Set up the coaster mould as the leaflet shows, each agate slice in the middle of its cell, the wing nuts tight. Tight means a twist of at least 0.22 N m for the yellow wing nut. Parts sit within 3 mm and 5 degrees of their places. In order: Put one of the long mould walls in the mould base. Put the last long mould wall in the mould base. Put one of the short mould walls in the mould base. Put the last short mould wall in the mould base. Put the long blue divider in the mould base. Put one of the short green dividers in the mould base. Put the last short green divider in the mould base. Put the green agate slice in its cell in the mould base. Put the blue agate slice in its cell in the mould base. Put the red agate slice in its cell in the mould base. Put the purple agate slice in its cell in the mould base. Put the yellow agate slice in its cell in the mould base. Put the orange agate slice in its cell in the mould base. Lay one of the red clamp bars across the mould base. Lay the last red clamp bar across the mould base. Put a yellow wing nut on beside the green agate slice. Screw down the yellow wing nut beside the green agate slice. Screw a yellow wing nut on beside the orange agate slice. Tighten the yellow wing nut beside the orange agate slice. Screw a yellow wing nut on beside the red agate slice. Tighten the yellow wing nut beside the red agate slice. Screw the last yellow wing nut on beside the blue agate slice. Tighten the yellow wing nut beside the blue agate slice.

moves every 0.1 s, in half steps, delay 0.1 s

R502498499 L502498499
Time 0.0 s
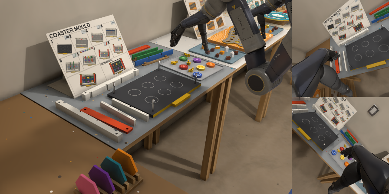C530 R616614587500600500410500543096t515488623i521606624m504606625r487607622l472604602e660627544 L542606525500600500590500457096t515512623i521394624m504394625r487393622l472396602e598617483

hold
Ri501500500r500489501l500498501
Ri502500500m501500500r500458494l502476507 L502500496
Ri502500500m502500500r502437467l506446496
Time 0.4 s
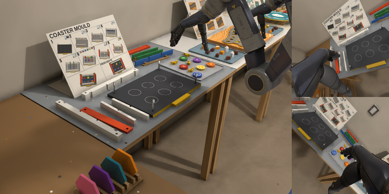C530 R616614588500600500410500543096t515488623i522605624m504606625r487589622l472597606e660627544 L542606525500600500590500457096t515512623i521394624m504394625r487393622l472396602e598617483

Rr503450448l507439468
Rl505462455
Rl501489465
Rl500501487
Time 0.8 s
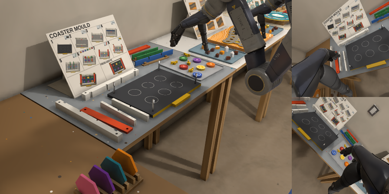C530 R616614587500600500410500543096t515488623i523606624m506606625r490539571l479537566e660627544 L542606525500600500590500457096t515512623i521394624m504394625r487393622l472396602e598617483

Rr500501495l501500495
Rl501501496 B503500499
Rr500500498l501500498 B510502495
Rr500500499l500501499 B519503491
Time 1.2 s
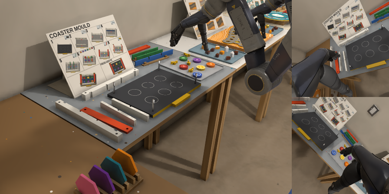C530 R616614588500600500410500543096t515488623i523606624m506606625r490540567l479539560e659627544 L541605526500600500590500457096t515512623i521394624m504394625r487393622l472396602e597617484

B528505487
B536506483
R494502500 B543507479
B549507477
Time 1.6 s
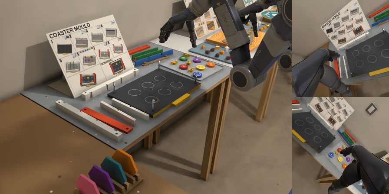C530 R607614593500600500412500547096t515488623i523606624m506606625r490540566l479539560e651627547 L530605534500600500588500453096t515512623i521394624m504394625r487393622l472396602e586617489

B553508475
B556508474
B556508474
B555508474
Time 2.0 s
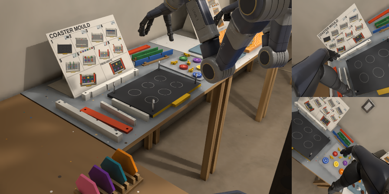C530 R590614606500600500416500555096t515488623i523606624m506606625r490540566l479539560e628627557 L508606554500600500584500445096t515512623i521394624m504394625r487393622l472396602e559617505

B553508475
B549507477
B543506479
B537505482
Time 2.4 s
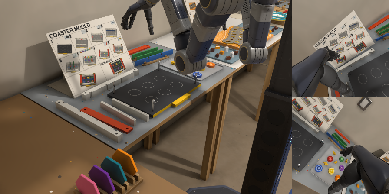C530 R579614616500600500420500560096t515488623i523606624m506606625r490540566l479539560e615627563 L494606570500600500580500440096t515512623i521394624m504394625r487393622l472396602e543617516

B529505487
B520504491
B510502495
hold
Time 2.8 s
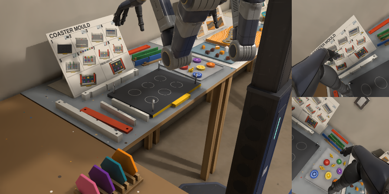C530 R572614623500600500422500563096t515488623i523606624m506606625r490540566l479539560e605627569 L486606579500600500578500437096t515512623i521394624m504394625r487393622l472396602e531617525

hold
hold
R497500500
hold
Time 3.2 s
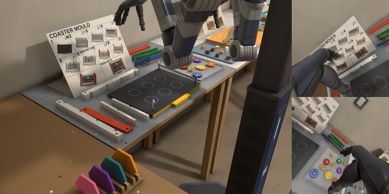C530 R574614622500600500422500563096t515488623i523606624m506606625r490540566l479539560e606627569 L487605579500600500578500437096t515512623i521394624m504394625r487393622l472396602e531617525

hold
hold
hold
hold
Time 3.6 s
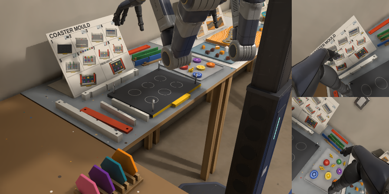C530 R573614623500600500422500563096t515488623i523606624m506606625r490540566l479539560e605627570 L486606579500600500578500437096t515512623i521394624m504394625r487393622l472396602e531617525

hold
E507508
E525530
E545554
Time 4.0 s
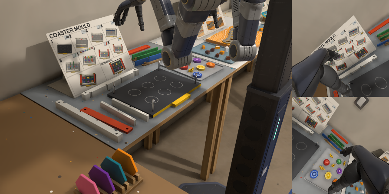C530 R573614622500600500422500563096t515488623i523606624m506606625r490540566l479539560e605627569 L486606579500600500578500437096t515512623i521394624m504394625r487393622l472396602e531617525

E555566
E547556
hold
hold
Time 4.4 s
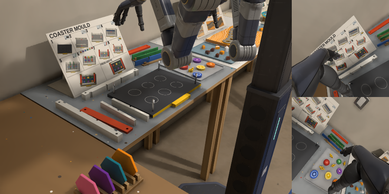C530 R573614622500600500422500563096t515488623i523606624m506606625r490540566l479539560e605627569 L486606579500600500578500437096t515512623i521394624m504394625r487393622l472396602e531617525

hold
hold
hold
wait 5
Re508500504
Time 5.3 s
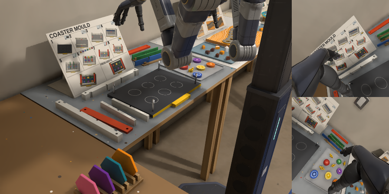C530 R573614622500600500422500563096t515488623i523606624m506606625r490540566l479539560e605627569 L486606579500600500578500437096t515512623i521394624m504394625r487393622l472396602e531617525

hold
hold
Re507500502
hold
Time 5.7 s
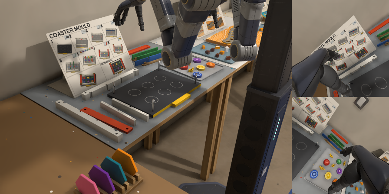C530 R573614622500600500422500563096t515488623i523606624m506606625r490540566l479539560e607627570 L486606579500600500578500437096t515512623i521394624m504394625r487393622l472396602e531617525

hold
R500496497t500501500i500498501m500499500e509500505 L499500496
R497488497t500509501i500488501m500491500e510500522 L496502485500504500500
R495478497t500512501i500486501m500488500e517498543 L491506473500508500500
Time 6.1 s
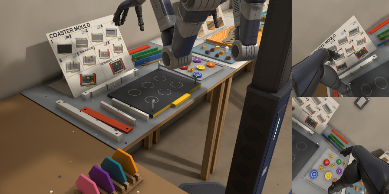C530 R573613622500600500423500563096t515490624i523601626m506603625r490540566l479539560e609627572 L486606578500600500577500436096t515512623i521394624m504394625r487393622l472396602e531617524

R473490489t500514501i501489500m500488500e516498526 L482514453500516500500
R443516477t500511500i501490500m500488500e505502483 L468522423500526500500
R414534467t500512500i500489500m500488500 L457530399502534499500
R399540461t500513500i500489500m501488500 L452534387502538499500
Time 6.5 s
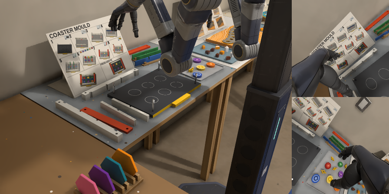C530 R561616619500600499422501563064t515507624i524585626m506587625r490540566l479539560e610627571 L479611563500600500564500423096t515512623i521394624m504394625r487393622l472396602e529622515

R393544460t500512500i500490500m501488500 L451534382500538500500
R393546463t500505500i500498500m500498500l500500499 L453534384500540500500
R411538469t501516497i499492498m499493498r500500497l500500498 L462530405500534500500
R437526479t500499500i500498500m500499500r499500500l500500499 L474522433500524500500
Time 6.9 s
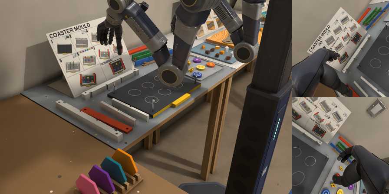C530 R540624611501600500422501563046t515517624i524577626m506578625r490540566l479539559e611627571 L470618541500600501542501409096t515512623i521394624m504394625r487393622l472396602e527623508

R453520484t501511498i499492499m500492499r500500499l500500499 L481516448498520501500
R456520484t499497501i500501501m500501501r500500501l500500501 L483512450498518501500e477496488
R456520484t500497500m500500501r500500501 L480512449500516500500e471500461
R455520482t499494501 L479514448499518498500e470502437
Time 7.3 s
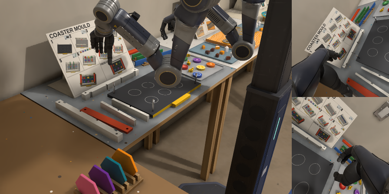C530 R529629608500600500422500563034t515524624i523572625m506574625r490540565l479539559e609627578 L465621529500600501528501404096t515512623i521394624m504394625r487393622l472396602e523623505

R452520482e483494542 L479518445499518498500e473500429
R451520483 L478518444500518500500e477498434
R451520483 L478516444500518500500e480494437
R436526477 L474518433500522500500e476488429
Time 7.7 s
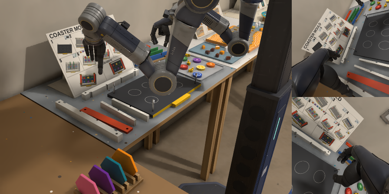C530 R518634604501600500422500563040t515519624i523574626m506575626r490540566l478539559e605625586 L460625517500600500513500401096t515512623i521394624m504394625r487393622l472396602e517623490

R418536471 L469524420500526500500e473482419
R404542467 L472522425500524500500e476482429
R399542464 L482514445500516500500e484486454
R397542465 L490506472498508501500e491490476
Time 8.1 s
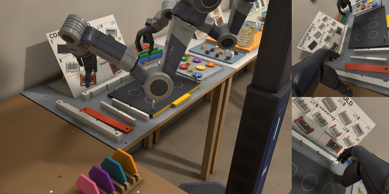C530 R495644596501600500422500563040t515519624i523574626m506575626r490540566l478539559e588619598 L453630500501600500494500400096t515512623i521394624m504394625r487393622l472396602e511619473

R398544466 L498500491
R400546468
R404548467 L504498499500500500500
R422556473
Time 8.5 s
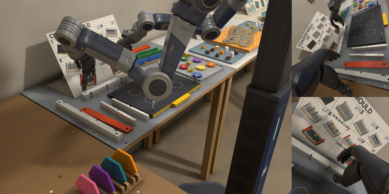C530 R475653590501600500422501563040t515519624i523574626m506575626r490540566l478539559e573612598 L452631499500600500493500400096t515512623i521394624m504394625r487393622l472396602e511619471

R449568482
R475562492 L504498502
R493544498
R503526500 L504498502
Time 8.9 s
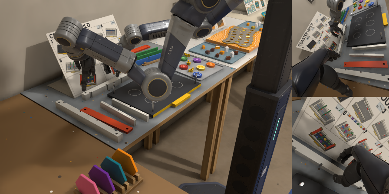C530 R464666586501600500422501563040t515519624i523574626m506575626r490540566l478539559e561607592 L452631499500600500493500400096t515512623i521394624m504394625r487393622l472396602e511619471

hold
hold
hold
hold
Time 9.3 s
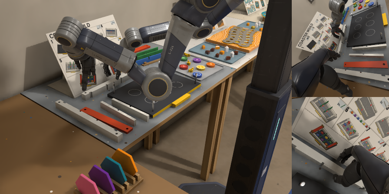C530 R465668586500600500422500563040t515519624i523574626m506575626r490540566l478539559e561607592 L452631499500600500493500400096t515512623i521394624m504394625r487393622l472396602e511619472

hold
R506498501 L504496502
R507498502 L507496502
hold
hold
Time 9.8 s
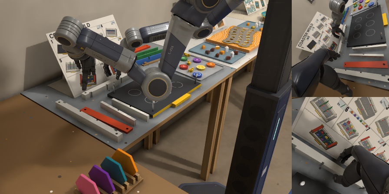C530 R465668587500600500422500563040t515519624i523574626m506575626r490540566l478539559e562608592 L453630499500600500493500400096t515512623i521394624m504394625r487393622l472396602e511619472

hold
R498504501t500498500i500502500m500502500
R495512504
R495524504
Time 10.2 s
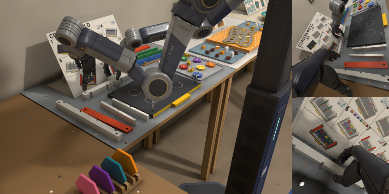C530 R464670587500600500422500563043t515518624i523575626m506576626r490540566l478539559e561607591 L453630499500600500493500400096t515512623i521394624m504394625r487393622l472396602e511619472

R500532503
R501528502
R503518500 L503498500
R503508500
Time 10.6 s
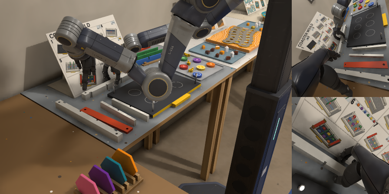C530 R464676587500600500422500563044t515518624i523576626m506576626r490540566l478539559e560607590 L453630499500600500493500400096t515512623i521394624m504394625r487393622l472396602e511619472

hold
hold
hold
Rt500509500i500491499m500491499
Rt500512500i500487499m500487499
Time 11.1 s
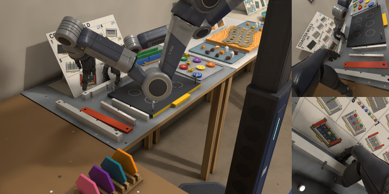C530 R463676587500600500422500563043t515518624i523576626m506576626r490540566l478539559e560607589 L452630499500600500493500400096t515512623i521394624m504394625r487393622l472396602e511619472

Rt500512500i500488500m500487500
Rt501503500i500499500m500499500
Rt502512496i499496498m500496497r500501498l501500498
Rt503526490i498490496m499490494r500500497
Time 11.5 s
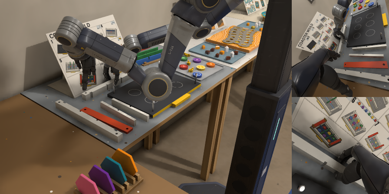C530 R463676587500600500422500563024t515527625i523566625m506566626r490540566l478539559e560607589 L452630499500600500493500400096t515512623i521394624m504394625r487393622l472396602e511619472

Rt504532486i498485494m499485493r500500497l501500497
Rt503529488r500500497
Rt503531487i498482494m499483493r500500497l501500497
Rr500500497
Rr500500497l500500498
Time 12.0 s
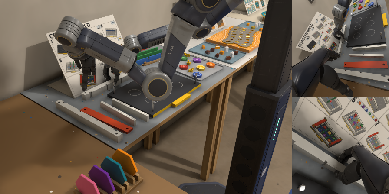C530 R464677587500600500422500563020t515530623i523565624m506565624r490540562l479539556e560607589 L452630499500600500493500400096t515512623i521394624m504394625r487393622l472396602e511619472

R503496500r500501497l500500498
hold
R503494500r500501498l500501498
R503486500
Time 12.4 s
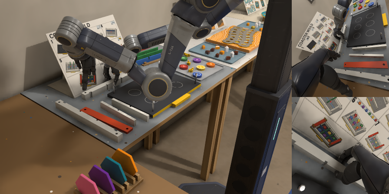C530 R464677587500600500422500563020t515530624i522565625m505565624r490541558l479539553e560607589 L452630499500600500493500400096t515512623i521394624m504394625r487393622l472396602e511619472

R503474500
R503454500i499483494r499501499l500501499
R504428499e502494522
R520414502e514500530
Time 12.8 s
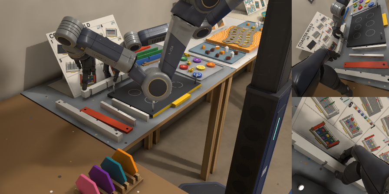C530 R464671587500600500422500563020t515530624i522565625m505565624r490541557l478540552e561607591 L452630499500600500493500400096t515512623i521394624m504394625r487393622l472396602e511619472

R546416509r500502499l500501500
R577438515
R602466521
R609486520
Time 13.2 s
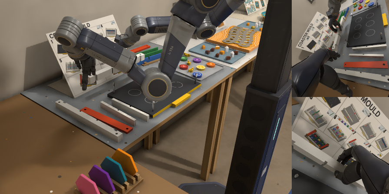C530 R473655589499600500422500563020t515530624i523565625m505565624r490543556l478542551e569611597 L452630499500600500493500400096t515512623i521394624m504394625r487393622l472396602e511619472

R600492519
R575502514
R539514507502500499500
R514518501
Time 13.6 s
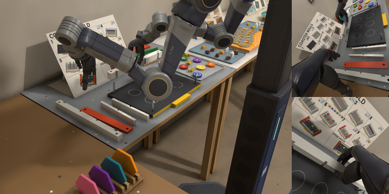C530 R493653593499600500423500563020t515530624i523565625m505565624r490543556l478542551e589621595 L453630499500600500493500400096t515512623i521394624m504394625r487393622l472396602e511619472

hold
hold
hold
hold
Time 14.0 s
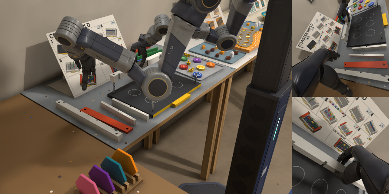C530 R494656593500600501422500563020t515530624i523565625m505565624r490543556l478542551e591622593 L452630499500600500493500400096t515512623i521394624m504394625r487393622l472396602e511619472

R503498500
R502502499t502532486
R502502499e496496508
R502502499
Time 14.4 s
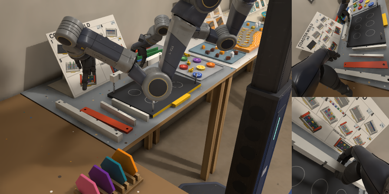C530 R494656593500600501422500563020t514530624i523565625m505565624r490543556l478542551e591622593 L453630499500600500493500400096t515512623i521394624m504394625r487393622l472396602e511619472

R501502502
R503504500
R503504500
R503504500
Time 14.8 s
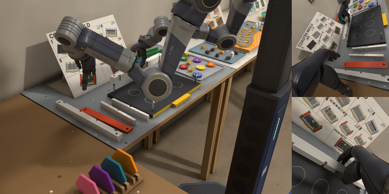C530 R494657593500600501422500563020t514530624i523565625m505565624r490543556l478542551e591621594 L452630499500600500493500400096t515512623i521394624m504394625r487393622l472396602e511619472

R503504500
R503506500
R503508500
R503510500
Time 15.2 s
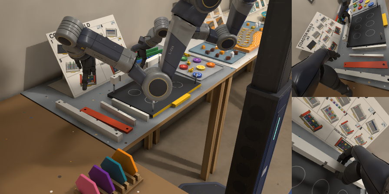C530 R494658593499600501422499563020t513530624i523564625m505565624r490543556l478542551e591621594 L453630499500600500493500400096t515512623i521394624m504394625r487393622l472396602e511619472

R503512500499498498500
R501498502500500500500
R503498500
R503500500500500500500
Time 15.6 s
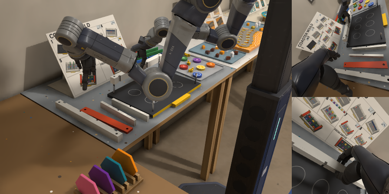C530 R494658593499600501422499563020t513530624i523564625m505565624r490543556l478542551e591621594 L453631499500600500493500400096t515512623i521394624m504394625r487393622l472396602e511619472

hold
hold
hold
R504492499
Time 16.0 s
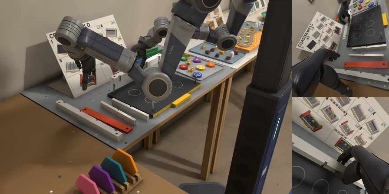C530 R494658593500600501422499563020t513530624i523564625m505565624r490543556l478542551e591621594 L453630499500600500493500400096t515512623i521394624m504394625r487393622l472396602e511619472

R503484500499500498500
R501480502
R503480500
hold
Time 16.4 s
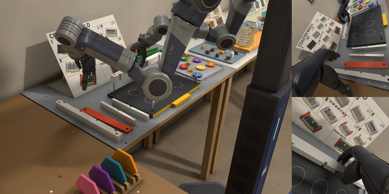C530 R494656593500600500422500563020t513530624i523564625m505565624r490543556l478542551e590621594 L452630499500600500493500400096t515512623i521394624m504394625r487393622l472396602e511619472

R503494500
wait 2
R503498500
R503502500
R503504500500502500500
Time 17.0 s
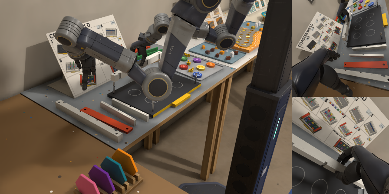C530 R494655593500600500422500563020t513530624i523564625m505565624r490543556l478542551e590621594 L452630499500600500493500400096t515512623i521394624m504394625r487393622l472396602e511619472

R504504499
R503504500500502500500t505532486i498483494m501484493
R503504500
R502502499501502502500
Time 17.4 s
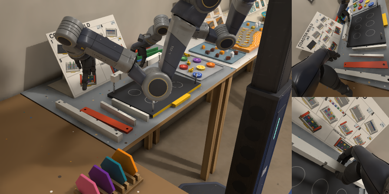C530 R494656593501600500423501564020t513530624i523564625m505565624r490543556l478542551e590621594 L452630499500600500493500400096t515512623i521394624m504394625r487393622l472396602e511619472

R502504499
R503504500498502501500
R503504500
R503506500m499485494
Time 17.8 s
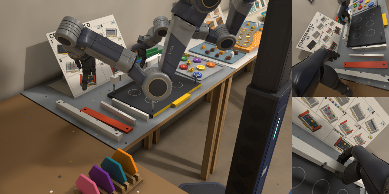C530 R494658593500600500424500565020t514530624i524564625m507565625r490543556l478542551e591621594 L452630499500600500493500400096t515512623i521394624m504394625r487393622l472396602e511619472

R504506499
R504508499
R503512500
R503514500
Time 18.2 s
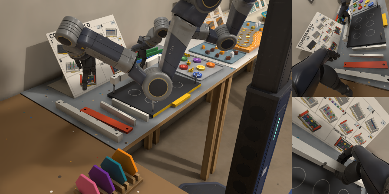C530 R494658593499600500424499565020t514530624i524564625m508565624r490543556l478542551e591621593 L453630499500600500493500400096t515512623i521394624m504394625r487393622l472396602e511619472

R503498500500500500500
hold
hold
hold
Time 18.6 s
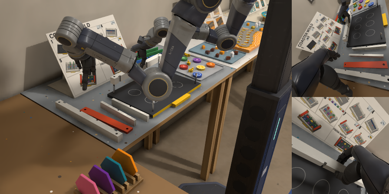C530 R494658593499600500424499565020t514530624i524564625m508565625r490543556l478542551e591621593 L452631499500600500493500400096t515512623i521394624m504394625r487393622l472396602e511619472

Rt505531487m498485494
hold
R504498499499500498500
R504492499
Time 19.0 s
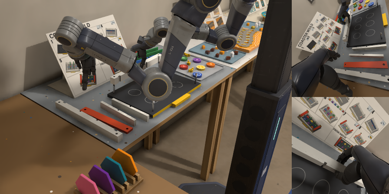C530 R494658593499600500424500565020t514530624i524564625m507565625r490543556l478542551e591621593 L452630499500600500493500400096t515512623i521394624m504394625r487393622l472396602e511619472

R503484500
R501478502
R503480500
R503488500
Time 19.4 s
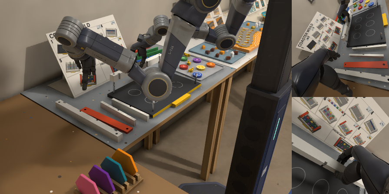C530 R494655593500600500424500565020t514530624i524564625m507565625r490543556l478542551e590621594 L452630499500600500493500400096t515512623i521394624m504394625r487393622l472396602e511619472

hold
hold
hold
R503500500
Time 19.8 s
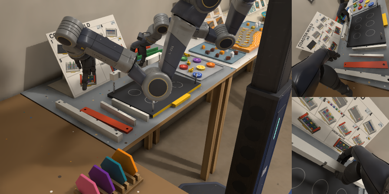C530 R494655593500600500424500565020t514530624i524564625m507565625r490543556l478542551e590621594 L452630499500600500493500400096t515512623i521394624m504394625r487393622l472396602e511619472

R503502500502500499500
R504504499
R504504499t506530487
R504504502503500500500
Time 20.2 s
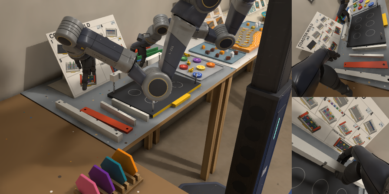C530 R494656593501600500424500565020t514530624i524564625m507565625r490543556l478542551e590621594 L452630499500600500493500400096t515512623i521394624m504394625r487393622l472396602e511619472

R504504502
R503504500500502500500
R503504500500502500500
R503504500
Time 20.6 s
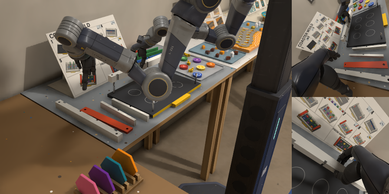C530 R494657593501600501425500566020t516530624i524565625m507564625r490543556l478542551e590621594 L453630499500600500493500400096t515512623i521394624m504394625r487393622l472396602e511619472

R503504500
R503504500
R503506500t503531487
R503508500
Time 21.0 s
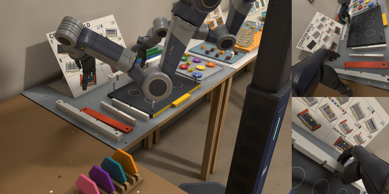C530 R494658593501600502425499566020t516529624i524564625m507564625r490543556l478542551e590621593 L453630499500600500493500400096t515512623i521394624m504394625r487393622l472396602e511619472

R503512500502500499500
R503514500
R503498500500500500500
hold
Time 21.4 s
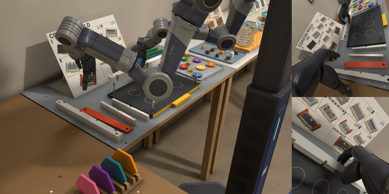C530 R494658593500600503425499566020t516529624i523564625m507564625r490543556l478542551e590621593 L453630499500600500493500400096t515512623i521394624m504394625r487393622l472396602e511619472

hold
hold
hold
hold
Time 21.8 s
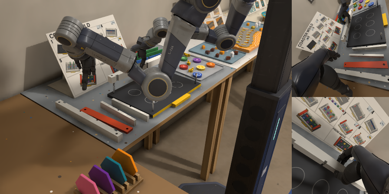C530 R494658593500600502425499566020t516530624i523564625m507564625r490543556l478542551e590621593 L452630499500600500493500400096t515512623i521394624m504394625r487393622l472396602e511619472

R504492499499500498500t502531487
R503484500
R501480502
R503480500
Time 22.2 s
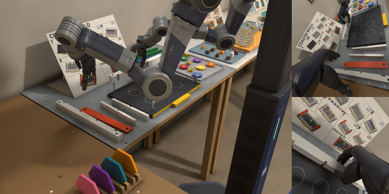C530 R494656593501600502425500566020t515530624i523564625m507565625r490543556l478542551e589621594 L452630499500600500493500400096t515512623i521394624m504394625r487393622l472396602e511619472

hold
R503494500
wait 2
Rt502530488i498484495
R503500500
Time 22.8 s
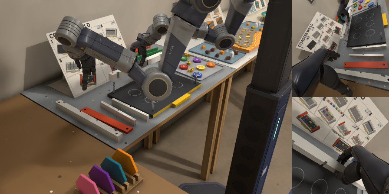C530 R494655593501600502425500566020t515530624i523564625m507565625r490543556l478542551e589621594 L452630499500600500493500400096t515512623i521394624m504394625r487393622l472396602e511619472

R503504500500498500500
R504504499
R504504499501498502500t503529488i498485494m499486494
R503504500501496502500t503528489i498485495m499487494
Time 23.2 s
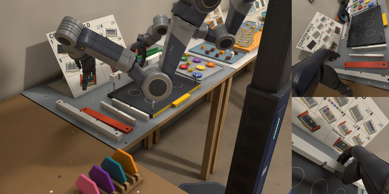C530 R494656593501600502424500565020t515529624i524564625m507565625r490543556l478542551e590621593 L452630499500600500493500400096t515512623i521394624m504394625r487393622l472396602e511619472

R501504502
R503504503500498500500i498486495
R503504500
R503504500
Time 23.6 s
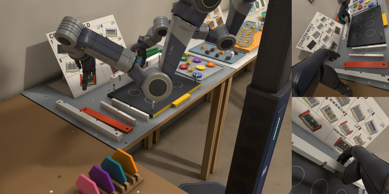C530 R494657593501600502423499563020t515529624i524564625m507565625r490543556l478542551e591621593 L452630499500600500493500400096t515512623i521394624m504394625r487393622l472396602e511619472

R503504500
R503504500
R503506500
R503510500
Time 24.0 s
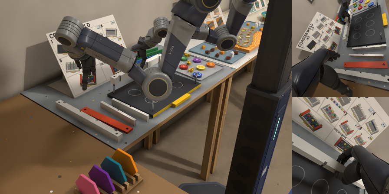C530 R494658593501600502423499563020t515529624i524564625m507565625r490543556l478542551e591621593 L453630499500600500493500400096t515512623i521394624m504394625r487393622l472396602e511619472

R503512500
R501498502500500500500t504530488i497485495
R503498500
hold
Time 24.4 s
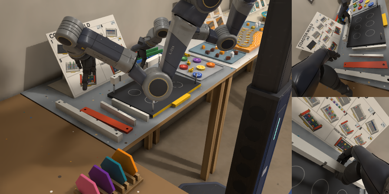C530 R494658593501600502423499563020t514529624i524564625m507564625r490543556l478542551e591621593 L453630499500600500493500400096t515512623i521394624m504394625r487393622l472396602e511619472

hold
hold
hold
R506492501t504531487i499484494m499486494
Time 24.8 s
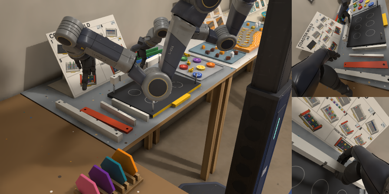C530 R494658593500600502423499563020t514529624i523564625m506565625r490543556l478542551e591622593 L452630499500600500493500400096t515512623i521394624m504394625r487393622l472396602e511619472

R506484501
R503480500
R500480500
hold
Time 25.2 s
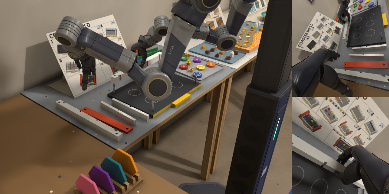C530 R495656593501600502423499563020t515529624i524564625m506565625r490543556l478542551e591622593 L452630499500600500493500400096t515512623i521394624m504394625r487393622l472396602e511619472

R503494500
hold
hold
hold
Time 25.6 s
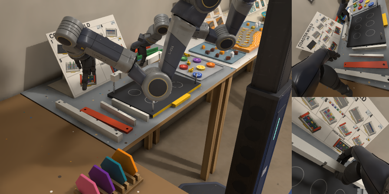C530 R494655593501600502423499563020t514529624i524564625m506565625r490543556l478542551e590621593 L452630499500600500493500400096t515512623i521394624m504394625r487393622l472396602e511619472

R503500500
R503502500
R503504500498502501500
R503504500
R503504500
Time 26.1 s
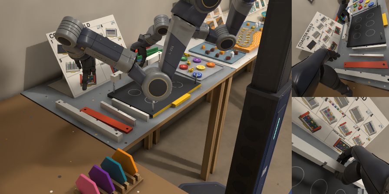C530 R494656593500600502423499564020t514529624i524564625m506565625r490543556l478542551e590621593 L452630499500600500493500400096t515512623i521394624m504394625r487393622l472396602e511619472

R503504500500502500500
R503504500
R503504500498502501500
R503504500
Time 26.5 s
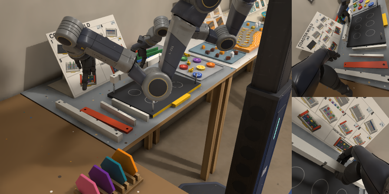C530 R494657593500600502424499565020t515529624i524564625m506565625r490543556l478542551e591622593 L452630499500600500493500400096t515512623i521394624m504394625r487393622l472396602e511619472

R503504500500500500500
R504504499
R504506499
R503506500
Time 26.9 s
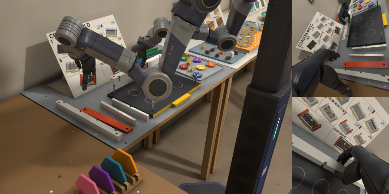C530 R494659593500600501424499565020t514529624i524564625m506565625r490543556l478542551e591622592 L452630499500600500493500400096t515512623i521394624m504394625r487393622l472396602e511619472

R503504500
R503502500
hold
hold
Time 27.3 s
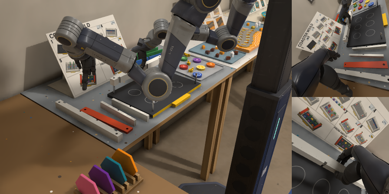C530 R494660593500600501424499565020t515529624i524564625m506565625r490543556l478542551e591622592 L452630499500600500493500400096t515512623i521394624m504394625r487393622l472396602e511619472

hold
R503498500499500498500
R501502502497500497500
R500504503497500497500
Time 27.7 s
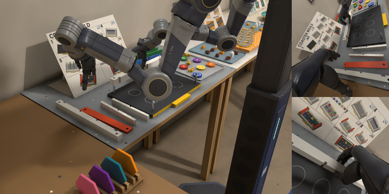C530 R494660593501600501424501565020t515529624i524564625m506565625r490543556l478542551e591622592 L453630499500600500493500400096t515512623i521394624m504394625r487393622l472396602e511619472

R501506502
R503508500
R503510500500500500500
R503508500
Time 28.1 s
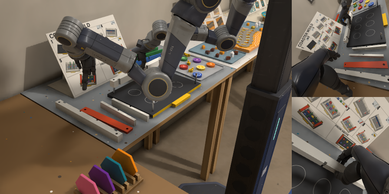C530 R494663594503600500424502565020t515529624i524564625m506565625r490543556l478542551e590622592 L453630499500600500493500400096t515512623i521394624m504394625r487393622l472396602e511619472

R503508500501500502500
R504508499503500503500
R504508499
R504508499501500502500t505531488i497484494
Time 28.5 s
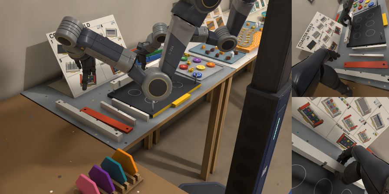C530 R494665593501600501424501565020t515529624i524564625m506565625r490543556l478542551e592622591 L452630499500600500493500400096t515512623i521394624m504394625r487393622l472396602e511619472

R503508497
R503510500501500502500
R503510500
R503508500
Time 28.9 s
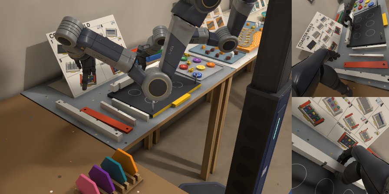C530 R494668593501600502424500565020t515529624i523564625m506565625r490543556l478542551e592623591 L452630499500600500493500400096t515512623i521394624m504394625r487393622l472396602e511619472

R503508500
R503510500t505530488
R504508499
R503508500
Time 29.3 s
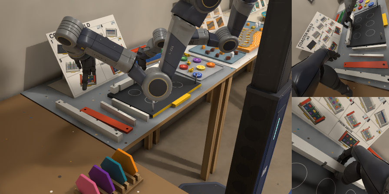C530 R494670593501600501424500565020t515529624i523564625m506564625r490543556l478542551e592623590 L452630499500600500493500400096t515512623i521394624m504394625r487393622l472396602e511619472

R503508500
R503506500
hold
hold
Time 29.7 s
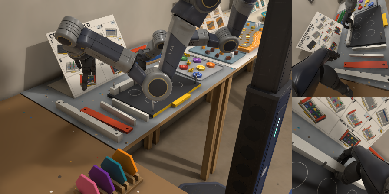C530 R494672593501600502424499565020t515529624i523564625m506564625r490543556l478542551e593623590 L453630499500600500493500400096t515512623i521394624m504394625r487393622l472396602e511619472

hold
Li501500500r500505501
Lm501500500r500528499l501515506
Li502500500m502500500r501560478l505546502
Lr502558452l507563477
Lr504532448l506546454
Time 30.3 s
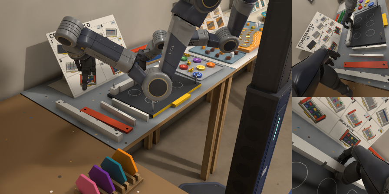C530 R494672593501600501424499565020t515529624i523564625m506564625r490543556l478542551e593623590 L452630499500600500493500400096t515512623i523395624m505394625r486442610l474430608e511619472

Lr502507468l503517460
Lr500500489l501501482
Ll500498495
R503502500t502518494i499490497m500492497 L501502502500502500500t500494501i500510501m500507500r500500499l501499496
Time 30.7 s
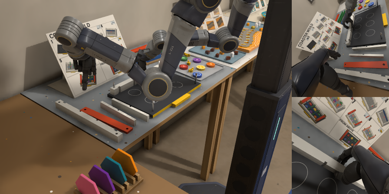C530 R494672593501600501424499565020t515529624i523564625m506564625r490543556l478542551e593623590 L452630499500600500493500400096t515512623i523394624m506394625r490460567l479462563e511619472

Rt500503500i500498500m500499500 L501514504500508500500t500488501i500515501m500512500e500496490
Rt500499500i500501500m500501500 L498534510500518500500t500487501i501513500m500512500e498492478
Rt500498500i500503500m500502500 L491560518500530500500t500487500i501511500m500512500e491490476
R503496500t500497500i500504500m500503500 L486582524500542500500t500488500i500512500m500512500e480488488
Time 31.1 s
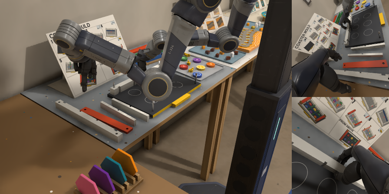C530 R494672593500600502424499565023t514527624i523565625m506566625r490543556l478542551e593623590 L452634500501600500486500401079t515501624i523409625m506405625r490460566l479461560e511618469

R503482500t500493500i500506500m500506500r500499501l500499501 L484596528501550502500t500487500i500512500m500512500e470484501
R504460502500498500500i500506500m500507500r500499502l500500503 L484600528501552502500t500489500i500505500m500511500
R511434507500496500500i500504500m500504500r500498506l500499504 L486594527501548502500t500496500i500504500m500505500
R527420517498492501500t501499500r500499504l501497504e518502509 L491578520501538502500t500497500m500504500
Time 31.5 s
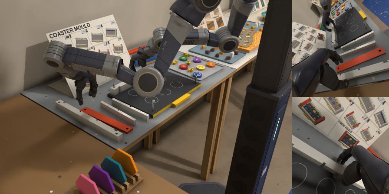C530 R494668593501600502424500565035t514522624i523571625m506572625r490542557l478541552e593623590 L448655506501600500452500412051t515486624i524422625m506419625r490460566l479461560e504614469

R553428537498484501500r500497504l501498505 L498552510500520503500t500499500
R577444554500474500500r500498504 L503528503500506503500t501490499i500506500m500506499r500499498l500500498
R590458564500470500500 Lt500499500i500501500m500501500r500499500l500501500
R595468567500468500500l501500502 Li500499500
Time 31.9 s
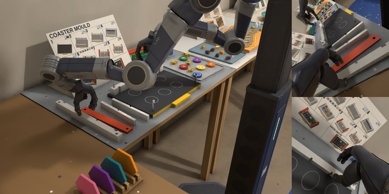C530 R505653601500600501416499555038t515520624i523573625m506573625r490539563l478539558e603625587 L446668509500600500437500422042t515482624i524425625m506424625r490460566l479461559e499612472

R595472570500468500500r500501501 Lr500500501l500500501
R593474571500468497500r500501501 L500500500
R592474570500468497500r500501501
R595472570500468500500
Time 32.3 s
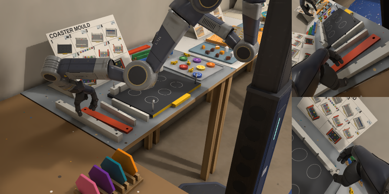C530 R525646616500600501406499534038t515520624i523573625m506573625r490540565l479539560e611627572 L446669509500600500437500422044t515483624i524424625m506424625r490459566l479461560e499612472

R598472570500466500500
R596472569500466497500
R597472569500468497500
R596472571499468498500e527484581
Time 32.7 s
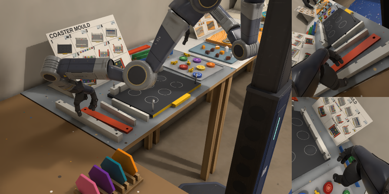C530 R549639633499600501400499507038t515520624i523573625m506573625r490540566l479539560e612626581 L446669509500600500437500422044t515483624i524424625m506424625r490459566l479461560e499612472

R595474570499468498500
R592474567497468497500
R585474560499472498500
R570478552499478498500e540468563
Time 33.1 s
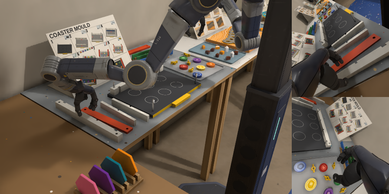C530 R566634646499600500401499485038t515520624i523573625m506573625r490540566l479539560e617622594 L446669509500600500437500422044t515483624i524424625m506424625r490459566l479461560e499612472

R548486534499484498500e542470546
R529492517502490499500e531480526
R512496506
R503498500500500500500
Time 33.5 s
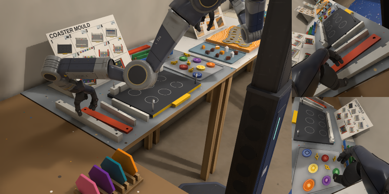C530 R578631655500600500404500472038t515520624i523573625m506573625r490540566l479539560e625616604 L446668509500600500437500422044t515483624i524424625m506424625r490459566l479461560e499612472

hold
hold
hold
hold
R500500497
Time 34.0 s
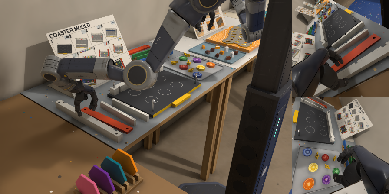C530 R578630655500600500404500472038t515520624i523573625m506573625r490540566l479539560e625616604 L446669509500600500437500422044t515483624i524424625m506424625r490459566l479461560e499612472

L500498497
R500500497
hold
L502500499
hold
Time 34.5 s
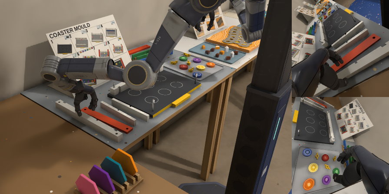C530 R578631655500600500404500472038t515520624i523573625m506573625r490540566l479539560e625616604 L446669509500600500437500422044t515483624i524424625m506424625r490459566l479461560e499612472

L502506499
L501512502
L501522502
L500532500
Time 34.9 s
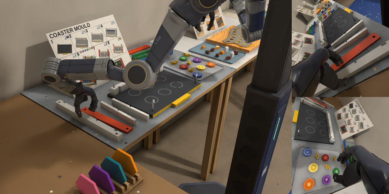C530 R578631655500600500404500472038t515520624i523573625m506573625r490540566l479539560e625616604 L446672509500600500437500422044t515483624i524424625m506424625r490459566l479461560e498612472

L500530500
L500520500
L502510499
hold
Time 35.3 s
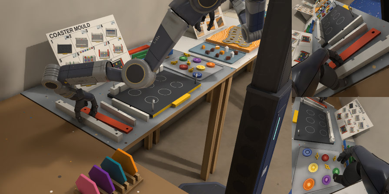C530 R578631655500600500404500472038t515520624i523573625m506573625r490540566l479539560e625616604 L446677509500600500437500422044t515483624i524424625m506424625r490459566l479461560e498611473

hold
Lt500497500i500503500m500503500
Lt500488500i500511500m500511500
Lt500487500i500512500m500512500
Lt500489500i500511500m500511500
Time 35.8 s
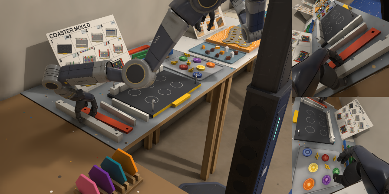C530 R578631655500600500404500472038t515520624i523573625m506573625r490540566l479539560e625616604 L446677509500600500437500422036t515479625i524428626m506428625r490459566l479461560e498612473

Lt500494499i499504499m500503499r500500499l500500499
L502500499t502482494i499508497m500508496r500500497l500500498
Lt503469487i498514494m500513493l501500497
Lt504467486i498516494m500515493r500500497e491490489
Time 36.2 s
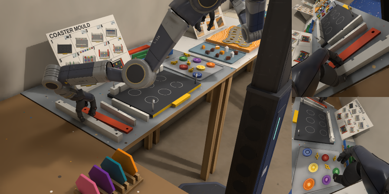C530 R578631655500600500404500472038t515520624i523573625m506573625r490540566l479539560e625616604 L446677509500600500437500422021t515471624i524435625m506435625r490459564l478461558e498612473

Lm499515493r500500497l501499497e487482477
Lt503468486e484480474
Lt503469486r500500497l500500498e484480474
Lr500500497l500500498e484480474
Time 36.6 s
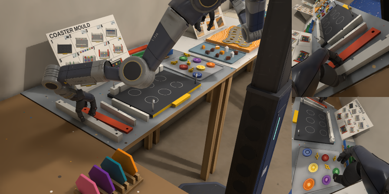C530 R578631655500600500404500472038t515520624i523573625m506573625r490540566l479539560e625616604 L446677509500600500437500422020t515470624i524435625m506435625r490459561l479460555e495607468

Lt503470488i498515495l500500498e483478475
Lt503471488m500514494r500499497l500499498e482476478
Le479472481
Le479470481
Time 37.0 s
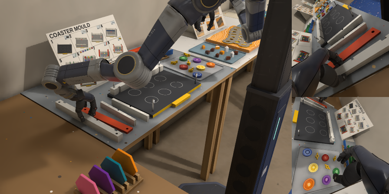C530 R578631655500600500404500472038t515520624i523573625m506573625r490540566l479539560e625616604 L446677509500600500437500422020t515470624i524435625m506435625r491459558l479460553e493604464

Lt503472488i498514495m499513494r499499499l500499499e477470485
Le477470488
Le477468490
Le477468493
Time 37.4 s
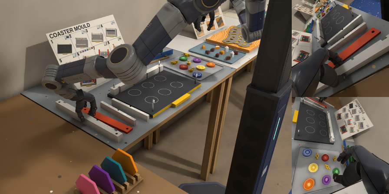C530 R578631655500600500404500472038t515520624i523573625m506573625r490540566l479539560e625616604 L446677509500600500437500422020t515470624i524436625m506435625r490458556l478459551e487595459

Lt503470488i497515495m499514494r500499499e478468495
hold
L500496500
hold
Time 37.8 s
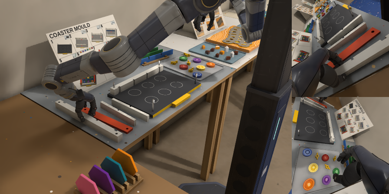C530 R578631655500600500404500472038t515520624i523573625m506573625r490540566l479539560e625616604 L446677509500600500437500422020t515470624i523435625m506435625r490457556l478458551e485591458

hold
L503496497
L503494497
L502484499
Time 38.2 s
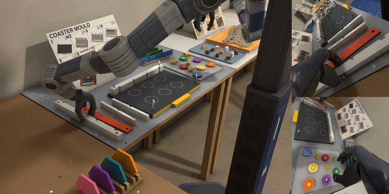C530 R578631655500600500404500472038t515520624i523573625m506573625r490540566l479539560e625616604 L446677509500600500437500422020t515470624i523435625m506435625r490457556l478458551e485591458

L503470500
L503442500
L504416499500498500500
L526414513500488500500e515470449
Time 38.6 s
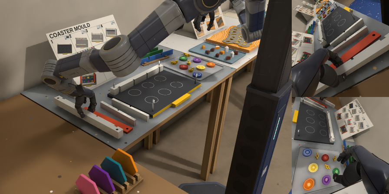C530 R578631655500600500404500472038t515520624i523573625m506573625r490540566l479539560e625616604 L446670510500600500437500422020t515470624i523435625m506435625r490457556l478458551e485589454

L558424530500472500500e534480437
L584452543500460500500e554496436
L601478552500452500500e561510445
L610492560502448499500e562514455
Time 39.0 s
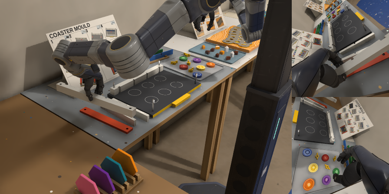C530 R578631655500600500404500472038t515520624i523573625m506573625r490540566l479539560e625616604 L457655515500600499453499412020t515470624i523435625m506435625r490457556l478458551e493584441

L611496562503446500500e553512467
L603494558503448500500e544512478
L597494553502452499500e539528491
L594494550502456499500e547548504
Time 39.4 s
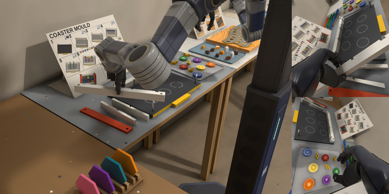C530 R578631655500600500404500472038t515520624i523573625m506573625r490540566l479539560e625616604 L480654528500600499491499400020t515470624i523435625m506435625r490457556l478458551e504587433

L593494548500456500500e565572520
L590494548500454500500e565574533
L589496549501454502500e547566542
L590496551501454502500e521560555
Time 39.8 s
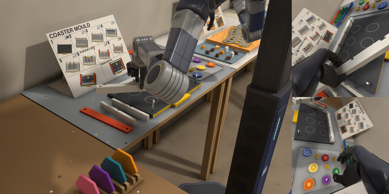C530 R578631655500600500404500472038t515520624i523573625m506573625r490540566l479539560e625616604 L503654541501600500529500404020t515470624i523435625m506435625r490457556l478458551e520604439

L582494547500456500500e472544567
L570494539500462500500e439528580
L563496534501466502500e454532586
L563496534501466502500e496546593
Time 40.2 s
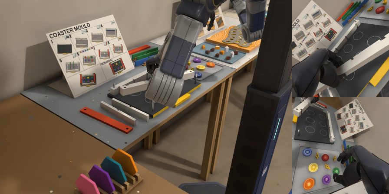C530 R578631655500600500404500472038t515520624i523573625m506573625r490540566l479539560e625616604 L519653550501600500554499416020t515470624i523435625m506435625r490457556l478458551e514611451

L574496541500462500500e536558605
L575500539500464500500e558552600
L552512523500478500500e536528561
L521518506500490500500e507508525
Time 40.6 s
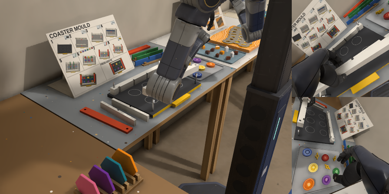C530 R578631655500600500404500472038t515520624i523573625m506573625r490540566l479539560e625616604 L534653558500600500575500434020t515470624i523435625m506435625r490457556l478458551e519622473

L503512497
hold
hold
hold
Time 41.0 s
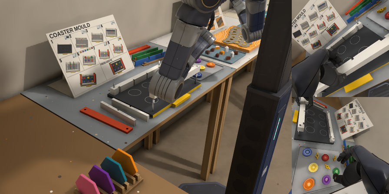C530 R578631655500600500404500472038t515520624i523573625m506573625r490540566l479539560e625616604 L537656559500600500578500437020t515470624i523435625m506435625r490457556l478458551e519623476

Lt502470488
L500500497
L499502496503502500500e480494501
L499504496e473490501
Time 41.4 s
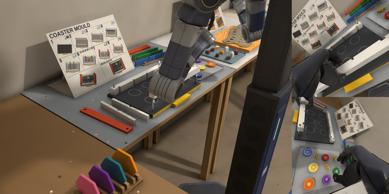C530 R578631655500600500404500472038t515520624i523573625m506573625r490540566l479539560e625616604 L537656560500600500578500437020t515470624i523435625m506435625r490457556l478458551e519623476

L497502497502502499500e478492502
L497502497502502499500e480494501
L499502496503504500500e478494502
L500504497e483494504
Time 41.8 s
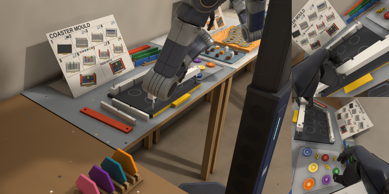C530 R578631655500600500404500472038t515520624i523573625m506573625r490540566l479539560e625616604 L536657559501600502576501435020t515470624i523435625m506435625r490457556l478458551e513620476

L500506497e487494506
L500506497e488496507
L500506497e488496507
L500508497e488496507
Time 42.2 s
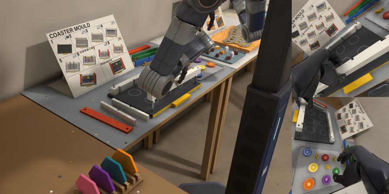C530 R578631655500600500404500472038t515520624i523573625m506573625r490540566l479539560e625616604 L536658559501600503576501435020t515470624i523435625m506435625r490457556l478458551e510620477

L500512497e489496506
L500498497500500500500e503502497
Lt503470487i499516494m500515493e507502497
hold
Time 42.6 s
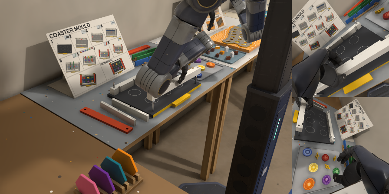C530 R578631655500600500404500472038t515520624i523573625m506573625r490540566l479539560e625616604 L536658559501600503576501435020t514470624i523435625m506435625r490457556l478458551e509619478

hold
hold
hold
L500492497
L500484497
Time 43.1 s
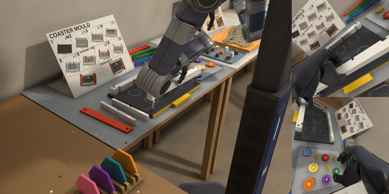C530 R578631655500600500404500472038t515520624i523573625m506573625r490540566l479539560e625616604 L536658559500600503576501435020t515470624i524435625m506435625r490457556l478458551e509619478

L500480497500500500500
L503482497
L502488496
L500494497
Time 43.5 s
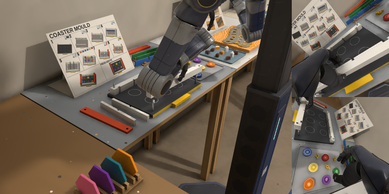C530 R578631655500600500404500472038t515520624i523573625m506573625r490540566l479539560e625616604 L537655559501600502576501435020t514470624i524436625m506435625r490457556l478458551e510620478

hold
hold
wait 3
L499498496t504469487i498515495
hold
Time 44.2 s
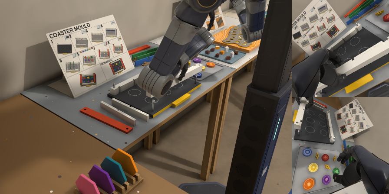C530 R578631655500600500404500472038t515520624i523573625m506573625r490540566l479539560e625616604 L537655559500600502576501435020t514470624i524436625m506435625r490457556l478458551e510620478

hold
hold
L500500497500498500500
L500502497
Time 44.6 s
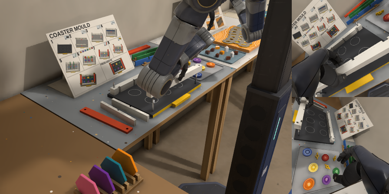C530 R578631655500600500404500472038t515520624i523573625m506573625r490540566l479539560e625616604 L536655559501600503576501435020t515470624i524436625m506435625r490457556l478458551e510619478

L500504497500496500500
L500506497
L502506499500496500500
L502504499t504470488
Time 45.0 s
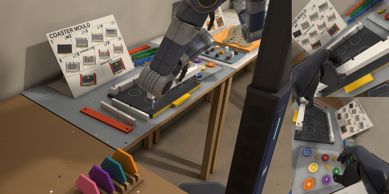C530 R578631655500600500404500472038t515520624i523573625m506573625r490540566l479539560e625616604 L536656559500600502577501437020t515470624i524436625m506435625r490457556l478458551e511620478

L500504497499496498500
L500504497
L500504497500498500500
L500506497
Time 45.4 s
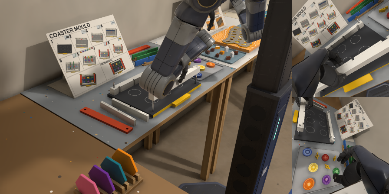C530 R578631655500600500404500472038t515520624i523573625m506573625r490540566l479539560e625616604 L536658559501600501579500439020t515470624i524436625m506435625r490457556l478458551e512620479

L500506497
L500506497
L500508497e491498508
L500512497e486496511
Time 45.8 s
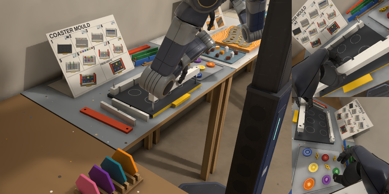C530 R578631655500600500404500472038t515520624i523573625m506573625r490540566l479539560e625616604 L536659559501600502579501439020t515470624i524436625m506435624r490457556l478458551e511620479

L500498497t504469487e507502497
hold
hold
hold
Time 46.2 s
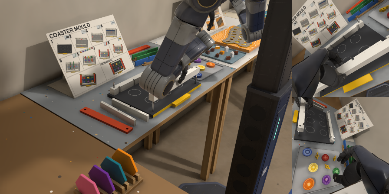C530 R578631655500600500404500472038t515520624i523573625m506573625r490540566l479539560e625616604 L536658559501600501579500439020t515470624i524436625m506435624r490457556l478458551e512620479

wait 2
L500492497
L500484497
L502480499
L500482497
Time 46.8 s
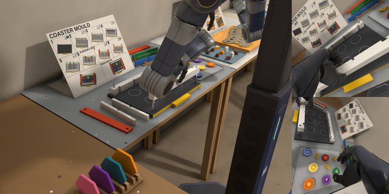C530 R578631655500600500404500472038t515520624i523573625m506573625r490540566l479539560e625616604 L536657559501600502579500439020t515470624i524435625m506435624r490457556l478458551e512620479

L500488497
hold
hold
hold
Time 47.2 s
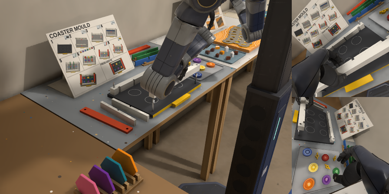C530 R578631655500600500404500472038t515520624i523573625m506573625r490540566l479539560e625616604 L536655559501600502579500439020t515470624i524435625m506435624r490457556l478458551e513621479

L500500497
L500504497
L500506497501502502500
L500504497
L502504496
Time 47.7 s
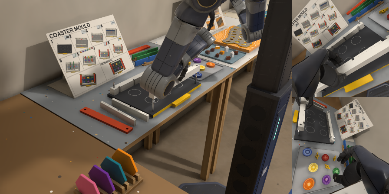C530 R578631655500600500404500472038t515520624i523573625m506573625r490540566l479539560e625616604 L536656559501600502579501438020t515470624i524435625m506435624r490457556l478458551e512620479

L503504497502502499500
L502504499
L500504497
L500504497501500502500
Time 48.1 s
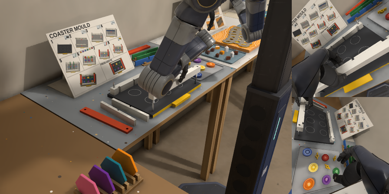C530 R578631655500600500404500472038t515520624i523573625m506573625r490540566l479539560e625616604 L537657559501600502578501438020t515470624i524436625m506435624r490457556l478458551e511620479

L500506497e489496506
L500506497e483494508
L500506497e486494508
L500504497
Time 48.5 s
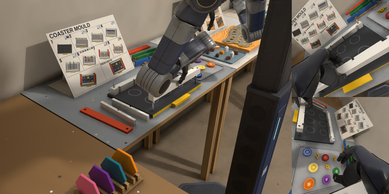C530 R578631655500600500404500472038t515520624i523573625m506573625r490540566l479539560e625616604 L537659559500600503578502437020t515470624i524435625m506435624r490457556l478458551e508619480

L500504497
hold
L500500497
hold
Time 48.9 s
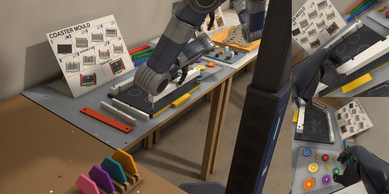C530 R578631655500600500404500472038t515520624i523573625m506573625r490540566l479539560e625616604 L537660559500600503578502438020t515470624i524436625m506435624r490457556l478458551e508619480

hold
hold
L499502498497500497500
L497506500496500495500
L499508498
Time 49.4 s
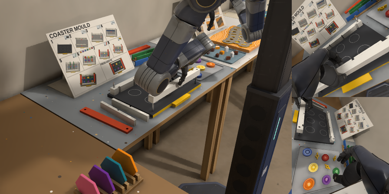C530 R578631655500600500404500472038t515520624i523573625m506573625r490540566l479539560e625616604 L536661559502600501578500438020t515470624i524436625m506435624r490457556l478458551e508619480

L500510497
L500510497
L500510497
L500508497
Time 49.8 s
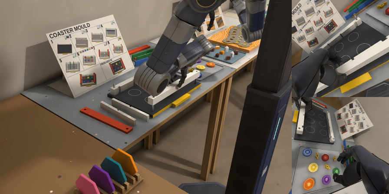C530 R578631655500600500404500472038t515520624i523573625m506573625r490540566l479539560e625616604 L536664559502600501578499438020t515470624i524436625m506435624r490457556l478458551e508619480

L500508497
L502508496503500503500
L502508496
L502510496
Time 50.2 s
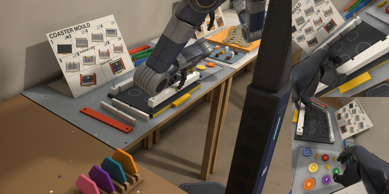C530 R578631655500600500404500472038t515520624i523573625m506573625r490540566l479539560e625616604 L537666559501600502578501438020t515470624i524436625m506435624r490457556l478458551e507618480

L502510496501500502500
L502508499
L502508499
L500510497
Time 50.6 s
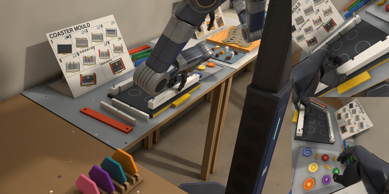C530 R578631655500600500404500472038t515520624i523573625m506573625r490540566l479539560e625616604 L537669559500600502578501438020t515470624i524436625m506435624r490457556l478458551e507618480

L500510497t505469487m499515494
L500508497
L500508497
L500510497
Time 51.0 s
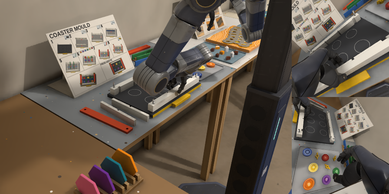C530 R578631655500600500404500472038t515520624i523573625m506573625r490540566l479539560e625616604 L537671559500600502578501438020t516470624i524435625m506435625r490457556l478458551e507618480

L500510497
hold
L500502497
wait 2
L500498497
hold
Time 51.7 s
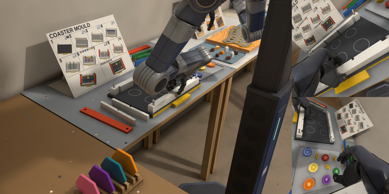C530 R578631655500600500404500472038t515520624i523573625m506573625r490540566l479539560e625616604 L537672559500600502578501437020t516470624i524435625m506435625r490457556l478458551e507618480

hold
hold
L500498497
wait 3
L500500497t503474490i498513495m499512495
L502504499t501489497i499506498m500505498
Lt500501500i500499500m500499500
L500500497t500502500i500498500m500498500
L500486497t500503500i500497500m500497500
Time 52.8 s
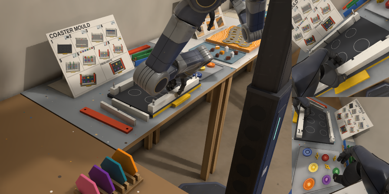C530 R578631655500600500404500472038t515520624i523573625m506573625r490540566l479539560e625616604 L537672559500600503578501438023t515472624i524434625m506434625r490457556l478458551e507618480

L499468496500498500500t500503500i500496500m500496500
L490440490502490499500t500505500i500495500m500495500r500501504l500501502
L474424480500480500500i500497500m500497500l501502505
L444442463498460501500r500503504l500501504
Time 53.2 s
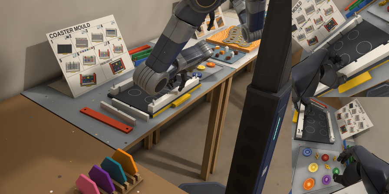C530 R578631655500600500404500472038t515520624i523573625m506573625r490540566l479539560e625616604 L536665558501600503580501440031t515475624i524430625m506430625r490458557l478459552e507618480

L417472449500442500500r500501505
L404490441500434500500r500501505l500500502
L404496439498432501500t500500501r500500504
L404498439498430501500e524502463
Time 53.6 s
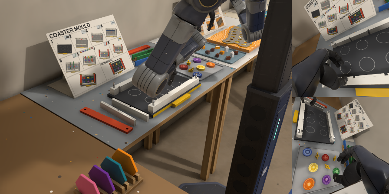C530 R578631655500600500404500472038t515520624i523573625m506573625r490540566l479539560e625616604 L519657549500600503597501475034t515478624i524429625m506428625r490460563l478460556e506617474

L404500439497430500500r500500502l500500502
L405500440497432500500r500500501
L405500443498432501500
L404502441498432501500l501500501
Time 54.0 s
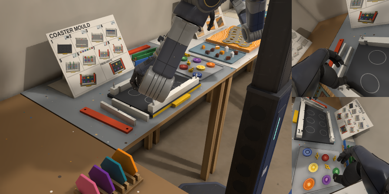C530 R578631655500600500404500472038t515520624i523573625m506573625r490540566l479539560e625616604 L495657534499600501594500534034t515478625i524429625m506428625r490460566l478460559e514618466

L409508442499436498500
L428530453500448500500l501501501
L451552465498464501500
L474550480498480501500
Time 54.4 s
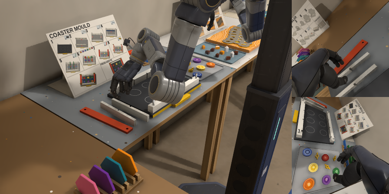C530 R578631655500600500404500472038t515520624i523573625m506573625r490540566l479539560e625616604 L478662523500600500571500571034t515478625i524429625m506428625r490460566l479461560e520621469

L491536492
L499520498
hold
hold
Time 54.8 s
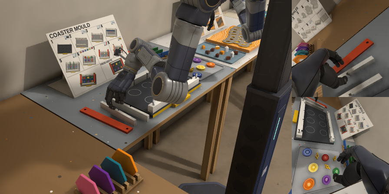C530 R578631655500600500404500472038t515520624i523573625m506573625r490540566l479539560e625616604 L475668522500600499566500575034t515478625i524429625m506428625r490460566l479461560e521622469

hold
L502506499t500496499i499500500
L504516499t500489498i499503500m500504499r500500498l500500498
L504528499t500496499i499500500m500501500r500499500l500500499
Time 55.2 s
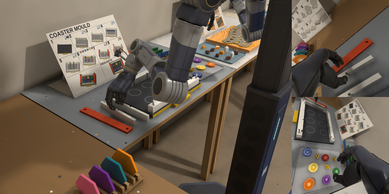C530 R578631655500600500404500472038t515520624i523573625m506573625r490540566l479539560e625616604 L475670522500600499567500575032t515476624i524429625m506429625r490460566l479461560e522622469

L503534500501502502500t501491498i500504499m500504499r500500498l500500498
L502530499t500505501i500501501m500500501r500500501l500500501
L500520497
L500510497
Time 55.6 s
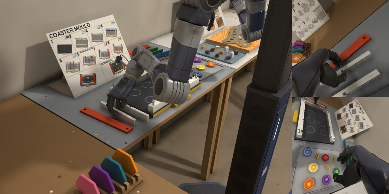C530 R578631655500600500404500472038t515520624i523573625m506573625r490540566l479539560e625616604 L476677522499600500567501574027t515473624i523431626m506431625r490460566l479461559e523622469

hold
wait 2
Lt500495500i500507500m500505500
hold
Lt500495500i500507499m500505500
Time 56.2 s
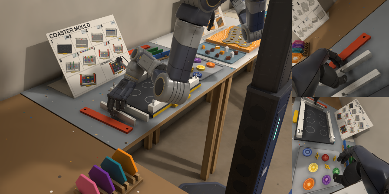C530 R578631655500600500404500472038t515520624i523573625m506573625r490540566l479539560e625616604 L476677522499600500567501574027t515475624i523433626m506432625r490460566l479461559e523622469

Lt500496500i500507499m500505500
Lt500496500i500506500m500505500
Lt500496500m500505500
Lt500496500i500505500m500505500
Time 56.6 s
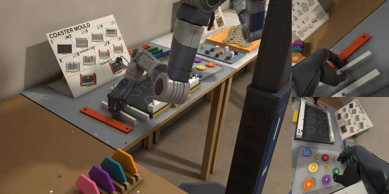C530 R578631655500600500404500472038t515520624i523573625m506573625r490540566l479539560e625616604 L476677522499600500567501574012t515468624i523442626m506440625r490460566l479461559e523622469

Lt499500500i500501500m500505500
Lm500505500
Lt500494499i500504499m500502499
Lt502483495i499509497m500505497r500500498l500500498
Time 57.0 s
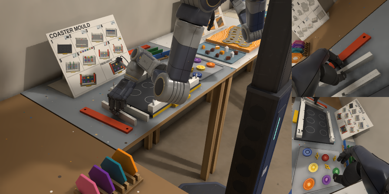C530 R578631655500600500404500472038t515520624i523573625m506573625r490540566l479539560e625616604 L476677522499600500567501574009t515468625i524444626m506444626r490460566l479461559e523622469

L502498499t503475490i498513495m499509494r500500497l501500497
Lt503473489i497514494m499511494r500500497
L500496497i496514494m499512493r500500497l501499497
L500488497r500500497
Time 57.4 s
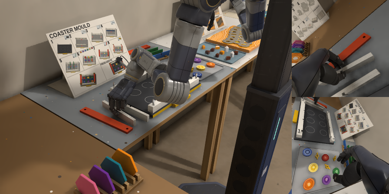C530 R578631655500600500404500472038t515520624i523573625m506573625r490540566l479539560e625616604 L476677522499600500567501574005t515465624i525445626m506444625r490460563l479461557e523622469

L500474497m499512494r500500497l500500498
L502450499r500500497l500500498
L504420502500502500500
L514414514500518500500r500499497l500499498e476492499
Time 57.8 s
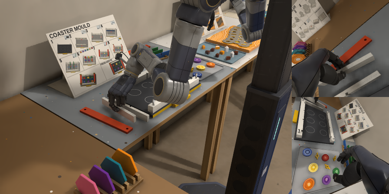C530 R578631655500600500404500472038t515520624i523573625m506573625r490540566l479539560e625616604 L476668522499600500567500574005t515465624i524445626m506444625r490460559l479460554e522622469

L530428537500542500500e464488493
L543452553500558500500e462486492
L548478559499564498500t504475490i497515494r499499499l500499499e464484493
L549494561499568498500
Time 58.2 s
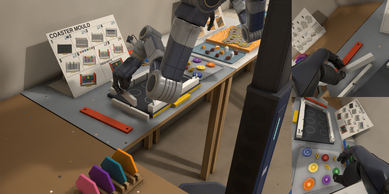C530 R578631655500600500404500472038t515520624i523573625m506573625r490540566l479539560e625616604 L481655530499600500585501553005t515465624i524445626m506444625r490459557l479459552e516620468

L549500561502568499500
L549500561502568499500r500498499
L549500561500568500500
L550500562500568500500
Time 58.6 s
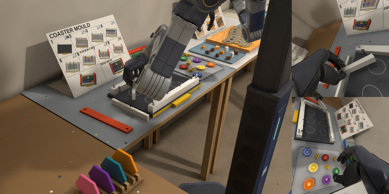C530 R578631655500600500404500472038t515520624i523573625m506573625r490540566l479539560e625616604 L492655544500600499600500503005t515465624i525446626m507444625r490458556l478459551e507616468

L550498562502568499500
L549498561502568499500
L549500561502568499500
L547500562502568499500e456476528
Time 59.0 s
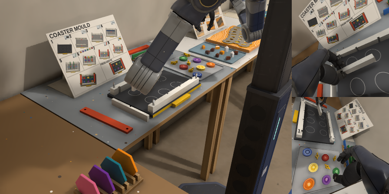C530 R578631655500600500404500472038t515520624i523573625m506573625r490540566l479539560e625616604 L505655560499600499585500447005t515465624i525446626m507444625r490457556l478459551e497611473

L547498562502568499500
L547498562502568499500t505474489
L547498562502568499500
L547498562502568499500e454460558
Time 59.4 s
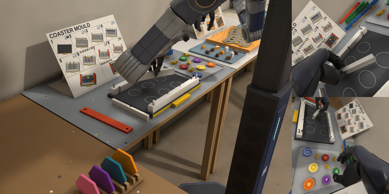C530 R578631655500600500404500472038t515520624i523573625m506573625r490540566l479539560e625616604 L514655572499600499552500415005t515465624i525446626m507444625r490457556l478459551e490607480

L546500560502568499500e453450569
L547500562502568499500e458444578
L546498563502568499500e465436587
L546496563502568499500i495515493e474426598
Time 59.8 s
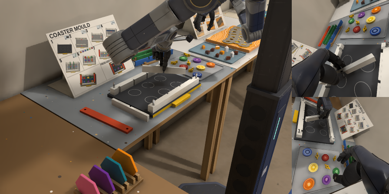C530 R578631655500600500404500472038t515520624i523573625m506573625r490540566l479539560e625616604 L526655587499600499495499400005t515465624i526446626m507444625r490457556l478459551e479593500

L547496562500568497500
L545506559500564497500
L537520555502556499500
L527528540503538497500
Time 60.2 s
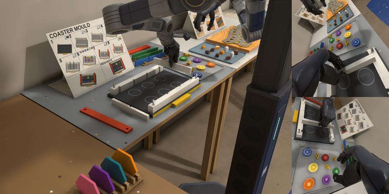C530 R578631655500600500404500472038t515520624i523573625m506573625r490540566l479539560e625616604 L536657601499600499447498415005t515465624i526446625m507444625r490457556l478459551e480579523

L512530518503518497500
L503526500
Lt506474489i494515493
hold
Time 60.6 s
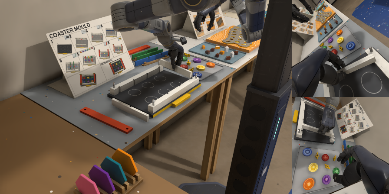C530 R578631655500600500404500472038t515520624i523573625m506573625r490540566l479539560e625616604 L539663605500600500436499423005t515465624i526446625m507444625r490457556l478459551e483583525

L499498498
Lm499509495
hold
L500500497502496499500
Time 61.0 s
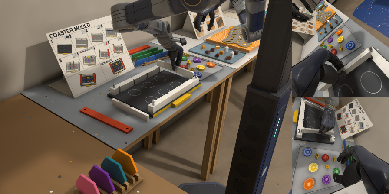C530 R578631655500600500404500472038t515520624i523573625m506573625r490540566l479539560e625616604 L539663605500600500437500423005t517465624i521445626m506446624r490457556l478459551e483583525

L502502499503494497500t503474489m500508496
L500502500503496497500
L499502498500496497500
L502500499500494497500
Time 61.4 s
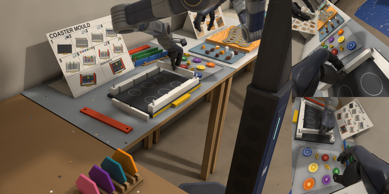C530 R578631655500600500404500472038t515520624i523573625m506573625r490540566l479539560e625616604 L539664605501600501439502421005t517465624i521445626m506446624r490457556l478459551e483584524

L502500499503494497500
L502502499503496497500t502474489
L500504497502496499500
L500504497502498499500
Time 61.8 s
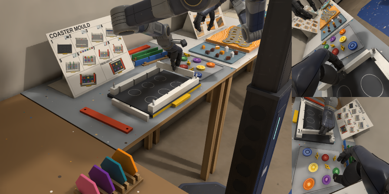C530 R578631655500600500404500472038t515520624i523573625m506573625r490540566l479539560e625616604 L539664606504600502442504418005t517465624i521445626m507446624r490457556l478459551e483585523

L500506497e503500503
L499506498
L499508498t501475489m499508496
L500512497
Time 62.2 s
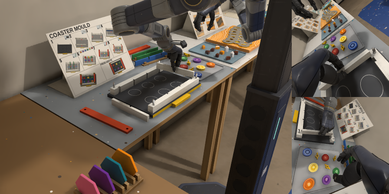C530 R578631655500600500404500472038t515520624i523573625m506573625r490540566l479539560e625616604 L539665606504600503443505418005t517465624i521445626m507446625r490457556l478459551e483585523

hold
L499498498
hold
hold
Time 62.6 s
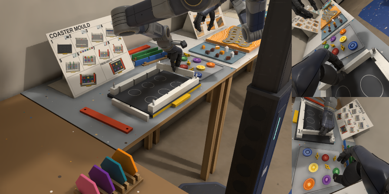C530 R578631655500600500404500472038t515520624i523573625m506573625r490540566l479539560e625616604 L539665606504600503443505418005t516465624i521445626m506446625r490457556l478459551e483585523

Lt501475490i500516493
hold
hold
L502492496t500474490i495513495
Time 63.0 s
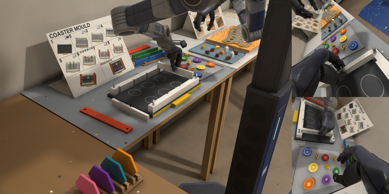C530 R578631655500600500404500472038t515520624i523573625m506573625r490540566l479539560e625616604 L539665606504600503443505418005t516466624i526447625m506444625r490457556l478459551e483585523

L500484497
L500480497
L502482496
L500490497t503475490i497514494m499511495
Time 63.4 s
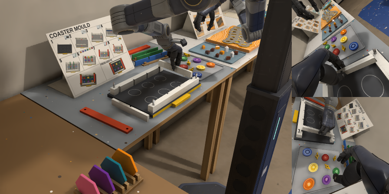C530 R578631655500600500404500472038t515520624i523573625m506573625r490540566l479539560e625616604 L539663606504600503443505418005t514465624i524446626m506444625r490457556l478459551e482584523

L500496497
hold
hold
hold
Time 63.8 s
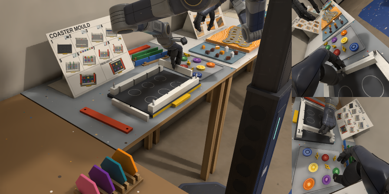C530 R578631655500600500404500472038t515520624i523573625m506573625r490540566l479539560e625616604 L539661606504600503443505418005t514465624i525446626m506443626r490457556l478459551e482584523

L502500496
L502504496502498499500
L501506494502496499500
L499504496t504475490m499512494
L502504496503496500500
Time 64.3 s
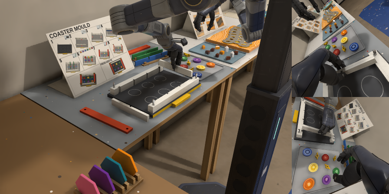C530 R578631655500600500404500472038t515520624i523573625m506573625r490540566l479539560e625616604 L539663606504600503444505417005t514465624i525446626m506443626r490457556l478459551e482584522

L502504496
L502504496502496499500
L500504497
L500506497
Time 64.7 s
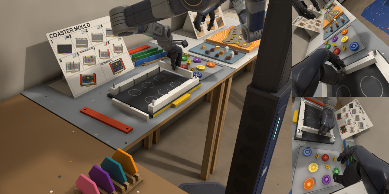C530 R578631655500600500404500472038t515520624i523573625m506573625r490540566l479539560e625616604 L539664606505600505447507416005t515465624i525446626m507444626r490457556l478459551e483586521

L502506496
L502506496t505475490i495515493
L500506497
L500506497
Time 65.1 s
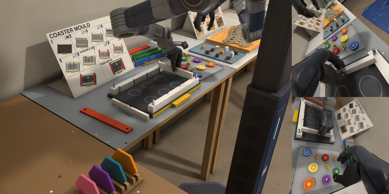C530 R578631655500600500404500472038t515520624i523573625m506573625r490540566l479539560e625616604 L539665605505600505447507416005t515465624i525446626m507444626r490457556l478459551e483586521

L500506497
hold
hold
hold
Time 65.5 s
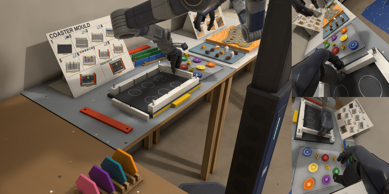C530 R578631655500600500404500472038t515520624i523573625m506573625r490540566l479539560e625616604 L539667606505600505447507416005t514465624i523446626m507444625r490457556l478459551e483587521

L500496497
L500494497
hold
hold
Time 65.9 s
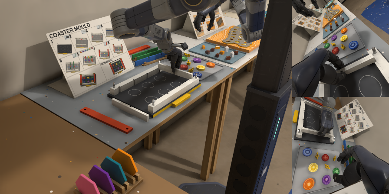C530 R578631655500600500404500472038t515520624i523573625m506573625r490540566l479539560e625616604 L539666605505600505447507416005t514465624i523446626m507444625r490457556l478459551e483587521

L500500497503500500500e499494506
L500502497504500502500e500496503
L503502497504500505500t507475490
L503502497504500505500
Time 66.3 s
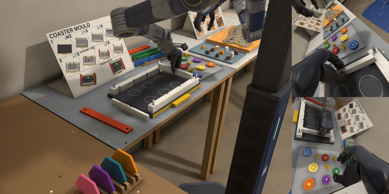C530 R578631655500600500404500472038t515520624i523573625m506573625r490540566l479539560e625616604 L539667606504600507446507416005t514465624i523446626m507444625r490457556l478459551e483587522

hold
hold
hold
L500504497
L502512496
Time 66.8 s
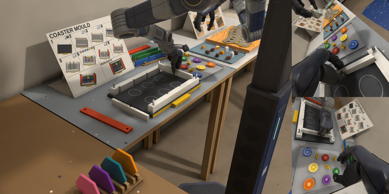C530 R578631655500600500404500472038t515520624i523573625m506573625r490540566l479539560e625616604 L539667606502600508446508416005t515465624i523446626m507444625r490457556l478459551e483587521

L502518496
L500520497
L500516497
L500512497
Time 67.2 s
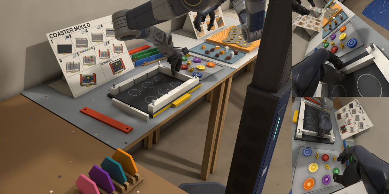C530 R578631655500600500404500472038t515520624i523573625m506573625r490540566l479539560e625616604 L539671605502600508446508416005t515465624i523446626m507444625r490457556l478459551e485589522

hold
hold
hold
Lt505481493i498511495m499509495
Lt502493499i499504499m500503499
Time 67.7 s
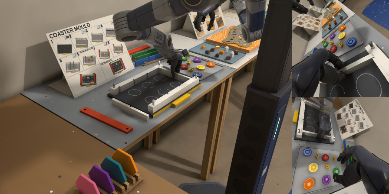C530 R578631655500600500404500472038t515520624i523573625m506573625r490540566l479539560e625616604 L539672606502600508446508416006t515465624i523446626m506444625r490457556l478459551e485589522

Lt500501500i500499500m500499500
L500498497t500502500i500498500m500498500
L499486496t500503500i500497500m500497500
L499468496t500503500i500496500m500496500
L492440486t501507500i500490500m500493500r500502503l500501502e474468490
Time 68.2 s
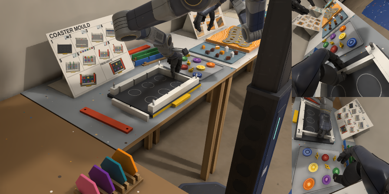C530 R578631655500600500404500472038t515520624i523573625m506573625r490540566l479539560e625616604 L539670605502600508446508416012t514469625i523443626m507441626r490457556l478459551e485589521

L480422469498500501500t501504500i500492500l501502505
L461442439498502501500r500502507l500501504
L441472411497504500500t500499500r500500504
L431490396496506501500r500500503l500500502e457460409
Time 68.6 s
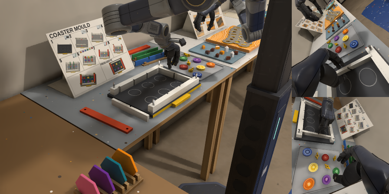C530 R578631655500600500404500472038t515520624i523573625m506573625r490540566l479539560e625616604 L531657594501600507445507417024t515473625i523434626m507434626r490459562l478460556e474580508

L430498394496506501500r500500502e466458407
L430500394496506501500r500500502e477466398
L433500395494504499500r500500502l500500502e487474392
L432500393494504499500r500500502e501482386
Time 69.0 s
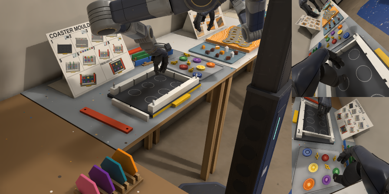C530 R578631655500600500404500472038t515520624i523573625m506573625r490540566l479539560e625616604 L515657571501600504442504418023t515472625i523434626m507434626r490459564l478460558e469573485

L430502394496506501500e515494382
L430502394496506501500r500501501l501500501e528498385
L430500394496506501500e535496394
L430502397496506501500l501501501e540496406
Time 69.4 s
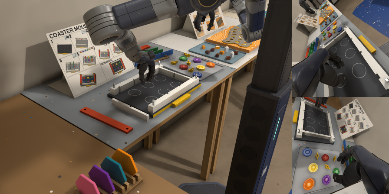C530 R578631655500600500404500472038t515520624i523573625m506573625r490540566l479539560e625616604 L502657550500600502440502420023t515472625i523434626m507434626r490460566l478460559e472571465

L434508402e541500423
L447532422497504500500e534514452
L464554446e523528481
L483552473e513530500
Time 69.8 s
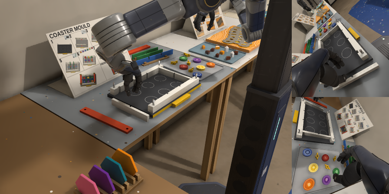C530 R578630655500600500404500472038t515520624i523573625m506573625r490540566l479539560e625616604 L488663531500600501437501422023t515472625i523434626m507434626r490460566l479461560e482574447

L495538491e505524506
L499520498e501514507
L502506499498500501500e498504504
hold
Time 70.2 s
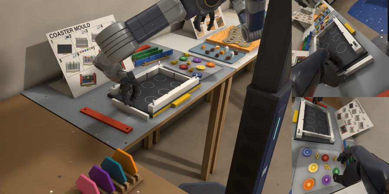C530 R578631655500600500404500472038t515520624i523573625m506573625r490540566l479539560e625616604 L487669530500600500437500422023t515472625i523434626m507434626r490460566l479461560e483577448

L502498499
hold
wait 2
L501498502
hold
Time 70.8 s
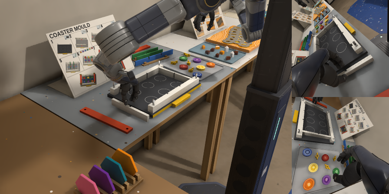C530 R578631655500600500404500472038t515520624i523573625m506573625r490540566l479539560e625616604 L487669530500600500437500422023t515472625i523434626m507434626r490460566l479461560e483577448

hold
hold
L500500497503500497500t500501500i500498500m500498500
L500502497508500494500
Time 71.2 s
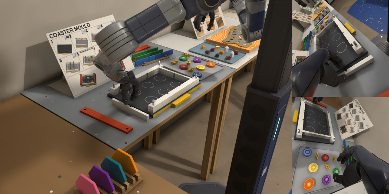C530 R578631655500600500404500472038t515520624i523573625m506573625r490540566l479539560e625616604 L487668530501600500437501422023t515472625i523434626m507434626r490460566l479461560e483578448

L499506496514500489500
L499510496520500484500
L499510496523500481500
L499512496523500481500
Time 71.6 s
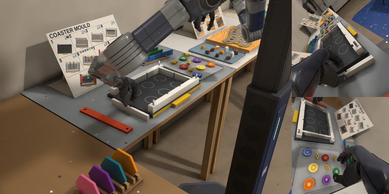C530 R578631655500600500404500472038t515520624i523573625m506573625r490540566l479539560e625616604 L487670530510599512438516423026t515473625i523432626m507432626r490460566l479461560e489584446

L499522496517500486500
L500530497511500491500e511530517
L502530499e503518516
L502522499502500499500e500512513
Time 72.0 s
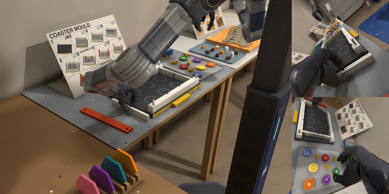C530 R578631655500600500404500472038t515520624i523573625m506573625r490540566l479539560e625616604 L487675530519595524440531426026t515473625i523432626m507432626r490460566l479461560e494593447

L502512499
hold
hold
hold
Lt500494500i500507500m500506500
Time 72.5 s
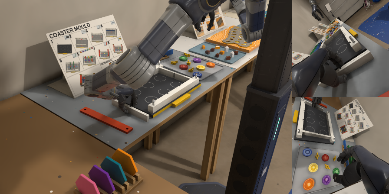C530 R578631655500600500404500472038t515520624i523573625m506573625r490540566l479539560e625616604 L487677530520595524440531426026t515473625i523432626m507432626r490460566l479461560e494595449

hold
Lt500494499i500507499m500506499
Lt500494499i500507499m500506499
Lt500495500i500506500m500506500
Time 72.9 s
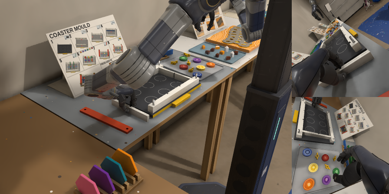C530 R578631655500600500404500472038t515520624i523573625m506573625r490540566l479539560e625616604 L487677530520595524440531426013t515467624i523440625m507439625r490460566l479461560e494595449

Lt500501500i501500500
Lt501495499i500502499m499502499
Lt502485495i498507497m499505497r500500498l500500498
Lt503476490i498511495m499509494r500500497
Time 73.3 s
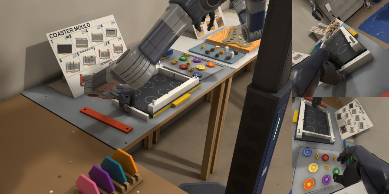C530 R578631655500600500404500472038t515520624i523573625m506573625r490540566l479539560e625616604 L487677530519595524440531426010t515467625i524442625m506442626r490460566l479461560e494595449

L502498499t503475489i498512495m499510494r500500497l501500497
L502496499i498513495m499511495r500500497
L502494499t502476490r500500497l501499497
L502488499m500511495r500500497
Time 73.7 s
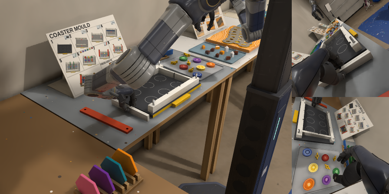C530 R578631655500600500404500472038t515520624i523573625m506573625r490540566l479539560e625616604 L487677530520595524440531426007t515464624i524443625m505443625r490460562l479461556e494595449

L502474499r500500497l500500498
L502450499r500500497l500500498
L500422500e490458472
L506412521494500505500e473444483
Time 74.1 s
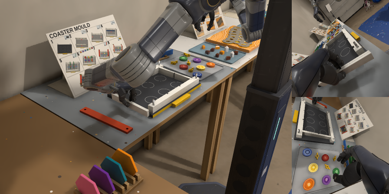C530 R578631655500600500404500472038t515520624i523573625m506573625r490540566l479539560e625616604 L487666530519595524440531426007t515464624i524443625m506443625r490460559l479460553e494589444

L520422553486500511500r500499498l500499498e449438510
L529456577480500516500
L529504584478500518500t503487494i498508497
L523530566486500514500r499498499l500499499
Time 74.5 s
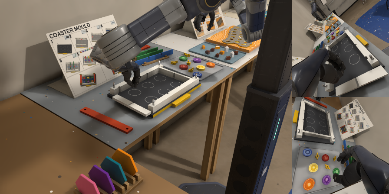C530 R578631655500600500404500472038t515520624i523573625m506573625r490540566l479539560e625616604 L491657544509599510437513423000t515454620i523448624m506448622r491460557l479459551e480578453

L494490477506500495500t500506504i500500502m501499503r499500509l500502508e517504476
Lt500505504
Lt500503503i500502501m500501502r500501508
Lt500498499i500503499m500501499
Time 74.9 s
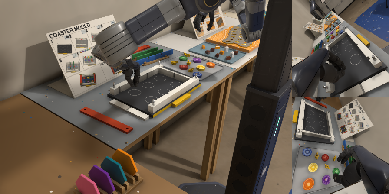C530 R578631655500600500404500472038t515520624i523573625m506573625r490540566l479539560e625616604 L491656542511599512437516424000t515459624i524447626m507447625r490460565l478462558e483578449

Lt501486495i498508497m499507497r500500498l501499499
L498502501498500501500t502485494i498508497m499507497r500500498
L495510491497500503500t501498499i500497500m500497500
L491520479495500504500t500517501i501483501m500487500r500500501l500500501
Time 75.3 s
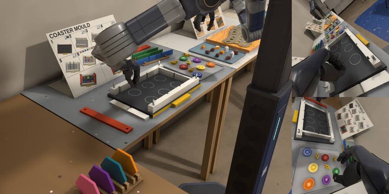C530 R578631655500600500404500472038t515520624i523573625m506573625r490540566l479539560e625616604 L490657541510599512437515424000t515456623i523449625m506449625r490460564l479461558e482579450

L484536464493500508500t500527502i501477501m501475501r500500502
L476548455490500510500t500524501i499484500
L472556453488498510500t500513500i499489499l500500501e500500500
L473556457488498510500
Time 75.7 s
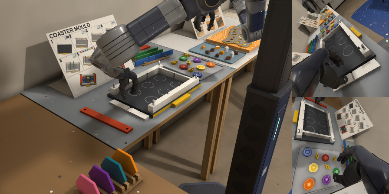C530 R578631655500600500404500472038t515520624i523573625m506573625r490540566l479539560e625616604 L485666533504600506437507423038t515480625i524428626m507426626r490460566l479461559e484580448

L482550471491500508500
L493542485
L499530493498500501500
L500516497
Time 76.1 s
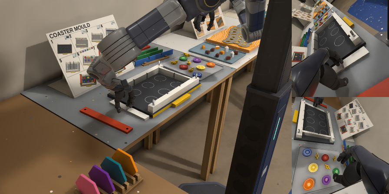C530 R578631655500600500404500472038t515520624i523573625m506573625r490540566l479539560e625616604 L482676528501600500437500422044t515483624i523424625m507424626r490460566l478461560e484582450

hold
hold
hold
L495504491m500498501
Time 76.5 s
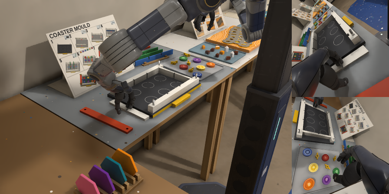C530 R578631655500600500404500472038t515520624i523573625m506573625r490540566l479539560e625616604 L482677528500600500437500422043t515483624i523424625m507425625r490460566l478461560e485584450

L489504483i501499501
L483504475
L481504474
L481504474e499494496
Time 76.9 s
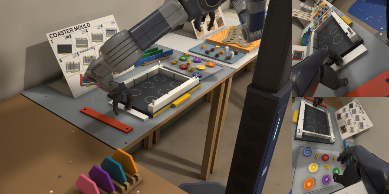C530 R578631655500600500404500472038t515520624i523573625m506573625r490540566l479539560e625616604 L479677524501600501437501422046t515483624i524422626m507422626r490460566l478461560e486584448

L482504478m499502500
L489504486i499502499
Li499503499m499503500
Lm500502500
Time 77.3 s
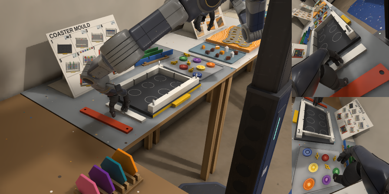C530 R578631655500600500404500472038t515520624i523573625m506573625r490540566l479539560e625616604 L477677522501600501437501422045t515483624i524423625m506423625r490460566l478461560e486583448

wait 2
L497504493i500499500
L494504489
L493504488
L493502488
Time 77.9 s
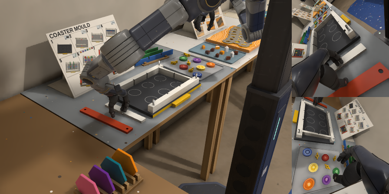C530 R578631655500600500404500472038t515520624i523573625m506573625r490540566l479539560e625616604 L476677521500600500437501422044t515483625i524424625m506423625r490460566l478461560e486583447

L495494491
L497484497498500501500m501502501
L503474513m501500500
L503470529m500499500
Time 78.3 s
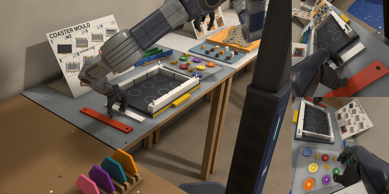C530 R578631655500600500404500472038t515520624i523573625m506573625r490540566l479539560e625616604 L475676520500600500437500422044t515483625i524423625m506425626r490460566l478461560e487582446

L503480542e476488527
L503490549
L501496540
L502498524
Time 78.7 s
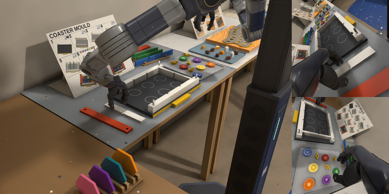C530 R578631655500600500404500472038t515520624i523573625m506573625r490540566l479539560e625616604 L475671530500600500437500422044t515483625i524423625m506424626r490460566l478461560e481580453

L502498509
L501498502
hold
hold
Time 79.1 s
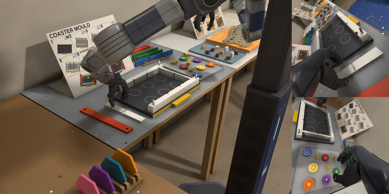C530 R578631655500600500404500472038t515520624i523573625m506573625r490540566l479539560e625616604 L475671532500600500437500422044t515483625i524423625m506424626r490460566l478461560e481580453

L502512499500496500500
L504526499500494500500
L504530499
L502528499500498500500
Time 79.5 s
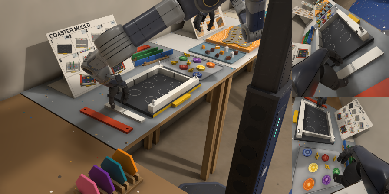C530 R578631655500600500404500472038t515520624i523573625m506573625r490540566l479539560e625616604 L476674532500600500439500421044t515483625i524423625m506424626r490460566l478461560e482582454

L502524499e502514509
L502520499e501510507
L503512497e501506504
hold
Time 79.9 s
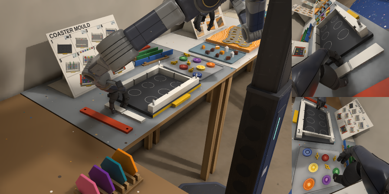C530 R578631655500600500404500472038t515520624i523573625m506573625r490540566l479539560e625616604 L476680532500600500440500420044t515483625i524423625m506424625r490460566l478461560e483586455

hold
hold
L503500500t500491500i500508500m500508500
Lt500488500i500511500m500512500
Lt500488500i500511500
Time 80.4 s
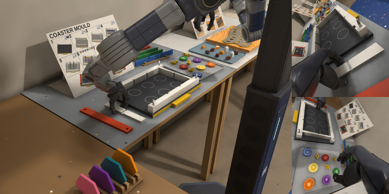C530 R578631655500600500404500472038t515520624i523573625m506573625r490540566l479539560e625616604 L476680532500600500440500420041t515481625i524425625m506426625r490460566l478461560e483586456

Lt500494499i500502500m500502499
Lt501484495i499504498m500505497r500500497l501500498
Lt502475492i499509497m500510496
L503500500t502476492i499511497m500512496r500500497l501500497
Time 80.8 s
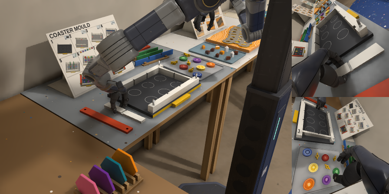C530 R578631655500600500404500472038t515520624i523573625m506573625r490540566l479539560e625616604 L476680532500600499440500420026t515474624i524432625m506433625r490460565l479461559e483586456

Lt502477492i499513497m499513495r500500497l501500497
Lr500500497
Lt502476492i498512497r500500497l500500498
L502496499r500500497l500500498
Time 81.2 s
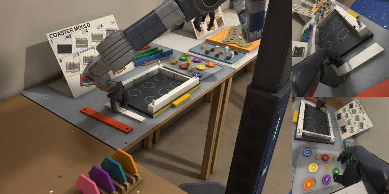C530 R578631655500600500404500472038t515520624i523573625m506573625r490540566l479539560e625616604 L476680532500600500440500420024t515473624i524433625m506433625r490460561l479461555e483586456

L502488499
L500482500r500499497l500499498
L500480500
L502480499
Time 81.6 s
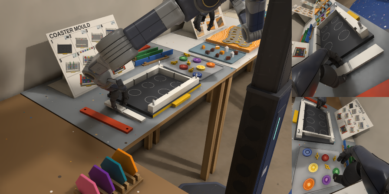C530 R578631655500600500404500472038t515520624i523573625m506573625r490540566l479539560e625616604 L476677532500600500440500420024t515473624i523433625m505433625r490460558l479460553e482584455

L502478499m500512496r500499499l500499499
L500466497e492474491
L502450499e488464489
L502438499r499499499l500499499e489456486
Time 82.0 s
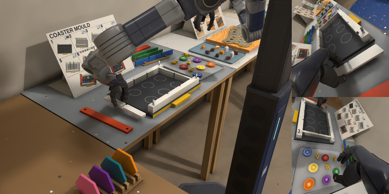C530 R578631655500600500404500472038t515520624i523573625m506573625r490540566l479539560e625616604 L476670532500600500440500420024t515473624i523433625m506433625r490459557l478459552e481579452

L502432499
L502432499
L500434500
L502446499
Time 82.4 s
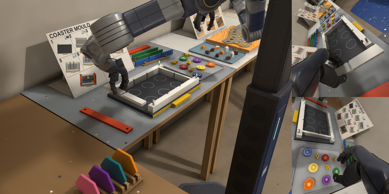C530 R578631655500600500404500472038t515520624i523573625m506573625r490540566l479539560e625616604 L476657532500600500440500420024t515473624i523433625m506433625r490458556l478458551e480572450

L502462499e496474495
L502478499
hold
hold
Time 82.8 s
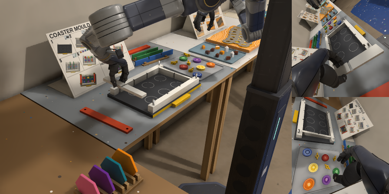C530 R578631655500600500404500472038t515520624i523573625m506573625r490540566l479539560e625616604 L476649532500600500440500420024t515473624i523433625m506433625r490458556l478458551e479566448

hold
L501498507503494497500
L504498517506486495500
L506496533514474492500
L508496548521464488500
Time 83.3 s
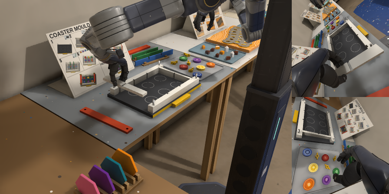C530 R578631655500600500404500472038t515520624i523573625m506573625r490540566l479539560e625616604 L476649535503600503446504416024t515473624i523433625m506433625r490458556l478458551e481570447

L509496559527454489500e527546486
L513494567532448489500e533548484
L515494570534446491500e540558486
L514494571535446495500e541562493
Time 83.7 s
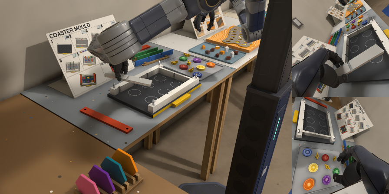C530 R578631655500600500404500472038t515520624i523573625m506573625r490540566l479539560e625616604 L478649548507597523475524406024t515473624i523433625m506433625r490458556l478458551e486577444

L515494573536446500500e534558504
L518494573537444504500e522554521
L519494575536444507500e516560539
L519498572534446511500e536586554
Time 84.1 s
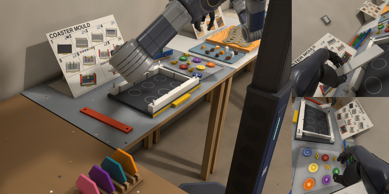C530 R578631655500600500404500472038t515520624i523573625m506573625r490540566l479539560e625616604 L480647565494587549514549414024t515473624i523433625m506433625r490458556l478458551e493589445

L522496575534446514500
L520496576533446515500
L520496569528450519500
L519496559522458518500
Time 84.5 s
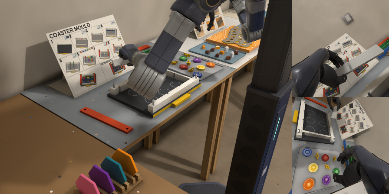C530 R578631655500600500404500472038t515520624i523573625m506573625r490540566l479539560e625616604 L483646584460569560542572445024t515473624i523433625m506433625r490458556l478458551e511616465

L515498541516470513500
L510500522509482508500
L503500507504492505500
L502498499
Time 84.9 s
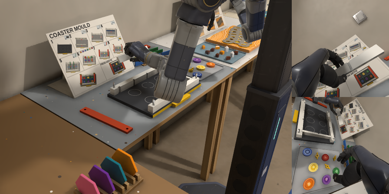C530 R578631655500600500404500472038t515520624i523573625m506573625r490540566l479539560e625616604 L484645592443560556545580460024t515473624i523433625m506433625r490458556l478458551e523623475

hold
L500498497
R500498497t500504500i500497500m500496500
R489498493500504497500t500505500i500499500m500498500l500500499e506500501
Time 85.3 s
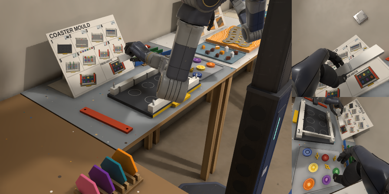C530 R578631655500600500404500472037t515521624i523573625m506573625r490540566l479539560e625616604 L484645593442559556544581461024t515473624i523433625m506433625r490458556l478458551e524624476

R472498484502508496500t501516497i500493499m500493498r500500498l500500498e507500499
R446496474502514490500t500502500i500499500m500499500r500500501l500500499e492504496
R423496465503522485500t501511497i500493499m500493498r500500499l500500499e476506499
R406496457505526483500t499493502i500501501m500502502r500500501l500500501
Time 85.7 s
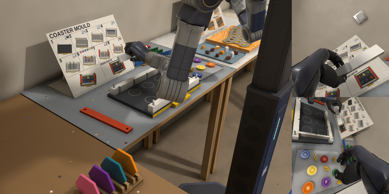C530 R572631652504600500402504478022t516531623i523568625m506568624r490540565l479539559e625616604 L485645593442559556544581461024t515473624i523433625m506433625r490458556l478458551e524624476

R398494454502528483500t499494501m500502501
R395494453501530482500
R397494455501530482500
R397496455499530483500
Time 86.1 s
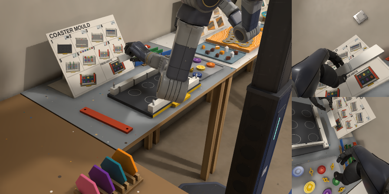C530 R547630642520598499402520502029t515525624i523569626m506569625r490540566l478539559e613615610 L484645593442559556544581461024t515473624i523433625m506433625r490458556l478458551e524624476

R397496455499530483500
R397496455498530481500
R397496455496530483500e409458537
R398496456495530484500
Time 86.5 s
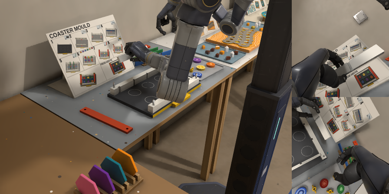C530 R527629633532594492408533521030t515525624i523569626m506569625r490540566l478539559e599610617 L484645593442559556544581461024t515473624i523433625m506433625r490458556l478458551e524624476

R399494458495530484500
R398494456493530485500
R398496456492530486500
R399498458492530486500
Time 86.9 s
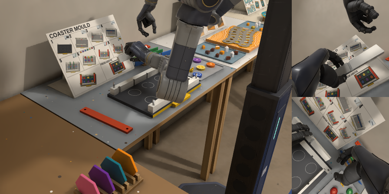C530 R504628624542589479420546539030t515525624i523569626m506569625r490540566l478539559e576599620 L484645593442559556544581461024t515473624i523433625m506433625r490458556l478458551e524624476

R406502457492528486500
R441522455492522491500
R476540458495516494500
R503540472
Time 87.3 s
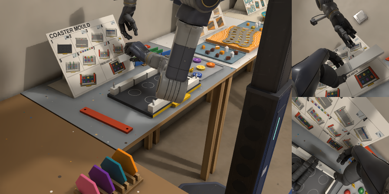C530 R485630613545582465435557550030t515525624i523569626m506569625r490540566l478539559e556587612 L484645592442559556544581461024t515473624i523433625m506433625r490458556l478458551e524624475

R513528484
R513514494
R506504498
hold
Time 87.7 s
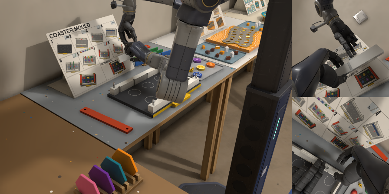C530 R486636609545581462438559551030t515525624i523569626m506569625r490540566l478539559e557591610 L484645592442559556544581461024t515473624i523433625m506433625r490458556l478458551e524624475

hold
R506504495
R511512491
R514518489497500500500 Lt502477493i499513496r500499500
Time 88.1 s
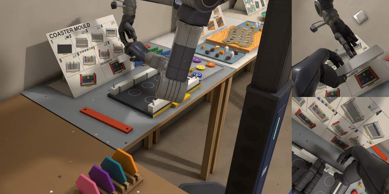C530 R486637609545581462437559551030t515525624i523569626m506569625r490540566l478539559e557592610 L484645592442559556544581461024t515473624i523433625m506433625r490458556l478458551e524624475

R516520487e513510503
R516520487
R514518489
R512516490
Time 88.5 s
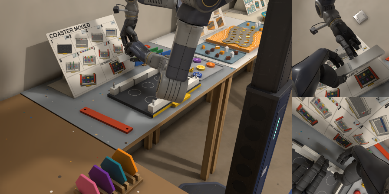C530 R489642606545580461438559551030t515525624i523569626m506569625r490540566l478539559e561596610 L484645592442559556544581461024t514473624i524434625m506434625r490457556l478458551e524623475

R509512492
R507506497
hold
hold
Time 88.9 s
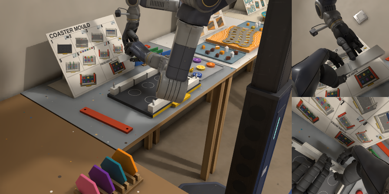C530 R490644605545580461438559551030t515525624i523569626m506569625r490540566l478539559e562597609 L484645592442559556544581461024t514473624i524434625m506434625r490457556l478458551e524624476

R502498499
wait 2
Rt500505500i500494500m500495500
hold
Rt500505500i500494500m500495500
Rt500504500i500494500m500495500
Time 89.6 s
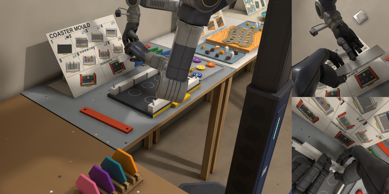C530 R490644605545580461438559551022t515528624i523565626m506566625r490540566l478539559e562597609 L484645592442559556544581461024t514473624i524434625m506434625r490457556l478458551e524624476

Rt500503500i500494500m500495500 Lt503475492i498511496m500511496
Rt500503500i500494500m500495500
Rt500504500i500493499m500495500
Rt500504500i500498499m500495500 Lt502481495i499509498m500508497
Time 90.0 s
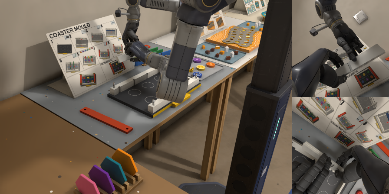C530 R490644605545580461438559551011t515532624i524558626m506559625r490540566l478539559e562597609 L484645592442559556544581461024t514473624i523434624m506434625r490457556l478458551e524623475

Rt500499500m500495500 Lt501494498i500503499m500503499
Rt500502500i500498500m500499500 Lt500501500i500499500m500499500
Rt501511497i499493498m500496498r500500499l500500499 Lt500502500i500498500m500498500
Rt502522492i498489496m499493495r500500497l501500497 L504498499t500502500i500497500m500497500
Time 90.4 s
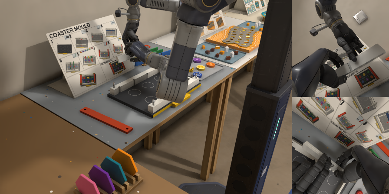C530 R490644605545580461438559551010t515531625i524557626m506556626r490540566l478539559e562597609 L484645592442559556544581461027t514475624i524433625m506433625r490457556l478458551e524623475

Rt503527489i497486494m499489493 L511490491t500503500i500496500m500496500
Rm499489494r500500497l501501497 L519480482t501509500i500491501m500492500r500500503l501502502
Ri496486494m499488494r500500497l501500498 L530468468t501507500i500493501m500493500r500501504l500501503
Rr500500497l500500498 L534458450499502498500r500502507l501502506
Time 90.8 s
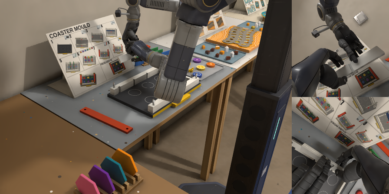C530 R490644605545580461438559551006t515535624i525556626m506556625r490540563l479539556e562597609 L486643591442559556544581461037t514479624i524428625m506428625r490457557l478458551e522623474

Rr500500497l500500498 L512462423492510493500t500501500m500498500r500501504l500501503
L486470400484520487500i500499500r500499503l501502503
Ri498485494r500501497l500501498 L466478388478526482500r500500502l501501503e428390376
L457484386475528482500r500500502e458374372
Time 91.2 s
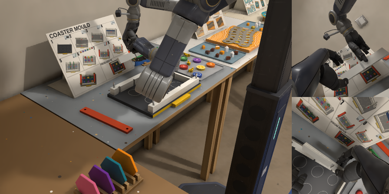C530 R490644605545580461438559551006t514535624i523556626m506556625r490540559l479540554e562597609 L488635572452567557545574450046t515484624i524423626m507423625r490458563l478461557e503604451

L457484386475528482500e473354383
Rr499501499l500501499 L458482390475528484500r500501501e486344403
L462484402477526488500r500501501
L466488417478522489500
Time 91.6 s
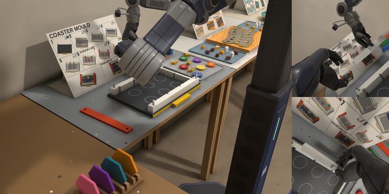C530 R490644605545580461438559551006t514535624i523556626m506556625r490541557l478541552e562597609 L480633550471581552541559431046t515484624i524423626m507423625r490459565l479461559e500580432

Rr500501499l500501499 L468490423480520491500r500500501
L468492415478520492500e594506457
L468492410475522492500e553480473
L468488413477526493500e509448485
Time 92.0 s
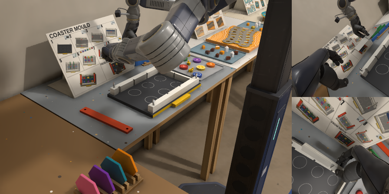C530 R490644605545580461438559551006t514535624i523556626m506556625r490542556l478542551e562597609 L471631528486591539532542415046t515484624i524423626m507423625r490460566l479461559e517567419

L462488405474528493500e494442492
L459486395471528493500e487442497
L459486389469528494500e481448502
L462486392469530497500e474450506
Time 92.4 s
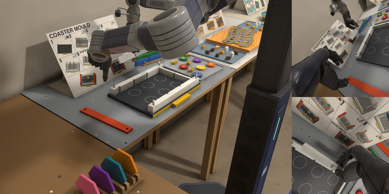C530 R490644605545580461438559551006t514535624i523556626m506556625r490542556l478542551e562597609 L463628505497598522514522403046t515484624i524423626m507423625r490460566l479461559e516555418

L465486402472526500500e470456511
L472490420477522500500e473470511
L482496445483516501500
L490498469490508500500
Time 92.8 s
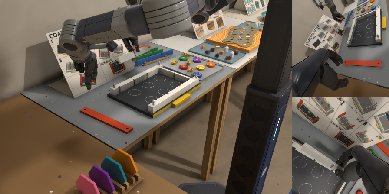C530 R490644605545580461438559551006t514535624i523556626m506556625r490542556l478542551e562596609 L456626486500600505497505400046t515484624i524423626m507423625r490460566l479461559e512549419

L497498487494504499500
hold
R503498500
hold
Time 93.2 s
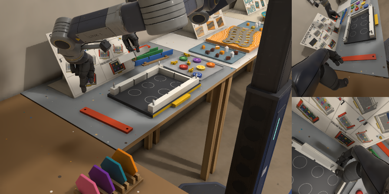C530 R490644605545580461438559551006t514535624i523556626m506556625r490542556l478542551e562597609 L454626482500600500493500400046t515484624i524423626m507423625r490460566l479461559e511548420

L503498500
hold
hold
L506498501
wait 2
R502498490501492502500
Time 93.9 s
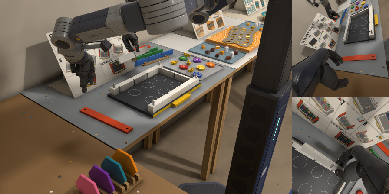C530 R490644605545580461438559551006t514535624i523556626m506556625r490542556l478542551e562597609 L454626482500600500493500400046t515484624i524423626m507423625r490460566l479461559e511547420

R502500480504484505500
R500502462506472511500t502524490r500501500
R500502446508458517500
R502504432508446519500
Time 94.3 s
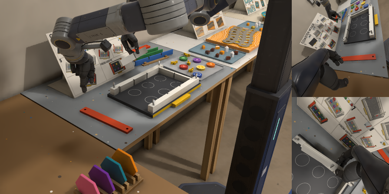C530 R490645599546584472427554541006t514535624i523556626m506556625r490543556l478542551e563598608 L454626482500600500493500400046t515484624i524423626m507423625r490460566l479461559e511547420

R502506426508440522500
R502506423506440523500
R504506425503440526500
R504506425499438527500e523524497
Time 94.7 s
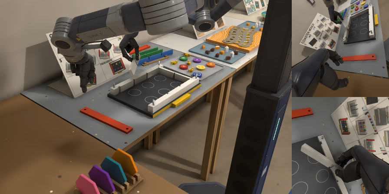C530 R489647581535594500406535500006t514535624i523556626m506556625r490543556l478542551e569606604 L454626482500600500493500400046t515484624i524423626m507423625r490460566l479461559e511547420

R505506427494438525500
R505506429493440523500
R505506429490440523500
R505510429488440523500
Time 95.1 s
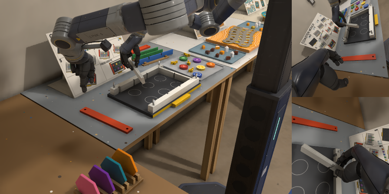C530 R489649568518598508410519460006t514535624i523556626m506556625r490543556l478542551e572609604 L454626482500600500493500400046t515484624i524423626m507423625r490460566l479461559e511548420

R504518432485442520500
R502536445485450517500
R503554459489462512500
R504550479492480506500
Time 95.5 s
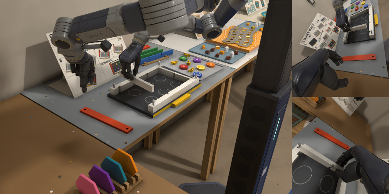C530 R488655554502600502432503426006t514535624i523556626m506556625r490543556l478542551e575612601 L454626482500600500493500400046t515484624i524423626m507423625r490460566l479461559e511548420

R502536493
R503518500
R503504500500500500500
hold
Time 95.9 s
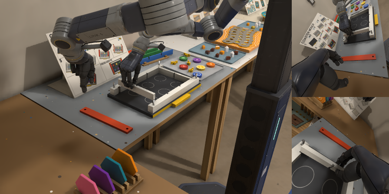C530 R488662552500600500437500423006t514535624i523556626m506556625r490543556l478542551e575613599 L454626482500600500493500400046t515484624i524423626m507423625r490460566l479461559e511548420

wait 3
R504498502t504524490
R504496502
R504498502
hold
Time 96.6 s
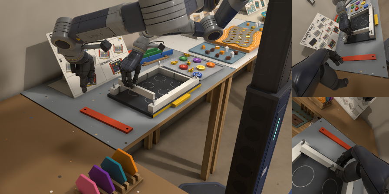C530 R488662552500600500437500423006t514535624i523556626m506556625r490543556l478542551e575613599 L454626482500600500493500400046t515484624i524423626m507423625r490460566l479461559e511548420

hold
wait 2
R503500500497498500500
R503504500
R503504500498500501500
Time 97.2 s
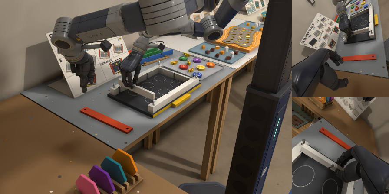C530 R488662552501600499437500422006t514535624i523556626m506556625r490543556l478542551e575613599 L454626482500600500493500400046t515484624i524423626m507423625r490460566l479461559e511548420

R502502499498500501500
R502502499497500500500
R502504499497500500500
R503506500498500501500
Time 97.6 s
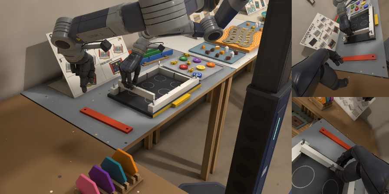C530 R488664552500600497437498422006t514535624i523556626m506556625r490543556l478542551e576613599 L454626482500600500493500400046t515484624i524423626m507423625r490460566l479461559e511548420

R503506500
R503506500
R504506499
R504506499
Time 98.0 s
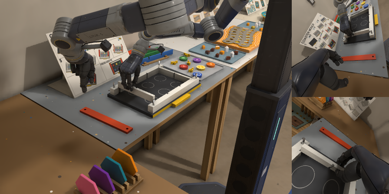C530 R488665552500600497437497422006t514535624i523556626m506556625r490543556l478542551e576614598 L454626482500600500493500400046t515484624i524423626m507423625r490460566l479461559e511548420

R503508500
R503506500
hold
hold
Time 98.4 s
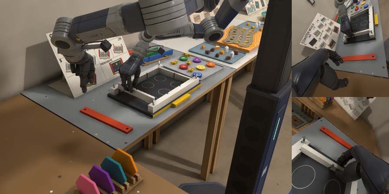C530 R488667551500600497437497422006t514535624i523556626m506556625r490543556l478542551e576614598 L454626482500600500493500400046t515484624i524423626m507423625r490460566l479461559e511548420

hold
R503504500
R504512502
R504518502
R504520502
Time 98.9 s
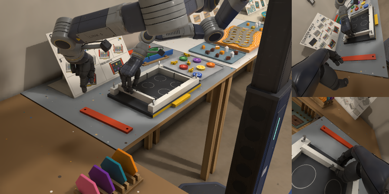C530 R488669551500600497437497422006t514535624i523556626m506556625r490543556l478542551e576614597 L454626482500600500493500400046t515484624i524423626m507423625r490460566l479461559e511548420

R503518500
R503512500
R503506503
Re495494507
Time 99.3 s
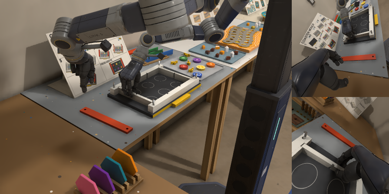C530 R488672551500600497437497422006t514535624i523556626m506556625r490543556l478542551e576615597 L454626482500600500493500400046t515484624i524423626m507423625r490460566l479461559e511548420

hold
hold
R503500500t503518494i498488496m500491496
R503500500500498500500t501506499i499496499m500497499
Rt500499500i500501500m500501500
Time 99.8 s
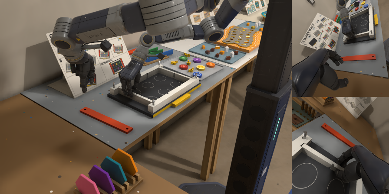C530 R488672551500600497437497422007t514534624i524556626m506556625r490543556l478542551e576614597 L454626482500600500493500400046t515484624i524423626m507423625r490460566l479461559e511548420

R504496502t500498500i500502500m499502500
R504484502t500497500i500503500m500503500
R504468502500502500500t500496499i499504499m500504499
R506440513500506500500t500497500i500508499m500506500r500499502l501498502
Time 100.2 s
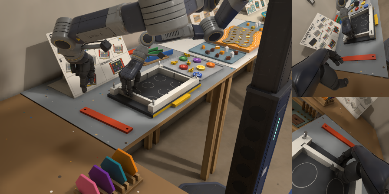C530 R488671552500600497438498422012t514532624i524559626m506559625r490543556l478542551e576614598 L454626482500600500493500400046t515484624i524423626m507423625r490460566l479461559e511548420

R510424531498512501500i500506499m500505500r500498506l501497504
R518442567498528501500t501499500i500503500r500499504l500499504
R529472600497544503500t501500500l500499503
R532490616498550504500i500499500r500500502
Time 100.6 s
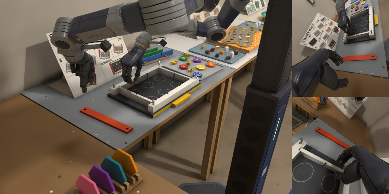C530 R491657563498600496426496433021t515529624i523565625m506565625r490541561l478540555e587617600 L454626482500600500493500400046t515484624i524423626m507423625r490460566l479461559e511548420

R531496619498550504500l500500502
R531500619500552503500r500500502l500500502
R531502619500552503500r500500502e551518474
R531500619500552503500r500500502l501500502
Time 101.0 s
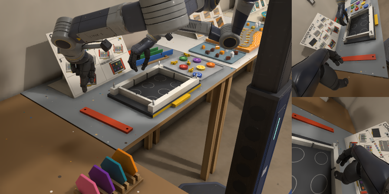C530 R496657586494600496408493462021t515529624i523565625m506565625r490541563l478540557e598622596 L455626482500600500493500400046t515484624i524423626m507423625r490460566l479461559e511548420

R531500621501552504500r500500502
R531500621501550504500
R531500619503550503500r500499501l500500501
R533500617503552503500r500499501
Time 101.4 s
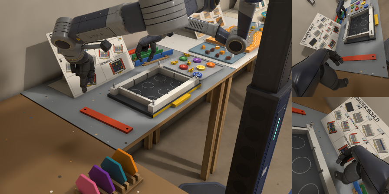C530 R503657616489599499401489506021t515529624i523565625m506565625r490541565l479540559e606624589 L454626482500600500493500400046t515484624i524423626m507423625r490460566l479461559e511548420

R531500619504552505500
R531500619504552505500
R531500619503552503500
R530500617503550503500
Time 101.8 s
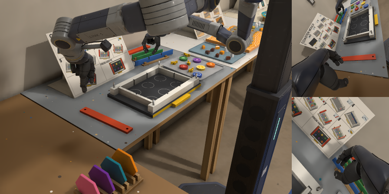C530 R509657639487599505409486539021t515529624i523565625m506565625r490540566l478540559e606624590 L454626482500600500493500400046t515484624i524423626m507423625r490460566l479461559e511548420

R528504614505548503500e491488533
R523524592504540502500
R519546565504530502500
R511548532503516500500
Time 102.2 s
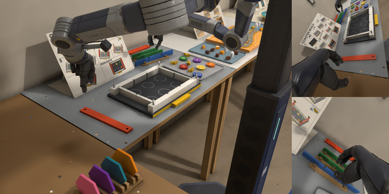C530 R515659663488599511429484568021t515529624i523565625m506565625r490540566l478540559e604622596 L454626482500600500493500400046t515484624i524423626m507423625r490460566l479461559e511548420

R503536507
R502520499
hold
hold
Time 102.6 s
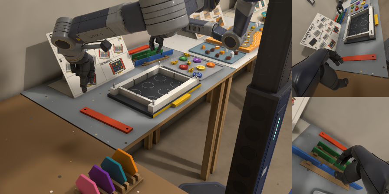C530 R516667668489599513434483573021t515529624i523565625m506565625r490540566l478540559e603622596 L454626482500600500493500400046t515484624i524423626m507423625r490460566l479461559e511548420

hold
hold
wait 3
R503508497 L503498500
R503516497
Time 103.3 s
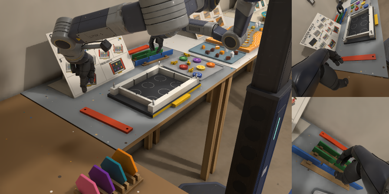C530 R516667668489599513434483573021t515529624i523565625m506565625r490540566l478540559e603622596 L454626482500600500493500400046t515484624i524423626m507423625r490460566l479461559e511548420

R503526497
R503530497
R503528497
R503520500
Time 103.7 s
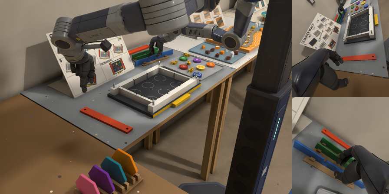C530 R516674667489599513434483573021t515529624i523565625m506565625r490540566l478540559e603622595 L454626482500600500493500400046t515484624i524423626m507423625r490460566l479461559e511548420

hold
hold
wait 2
Rt500503500i500497500m501496500
Rt500504500i500496500
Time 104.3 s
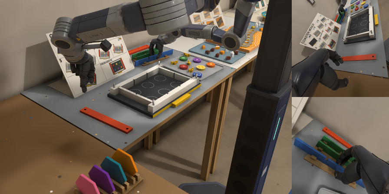C530 R516675667489599513434483573021t515529624i523565625m506565625r490540566l478540559e602622595 L454626482500600500493500400046t515484624i524423626m507423625r490460566l479461559e511548420

Rt500504500i500496500m500495500
Rt500504500i500496500m500495500
Rt500503500i500496500m500495500
Rt500503500i500496500m500495500
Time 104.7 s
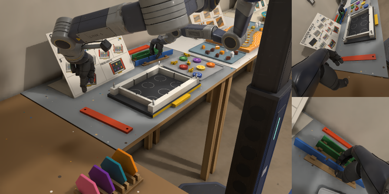C530 R516675667489599513434483573010t515534624i523559625m506558625r490540566l478540559e602622595 L454626482500600500493500400046t515484624i524423626m507423625r490460566l479461559e511548420

Rt500504500i500495500m500495500
Ri500495500m500495500
Rt500500501i500495500m500500499
Rt500503499i500499499m499498499
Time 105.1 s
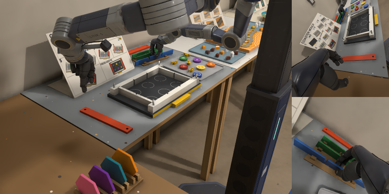C530 R516675667489599513434483573004t515536625i524555626m507555626r490540566l478540559e602622595 L454626482500600500493500400046t515484624i524423626m507423625r490460566l479461559e511548420

Rt501511496i499496498m499495497r500500498l501500498
Rt502518493i498494497m499491496r500500497
Rt502519493i498492497r500500497l501500497
R503492500m500490496r500500497
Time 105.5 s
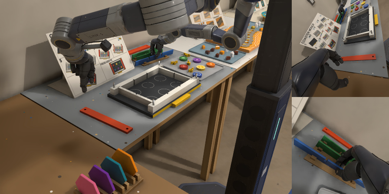C530 R516675667489599513434483573002t515538624i524554625m506554625r490540564l479540558e602622595 L454626482500600500493500400046t515484624i524423626m507423625r490460566l479461559e511548420

R503484500i498491497r500500497l500500498
R503476500r500500497l500500498
R502464499m498491495r500500497l500500498
R502436496
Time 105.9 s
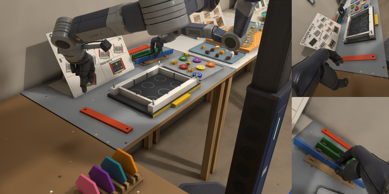C530 R516673667489599513434483573001t515538624i523554625m508554626r490540561l479540555e603622595 L454626482500600500493500400046t515484624i524423626m507423625r490460566l479461559e511548420

R503416485r500501497l500501498
R501426448499498498500
R501448412496496498500
R500472389496494498500t501517493r499501499l500501498
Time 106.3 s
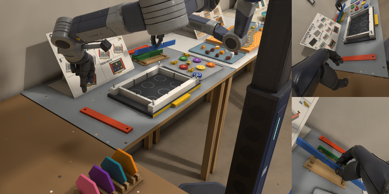C530 R516658662489599513433483573001t516538624i523554626m506553625r490541558l479540553e604623592 L454626482500600500493500400046t515484624i524423626m507423625r490460566l479461559e511548420

R502492378497494497500
R502500375496494495500
R499500375495494497500m500492496r500502499
R500500376495494497500
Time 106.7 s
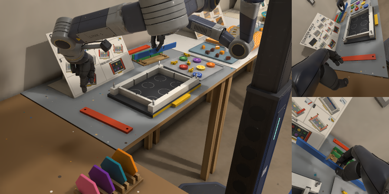C530 R516654632491599509430487570001t515538624i523554626m506553625r490542557l478541551e609626575 L454626482500600500493500400046t515484624i524423626m507423625r490460566l479461559e511548420

R502502378496494495500
R502500378496494495500
R502498378496492495500
R502500378496492495500
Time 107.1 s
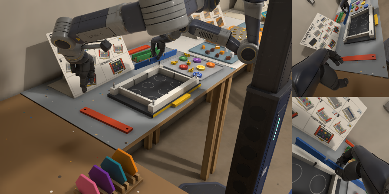C530 R516654605493600506426491567001t515538624i523554626m507553625r490543556l478541551e614626566 L454626482500600500493500400046t515484624i524423626m507423625r490460566l479461559e511548420

R501504381496494498500
R501518396496496498500
R503532418497496497500
R503536456e504500492
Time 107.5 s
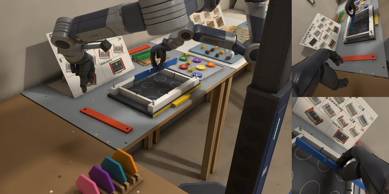C530 R516656582495600504424494564001t515538624i523554626m507553625r490543556l478541551e616626566 L454626482500600500493500400046t515484624i524423626m507423625r490460566l479461559e511548420

R501534486
R502520499
hold
hold
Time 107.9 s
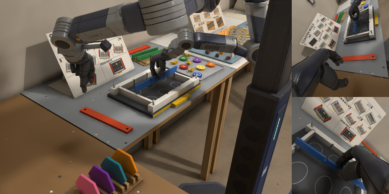C530 R516663576496600504423495563001t515538624i523554626m507553625r490543556l478541551e617626564 L454626482500600500493500400046t515484624i524423626m507423625r490460566l479461559e511548420

hold
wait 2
R504500502500498500500
R504504502501496502500
R503504503501496504500
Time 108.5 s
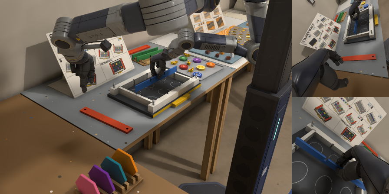C530 R516663577496600504422494562001t515538624i523554626m507553625r490543556l478541551e617626563 L454626482500600500493500400046t515484624i524423626m507423625r490460566l479461559e511548420

R504504502500496503500
R503504500501496502500
R501504502503496503500
R503504500
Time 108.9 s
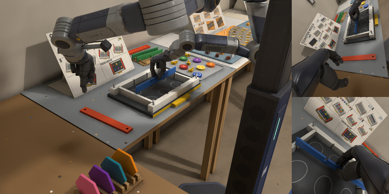C530 R516664577494600504420492560001t515538624i523554626m507553625r490543556l478541551e619625561 L454626482500600500493500400046t515484624i524423626m507423625r490460566l479461559e511548420

R503506500t500517494i499491496
R503506500
R503506500
R503508500
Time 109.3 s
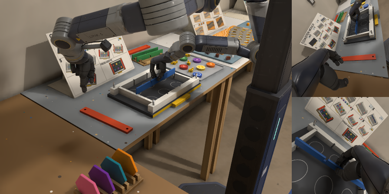C530 R516666577493600505420492559001t515537624i524553625m507553625r490543556l478541551e620625560 L454626482500600500493500400046t515484624i524423626m507423625r490460566l479461559e511548420

R501508502
hold
hold
hold
R504496502
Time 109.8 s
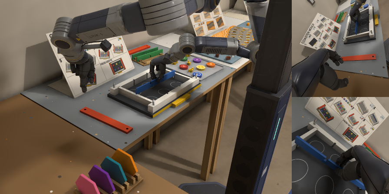C530 R516667577493600505420492559001t515538624i524554625m507553625r490543556l478541551e619625560 L454626482500600500493500400046t515484624i524423626m507423625r490460566l479461559e511548420

R504494502
R504496502
R504498502500502500500
R501502502
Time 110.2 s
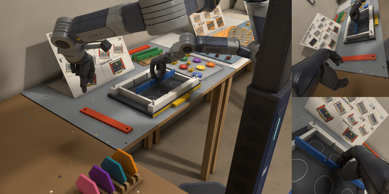C530 R516667577493600505420492560001t515537624i524553625m507553625r490543556l478541551e620625559 L454626482500600500493500400046t515484624i524423626m507423625r490460566l479461559e511548420

R500504500502500499500
R502502499503500497500
R503502500503500497500
hold
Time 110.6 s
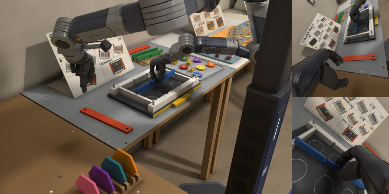C530 R516667577495600507421492560001t515537624i524553625m507553625r490543556l478541551e619625561 L454626482500600500493500400046t515484624i524423626m507423625r490460566l479461559e511548420

hold
hold
R503506500
R503512500
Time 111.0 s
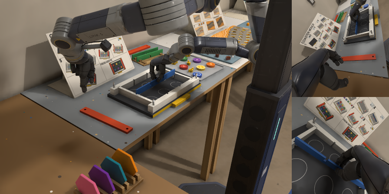C530 R516668577495600507420492560001t515537624i524553625m507553625r490543556l478541551e619625561 L454626482500600500493500400046t515484624i524423626m507423625r490460566l479461559e511548420

R503518500
R502520499
R503518497
R502512499
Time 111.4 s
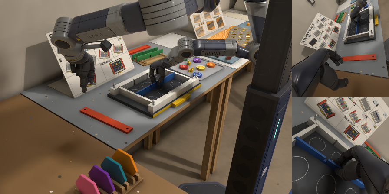C530 R516672577495600507421492560001t515537624i524553625m507553625r490543556l478541551e619625561 L454626482500600500493500400046t515484624i524423626m507423625r490460566l479461559e511548420

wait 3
Rt501514495i498494497m499494497
Rt500505498i499498499m500498499
Rt500499500i500501500m500501500
R503498500t500498500i500502500m500502500
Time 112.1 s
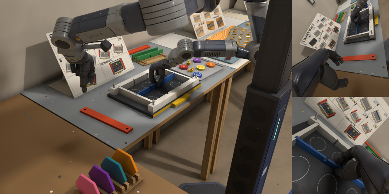C530 R516673577495600507420492560002t515537624i524554625m507554625r490543556l478541551e619625561 L454626482500600500493500400046t515484624i524423626m507423625r490460566l479461559e511548420

R503486500t500497500i500503500m500503500
R501466502t500496500i500504500m500504500
R501438514t500493500i500508500m500509500r500498503l500499504
R500422536t500496500r500497504l500499503
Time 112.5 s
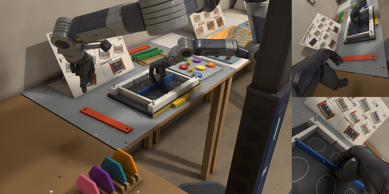C530 R515668578495600507420492560010t515533624i524558625m507558625r490543556l478541551e618626562 L454626482500600500493500400046t515484624i524423626m507423625r490460566l479461559e511548420

R497442572499504498500r500499504l501498506
R494472607497506497500r500499503l500500503
R492490624496506498500l500500503
R492498627497506500500r500500502l500500502
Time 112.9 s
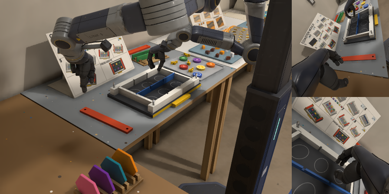C530 R514657592496600506422493562020t515530624i524564625m507564625r490541561l478540556e614626567 L454626482500600500493500400046t515484624i524423626m507423625r490460566l479461559e511548420

R492500624499506498500r500500502
R492498624499506498500r500500502
R494498626498508501500r500500502l501500501e471488575
R494498626498508501500r500500502
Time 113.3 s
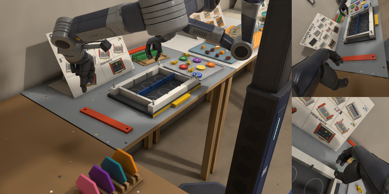C530 R512657624498600504425496566020t515530624i524564625m507565626r490540563l478540558e605625584 L454626482500600500493500400046t515484624i524423626m507423625r490460566l479461559e511548420

R494500626499506498500r500500502
R491498626499506498500l500499501
R492498624497508500500r500500501
R492498624498508501500
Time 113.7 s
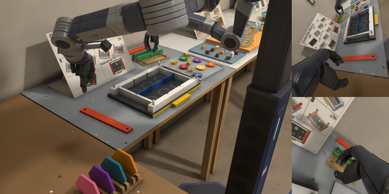C530 R510657652499600502429498570020t515530624i524564625m507565626r490540566l479539559e598619601 L454626482500600500493500400046t515484624i524423626m507423625r490460566l479461559e511548420

R492498624500506500500
R494502620499506498500
R496524601500506500500
R495544573501504502500
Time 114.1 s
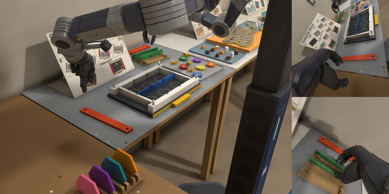C530 R508657676500600500432500573020t515530624i524564625m507565626r490540566l478539560e591611614 L454626482500600500493500400046t515484624i524423626m507423625r490460566l479461559e511548420

R500546538
R502536512
R503522497
hold
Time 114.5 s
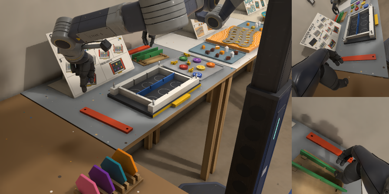C530 R507667686500600500433500574020t515530624i524564625m507565626r490540566l478539560e585605618 L454626482500600500493500400046t515484624i524423626m507423625r490460566l479461559e511548420

R503502497500500500500
hold
hold
R502506499
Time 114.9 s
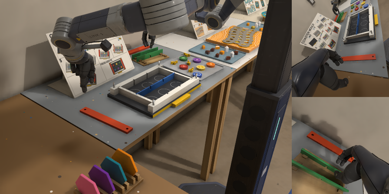C530 R507667686500600500433500574020t515530624i524564625m507565626r490540566l478539560e585605618 L454626482500600500493500400046t515484624i524423626m507423625r490460566l479461559e511548420

R503514497
R504524499
R504532499
R502528499
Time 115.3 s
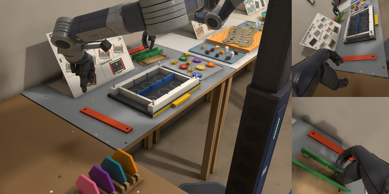C530 R507671686500600500433500574020t515530624i524564625m507565626r490540566l478539560e584605618 L454626482500600500493500400046t515484624i524423626m507423625r490460566l479461559e511548420

R502518499
R503508500
hold
hold
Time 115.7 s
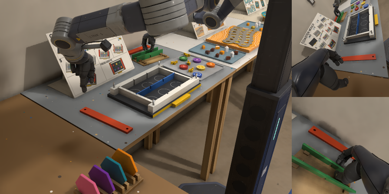C530 R507675686500600500433500574020t515530624i524564625m507565626r490540566l478539560e582604617 L454626482500600500493500400046t515484624i524423626m507423625r490460566l479461559e511548420

Rt500503500i500497500m499495500
Rt500504500i500496500
Rt500504500m500494499
Rt500504500i499496500m500494499
Rt500504500i500496500m500495500
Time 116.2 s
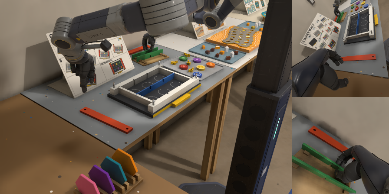C530 R507675686500600500433500574012t515533624i524561625m506560625r490540566l478539560e582604617 L454626482500600500493500400046t515484624i524423626m507423625r490460566l479461559e511548420

Rt500504500i500496500m500496500
Rt500504500i500496500m500496500
Rt500499500i500496500m500501500
Ri500495500m500501500
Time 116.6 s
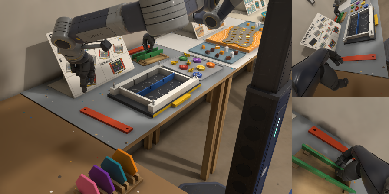C530 R507675686500600500433500574004t515536625i524556625m506555626r490540566l478539560e582604617 L454626482500600500493500400046t515484624i524423626m507423625r490460566l479461559e511548420

R503492500t500504499i499499500m500497499
R503484500t501513496i499497498m500494497r500500498l500501498
R503476497t502519494i498495497m499491496r500500497l501500497
R503466497t502518494i498492497r500500497l501501497
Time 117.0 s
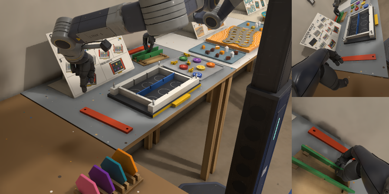C530 R507674686500600500433500574003t515537624i524555626m507554625r490540566l478539559e583605617 L454626482500600500493500400046t515484624i524423626m507423625r490460566l479461559e511548420

R503440497i498492497m499491496r500500497l501501497
R502418490500496500500r500500497e523502510
R507420461500480500500t501515494i498491496r500500497l500500498
R511436427499462498500r500500497l500500498
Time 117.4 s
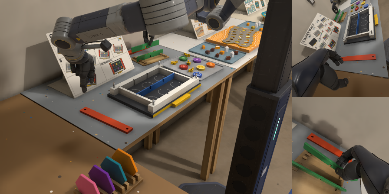C530 R507662685500600500432499574001t516539624i524555625m506554625r490540561l479540555e587606618 L454626482500600500493500400046t515484624i524423626m507423625r490460566l479461559e511548420

R515464401499448498500
R516488387498440501500t501516494r500501497l500501498
R517500381498438501500
R516500379497438500500
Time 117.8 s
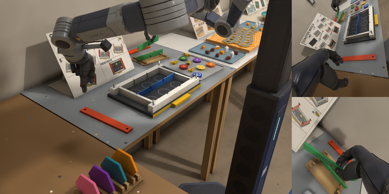C530 R510653665500600501411500545001t515538624i523555625m506554625r490540558l479540553e598614612 L454626482500600500493500400046t515484624i524423626m507423625r490460566l479461559e511548420

R516500379497438500500r499501499l500501498
R516500379499438498500
R516502379499438498500
R516502379497436500500i499492497r500502499e515510480
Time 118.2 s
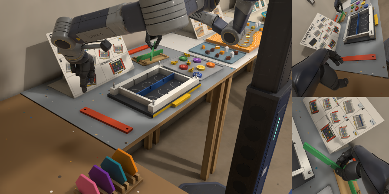C530 R513653635500600501400500494001t515538624i523555625m506554625r490542556l478542551e604620601 L454626482500600500493500400046t515484624i524423626m507423625r490460566l479461559e511548420

R517500381497436500500e511506486
R517500381498438501500e505506483
R517500381497438500500
R518504385499440498500
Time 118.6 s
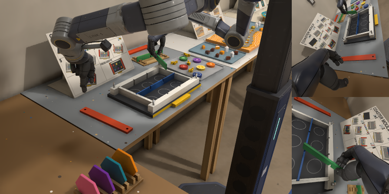C530 R516653612500600501411500454001t515538624i524555625m506554625r490543556l478542550e606621598 L454626482500600500493500400046t515484624i524423626m507423625r490460566l479461559e511548420

R515522403500450500500
R511540427497462500500
R507542461497478500500
R504534489
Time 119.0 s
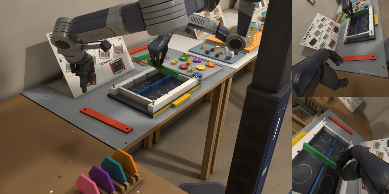C530 R519657591500600500434500424001t515538624i524555625m506554625r490543556l478542550e605623595 L454626482500600500493500400046t515484624i524423626m507423625r490460566l479461559e511548420

R504518499
hold
R503500500
hold
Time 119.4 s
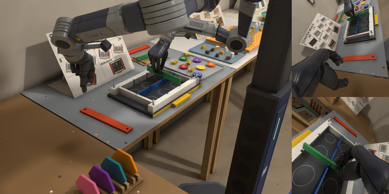C530 R519662590500600500437500422001t515538624i524555625m506554625r490543556l478542550e606623593 L454626482500600500493500400046t515484624i524423626m507423625r490460566l479461559e511548420

hold
R501502502500498500500
R501504502497496500500
R501504502497496500500
R501504502498496501500
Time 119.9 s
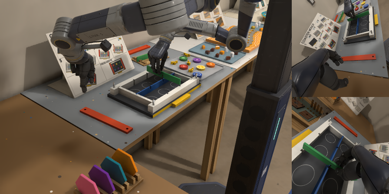C530 R519663590500600499438499421001t515538624i524555625m506554625r490543556l478542550e605623594 L454626482500600500493500400046t515484624i524423626m507423625r490460566l479461559e511548420

R503506500498496501500
R503506500499496498500
R501506502
R503506500
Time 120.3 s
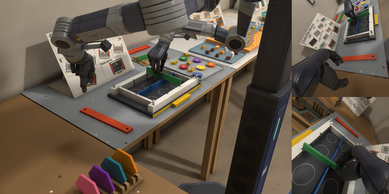C530 R519664590501600498440499420001t515538624i524555625m506554625r490543556l478542550e604622595 L454626482500600500493500400046t515484624i524423626m507423625r490460566l479461559e511548420

R503506500
R503508500
R503508500
R503506500
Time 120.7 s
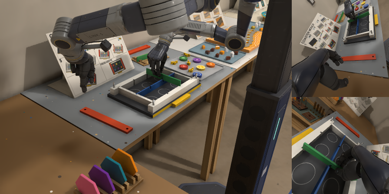C530 R518666590501600498441499420001t515538624i524555625m506554625r490543556l478542550e604622595 L454626482500600500493500400046t515484624i524423626m507423625r490460566l479461559e511548420

hold
hold
Rt500515495
hold
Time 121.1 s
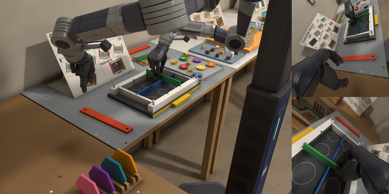C530 R518667590501600498441499420001t515538624i524555625m506554625r490543556l478542550e604622595 L454626482500600500493500400046t515484624i524423626m507423625r490460566l479461559e511548420

R503500500
R503506500
R503512500
R502514499
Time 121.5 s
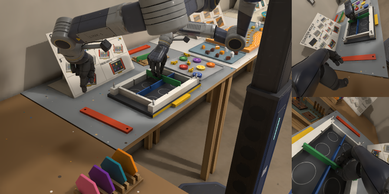C530 R519669590501600498441499420001t515538624i524555625m506554625r490543556l478542550e604622595 L454626482500600500493500400046t515484624i524423626m507423625r490460566l479461559e511548420

R503516500
R503518500
R503516500
R503510500
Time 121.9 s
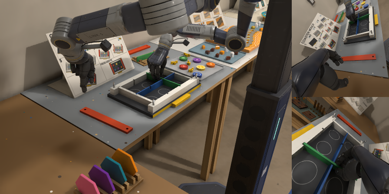C530 R519672590501600498441499420001t515538624i524555625m506554625r490543556l478542550e604623594 L454626482500600500493500400046t515484624i524423626m507423625r490460566l479461559e511548420

hold
hold
R503500500
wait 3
R503498500
hold
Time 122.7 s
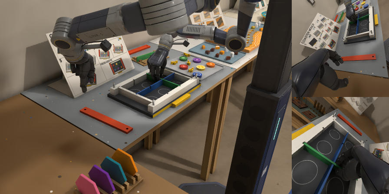C530 R519672590501600498441499420001t515538624i524555625m506554625r490543556l478542550e604623594 L454626482500600500493500400046t515484624i524423626m507423625r490460566l479461559e511548420

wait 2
R503500500t500511496i498494498m500494497
R503502500t500503499i500498499m500498499
Rt500499500i500501500m500501500
R501498502t500498500i500502500m500502500
R501486502t500497500i500504500m500504500
R501468502t500496500i500505500m500505500
R500440513500508500500t500494500i500507500m500508500r500499502l500499501
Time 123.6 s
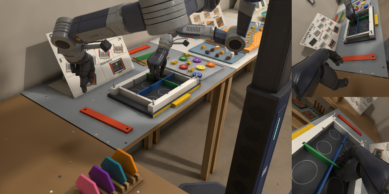C530 R518671590501600498441499420006t515535624i524557625m506556625r490543556l478542550e604623594 L454626482500600500493500400046t515484624i524423626m507423625r490460566l479461559e511548420

R498422532500520500500r500498506l501498505
R495442563500540500500r500498504l500498504
R489472591500558500500r500498506l501499506
R483490603500564500500r500499505
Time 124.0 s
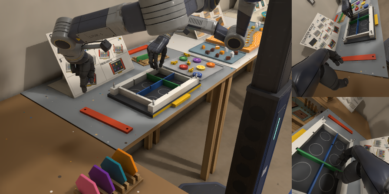C530 R517658598501600498428499431019t515530624i524564625m506564625r490541560l478540554e605622596 L454626482500600500493500400046t515484624i524423626m507423625r490460566l479461559e511548420

R484496608503566500500l501500504
R486500607503568500500r500500502l500500502
R485500605503568500500r500500501
R483500603503566500500r500500501
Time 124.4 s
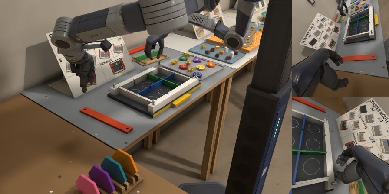C530 R513657624500600499402500481020t515529624i524564625m506564625r490540565l479539559e604621598 L454626482500600500493500400046t515484624i524423626m507423625r490460566l479461559e511548420

R485500605503566500500e487488528
R486500607500568500500
R486500607503568500500
R485500605503566500500
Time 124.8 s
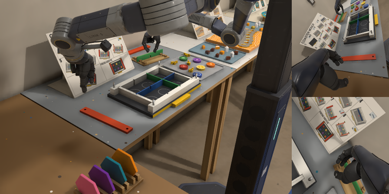C530 R509657644500600499403500526020t515529624i524564625m506564625r490540566l478539559e601619603 L454626482500600500493500400046t515484624i524423626m507423625r490460566l479461559e511548420

R484504601503564500500
R487524585503556500500
R490544564502542499500
R496546534502524499500
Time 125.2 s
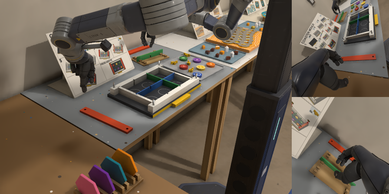C530 R505661668500600499428500570020t515529624i524564625m506564625r490540566l478539559e591613610 L454626482500600500493500400046t515484624i524423626m507423625r490460566l479461559e511548420

R500536510
R503522500
hold
hold
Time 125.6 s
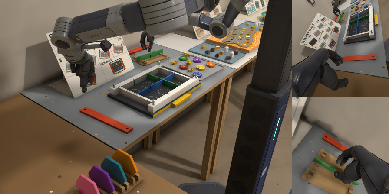C530 R505667671500600500433500575020t515529624i524564625m506564625r490540566l478539559e589613610 L454626482500600500493500400046t515484624i524423626m507423625r490460566l479461559e511548420

hold
R503506500
R503516500
R503526497
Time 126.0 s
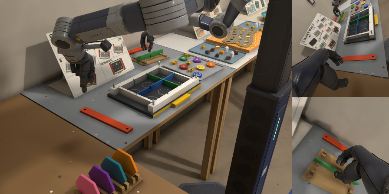C530 R505668671500600500433500574020t515529624i524564625m506564625r490540566l478539559e589613610 L454626482500600500493500400046t515484624i524423626m507423625r490460566l479461559e511548420

R504532499
R503528500
R503518500
R502508499
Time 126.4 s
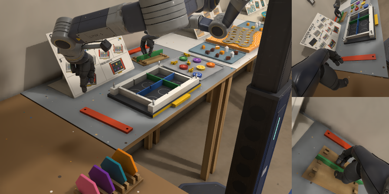C530 R505675671500600500433500574020t515529624i524564625m506564625r490540566l478539559e588613609 L454626482500600500493500400046t515484624i524423626m507423625r490460566l479461559e511548420

hold
hold
hold
Rt500505500i500496500m500495500
hold
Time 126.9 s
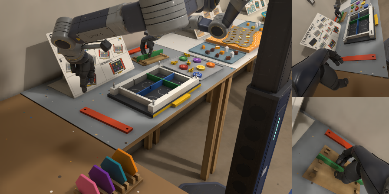C530 R505675670500600500433500574018t515530624i524563625m506563625r490540566l478539559e588613609 L454626482500600500493500400046t515484624i524423626m507423625r490460566l479461559e511548420

Rt500505500i500495500m500495500
Rt500505500i500495500m500495500
Rt500505500i500495500m500495500
Rt500505500i500495500m500495500
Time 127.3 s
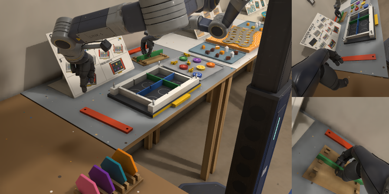C530 R505675670500600500433500574006t515536625i524558625m506557626r490540566l478539559e588613609 L454626482500600500493500400046t515484624i524423626m507423625r490460566l479461559e511548420

Rt500501500i500495500m500499500
Rt500504499i499498500m500498499
Rt501511496i498496498m499495497r500500498l501500499
Rt502517494i498494497m499492496r500500497l501500497
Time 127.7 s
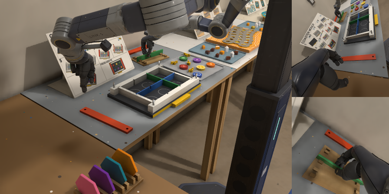C530 R505675670500600500433500574003t515537625i524555626m507555626r490540566l478539559e588613609 L454626482500600500493500400046t515484624i524423626m507423625r490460566l479461559e511548420

R503496500t502518493i498492496m499492496
R503488500m500491496r500500497l501500497
R503478500r500500497
R503470500l500500498
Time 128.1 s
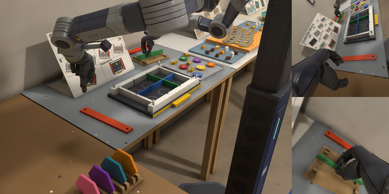C530 R505673671500600500433500574001t515539624i523555625m507555626r490540562l479539556e589613609 L454626482500600500493500400046t515484624i524423626m507423625r490460566l479461559e511548420

R503450497500498500500r500500497l500500498
R502420493500496500500e512496511
R505414468500486500500r500501497l500501498
R509432428500466500500
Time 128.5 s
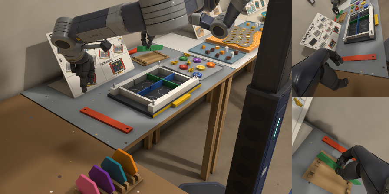C530 R505660669500600501431499573001t515539624i523555625m507555626r490540559l479540554e590613610 L454626482500600500493500400046t515484624i524423626m507423625r490460566l479461559e511548420

R511460396499452498500
R510482379499444498500r500501498l500501499
R511496370498440501500
R511502370498440501500
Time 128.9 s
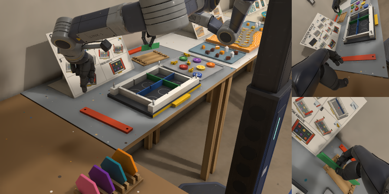C530 R507653642500600501407499538001t515539624i523555625m507555626r490541556l478541552e600620601 L454626482500600500493500400046t515484624i524423626m507423625r490460566l479461559e511548420

R512502372499440498500m498490495r499502499l500501499
R512500372499440498500
R512500372497440500500
R511502370497438500500e512506480
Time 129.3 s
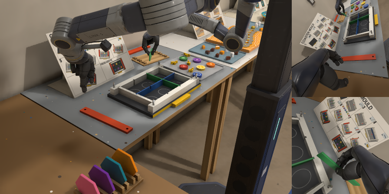C530 R509653618500600501400500499001t515539624i523555625m506555626r490543556l478542551e603623594 L454626482500600500493500400046t515484624i524423626m507423625r490460566l479461559e511548420

R511502370500438500500e507504487
R512500372500440500500e501502489
R514500371497440500500e495500497
R514500373497442500500
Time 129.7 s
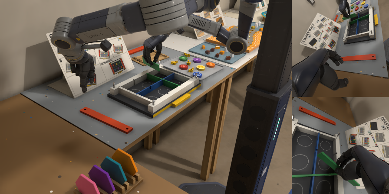C530 R511653585500600501414500449001t515539624i523555625m506555625r490543556l478542551e605624589 L454626482500600500493500400046t515484624i524423626m507423625r490460566l479461559e511548420

R512512385499446498500
R511530402500454500500
R507540435498470501500
R505540471498486501500
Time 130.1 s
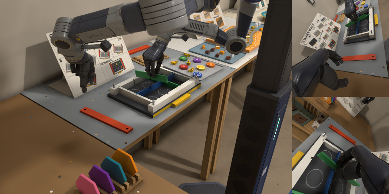C530 R513659564500600501436501423001t515539624i523555625m506554625r490543556l478542551e602624590 L454626482500600500493500400046t515484624i524423626m507423625r490460566l479461559e511548420

R505528493
hold
R501502502
R501500502t501517494i499492497m500492496
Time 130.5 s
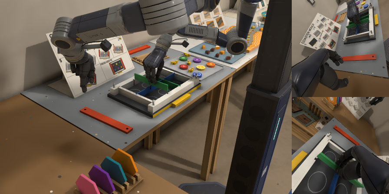C530 R513662563500600500437500422001t515539624i523555625m506554625r490543556l478542551e603624588 L454626482500600500493500400046t515484624i524423626m507423625r490460566l479461559e511548420

hold
hold
hold
R504500499501498502500
R504502499501496504500
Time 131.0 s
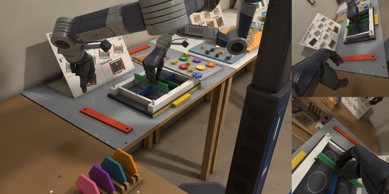C530 R513662564499600501437500422001t515539624i524555625m507554625r490543556l478542551e603624588 L454626482500600500493500400046t515484624i524423626m507423625r490460566l479461559e511548420

R504504499501496504500
R503502500501496504500
R503502500501496504500
R503502500501496504500
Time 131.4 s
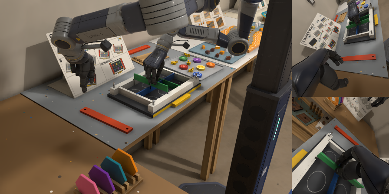C530 R513663563496600502440499420001t515539624i524555625m507554625r490543556l478542551e604625587 L454626482500600500493500400046t515484624i524423626m507423625r490460566l479461559e511548420

R504504499503496503500
R504504499503496503500
R503504500
R503506500
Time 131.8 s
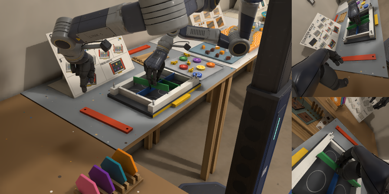C530 R513664563493600503442499419001t515539624i524555625m507554625r490543556l478542551e605625586 L454626482500600500493500400046t515484624i524423626m507423625r490460566l479461559e511548420

R503506500
R504506502
R504506502
R503506500
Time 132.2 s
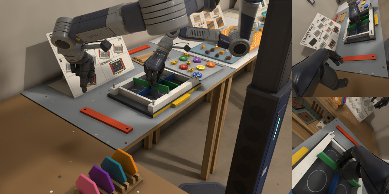C530 R513666563494600503442499419001t515539624i524555625m507554625r490543556l478542551e605625585 L454626482500600500493500400046t515484624i524423626m507423625r490460566l479461559e511548420

hold
hold
R503500500
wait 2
R501498502
R500496500
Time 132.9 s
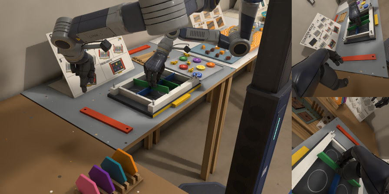C530 R513667563494600503442499419001t515539624i524555625m507554625r490543556l478542551e605625585 L454626482500600500493500400046t515484624i524423626m507423625r490460566l479461559e511548420

R500496500
R501498502
R501500502501502504500
R503504500502502506500
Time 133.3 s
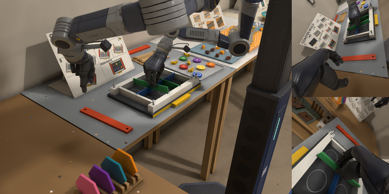C530 R513666564494600503442499419001t515539624i524555625m507554625r490543556l478542551e605625586 L454626482500600500493500400046t515484624i524423626m507423625r490460566l479461559e511548420

R504504499504500505500
R503504497504498505500
R503502497503500503500
hold
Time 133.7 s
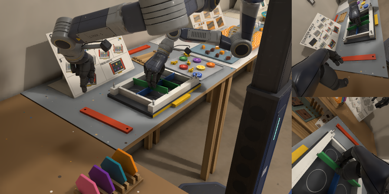C530 R513667563490599505442498419001t515539624i524555625m507554625r490543556l478542551e607626582 L454626482500600500493500400046t515484624i524423626m507423625r490460566l479461559e511548420

R503498500
hold
R503500500
R503504500
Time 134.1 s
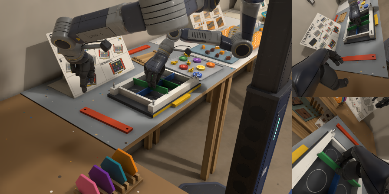C530 R513667563490599506441498419001t515539624i524555625m507554625r490543556l478542551e607626582 L454626482500600500493500400046t515484624i524423626m507423625r490460566l479461559e511548420

R503510500
R503514500503500503500
R504516499505500506500
R506514498506500508500
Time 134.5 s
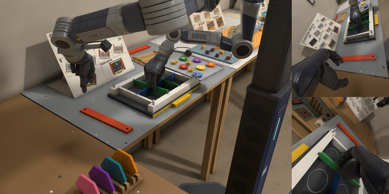C530 R513669563489599506441498419001t515539624i524555625m507554625r490543556l478542551e607626581 L454626482500600500493500400046t515484624i524423626m507423625r490460566l479461559e511548420

R505510496506500508500
hold
hold
hold
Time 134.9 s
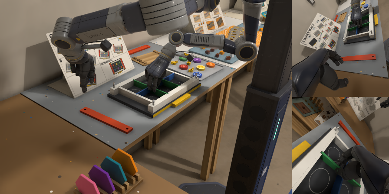C530 R513672563484598510441499419001t515539624i524555625m507554625r490543556l478542551e610626575 L454626482500600500493500400046t515484624i524423626m507423625r490460566l479461559e511548420

Rt500513495i499495498m499494497
R503500500t500504498i500498499m500498499
Rt500499500i500501500m500501500
R503498500t500498500i500502500m500502500
R503484500t500497500i500503500m500503500
R501466502t500496500i500504500m500504500
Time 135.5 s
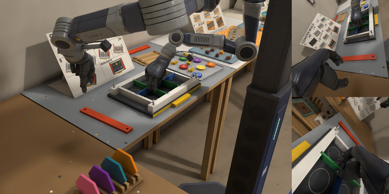C530 R513671563484598510441499419006t515536624i524557625m507557625r490543556l478542551e610626575 L454626482500600500493500400046t515484624i524423626m507423625r490460566l479461559e511548420

R501442502t500494500i500506500m500507500r500498504l501498503
R503426500r500499504l501497504
R504436499r500498507l500499504
R504458499r500500504l500499502
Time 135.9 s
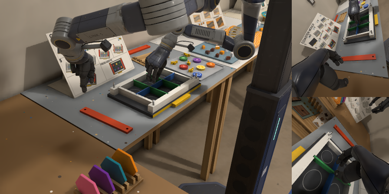C530 R513658563484598510441499419018t515530624i524563625m507563625r490542559l479540554e608626579 L454626482500600500493500400046t515484624i524423626m507423625r490460566l479461559e511548420

R503480500r500500503l500500502
Rr500500502
Rr500500502l501500502
Rr500500502
Rl500500502
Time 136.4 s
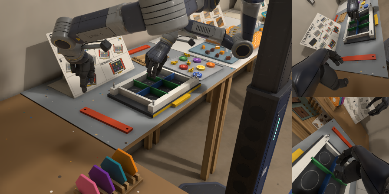C530 R513655563484598510441499419019t515530624i524563625m507564625r490541564l478540557e607626581 L454626482500600500493500400046t515484624i524423626m507423625r490460566l479461559e511548420

Rt500496501i500506502m499496498l500500501
Rt500483502i498520503m498485486
Rt500469501i497532501m499482468r500499501l501499501
Rt500466498i494532497m500486458
Rt500474496i494522495m501496466
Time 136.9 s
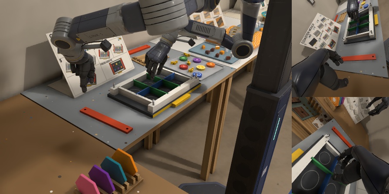C530 R513655563484598510441499419037t515514627i522583628m505548609r490541565l478539559e607626581 L454626482500600500493500400046t515484624i524423626m507423625r490460566l479461559e511548420

R503498500i494511497m501500483
Ri497504499m501500494
hold
hold
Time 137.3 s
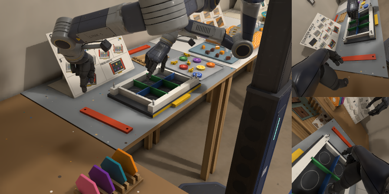C530 R513655563484598510441499419072t515488623i515606624m506544575r490540566l479539559e607626581 L454626482500600500493500400046t515484624i524423626m507423625r490460566l479461559e511548420

hold
R504486505t500512502i500495502e497498515
R507474512500504500500t500518502i500489502
R522484546499512498500t500516501i500489501
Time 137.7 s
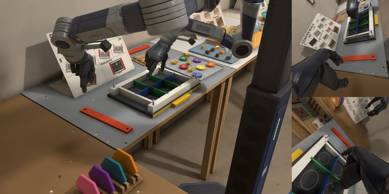C530 R513652564484598510441499419064t515494624i515602625m507543575r490540566l479539559e607626582 L454626482500600500493500400046t515484624i524423626m507423625r490460566l479461559e511548420

R535498582497522497500t500510500i500488500
R544504606496528495500i500490500
R549506615496530495500t500506500i500497500m500500499
R549506618496532495500t500511499i500493500m500500497r500500498l500501498
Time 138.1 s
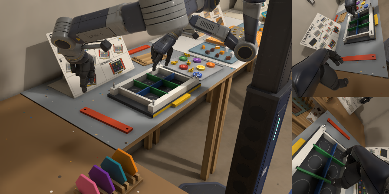C530 R521652582488599510428499431043t515508624i515587626m507543575r490540566l479539559e611626574 L454626482500600500493500400046t515484624i524423626m507423625r490460566l479461559e511548420

R549506618496532495500t500502500i500498500m499500500r500500499l500501500
R550506619496532495500t500496500m500500501r500500501l500500501
R549506618496532495500r500500501
R549506618496530495500
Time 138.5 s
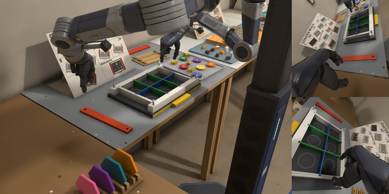C530 R533654612494599509412499453040t515509624i515584626m506543574r490540566l479539560e611626574 L454626482500600500493500400046t515484624i524423626m507423625r490460566l479461559e511548420

R549506618495530497500
R549506618496532498500e511492555
R549506618496532498500
R551506618496532498500
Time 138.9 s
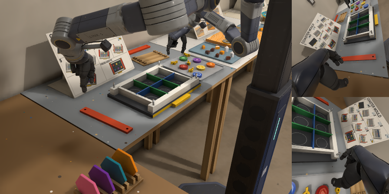C530 R543655638498600505403500476041t515508624i515585626m507544574r490540566l479539560e613625586 L454626482500600500493500400046t515484624i524423626m507423625r490460566l479461559e511548420

R550506616494532499500
R549508618494532499500
R546512612496530498500
R538534588497522500500
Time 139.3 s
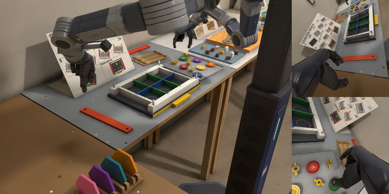C530 R553657661500600501400500497041t515508624i515585626m507544574r490540566l479539560e614621597 L454626482500600500493500400046t515484624i524423626m507423625r490460566l479461559e511548420

R526554558498516501500
R513554528
R503540507502502499500
R500520497
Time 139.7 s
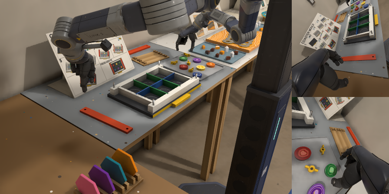C530 R557667672500600499400500507041t515508624i515585626m507544574r490540566l479539560e614618604 L455626482500600500493500400046t515484624i524423626m507423625r490460566l479461559e511548420

R502506496
hold
hold
R503508500
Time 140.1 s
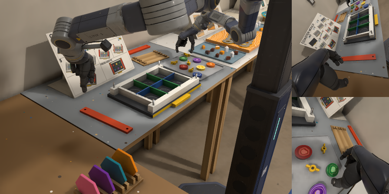C530 R557669672500600500400500507041t515508624i515585626m507544574r490540566l479539560e614619603 L454626482500600500493500400046t515484624i524423626m507423625r490460566l479461559e511548420

R502516499
R502528499
R500536500
R502534499
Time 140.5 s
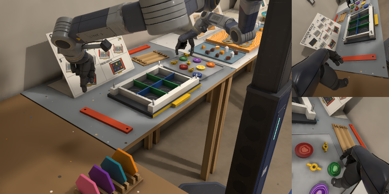C530 R557675672500600500400500507041t515508624i515585626m507544574r490540566l479539560e613619603 L454626482500600500493500400046t515484624i524423626m507423625r490460566l479461559e511548420

R503524500
R502518499
R502514499
R502508499
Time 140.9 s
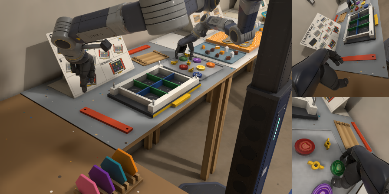C530 R557679672500600500400500507041t515508624i515584626m507544574r490540566l479539560e612619603 L454626482500600500493500400046t515484624i524423626m507423625r490460566l479461559e511548420

hold
Ri499501500
hold
Rt500505500i500497500
Rt500512500i500489500
hold
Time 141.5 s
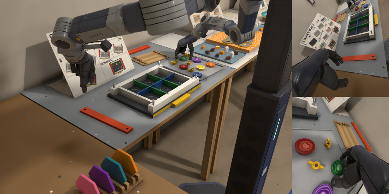C530 R557679672499600500400499507040t515509624i515584626m507544574r490540566l479539560e612619603 L454626482500600500493500400046t515484624i524423626m507423625r490460566l479461559e511548420

Rt500501500i500496500
Rt501505499i501494499m500500499r500500499l500500499
Rt501510498i502489498m500500497r500500497l501500497
R504502499t501515498i502485498
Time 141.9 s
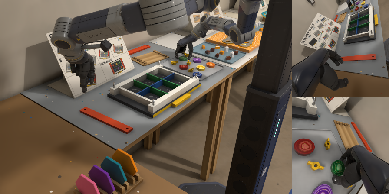C530 R557679672500600500400500507029t515517624i515577625m507544574r490540566l478539559e612619604 L454626482500600500493500400046t515484624i524423626m507423625r490460566l479461559e511548420

R504488499t500512498m500500497r500500497l501501497e508498501
R503468497t500513498i501485498m500500497r500500497l501501497
R500434497m500500497
R497412490t501514498m500500497r500500497l500500498
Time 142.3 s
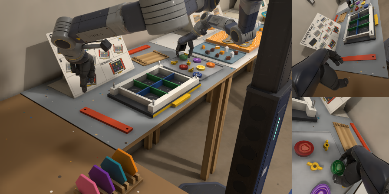C530 R557674672500600500400500507027t515518624i515576625m507544570r490540562l479540555e613619603 L454626482500600500493500400046t515484624i524423626m507423625r490460566l479461559e511548420

R482416458500498500500m500500497l500500498
R464438424500494500500m500500497r500501497l500500498
R451468401500492500500
R445490390500492500500m500500497r500501498l500501498
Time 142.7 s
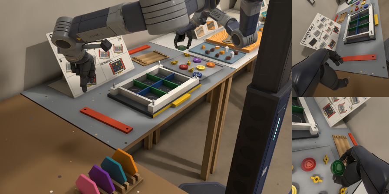C530 R550658657500600501400500503027t515518624i515576625m507544566r490541558l479540553e613622594 L455626482500600500493500400046t515484624i524423626m507423625r490460566l479461559e511548420

R442500387497492500500
R442500387497492500500
R444500386500492500500m500501499r500501499l500501499
R445500387500492500500
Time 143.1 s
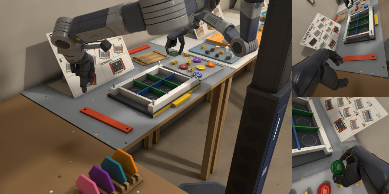C530 R538658635501600500400501498027t515518624i515576625m507544563r490541557l478541551e611625583 L454626482500600500493500400046t515484624i524423626m507423625r490460566l479461559e511548420

R445498387498490501500
R446502392498490501500r499501499
R455520406
R465536425500496500500
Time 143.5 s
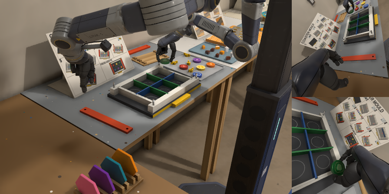C530 R524660608501600500400501492027t515518624i515576625m507545563r490542556l478542550e611627570 L454626482500600500493500400046t515484624i524423626m507423625r490460566l479461559e511548420

R480540457
R494534487
R503520500
hold
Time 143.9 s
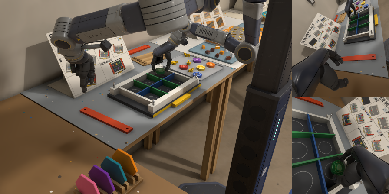C530 R521667603501600500400501490027t515518624i515576625m507545563r490543556l478542550e611627568 L454626482500600500493500400046t515484624i524423626m507423625r490460566l479461559e511548420

hold
hold
R503506500
R503516503
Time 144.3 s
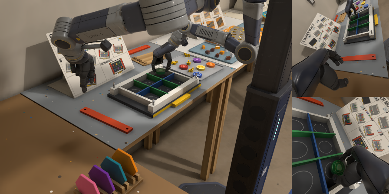C530 R521667603501600500400501490027t515518624i515576625m507545563r490543556l478542550e611627568 L454626482500600500493500400046t515484624i524423626m507423625r490460566l479461559e511548420

R503526503
R504530502
R503526500
R502520499
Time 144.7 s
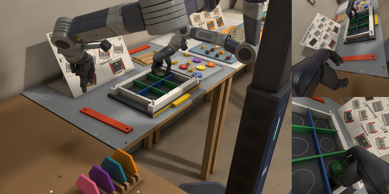C530 R521674603501600500400501490027t515518624i515576625m507545563r490543556l478542550e611627567 L454626482500600500493500400046t515484624i524423626m507423625r490460566l479461559e511548420

R502510499
hold
hold
R503498500500498500500t501511498i501489498
Rt500504500i500496500
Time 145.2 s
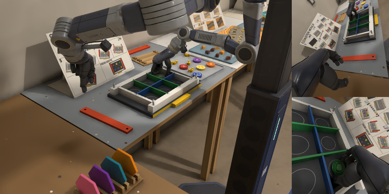C530 R521676603501600500400501490027t515518624i515576625m507545563r490543556l478542550e611627567 L454626482500600500493500400046t515484624i524423626m507423625r490460566l479461559e511548420

Rt500499500i500501500
Rt500498500i500502500
R503498500t500497500i500503500
Rt500496500i500504500
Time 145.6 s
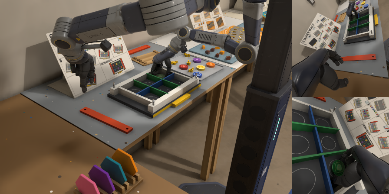C530 R521675603501600500401501489031t515516624i515579626m507545563r490543556l478542550e611627567 L454626482500600500493500400046t515484624i524423626m507423625r490460566l479461559e511548420

R503496500t500495500i500504500m500499505r500500503l500499503
R503492500m500498507r500499503
R503482500m500498507r500498507l501498506
R504468502m500500506r500499504l501499503
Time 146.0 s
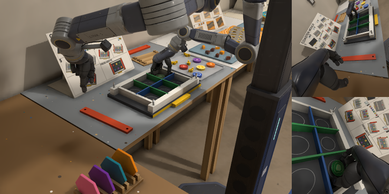C530 R521674603501600500401501490036t515511624i515582626m507543568r490542559l478541553e611627567 L454626482500600500493500400046t515484624i524423626m507423625r490460566l479461559e511548420

R508440507m500501504
R513422516500502500500m500501503r500500502l500500502
R534432545500506500500
R556454576498508501500r500500502
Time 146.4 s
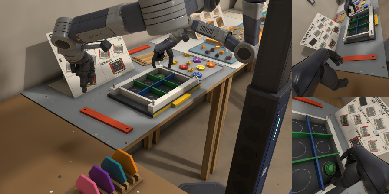C530 R525659608501600501400501492037t515511624i515582626m507543574r490541563l478539557e611627569 L454626482500600500493500400046t515484624i524423626m507423625r490460566l479461559e511548420

R567478590498510501500r500500502l500500502
R571494597500510500500
R572500599500510500500l501500501e505498535
R572500596500510500500r500499501
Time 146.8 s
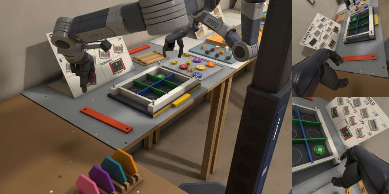C530 R538656626500600500400500498037t515511624i515582626m507543574r490541565l478539559e610627572 L454626482500600500493500400046t515484624i524423626m507423625r490460566l479461559e511548420

R570502590500510500500
R558500579500508500500
R544500557500506500500
R526500535500504500500
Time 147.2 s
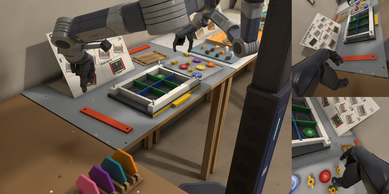C530 R551657645499600500400499505037t515511624i515582626m507543574r490540566l479539559e612626581 L454626482500600500493500400046t515484624i524423626m507423625r490460566l479461559e511548420

R513500516
R505498503502502499500
hold
hold
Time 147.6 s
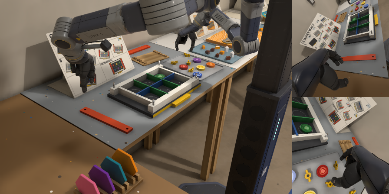C530 R554657648500600500400500507037t515511624i515582626m507543574r490540566l479539559e612625583 L454626482500600500493500400046t515484624i524423626m507423625r490460566l479461559e511548420

B499500500
B492503500
B478509500
B465514500
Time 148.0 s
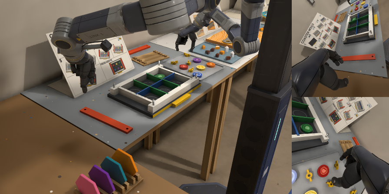C530 R554657646500600500400500507037t515511624i515582626m507543574r490540566l479539559e613625582 L455626481500600500493500400046t515484624i524423626m507423625r490460566l479461559e511548419

B456518500
B452519500
B454518500
B463514500
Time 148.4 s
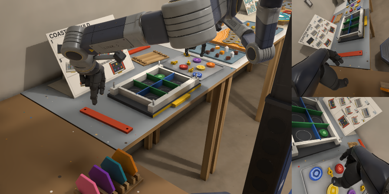C530 R566656626500600501400499507037t515511624i515582626m507543574r490540566l479539559e622625564 L467625460500600500493500400046t515484624i524423626m507423625r490460566l479461559e522548401

B477509500
hold
hold
hold
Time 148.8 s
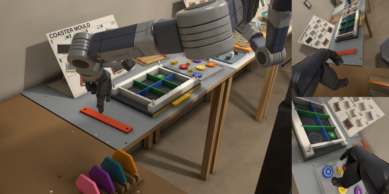C530 R570656619500600501400500507037t515511624i515582626m507543574r490540566l479539559e628625555 L471626453500600501493501400046t515484624i524423626m507423625r490460566l479461559e527548391

hold
hold
hold
hold
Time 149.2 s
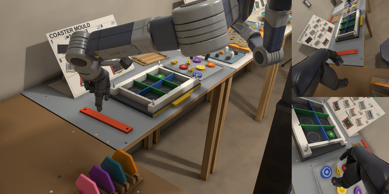C530 R570656619500600500400500507037t515511624i515582626m507543574r490540566l479539559e628625555 L471626453500600500493500400046t515484624i524423626m507423625r490460566l479461559e527548392

hold
hold
hold
R503512500t500498500i500503500
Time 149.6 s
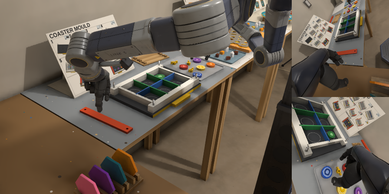C530 R569657620500600500400500507037t515511624i515582626m507543574r490540566l479539559e628625555 L470626454500600500493500400046t515484624i524423626m507423625r490460566l479461559e527548392

R504528499
R504550499t500498500
R504566499
R502572499
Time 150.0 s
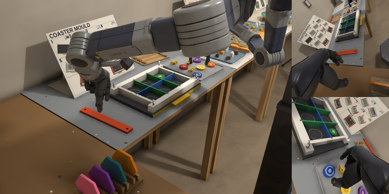C530 R570665620500600500400500507040t515509624i515585626m507543574r490540566l479539559e628626553 L470626453500600500493500400046t515484624i524423626m507423625r490460566l479461559e527548392

R503566500
R503550500
R503534500
R503516500
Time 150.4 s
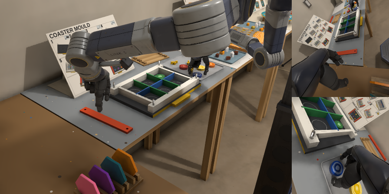C530 R570679620500600500400500507041t515509624i515585626m507543574r490540566l479539559e627626552 L470626454500600500493500400046t515484624i524423626m507423625r490460566l479461559e527548392

hold
hold
Rt500504500i500496500
Rt500512500i500488500
Rt500512500
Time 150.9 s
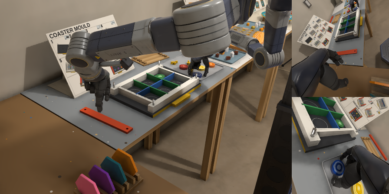C530 R570679620500600500400500507040t515509624i515585626m507543574r490540566l479539559e627626552 L470626454500600500493500400046t515484624i524423626m507423625r490460566l479461559e527548392

Rt500502500i500498500
Rt500506499i501493499m500500499r500501498l500500499
Rt501512498i502488498m500500497r500500497l500500497
Rt501513498i502486498r500500497
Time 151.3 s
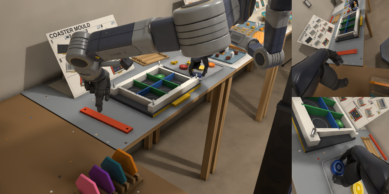C530 R570679620500600500400500507028t515518624i515577625m507544573r490540565l479539559e627626552 L470626454500600500493500400046t515484624i524423626m507423625r490460566l479461559e527548392

Rt501514498i501485498m500500497r500500497l501500497
Rm500500497r500500497
Ri501485497m500500497r500500497l501501498
R503498500t501515497m500500497r500500497l500500498
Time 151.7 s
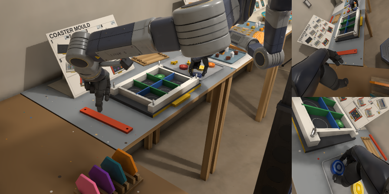C530 R570679620500600500400500507026t515518624i515576625m507544569r490540561l479540555e627626552 L470626454500600500493500400046t515484624i524423626m507423625r490460566l479461559e527548392

R503484500
R502464499m500500497r500501497l500500498
R500434497
R494412492m500500497l500501498
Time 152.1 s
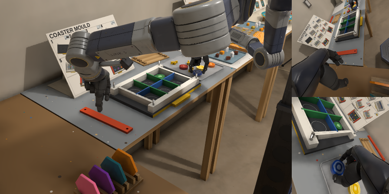C530 R570674619500600500400500507026t515518624i515576625m507544566r490540558l479540553e627626551 L470626454500600500493500400046t515484624i524423626m507423625r490460566l479461559e527548392

R472418466500498500500
R448438436500496500500m500501498r500501499l500501499
R431468417499494498500
R423490408497492500500
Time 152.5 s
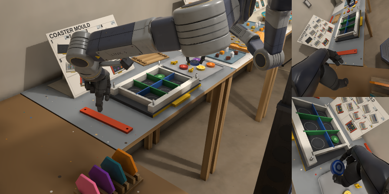C530 R561658610500600501400500505027t515518624i515576625m507544563r490541557l478541551e627626549 L470626454500600500493500400046t515484624i524423626m507423625r490460566l479461559e527548392

R421498405498492501500r499502499l500501500
R421498405501494502500
R421498405501494502500
R421500405498492501500
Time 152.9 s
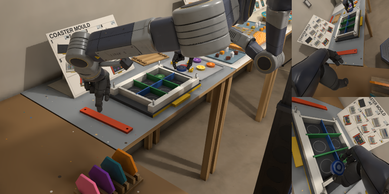C530 R543657588500600500400500500027t515518624i515576625m507545563r490543556l478542551e626627545 L470626454500600500493500400046t515484624i524423626m507423625r490460566l479461559e527548392

R419500406498492501500e493498539
R421500405500494500500e484494554
R422498406501494502500
R423502408500494503500
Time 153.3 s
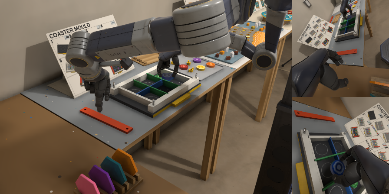C530 R525658567501600500400501494027t515518624i515576625m507545563r489543556l478542551e624626552 L470626454500600500493500400046t515484624i524423626m507423625r490460566l479461559e527548392

R433518420498494501500
R447534437498496501500
R471538464500498503500
R494534489
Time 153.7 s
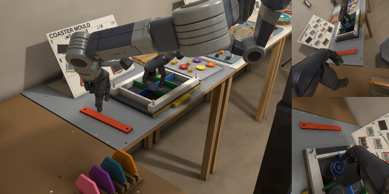C530 R510663551501600500400501490027t515518624i515576625m507545563r489543556l478542551e613623562 L470626454500600500493500400046t515484624i524423626m507423625r490460566l479461559e527548392

R504520502
hold
hold
hold
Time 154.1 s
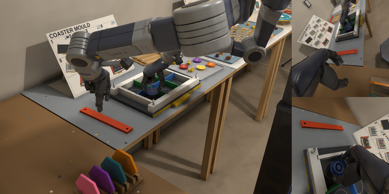C530 R510666550500600500400500490027t515518624i515576625m507545563r489543556l478542551e613623562 L470626454500600500493500400046t515484624i524423626m507423625r490460566l479461559e527548391

R501508502
R501518502
R504528502
R504532502
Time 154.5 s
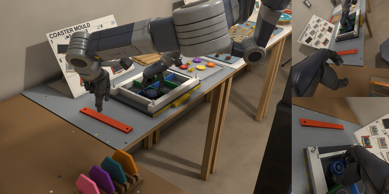C530 R510670551500600500400500490027t515518624i515576625m507545563r489543556l478542551e613623561 L470626454500600500493500400046t515484624i524423626m507423625r490460566l479461559e527548391

R503530500
R503522500
R503510500
hold
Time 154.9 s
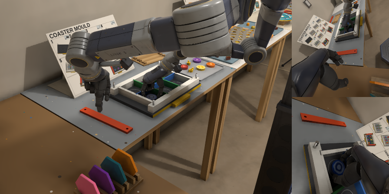C530 R510676551500600500400500490027t515518624i515576625m507545563r489543556l478542551e614623561 L470626454500600500493500400046t515484624i524423626m507423625r490460566l479461559e527548392

hold
Rt500511498i501489498
Rt500504500i500496500
Rt500499500i500501500
Rt500498500i500502500
Rt500497500i500503500
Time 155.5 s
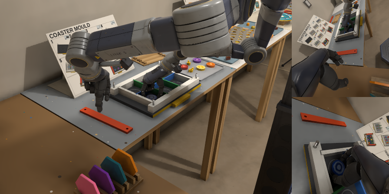C530 R510675551500600500400500490030t515516624i514578625m507545563r489543556l478542551e614624561 L470626454500600500493500400046t515484624i524423626m507423625r490460566l479461559e527548392

Rt500496500i500504500
R503494500t500495500i500504500m500499505r500498504l501498503
R503490500m500498507r500499503l500499503
R503482500m500498507r500498507l500499504
R504466502m500500506r500500504
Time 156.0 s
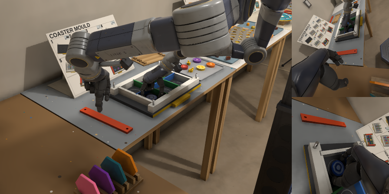C530 R510674551500600500400500490036t515512624i514582625m507543567r490542559l478541553e614624561 L470626454500600500493500400046t515484624i524423626m507423625r490460566l479461559e527548392

R505438509i501501500m500501504r500500504l501498504
R511420520m500501503r500500502e497496518
R527432553500502500500r500500502l501499503e511498514
R543458586500504500500r500500502
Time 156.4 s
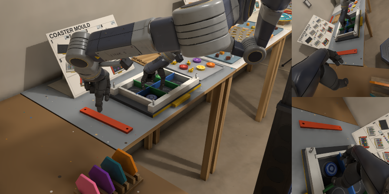C530 R511662553500600500400500490037t515511624i515583625m507543573r490541564l478539558e614623562 L470626453500600500493500400046t515484624i524423626m507423625r490460566l479461559e527548392

R553480604499506498500
R555494610499506498500r500499501
R556500611500506500500
R556500611502506499500
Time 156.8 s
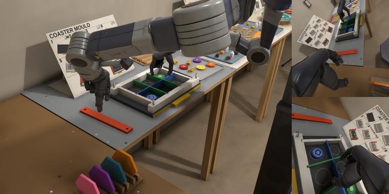C530 R521656574500600500400500494038t515511624i515583625m507543574r490541566l479539559e620624561 L470626454500600500493500400046t515484624i524423626m507423625r490460566l479461559e527548392

R555500610502506499500
R555500613500506500500
R555500613500506500500e511488540
R556500611500506500500
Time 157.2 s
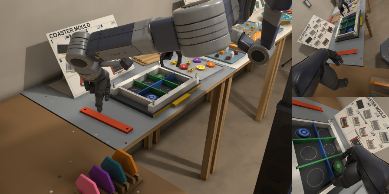C530 R533657599499600500400499499038t515511624i515583625m507543574r490540566l479539559e623624563 L470626453500600500493500400046t515484624i524423626m507423625r490460566l479461559e527548392

R556500611500506500500
R555500610500506500500
R555500610502506499500
R553506604502506499500
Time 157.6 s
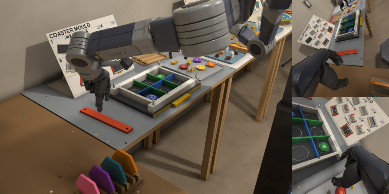C530 R545657624499600500400499503038t515511624i515583625m507543574r490540566l479539559e625620573 L470626454500600500493500400046t515484624i524423626m507423625r490460566l479461559e527548392

R543530581500506500500
R530552556
R514552527
R506538508
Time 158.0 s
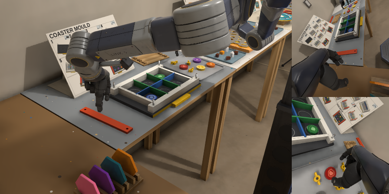C530 R554663642500600499400500507038t515511624i515583625m507543574r490540566l479539559e625615582 L470626454500600500493500400046t515484624i524423626m507423625r490460566l479461559e527548391

R502518499
hold
hold
hold
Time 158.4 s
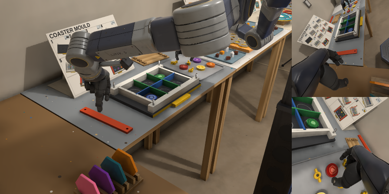C530 R554668643500600500400500507038t515511624i515583625m507543574r490540566l479539559e625615582 L470626454500600500493500400046t515484624i524423626m507423625r490460566l479461559e527548391

R503510500t500498500i500502500
R502522499
R503534497t500498500
R503542497
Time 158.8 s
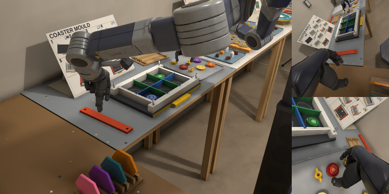C530 R554672643500600500400500507040t515509624i515585625m507543574r490540566l479539559e624615581 L470626454500600500493500400046t515484624i524423626m507423625r490460566l479461559e527548392

R502538499
R502526499
R503512500
hold
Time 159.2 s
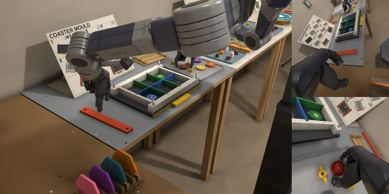C530 R554679643500600500400500507040t515509624i515585625m507543574r490540566l479539559e623615581 L470626454500600500493500400046t515484624i524423626m507423625r490460566l479461559e527548391

hold
Rt500508500i500491500
Rt500512500i500488500
hold
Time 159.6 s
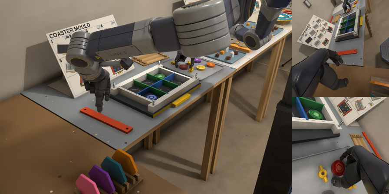C530 R554679643500600500400500507035t515512624i515581625m507543574r490540566l479539559e623615581 L470626454500600500493500400046t515484624i524423626m507423625r490460566l479461559e527548392

Rt500504500i500496500
Rt501508499i501492499m500500497r500500497l500500498
Rt501513498i501487498l501500497
R503492500t501512498m500500497r500500497e507498505
R502478499t500514497i501484497m500500497r500500497l501501497e510498502
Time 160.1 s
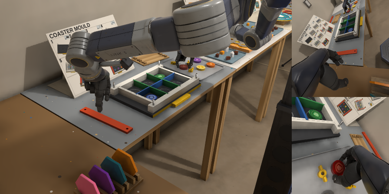C530 R555679643500600500400500507027t515518624i515576625m507543571r490540563l479539557e623615581 L470626454500600500493500400046t515484624i524423626m507423625r490460566l479461559e527548392

R502452499m500500497e508498501
R500424497t501515497m500500497r500500497l500500498e511498501
R488414482t501515498m500500497r500501497l500500498e508500501
R466424455500498500500
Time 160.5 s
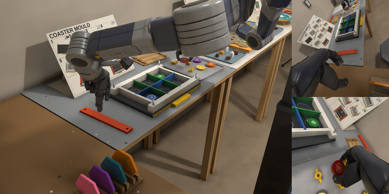C530 R554667642500600500400500507027t515518624i515575625m507544568r490540560l479540554e625615581 L470626454500600500493500400046t515484624i524423626m507423625r490460566l479461559e527548392

R446448430499496498500m500500497r500501497l500501498
R431476414499494498500
R425494407500492500500
R423500405m500501498r500501499l500501499
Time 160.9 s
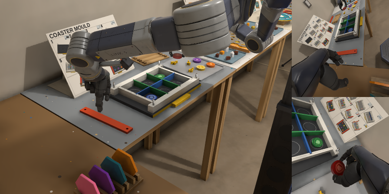C530 R541657626501600500400501504027t515518624i515575625m507544564r490541557l478541552e624617578 L470626454500600500493500400046t515484624i524423626m507423625r490460566l479461559e527548392

R426500405498494501500
R426498405498492501500
R426498405500494500500m500501500r500501499e472498500
R425498407501494502500e468494505
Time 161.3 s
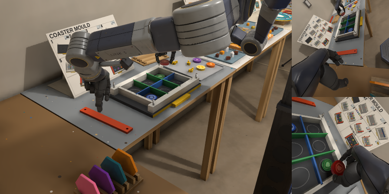C530 R524658605501600500400501499027t515518624i515575625m507545563r490542556l478541551e618619574 L470626454500600500493500400046t515484624i524423626m507423625r490460566l479461559e527548392

R426498408500494503500
R427500407498494501500
R426498408500494500500
R426498405501494502500
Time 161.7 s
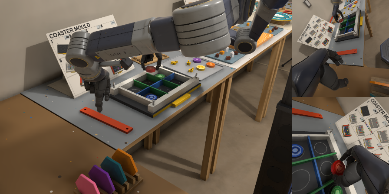C530 R504658582501600500400501493028t515518624i515575625m507545563r490543556l478541551e606617575 L470626454500600500493500400046t515484624i524423626m507423625r490460566l479461559e527548391

R434508415500494503500
R446528430
R466540455498498501500
R488538482
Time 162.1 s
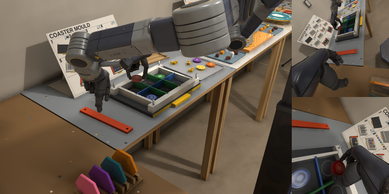C530 R492662566501600500400501490028t515518624i515575625m507545563r490543556l478541551e597614574 L470626453500600500493500400046t515484624i524423626m507423625r490460566l479461559e527548391

R502526499
R504510502501500502500
Rt500515497
hold
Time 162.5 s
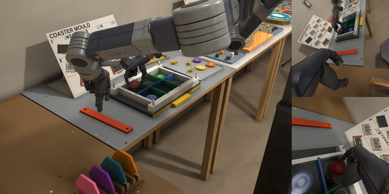C530 R491667566500600500400500490028t515518624i515575625m507545563r490543556l478541551e595614572 L470626454500600500493500400046t515484624i524423626m507423625r490460566l479461559e527548391

hold
R503508500
R503518500
R502528499
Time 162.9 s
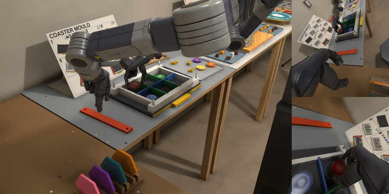C530 R491668565500600500401500490027t514518624i515576625m507545563r490543556l478541551e595614572 L470626453500600500493500400046t515484624i524423626m507423625r490460566l479461559e527548391

R502532499
R502528499
R503520500
R504510502
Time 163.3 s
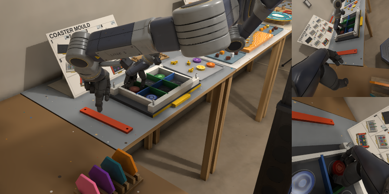C530 R491675565500600500401500490027t514518624i515576625m507545563r490543556l478541551e594614571 L470626454500600500493500400046t515484624i524423626m507423625r490460566l479461559e527548391

hold
hold
hold
Rt500507499i501492499
Rt500501500i500500501
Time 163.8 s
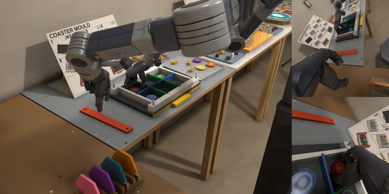C530 R491675565500600500400500490027t514518624i515576625m507545563r490543556l478541551e594614571 L470626454500600500493500400046t515484624i524423626m507423625r490460566l479461559e527548391

Rt500499500i500502500
Rt500498500i500503500
Rt500496500i500503500
R502498499t500494500i500505500m500499503r500499502l500499501
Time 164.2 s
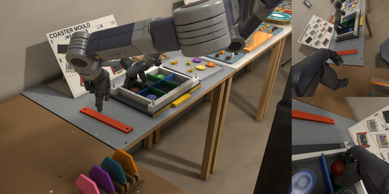C530 R491675565500600500400500490032t514515624i515579626m507545563r490543556l478541551e594614571 L470626454500600500493500400046t515484624i524423626m507423625r490460566l479461559e527548391

R502494499i500505500m500499506r500497503l501497503
R503490500t501497500r500498506l501498505
R503480500t501499500i501501500m500500506r500499504
R504466502m500500505r500500503l500500502e502496512
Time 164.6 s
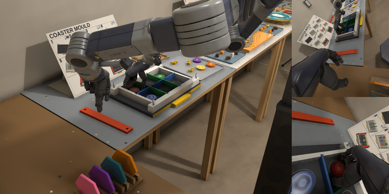C530 R491674565500600500401500490038t515511624i515583626m507544569r490540561l479539555e594614571 L470626454500600500493500400046t515484624i524423626m507423625r490460566l479461559e527548391

R509438508m500499505r500500502l500501503e507494518
R518418519500502500500r500500502
R542432546500510500500r500500502l500500502
R566460575499516498500r500500502l500500501
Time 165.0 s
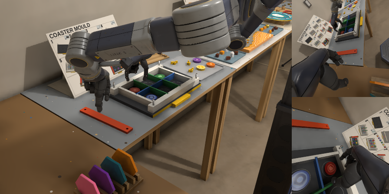C530 R495659571500600501400500493038t515510624i515583626m507543574r490540564l478540558e599615574 L470626453500600500493500400046t515484624i524423626m507423625r490460566l479461559e527548391

R578482591499518498500r500500502
R582494596500518500500l501500501
R584500597500518500500
R584500597499518498500e548512492
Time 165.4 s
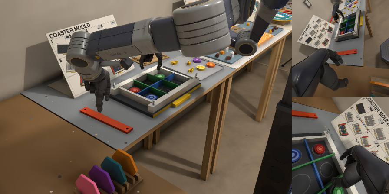C530 R513657591499600500400499508038t515510624i515583626m507543574r490540566l479539559e613620571 L470626454500600500493500400046t515484624i524423626m507423625r490460566l479461559e527548391

R582500596499518498500e542508495
R582500596502518499500e535506492
R582500596502520499500
R582500596500520500500
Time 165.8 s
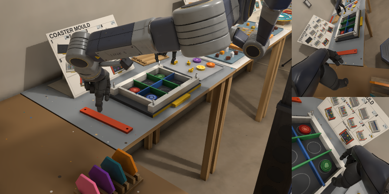C530 R530657613500600500402500522038t515510624i515583626m507543574r490540566l479539559e621621569 L470626454500600500493500400046t515484624i524423626m507423625r490460566l479461559e527548392

R581500597500518500500
R581500597502518499500
R584500597502520499500
R582500596500520500500
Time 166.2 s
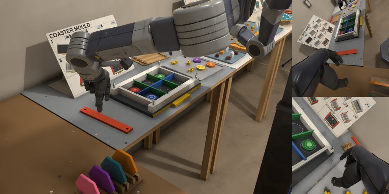C530 R546657631500600500406500534038t515510624i515583626m507543574r490540566l479539559e624621570 L470626454500600500493500400046t515484624i524423626m507423625r490460566l479461559e527548392

R582498596500518500500e518482535
R582500596500518500500e520480541
R582502596500520500500
R578506591500518500500
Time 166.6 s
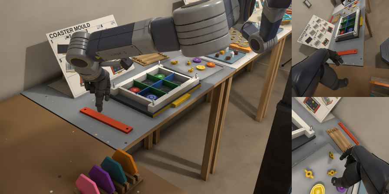C530 R564657653500600500412500547038t515510624i515583626m507543574r490540566l479539559e628618577 L470626454500600500493500400046t515484624i524423626m507423625r490460566l479461559e527548392

R562528571502514499500
R543552547502510499500
R522552524
R508538507502502499500
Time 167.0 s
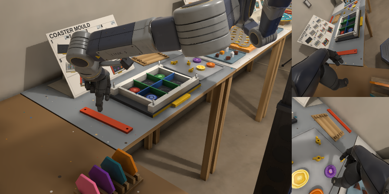C530 R576665667500600499417500556038t515510624i515583626m507543574r490540566l479539559e629614584 L470626454500600500493500400046t515484624i524423626m507423625r490460566l479461559e527548391

R502520499
hold
hold
hold
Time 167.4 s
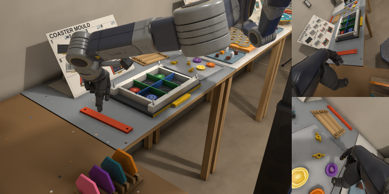C530 R576668667500600500417500556038t515510624i515583626m507543574r490540566l479539559e628614584 L470626454500600500493500400046t515484624i524423626m507423625r490460566l479461559e527548392

hold
R500510497
R502522496
R502534496
R500542497
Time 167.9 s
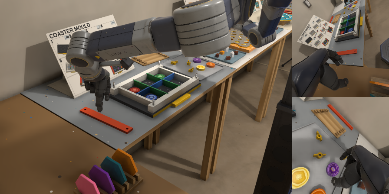C530 R576672667500600500417500556038t515510624i515583626m507543574r490540566l479539559e628614583 L470626454500600500493500400046t515484624i524423626m507423625r490460566l479461559e527548392

R500536497
R502524499
R503512500
hold
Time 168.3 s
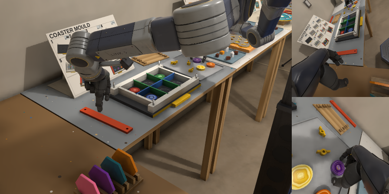C530 R576679667500600500417500556038t515510624i515583626m507543574r490540566l479539559e626614584 L470626454500600500493500400046t515484624i524423626m507423625r490460566l479461559e527548391

Ri499500500
hold
Rt500504500i499496500
Rt500511500i500489500
Rt500504500i500496500m500500499
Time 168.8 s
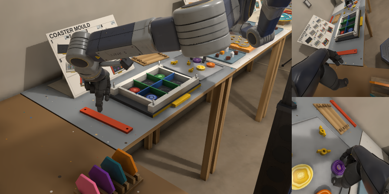C530 R576679667500600500417500556036t515512624i515582626m507543574r490540566l479539559e626614584 L470626454500600500493500400046t515484624i524423626m507423625r490460566l479461559e527548392

Rt500509499i501490499m500500497r500501498l500500498
Rt501513498i502486498r500500497
Rt501513498i502485498m500500497l500500497
Rt501514498i502484498m500500497r500500497
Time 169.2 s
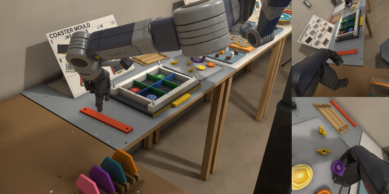C530 R576679667500600500417500556027t515518624i515577625m507543572r490541564l479540558e626614584 L470626454500600500493500400046t515484624i524423626m507423625r490460566l479461559e527548392

Ri501484497m500500497r500500497l501501498
Rm500500497r500500497l501501498
Rm500500497r500500497l500501498
R502498499t501515497m500500497l500500498
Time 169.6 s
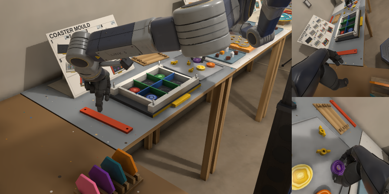C530 R576679667500600500417500556026t515518624i515576625m507543568r491540560l479540555e626614584 L470626454500600500493500400046t515484624i524423626m507423625r490460566l479461559e527548392

R502484499m500500497r500501497l500500498
R502462499
R500430497m500501498l500501498
R494408487500498500500r499501499e517500496
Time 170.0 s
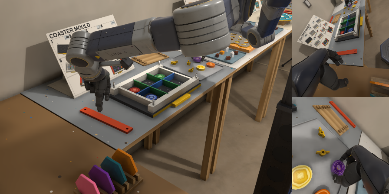C530 R576673666500600500417500556026t515518624i514576625m507543564r491541557l479541552e628614583 L470626454500600500493500400046t515484624i524423626m507423625r490460566l479461559e527548391

R478416454498490501500
R460442419498482501500
R449470395500478500500m500501499r500502499
R443490384500478500500
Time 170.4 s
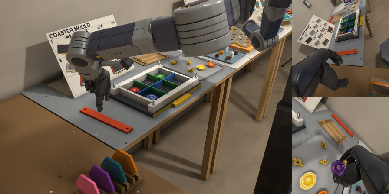C530 R571659657500600500413500550027t515518624i514576625m507544563r490542556l478542551e630617578 L471626454500600500493500400046t515484624i524423626m507423625r490460566l479461559e527548391

R440500381498476501500
R440500384498476501500
R443500384499476498500
R443500384499476498500
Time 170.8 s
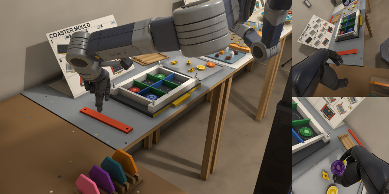C530 R557657631500600501406499534027t515518624i514576625m507545562r490543556l478542551e628623564 L470626454500600500493500400046t515484624i524423626m507423625r490460566l479461559e527548392

R443498384498476501500
R443498384498476501500
R443500384498476501500
R443500384498476501500e500502487
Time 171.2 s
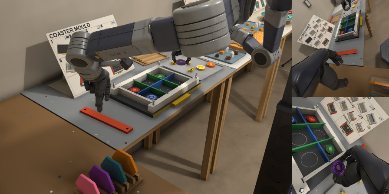C530 R543657602500600500401500514027t515518624i514576625m507545562r490543556l478542551e626626553 L470626454500600500493500400046t515484624i524423626m507423625r490460566l479461559e527548392

R443498384500476500500
R445502390500476500500
R451518401498478501500
R462534421498484501500
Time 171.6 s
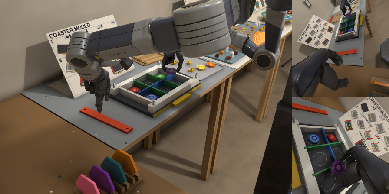C530 R529658577500600500400500496027t515518624i514576625m507545562r490543556l478542551e624626553 L470626453500600500493500400046t515484624i524423626m507423625r490460566l479461559e527548392

R481538454498492501500
R496534485
R502520499
R504506502
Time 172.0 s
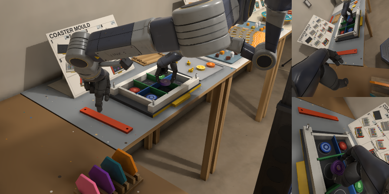C530 R525666568500600500400500490027t515518624i514576625m507545562r490543556l478542551e624626552 L470626454500600500493500400046t515484624i524423626m507423625r490460566l479461559e527548392

hold
hold
R503508500
R504518502
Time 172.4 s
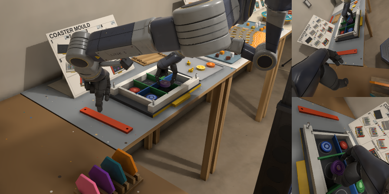C530 R525667569500600500400500490027t515518624i514576625m507545562r490543556l478542551e624626552 L470626454500600500493500400046t515484624i524423626m507423625r490460566l479461559e527548392

R504528502
R503534500
R503530500
R503520500
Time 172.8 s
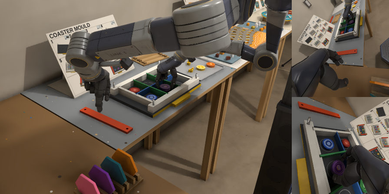C530 R525673569500600500400500490027t515518624i514576625m507545562r490543556l478542551e625626551 L470626454500600500493500400046t515484624i524423626m507423625r490460566l479461559e527548392

R503510500
hold
hold
hold
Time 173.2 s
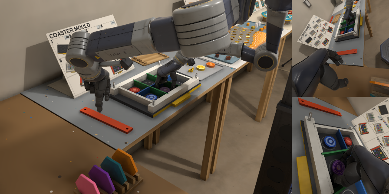C530 R525676569500600500400500490027t515518624i514576625m507545562r490543556l478542551e625626550 L470626454500600500493500400046t515484624i524423626m507423625r490460566l479461559e527548392

Rt500507499i501493499
Rt499500500i500499500
Rt500499500i500501500
Rt500498500i500503500
Rt501497500i500504500
R503496500t500494500i500506500m500499503r500499502l500499501
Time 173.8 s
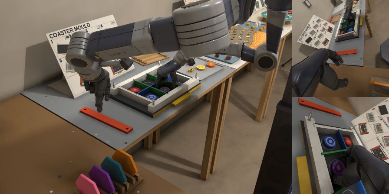C530 R525675569500600500400500490032t515515624i514579625m507545562r490543556l478542551e625626550 L470626454500600500493500400046t515484624i524423626m507423625r490460566l479461559e527548392

Rt500495500i500504500m500499506r500496504l500499504
R503492500r500499505l500499503
R503480500m500500506r500499503l501499505
R503466500m500500505r500501504
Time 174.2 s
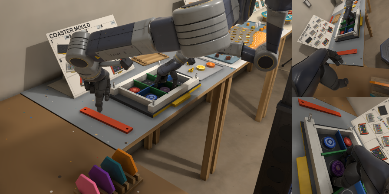C530 R525674569500600500400500490038t515511624i514583625m507544568r490541560l478540554e625626550 L470626454500600500493500400046t515484624i524423626m507423625r490460566l479461559e527548392

R506440508m500499505l501499504
R515420519i501500500r500500503
R537432549500502500500l500500502
R558458579500506500500r500500502l500500501
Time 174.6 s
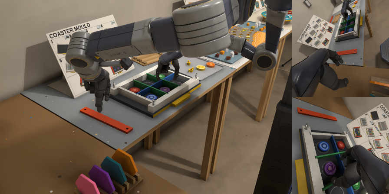C530 R529659574500600500400500491038t515510624i515583625m507543574r490541564l479539559e625626551 L470626453500600500493500400046t515484624i524423626m507423625r490460566l479461559e527548392

R571480594499506498500r500499501
R575494599499506498500r500499501e509498508
R574500602500506500500e511498517
R574500602500508500500
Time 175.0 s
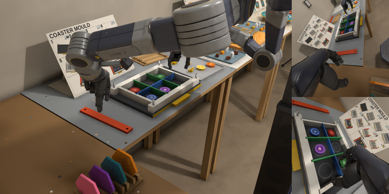C530 R545657596500600500400500496038t515510624i515583625m507543574r490540566l479539560e627626552 L470626454500600500493500400046t515484624i524423626m507423625r490460566l479461559e527548392

R573500600500508500500
R573500600500506500500
R576500601502506499500
R576500601502508499500
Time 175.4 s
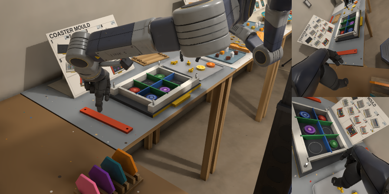C530 R561657618500600500400500501038t515510624i515583625m507543574r490540566l479539560e629624560 L470626454500600500493500400046t515484624i524423626m507423625r490460566l479461559e527548392

R573502600500508500500
R569508596500506500500e521476561
R556530576500506500500
R540552550
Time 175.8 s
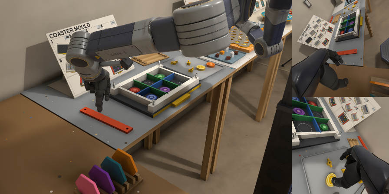C530 R575660638499600499400499507038t515510624i515583625m507543574r490540566l479539560e632620571 L470626454500600500493500400046t515484624i524423626m507423625r490460566l479461559e527548392

R520552522
R505536506
R502520499
hold
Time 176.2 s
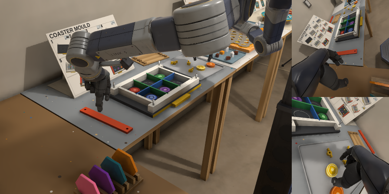C530 R578668642499600500400499507038t515510624i515583625m507543574r490540566l479539560e632619573 L470626454500600500493500400046t515484624i524423626m507423625r490460566l479461559e527548392

hold
hold
R502508499t500498500i500502500
R502520499
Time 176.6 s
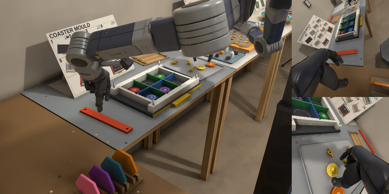C530 R578669642500600500400500507038t515510624i515583625m507543574r490540566l479539560e632620572 L470626454500600500493500400046t515484624i524423626m507423625r490460566l479461559e527548391

R502534499
R502542499
R502538499
R503526500
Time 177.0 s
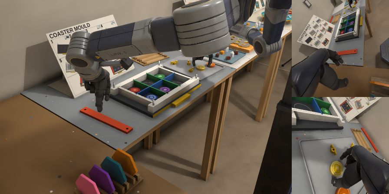C530 R578677641500600500400500507040t515509624i515585625m507543574r490540566l479539560e631620572 L470626454500600500493500400046t515484624i524423626m507423625r490460566l479461559e527548392

R503512500
hold
hold
Rt501508500i500491500
Rt500512500i500488500
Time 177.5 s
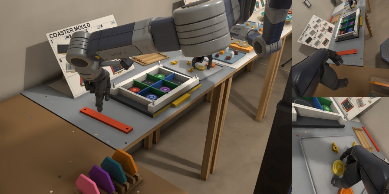C530 R578679641500600500400500507040t515509624i515585625m507543574r490540566l479539560e631620572 L470626454500600500493500400046t515484624i524423626m507423625r490460566l479461559e527548392

Rt500511500i500489500
Rt500504500i500496500
Rt501508499i501492499m500500497r500500497l500500498
R501500502t501513498i501487498l501500497
R501490502m500500497r500500497
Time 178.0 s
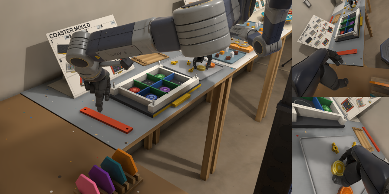C530 R578679641500600500400500507027t515517625i515576626m507543572r490540564l479539558e631620572 L470626454500600500493500400046t515484624i524423626m507423625r490460566l479461559e527548392

R502476499t501515497i502484497m500500497r500500497l501501497
R502450499i502484497m500500497r500500497
R499420498m500500497r500500497l500500498
R481412482m500500497r500500497l500500498
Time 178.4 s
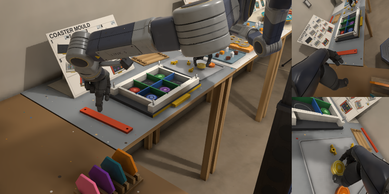C530 R578673641500600500400500507026t515518624i515575625m507543569r490540561l479540555e631620572 L470626454500600500493500400046t515484624i524423626m507423625r490460566l479461559e527548392

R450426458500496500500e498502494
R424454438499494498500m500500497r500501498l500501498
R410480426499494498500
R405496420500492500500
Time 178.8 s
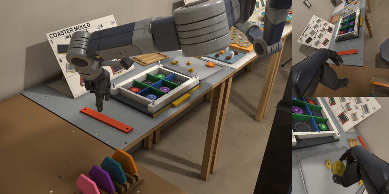C530 R568658633500600500400500505026t515518624i515575625m507543566r491540558l479540553e631621570 L471626454500600500493500400046t515484624i524423626m507423625r490460566l479461559e527548392

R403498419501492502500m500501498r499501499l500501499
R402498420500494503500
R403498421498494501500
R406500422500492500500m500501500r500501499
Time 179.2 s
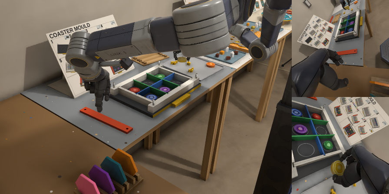C530 R545657616500600500400500499027t515518624i515575625m507544563r490541557l478541552e625622567 L470626454500600500493500400046t515484624i524423626m507423625r490460566l479461559e527548392

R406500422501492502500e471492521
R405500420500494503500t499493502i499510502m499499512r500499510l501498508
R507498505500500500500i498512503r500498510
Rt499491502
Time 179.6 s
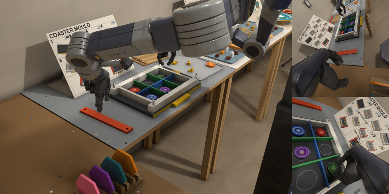C530 R523657597501600500400501493013t516527623i516567624m506543569r490541562l479540556e619621570 L470626453500600500493500400046t515484624i524423626m507423625r490460566l479461559e527548392

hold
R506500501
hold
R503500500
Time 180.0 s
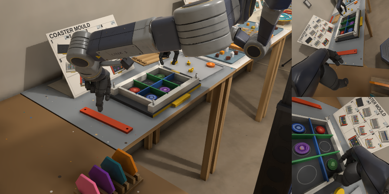C530 R530657603501600500400501495022t515521624i515573626m506543574r490540566l479540560e620621569 L471625454500600500493500400046t515484624i524423626m507423625r490460566l479461559e527548391

R505500503503504500500t500491500i500509500
R508498509506510501500t500487500i500513500
R513496516510520502500
R519498523516530500500
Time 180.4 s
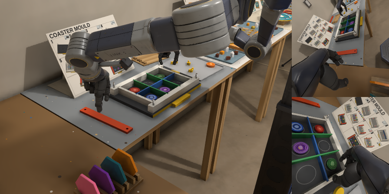C530 R530657604501600502400501498033t515514624i515580626m506543574r490540566l479540560e621622568 L470626454500600500493500400046t515484624i524423626m507423625r490460566l479461559e527548392

R521498529520538499500
R521498532523542497500
R520498535523544494500
R519498536522544492500
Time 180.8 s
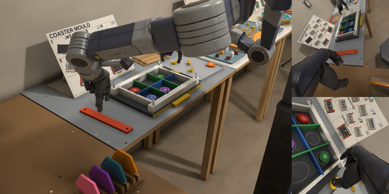C530 R534657611505598518404500530041t515508624i515585626m506543575r490540566l479540560e623625559 L470626453500600500493500400046t515484624i524423626m507423625r490460566l479461559e527548392

R520504535521544491500
R520514535522542490500
R514532527517530492500
R507550515509516495500
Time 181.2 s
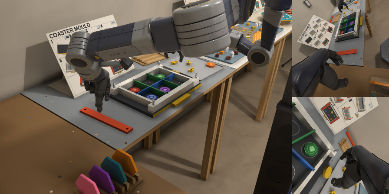C530 R538658618518594528417499556041t515508624i515585626m506543575r490540566l479540560e621625559 L470626454500600500493500400046t515484624i524423626m507423625r490460566l479461559e527548392

R507550505503508497500
R504536499
R503520500
hold
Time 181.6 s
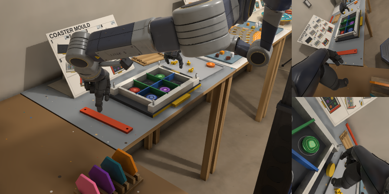C530 R539668620522593530422499562041t515508624i515585626m506543575r490540566l479540560e620625558 L470626454500600500493500400046t515484624i524423626m507423625r490460566l479461559e527548392

hold
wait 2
R504506502
R507516505
R509526508
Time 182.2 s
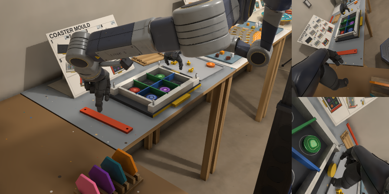C530 R539670621522593530422499562041t515508624i515585626m506543575r490540566l479540560e621625558 L470626454500600500493500400046t515484624i524423626m507423625r490460566l479461559e527548392

R510530510501500502500
R510528510
R508522507
R507516505
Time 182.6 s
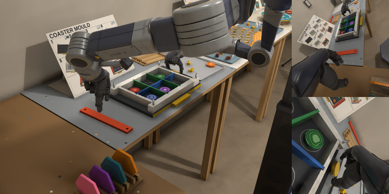C530 R541676623522593530422498562041t515508624i515585626m506543575r490540566l479540560e621625557 L470626454500600500493500400046t515484624i524423626m507423625r490460566l479461559e527548392

R505512503
R503506503
hold
R503500500
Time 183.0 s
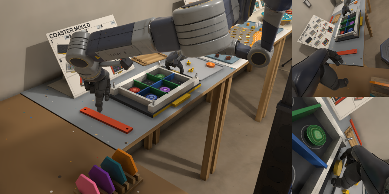C530 R541678623522593530422498562041t515508624i515585626m506543575r490540566l479540560e621625557 L470626454500600500493500400046t515484624i524423626m507423625r490460566l479461559e527548392

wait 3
Lt500501500i500498500m500501500
Lt500507501i498491501m499509497
Lt500517501i495482501m498525480
Lt500523499i494478499m499531460
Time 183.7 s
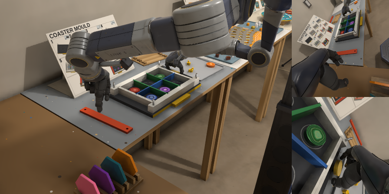C530 R541679624522593530422498562041t515508624i515585626m506543575r490540566l479540560e621625557 L470626454500600500493500400048t515486625i523420626m506425624r490460566l479461559e527548392

Lt500521498i494482497m501520461
Li496490497m501508475
Lm501501489
Lm500501494
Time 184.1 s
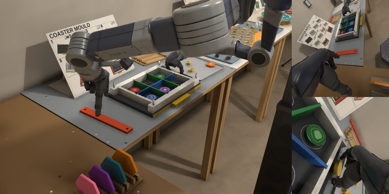C530 R541679624522593530422498562041t515508624i515585626m506543575r490540566l479540560e621625557 L470626454500600500493500400070t515510623i516396624m506456581r490460566l479461559e527548392

Lm500500496
hold
Rt500509500i500494500
Rt500513500i500489500
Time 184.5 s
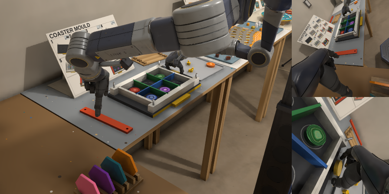C530 R541679624522593530422498562041t515509624i515585626m506543575r490540566l479540560e621625557 L470626454500600500493500400072t515512623i515395624m506456575r490460566l479461559e527548392

Ri500489500
Rt500502500i500498500
Rt501505499i501494499m501500498r500500498l500500499
Rt501511498i501489498m501500497r500500497l500500497
Rt501513498i501487498m500500497
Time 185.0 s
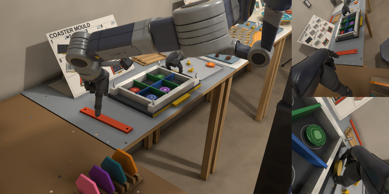C530 R541679624522593530422498562027t515518624i515577625m506544573r490540564l479540558e621625557 L470626454500600500493500400072t515512623i515395624m506456575r490460566l479461559e527548392

Rt501515497i501485497m500500497r500500497l501500497
Rm500500497r500500497
Rm500500497l500500498
Rm500500497r500500497l500500498
hold
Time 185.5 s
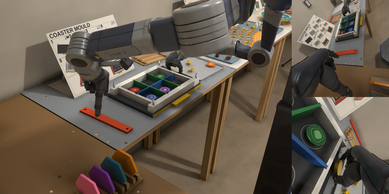C530 R541679624522593530422498562026t515519624i515576625m506544568r490540560l479540555e621625557 L470626454500600500493500400072t515512623i515395624m506456575r490460566l479461559e527548392

Rm500500497r500501497l500501498
Lt501487502i500513502
Rm500500497r500501498l500501498 Lt501482502i500518502
R503498500 Lt500484501i500515501
Lt500497500i500501500
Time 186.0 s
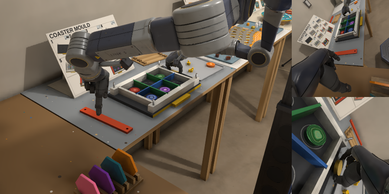C530 R541678624522593531422498562026t515519624i515576625m506544564r490541557l478541552e621625557 L470626454500600500493500400048t516496625i515411626m506456575r490460566l479461559e527548392

Rt500515498m500501499r499501499l500501499 Lt500490500i500510500m500500498r500500499l500499499
R502498499 Lt500496500i500501500m500500499r500501500l500500501
Lt500486500i500511500m500500498r500500499l500500499
Rr500502499 Lt500501500i500498500m500500501r500500501l500500501
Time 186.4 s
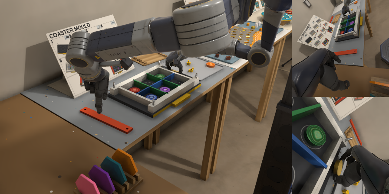C530 R541678623522593530422498562027t515519624i515576625m506545563r490542556l478542551e621625557 L470626454500600500493500400039t515490625i515415626m506456573r490460566l479461559e527548392

L504498505
L507500515504500499500
R503494500 L514500533509502495500
R503482500 L521500555514504492500
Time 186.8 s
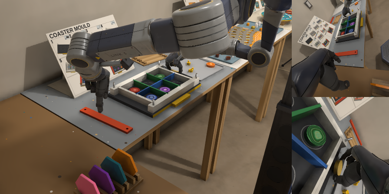C530 R541678623522593530422498562027t515519624i515576625m506545563r490543555l478542551e621625557 L471626456501600502493502400041t515491625i515415626m506456574r490460566l479461560e526549392

R503466500 L528502575520506489500e478530510
R503448500 L532504590524506488500e471536515
R500436497494500502500 L532506597526506487500e471546518
R494432487481500508500 L536506599526506487500e472558523
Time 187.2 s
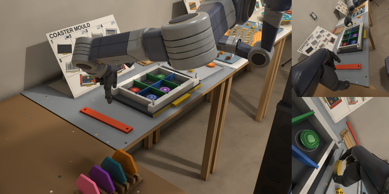C530 R541669623521593530422498562027t515519624i515576625m506545563r490543555l478542551e621625557 L477627474510598518489519402041t515491625i515414626m506456574r490460567l479461560e522555394

R491440476470502514500 L536504599526506487500e473562527
R489458470461502519500 L534504599527506486500e470560532
R485470469456502522500 L534506599527508486500e470566539
R484478467455502524500 L535506600526508487500e474570544
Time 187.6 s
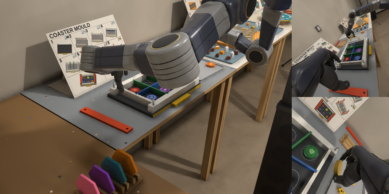C530 R537658616508600502422505563027t514519624i515576625m506545563r490543555l478542551e620624561 L485628500524590538487541410041t515491625i515414626m506456574r490460567l479461560e514572402

R485482466454502522500 L535504600526506487500e486584550
R486484467454502522500 L534506599527504486500
R486484467455502524500 L534506599527506486500
R485484466456502522500 L535508598526506487500e501584574
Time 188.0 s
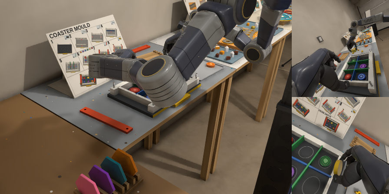C530 R533654607491594468421513560027t514519624i515576625m506545563r490543555l478542551e619623563 L493629523535577553489560421041t515491625i515414626m506456574r490460567l479461560e511590415

R484486464455502521500 L535508598526506487500
R484486464454502522500 L535508600527506489500e510576589
R484486464455502524500 L535508600527506489500e511568594
R484486464455502524500 L535508598526506487500e515558598
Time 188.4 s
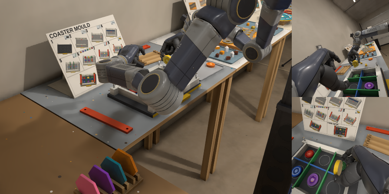C530 R528650598476575438419520556027t514519624i515576625m506545563r490543555l478542551e619623564 L500631546546561565491575435041t515491625i515414626m506456574r490460567l479461560e513606434

R485488463454502522500 L536512592521504488500e519548597
R484488461456502522500 L539520584517502492500e519536587
R484490461458502521500 L541524573512502496500e516524574
R485490463459502520500 L539528561506500498500e516518561
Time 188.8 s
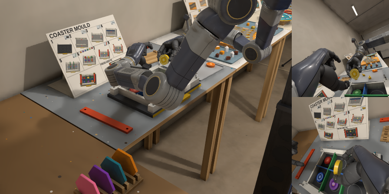C530 R524647590466549420417523550027t514519624i515576625m506545563r490543555l478542551e618624562 L508634563552550570495583445041t515491625i515414626m506456574r490460567l479461560e516613449

R489492470467502516500 L532528546
R492494481480500511500 L524520530
R497496490489500506500 L515510516
L507502505
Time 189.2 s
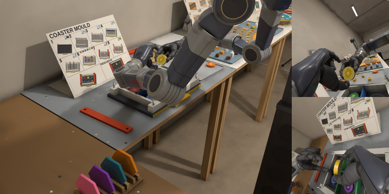C530 R521645584461527412414525546027t514519624i515576625m506545563r490543555l478542551e618624561 L514639573552548571496584446041t515491625i515414626m506456574r490460567l479461560e519616460

R502498496
hold
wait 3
L500498497
Rt502516497i502486498
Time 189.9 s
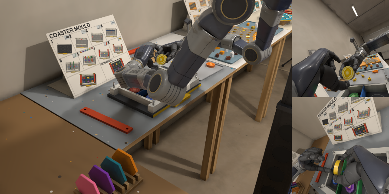C530 R521645584461526412415525546027t514519624i515576625m506545563r490543555l478542551e618624560 L514639573552548571496584446041t515491625i515414626m506456574r490460567l479461560e519616460

hold
hold
L507502505502500499500
L510508512
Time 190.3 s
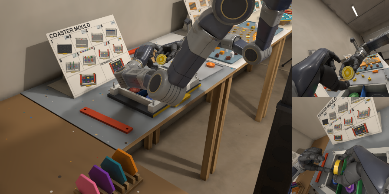C530 R521645584461526412415525546027t514519624i515576625m506545563r490543555l478542551e618624560 L514639573552548571496584446041t515491625i515414626m506456574r490460567l479461560e519616460

L516514520502500499500e511506527
L520514525e514506530
L520514522502500499500
L515510516
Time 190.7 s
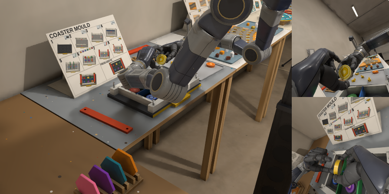C530 R521645584461526412415525546027t514519624i515576625m506545563r490543555l478542551e618624560 L517642578552547571497585447041t515491625i515414626m506456574r490460567l479461560e520617465

L512508511
L509506508e510502515
L505502503
hold
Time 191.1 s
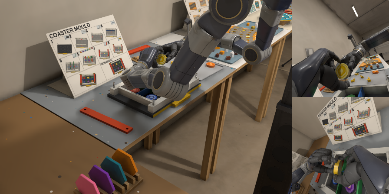C530 R521645584461526412415525546027t514519624i515576625m506545563r490543555l478542551e618624560 L519644581553546572497585447041t515491625i515414626m506456574r490460567l479461560e522618469

L502498499
hold
Lt500497500i500502500
Lt500489500i500510500
Rt503515497
Lt500491500i500510500
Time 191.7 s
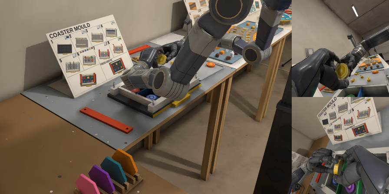C530 R521645584461526412415525546026t514519624i515576625m506545563r490543555l478542551e618624560 L519644581552546572497585447032t515485625i515420626m506456574r490460567l479461560e522618469

Lt500498499i500502499m500500499r500500499l500500499
Lt500494499i501507499m500500497r500500497l500500498
Lt500488498i501512498l501500497
Lm500500497r500500497
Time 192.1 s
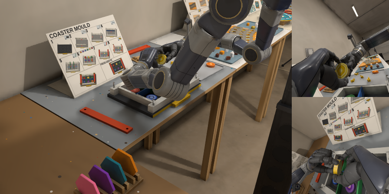C530 R521645584461526412415525546026t516519624i516577625m506545563r490543555l478542551e618624560 L519644581552546572497585447028t515483624i515424625m506456572r490460565l478461558e522618469

Lt500484497i501515497m500500497r500500497l501499497
Lt501484497m500500497r500500497
Lm500500497r500500497l500500498
Lm500500497r500500497l500500498
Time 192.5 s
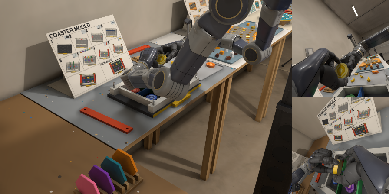C530 R521645584461526412415525546026t516519624i515577625m506545563r490543555l478542551e618624560 L520644581552546572497585447026t515482624i515424625m506456569r490460561l479460555e522618469

hold
Rt500511498i500489498 Lm500500497r500499497l500499498
Rt500504500i500496500
Rt500499500i500501500 Lm500500497l500499498
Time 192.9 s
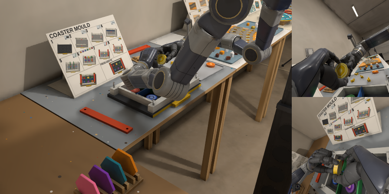C530 R521645584461526412415525546027t516519624i515577625m506545563r490543555l478542551e618624560 L520644581552546572497585447027t515482624i515424625m506456565r490459558l479460553e522618469

Rt500498500i501502500
R502500499t500497500i500503500 Lm500499499r500499499l500499499
Rt500496500i500504500
R501498502t500491500i500507500m500499505r500498504l500498504
R507494512i500505500m500500506l500499503 Lr499498499
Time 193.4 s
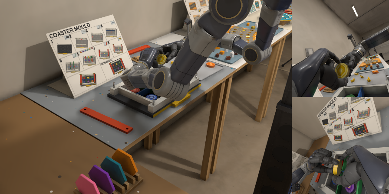C530 R521645584461526412415525546032t516516625i515581626m506545563r490543555l478542551e618624560 L519644581552546572497585447027t515482624i515425625m506455563r490458556l478458551e522618469

R514490524m500500506r500498507l501498506
R521486542m500500506r500500504l501500503
R529482559502500499500m500499505r500500502l500500503
R544484570510500497500t499500500r500500502l500500502e507486543 L500500500495498504500
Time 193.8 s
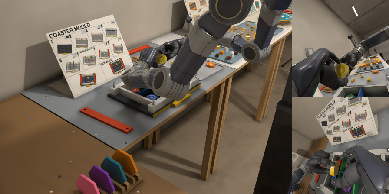C530 R525643591461527412415525546042t516508625i515585626m506544572r490541562l479540557e617622566 L519644581552546572497585447027t515482624i515425625m506455563r490457556l478458551e522618469

R560488575521498494500 L497500500487496506500
R577496574536498487500m500500501r500500502 L493500501475492510500
R587502573546496481500r500500502l501500501 L488502502467486514500
R592504572551496480500 L487502503463484517500
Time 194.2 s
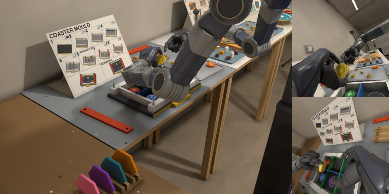C530 R539642609464547419416522550041t515508625i515585626m506543574r490541564l478540558e621620572 L518645582546559566495576436027t515482624i515425625m506455563r490457556l478458551e521618464

R593506571552496479500r500499501l500499501 L485502504459484520500e451470478
R593508571552496479500 L482502507459482520500e425450486
R591510571551496480500 L482504507458482518500e407428503
R579508562545496482500 L487502506464484516500e404412518
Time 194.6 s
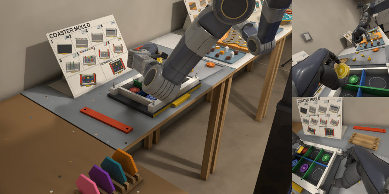C530 R558645624474576440418515555041t515508625i515585626m506543574r490540566l478539560e626619574 L514647582531580552495556417027t515482624i515425625m506455563r490457556l478458551e512612460

R568506553540496483500 L490500503470488514500
R566508550539496484500 L491504502470488511500e438414545
R574508553541498485500 L489506506467486514500e467442552
R579512557543498483500 L488512507464484516500t500485497e488466558
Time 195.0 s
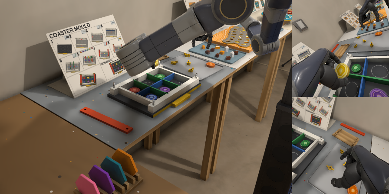C530 R577648640488595470418507556041t515508625i515585626m506543574r490540566l478539560e631620572 L511649583515595529499529404027t515482624i515425625m506455563r490457556l478458551e493590470

R574530553541498485500 L485524507463482517500e500478564
R559552545536498487500 L483536508464482516500
R536568525521498491500 L488548504476488512500
R516570510509500495500 L494558499487494506500
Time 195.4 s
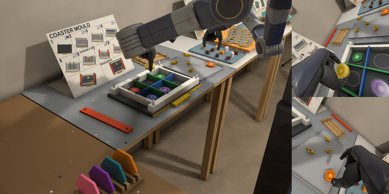C530 R591655651498600496417501556041t515508625i515585626m506543574r490540566l478539560e633621568 L507655584503600506508506400027t515482624i515425625m506455563r490457556l478458551e493587480

R503556500 L499552496
R499536496 L500534497
R501518494 L502516496
hold
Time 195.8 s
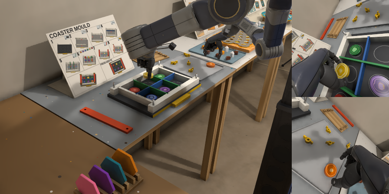C530 R593668653500600500417500556041t515508625i515585626m506543574r490540566l478539560e632622566 L506666584500600499511499401027t515482624i515425625m506455563r490457556l478458551e497590485

L500498497
hold
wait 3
R499496496
hold
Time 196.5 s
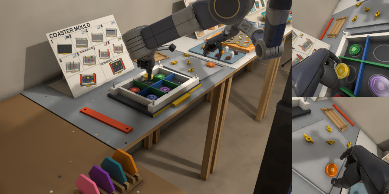C530 R593668653500600500417500556041t515508625i515585626m506543574r490540566l478539560e632622566 L506666584500600500511500401027t515482624i515425625m506455563r490457556l478458551e497590485

hold
hold
L502508496
L502520496e505502506
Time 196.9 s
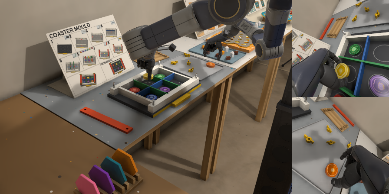C530 R593668653500600500417500556041t515508625i515585626m506543574r490540566l478539560e632622566 L507667584500600500511500401027t515482624i515425625m506455563r490457556l478458551e498591485

L502532496
L500536497
L502532496
L500522497
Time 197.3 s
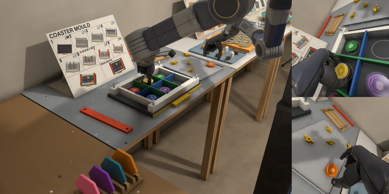C530 R593668653500600500417500556041t515508625i515585626m506543574r490540566l478539560e632622566 L507674584500600500511500401027t515482624i515425625m506455563r490457556l478458551e499592486

L502510496
hold
R499498498
hold
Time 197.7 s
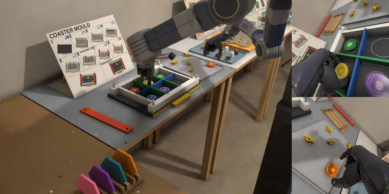C530 R593668653500600500417500556041t515508625i515585626m506543574r490540566l478539560e632622566 L507676584500600500511500401027t515482624i515425625m506455563r490457556l478458551e500594486

L500498497500500500500
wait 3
L500500497t501487498i502512498
L500502497t501495499i501505499
L502502496t500501500i500499500
Lt500502500i500498500
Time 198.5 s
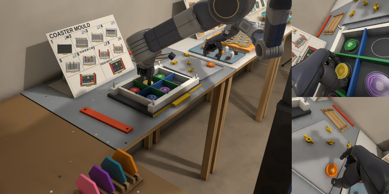C530 R593668653500600500417500556041t515508625i515585626m506543574r490540566l478539560e632622566 L507676584500600500511500401028t515483624i515424625m506455563r490457556l478458551e500594486

Lt500503500i500497500
L502500496t500504500i500496500
L502498496t500506500i500494500m500501504r500502504l500501503
L500494497t500506500i500494500m500500506r500501503
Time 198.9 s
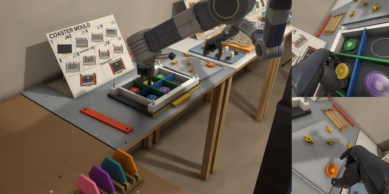C530 R593668653500600500417500556041t515508625i515585626m506543574r490540566l478539560e632622566 L507676584500600500511500401034t515487624i515420625m506455564r490457557l478458551e500594486

L500482497t500503500i500495500m500500506r500502507l501502506
L500464497i500499500m500500506r500500504l501501503
L499436493t500499500i500501500m500501505r500500504l500500503
L496416485m500501504r500500502l500500502e468464480
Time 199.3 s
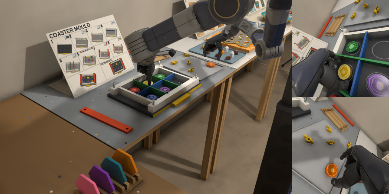C530 R593668653500600500417500556041t515508625i515585626m506543574r490540566l478539560e632622566 L507670584500600500511500401039t515490624i515416625m506456571r490459562l478460556e499593485

L485416456r500500502
L476430422497504500500
L468450400r500501501l501500501
L464466388499506498500r500501501e479478391
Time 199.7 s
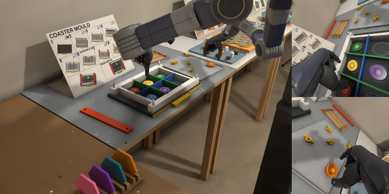C530 R593668653500600500417500556041t515508625i515585626m506543574r490540566l478539560e632622566 L503653572500600500509500400037t515489624i515417625m506457574r490459564l478460558e491586473

L463474384499506498500e485470386
L461476382500506500500r500500501l500501501e496468387
L463476384499506498500e506464390
L463474384499506498500e516462392
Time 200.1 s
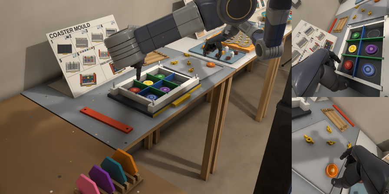C530 R593668653500600500417500556041t515508625i515585626m506543574r490540566l478539560e632622566 L494647547499600500505500400037t514489624i515417625m506457574r490459566l479461559e489581448

R502500499 L463474384499506498500e525462397
L461474385499506498500e535466403
L461476385499506498500e544472408
L461476385500506500500
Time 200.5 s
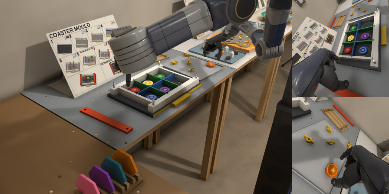C530 R593668653500600500417500556041t515508625i515585626m506543574r490540566l478539560e632622566 L486641522500600500501500400037t515489624i515417625m506457574r490459566l478461560e494573424

L461472385500506500500
L461472385499506498500
L461474385499506498500e555490448
L461476388500506500500e552488456
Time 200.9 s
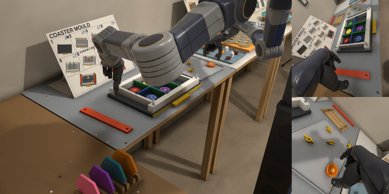C530 R593668653500600500417500556041t515508625i515585626m506543574r490540566l478539560e632622566 L477636497500600500497500400037t515489624i515417625m506457574r490459566l478461560e508570406

L463476394500504500500e545486464
L469478407499504498500
L479484432
L487490459498502501500
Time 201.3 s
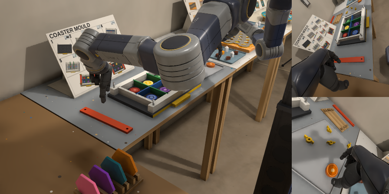C530 R593668653500600500417500556041t515508625i515585626m506543574r490540566l478539560e632622566 L469631475500600500493500400037t515489624i515417625m506457574r490459566l478461560e519568398

L495496481
L499498496
hold
hold
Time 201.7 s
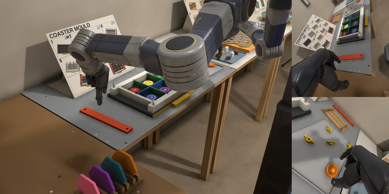C530 R593668653500600500417500556041t515508625i515585626m506543574r490540566l478539560e632622566 L468630471500600500493500400037t515489624i515417625m506457574r490459566l478461560e520567396

hold
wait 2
R503502500 L504500499
hold
L503500500
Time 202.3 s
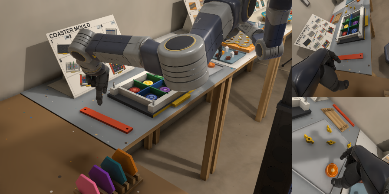C530 R593669653500600500417500556041t515508625i515585626m506543574r490540566l478539560e632622566 L468630471500600499493499400037t515489624i515417625m506457574r490459566l478461560e521567396

hold
hold
R502508499
R502520499
R502534496
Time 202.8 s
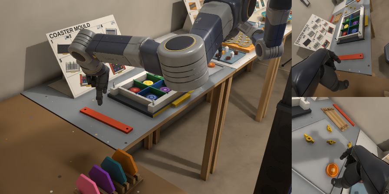C530 R593671653500600500417500556041t515508625i515585626m506543574r490540566l478539560e632622566 L468630471500600499493499400037t515489624i515417625m506457574r490459566l478461560e521567396

R502544496
R502538499
R502524499
R502512499
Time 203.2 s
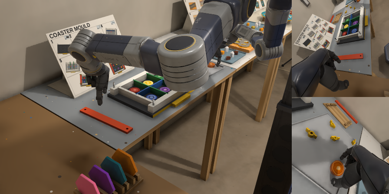C530 R593678653500600500417500556041t515508625i515585626m506543574r490540566l478539560e631622566 L468630471500600499493499400037t515489624i515417625m506457574r490459566l478461560e521567396

hold
hold
Rt500503500i500496500
Rt500511500i500489500
Rt500511500i500489500
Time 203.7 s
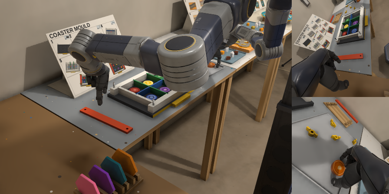C530 R593679652500600500417500556039t515510625i515584626m506543574r490540566l478539560e631622565 L468630471500600499493499400037t515489624i515417625m506457574r490459566l478461560e521567396

R503500500t500505500i500494500
Rt500503499i500496499m500500499
Rt501508499i501491499m500500497r500501498l501501498
Rt501513498i501486498r500500497
Rm500500497r500500497l501501497
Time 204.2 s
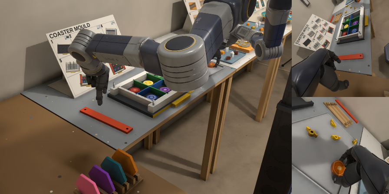C530 R593679653500600500417500556027t515517624i515576625m506543572r490540565l479539558e631622566 L468630471500600499493499400037t515489624i515417625m506457574r490459566l478461560e521567396

Rt501515497i502484497m500500497r500500497
Rm500500497r500500497l500500498
Rm500500497r500500497l500500498
Rm500500497r500500497l500500498
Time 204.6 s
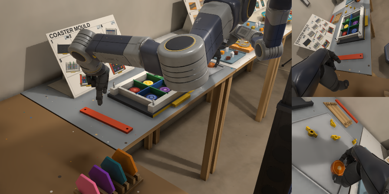C530 R593679653500600500417500556026t515518624i515575625m506543568r490540561l479540555e631622566 L468630471500600499493499400037t515489624i515417625m506457574r490459566l478461560e521567396

R502496499
R502484499m500500497r500501497l500501498
R500468500
R502442499
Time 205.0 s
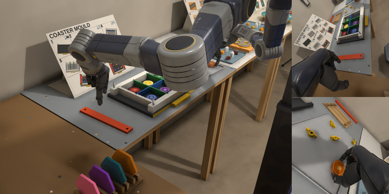C530 R593677653500600500417500556026t515518624i516575625m506543565r490541558l478541553e631622565 L468630472500600499493499400037t515489624i515417625m506457574r490459566l478461560e521567396

R497418493500498500500m500501498r500501499l500501498
R479416471500490500500
R459430446500482500500
R441462424500476500500r499501499
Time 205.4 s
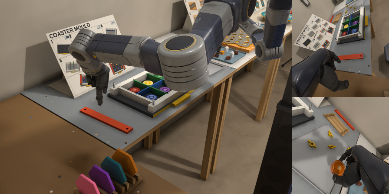C530 R588659646500600501414500550027t515518624i516575625m506544563r490542556l478542551e631623563 L468630472500600499493499400037t515489624i515417625m506457574r490459566l478461560e521567396

R430488410498472501500
R426498405498472501500
R426500405500472500500
R427500407500470500500
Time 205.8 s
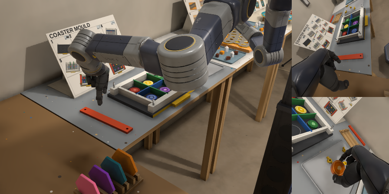C530 R574657629500600501406500534027t515518624i516575625m506544563r490542556l478542551e628625556 L468630471500600499493499400037t515489624i515417625m506457574r490459566l478461560e520567396

R427500407498470501500
R427500407498472501500
R429498408498472501500
R429498408500472500500
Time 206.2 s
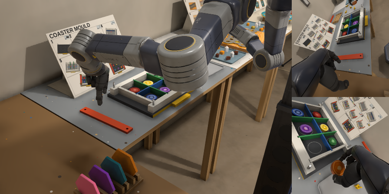C530 R555657605500600500400500509027t515518624i516575625m506544563r490542556l478542551e626626547 L468630471500600499493499400037t515489624i515417625m506457574r490459566l478461560e520567396

R430502410500472500500
R443522423498476501500
R459538443498482501500
R478540469
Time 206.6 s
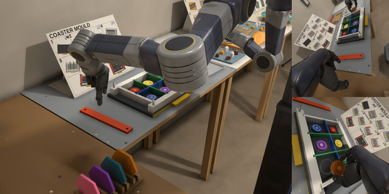C530 R541662588501600500400501491027t515518624i516575625m506544563r490542556l478542551e626626547 L468630471500600500493500400037t515489624i515417625m506457574r490459566l478461560e520567396

R495532491
R503518500
hold
hold
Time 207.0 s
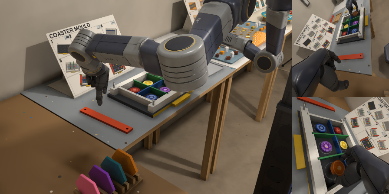C530 R540667587500600500401500490027t515518624i516575625m506544563r490542556l478542551e626626546 L468630471500600500493499400037t515489624i515417625m506457574r490459566l478461560e521567396

hold
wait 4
R504508502
R504518502
R504528502
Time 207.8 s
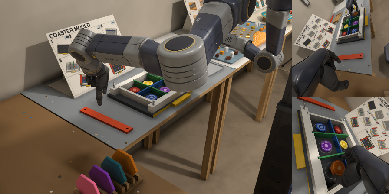C530 R541669587500600500400500490027t515518624i516575625m506544563r490542556l478542551e626626546 L468630471500600500493500400037t515489624i515417625m506457574r490459566l478461560e521567396

R501534502
R503530500
R503522500
R503512500
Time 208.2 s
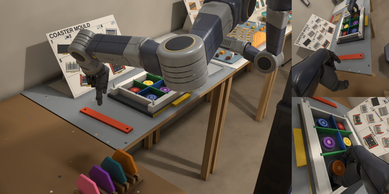C530 R541675588500600500400500490027t515518624i516575625m506544563r490542556l478542551e626626545 L468630471500600500493500400037t515489624i515417625m506457574r490459566l478461560e521567396

hold
hold
Rt501507499i500492499 L503486503t500497500i500504500
R503498500500498500500t500499500i500499500 L502480509500504500500t501492500i501509500m500500498r500500498l501499498
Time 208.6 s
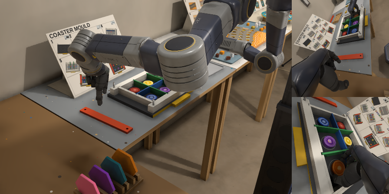C530 R541676588500600500400500490027t515518624i516575625m506544563r490542556l478542551e626626545 L468630471500600500493500400037t515489624i515417625m506457574r490459566l478461560e521567396

Rt500499500i500502500 L500504536500514500500t500498500i500503500m501500500r500501500l501500500
Rt500498500i501503500 L496536565500524500500t500502500i500498500m500500501e440518546
Rt500497500i500504500 L492558586500530500500r500500501l500500501e426526565
R500498500t500495500i500505500m500499503r500499502l500499501 L493566593500532500500
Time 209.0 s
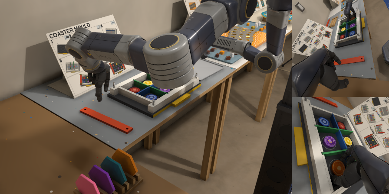C530 R541675588500600500401500489031t515515624i516578626m506544563r490542556l478542551e626626545 L467634481500600500479500402033t515487624i515420625m506457574r490460566l479461559e513569401

R502496499m500500506r501497503l501497503 L494566595500534500500
R504492499m500499507r500499506l500499504 L494564595500536500500
R504480499m500500506r500499504l501499503 L495566589501534502500
R504464502i499500500m500500505r500500503l500501504 L497570579501528502500e459532602
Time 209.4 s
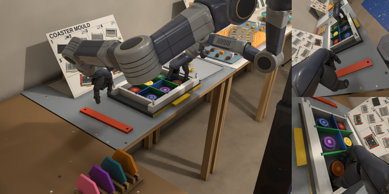C530 R541674588500600500401500489037t515511624i516582626m506543569r490540560l478540554e626626545 L465649503501600499454500411035t515488624i515419625m506457574r490460566l479461560e498577421

R507436505m500500504r500500502l501499504e502500519 L498572555500520503500e475528584
R515412509r500500502l501499504e504498527 L500570531500512503500e492532563
R541410526500496500500r500500502e503498526 L500554513e501528540
R566420544500494500500r500500502l500500501 L503534503e502518522
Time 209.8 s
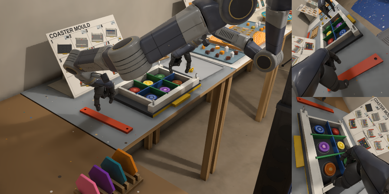C530 R543659589500600501401500489037t515511624i515582625m506543574r490540564l479539559e626626547 L464665513500600499443500418035t515488624i515419625m506457574r490460566l479461560e492585440

R586436559499492498500r500500502 L503514500501500502500
R597448569499490498500 L503504500
R599454572500490500500
R599456572498490501500
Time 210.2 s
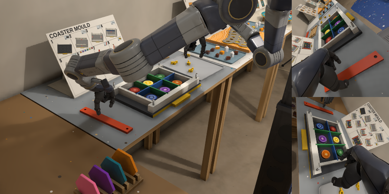C530 R564644605500600501402500482037t515511624i515582625m506543574r490540566l479539559e628625555 L464669514500600500443500418035t515488624i515419625m506457574r490460566l479461560e493587443

R599456572497490500500
R598456570499490498500
R591458565500492500500
R582462557500494500500e541470560
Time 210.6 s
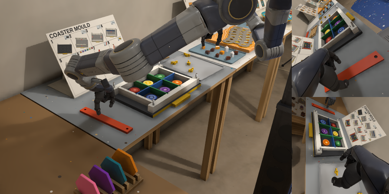C530 R585635620499600500403499475037t515511624i515582625m506543574r490540566l479539559e633621568 L464669514500600500443500418035t515488624i515419625m506457574r490460566l479461560e493587443

R560472542499494498500e546470548
R537482524e535478531
R518492509e518488513
hold
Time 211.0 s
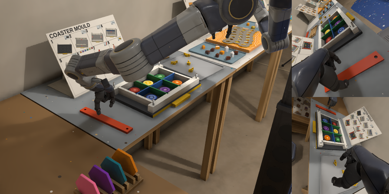C530 R594630626500600500404500473037t515511624i515582625m506543574r490540566l479539559e641616575 L464668514500600500443500418035t515488624i515419625m506457574r490460566l479461560e493587443

R502498499
hold
hold
L502506499
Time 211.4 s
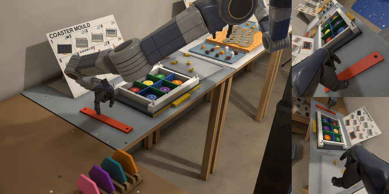C530 R594630626500600500404500473037t515511624i515582625m506543574r490540566l479539559e641616575 L464669514500600500443500418035t515488624i515419625m506457574r490460566l479461560e493587443

L502516499
L502530499
L499540498
L502536499
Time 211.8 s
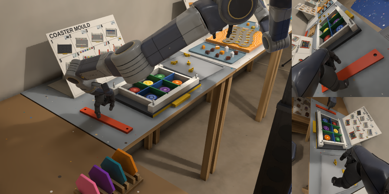C530 R594630626500600500404500473037t515511624i515582625m506543574r490540566l479539559e641616575 L464674514500600500443500418035t515488624i515419625m506457574r490460566l479461560e494589445

L502526499
L502520499
L502514499
L502506499
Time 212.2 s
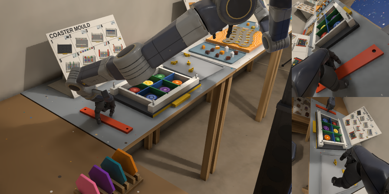C530 R594630626500600500404500473037t515511624i515582625m506543574r490540566l479539559e641616575 L464680514500600500443500418035t515488624i515419625m506457574r490460566l479461560e495592449

L502502499
hold
hold
Lt500490500i500509500
Lt500487500i500512500
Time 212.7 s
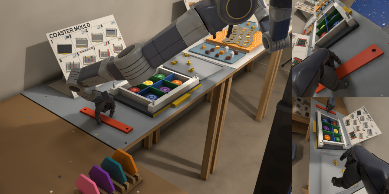C530 R594630626500600500404500473037t515511624i515582625m506543574r490540566l479539559e641616575 L464680514500600500443500418035t515488624i515419625m506457574r490460566l479461560e495593449

Lt500488500
Lt500499500i500502500
Lt501492499i501508499m500500498r500500498l500500498
Lt502486497i502515497m500500497r500500497
Lt501483496i502518496m500500497r500500497l501500497
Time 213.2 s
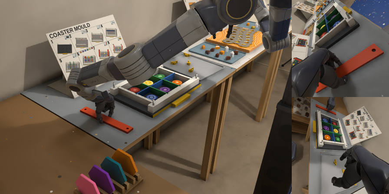C530 R594630626500600500404500473037t515511624i515582625m506543574r490540566l479539559e641616575 L464680514500600500443500418018t515476624i515428625m506457573r490460565l479461559e495593449

Lt501483495i502519495m500500497r500500497
Lm500500497r500500497l501499497
L500500497m500500497r500500497
L500494497m500500497r500500497l500500498
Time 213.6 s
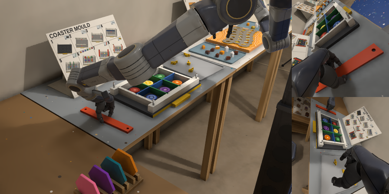C530 R594630626500600500404500473037t515511624i515582625m506543574r490540566l479539559e641616575 L464680514500600500443500418017t515475624i515429625m506457569r490460561l479460555e495593449

L500482497m500500497r500499497l500500498
L502458499e489478480
L502432499m500500497r500499498l500499498e485466469
L509418505e484462467
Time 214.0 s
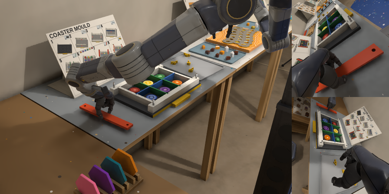C530 R594630626500600500404500473037t515511624i515582625m506543574r490540566l479539559e641616575 L464672514500600500443500418017t515475624i515430625m506456565r490459558l479460553e493588444

L523414522500502500500e486462476
L542430546500504500500m500499498r500499499l500499499e486472496
R500500500 L560462568500504500500e488486520
L570484580499506498500e490496536
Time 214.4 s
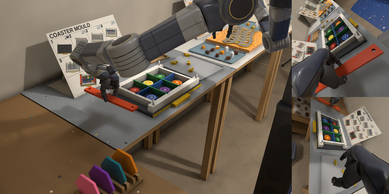C530 R594630626500600500404500473037t515511624i515582625m506543574r490540566l479539559e641616575 L470658521499600500441499419017t515475624i515430625m506456563r490458557l478459551e491583441

L573494585502506499500t501483496m500499500r499499499e489502550
L573496580502504499500e492504550
L564496569500504500500e495504551
L546504548e497506541
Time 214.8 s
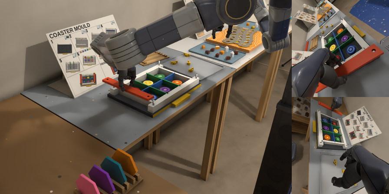C530 R594630627500600500404500473037t515511624i515582625m506543574r490540566l479539559e641616575 L487657541500600499438499422018t515475624i515430625m506455563r490457556l478458551e489582453

L523514522503502500500e502510524
L507516505
L500508497
hold
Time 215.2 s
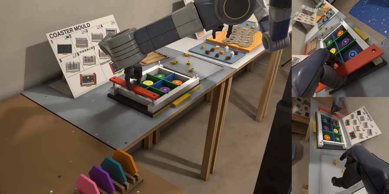C530 R594630626500600500404500473037t515511624i515582625m506543574r490540566l479539559e641616575 L490660544500600500437500422018t515475624i515430625m506455563r490457556l478458551e489584456

hold
L502498499
L502500499
L500502497
L499504496502500499500
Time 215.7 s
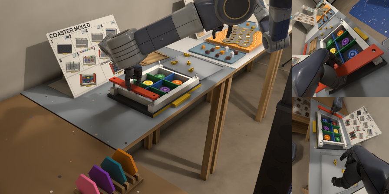C530 R594630626500600500404500473037t515511624i515582625m506543574r490540566l479539559e641616575 L490660544500600500437500422018t515475624i515430625m506455563r490457556l478458551e489584456

L499504496
L500504497
L499504498
L500506500
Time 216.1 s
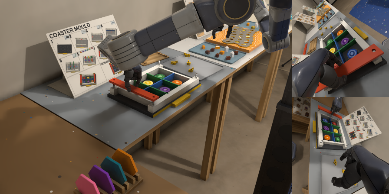C530 R594630626500600500404500473037t515511624i515582625m506543574r490540566l479539559e641616575 L490661544501600500437501422018t515475624i515430625m506455563r490457556l478458551e490586456

L502506499
L503506497
L500506497
L500506497
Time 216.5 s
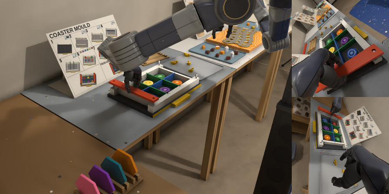C530 R594630626500600500404500473037t515511624i515582625m506543574r490540566l479539559e641616575 L490663544501600500437501422018t515475624i515430625m506455563r490457556l478458551e490586456

hold
hold
hold
hold
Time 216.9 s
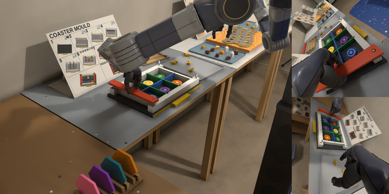C530 R594630626500600500404500473037t515511624i515582625m506543574r490540566l479539559e641616575 L490664544501600500437501422018t515475624i515430625m506455563r490457556l478458551e491587456

hold
hold
L500496497
hold
hold
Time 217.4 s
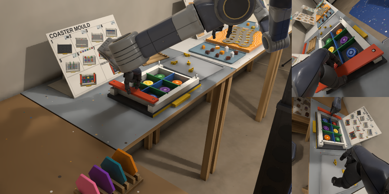C530 R594630626500600500404500473037t515511624i515582625m506543574r490540566l479539559e641616575 L490663544501600500437501422018t515475624i515430625m506455563r490457556l478458551e491587456

hold
L503502500495500504500
L504504502492500506500
L504510502
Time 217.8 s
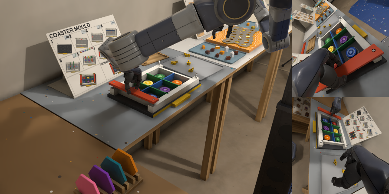C530 R594630626500600500404500473037t515511624i515582625m506543574r490540566l479539559e641616575 L490664544499600498437498422018t515475624i515430625m506455563r490457556l478458551e490586457

L502514499
L501516494503500497500
L499516493508500494500
hold
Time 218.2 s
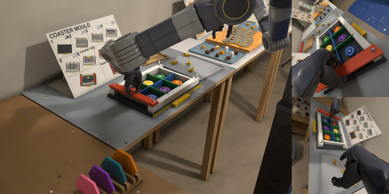C530 R594630626500600500404500473037t515511624i515582625m506543574r490540566l479539559e641616575 L490668544500600499437500422018t515475624i515430625m506455563r490457556l478458551e492589458

hold
L500500497
hold
R502498499t500505500i500496500 Lt501487497i502513497
R497486500500502500500t500504500i501497500e508492509 L500498497500498500500t500495499i500505499
R486480501500508500500t500509500i501492500m500500498r500500498l500500498e513488513 Lt500501500i500499500
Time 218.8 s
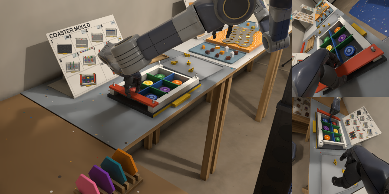C530 R594629627500600499404500473033t515514624i515580626m506543574r490540566l479539559e641616576 L490668544501600500438501422019t515476624i515429625m506455563r490457556l478458551e492589457

R454502509500526500500t500501500i500498500m500501500r500500501l501500500e496500501 Lt500502500i500498500
R417530518500544500500t500506499i500493499m500500499r500500499l501500500 L502496499t500503500i500497500
R394546521500554500500t500498500i500502500m500500501r500500501l500500501 L500482497t500504500i500496500
R386552525503560500500 L498464494t500507500i500495500m500501505r500500503l501502502e487478490
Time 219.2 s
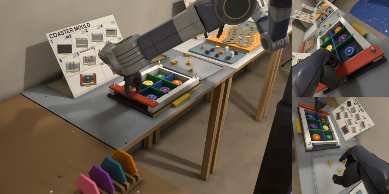C530 R581633630500600499400500496025t515519624i515574625m506544573r490540565l479539559e639616576 L490667544501600500438501422023t514478624i515426625m506455563r490457556l478458551e492589457

R384552525503562500500 L494438479500496500500m500502507r500501504l501503503e484464467
R384552525503562500500 L489420458500490500500m500502507r500502507l500502505e488458438
R385552523503562500500 L480430421500482500500t501501500m500500506r500501504e501462406
R387552522504562502500 L472450392500474500500m500500504r500499503l500500502e518470388
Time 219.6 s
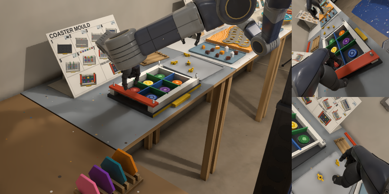C530 R555645636501600498409502542030t515516624i515578626m506544574r490540566l478539559e630619574 L487653537500600500442500418030t514484624i515422625m506457570r490459562l478461555e489582449

R392548523504558502500 L466458381500472500500m500500503r500500502l501500502e532474384
R401544521503552500500 L464458380499472498500r500500502e543474391
R426532516503538500500 L466458381499472498500l501500502e550472400
R456518510504524502500 L467460383500472500500r500500502e558472409
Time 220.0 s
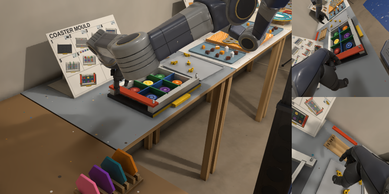C530 R533655641501600499433502574030t515516624i515578626m506544574r490540566l478539559e617616580 L480644511500600500461500408030t515484624i515422625m506457574r490459564l479461558e496576423

R484508505504512502500 L470460383500472500500l500500502e563472419
R498502501501504502500 L470458383497474500500r500501501e562470430
L470460390497474500500e557478446
L473464403500476500500e553482457
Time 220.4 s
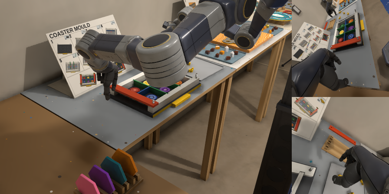C530 R529657642500600500439500580030t515516624i515578626m506544574r490540566l478539559e612614581 L472635485500600500481500402030t515484624i515422625m506457574r490459566l478461560e511569404

R500500500 L479474430500484500500e536482471
L488484456497490500500
L496494480
hold
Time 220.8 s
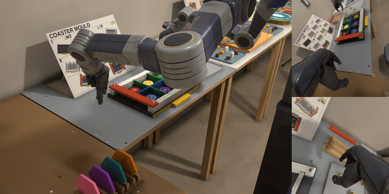C530 R528657642500600500439500580030t515516624i515578626m506544574r490540566l478539559e612615581 L468630471500600500493500400030t515484624i515422625m506457574r490460566l478461560e520566396

L503498500
hold
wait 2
L503498503
hold
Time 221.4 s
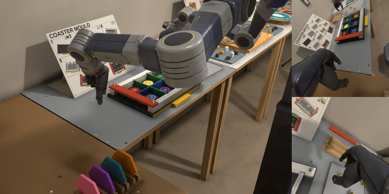C530 R528657642500600500439500579030t515516624i515578626m506544574r490540566l478539559e612615581 L468630471500600499493499400030t515484624i515422625m506457574r490460566l478461560e520565396

hold
hold
B502498501
B507491504
B514481509
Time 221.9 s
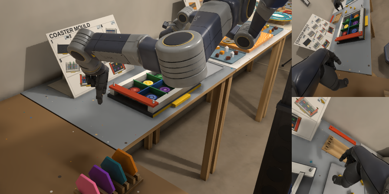C530 R528656642500600500439500579030t515516624i515578626m506544574r490540566l478539559e612615583 L468630471500600499493499400030t515484624i515422625m506457574r490460566l478461560e520565398

L503498507500500500500 B521472513
L504498512 B528464517
B533457519
B536453521
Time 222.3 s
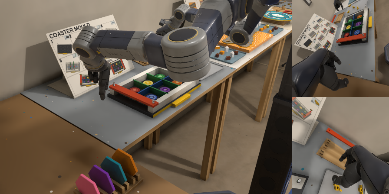C530 R523656653500600500436500577030t515516624i515578626m506544574r490540566l478539559e609614597 L469630480500600500497500400030t515484624i515422625m506457574r490460566l478461560e523566408

B538451523
B539451524
B537453522
B534457520
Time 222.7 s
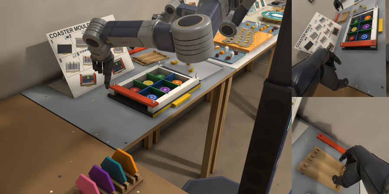C530 R510657678500600500430500572030t515516624i515578626m506544574r490540566l478539559e599615630 L470630501500600500505500400030t515484624i515422625m506457574r490460566l478461560e531566435

B529462518
B524469515
B517478510
B510487506
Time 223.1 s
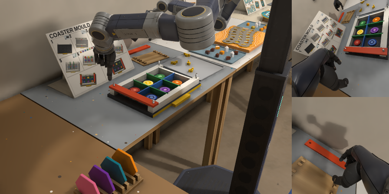C530 R501657693500600500427500568030t515516624i515578626m506544574r490540566l478539559e593615647 L470630515500600499510499400030t515484624i515422625m506457574r490460566l478461560e534566449

hold
hold
hold
hold
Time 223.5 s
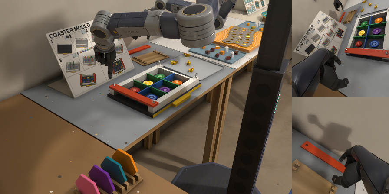C530 R500657694500600500426500568030t515516624i515578626m506544574r490540566l478539559e593615649 L470630516500600500510500401030t515484624i515422625m506457574r490460566l478461560e534566450

hold
hold
hold
hold
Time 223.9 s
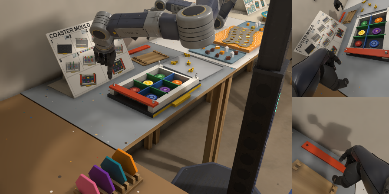C530 R500657694500600500426500568030t515516624i515578626m506544574r490540566l478539559e592615649 L470630516500600500510500401030t515484624i515422625m506457574r490460566l478461560e534566451

hold
hold
R490502510
R477508520
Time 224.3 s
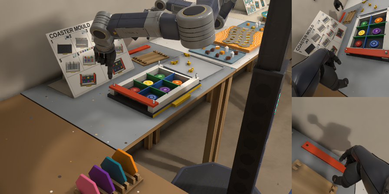C530 R500656694500600500426500568030t515516624i515578626m506544574r490540566l478539559e593615649 L470630515500600500510500401030t515484624i515422625m506457574r490460566l478461560e534566451

R466528526
R466550526
R480550518
R495536507
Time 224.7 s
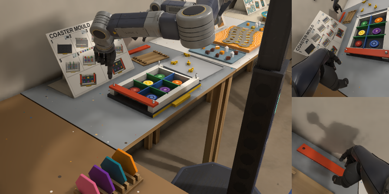C530 R492665699501600500426501568030t515516624i515578626m506544574r490540566l478539559e584609652 L470630516500600500510500401030t515484624i515422625m506457574r490460566l478461560e534566451

R503518501
hold
hold
hold
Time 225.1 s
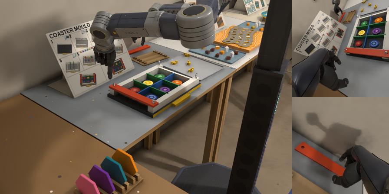C530 R492668700500600500426500568030t515516624i515578626m506544574r490540566l478539559e584610652 L470630515500600500510500401030t515484624i515422625m506457574r490460566l478461560e534566451

R500500500
R499504498
R497506499
R497506499
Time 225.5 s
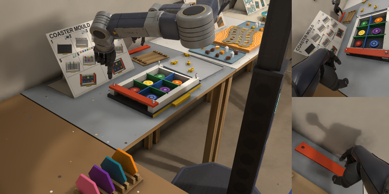C530 R491669699500600500426500568030t515516624i515578626m506544574r490540566l478539559e583609652 L470630516500600500510500401030t515484624i515422625m506457574r490460566l478461560e534566451

R497506499
R497508499
R496508497
R496508497
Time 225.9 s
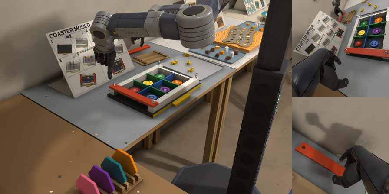C530 R490671699500600500426500568030t515516624i515578626m506544574r490540566l478539559e582609652 L470630515500600500510500401030t515484624i515422625m506457574r490460566l478461560e534566451

R496508497
R497508499
R497508499
R495506498
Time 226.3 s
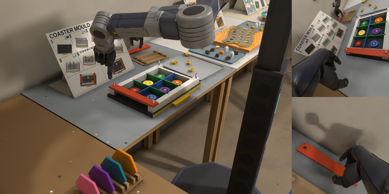C530 R489673699500600500426500568030t515516624i515578626m506544574r490540566l478539559e580608651 L470630515500600500510500401030t515484624i515422625m506457574r490460566l478461560e534566451

R495508498
R497508499
R497508499
R499508498
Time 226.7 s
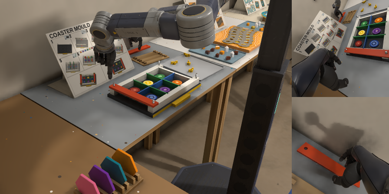C530 R487675699500600500426500568030t515516624i515578626m506544574r490540566l478539559e577607651 L470630515500600500510500401030t515484624i515422625m506457574r490460566l478461560e534566451

R501508497
R500510500
R500510500
R502510499
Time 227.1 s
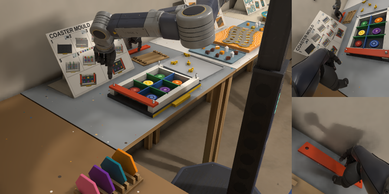C530 R486677698500600500426500568030t515516624i515578626m506544574r490540566l478539559e576606651 L470630515500600500510500401030t515484624i515422625m506457574r490460566l478461560e534566451

R502510499
R503510501
R503508501
R503504501
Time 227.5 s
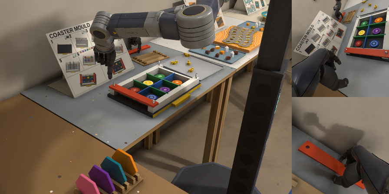C530 R486680698500600500426500568030t515516624i515578626m506544574r490540566l478539559e575606650 L470630515500600500510500401030t515484624i515422625m506457574r490460566l478461560e534566451

hold
hold
Rt500504500i500496500
Rt500511500i500489500
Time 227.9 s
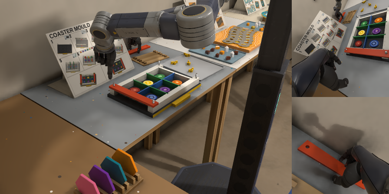C530 R486680698500600500426500568029t515516624i515577625m506544574r490540566l478539559e575605650 L470630515500600500510500401030t515484624i515422625m506457574r490460566l478461560e534566451

Rt500505500i500495500
Rt500511498i501488498m500500497r500501498l501501498
Rt501517496i502482495r500500497
Rt501518496i502481495m500500497r500500497l501500497
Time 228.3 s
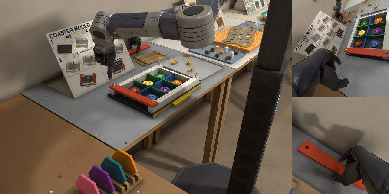C530 R486680698500600500426500568018t515524624i515571625m506544572r490540564l479540558e575605650 L470630515500600500510500401030t515484624i515422625m506457574r490460566l478461560e534566451

Rm500500497r500500497l500500498
Rm500500497r500500497l500500498
Rm500500497r500500497l500500498
Rm500500497r500500497l500501498
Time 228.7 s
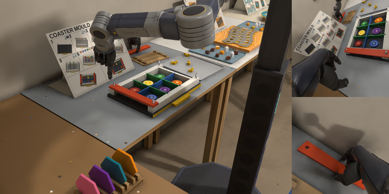C530 R486680698500600500426500568017t515525624i515570625m507544569r490540561l479540555e575605650 L470630515500600500510500401030t515484624i515422625m506457574r490460566l478461560e534566451

R504498500
R504486500500502500500m500500497r500501497l500501498
R504466500
R502434499
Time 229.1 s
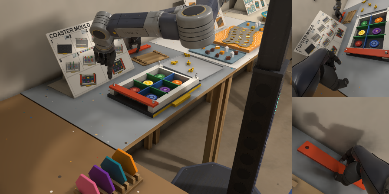C530 R486678698500600500427500568017t515525624i515570625m507544565r490541558l478541553e575606650 L470630516500600500510500401030t515484624i515422625m506457574r490460566l478461560e534566451

R505410493500496500500m500501498r499501499l500501498
R521410468500482500500e545518507
R541428438500468500500e564532496
R557458414499454498500r500502499
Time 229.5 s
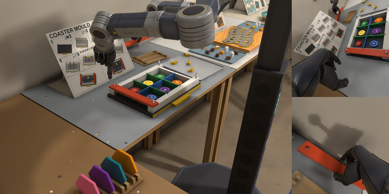C530 R491659691500600501419499559018t515525624i515570625m507545563r490542556l478542551e587612651 L470630515500600500510500401030t515484624i515422625m506457574r490460566l478461560e534566451

R565484398499446498500
R566498393497444499500
R566500393497442499500
R566498393498442501500
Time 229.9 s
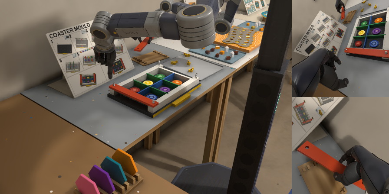C530 R503657671500600501404500526018t515525624i515570625m507545563r490543556l478542551e599619643 L470630515500600500510500401030t515484624i515422625m506457574r490460566l478461560e534566451

R566498393500442500500
R568498392499442498500
R568498392497444499500
R566498393497444499500
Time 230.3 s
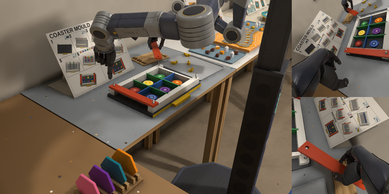C530 R517657648500600501401500484018t515525624i515570625m507545563r490543556l478542551e610625628 L470630515500600500510500401030t515484624i515422625m506457574r490460566l478461560e534566451

R566500393499442498500
R568500392499442498500
R567498394499444498500
R564498401499448498500e509488417
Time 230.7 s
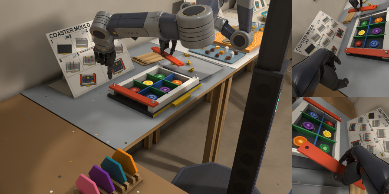C530 R532657624500600501417500444018t515525624i515570625m507545563r490543556l478542551e615627607 L470630515500600500510500401030t515484624i515422625m506457574r490460566l478461560e534566451

R556502412499452498500e511486428
R537512443499468498500e508490457
R519520476499486498500e507494480
R506516494
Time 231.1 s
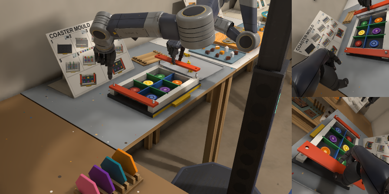C530 R541658609500600501436501423018t515525624i515570625m507545563r490543556l478542551e617624591 L470630515500600500510500401030t515484624i515422625m506457574r490460566l478461560e534566451

R502506499498498501500
hold
R504498500
hold
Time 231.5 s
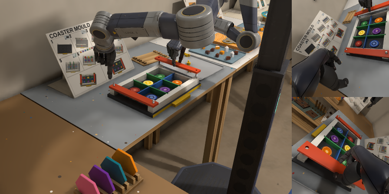C530 R541660608500600500437500422018t515525624i515570625m507545563r490543556l478542551e617623591 L470630516500600500510500401030t515484624i515422625m506457574r490460566l478461560e534566451

R504502500
R504504503
R504504503502498499500
R505504502
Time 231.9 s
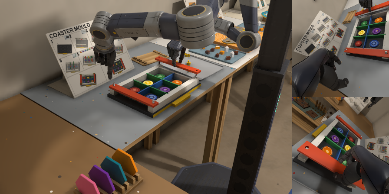C530 R542660609500600501437501422018t515525624i515570625m507545563r490543556l478542551e618623591 L470630515500600500510500401030t515484624i515422625m506457574r490460566l478461560e534566451

R504506500
R503506501
R503506501
R503506501
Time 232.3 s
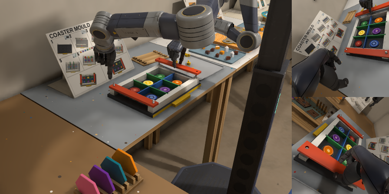C530 R542662608501600501438501422018t515525624i515570625m507545563r490543556l478542551e618623590 L470630515500600500510500401030t515484624i515422625m506457574r490460566l478461560e534566451

R503506501
R503506501
R503504501
hold
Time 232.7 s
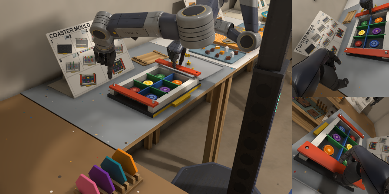C530 R542663608501600501438501422018t515525624i515570625m507545563r490543556l478542551e618623590 L470630515500600500510500401030t515484624i515422625m506457574r490460566l478461560e534566451

hold
R500502500505500497500
R499506498508500493500
R501512497
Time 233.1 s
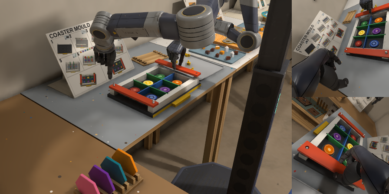C530 R542664608503600504438505422018t515525624i515570625m507545563r490543556l478542551e618623591 L470630515500600500510500401030t515484624i515422625m506457574r490460566l478461560e534566451

R502516499
R505516502496500505500t502518495
R506514503492500507500
R504508503
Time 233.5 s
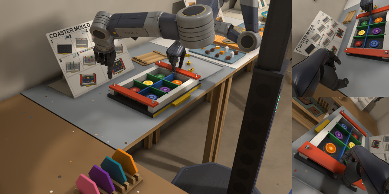C530 R542668608501600501438502422018t515524624i515570625m507545563r490543556l478542551e618623589 L470630515500600500510500401030t515484624i515422625m506457574r490460566l478461560e534566451

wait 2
Rt500509498i501491498
Rt500499500i500499500
Rt500499500i500501500
R503498501t500498500i500503500
R503484501t500497500i500504500
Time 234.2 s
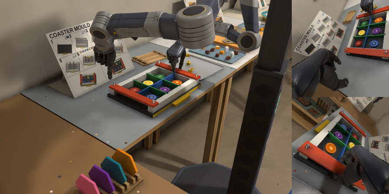C530 R542668608501600501438501422021t515522624i515572625m507545563r490543556l478542551e618623589 L470630515500600500510500401030t515484624i515422625m506457574r490460566l478461560e534566451

R503468505t500494500i500505500m500499503r500499502l500499501
R508450523498502501500t500495500i500503500m500499506r500496504l501497503
R515442544498506501500m500500506r500499505l500499504
R525460578500512500500m500500506r500499503l500499503
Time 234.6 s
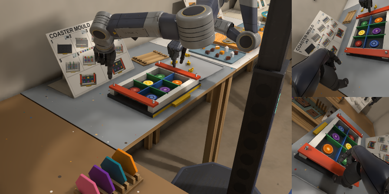C530 R543658613500600501436501423028t515517624i514576625m507544568r490540559l478540553e617624593 L470630515500600500510500401030t515484624i515422625m506457574r490460566l478461560e534566451

R532486608500518500500m500500506r500501505l501499505
R533500619500520500500
R534502620500520500500l501500504
R536500619500518500500r500500502
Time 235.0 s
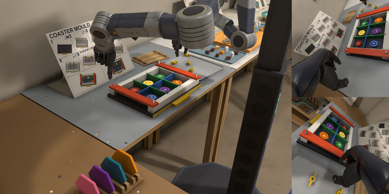C530 R550657638500600501425500433028t515517624i514576625m507544574r490541564l479539559e614626603 L470630516500600500510500401030t515484624i515422625m506457574r490460566l478461560e534566451

R535500618500518500500
R535500618500520500500r500499501
R535500618500520500500r500499501e509496582
R534502616500518500500
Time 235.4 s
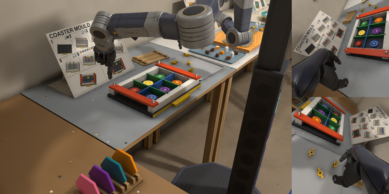C530 R556656661500600500418500443028t515517624i514576625m507544574r490541566l479539560e613627615 L470630515500600500510500401030t515484624i515422625m506457574r490460566l478461560e534566451

R534508611500518500500
R525530587500514500500
R518552558502510499500
R511552528
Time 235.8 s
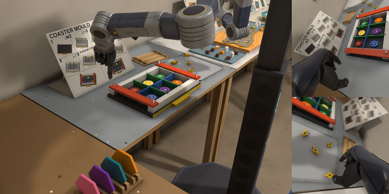C530 R563661683500600499411500454028t515517624i514576625m507544574r490540566l479539560e615624631 L470630516500600500510500401030t515484624i515422625m506457574r490460566l478461560e534566451

R504538507
R502520499
hold
hold
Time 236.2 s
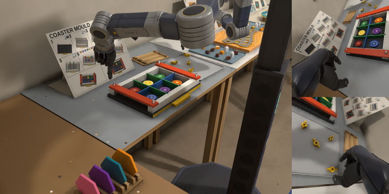C530 R563668685501600500411500455028t515517624i514576625m507544574r490540566l479539560e615624632 L470630515500600500510500401030t515484624i515422625m506457574r490460566l478461560e534566451

hold
R501512497t500505500i500495500
R503524496
R503534496t500505500
R501538497t500501500i501499500
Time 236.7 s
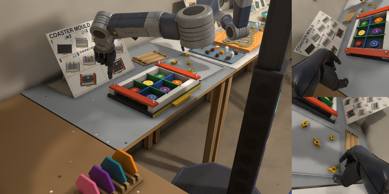C530 R563672685501600500411501455022t515521624i515572625m507544574r490540566l479539560e615624631 L470630516500600500510500401030t515484624i515422625m506457574r490460566l478461560e534566451

R494528494t500507499i501493499m500500499r500500499l500500499
R486514492t500502500i500498500m499500500r500500499l500499500
R483504489t501508499i501492499m500500499r500500498l500500499
R483502489t500498501i500502501m500500501r500500501l500500501
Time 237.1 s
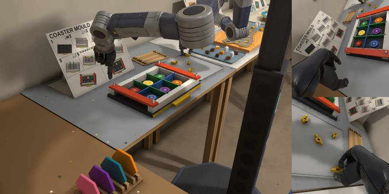C530 R562677684501600500411501455016t515525624i515568625m506544573r490540565l479539559e615624630 L470630516500600500510500401030t515484624i515422625m506457574r490460566l478461560e534566451

R489506492r500500501
R496510497
R500508500
hold
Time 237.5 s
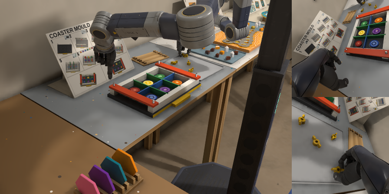C530 R559679682501600500411501455018t515524625i516570626m506544574r490540566l479539560e614625630 L470630515500600500510500401030t515484624i515422625m506457574r490460566l478461560e534566451

Ri499501500
hold
Rt500506500i499496500
Rt500512500i501489500
Rt500506499i500494499l500500499
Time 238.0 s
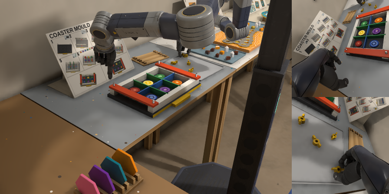C530 R559679682500600500411500455015t515526625i515568626m506544574r490540566l479539560e614625630 L470630516500600500510500401030t515484624i515422625m506457574r490460566l478461560e534566451

Rt501511497i502489497m500500497r500500497l501500497
Rt501516495i502485495
R502500499m500500497r500500497l501501497
Rm500500497r500500497l501500497
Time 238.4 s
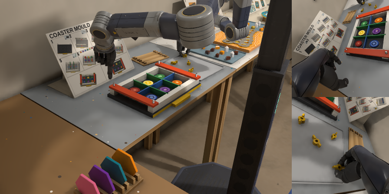C530 R559679682501600500411501455005t515533624i516561625m507544572r490540563l479539557e614625630 L470630516500600500510500401030t515484624i515422625m506457574r490460566l478461560e534566451

Rm500500497r500500497
Rm500500497r500500497l500500498
Rm500500497r500500497l500500498
hold
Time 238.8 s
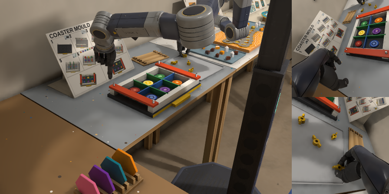C530 R559679682501600500411501455005t515533624i515561625m507544568r490540560l479539554e614625630 L470630516500600500510500401030t515484624i515422625m506457574r490460566l478461560e534566451

R503498501m500500497r500501498l500501498
hold
Rm500500497r499501498
hold
R502496499m500501498r500501499l500501499
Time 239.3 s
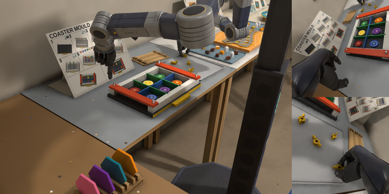C530 R559679682501600500411501455005t515533624i515561625m507544564r490541557l479540552e614625630 L470630516500600500510500401030t515484624i515422625m506457574r490460566l478461560e534566451

R502484499
R502466499
R501436497500498500500t502514496r499502499
R494412489500496500500
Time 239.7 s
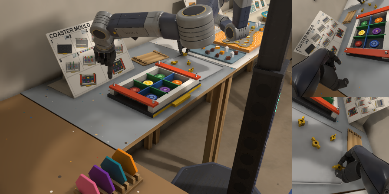C530 R559675682501600500411501455005t515533624i515561625m507545563r490542556l478541551e614625630 L470630516500600500510500401030t515484624i515422625m506457574r490460566l478461560e534566451

R474418462498484501500
R454440429498470501500
R440468408500462500500
R432490398500458500500e492500502
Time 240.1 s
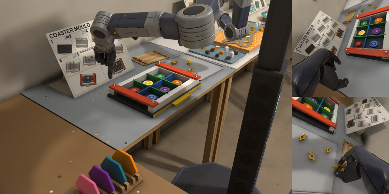C530 R553658674500600500417500444005t515533624i515561625m507545563r490543556l478541551e613625630 L470630516500600500510500401030t515484624i515422625m506457574r490460566l478461560e534566451

R430498395498456501500
R431498396498456501500
R431500396498456501500
R433500395498456501500
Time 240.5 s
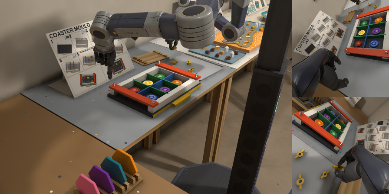C530 R535657648500600501444501417005t515533624i515561625m507545563r490543556l478541551e608624633 L470630515500600500510500401030t515484624i515422625m506457574r490460566l478461560e534566451

R436498401498458501500
R444500415499464503500
R464510447499478503500
R485520476499490503500
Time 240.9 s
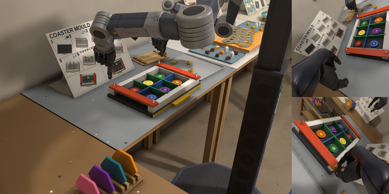C530 R523657629501600500468501405005t515533624i515561625m507545563r490543556l478541551e600621639 L470630515500600500510500401030t515484624i515422625m506457574r490460566l478461560e534566451

R497514495
R503504501
hold
hold
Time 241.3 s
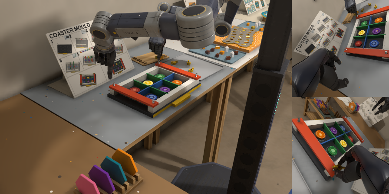C530 R520660626500600500473500404005t515533624i515561625m507545563r489543556l478541551e598621639 L470630515500600500510500401030t515484624i515422625m506457574r490460566l478461560e534566451

hold
R503502501
R504504503
R504504503
R504504503
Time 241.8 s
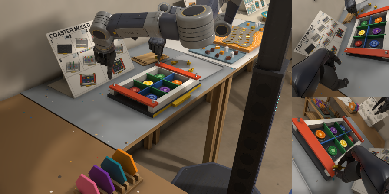C530 R520660626500600500472500404005t515533624i515561625m507545563r490543556l478541551e598621639 L470630515500600500510500401030t515484624i515422625m506457574r490460566l478461560e534566451

R504506503
R503508501
R503508501
R503508501
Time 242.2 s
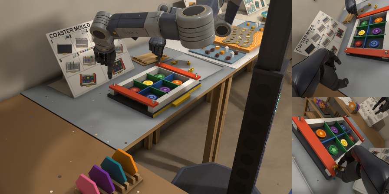C530 R520662626500600500472500404005t515533624i515561625m507545563r489543556l478541551e598621638 L470630515500600500510500401030t515484624i515422625m506457574r490460566l478461560e534566451

hold
hold
hold
R503504501
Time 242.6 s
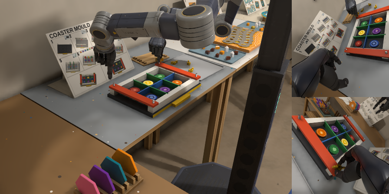C530 R520663626500600500472500404005t515533624i515561625m507545563r489543556l478541551e598621638 L470630515500600500510500401030t515484624i515422625m506457574r490460566l478461560e534566451

R503508501
R503510501
R503508501
hold
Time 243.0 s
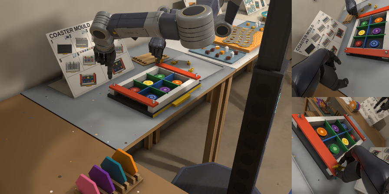C530 R520665626500600500473500404005t515533624i515561625m507545563r490543556l478541551e598621638 L470630515500600500510500401030t515484624i515422625m506457574r490460566l478461560e534566451

hold
R503500501
hold
R503500501
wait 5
R503502501t501510497i501491497
R503504501500498500500t500503499i500497499
R505500509t500499500i500501500
R507494517500500500500t500498500i500502500
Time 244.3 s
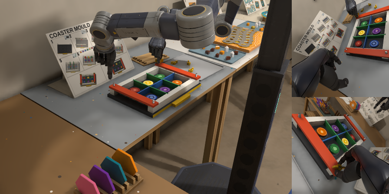C530 R520665626500600500473500404006t515533624i515563625m507545563r489543556l478541551e598621638 L470630515500600500510500401030t515484624i515422625m506457574r490460566l478461560e534566451

R508492523500502500500t500496500i500502500
R506490527t500494500i500501499m500500501
R495492528500502500500t500486500i501507499m500499505r500499502l501498503
R486496528500504500500t500480500i501513498m500498507r500498506l500498505
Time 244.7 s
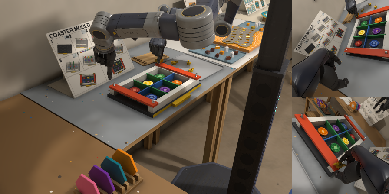C530 R521664630500600500473500404018t515528624i514576626m507545563r490543556l478541551e598620640 L470630515500600500510500401030t515484624i515422625m506457574r490460566l478461560e534566451

R486496533501504502500i501511498m500498508r500499504l500499504
R496498534501504502500i500508499m499500506r500499506l500500502
R507498530m499501504r500499505l501500502
R516498525500504500500i499498500r500498503
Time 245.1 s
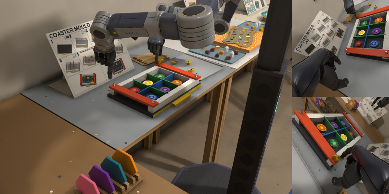C530 R519663635500600500471500404042t515510624i516591624m507543572r490541561l478540556e596619642 L470630516500600500510500401030t515484624i515422625m506457574r490460566l478461560e534566451

R526498518500506500500i499494501r500500502
R533498509i500490501m500500501r500500501l500500502
R537500498500502500500i502487502
R540500485500502500500i505485502
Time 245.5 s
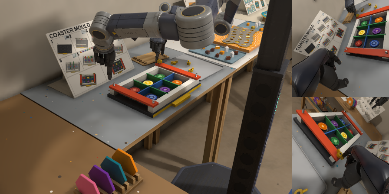C530 R523663639499600500466500406045t515509624i511595623m506544574r490540566l478539558e601621640 L469630515501600500510500401030t515484624i515422625m506457574r490460566l478461560e534566451

R535504472i505486502l501500501
R524504464500498496500i505487501
R507506467i505491501
R498508467500496496500i505494501
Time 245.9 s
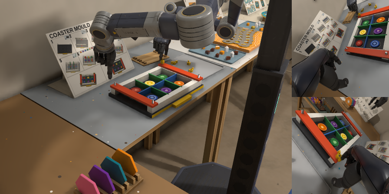C530 R526662635498600500462500407038t515509624i513581625m506544574r490540566l479539559e604623635 L470630515500600500510500401030t515484624i515422625m506457574r490460566l478461560e534566451

R490508474498498496500i505501501
R483508482i504507501
R481508495501500497500i503514502
R481506511502502499500i501514501
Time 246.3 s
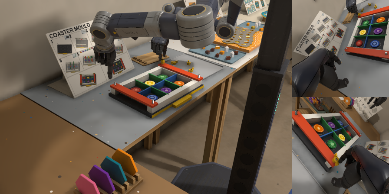C530 R523663631500600499462499407034t515509624i518573625m506544574r490540566l479539559e602622636 L470630516500600500510500401030t515484624i515422625m506457574r490460566l478461560e534566451

R488500523500502500500i498505500
R496498530501504502500i496501499
R509500529501504502500
R521498525500504500500
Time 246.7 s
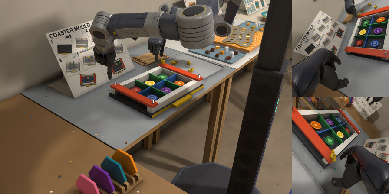C530 R520664635500600500460500408040t515509624i517585626m506544574r490540566l479539559e599621639 L470630515500600500510500401030t515484624i515422625m506457574r490460566l478461560e534566451

R528498514
R532500505500502500500
R530500493500504500500
R525500484500504500500
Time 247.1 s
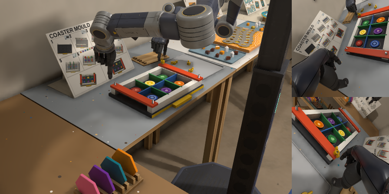C530 R525664639500600500458500409040t515509624i515584625m506544574r490540566l479539559e603622637 L470630515500600500510500401030t515484624i515422625m506457574r490460566l478461560e534566451

R520500475500502500500
R511500471500502500500
R501500465499502498500i502503501
R495502462i502507501
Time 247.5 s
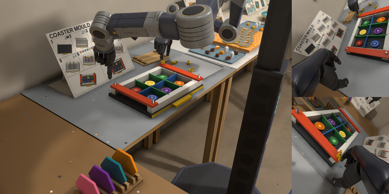C530 R527664636499600501454500411037t515509624i513578625m506544574r490540566l479539559e606624631 L470630516500600500510500401030t515484624i515422625m506457574r490460566l478461560e534566451

R486502467497498499500i502513501
R478502473497500499500i502520501
R475504484i502525501
R478502505502502499500
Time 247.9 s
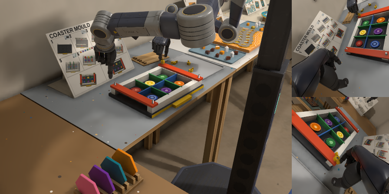C530 R523664631500600499452499412040t515510624i516585626m506544574r490540566l479539559e603624633 L470630516500600500510500401030t515484624i515422625m506457574r490460566l478461560e534566451

R486498524i499498499
R497500531498504501500i498493500
R510502531498504501500e505496513
R521500525i499497500
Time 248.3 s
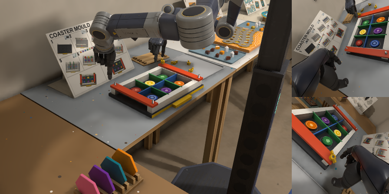C530 R520664635500600500451500413041t515509624i516587625m506544574r490540566l479539559e602623635 L470630515500600500510500401030t515484624i515422625m506457574r490460566l478461560e534566450

R528498514500502500500
R531498503500504500500i500499500
R530500493500504500500
R525500484500504500500
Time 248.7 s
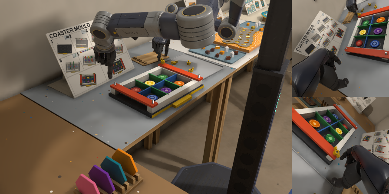C530 R526664638500600500449500414040t515509624i515584625m506544574r490540566l479539559e605623634 L470630515500600500510500401030t515484624i515422625m506457574r490460566l478461560e534566451

R520500475500502500500
R511500471500502500500
R501500465499502498500i503502500
R494502460i503505500
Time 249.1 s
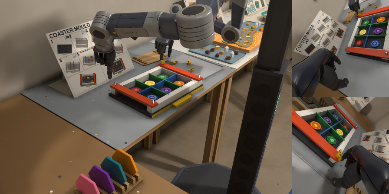C530 R528664635499600501444500417036t515509624i513578625m506544574r490540566l479539559e609625627 L470630516500600500510500401030t515484624i515422625m506457574r490460566l478461560e534566451

R486502462499498498500i503511500
R481502469i503517501
R478502480496498497500i502523501
R478502505500502500500i502513500
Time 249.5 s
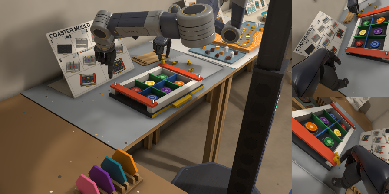C530 R524664630500600500444500417040t515510624i516584625m506544574r490540566l479539559e606625629 L470630516500600500510500401030t515484624i515422625m506457574r490460566l478461560e534566451

R486500524i499499500
R497500531500502500500i498494500
R510500531500504500500
R519500526500504500500i499497500
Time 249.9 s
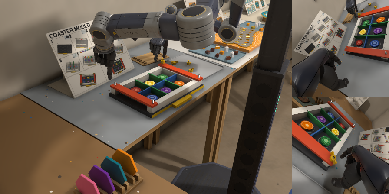C530 R522664635500600500442500419041t515509624i516586625m506544574r490540566l479539559e605624632 L470630515500600500510500401030t515484624i515422625m506457574r490460566l478461560e534566451

R526500513500504500500
R530498501
R532498492500504500500
R526500486
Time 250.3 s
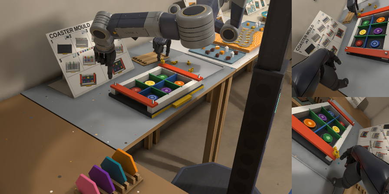C530 R527664637500600500439500420040t515509624i515585625m506544574r490540566l479539559e609625627 L470630515500600500510500401030t515484624i515422625m506457574r490460566l478461560e534566451

R519500476500502500500
R511500471500502500500
R503502464497502499500
R491502464i503505501
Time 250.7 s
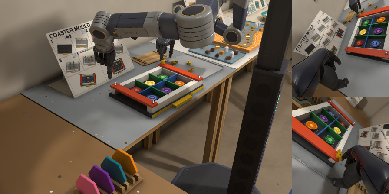C530 R529664634499600501436500423037t515509624i513578625m506544574r490540566l479539559e611626622 L470630516500600500510500401030t515484624i515422625m506457574r490460566l478461560e534566451

R482502464499498498500i503509501
R476502470499498498500i503514501
R475502491499500498500i503511500
R477500513500502500500i499502500
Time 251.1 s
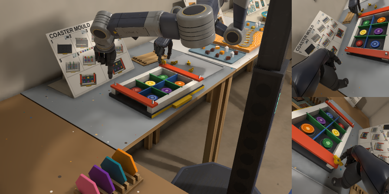C530 R526665629500600500435500424040t515510624i516584626m506544574r490540566l479539559e610626623 L470630516500600500510500401030t515484624i515422625m506457574r490460566l478461560e534566451

R486500512i498498500
R496500500
R495502482
R490504469
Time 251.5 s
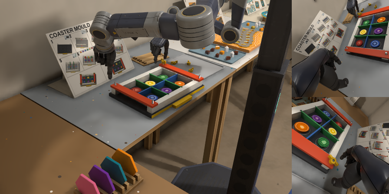C530 R522665630500600500435500424040t515509624i515585626m506544574r490540566l479539559e607625627 L470630516500600500510500401030t515484624i515422625m506457574r490460566l478461560e534566451

R494502476
hold
hold
hold
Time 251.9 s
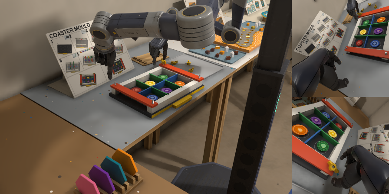C530 R520665626500600500435500424040t515509624i515585626m506544574r490540566l479539559e607625627 L470630515500600500510500401030t515484624i515422625m506457574r490460566l478461560e534566451

hold
hold
R513496511
R525492520
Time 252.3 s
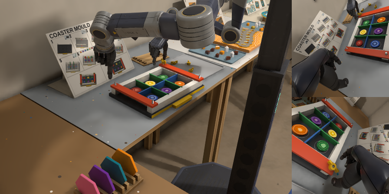C530 R520665626500600500435500424040t515509624i515585626m506544574r490540566l479539559e607625627 L470630516500600500510500401030t515484624i515422625m506457574r490460566l478461560e534566451

R530490525
R528490526
R522494520
R515498515
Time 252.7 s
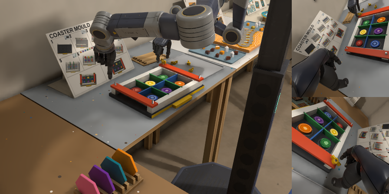C530 R525664631500600500434500424040t515509624i515585626m506544574r490540566l479539559e609626624 L470630515500600500510500401030t515484624i515422625m506457574r490460566l478461560e534566451

hold
R504498503
hold
hold
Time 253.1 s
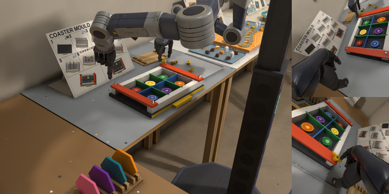C530 R527663633500600500435500424040t515509624i515585626m506544574r490540566l479539559e610626624 L470630515500600500510500401030t515484624i515422625m506457574r490460566l478461560e534566451

R504500503
R506500506
R508498510
R508498510
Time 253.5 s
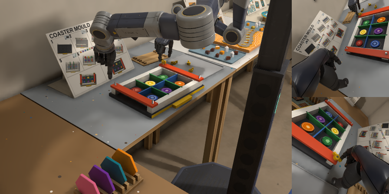C530 R528663634500600500435500424040t515509624i515585626m506544574r490540566l479539559e610626624 L470630515500600500510500401030t515484624i515422625m506457574r490460566l478461560e534566451

R508500510
R510500510i500498499
R514500508i500496499
R513500507i500494500
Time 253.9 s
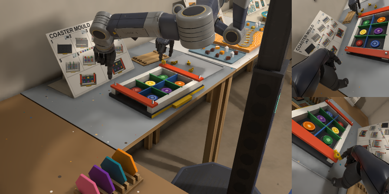C530 R529663635500600500435500424042t515509624i515588625m506544574r490540566l479539559e610626623 L470630515500600500510500401030t515484624i515422625m506457574r490460566l478461560e534566451

R515498506
R515498503i501494500
R514500501i501493500
R516500500
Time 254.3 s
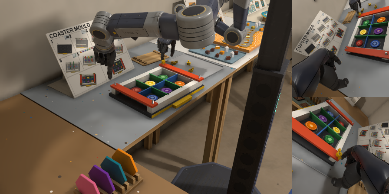C530 R531663636500600500435500424041t515509624i514586625m506544574r490540566l479539559e611626622 L470630515500600500510500401030t515484624i515422625m506457574r490460566l478461560e534566451

R515498498i501494501
R514498497
R515500494
R514500492
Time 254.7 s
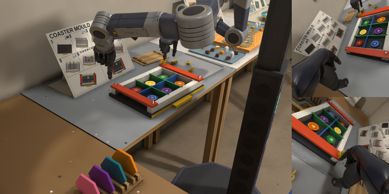C530 R534663636500600500434500425039t515509624i514582626m506544574r490540566l479539559e612627619 L470630515500600500510500401030t515484624i515422625m506457574r490460566l478461560e534566451

R511500491
R509500491i501500500
R508500489i502501500
R507500487i502503500
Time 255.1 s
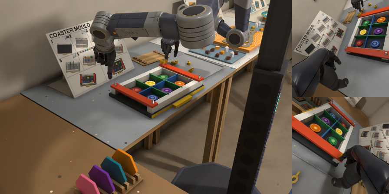C530 R536663634500600500434500425038t515509624i515580626m506544574r490540566l479539559e612627616 L470630515500600500510500401030t515484624i515422625m506457574r490460566l478461560e534566451

R507500487
R505500488i501504500
R500498488i500504499
R498498488i500505499
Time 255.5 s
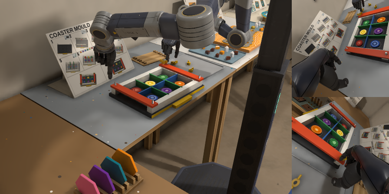C530 R536663631500600500434500425038t515509624i516581626m506544574r490540566l479539559e613627613 L470630515500600500510500401030t515484624i515422625m506457574r490460566l478461560e534566451

R499500489
Ri499506500
R501500497
Ri499505500
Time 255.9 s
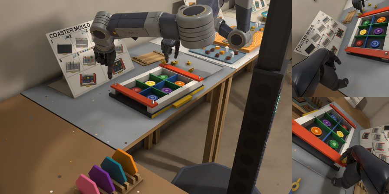C530 R536663630500600500435500424039t515510624i516583625m506544574r490540566l479539559e613627613 L470630515500600500510500401030t515484624i515422625m506457574r490460566l478461560e534566451

hold
hold
hold
R493500492i499504500
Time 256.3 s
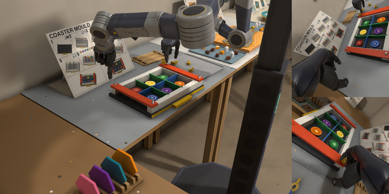C530 R536663629500600500435500424040t515509624i515584625m506544574r490540566l479539559e613627613 L470630515500600500510500401030t515484624i515422625m506457574r490460566l478461560e534566451

R485500485
R480500488
R476500497i500505500
R476500506
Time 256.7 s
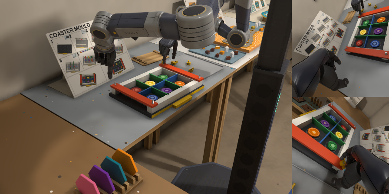C530 R532663627500600500435500424040t515509624i515585625m506544574r490540566l479539559e613627615 L470630515500600500510500401030t515484624i515422625m506457574r490460566l478461560e534566451

R478500514
R485500522i499502500
R491498525e494496531
R501498527i498499500
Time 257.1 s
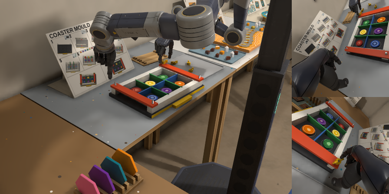C530 R527663631500600500435500424042t515509624i516589625m506544574r490540566l479539559e610626623 L470630515500600500510500401030t515484624i515422625m506457574r490460566l478461560e534566451

R510500526i498498500
R518500524i499496500
R524500519i499495500
R526500511i500494500
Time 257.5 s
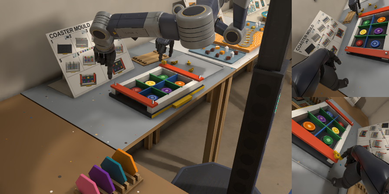C530 R530664635500600500435500424043t515509624i514590625m506544574r490540566l479539559e611626623 L470630515500600500510500401030t515484624i515422625m506457574r490460566l478461560e534566451

R528500501i500493500
R527500492i501492501
R525500484i502492501
R520500475i503494501
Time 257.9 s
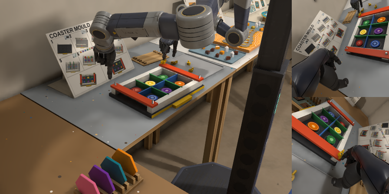C530 R535664635499600500434500425040t515509624i513584626m506544574r490540566l479539559e613627617 L470630516500600500510500401030t515484624i515422625m506457574r490460566l478461560e534566451

R511500471i503496500
R501500470
R492500473i502502500
R486502478i501505500
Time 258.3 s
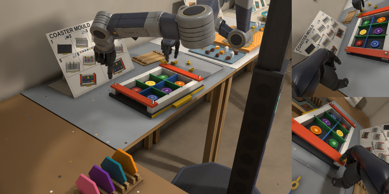C530 R535664629500600500434500425036t515509624i516577625m506544574r490540566l479539559e613627613 L470630515500600500510500401030t515484624i515422625m506457574r490460566l478461560e534566451

R481502486i501506500
R477500495i500508500
R475498505i499508500
R478498514i498507500
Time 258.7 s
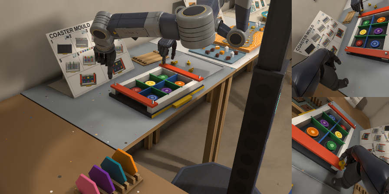C530 R531664627500600500435500424038t515510624i517581626m506544574r490540566l479539559e613627617 L470630515500600500510500401030t515484624i515422625m506457574r490460566l478461560e534566451

R482500521i498506499
R491500525
R500498530i498502499
R508500527i498500500
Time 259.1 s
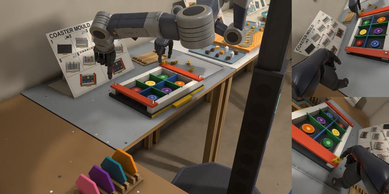C530 R527664632500600500435500424042t515509624i516589625m506544574r490540566l479539559e610626624 L470630515500600500510500401030t515484624i515422625m506457574r490460566l478461560e534566451

R516500525i498497500
R524500519i498495501
R526500511i499493501
R529500502i500492501
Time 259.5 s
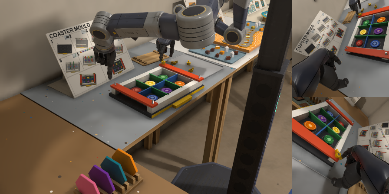C530 R530664636500600500435500424043t515509624i513591625m506544574r490540566l479539559e611626623 L470630515500600500510500401030t515484624i515422625m506457574r490460566l478461560e534566451

R528500493i501491500
R525500484i502491500
R521500477i503494500
R512500473i503495501
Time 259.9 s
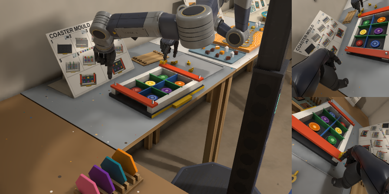C530 R535664634500600500434500425038t515509624i513581625m506544574r490540566l479539559e613627615 L470630516500600500510500401030t515484624i515422625m506457574r490460566l478461560e534566451

R501500470i502499501
R493500472i502502501
R486502475i501504500
R480502484i501506500
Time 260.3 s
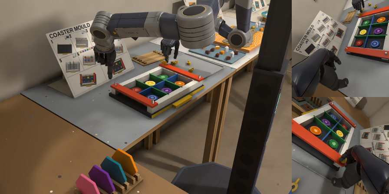C530 R535664629500600500434500425036t515510624i516577626m506544574r490540566l479539559e613627613 L470630515500600500510500401030t515484624i515422625m506457574r490460566l478461560e534566451

R475500491i500508500
R474498503i499509500
R477498513i498508499
R484500520i498507499
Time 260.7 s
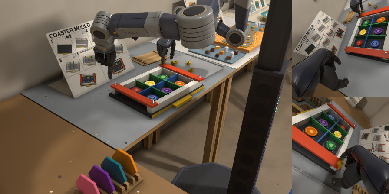C530 R529664628500600500435500424039t515510624i517584626m506544574r490540566l479539559e611626620 L470630515500600500510500401030t515484624i515422625m506457574r490460566l478461560e534566451

R489500526i498505499e495496532
R499498528i498502500
R508500527i498499500
R515500524i498497500
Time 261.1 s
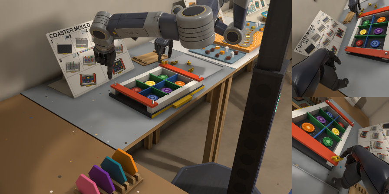C530 R528664633500600500435500424043t515509624i516590625m506544574r490540566l479539559e610626625 L470630515500600500510500401030t515484624i515422625m506457574r490460566l478461560e534566451

R522500520i498495500
R527500512i499494500
R528498505i500492501
R519498501i501491501
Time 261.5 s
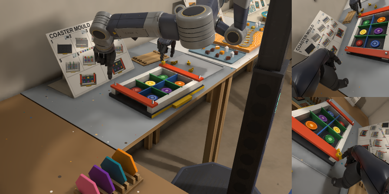C530 R532664636500600500434500425043t515509624i513590625m506544574r490540566l479539559e612626621 L470630515500600500510500401030t515484624i515422625m506457574r490460566l478461560e534566451

R511500499i502491501
R506500499i502492500
Ri502494500
Ri502495500
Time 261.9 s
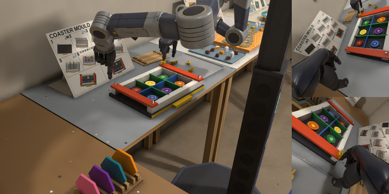C530 R533664636500600500434500425039t515509624i514583625m506544574r490540566l479539559e612626621 L470630515500600500510500401030t515484624i515422625m506457574r490460566l478461560e534566451

Ri502497500
Ri502498500
hold
Ri502499500
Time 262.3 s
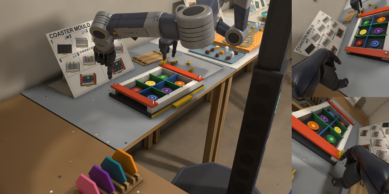C530 R533664636500600500434500425038t515510624i515582625m506544574r490540566l479539559e612626621 L470630515500600500510500401030t515484624i515422625m506457574r490460566l478461560e534566451

Ri501500500
hold
hold
R508500498i501501501
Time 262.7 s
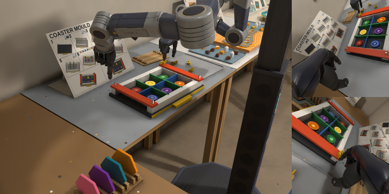C530 R533664636500600500434500425039t515510624i516582625m506544574r490540566l479539559e612626621 L470630515500600500510500401030t515484624i515422625m506457574r490460566l478461560e534566451

R511500496
R512500493
R512500493i501500500
R511500491
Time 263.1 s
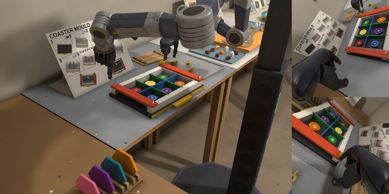C530 R535664635500600500434500425039t515510624i515584626m506544574r490540566l479539559e613627618 L470630515500600500510500401030t515484624i515422625m506457574r490460566l478461560e534566451

R509500491
R508500489i500501500
R508500489i500502500
R505500488
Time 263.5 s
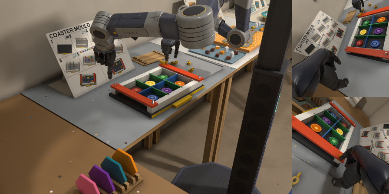C530 R536664633500600500434500425039t515510624i515582626m506544574r490540566l479539559e613627615 L470630516500600500510500401030t515484624i515422625m506457574r490460566l478461560e534566451

R503500489i500503499
R500500488
R498500488i500504500
R498500488i501505500
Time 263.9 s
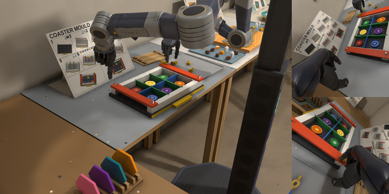C530 R536664631500600500434500424038t515510624i515582625m506544574r490540566l479539559e614627613 L470630515500600500510500401030t515484624i515422625m506457574r490460566l478461560e534566451

R499500489
R497500490
R493500492i500504500
R492500493i500504500
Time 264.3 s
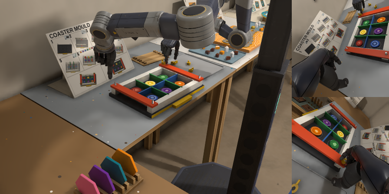C530 R535664628500600500435500424039t515510624i516583625m506544574r490540566l479539559e614627613 L470630515500600500510500401030t515484624i515422625m506457574r490460566l478461560e534566451

R493500495
R494500497i499504500
R492498498
R490498499
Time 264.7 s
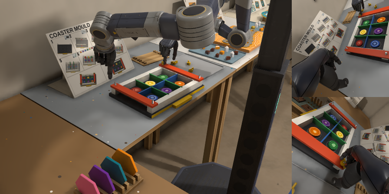C530 R533664627500600500435500424040t515509624i516585625m506544574r490540566l479539559e613627615 L470630515500600500510500401030t515484624i515422625m506457574r490460566l478461560e534566451

R491500500
R492500502i498503500
R490500503
R491500505
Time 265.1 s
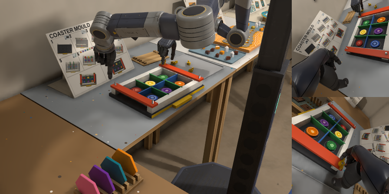C530 R531664627500600500435500424040t515509624i515585626m506544574r490540566l479539559e613627617 L470630515500600500510500401030t515484624i515422625m506457574r490460566l478461560e534566451

R492498507i499502500
R492498507
R493500508
Ri499500499
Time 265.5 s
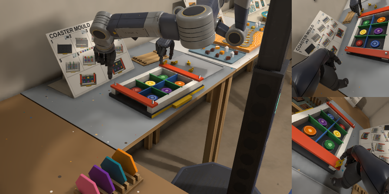C530 R528664628500600500435500424041t515509624i515586626m506544574r490540566l479539559e611626621 L470630515500600500510500401030t515484624i515422625m506457574r490460566l478461560e534566451

hold
hold
Ri499499500
hold
R498500496500502500500
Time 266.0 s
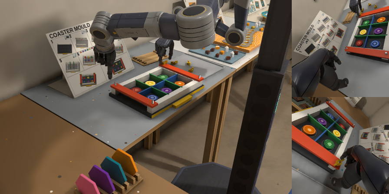C530 R528665629500600500435500424041t515509624i515586625m506544574r490540566l479539559e611626621 L470630515500600500510500401030t515484624i515422625m506457574r490460566l478461560e534566451

R494502489500506500500i500498500
R491502484500508500500
R491502480498510501500
R496502484
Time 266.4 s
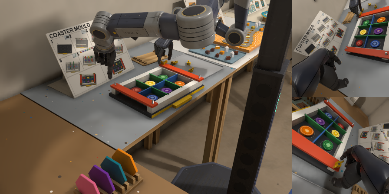C530 R526665626500600500431500427040t515509624i514584625m506544574r490540566l479539559e612627620 L470630516500600500510500401030t515484624i515422625m506457574r490460566l478461560e534566451

hold
hold
hold
Rt500505500i500494500
hold
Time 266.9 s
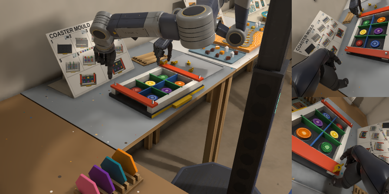C530 R526665625500600500430500428040t515509624i515584625m506544574r490540566l479539559e612627619 L470630515500600500510500401030t515484624i515422625m506457574r490460566l478461560e534566451

Ri500494500
Rt500504500i500495500
Ri500495500
Rt500504500i500495500
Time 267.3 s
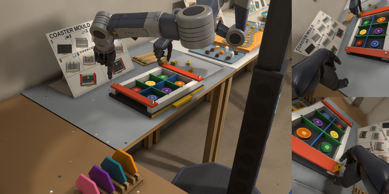C530 R526665625500600500430500428029t515516624i515576625m506544574r490540566l479539559e612627619 L470630515500600500510500401030t515484624i515422625m506457574r490460566l478461560e534566451

Rt500504500i500495500
Rt500504500i500495500
Rt500504500i500495500
Rt500504500i500495500
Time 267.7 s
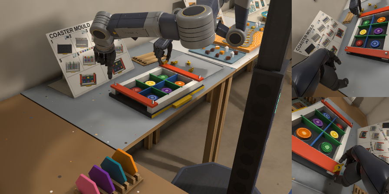C530 R526665625500600500430500428023t515520624i515571625m506544574r490540566l479539559e612627619 L470630515500600500510500401030t515484624i515422625m506457574r490460566l478461560e534566451

Rt500504500i500495500
Rt500504500i500495500
Rt500504500i500495500
Rt500504500i500495500
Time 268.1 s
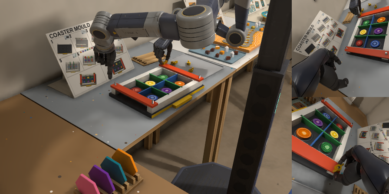C530 R526665625500600500430500428015t515524624i515566625m506544574r490540566l479539559e612627619 L470630515500600500510500401030t515484624i515422625m506457574r490460566l478461560e534566451

Rt500504500i500499500
Rt500504500
Rt500501500i500497500
Rt501512497i502485496m500500499r500500499l500500499
R500498500500514500500t503524491i505472489m500500497r500500497l500500497
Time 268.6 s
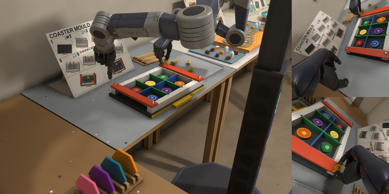C530 R526665625500600500430500428011t515528624i515564626m506544574r490540566l479539559e612627619 L470630515500600500510500401030t515484624i515422625m506457574r490460566l478461560e534566451

R500498500502542499500t504529488i506469485
R503498501500566500500t504526489i506472486m500500497r500500497l501500497
R504498500501584502500t503518494i504480492m500500497r500500497l501501498
R504498500500594500500t502516495i503482493m500500497l501501498e526480385
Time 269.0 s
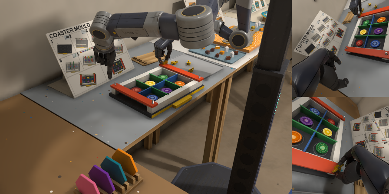C530 R525665624500600499409500459005t515532623i516560625m506544571r490540562l479539556e617626602 L470630516500600500510500401030t515484624i515422625m506457574r490460566l478461560e534566451

R504498500500596500500t504519493i504479491m500500497r500500497l500500498
R504500500502596499500t506523491i504475488m500500497l500500498e508468398
R504500500502596499500t506526490i503472486m500500497r500501497l500500498
R504498498500592500500t508528488i502469483m500500497l500501498e464446390
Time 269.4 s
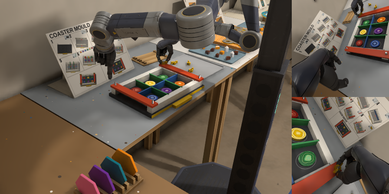C530 R526666625500600499405501530005t512532623i517560625m506544567r490540559l479540553e618619579 L470630515500600500510500401030t515484624i515422625m506457574r490460566l478461560e534566451

R503498501500584500500t509530487i506468483m500500497r500501498
R503498501502576499500t510532486i506466482r500501498l500501499
R503498501502568499500m500501498l500501499
R503496501502560499500t512533485r500501499
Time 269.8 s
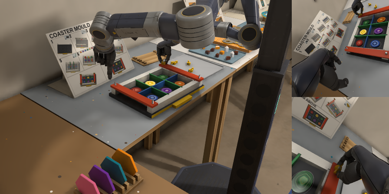C530 R525666624500600499435501576004t510533623i517560625m506544564r490541557l478541551e609609563 L470630515500600500510500401030t515484624i515422625m506457574r490460566l478461560e534566451

R504496500500552500500
R505496502500546500500t515534485i506466482r499502499
R505496502502540499500
R505496502502530499500t517534484i506465482
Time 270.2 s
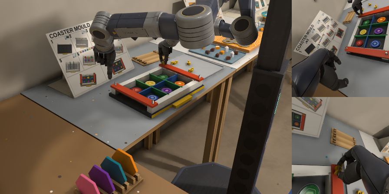C530 R525666624499600499472500596004t507533623i517559625m506545563r490543556l478542551e597600556 L470630516500600500510500401030t515484624i515422625m506457574r490460566l478461560e534566451

Rt518535484
hold
Rt520535484
Rt520534485i505468483
Rt521532487i505470485e498506505
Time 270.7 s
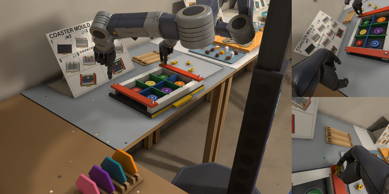C530 R525665625499600500481499598004t507533623i518558626m506545563r489543555l478542551e596600556 L470630515500600500510500401030t515484624i515422625m506457574r490460566l478461560e534566451

Rt521531487i504471486e511526519
Rt521530488i504472487e521542534
Rt521529488i504473487e524546544
R504498500t520528489i504473488e522544547
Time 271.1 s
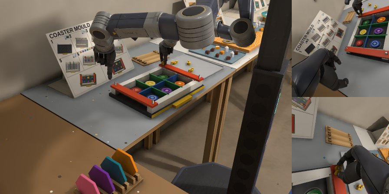C530 R525665625499600500480500598004t508532623i517558626m506545563r489543555l478542551e600605560 L470630515500600500510500401030t515484624i515422625m506457574r490460566l478461560e534566451

Ri504474488e518540549
R504498500499492498500t512516496i501485495e523536546
R504500500500470500500t501502500i500498500e539530542
R504502500500452500500t500499500i501501500
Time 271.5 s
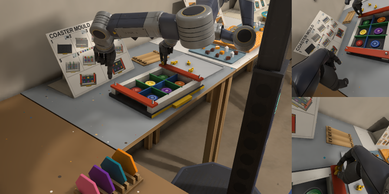C530 R525665625499600500474500597006t509531624i516559626m506545563r489543555l478542551e609616573 L470630515500600500510500401030t515484624i515422625m506457574r490460566l478461560e534566451

R504502500500446500500t499498499i501502499
R503494501500456500500t498497499i500502499
R500478500500478500500t501494500i500506499m500500502r500499502l500499501
R501466513500490500500t504491501i499512500m500499505r500498504l500498504
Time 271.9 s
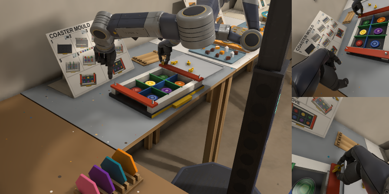C530 R525665625499600500444499583010t508529623i517562626m506545563r489543555l478542551e616619579 L470630516500600500510500401030t515484624i515422625m506457574r490460566l478461560e534566451

R501458538500484500500t505494501i499510500m500500506r501497505l501497504
R500464571500474500500t505497501i499505500m500500506r500499506l501499505
R499484601499462498500i499500500m500500506r500500503
R498496616500454500500m500499505r500500502l501500503
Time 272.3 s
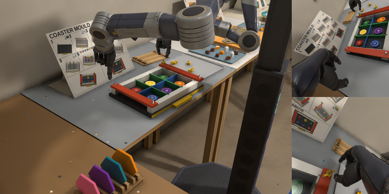C530 R525657635499600500430500572023t514521624i516573626m506545570r490541562l478539556e615624593 L470630515500600500510500401030t515484624i515422625m506457574r490460566l478461560e534566451

R499500610500456500500r500500502l501499502
R499498590500464500500l500500502
R501498559500476500500m500500501r500500502
R501498531499488503500r500500502l500500501
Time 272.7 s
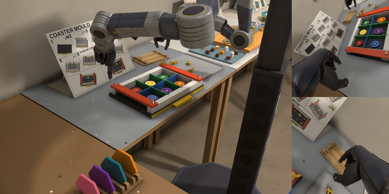C530 R524657656501600500413500550022t515521625i515573626m506544574r490541564l479539559e615627612 L470630516500600500510500401030t515484624i515422625m506457574r490460566l478461560e534566451

R502498512499496503500
hold
hold
R503500501500500500500
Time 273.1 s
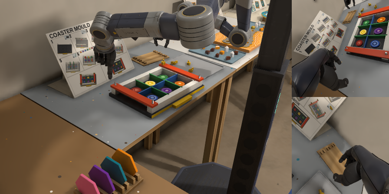C530 R524656660500600500411500545022t515521625i515573626m506543574r490541566l479539560e615627617 L470630515500600500510500401030t515484624i515422625m506457574r490460566l478461560e534566451

B497500497
B485502485
B470504469
B458506458
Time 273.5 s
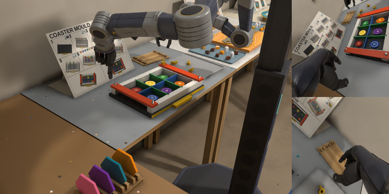C530 R533657661501600500413501549022t515521625i515573626m506543574r490541566l479539560e623627612 L472631519501600499505499400030t515484624i515422625m506457574r490460566l478461560e535566450

B454507454
B457506458
B468504469
B485502485
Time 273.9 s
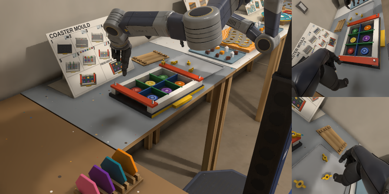C530 R563656655499600500420499559022t515521625i515573626m506543574r490541566l479539560e645627598 L486629521500600500493500400030t515484624i515422625m506457574r490460566l478461560e536566448

R489508509
hold
hold
hold
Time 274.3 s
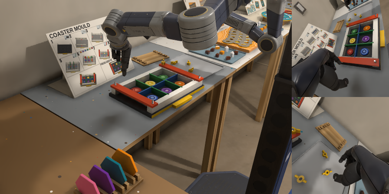C530 R562657656500600500420500560022t515521625i515573626m506543574r490541566l479539560e645627598 L483631524501600499493499400030t515484624i515422625m506457574r490460566l478461560e535566448

hold
hold
hold
hold
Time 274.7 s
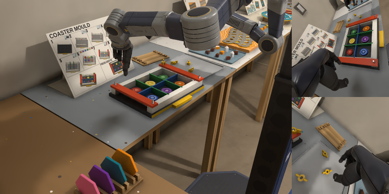C530 R563656655500600500420500560022t515521625i515573626m506543574r490541566l479539560e645627597 L485630522500600500493500400030t515484624i515422625m506457574r490460566l478461560e536566448

hold
R503508500
R504518499
R504534499
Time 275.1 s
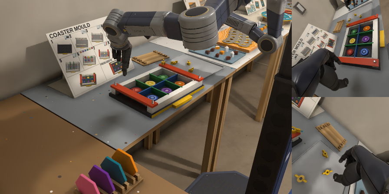C530 R562658656500600500420500560022t515521625i515573626m506543574r490541566l479539560e645627597 L484630523500600500493500400030t515484624i515422625m506457574r490460566l478461560e536566448

R504550499
R503558500
R503560500
R503552500
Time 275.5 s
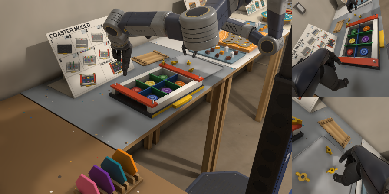C530 R563671656500600500420500560022t515521625i515573626m506543574r490541566l479539560e643627591 L484630523500600500493500400030t515484624i515422625m506457574r490460566l478461560e536566448

R503544500
R503532500
R503522500
R503510500
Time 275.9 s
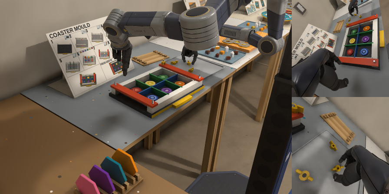C530 R563679656500600500420500560022t515521625i515573626m506543574r490541566l479539560e643627590 L484630523500600500493500400030t515484624i515422625m506457574r490460566l478461560e536566448

hold
R503500500
hold
Rt501505500i500495500
Rt500513500i500487500
hold
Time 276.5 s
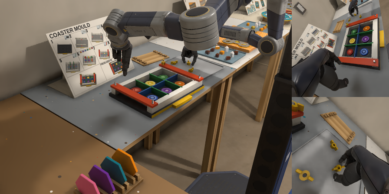C530 R563679656500600500420500560018t515524625i515570626m506543574r490541566l479539560e643627590 L484630523500600500493500400030t515484624i515422625m506457574r490460566l478461560e536566448

Rt500505499i500494499
Rt501509497i502490497m500500498r500500498l500501498
Rt502514495i503485495m500500497r500500497l501500497
R503496500m500500497l501501497
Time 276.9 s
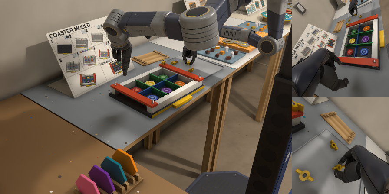C530 R563679656500600500420500560007t515531624i515562625m506544574r490541566l478539559e643627590 L484630523500600500493500400030t515484624i515422625m506457574r490460566l478461560e536566448

R503484500t501513496m500500497r500500497l501501497
R502466499m500500497r500500497
R503438497500498500500m500500497l500500498
R504416492500492500500m500500497r500500497l500500498
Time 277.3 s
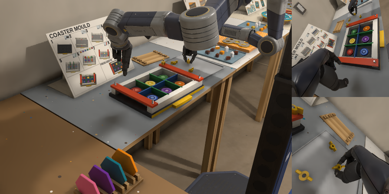C530 R563674655500600500420500560005t515533624i516561625m506544569r490541561l479540555e643627590 L484630523500600500493500400030t515484624i515422625m506457574r490460566l478461560e536566448

R505418468500472500500
R506436441500450500500m500500497r500501497l500501498
R505464427500438500500
R507488422499434498500m500500497r500501498l500501498
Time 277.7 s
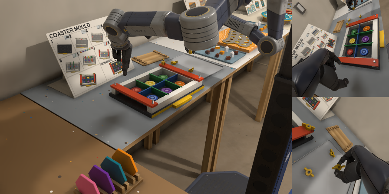C530 R563659649500600501409500542005t515533624i516561625m506544567r490541558l479541553e643627588 L484630523500600500493500400030t515484624i515422625m506457574r490460566l478461560e536566448

R505498421499432498500
R507500422498432501500
R507500420498432501500m500501499r499501499
R508500421499432498500
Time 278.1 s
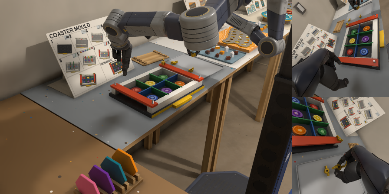C530 R564657631500600501400500492005t515533624i516561625m506544564r490542557l478542551e641626584 L484630523500600500493500400030t515484624i515422625m506457574r490460566l478461560e536566448

R508500421499432498500
R508500421497432500500
R507500420497434500500
R507500422500434500500
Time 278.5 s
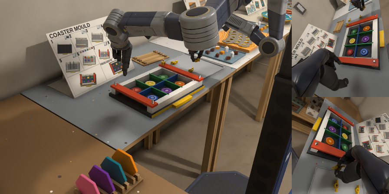C530 R565657611500600500421500438006t515533624i516561625m506545563r490542556l478542551e643627589 L484630523500600500493500400030t515484624i515422625m506457574r490460566l478461560e536566448

R507500422500432500500e510498572
R507500422497434500500e505494591
R509502431497440500500e492490586
R508502440500448500500e481490572
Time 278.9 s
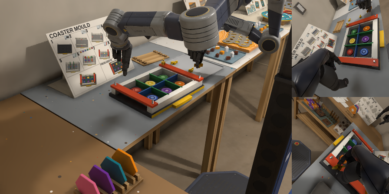C530 R566657594500600500461500408006t515533624i516561625m506545563r490542556l478542551e643626606 L484630523500600500493500400030t515484624i515422625m506457574r490460566l478461560e536566448

R505510462500468500500
R503520482497486500500
R502514493
hold
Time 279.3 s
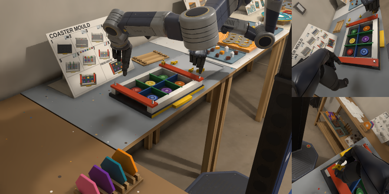C530 R566659587500600500482500402006t515533624i516561625m506545563r490542556l478542551e641625611 L484630523500600500493500400030t515484624i515422625m506457574r490460566l478461560e536566448

hold
hold
R503502500
R503506500
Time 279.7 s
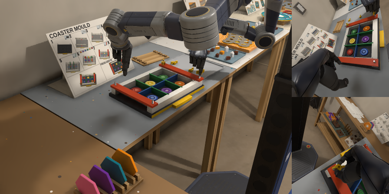C530 R566660587500600500482500402006t515533624i516561625m506545563r490542556l478542551e642625611 L484630523500600500493500400030t515484624i515422625m506457574r490460566l478461560e536566448

R503506500
R504506502
R504506502t502513496r500501500
R503508500
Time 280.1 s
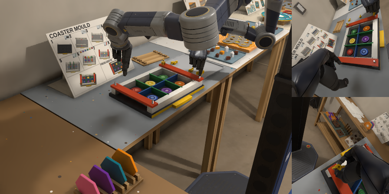C530 R566661587500600500481500402006t515533624i516561625m506545563r490542556l478542551e642625610 L484630523500600500493500400030t515484624i515422625m506457574r490460566l478461560e536566448

R503508500
R503506500
R503504500
hold
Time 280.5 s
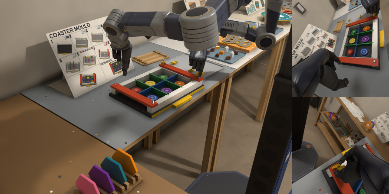C530 R566663587500600500481500402005t516533624i516561625m506545563r490543556l478542551e642625609 L484630523500600500493500400030t515484624i515422625m506457574r490460566l478461560e536566448

hold
hold
R503504500
R503508500
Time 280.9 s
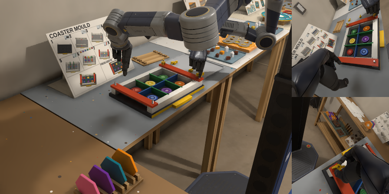C530 R566664587500600500481500402005t516533624i516561625m506545563r490543556l478542551e642625609 L484630523500600500493500400030t515484624i515422625m506457574r490460566l478461560e536566448

R503508500
R503506500
hold
hold
R503500500
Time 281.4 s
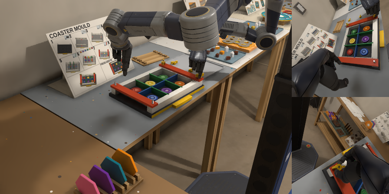C530 R566665587500600500481500402005t516533624i516561625m506545563r490543556l478542551e642625609 L484630523500600500493500400030t515484624i515422625m506457574r490460566l478461560e536566448

hold
hold
hold
R503500500
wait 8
R503502500t501507498i501492498
R504504502500498500500t500501500i500499500
R505502503500500500500t500499500i500501500
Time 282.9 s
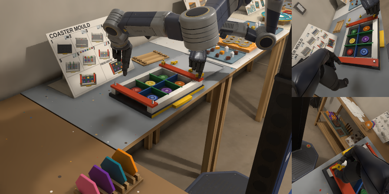C530 R566665587500600500481500402006t516533624i516561625m506545563r490543556l478542551e642625609 L484630523500600500493500400030t515484624i515422625m506457574r490460566l478461560e536566448

R505498506t500497500i500502500
R506496511t500496500i500503500
R505494516t500493500i500506499m500500502r500499502l500499501
R507492518t500485500i500514499m500499506r500498503
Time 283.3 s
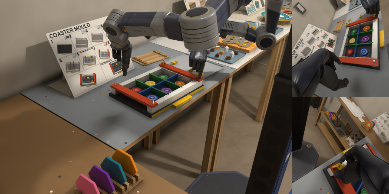C530 R567664588500600500482500402011t516530624i516567626m506545563r490543556l478542551e642625609 L484630523500600500493500400030t515484624i515422625m506457574r490460566l478461560e536566448

R507492518t500482500i500519498m500498507r501497504l501498505
R497496518t499486500i499517498m500499507r500499506l501499504
R487498516501502502500t499492500i499507499m500500505
R485500517i499498501r500500504l500500502
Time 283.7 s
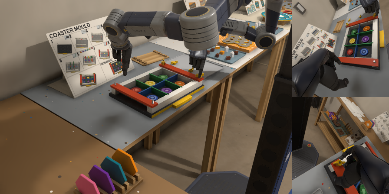C530 R567663592500600500481500402038t516512624i516587625m506543570r490540561l479539555e642625611 L484630523500600500493500400030t515484624i515422625m506457574r490460566l478461560e536566448

R491500520500502500500i500495501m500500502
R499500527i500494501r500500502l500500502
R507500528500502500500
R517500525500504500500i500493500l500500502
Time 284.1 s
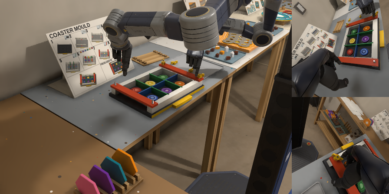C530 R564663597500600500480500402042t515509624i515589625m506543574r490540565l478539558e641623616 L484630523500600500493500400030t515484624i515422625m506457574r490460566l478461560e536566448

R524500520
R529500510500502500500i501492500
R532500502i501492501
R532500492500500500500i502494501
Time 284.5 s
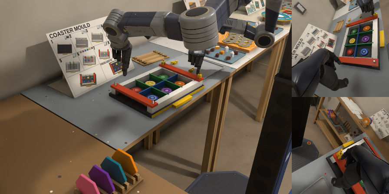C530 R568663600500600500477500403040t515509624i514584625m506543574r490540566l478539559e644625609 L484630523500600500493500400030t515484624i515422625m506457574r490460566l478461560e536566448

R527500486
R516500487500500500500
Ri501502500
Ri501504500
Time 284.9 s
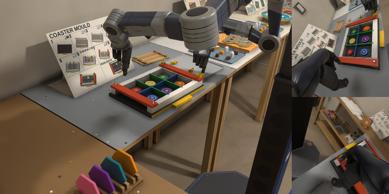C530 R572663598500600500477499403037t515509624i515578626m506543574r490540566l478539559e645626601 L484630523500600500493500400030t515484624i515422625m506457574r490460566l478461560e536566448

Ri501505500
Ri501506500
hold
Ri500506500
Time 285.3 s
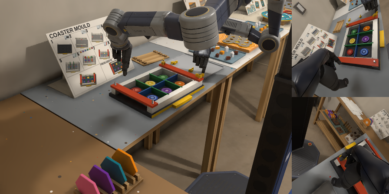C530 R572663599500600500477500403038t515509624i516581626m506543574r490540566l478539559e645626602 L484630523500600500493500400030t515484624i515422625m506457574r490460566l478461560e536566448

hold
Ri500506500
hold
Ri499505499
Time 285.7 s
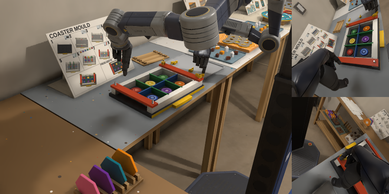C530 R573663598500600500477500403039t515509624i516583626m506543574r490540566l478539559e645626602 L484630523500600500493500400030t515484624i515422625m506457574r490460566l478461560e536566448

hold
hold
R505500491
R506498479500502500500
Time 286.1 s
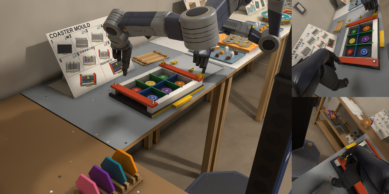C530 R573663598500600500477500403040t515509624i515584625m506543574r490540566l478539559e645626600 L484630523500600500493500400030t515484624i515422625m506457574r490460566l478461560e536566448

R501498473
R496498473500502500500
R490500478i499505500e502500512
R483500483501502502500e504496543
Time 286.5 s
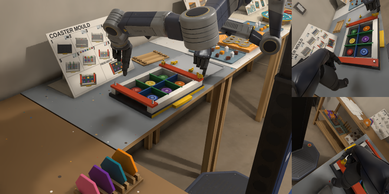C530 R572663594500600500476500403040t515509624i515584625m506543574r490540566l478539559e645627596 L484630523500600500493500400030t515484624i515422625m506457574r490460566l478461560e536566448

R479502494
R477500500500504500500
R478500510i499502500
R480500516
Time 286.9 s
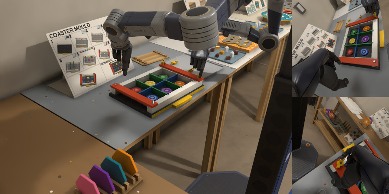C530 R568663592501600500475501403041t515509624i515587625m506543574r490540566l478539559e644626607 L484630523500600500493500400030t515484624i515422625m506457574r490460566l478461560e536566448

R489498522498502501500i499500500
R497500525498504501500i499498500
R506500526i499496500
R513500526i500495500
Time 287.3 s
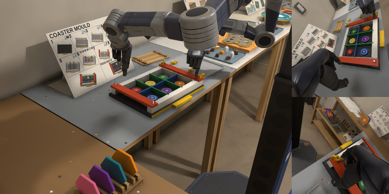C530 R565664596500600500473500404043t515509624i515590625m506543574r490540566l478539559e643624613 L484630523500600500493500400030t515484624i515422625m506457574r490460566l478461560e536566448

R522500521501502502500i500494500
R527500514i501493500
R531500503502502499500i501492501
R532500495i502492501
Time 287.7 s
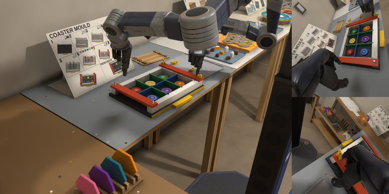C530 R568664600499600500471500404041t515509624i512587625m506543574r490540566l478539559e646626606 L484630523500600500493500400030t515484624i515422625m506457574r490460566l478461560e536566448

R531502485499500498500i503494501
R524500478i502498500
R511496473500500500500i502501500
R504498471i502503500
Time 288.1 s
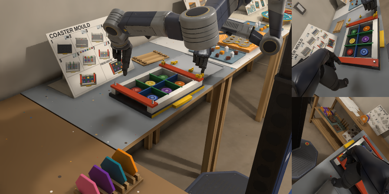C530 R573664598500600499469499405037t515509624i515579626m506543574r490540566l478539559e644627592 L484630523500600500493500400030t515484624i515422625m506457574r490460566l478461560e536566448

R497500471502500499500i501505500
R491500474i500507500
R479500486503502503500i500508500e523506564
R474500490500502503500i499509500e543500645
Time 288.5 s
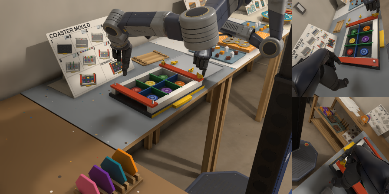C530 R572664593500600500469500405037t515509624i517578625m506543574r490540566l478539559e641626583 L484630523500600500493500400030t515484624i515422625m506457574r490460566l478461560e536566448

R479500496497502500500i498507500e529490647
R488504507497504497500
R482500512
R485500517i498501499
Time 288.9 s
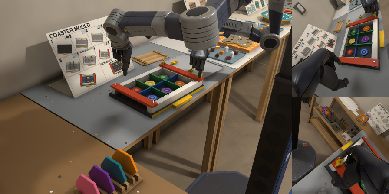C530 R567664593500600500468500405041t515509624i516587626m506543574r490541566l478539559e645625610 L484630523500600500493500400030t515484624i515422625m506457574r490460566l478461560e536566448

R495500522500504500500i498499499
R504500527i498497500
R514500527i498496500
R522500524500502503500i499494500
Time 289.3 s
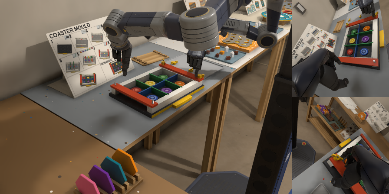C530 R566664597500600500466500406043t515509624i515590625m506543574r490541566l478539559e646624612 L484630523500600500493500400030t515484624i515422625m506457574r490460566l478461560e536566448

R527500514500502500500i500492500
R529500505502502499500i501491501
R524496498501502502500i502492501e516502479
R527496489i503493501e535488534
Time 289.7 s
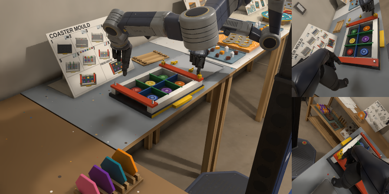C530 R570664600500600500464500407041t515509624i512587625m506543574r490541566l478539559e648626605 L484630523500600500493500400030t515484624i515422625m506457574r490460566l478461560e536566448

R528502480499500498500e540484550
R524504473
R510500471499500498500i502501500
R499498470i501504500
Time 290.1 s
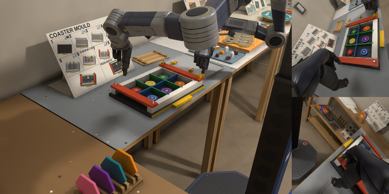C530 R574664597500600500463500407037t515509624i515578626m506543574r490541566l478539559e655623611 L484630523500600500493500400030t515484624i515422625m506457574r490460566l478461560e536566448

R489500473500502500500i501506500
R481500480i500508500
R477500490i500508500
R476500499501502502500i499508500e469512461
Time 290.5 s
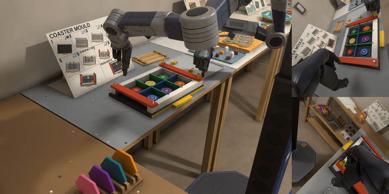C530 R572664591500600500462500408037t515509624i517579625m506543574r490541566l478539559e653624609 L484630523500600500493500400030t515484624i515422625m506457574r490460566l478461560e536566448

R478500508i499507500e471508467
R481500515500504500500e476504486
R489500522i498503499e485502504
R496500527e494498515
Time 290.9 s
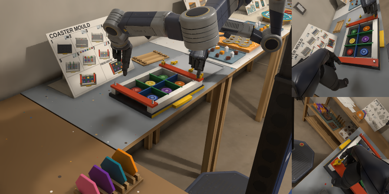C530 R567664592500600500461500408041t515509624i517587626m506543574r490541566l478539559e647626603 L484630523500600500493500400030t515484624i515422625m506457574r490460566l478461560e536566448

R503500529i498499499e500498510
R510500525500504503500i498497500e505500496
R519500520500504500500i498494500
R525498515i499493501e508504465
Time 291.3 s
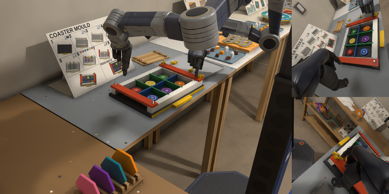C530 R567664598500600500460500409043t515509624i515591624m506543574r490541566l478539559e647626605 L484630523500600500493500400030t515484624i515422625m506457574r490460566l478461560e536566448

R529498510501502502500i500491501e513502469
R531500500500502500500i502490501e524498485
R530500489500502500500i503491501e533494509
R526500479i503493501e538490531
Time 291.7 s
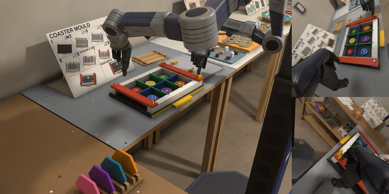C530 R572664599499600500457500410040t515509624i513585625m506543574r490541566l478539559e652626600 L484630523500600500493500400030t515484624i515422625m506457574r490460566l478461560e536566448

R520500474499500498500e532490536
R509500470499500498500i502500500e518490529
R499500470i502503500e507494518
R490500475500502500500i501505500e495500507
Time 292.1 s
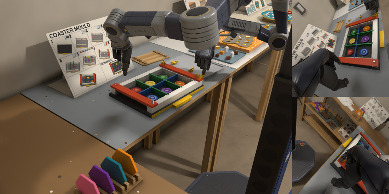C530 R575664595500600500456500410036t515509624i515577626m506543574r490540566l478539559e657624606 L484630523500600500493500400030t515484624i515422625m506457574r490460566l478461560e536566448

R483500483i501507500e485506497
R478500489i500508500e477508488
R475500497500502503500i499509500
R475500507i498508499
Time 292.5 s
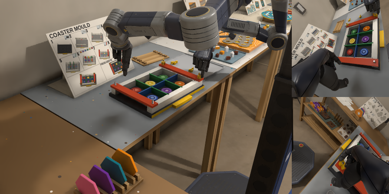C530 R571664591500600500456500410037t515509624i517580626m506543574r490541566l478539559e654625606 L484630523500600500493500400030t515484624i515422625m506457574r490460566l478461560e536566448

R482500507500502500500
R493500501i498504499
R498502488i498502500
R499504473i498500500
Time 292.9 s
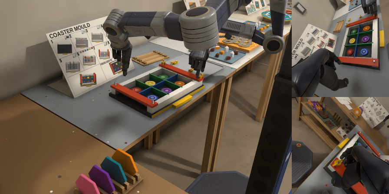C530 R567664591500600500455500411042t515509624i515588625m506543574r490540566l478539559e649626600 L484630523500600500493500400030t515484624i515422625m506457574r490460566l478461560e536566448

R500502474i500497500
R503500487
Ri501497500
Ri500498501
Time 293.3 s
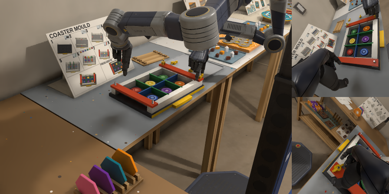C530 R567665587500600500455500411040t515509624i515586625m506543574r490541566l478539559e650626602 L484630523500600500493500400030t515484624i515422625m506457574r490460566l478461560e536566448

Ri500498501
Rt500505500i500494500
Ri500495500
Ri500495500
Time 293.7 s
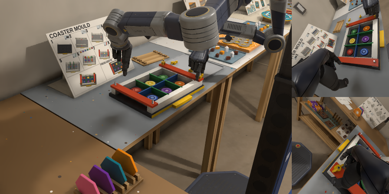C530 R567665587500600500454500411038t515510624i515582626m506543574r490541566l478539559e650626602 L484630523500600500493500400030t515484624i515422625m506457574r490460566l478461560e536566448

Rt500504500i500495500
Ri500495500
Rt500504500i500495500
Rt500504500i500495500
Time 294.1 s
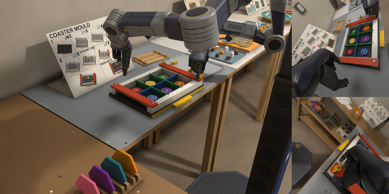C530 R567665587500600500454500411029t515516624i515576625m506543574r490541566l478539559e650626602 L484630523500600500493500400030t515484624i515422625m506457574r490460566l478461560e536566448

Rt500504500i500495500
Rt500504500i500495500
Rt500504500i500495500
Rt500504500i500495500
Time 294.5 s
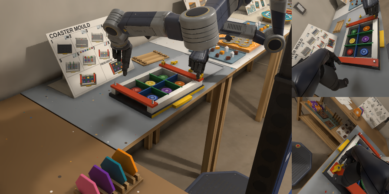C530 R567665587500600500454500411022t515520624i515570625m506543574r490541566l478539559e650626602 L484630523500600500493500400030t515484624i515422625m506457574r490460566l478461560e536566448

Rt500504500i500495500
Rt500504500i500495500
Rt500504500i500494500
Rt500504500i501494500
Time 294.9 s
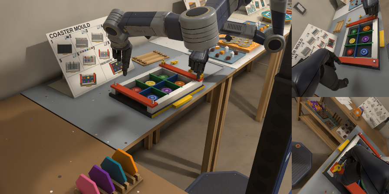C530 R567665587500600500454500411013t515525624i515563626m507543574r490540566l478539559e650626602 L484630523500600500493500400030t515484624i515422625m506457574r490460566l478461560e536566448

Rt500504500i500499499
Rt500501500i500497499
Rt501514496i502483494m500500499r500500499l501500499
Rt503526491i505470488m500500497r500500497l501500497
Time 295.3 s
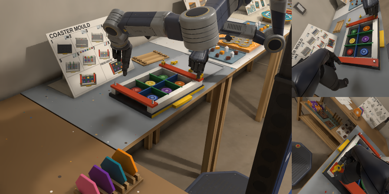C530 R567665587500600500454500411010t515528624i515562626m506543574r490540566l478539559e650626602 L484630523500600500493500400030t515484624i515422625m506457574r490460566l478461560e536566448

Rt505533485i508463481
Ri507465481m500500497r500500497l501500497
R504500502t505532486i507465481m500500497r500500497
R503500503500518500500m500500497l500500498
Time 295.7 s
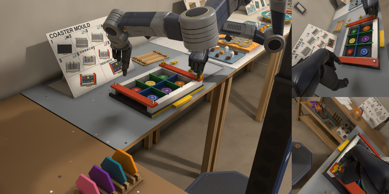C530 R566665587500600500454500411005t515531623i516559625m507543571r490540562l479540556e650626602 L484630523500600500493500400030t515484624i515422625m506457574r490460566l478461560e536566448

R503500503500548500500m500500497r500500497l500500498
R504500505500570500500m500500497l500500498
R505500503500582500500m500500497r500501497l500501498
R504500502500580500500
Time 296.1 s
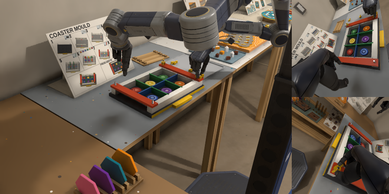C530 R566665587501600500424500435005t515532623i516559625m507544567r490540559l479540553e658622612 L484630523500600500493500400030t515484624i515422625m506457574r490460566l478461560e536566448

R504500502500570500500m500500497r500501498l500501498
R506500501500562500500e517488515
R506502501500560500500e497486544
R506502501500560500500t507532486m500501499r499501499l500501500e477488554
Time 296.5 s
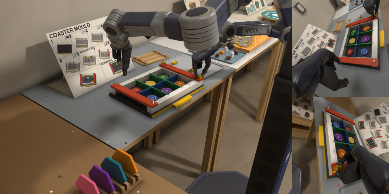C530 R566665587501600500402500482005t513532623i516559626m507544564r490541557l478541551e666618615 L484630523500600500493500400030t515484624i515422625m506457574r490460566l478461560e536566448

R506500501500562500500e463496540
R504500502501564502500e457506517
R504500502503570500500e454518488
R506500501502574499500t510532485r500501499e449526469
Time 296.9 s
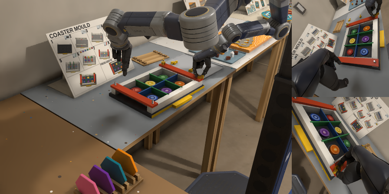C530 R566665587500600500406500535005t511532623i516559626m507545563r490542556l478542551e657619623 L484630523500600500493500400030t515484624i515422625m506457574r490460566l478461560e536566448

R504500502500570500500e450526463
R506500501500564500500t512533485i507464481e456524458
R506500501502556499500e462520453
R506500501500548497500t515533485
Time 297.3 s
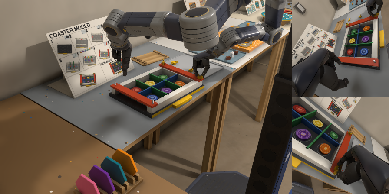C530 R566665587499600500430499571004t508532623i517558626m507545563r490543556l478542551e649623617 L484630523500600500493500400030t515484624i515422625m506457574r490460566l478461560e536566448

R507502499500542497500e481514451
R508502501500534497500t517531488i505468484
R509502498500520497500t518529489i505470486
Rt518528489i504471486
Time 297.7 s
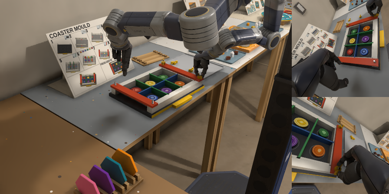C530 R566665587499600500452499588004t507532623i518558626m507545563r490543556l478542551e644626607 L484630523500600500493500400030t515484624i515422625m506457574r490460566l478461560e536566448

R507502499t519526490i503473487
Rt519523492i503475489
R507502499t518521493i502477490
Rt517520493
Rt517520494i502478491
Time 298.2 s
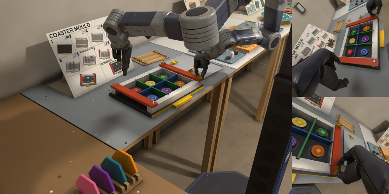C530 R566665587499600500453499588005t509532623i519558626m507545563r490543556l478542551e644626606 L484630523500600500493500400030t515484624i515422625m506457574r490460566l478461560e536566448

R506502498499502498500e505502483
R504502499499494498500t510513497i501485495e509500495
R504500499500470500500t502503499i503496499e509492536
R504498499501450502500t500500499i502501500
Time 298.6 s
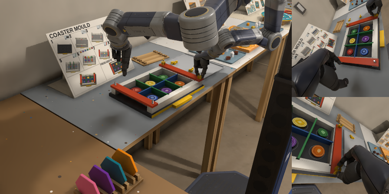C530 R566665587499600500451500587006t509531624i516558626m507545563r490543556l478542551e645626606 L484630523500600500493500400030t515484624i515422625m506457574r490460566l478461560e536566448

R502498499500446500500t499499500i502502500
R500492497500454500500t498497499i501502499
R500478497500474500500t500495500i501507499m500500502r500499501l500499501
R499468508500486500500t502490500i499512499m500499506r500499502l500500503
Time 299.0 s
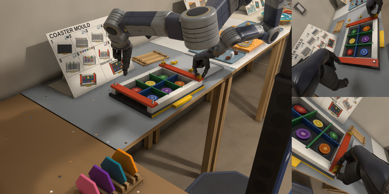C530 R566664587499600500423499564009t510529623i518561626m507545563r490543556l478542551e647621621 L484630523500600500493500400030t515484624i515422625m506457574r490460566l478461560e536566448

R492462535500478500500t504494501i498510500r500498506l501498505e517484530
R482466561500462500500t504497501i497505500m499500506r500499504l501499503
R476482584499446498500m499500506r500498504l501498505
R471498598499434498500r500498503
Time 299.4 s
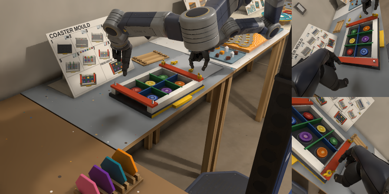C530 R563656596500600500409500542022t513521624i516573626m506544570r490541561l478540556e651613634 L484630523500600500493500400030t515484624i515422625m506457574r490460566l478461560e536566448

R471502604498432501500t501500500m500500502r500499503
R472500595498436501500m500500501r500500502
R475498577498448501500l500500501e464372596
R481498562498460501500r500501501e454378573
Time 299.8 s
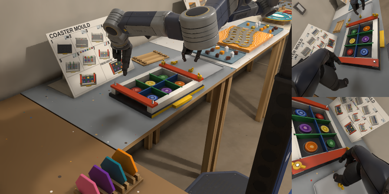C530 R557657615501600500400501499022t514521624i515573626m506544573r490539564l479539559e651595654 L484630523500600500493500400030t515484624i515422625m506457574r490460566l478461560e536566448

R484500557498462501500r500501501
R486500550498466501500r500501501e435386537
R487498547501474502500e450422517
R488498543501478502500
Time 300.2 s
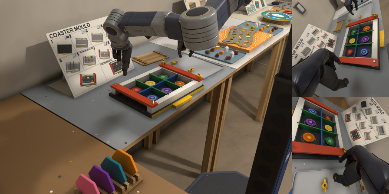C530 R552656629500600500406500467022t515521624i515573626m506543574r490540565l478539560e636565667 L484630523500600500493500400030t515484624i515422625m506457574r490460566l478461560e536566448

R487500538500476500500
R489500534498474501500
R489500540498470501500e517568483
R480502565500456500500e490574478
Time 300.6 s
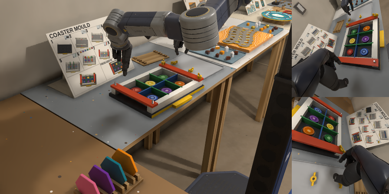C530 R549656637500600500412500453022t515521624i515573626m506543574r490540566l478539560e638569666 L484630523500600500493500400030t515484624i515422625m506457574r490460566l478461560e536566448

R476510581502444499500e450560476
R478532572500450500500e426542475
R483552552500462500500e423530472
R493552529501478502500e443526477
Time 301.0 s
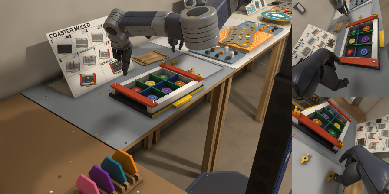C530 R543661653500600499436500423022t515521624i515573626m506543574r490540566l478539560e625583660 L484630523500600500493500400030t515484624i515422625m506457574r490460566l478461560e536566448

R502538512
R505518503
hold
hold
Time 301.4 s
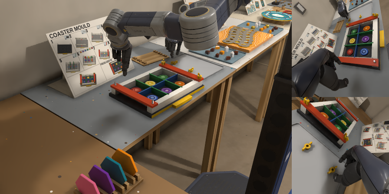C530 R543668656500600499441499419022t515521624i515573626m506543574r490540566l478539560e622586658 L484630523500600500493500400030t515484624i515422625m506457574r490460566l478461560e536566448

hold
hold
hold
R503502500500494500500
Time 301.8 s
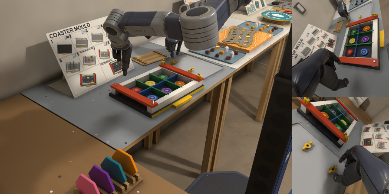C530 R542668656500600500441500419022t515521624i515573626m506543574r490540566l478539560e622586658 L484630523500600500493500400030t515484624i515422625m506457574r490460566l478461560e536566448

R503504500500488500500
R500508497500478500500
R500512497500470500500
R500514497500468500500
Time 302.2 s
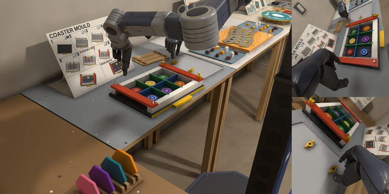C530 R542670656500600500452500412022t515521624i515573626m506543574r490540566l478539560e615587655 L484630523500600500493500400030t515484624i515422625m506457574r490460566l478461560e536566448

R502514499500468500500
R502522499500474500500
R503530497502482499500
R503530497
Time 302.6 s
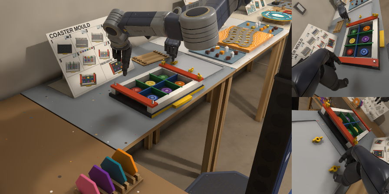C530 R542674655500600499470499405022t515521624i515573626m506543574r490540566l478539560e605588650 L484630523500600500493500400030t515484624i515422625m506457574r490460566l478461560e536566448

R505524496501498502500
R506512498
hold
hold
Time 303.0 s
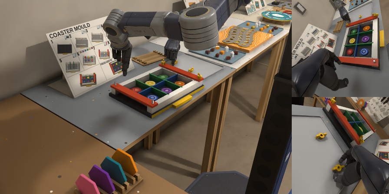C530 R542679655499600500474500403022t515521624i515573626m506543574r490540566l478539560e599590644 L484630523500600500493500400030t515484624i515422625m506457574r490460566l478461560e536566448

hold
Rt501504500i500495500
Rt500512500i500487500
Ri500487500
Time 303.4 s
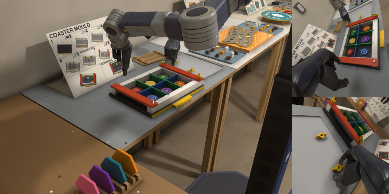C530 R542679655499600500474500403019t515523624i515572626m506543574r490540566l478539560e599590644 L484630523500600500493500400030t515484624i515422625m506457574r490460566l478461560e536566448

Rt500505500i500495499
Rt501504499i501493498l501500499
Rt501509497i502488496m500500497r500500497l501500497
Rt501514496i502485496
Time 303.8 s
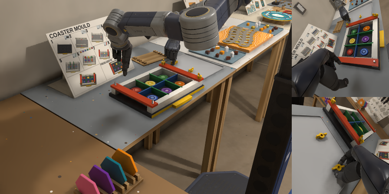C530 R542679655500600500474500403007t515531624i515562625m506544574r490540566l479539559e599590644 L484630523500600500493500400030t515484624i515422625m506457574r490460566l478461560e536566448

Rm500500497r500500497l501500497
Ri502487496m500500497r500500497l501500497
Rt501514496m500500497
R503496500m500500497r500500497l500500498
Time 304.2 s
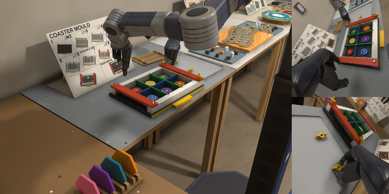C530 R542679655500600500474500403006t515532624i515561625m506544569r490540561l479539555e599590644 L484630523500600500493500400030t515484624i515422625m506457574r490460566l478461560e536566448

R503486500m500500497r500501497l500500498
R502470499
R503442500m500500497r500501498l500501498e535470546
R506418501499502498500e549458551
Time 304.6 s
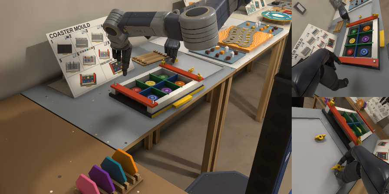C530 R542672655500600500474500403006t515532624i515561625m506544566r490541558l479539553e605586650 L484630523500600500493500400030t515484624i515422625m506457574r490460566l478461560e536566448

R522410508499516498500m500500497r500501498e578462558
R538416521500532500500e602466556
R552438532498548501500m500501498r499501499l500501499e614476542
R554460544498558501500e610488524
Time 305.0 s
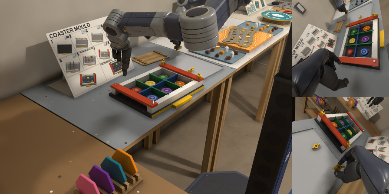C530 R549655660500600501453501412006t515532624i515561625m506544563r490542556l479540551e627579662 L484630523500600500493500400030t515484624i515422625m506457574r490460566l478461560e536566448

R533472566498562501500e577492512
R510476585498562501500e539490507
R491478590499554498500e507490502
R483480584500546500500e488490504
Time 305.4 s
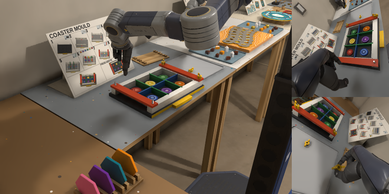C530 R553650675500600500421500438006t515532624i515561625m506545562r490542556l478541551e638577664 L484630523500600500493500400030t515484624i515422625m506457574r490460566l478461560e536566448

R487486560500532500500e487490503
R493490536501520502500
R498494517
hold
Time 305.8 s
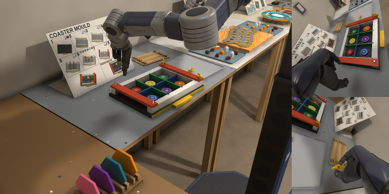C530 R550648687500600499410500457006t515532624i515561625m506545562r490542556l478541551e636575664 L484630523500600500493500400030t515484624i515422625m506457574r490460566l478461560e536566448

hold
hold
hold
hold
R503500497
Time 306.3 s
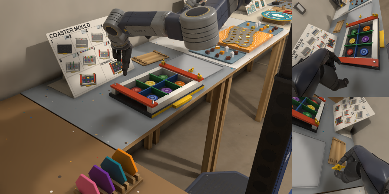C530 R550647687500600500410500457006t515532624i515561625m506545562r490542556l478541551e636575664 L484630523500600500493500400030t515484624i515422625m506457574r490460566l478461560e536566448

R502500496
hold
hold
hold
B500503503
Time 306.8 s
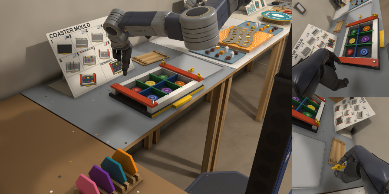C530 R549648686500600500410500457006t515532624i515561625m506545562r490542556l478541551e636575664 L484630523500600500493500400030t515484624i515422625m506457574r490460566l478461560e536566448

B498510511
B495521522
B493532534
B491541545
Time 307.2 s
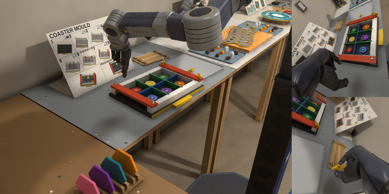C530 R543648681499600499411499454006t515532624i515561625m506545562r490542556l478541551e630575661 L484630516500600499496499400030t515484624i515422625m506457574r490460566l478461560e537566441

B488548553
B486554559
R506498499502502499500 B486557562
B485558564
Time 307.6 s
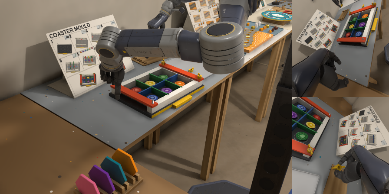C530 R512648646500600500420500440006t515532624i515561625m506545562r490542556l478541551e602575641 L480630473501600500512500401030t515484624i515422625m506457574r490460566l478461560e545566409

R504498500500500500500 B485558564
B486555561
R502498499 B488550555
B489544548
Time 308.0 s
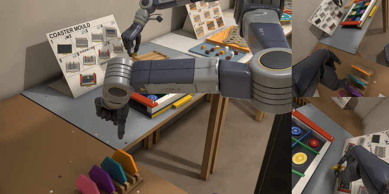C530 R484648598500600500433500426006t515532624i515561625m506545562r490542556l478541551e573575611 L485630422500600500531500405030t515484624i515422625m506457574r490460566l478461560e562566372

B491536539
B494526529
B497515517
hold
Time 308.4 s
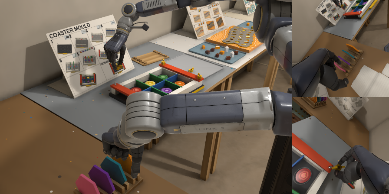C530 R470647563500600501443501418006t515532624i515561625m506545562r490542556l478541551e556575587 L495630389500600500543500410030t515484624i515422625m506457574r490460566l478461560e577566349

hold
hold
hold
hold
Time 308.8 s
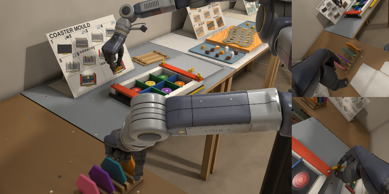C530 R470648564500600500443500418006t515532624i515561625m506545562r490542556l478541551e556575587 L495630390500600499543499410030t515484624i515422625m506457574r490460566l478461560e577566350

hold
Rt500514495r500501499l500501500
hold
hold
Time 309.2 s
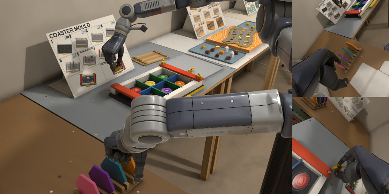C530 R470647563500600500443500418006t515532624i515561625m506545562r490543556l478542551e556575587 L495630389500600500543500410030t515484624i515422625m506457574r490460566l478461560e577566349

E496500
E478500
E453500
E437500
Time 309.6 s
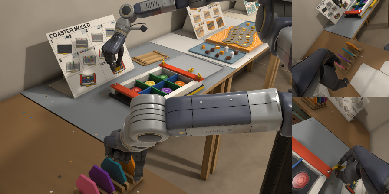C530 R470648563500600500443500418006t515532624i515561625m506545562r490543556l478542551e556575587 L495630389500600500543500410030t515484624i515422625m506457574r490460566l478461560e577566350

E441500
hold
hold
hold
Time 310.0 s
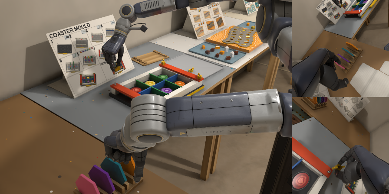C530 R470648563500600500443500418006t515532624i515561625m506545562r490543556l478542551e556575587 L495630389500600500543500410030t515484624i515422625m506457574r490460566l478461560e577566349

hold
hold
hold
hold
R503510501
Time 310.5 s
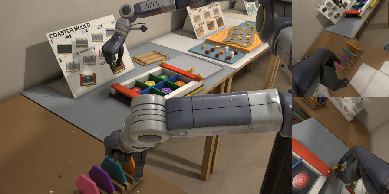C530 R470648563500600500443500418006t515532624i515561625m506545562r490543556l478542551e556575587 L495630389500600500543500410030t515484624i515422625m506457574r490460566l478461560e577566350

R503522501
R503538501
R501550502
R501544502
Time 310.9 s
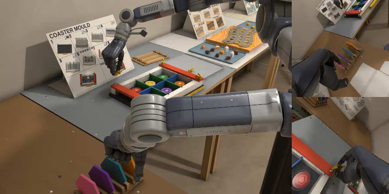C530 R470654563500600500443500418006t515532624i515561625m506545562r490543556l478542551e555578586 L495630389500600500543500410030t515484624i515422625m506457574r490460566l478461560e577566350

R503528501
R502512499
hold
R503498501
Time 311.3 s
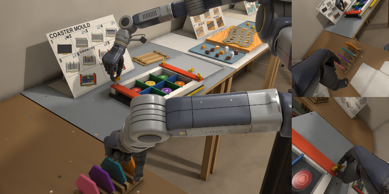C530 R470660563500600500443500418006t515532624i515561625m506545562r490543556l478542551e554582582 L495630389500600500543500410030t515484624i515422625m506457574r490460566l478461560e577566349

hold
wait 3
R500498500
hold
hold
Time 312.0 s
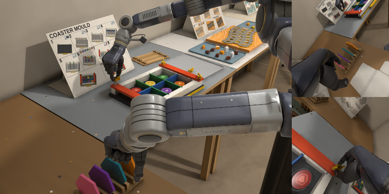C530 R469660563500600500443500418006t515532624i515561625m506545562r490543556l478542551e554582582 L495630389500600500543500410030t515484624i515422625m506457574r490460566l478461560e577566350

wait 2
R502500499
R502502499
R502504499
R502504499
R502506499
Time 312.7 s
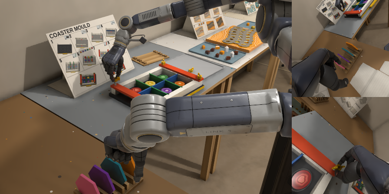C530 R469661563500600500443500418006t515532624i515561625m506545562r490543556l478542551e553583582 L495630389500600500543500410030t515484624i515422625m506457574r490460566l478461560e577566350

R502506499
R502506499
R503506501
hold
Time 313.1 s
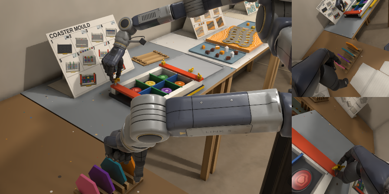C530 R469662563500600500443500418006t515532624i515561625m506545562r490543556l478542551e553584581 L495630389500600500543500410030t515484624i515422625m506457574r490460566l478461560e577566350

hold
hold
R502498499
R502500499
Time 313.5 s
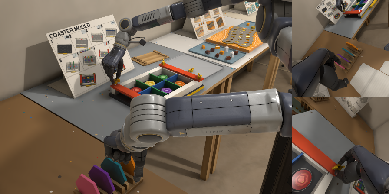C530 R469663563500600500443500418006t515532624i515561625m506545562r490543556l478542551e553584581 L495630389500600500543500410030t515484624i515422625m506457574r490460566l478461560e577566350

R502504499
R502508499
R502508499t502514496i502488496
R502504499
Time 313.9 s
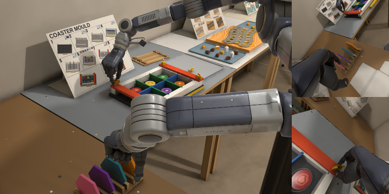C530 R469664563500600500443500418006t515532624i515561625m506545562r490543556l478542551e552584580 L495630389500600500543500410030t515484624i515422625m506457574r490460566l478461560e577566350

hold
R502500499
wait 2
Rt501507498i501494498
Rt500501500i500500501
R504498503t500499500i500502500
R507496505t500498500i500503500e500492504
R510496511t500496500i500503499
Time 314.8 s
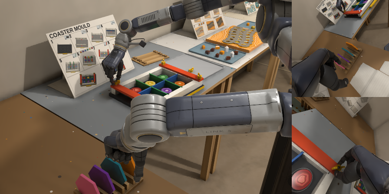C530 R469664563500600500443500418008t515530624i516562626m506545562r490543556l478542551e552585580 L495630389500600500543500410030t515484624i515422625m506457574r490460566l478461560e577566350

R512494516t500492500i500508500m500500502r500499502l500499501
R515492517t500485500i500517499m500497504r500498506l501497503
R513492518t500483500i500521498m500498508r500499504l500499504
R503496521i500518498m500499507r500497504l501499503
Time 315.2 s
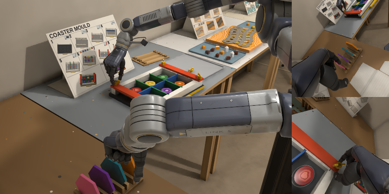C530 R471663567500600500443500418027t515519624i515578625m506543566r490541559l478540553e555583583 L495630389500600500543500410030t515484624i515422625m506457574r490460566l478461560e577566350

R495498522i500506500m500501506r500499505l500501504
R495498522500502500500i500497501m500501504l501499504
R500498522i500494501r500501503l501499504
R510500526500502500500i499494501r500500502
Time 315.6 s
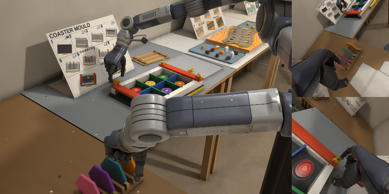C530 R471663571500600500443500418042t515510624i516590625m506543573r490540564l478540557e553583581 L495630389500600500543500410030t515484624i515422625m506457574r490460566l478461560e577566350

R518500524i499494500m500500501r500500501
R525500519500502500500i500493500
R529500510500502500500i500492500
R531500501500504500500
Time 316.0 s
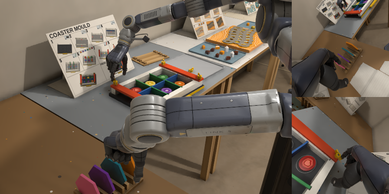C530 R473663575500600500442500419042t515509624i514588625m506544574r490540566l479539559e555584583 L495630389500600500543500410030t515484624i515422625m506457574r490460566l478461560e577566350

R531500492i501492501e532498520
R527500483e523496516
R520500477500500500500
R511500481i502499500
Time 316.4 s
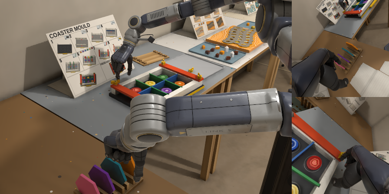C530 R478663574500600500440500420038t515509624i514581626m506544574r490540566l479539560e562583587 L495630389500600500543500410030t515484624i515422625m506457574r490460566l478461560e577566350

Ri502502500
R503500496i501503500
Ri501505500
hold
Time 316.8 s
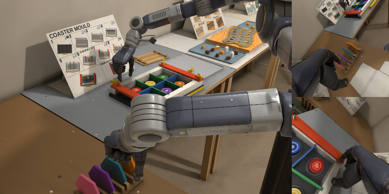C530 R480663572500600500440500420037t515510624i516579626m506544574r490540566l479539560e564584588 L495630389500600500543500410030t515484624i515422625m506457574r490460566l478461560e577566350

Ri500506500
hold
Ri500506499
hold
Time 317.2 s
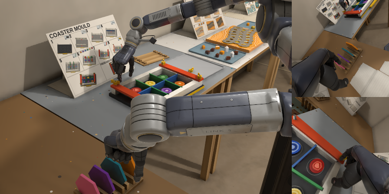C530 R480663572500600500440500420038t515510624i516582626m506544574r490540566l479539560e564584588 L495630389500600500543500410030t515484624i515422625m506457574r490460566l478461560e577566350

hold
Ri499505500
hold
Ri499505500
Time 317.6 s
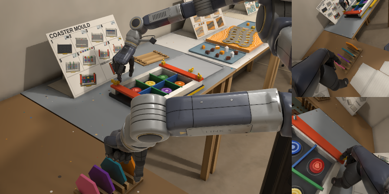C530 R480663572500600500440500420039t515509624i516584625m506544574r490540566l479539560e564584588 L495630389500600500543500410030t515484624i515422625m506457574r490460566l478461560e577566350

Ri499504500
R500498496
R498498486500502500500
R493498477
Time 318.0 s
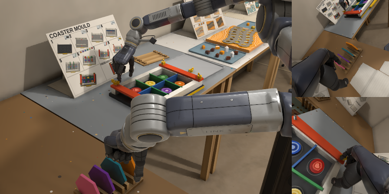C530 R480663572500600500440500420040t515509624i515585625m506544574r490540566l479539560e564584588 L495630389500600500543500410030t515484624i515422625m506457574r490460566l478461560e577566350

R488500475500502500500
R483500479500502500500
R477498489
R475498499501502502500
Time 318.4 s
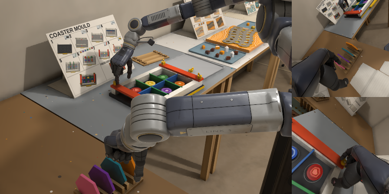C530 R477663567500600500439500421040t515509624i515585625m506544574r490540566l479539560e560584586 L495630389500600500543500410030t515484624i515422625m506457574r490460566l478461560e577566350

R476498509501504502500
R481498516i499503500
R488498521500502500500
R495500527500502500500i499501500
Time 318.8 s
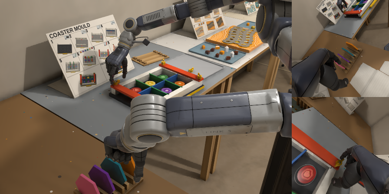C530 R472663568500600500438500422041t515509624i515587625m506544574r490540566l479539560e556584583 L495630389500600500543500410030t515484624i515422625m506457574r490460566l478461560e577566350

R502500528i499499500
R512500525500502500500i499497500
R521500521500504500500i499496500e515494513
R526500517i499494500
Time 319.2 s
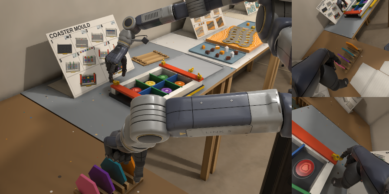C530 R472663573500600500437500422042t515509624i515590625m506544574r490540566l479539560e557584584 L495630389500600500543500410030t515484624i515422625m506457574r490460566l478461560e577566349

R528500509i500493500
R530500499500502500500i500492500
R531500490i501492500
R528500480i503492500
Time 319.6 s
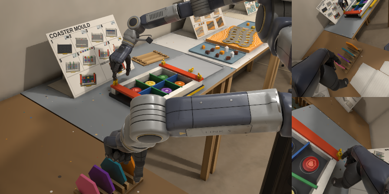C530 R476663575500600500435500424041t515509624i513588625m506544574r490540566l479539560e562584587 L495630389500600500543500410030t515484624i515422625m506457574r490460566l478461560e577566350

R520500473500500500500i503494501
R510500469
R499500470499502498500i502501501
R491502471i501503500
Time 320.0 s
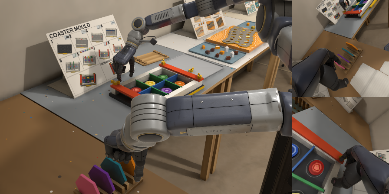C530 R480663570499600500434500425036t515509624i515578626m506544574r490540566l479539560e566584589 L495630389500600500543500410030t515484624i515422625m506457574r490460566l478461560e577566350

R483502479i501505500
R478500486500500500500i500507500
R476500496500502500500i500509500e472494489
R475498508i499509500
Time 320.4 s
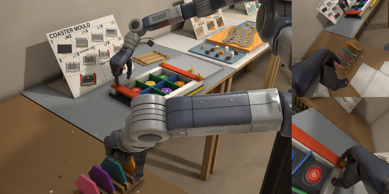C530 R477663566500600500434500425036t515510624i517578626m506544574r490540566l479539560e563585587 L495630389500600500543500410030t515484624i515422625m506457574r490460566l478461560e577566350

R479498517501502502500i499507499
R485498520501504502500i498506499
R492498526
R502498528i498501500
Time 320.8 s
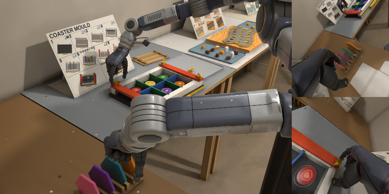C530 R472664569500600500433500426041t515509624i517587625m506544574r490540566l479539560e558584585 L495630389500600500543500410030t515484624i515422625m506457574r490460566l478461560e577566349

R513498527500502500500i498499500
R520500524i498497500
R524500517500502500500i498495500
R528500509500502500500i499493501
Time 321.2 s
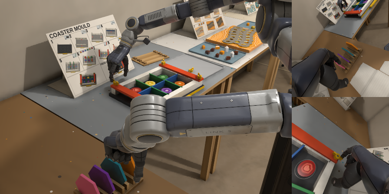C530 R474663574500600500432500427043t515509624i514591625m506544574r490540566l479539560e561584586 L495630389500600500543500410030t515484624i515422625m506457574r490460566l478461560e577566349

R530500499500502500500i500492501
R529500491500502500500i501490501
R526500481500502500500i503491501e521494512
R520500473i503493500
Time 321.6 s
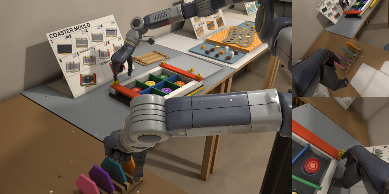C530 R478663574500600500430500428041t515509624i512586625m506544574r490540566l479539560e566585589 L495630389501600500543500410030t515484624i515422625m506457574r490460566l478461560e577566350

R511500468499500498500
R501502469499500498500i502499500
R491502471500500500500i502502500
R483500479i501505500
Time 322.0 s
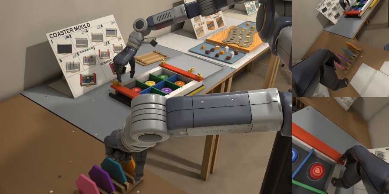C530 R480663569500600500429500429036t515509624i515577625m506544574r490540566l479539560e568584590 L495630389500600500543500410030t515484624i515422625m506457574r490460566l478461560e577566350

R478500486500500500500i501507500
R475500494500502500500i500509501
R476500505i499510500
R479498517500502500500i498508500
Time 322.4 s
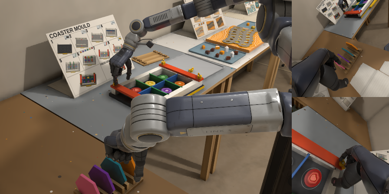C530 R475664566500600500429500430038t515510624i517581626m506544574r490540566l479539560e562584587 L495630389500600500543500410030t515484624i515422625m506457574r490460566l478461560e577566350

R486498522
R492498526501504502500i498505500
R502498528i498502500
R511498528i498499500
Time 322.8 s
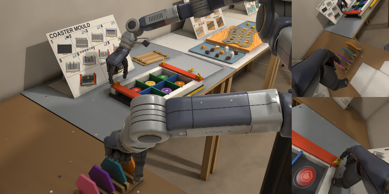C530 R472664570500600500428500431042t515509624i516589626m506544574r490540566l479539560e560585586 L495630389500600500543500410030t515484624i515422625m506457574r490460566l478461560e577566349

R517500523500502500500e511494510
R523500516500504500500i498495499
R528498509i499493500 L503498501
R531500501i500492500
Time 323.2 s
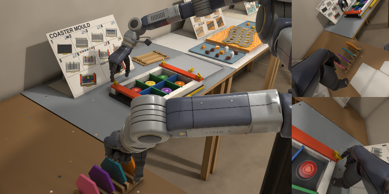C530 R475664574500600500427500432043t515509624i514591625m506544574r490540566l479539560e563584588 L495630389500600500543500410030t515484624i515422625m506457574r490460566l478461560e577566349

R531500490500502500500i501491500
R526500481i502491500
R519500471499500498500i503493500
R511500468499500498500i503495501
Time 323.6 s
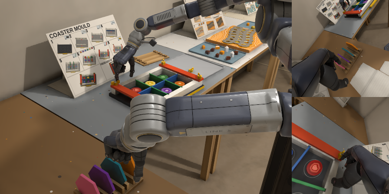C530 R480664572499600500425500434039t515509624i513583625m506544574r490540566l479539560e570584591 L495630389500600500543500410030t515484624i515422625m506457574r490460566l478461560e577566350

R501500469
R492502473500500500500i501502501
R483502477500502500500i501504500
R480502485i501506500
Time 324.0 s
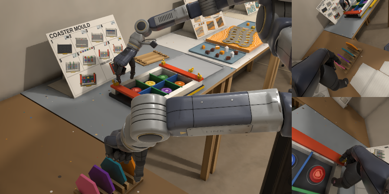C530 R480664567499600500425500434036t515509624i515577625m506544574r490540566l479539560e569584590 L495630389500600500543500410030t515484624i515422625m506457574r490460566l478461560e577566350

R475500494i500508500e470496488
R476500505500502500500i499510500
R478500515i498510500
R484500517i498508500
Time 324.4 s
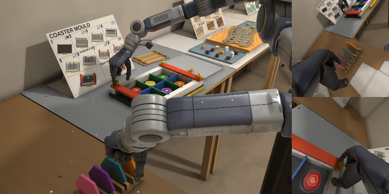C530 R474664566500600500424500435039t515510624i517582625m506544574r490540566l479539560e563584587 L495630389500600500543500410030t515484624i515422625m506457574r490460566l478461560e577566349

R489498510
R493500495
R489502481i498500500
R488504475i499497500
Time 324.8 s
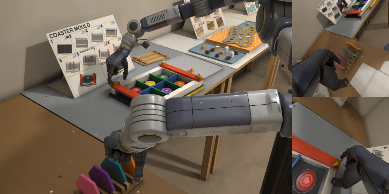C530 R472664567500600500424500435042t515509624i515589625m506544574r490540566l479539560e561584586 L495630389500600500543500410030t515484624i515422625m506457574r490460566l478461560e577566349

R492500484i500496500
hold
Ri501498500
hold
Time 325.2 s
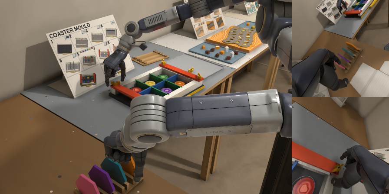C530 R469665564500600500424500435040t515509624i515585625m506544574r490540566l479539560e559584585 L495630389500600500543500410030t515484624i515422625m506457574r490460566l478461560e577566349

hold
Rt500502500i500498500
Rt500505500i500495500
hold
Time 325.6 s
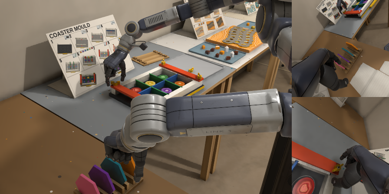C530 R469665564500600500424500435038t515510624i515583625m506544574r490540566l479539560e559584585 L495630389500600500543500410030t515484624i515422625m506457574r490460566l478461560e577566349

Rt500504500i500495500
Rt500503500i500495500
Rt500503500i500495500
Rt500503500i500495500
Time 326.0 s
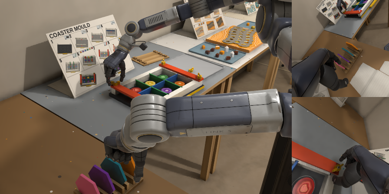C530 R470665564500600500424500435029t515516624i515576625m506544574r490540566l479539560e559584585 L495630389500600500543500410030t515484624i515422625m506457574r490460566l478461560e577566349

Rt500504500i500495500
Rt500504500i500495500
Rt500504500i500495500
Rt500504500i500495500
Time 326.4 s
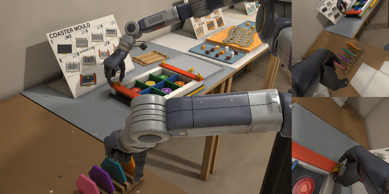C530 R470665564500600500424500435022t515520624i515570626m506544574r490540566l479539560e559584585 L495630389500600500543500410030t515484624i515422625m506457574r490460566l478461560e577566349

Rt500504500i500495500
Rt500504500i500494500
Rt500504500i500494500
Rt500504500i500494500
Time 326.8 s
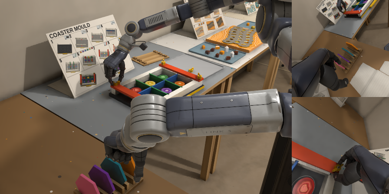C530 R470665564500600500424500435015t515524624i515565626m506544574r490540566l479539560e559584585 L495630389500600500543500410030t515484624i515422625m506457574r490460566l478461560e577566349

Rt500504500i500499500
R503500501t500504500
Rt500505500
Rt500505500
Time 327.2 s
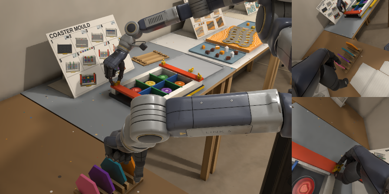C530 R469665564500600500424500435010t515529624i515563626m506544574r490540566l479539560e559585585 L495630389500600500543500410030t515484624i515422625m506457574r490460566l478461560e577566349

R503500501t500503499i500494498
R503502501500502500500t502515495i503480493m500500498r500500498l500501498
R503502501500524500500t504528488i506469486m500500497r500500497l500500497e507488510
R503500501500552500500t504533485i507465482m500500497r500500497l501500497
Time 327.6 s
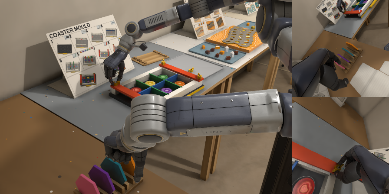C530 R469665564500600500419500441005t515532624i516560625m506544573r490540564l479539558e560583586 L495630389500600500543500410030t515484624i515422625m506457574r490460566l478461560e577566349

R503498501500552500500m500500497r500500497l501501497e501458521
R504498500500536500500t504533485m500500497r500500497l501501498
R503500501500528500500m500500497r500500497l500500498e480456505
R503500501500528500500m500500497r500500497l500500498
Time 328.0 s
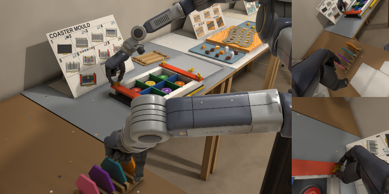C530 R469665564500600500406500467005t514533624i516560625m506544570r490540561l479540555e560577589 L495630389500600500543500410030t515484624i515422625m506457574r490460566l478461560e577566350

R503500501500528500500
R503500501500526500500t506532485m500500497r500501497l500501498e464450489
R504500500499526498500e470466488
R504500500499530498500m500500497l500501498e494500496
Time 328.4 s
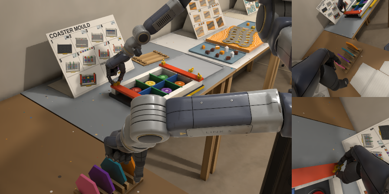C530 R469665564500600500401500488005t514533624i516560625m507544566r490541557l479541552e552564588 L495630389500600500543500410030t515484624i515422625m506457574r490460566l478461560e577566350

R504500500499536498500
R504500500498538501500m500501498r500501499l500501499
R504500500498538501500
R504500500500540500500
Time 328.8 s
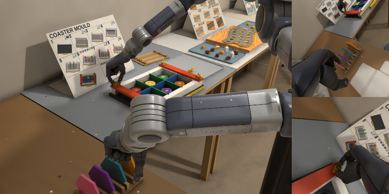C530 R470665564500600500401500515005t514533623i516560625m507545563r490541556l478542551e556572589 L495630389500600500543500410030t515484624i515422625m506457574r490460566l478461560e577566350

R503500501500554500500t507532485i506467483m500500499r499502499e497540484
R503500501500576500500
R503498501500588500500e467542458
R503498501499586498500
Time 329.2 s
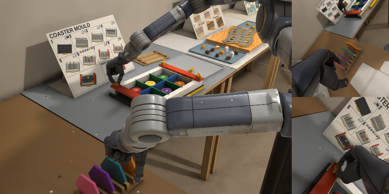C530 R469665564499600500417500555005t513533623i516560625m507545563r490543556l478542551e556579586 L495630389500600500543500410030t515484624i515422625m506457574r490460566l478461560e577566350

R503500501499578498500t509534484i506465482
R504500500500568500500e457516452
R505498502502558499500
R505500502501552497500t514535484
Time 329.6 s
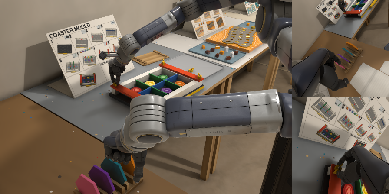C530 R469665563499600500458499591004t509533623i517559625m507545562r490543556l478542551e547585576 L495630389500600500543500410030t515484624i515422625m506457574r490460566l478461560e577566349

R505500502499546498500
R507500501499538498500
R507500501499526498500t517535484i505467483
hold
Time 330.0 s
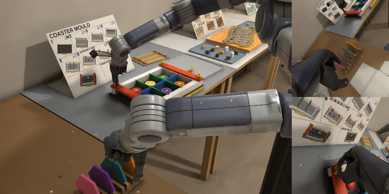C530 R469665564499600501488499599004t508533623i518559625m507545562r490543556l478542551e541587567 L495630389500600500543500410030t515484624i515422625m506457574r490460566l478461560e577566349

R506500499497504499500
Rt519534485i505468484
Rt519533486i504469485
R504500500499490498500t511518495i501483494
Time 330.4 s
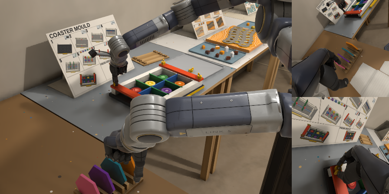C530 R469665564499600501490499599004t508533623i518559626m507545562r490543556l478542551e540587566 L495630389500600500543500410030t515484624i515422625m506457574r490460566l478461560e578566350

R504498498499466498500t500501500i501500500e515492526
R502498499500450500500t499499500i500502500
R502498499498446501500t498498499i500502499
R502488499498458501500t498497499i500502499
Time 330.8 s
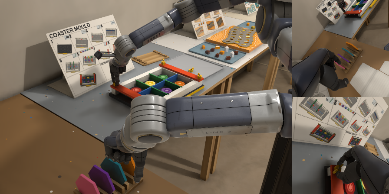C530 R469665563499600500459499591009t508530624i517562626m507545562r490543556l478542551e546585574 L495630389500600500543500410030t515484624i515422625m506457574r490460566l478461560e577566350

R502474499500480500500t501493500i500506500m500499503r500499502l500499501e510480522
R517464512500496500500t504491501i499511500m500499507r501496503l501497503e512476525
R541458531500504500500t505493501i498508500m500498507r500499505l500499504
R571468552499508498500t505497501m500499507r500499504l500499503
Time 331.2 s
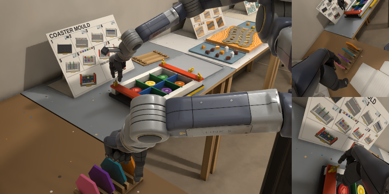C530 R473658566499600501452499588021t511522624i516572626m507543569r490540559l478540553e551581581 L495630389501600500543500410030t515484624i515422625m506457574r490460566l478461560e577566350

R594486568499510498500m500500505r500501505l501499506e583492558
R605498576498512501500t502500500e595492555
R606500578500512500500r500501503e600490547
R605500576499512498500m500500501r500500502e602488538
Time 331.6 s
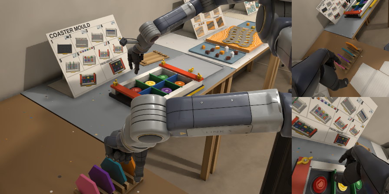C530 R492656580498600500458499591022t514521624i515572626m507543573r490541564l479539559e566580591 L495630389500600500543500410030t515484624i515422625m506457574r490460566l478461560e577566350

R604502574499512498500e603482531
R605500576500510500500r500499501e603478522
R605500576500510500500r500499501e606476514
R605500576499512498500e602474505
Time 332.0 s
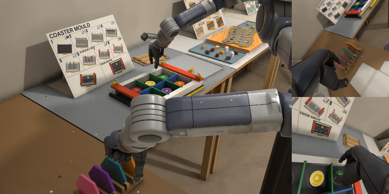C530 R518656599499600500467499594022t514521624i515572626m507543574r490540566l479539559e596575599 L495630389500600500543500410030t515484624i515422625m506457574r490460566l478461560e577566350

R605502576499512498500e597470498
R605500576500512500500e593468491
R604500574500512500500e588468485
R604500574499510498500e577468481
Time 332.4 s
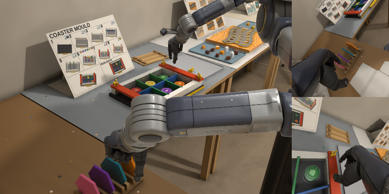C530 R538656614499600500475500597022t514521624i515572626m507543574r490540566l479539559e613570598 L495630389500600500543500410030t515484624i515422625m506457574r490460566l478461560e577566350

R605502576499510498500e569470478
R594516566500510500500e554482479
R570542549500508500500
R543554530
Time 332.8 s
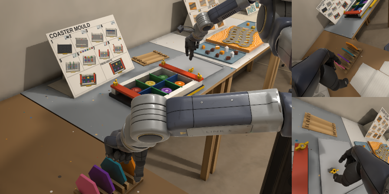C530 R560659629500600500482500598022t514521624i515572626m507543574r490540566l479539559e628564593 L495630389500600500543500410030t515484624i515422625m506457574r490460566l478461560e577566350

R519548513502502499500
R505530502
hold
hold
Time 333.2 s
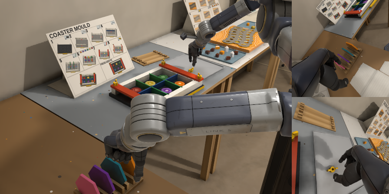C530 R563668632500600500483500599022t514521624i515572626m507543574r490540566l479539559e630570591 L495630389500600500543500410030t515484624i515422625m506457574r490460566l478461560e577566350

hold
R503510501
R501522502e490510503
R501534502500502500500
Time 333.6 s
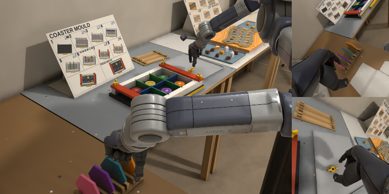C530 R564670632500600500484500599022t514521624i515572626m507543574r490540566l479539559e629571591 L495630389500600500543500410030t515484624i515422625m506457574r490460566l478461560e577566350

R501540502
R502536499
R502526499
R502514499
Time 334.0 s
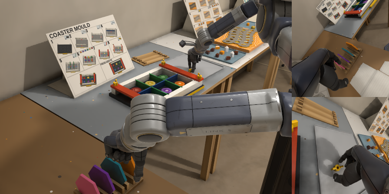C530 R563678633500600500484500599022t514521624i515572626m507543574r490540566l479539559e627577590 L495630389500600500543500410030t515484624i515422625m506457574r490460566l478461560e577566350

hold
hold
Rt501508500i500491500
Rt500512500i500488500
Rt500512500i500487500
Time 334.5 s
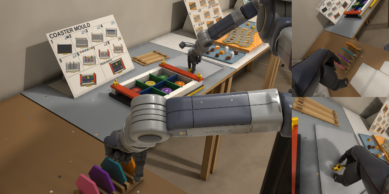C530 R563679633500600500484500599019t515523624i515571626m507543574r490540566l479539559e626578590 L495630389500600500543500410030t515484624i515422625m506457574r490460566l478461560e577566350

Rt500503500i500495499
Rt501506498i501492497m500500498r500500498l500501499
Rt501511496i502487495m500500497r500500497l500500497
Rt501514495i502487495m500500497r500500497l501500497
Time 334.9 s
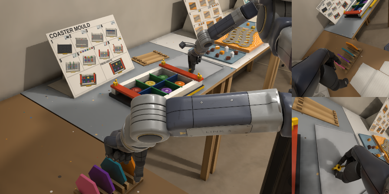C530 R563679633500600500484500599007t515531625i515562625m507543574r490540566l479539559e627578590 L495630389500600500543500410030t515484624i515422625m506457574r490460566l478461560e577566350

Rt501514496i502487496m500500497r500500497l501500497
R502498499m500500497r500500497l501501497
Rm500500497r500500497
R503490501m500500497r500500497l500500498
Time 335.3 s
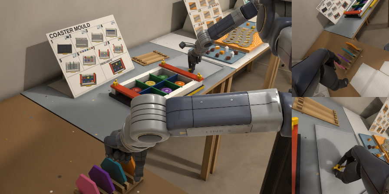C530 R563679632500600500484500599005t515532624i515561625m507543569r490540561l479540555e627578590 L495630389500600500543500410030t515484624i515422625m506457574r490460566l478461560e577566350

R503474501m500500497r500501497l500500498
R502448499e511456510
R499418494500496500500m500500497r500501498l500501498e517434512
R489412472500482500500e517418512
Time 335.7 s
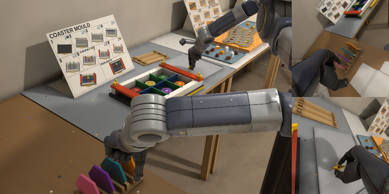C530 R563673632500600500484500599005t515532624i515561625m507544566r490541558l479540553e628573591 L495630389500600500543500410030t515484624i515422625m506457574r490460566l478461560e577566350

R471428439498460501500e510418511
R458456412498444501500m500501498r499501499l500501499e503440507
R451482397500434500500e494472505
R447496390500430500500e490486507
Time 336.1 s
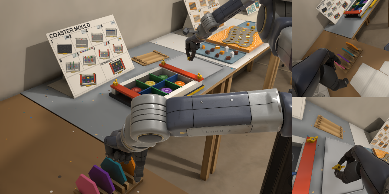C530 R556657618500600500453500588006t515532624i515561625m507544563r490542556l478541551e630557593 L495630389500600500543500410030t515484624i515422625m506457574r490460566l478461560e577566349

R447500390498430501500
R448500392498430501500
R448498392498430501500
R448498392498430501500e439488525
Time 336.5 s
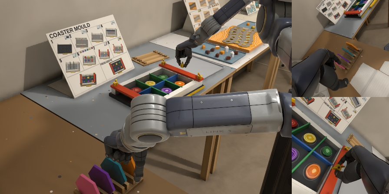C530 R544657593500600500414500551006t515532624i515561625m507545562r490542556l478541551e624556596 L495630389500600500543500410030t515484624i515422625m506457574r490460566l478461560e577566349

R448498392498430501500e422488526
R447500394501432502500e407492524
R449500394501432502500e392488520
R448496392498430501500e380484513
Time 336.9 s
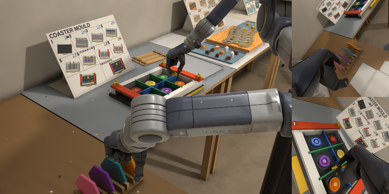C530 R533657572500600500400500506006t515532624i515561625m507545562r490542556l478541551e609554601 L495630389500600500543500410030t515484624i515422625m506457574r490460566l478461560e577566350

R448498392497430499500e368480501
R449498394500432500500e353478484
R448498392500432500500
R451498397498434501500
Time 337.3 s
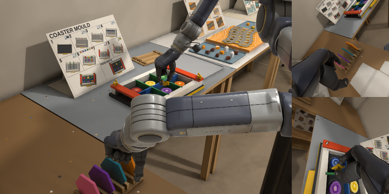C530 R521657548500600500411500454006t515532624i515561625m507545562r490542556l478541551e579549601 L495630389500600500543500410030t515484624i515422625m506457574r490460566l478461560e577566350

R455498406498440501500
R468504429498454501500
R484514461498474501500
R496516487
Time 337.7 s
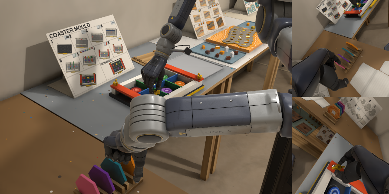C530 R511657528501600500440500420006t515532624i515561625m507545562r490542556l478541551e552545589 L495630389501600500543500410030t515484624i515422625m506457574r490460566l478461560e577566349

R502510499
R502502504501500502500
hold
hold
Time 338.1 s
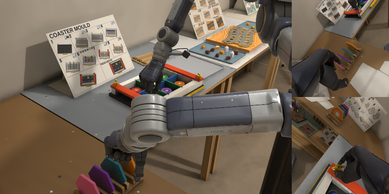C530 R510660526500600500443500418006t515532624i515561625m507545562r490542556l478541551e550548588 L495630389500600500543500410030t515484624i515422625m506457574r490460566l478461560e577566349

R502500499
R503502501
R502504504
R502506504
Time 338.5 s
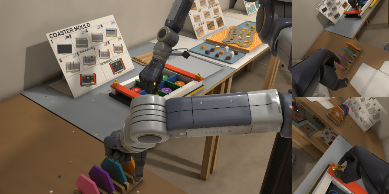C530 R510660526500600500443500418006t515532624i515561625m507545562r490542556l478541551e550548588 L495630389500600500543500410030t515484624i515422625m506457574r490460566l478461560e577566349

R501508502
R501508502
R503508501
R503508501
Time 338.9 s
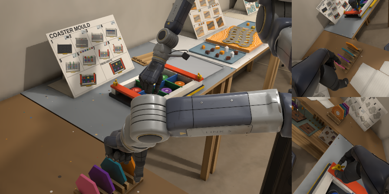C530 R510662526500600500443500418006t515532624i515561625m507545562r490542556l478541551e550550588 L495630389500600500543500410030t515484624i515422625m506457574r490460566l478461560e577566349

hold
hold
R502500499
hold
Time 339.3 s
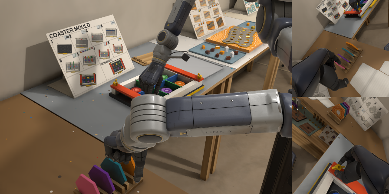C530 R510663526500600500443500418006t515532624i515561625m507545562r490542556l478541551e550551588 L495630389500600500543500410030t515484624i515422625m506457574r490460566l478461560e577566349

hold
R503502501
R503506501
R501508502
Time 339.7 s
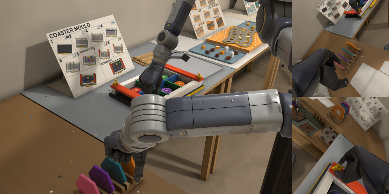C530 R510663526500600500443500418006t515532624i515561625m507545562r490542556l478541551e550551588 L495630389500600500543500410030t515484624i515422625m506457574r490460566l478461560e577566349

R501506502
hold
hold
Rt500506498i501493498r500501500
Rt500499500i500499500r500500499
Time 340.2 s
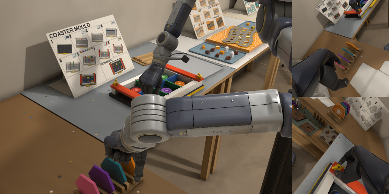C530 R510664526500600500443500418006t515532624i515561625m507545562r490542556l478541551e550552588 L495630389500600500543500410030t515484624i515422625m506457574r490460566l478461560e577566350

R504498503t500499500i500501500r500499500
R507496505t500498500i500503500r500499500
R509496509t500497500i500504500
R511494513t500492500i500507499m500500502r500500502l500499501
R514494515t500484500i500516499m500499506r500499503l500499503
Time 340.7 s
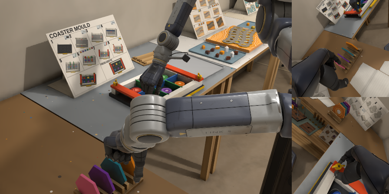C530 R511664527500600500443500418013t515529624i515568626m507545562r490541556l478541551e551552588 L495630389500600500543500410030t515484624i515422625m506457574r490460566l478461560e577566349

R513494518t500482500i500520498m499500507r500499507l501498506
R502494519i501517498m499500506l501499505
R492498521500502500500i500505500m499500506
R494500525i500497501r500500502l500500502
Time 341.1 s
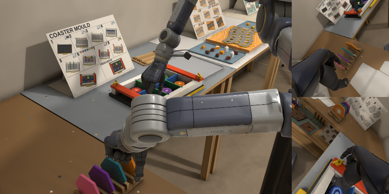C530 R512663531500600500443500418041t515511624i515589624m506544570r490540563l479539556e554550590 L495630389500600500543500410030t515484624i515422625m506457574r490460566l478461560e577566349

R501500526r500500502l500500502
R508500527500502500500i500495501r500500502
R516500524i500494501r500500502l500500502
R524500517500502500500i500493500
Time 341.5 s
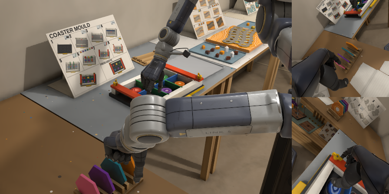C530 R512663536500600500442500419042t515509624i515589625m506544574r490540565l478539559e556550592 L495630389500600500543500410030t515484624i515422625m506457574r490460566l478461560e577566349

R528500509500502500500i500492500
R529500501500502500500i500492500
R529500491500502500500i501493500
R526500481i501494500
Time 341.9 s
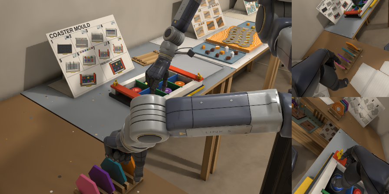C530 R518663537500600500440500420040t515509624i514584625m506544574r490540566l478539560e562550595 L495630389500600500543500410030t515484624i515422625m506457574r490460566l478461560e577566350

R522500476
R516500481i502498501
R508500489500500500500i502501501
Ri501503501
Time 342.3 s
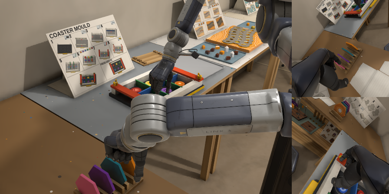C530 R520663534500600500440500420037t515509624i515579626m506544574r490540566l478539560e562551595 L495630389500600500543500410030t515484624i515422625m506457574r490460566l478461560e577566350

Ri501504500
Ri500505500
Ri500505500
Ri500505500
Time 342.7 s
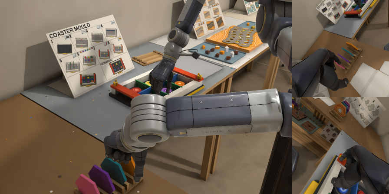C530 R520663534500600500440500420038t515509624i516581626m506544574r490540566l478539560e562551595 L495630389500600500543500410030t515484624i515422625m506457574r490460566l478461560e577566350

Ri500506499
hold
Ri500506499
hold
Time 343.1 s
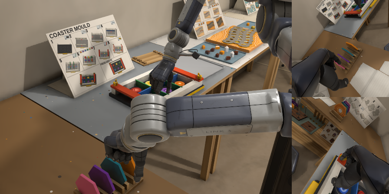C530 R520663534500600500440500420039t515509624i516583625m506544574r490540566l478539560e562551595 L495630389500600500543500410030t515484624i515422625m506457574r490460566l478461560e577566350

hold
Ri499505500
hold
R500500496
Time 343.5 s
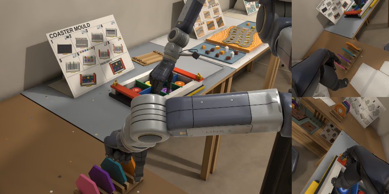C530 R521663534500600500440500420040t515509624i516584625m506544574r490540566l478539560e562551595 L495630389500600500543500410030t515484624i515422625m506457574r490460566l478461560e577566349

R498500486500502500500i499504500
R494500478
R489500477500502500500
R482500480
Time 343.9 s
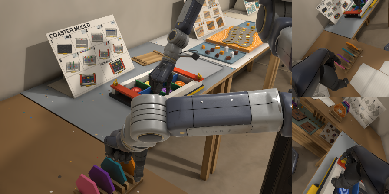C530 R520663531500600500439500421040t515509624i515584625m506544574r490540566l478539560e561552594 L495630389500600500543500410030t515484624i515422625m506457574r490460566l478461560e577566349

R475498490500502500500
R473498500
R476500509
R481500516501502502500
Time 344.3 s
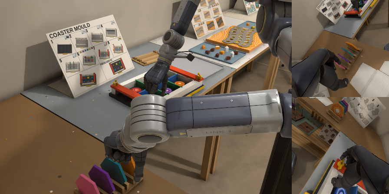C530 R514663529500600500439500421041t515509624i515586625m506544574r490540566l478539560e555552591 L495630389500600500543500410030t515484624i515422625m506457574r490460566l478461560e577566350

R487500524501504502500i499502500
R495500527i499500500
R502500528500502500500i499498500
R510500526500504500500
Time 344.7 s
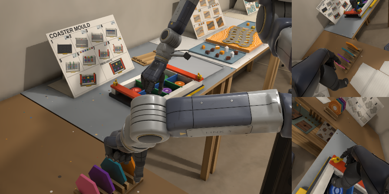C530 R512663533500600500437500422042t515509624i515589625m506544574r490540566l478539560e556551592 L495630389500600500543500410030t515484624i515422625m506457574r490460566l478461560e577566349

R519500522i499496500
R527500514i500495500
R529500506500502500500i500494500
R530500499i501493500
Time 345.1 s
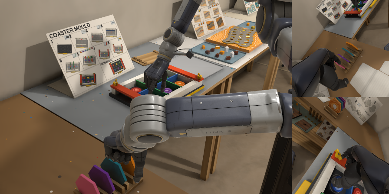C530 R515663537500600500436500423042t515509624i514589625m506544574r490540566l478539560e561551594 L495630389500600500543500410030t515484624i515422625m506457574r490460566l478461560e577566349

R530500488i501492501
R527500478497502499500
R519500471i502495501
R510500469500500500500
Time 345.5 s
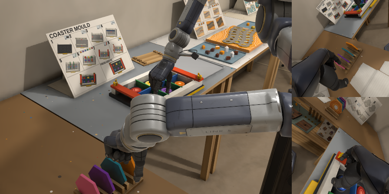C530 R520663535500600500434500425038t515509624i514581626m506544574r490540566l478539560e565552596 L495630389500600500543500410030t515484624i515422625m506457574r490460566l478461560e577566350

R501500469500500500500i502500500
R491500471i502503500
R484498476499500498500i502505500
R479498484500502500500i501507500
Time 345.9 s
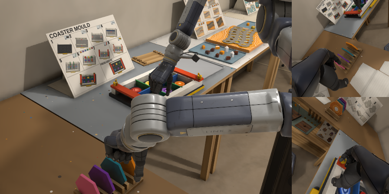C530 R519663530500600500433500425036t515509624i516577626m506544574r490540566l478539560e562554595 L495630389500600500543500410030t515484624i515422625m506457574r490460566l478461560e577566350

R473498495i500508499
R474500506500502500500i499508499
R479500517i498507499
R486500522500502500500i498507500
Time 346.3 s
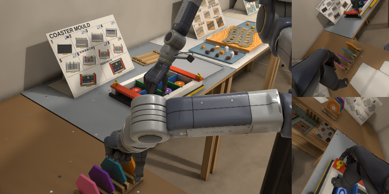C530 R513663530500600500433500426040t515509624i517584625m506544574r490540566l478539560e557553592 L495630389500600500543500410030t515484624i515422625m506457574r490460566l478461560e577566349

R492500526i497504500
R502500528500502500500
R510500526501504502500i498499500
R519500522i498497500
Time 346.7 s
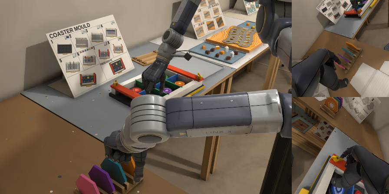C530 R513663534500600500432500427043t515509624i515590625m506544574r490540566l478539560e558552593 L495630389500600500543500410030t515484624i515422625m506457574r490460566l478461560e577566349

R525500515500502500500i499495500
R528500507i500493500
R530500497500502500500i501492501
R528500489i501492501
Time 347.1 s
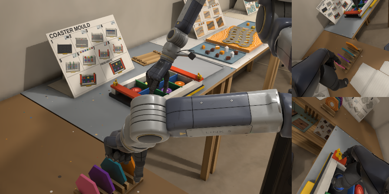C530 R517664537500600501431500428043t515509624i513589625m506544574r490540566l478539560e564553596 L495630389500600500543500410030t515484624i515422625m506457574r490460566l478461560e577566349

R525498479497502499500i502492501
R519498471i503494500
R511500468
R500500467500500500500i502499500
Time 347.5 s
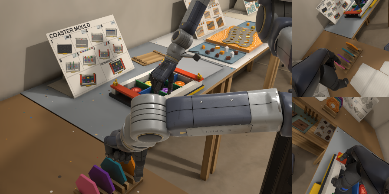C530 R521664534500600500429500430038t515509624i514580625m506544574r490540566l478539560e567555597 L495630389500600500543500410030t515484624i515422625m506457574r490460566l478461560e577566350

R490500469i501502500
R484500476i501504500
R478500486500502500500i501506501
R475498494i500508501
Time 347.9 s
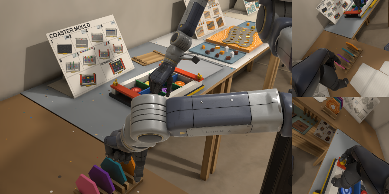C530 R518664529500600500429500430036t515509624i516577625m506544574r490540566l478539560e563557595 L495630389500600500543500410030t515484624i515422625m506457574r490460566l478461560e577566350

R474498506500502500500i499509500
R476498516i498508499
R482500522500502500500
R492500526i498505500
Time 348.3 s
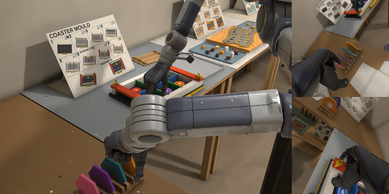C530 R513664530500600500428500431040t515509624i516585625m506544574r490540566l478539560e559555593 L495630389500600500543500410030t515484624i515422625m506457574r490460566l478461560e577566349

R502500528501504502500i498502500
R510500526i498499500
R517498521i498497500
R523498516500502500500i499495500
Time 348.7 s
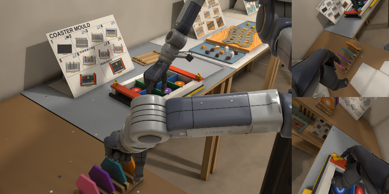C530 R515664535500600500427500432043t515509624i515591625m506544574r490540566l478539560e563554595 L495630389500600500543500410030t515484624i515422625m506457574r490460566l478461560e577566349

R527500509i499494500
R529500500500502500500i500492500
R528500489i501491500
R525500479497502499500i502491501
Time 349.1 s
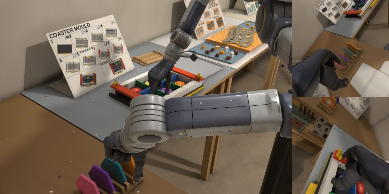C530 R519664536499600501425500434042t515509624i512587625m506544574r490540566l478539560e568556597 L495630389501600500543500410030t515484624i515422625m506457574r490460566l478461560e577566350

R521500470i503492501
R511500468500500500500
R502498466500500500500i502499500e475508490
R492498470i502502500
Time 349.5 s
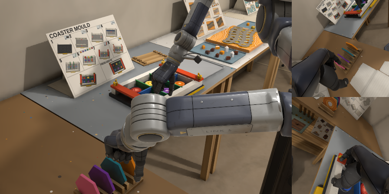C530 R521664531499600500424500435037t515509624i515578625m506544574r490540566l478539560e567558597 L495630389500600500543500410030t515484624i515422625m506457574r490460566l478461560e577566350

R483500477499500498500i501504500
R477500484i501506500
R475500494500502500500i500508500
R476500505i500509500
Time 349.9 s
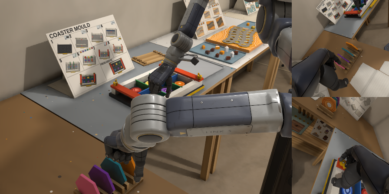C530 R517664528500600500424500435037t515509624i517579625m506544574r490540566l478539560e561558594 L495630389500600500543500410030t515484624i515422625m506457574r490460566l478461560e577566349

R478500515i499508500
R484498517498502501500i498507500
R489500510i498506500
R491502495i498503500
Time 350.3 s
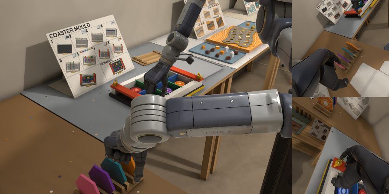C530 R513664530500600499423500436041t515509624i516587625m506544574r490540566l478539560e560557594 L495630389500600500543500410030t515484624i515422625m506457574r490460566l478461560e577566349

R488504479i498501500
R485502474i499498500
R492500484i500496500
hold
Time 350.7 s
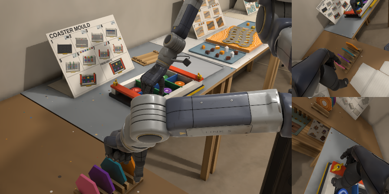C530 R510665526500600500423500436041t515509624i514587625m506544574r490540566l478539560e556558591 L495630389500600500543500410030t515484624i515422625m506457574r490460566l478461560e577566349

hold
hold
hold
hold
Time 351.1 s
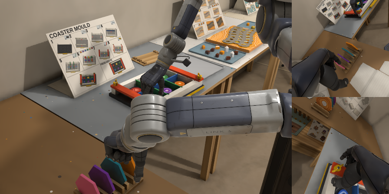C530 R510665526500600499423500436040t515509624i515585625m506544574r490540566l478539560e556558592 L495630389500600500543500410030t515484624i515422625m506457574r490460566l478461560e577566349

hold
R503502501
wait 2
R501498502
Rt500503500i500498500
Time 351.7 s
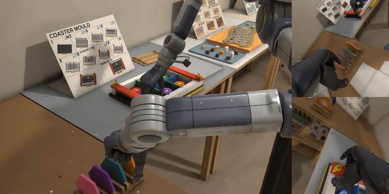C530 R510665526500600499423500436040t515509624i515585625m506544574r490540566l478539560e556559592 L495630389500600500543500410030t515484624i515422625m506457574r490460566l478461560e577566349

Rt500505500i500495500
hold
Rt500504500i500495500
Rt500503500i500495500
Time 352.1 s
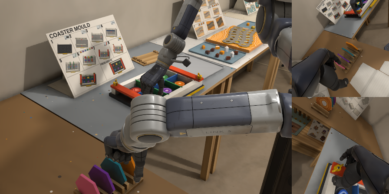C530 R510665526500600499423500436034t515513624i515581625m506544574r490540566l478539560e556558592 L495630389500600500543500410030t515484624i515422625m506457574r490460566l478461560e577566349

Rt500503500i500495500
Rt500503500i500495500
Rt500504500i500494500
Ri500495500m500500501
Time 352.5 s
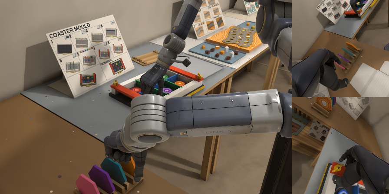C530 R510665526500600499423500436028t515517624i515575626m506544574r490540566l478539560e556558592 L495630389500600500543500410030t515484624i515422625m506457574r490460566l478461560e577566349

Rt500504500i500494500
Ri500494500
Rt500504501i500494500
Ri500494500
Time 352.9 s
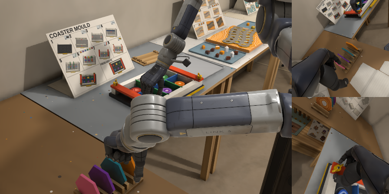C530 R510665526500600499423500436020t515521624i515568626m506543574r490540566l478539560e556558592 L495630389500600500543500410030t515484624i515422625m506457574r490460566l478461560e577566349

Rt500504500i500494500
Rt500506500i500494500
Rt500506500i500498500
Rt500506500i500499499
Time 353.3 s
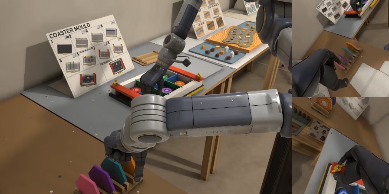C530 R510665526500600499423500436013t515526625i515563626m506544574r490540566l478539560e556558592 L495630389500600500543500410030t515484624i515422625m506457574r490460566l478461560e577566349

Rt500503499
Rt501511497i502485496m500500499r500500499l501500499
Rt503523491i505472489m500500497r500500497l501500497
Rt504534485i507463481
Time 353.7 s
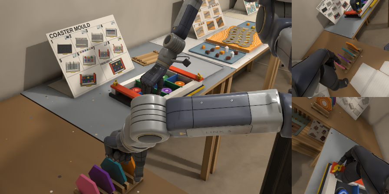C530 R510665526500600499423500436007t515531624i515561626m506544574r490540566l479539559e556558592 L495630389500600500543500410030t515484624i515422625m506457574r490460566l478461560e577566349

Rm500500497r500500497l501500497
R504498503502502499500t504534485m500500497r500500497l501500498
R504498503502524499500i507465481m500500497r500500497l500500498
R503500501500552500500m500500497r500500497l500500498
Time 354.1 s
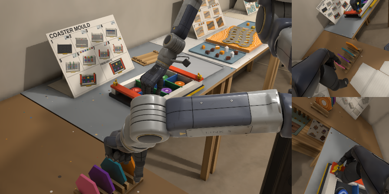C530 R510665526500600500421500438005t515532624i516559625m506544570r490540562l479539556e556558591 L495630389500600500543500410030t515484624i515422625m506457574r490460566l478461560e577566349

R503500501501574502500e556588511
R504500503501588502500t506534484m500500497r500501497l500501498e552606493
R503500501500594500500t506533485i506466482m500500497l500501498
R503500501500596500500e524614453
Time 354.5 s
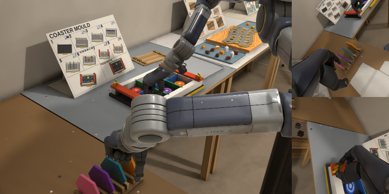C530 R510665526500600500400500493005t514532624i516559625m506544567r490540559l479540553e567576593 L495630389500600500543500410030t515484624i515422625m506457574r490460566l478461560e577566349

R502498499500596500500i506467482m500500497r500501498l500501498
R500498500500596500500e499602423
R502498499502590499500t509532486i505468483m500501498r499501499l500501499
R503498501502582499500
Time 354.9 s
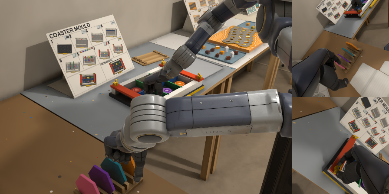C530 R510665526500600500426500567005t510532624i517559626m506545563r490541556l478541551e570604575 L495630389500600500543500410030t515484624i515422625m506457574r490460566l478461560e577566350

R503498501500572500500t512533486i506467483r499502499e490552427
R504500500500564500500i505467484
R504500500502556499500i505468484
R504500500499548498500t515531487i505469485
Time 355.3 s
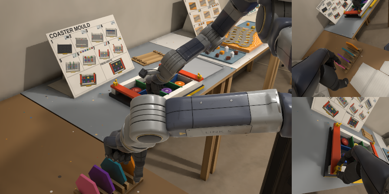C530 R510665526499600500467499594005t508532623i517558626m506545563r489543556l478542551e568614561 L495630389500600500543500410030t515484624i515422625m506457574r490460566l478461560e577566350

R504500500499542498500t516529488i504471486e482510467
R506500499500536500500t517527490i504473488
R506500499499522498500t517526491i503475489
Rt518525491i503476489
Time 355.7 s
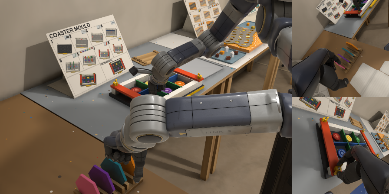C530 R510665526499600501491499600005t508532624i517558626m506545563r489543556l478542551e566616556 L495630389501600500543500410030t515484624i515422625m506457574r490460566l478461560e577566350

R505500497499502498500t519524491i503478490
Rt518523492i503479491
R506500499499500498500t513520494i502482493
R504498500499482498500t506508499i501492498
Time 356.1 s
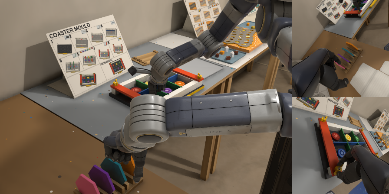C530 R510665526499600501491499600006t508531624i516558626m506545563r489543556l478542551e566616555 L495630389501600500543500410030t515484624i515422625m506457574r490460566l478461560e577566350

R502498499500460500500t499500500i501500500
R500498500500448500500t499499500i501501500e512482543
R500496500500446500500t498497499i501502499
R501486502500464500500t499496499i500502499
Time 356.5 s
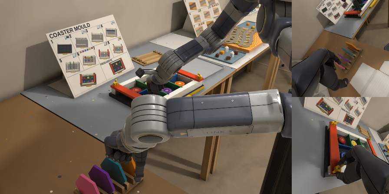C530 R510665526499600501462499593009t509529624i516561626m506545563r489543556l478542551e568614561 L495630389500600500543500410030t515484624i515422625m506457574r490460566l478461560e577566350

R502472504500486500500t502491500i499511499m500498503r500498504l500499503
R508458521500500500500t505491501i499513500m500499503r500499504
R520448546500506500500t505494501m500499507r500498507l501498506e519482535
R533458578500508500500t504498500i500504500m500499507e544476554
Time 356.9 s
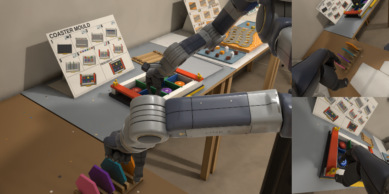C530 R511656531499600501454499589024t512520624i515573626m506544567r490541560l478540555e571609569 L495630389501600500543500410030t515484624i515422625m506457574r490460566l478461560e577566350

R543476604500510500500m500500506r500500503l500500503e569470565
R546484615499512498500m500500504r500500502l500500502e584464564
R546484615499514498500t501500500r500500502e587458556
R547484613500514500500e588454549
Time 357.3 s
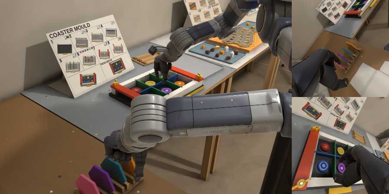C530 R521651555499600500462499592024t514520624i516574625m506543573r490541564l478539558e589601583 L495630389500600500543500410030t515484624i515422625m506457574r490460566l478461560e577566350

R547484613500512500500r500500502l501500501e590450539
R547484613500512500500i499499500e589448528
R545484614500514500500e584450518
R545486614500514500500e578452509
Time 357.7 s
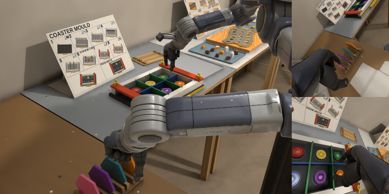C530 R531648580499600500471500596024t515520624i515574625m506543574r490541566l479539559e609590590 L495630389500600500543500410030t515484624i515422625m506457574r490460566l478461560e577566350

R546484615500512500500e571452504
R545484614500512500500e564456500
R547484613500514500500e554460497
R547484613500512500500e539438508
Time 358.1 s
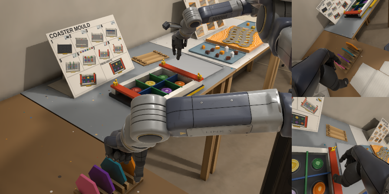C530 R539645602499600500479500598024t515520624i515574625m506543574r490541566l479539559e621582590 L495630389500600500543500410030t515484624i515422625m506457574r490460566l478461560e577566350

R547484613500512500500e527438509
R544484605502512499500e521458503
R539486596502512499500e517476499
R530488572500508500500e511482499
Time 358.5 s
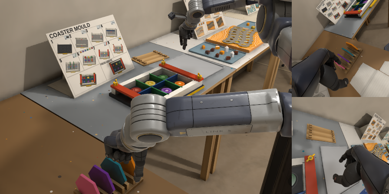C530 R550642629500600500490500599024t515520624i515574625m506543574r490541566l479539559e629570591 L495630389500600500543500410030t515484624i515422625m506457574r490460566l478461560e577566350

R521492543501504502500e506488499
R510496522
R505498506500502500500
hold
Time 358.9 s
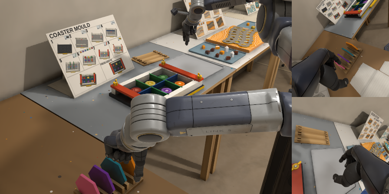C530 R553641635500600500491500600024t515520624i515574625m506543574r490541566l479539559e630568591 L495630389500600500543500410030t515484624i515422625m506457574r490460566l478461560e577566350

hold
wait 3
R503500496
hold
hold
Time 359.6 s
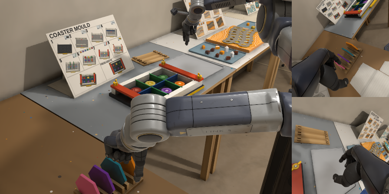C530 R553641635500600500492500600024t515520624i515574625m506543574r490541566l479539559e630568591 L495630389500600500543500410030t515484624i515422625m506457574r490460566l478461560e577566350

hold
hold
hold
hold
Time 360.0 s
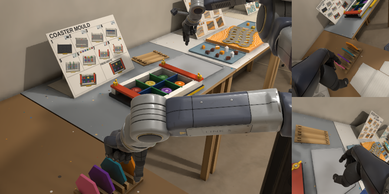C530 R553641635500600500492500600024t515520624i515574625m506543574r490541566l479539559e630568591 L495630389500600500543500410030t515484624i515422625m506457574r490460566l478461560e577566350

R502498499
hold
hold
hold
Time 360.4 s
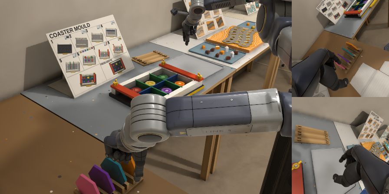C530 R553641635500600500492500600024t515520624i515574625m506543574r490541566l479539559e630568591 L495630389500600500543500410030t515484624i515422625m506457574r490460566l478461560e577566350

done
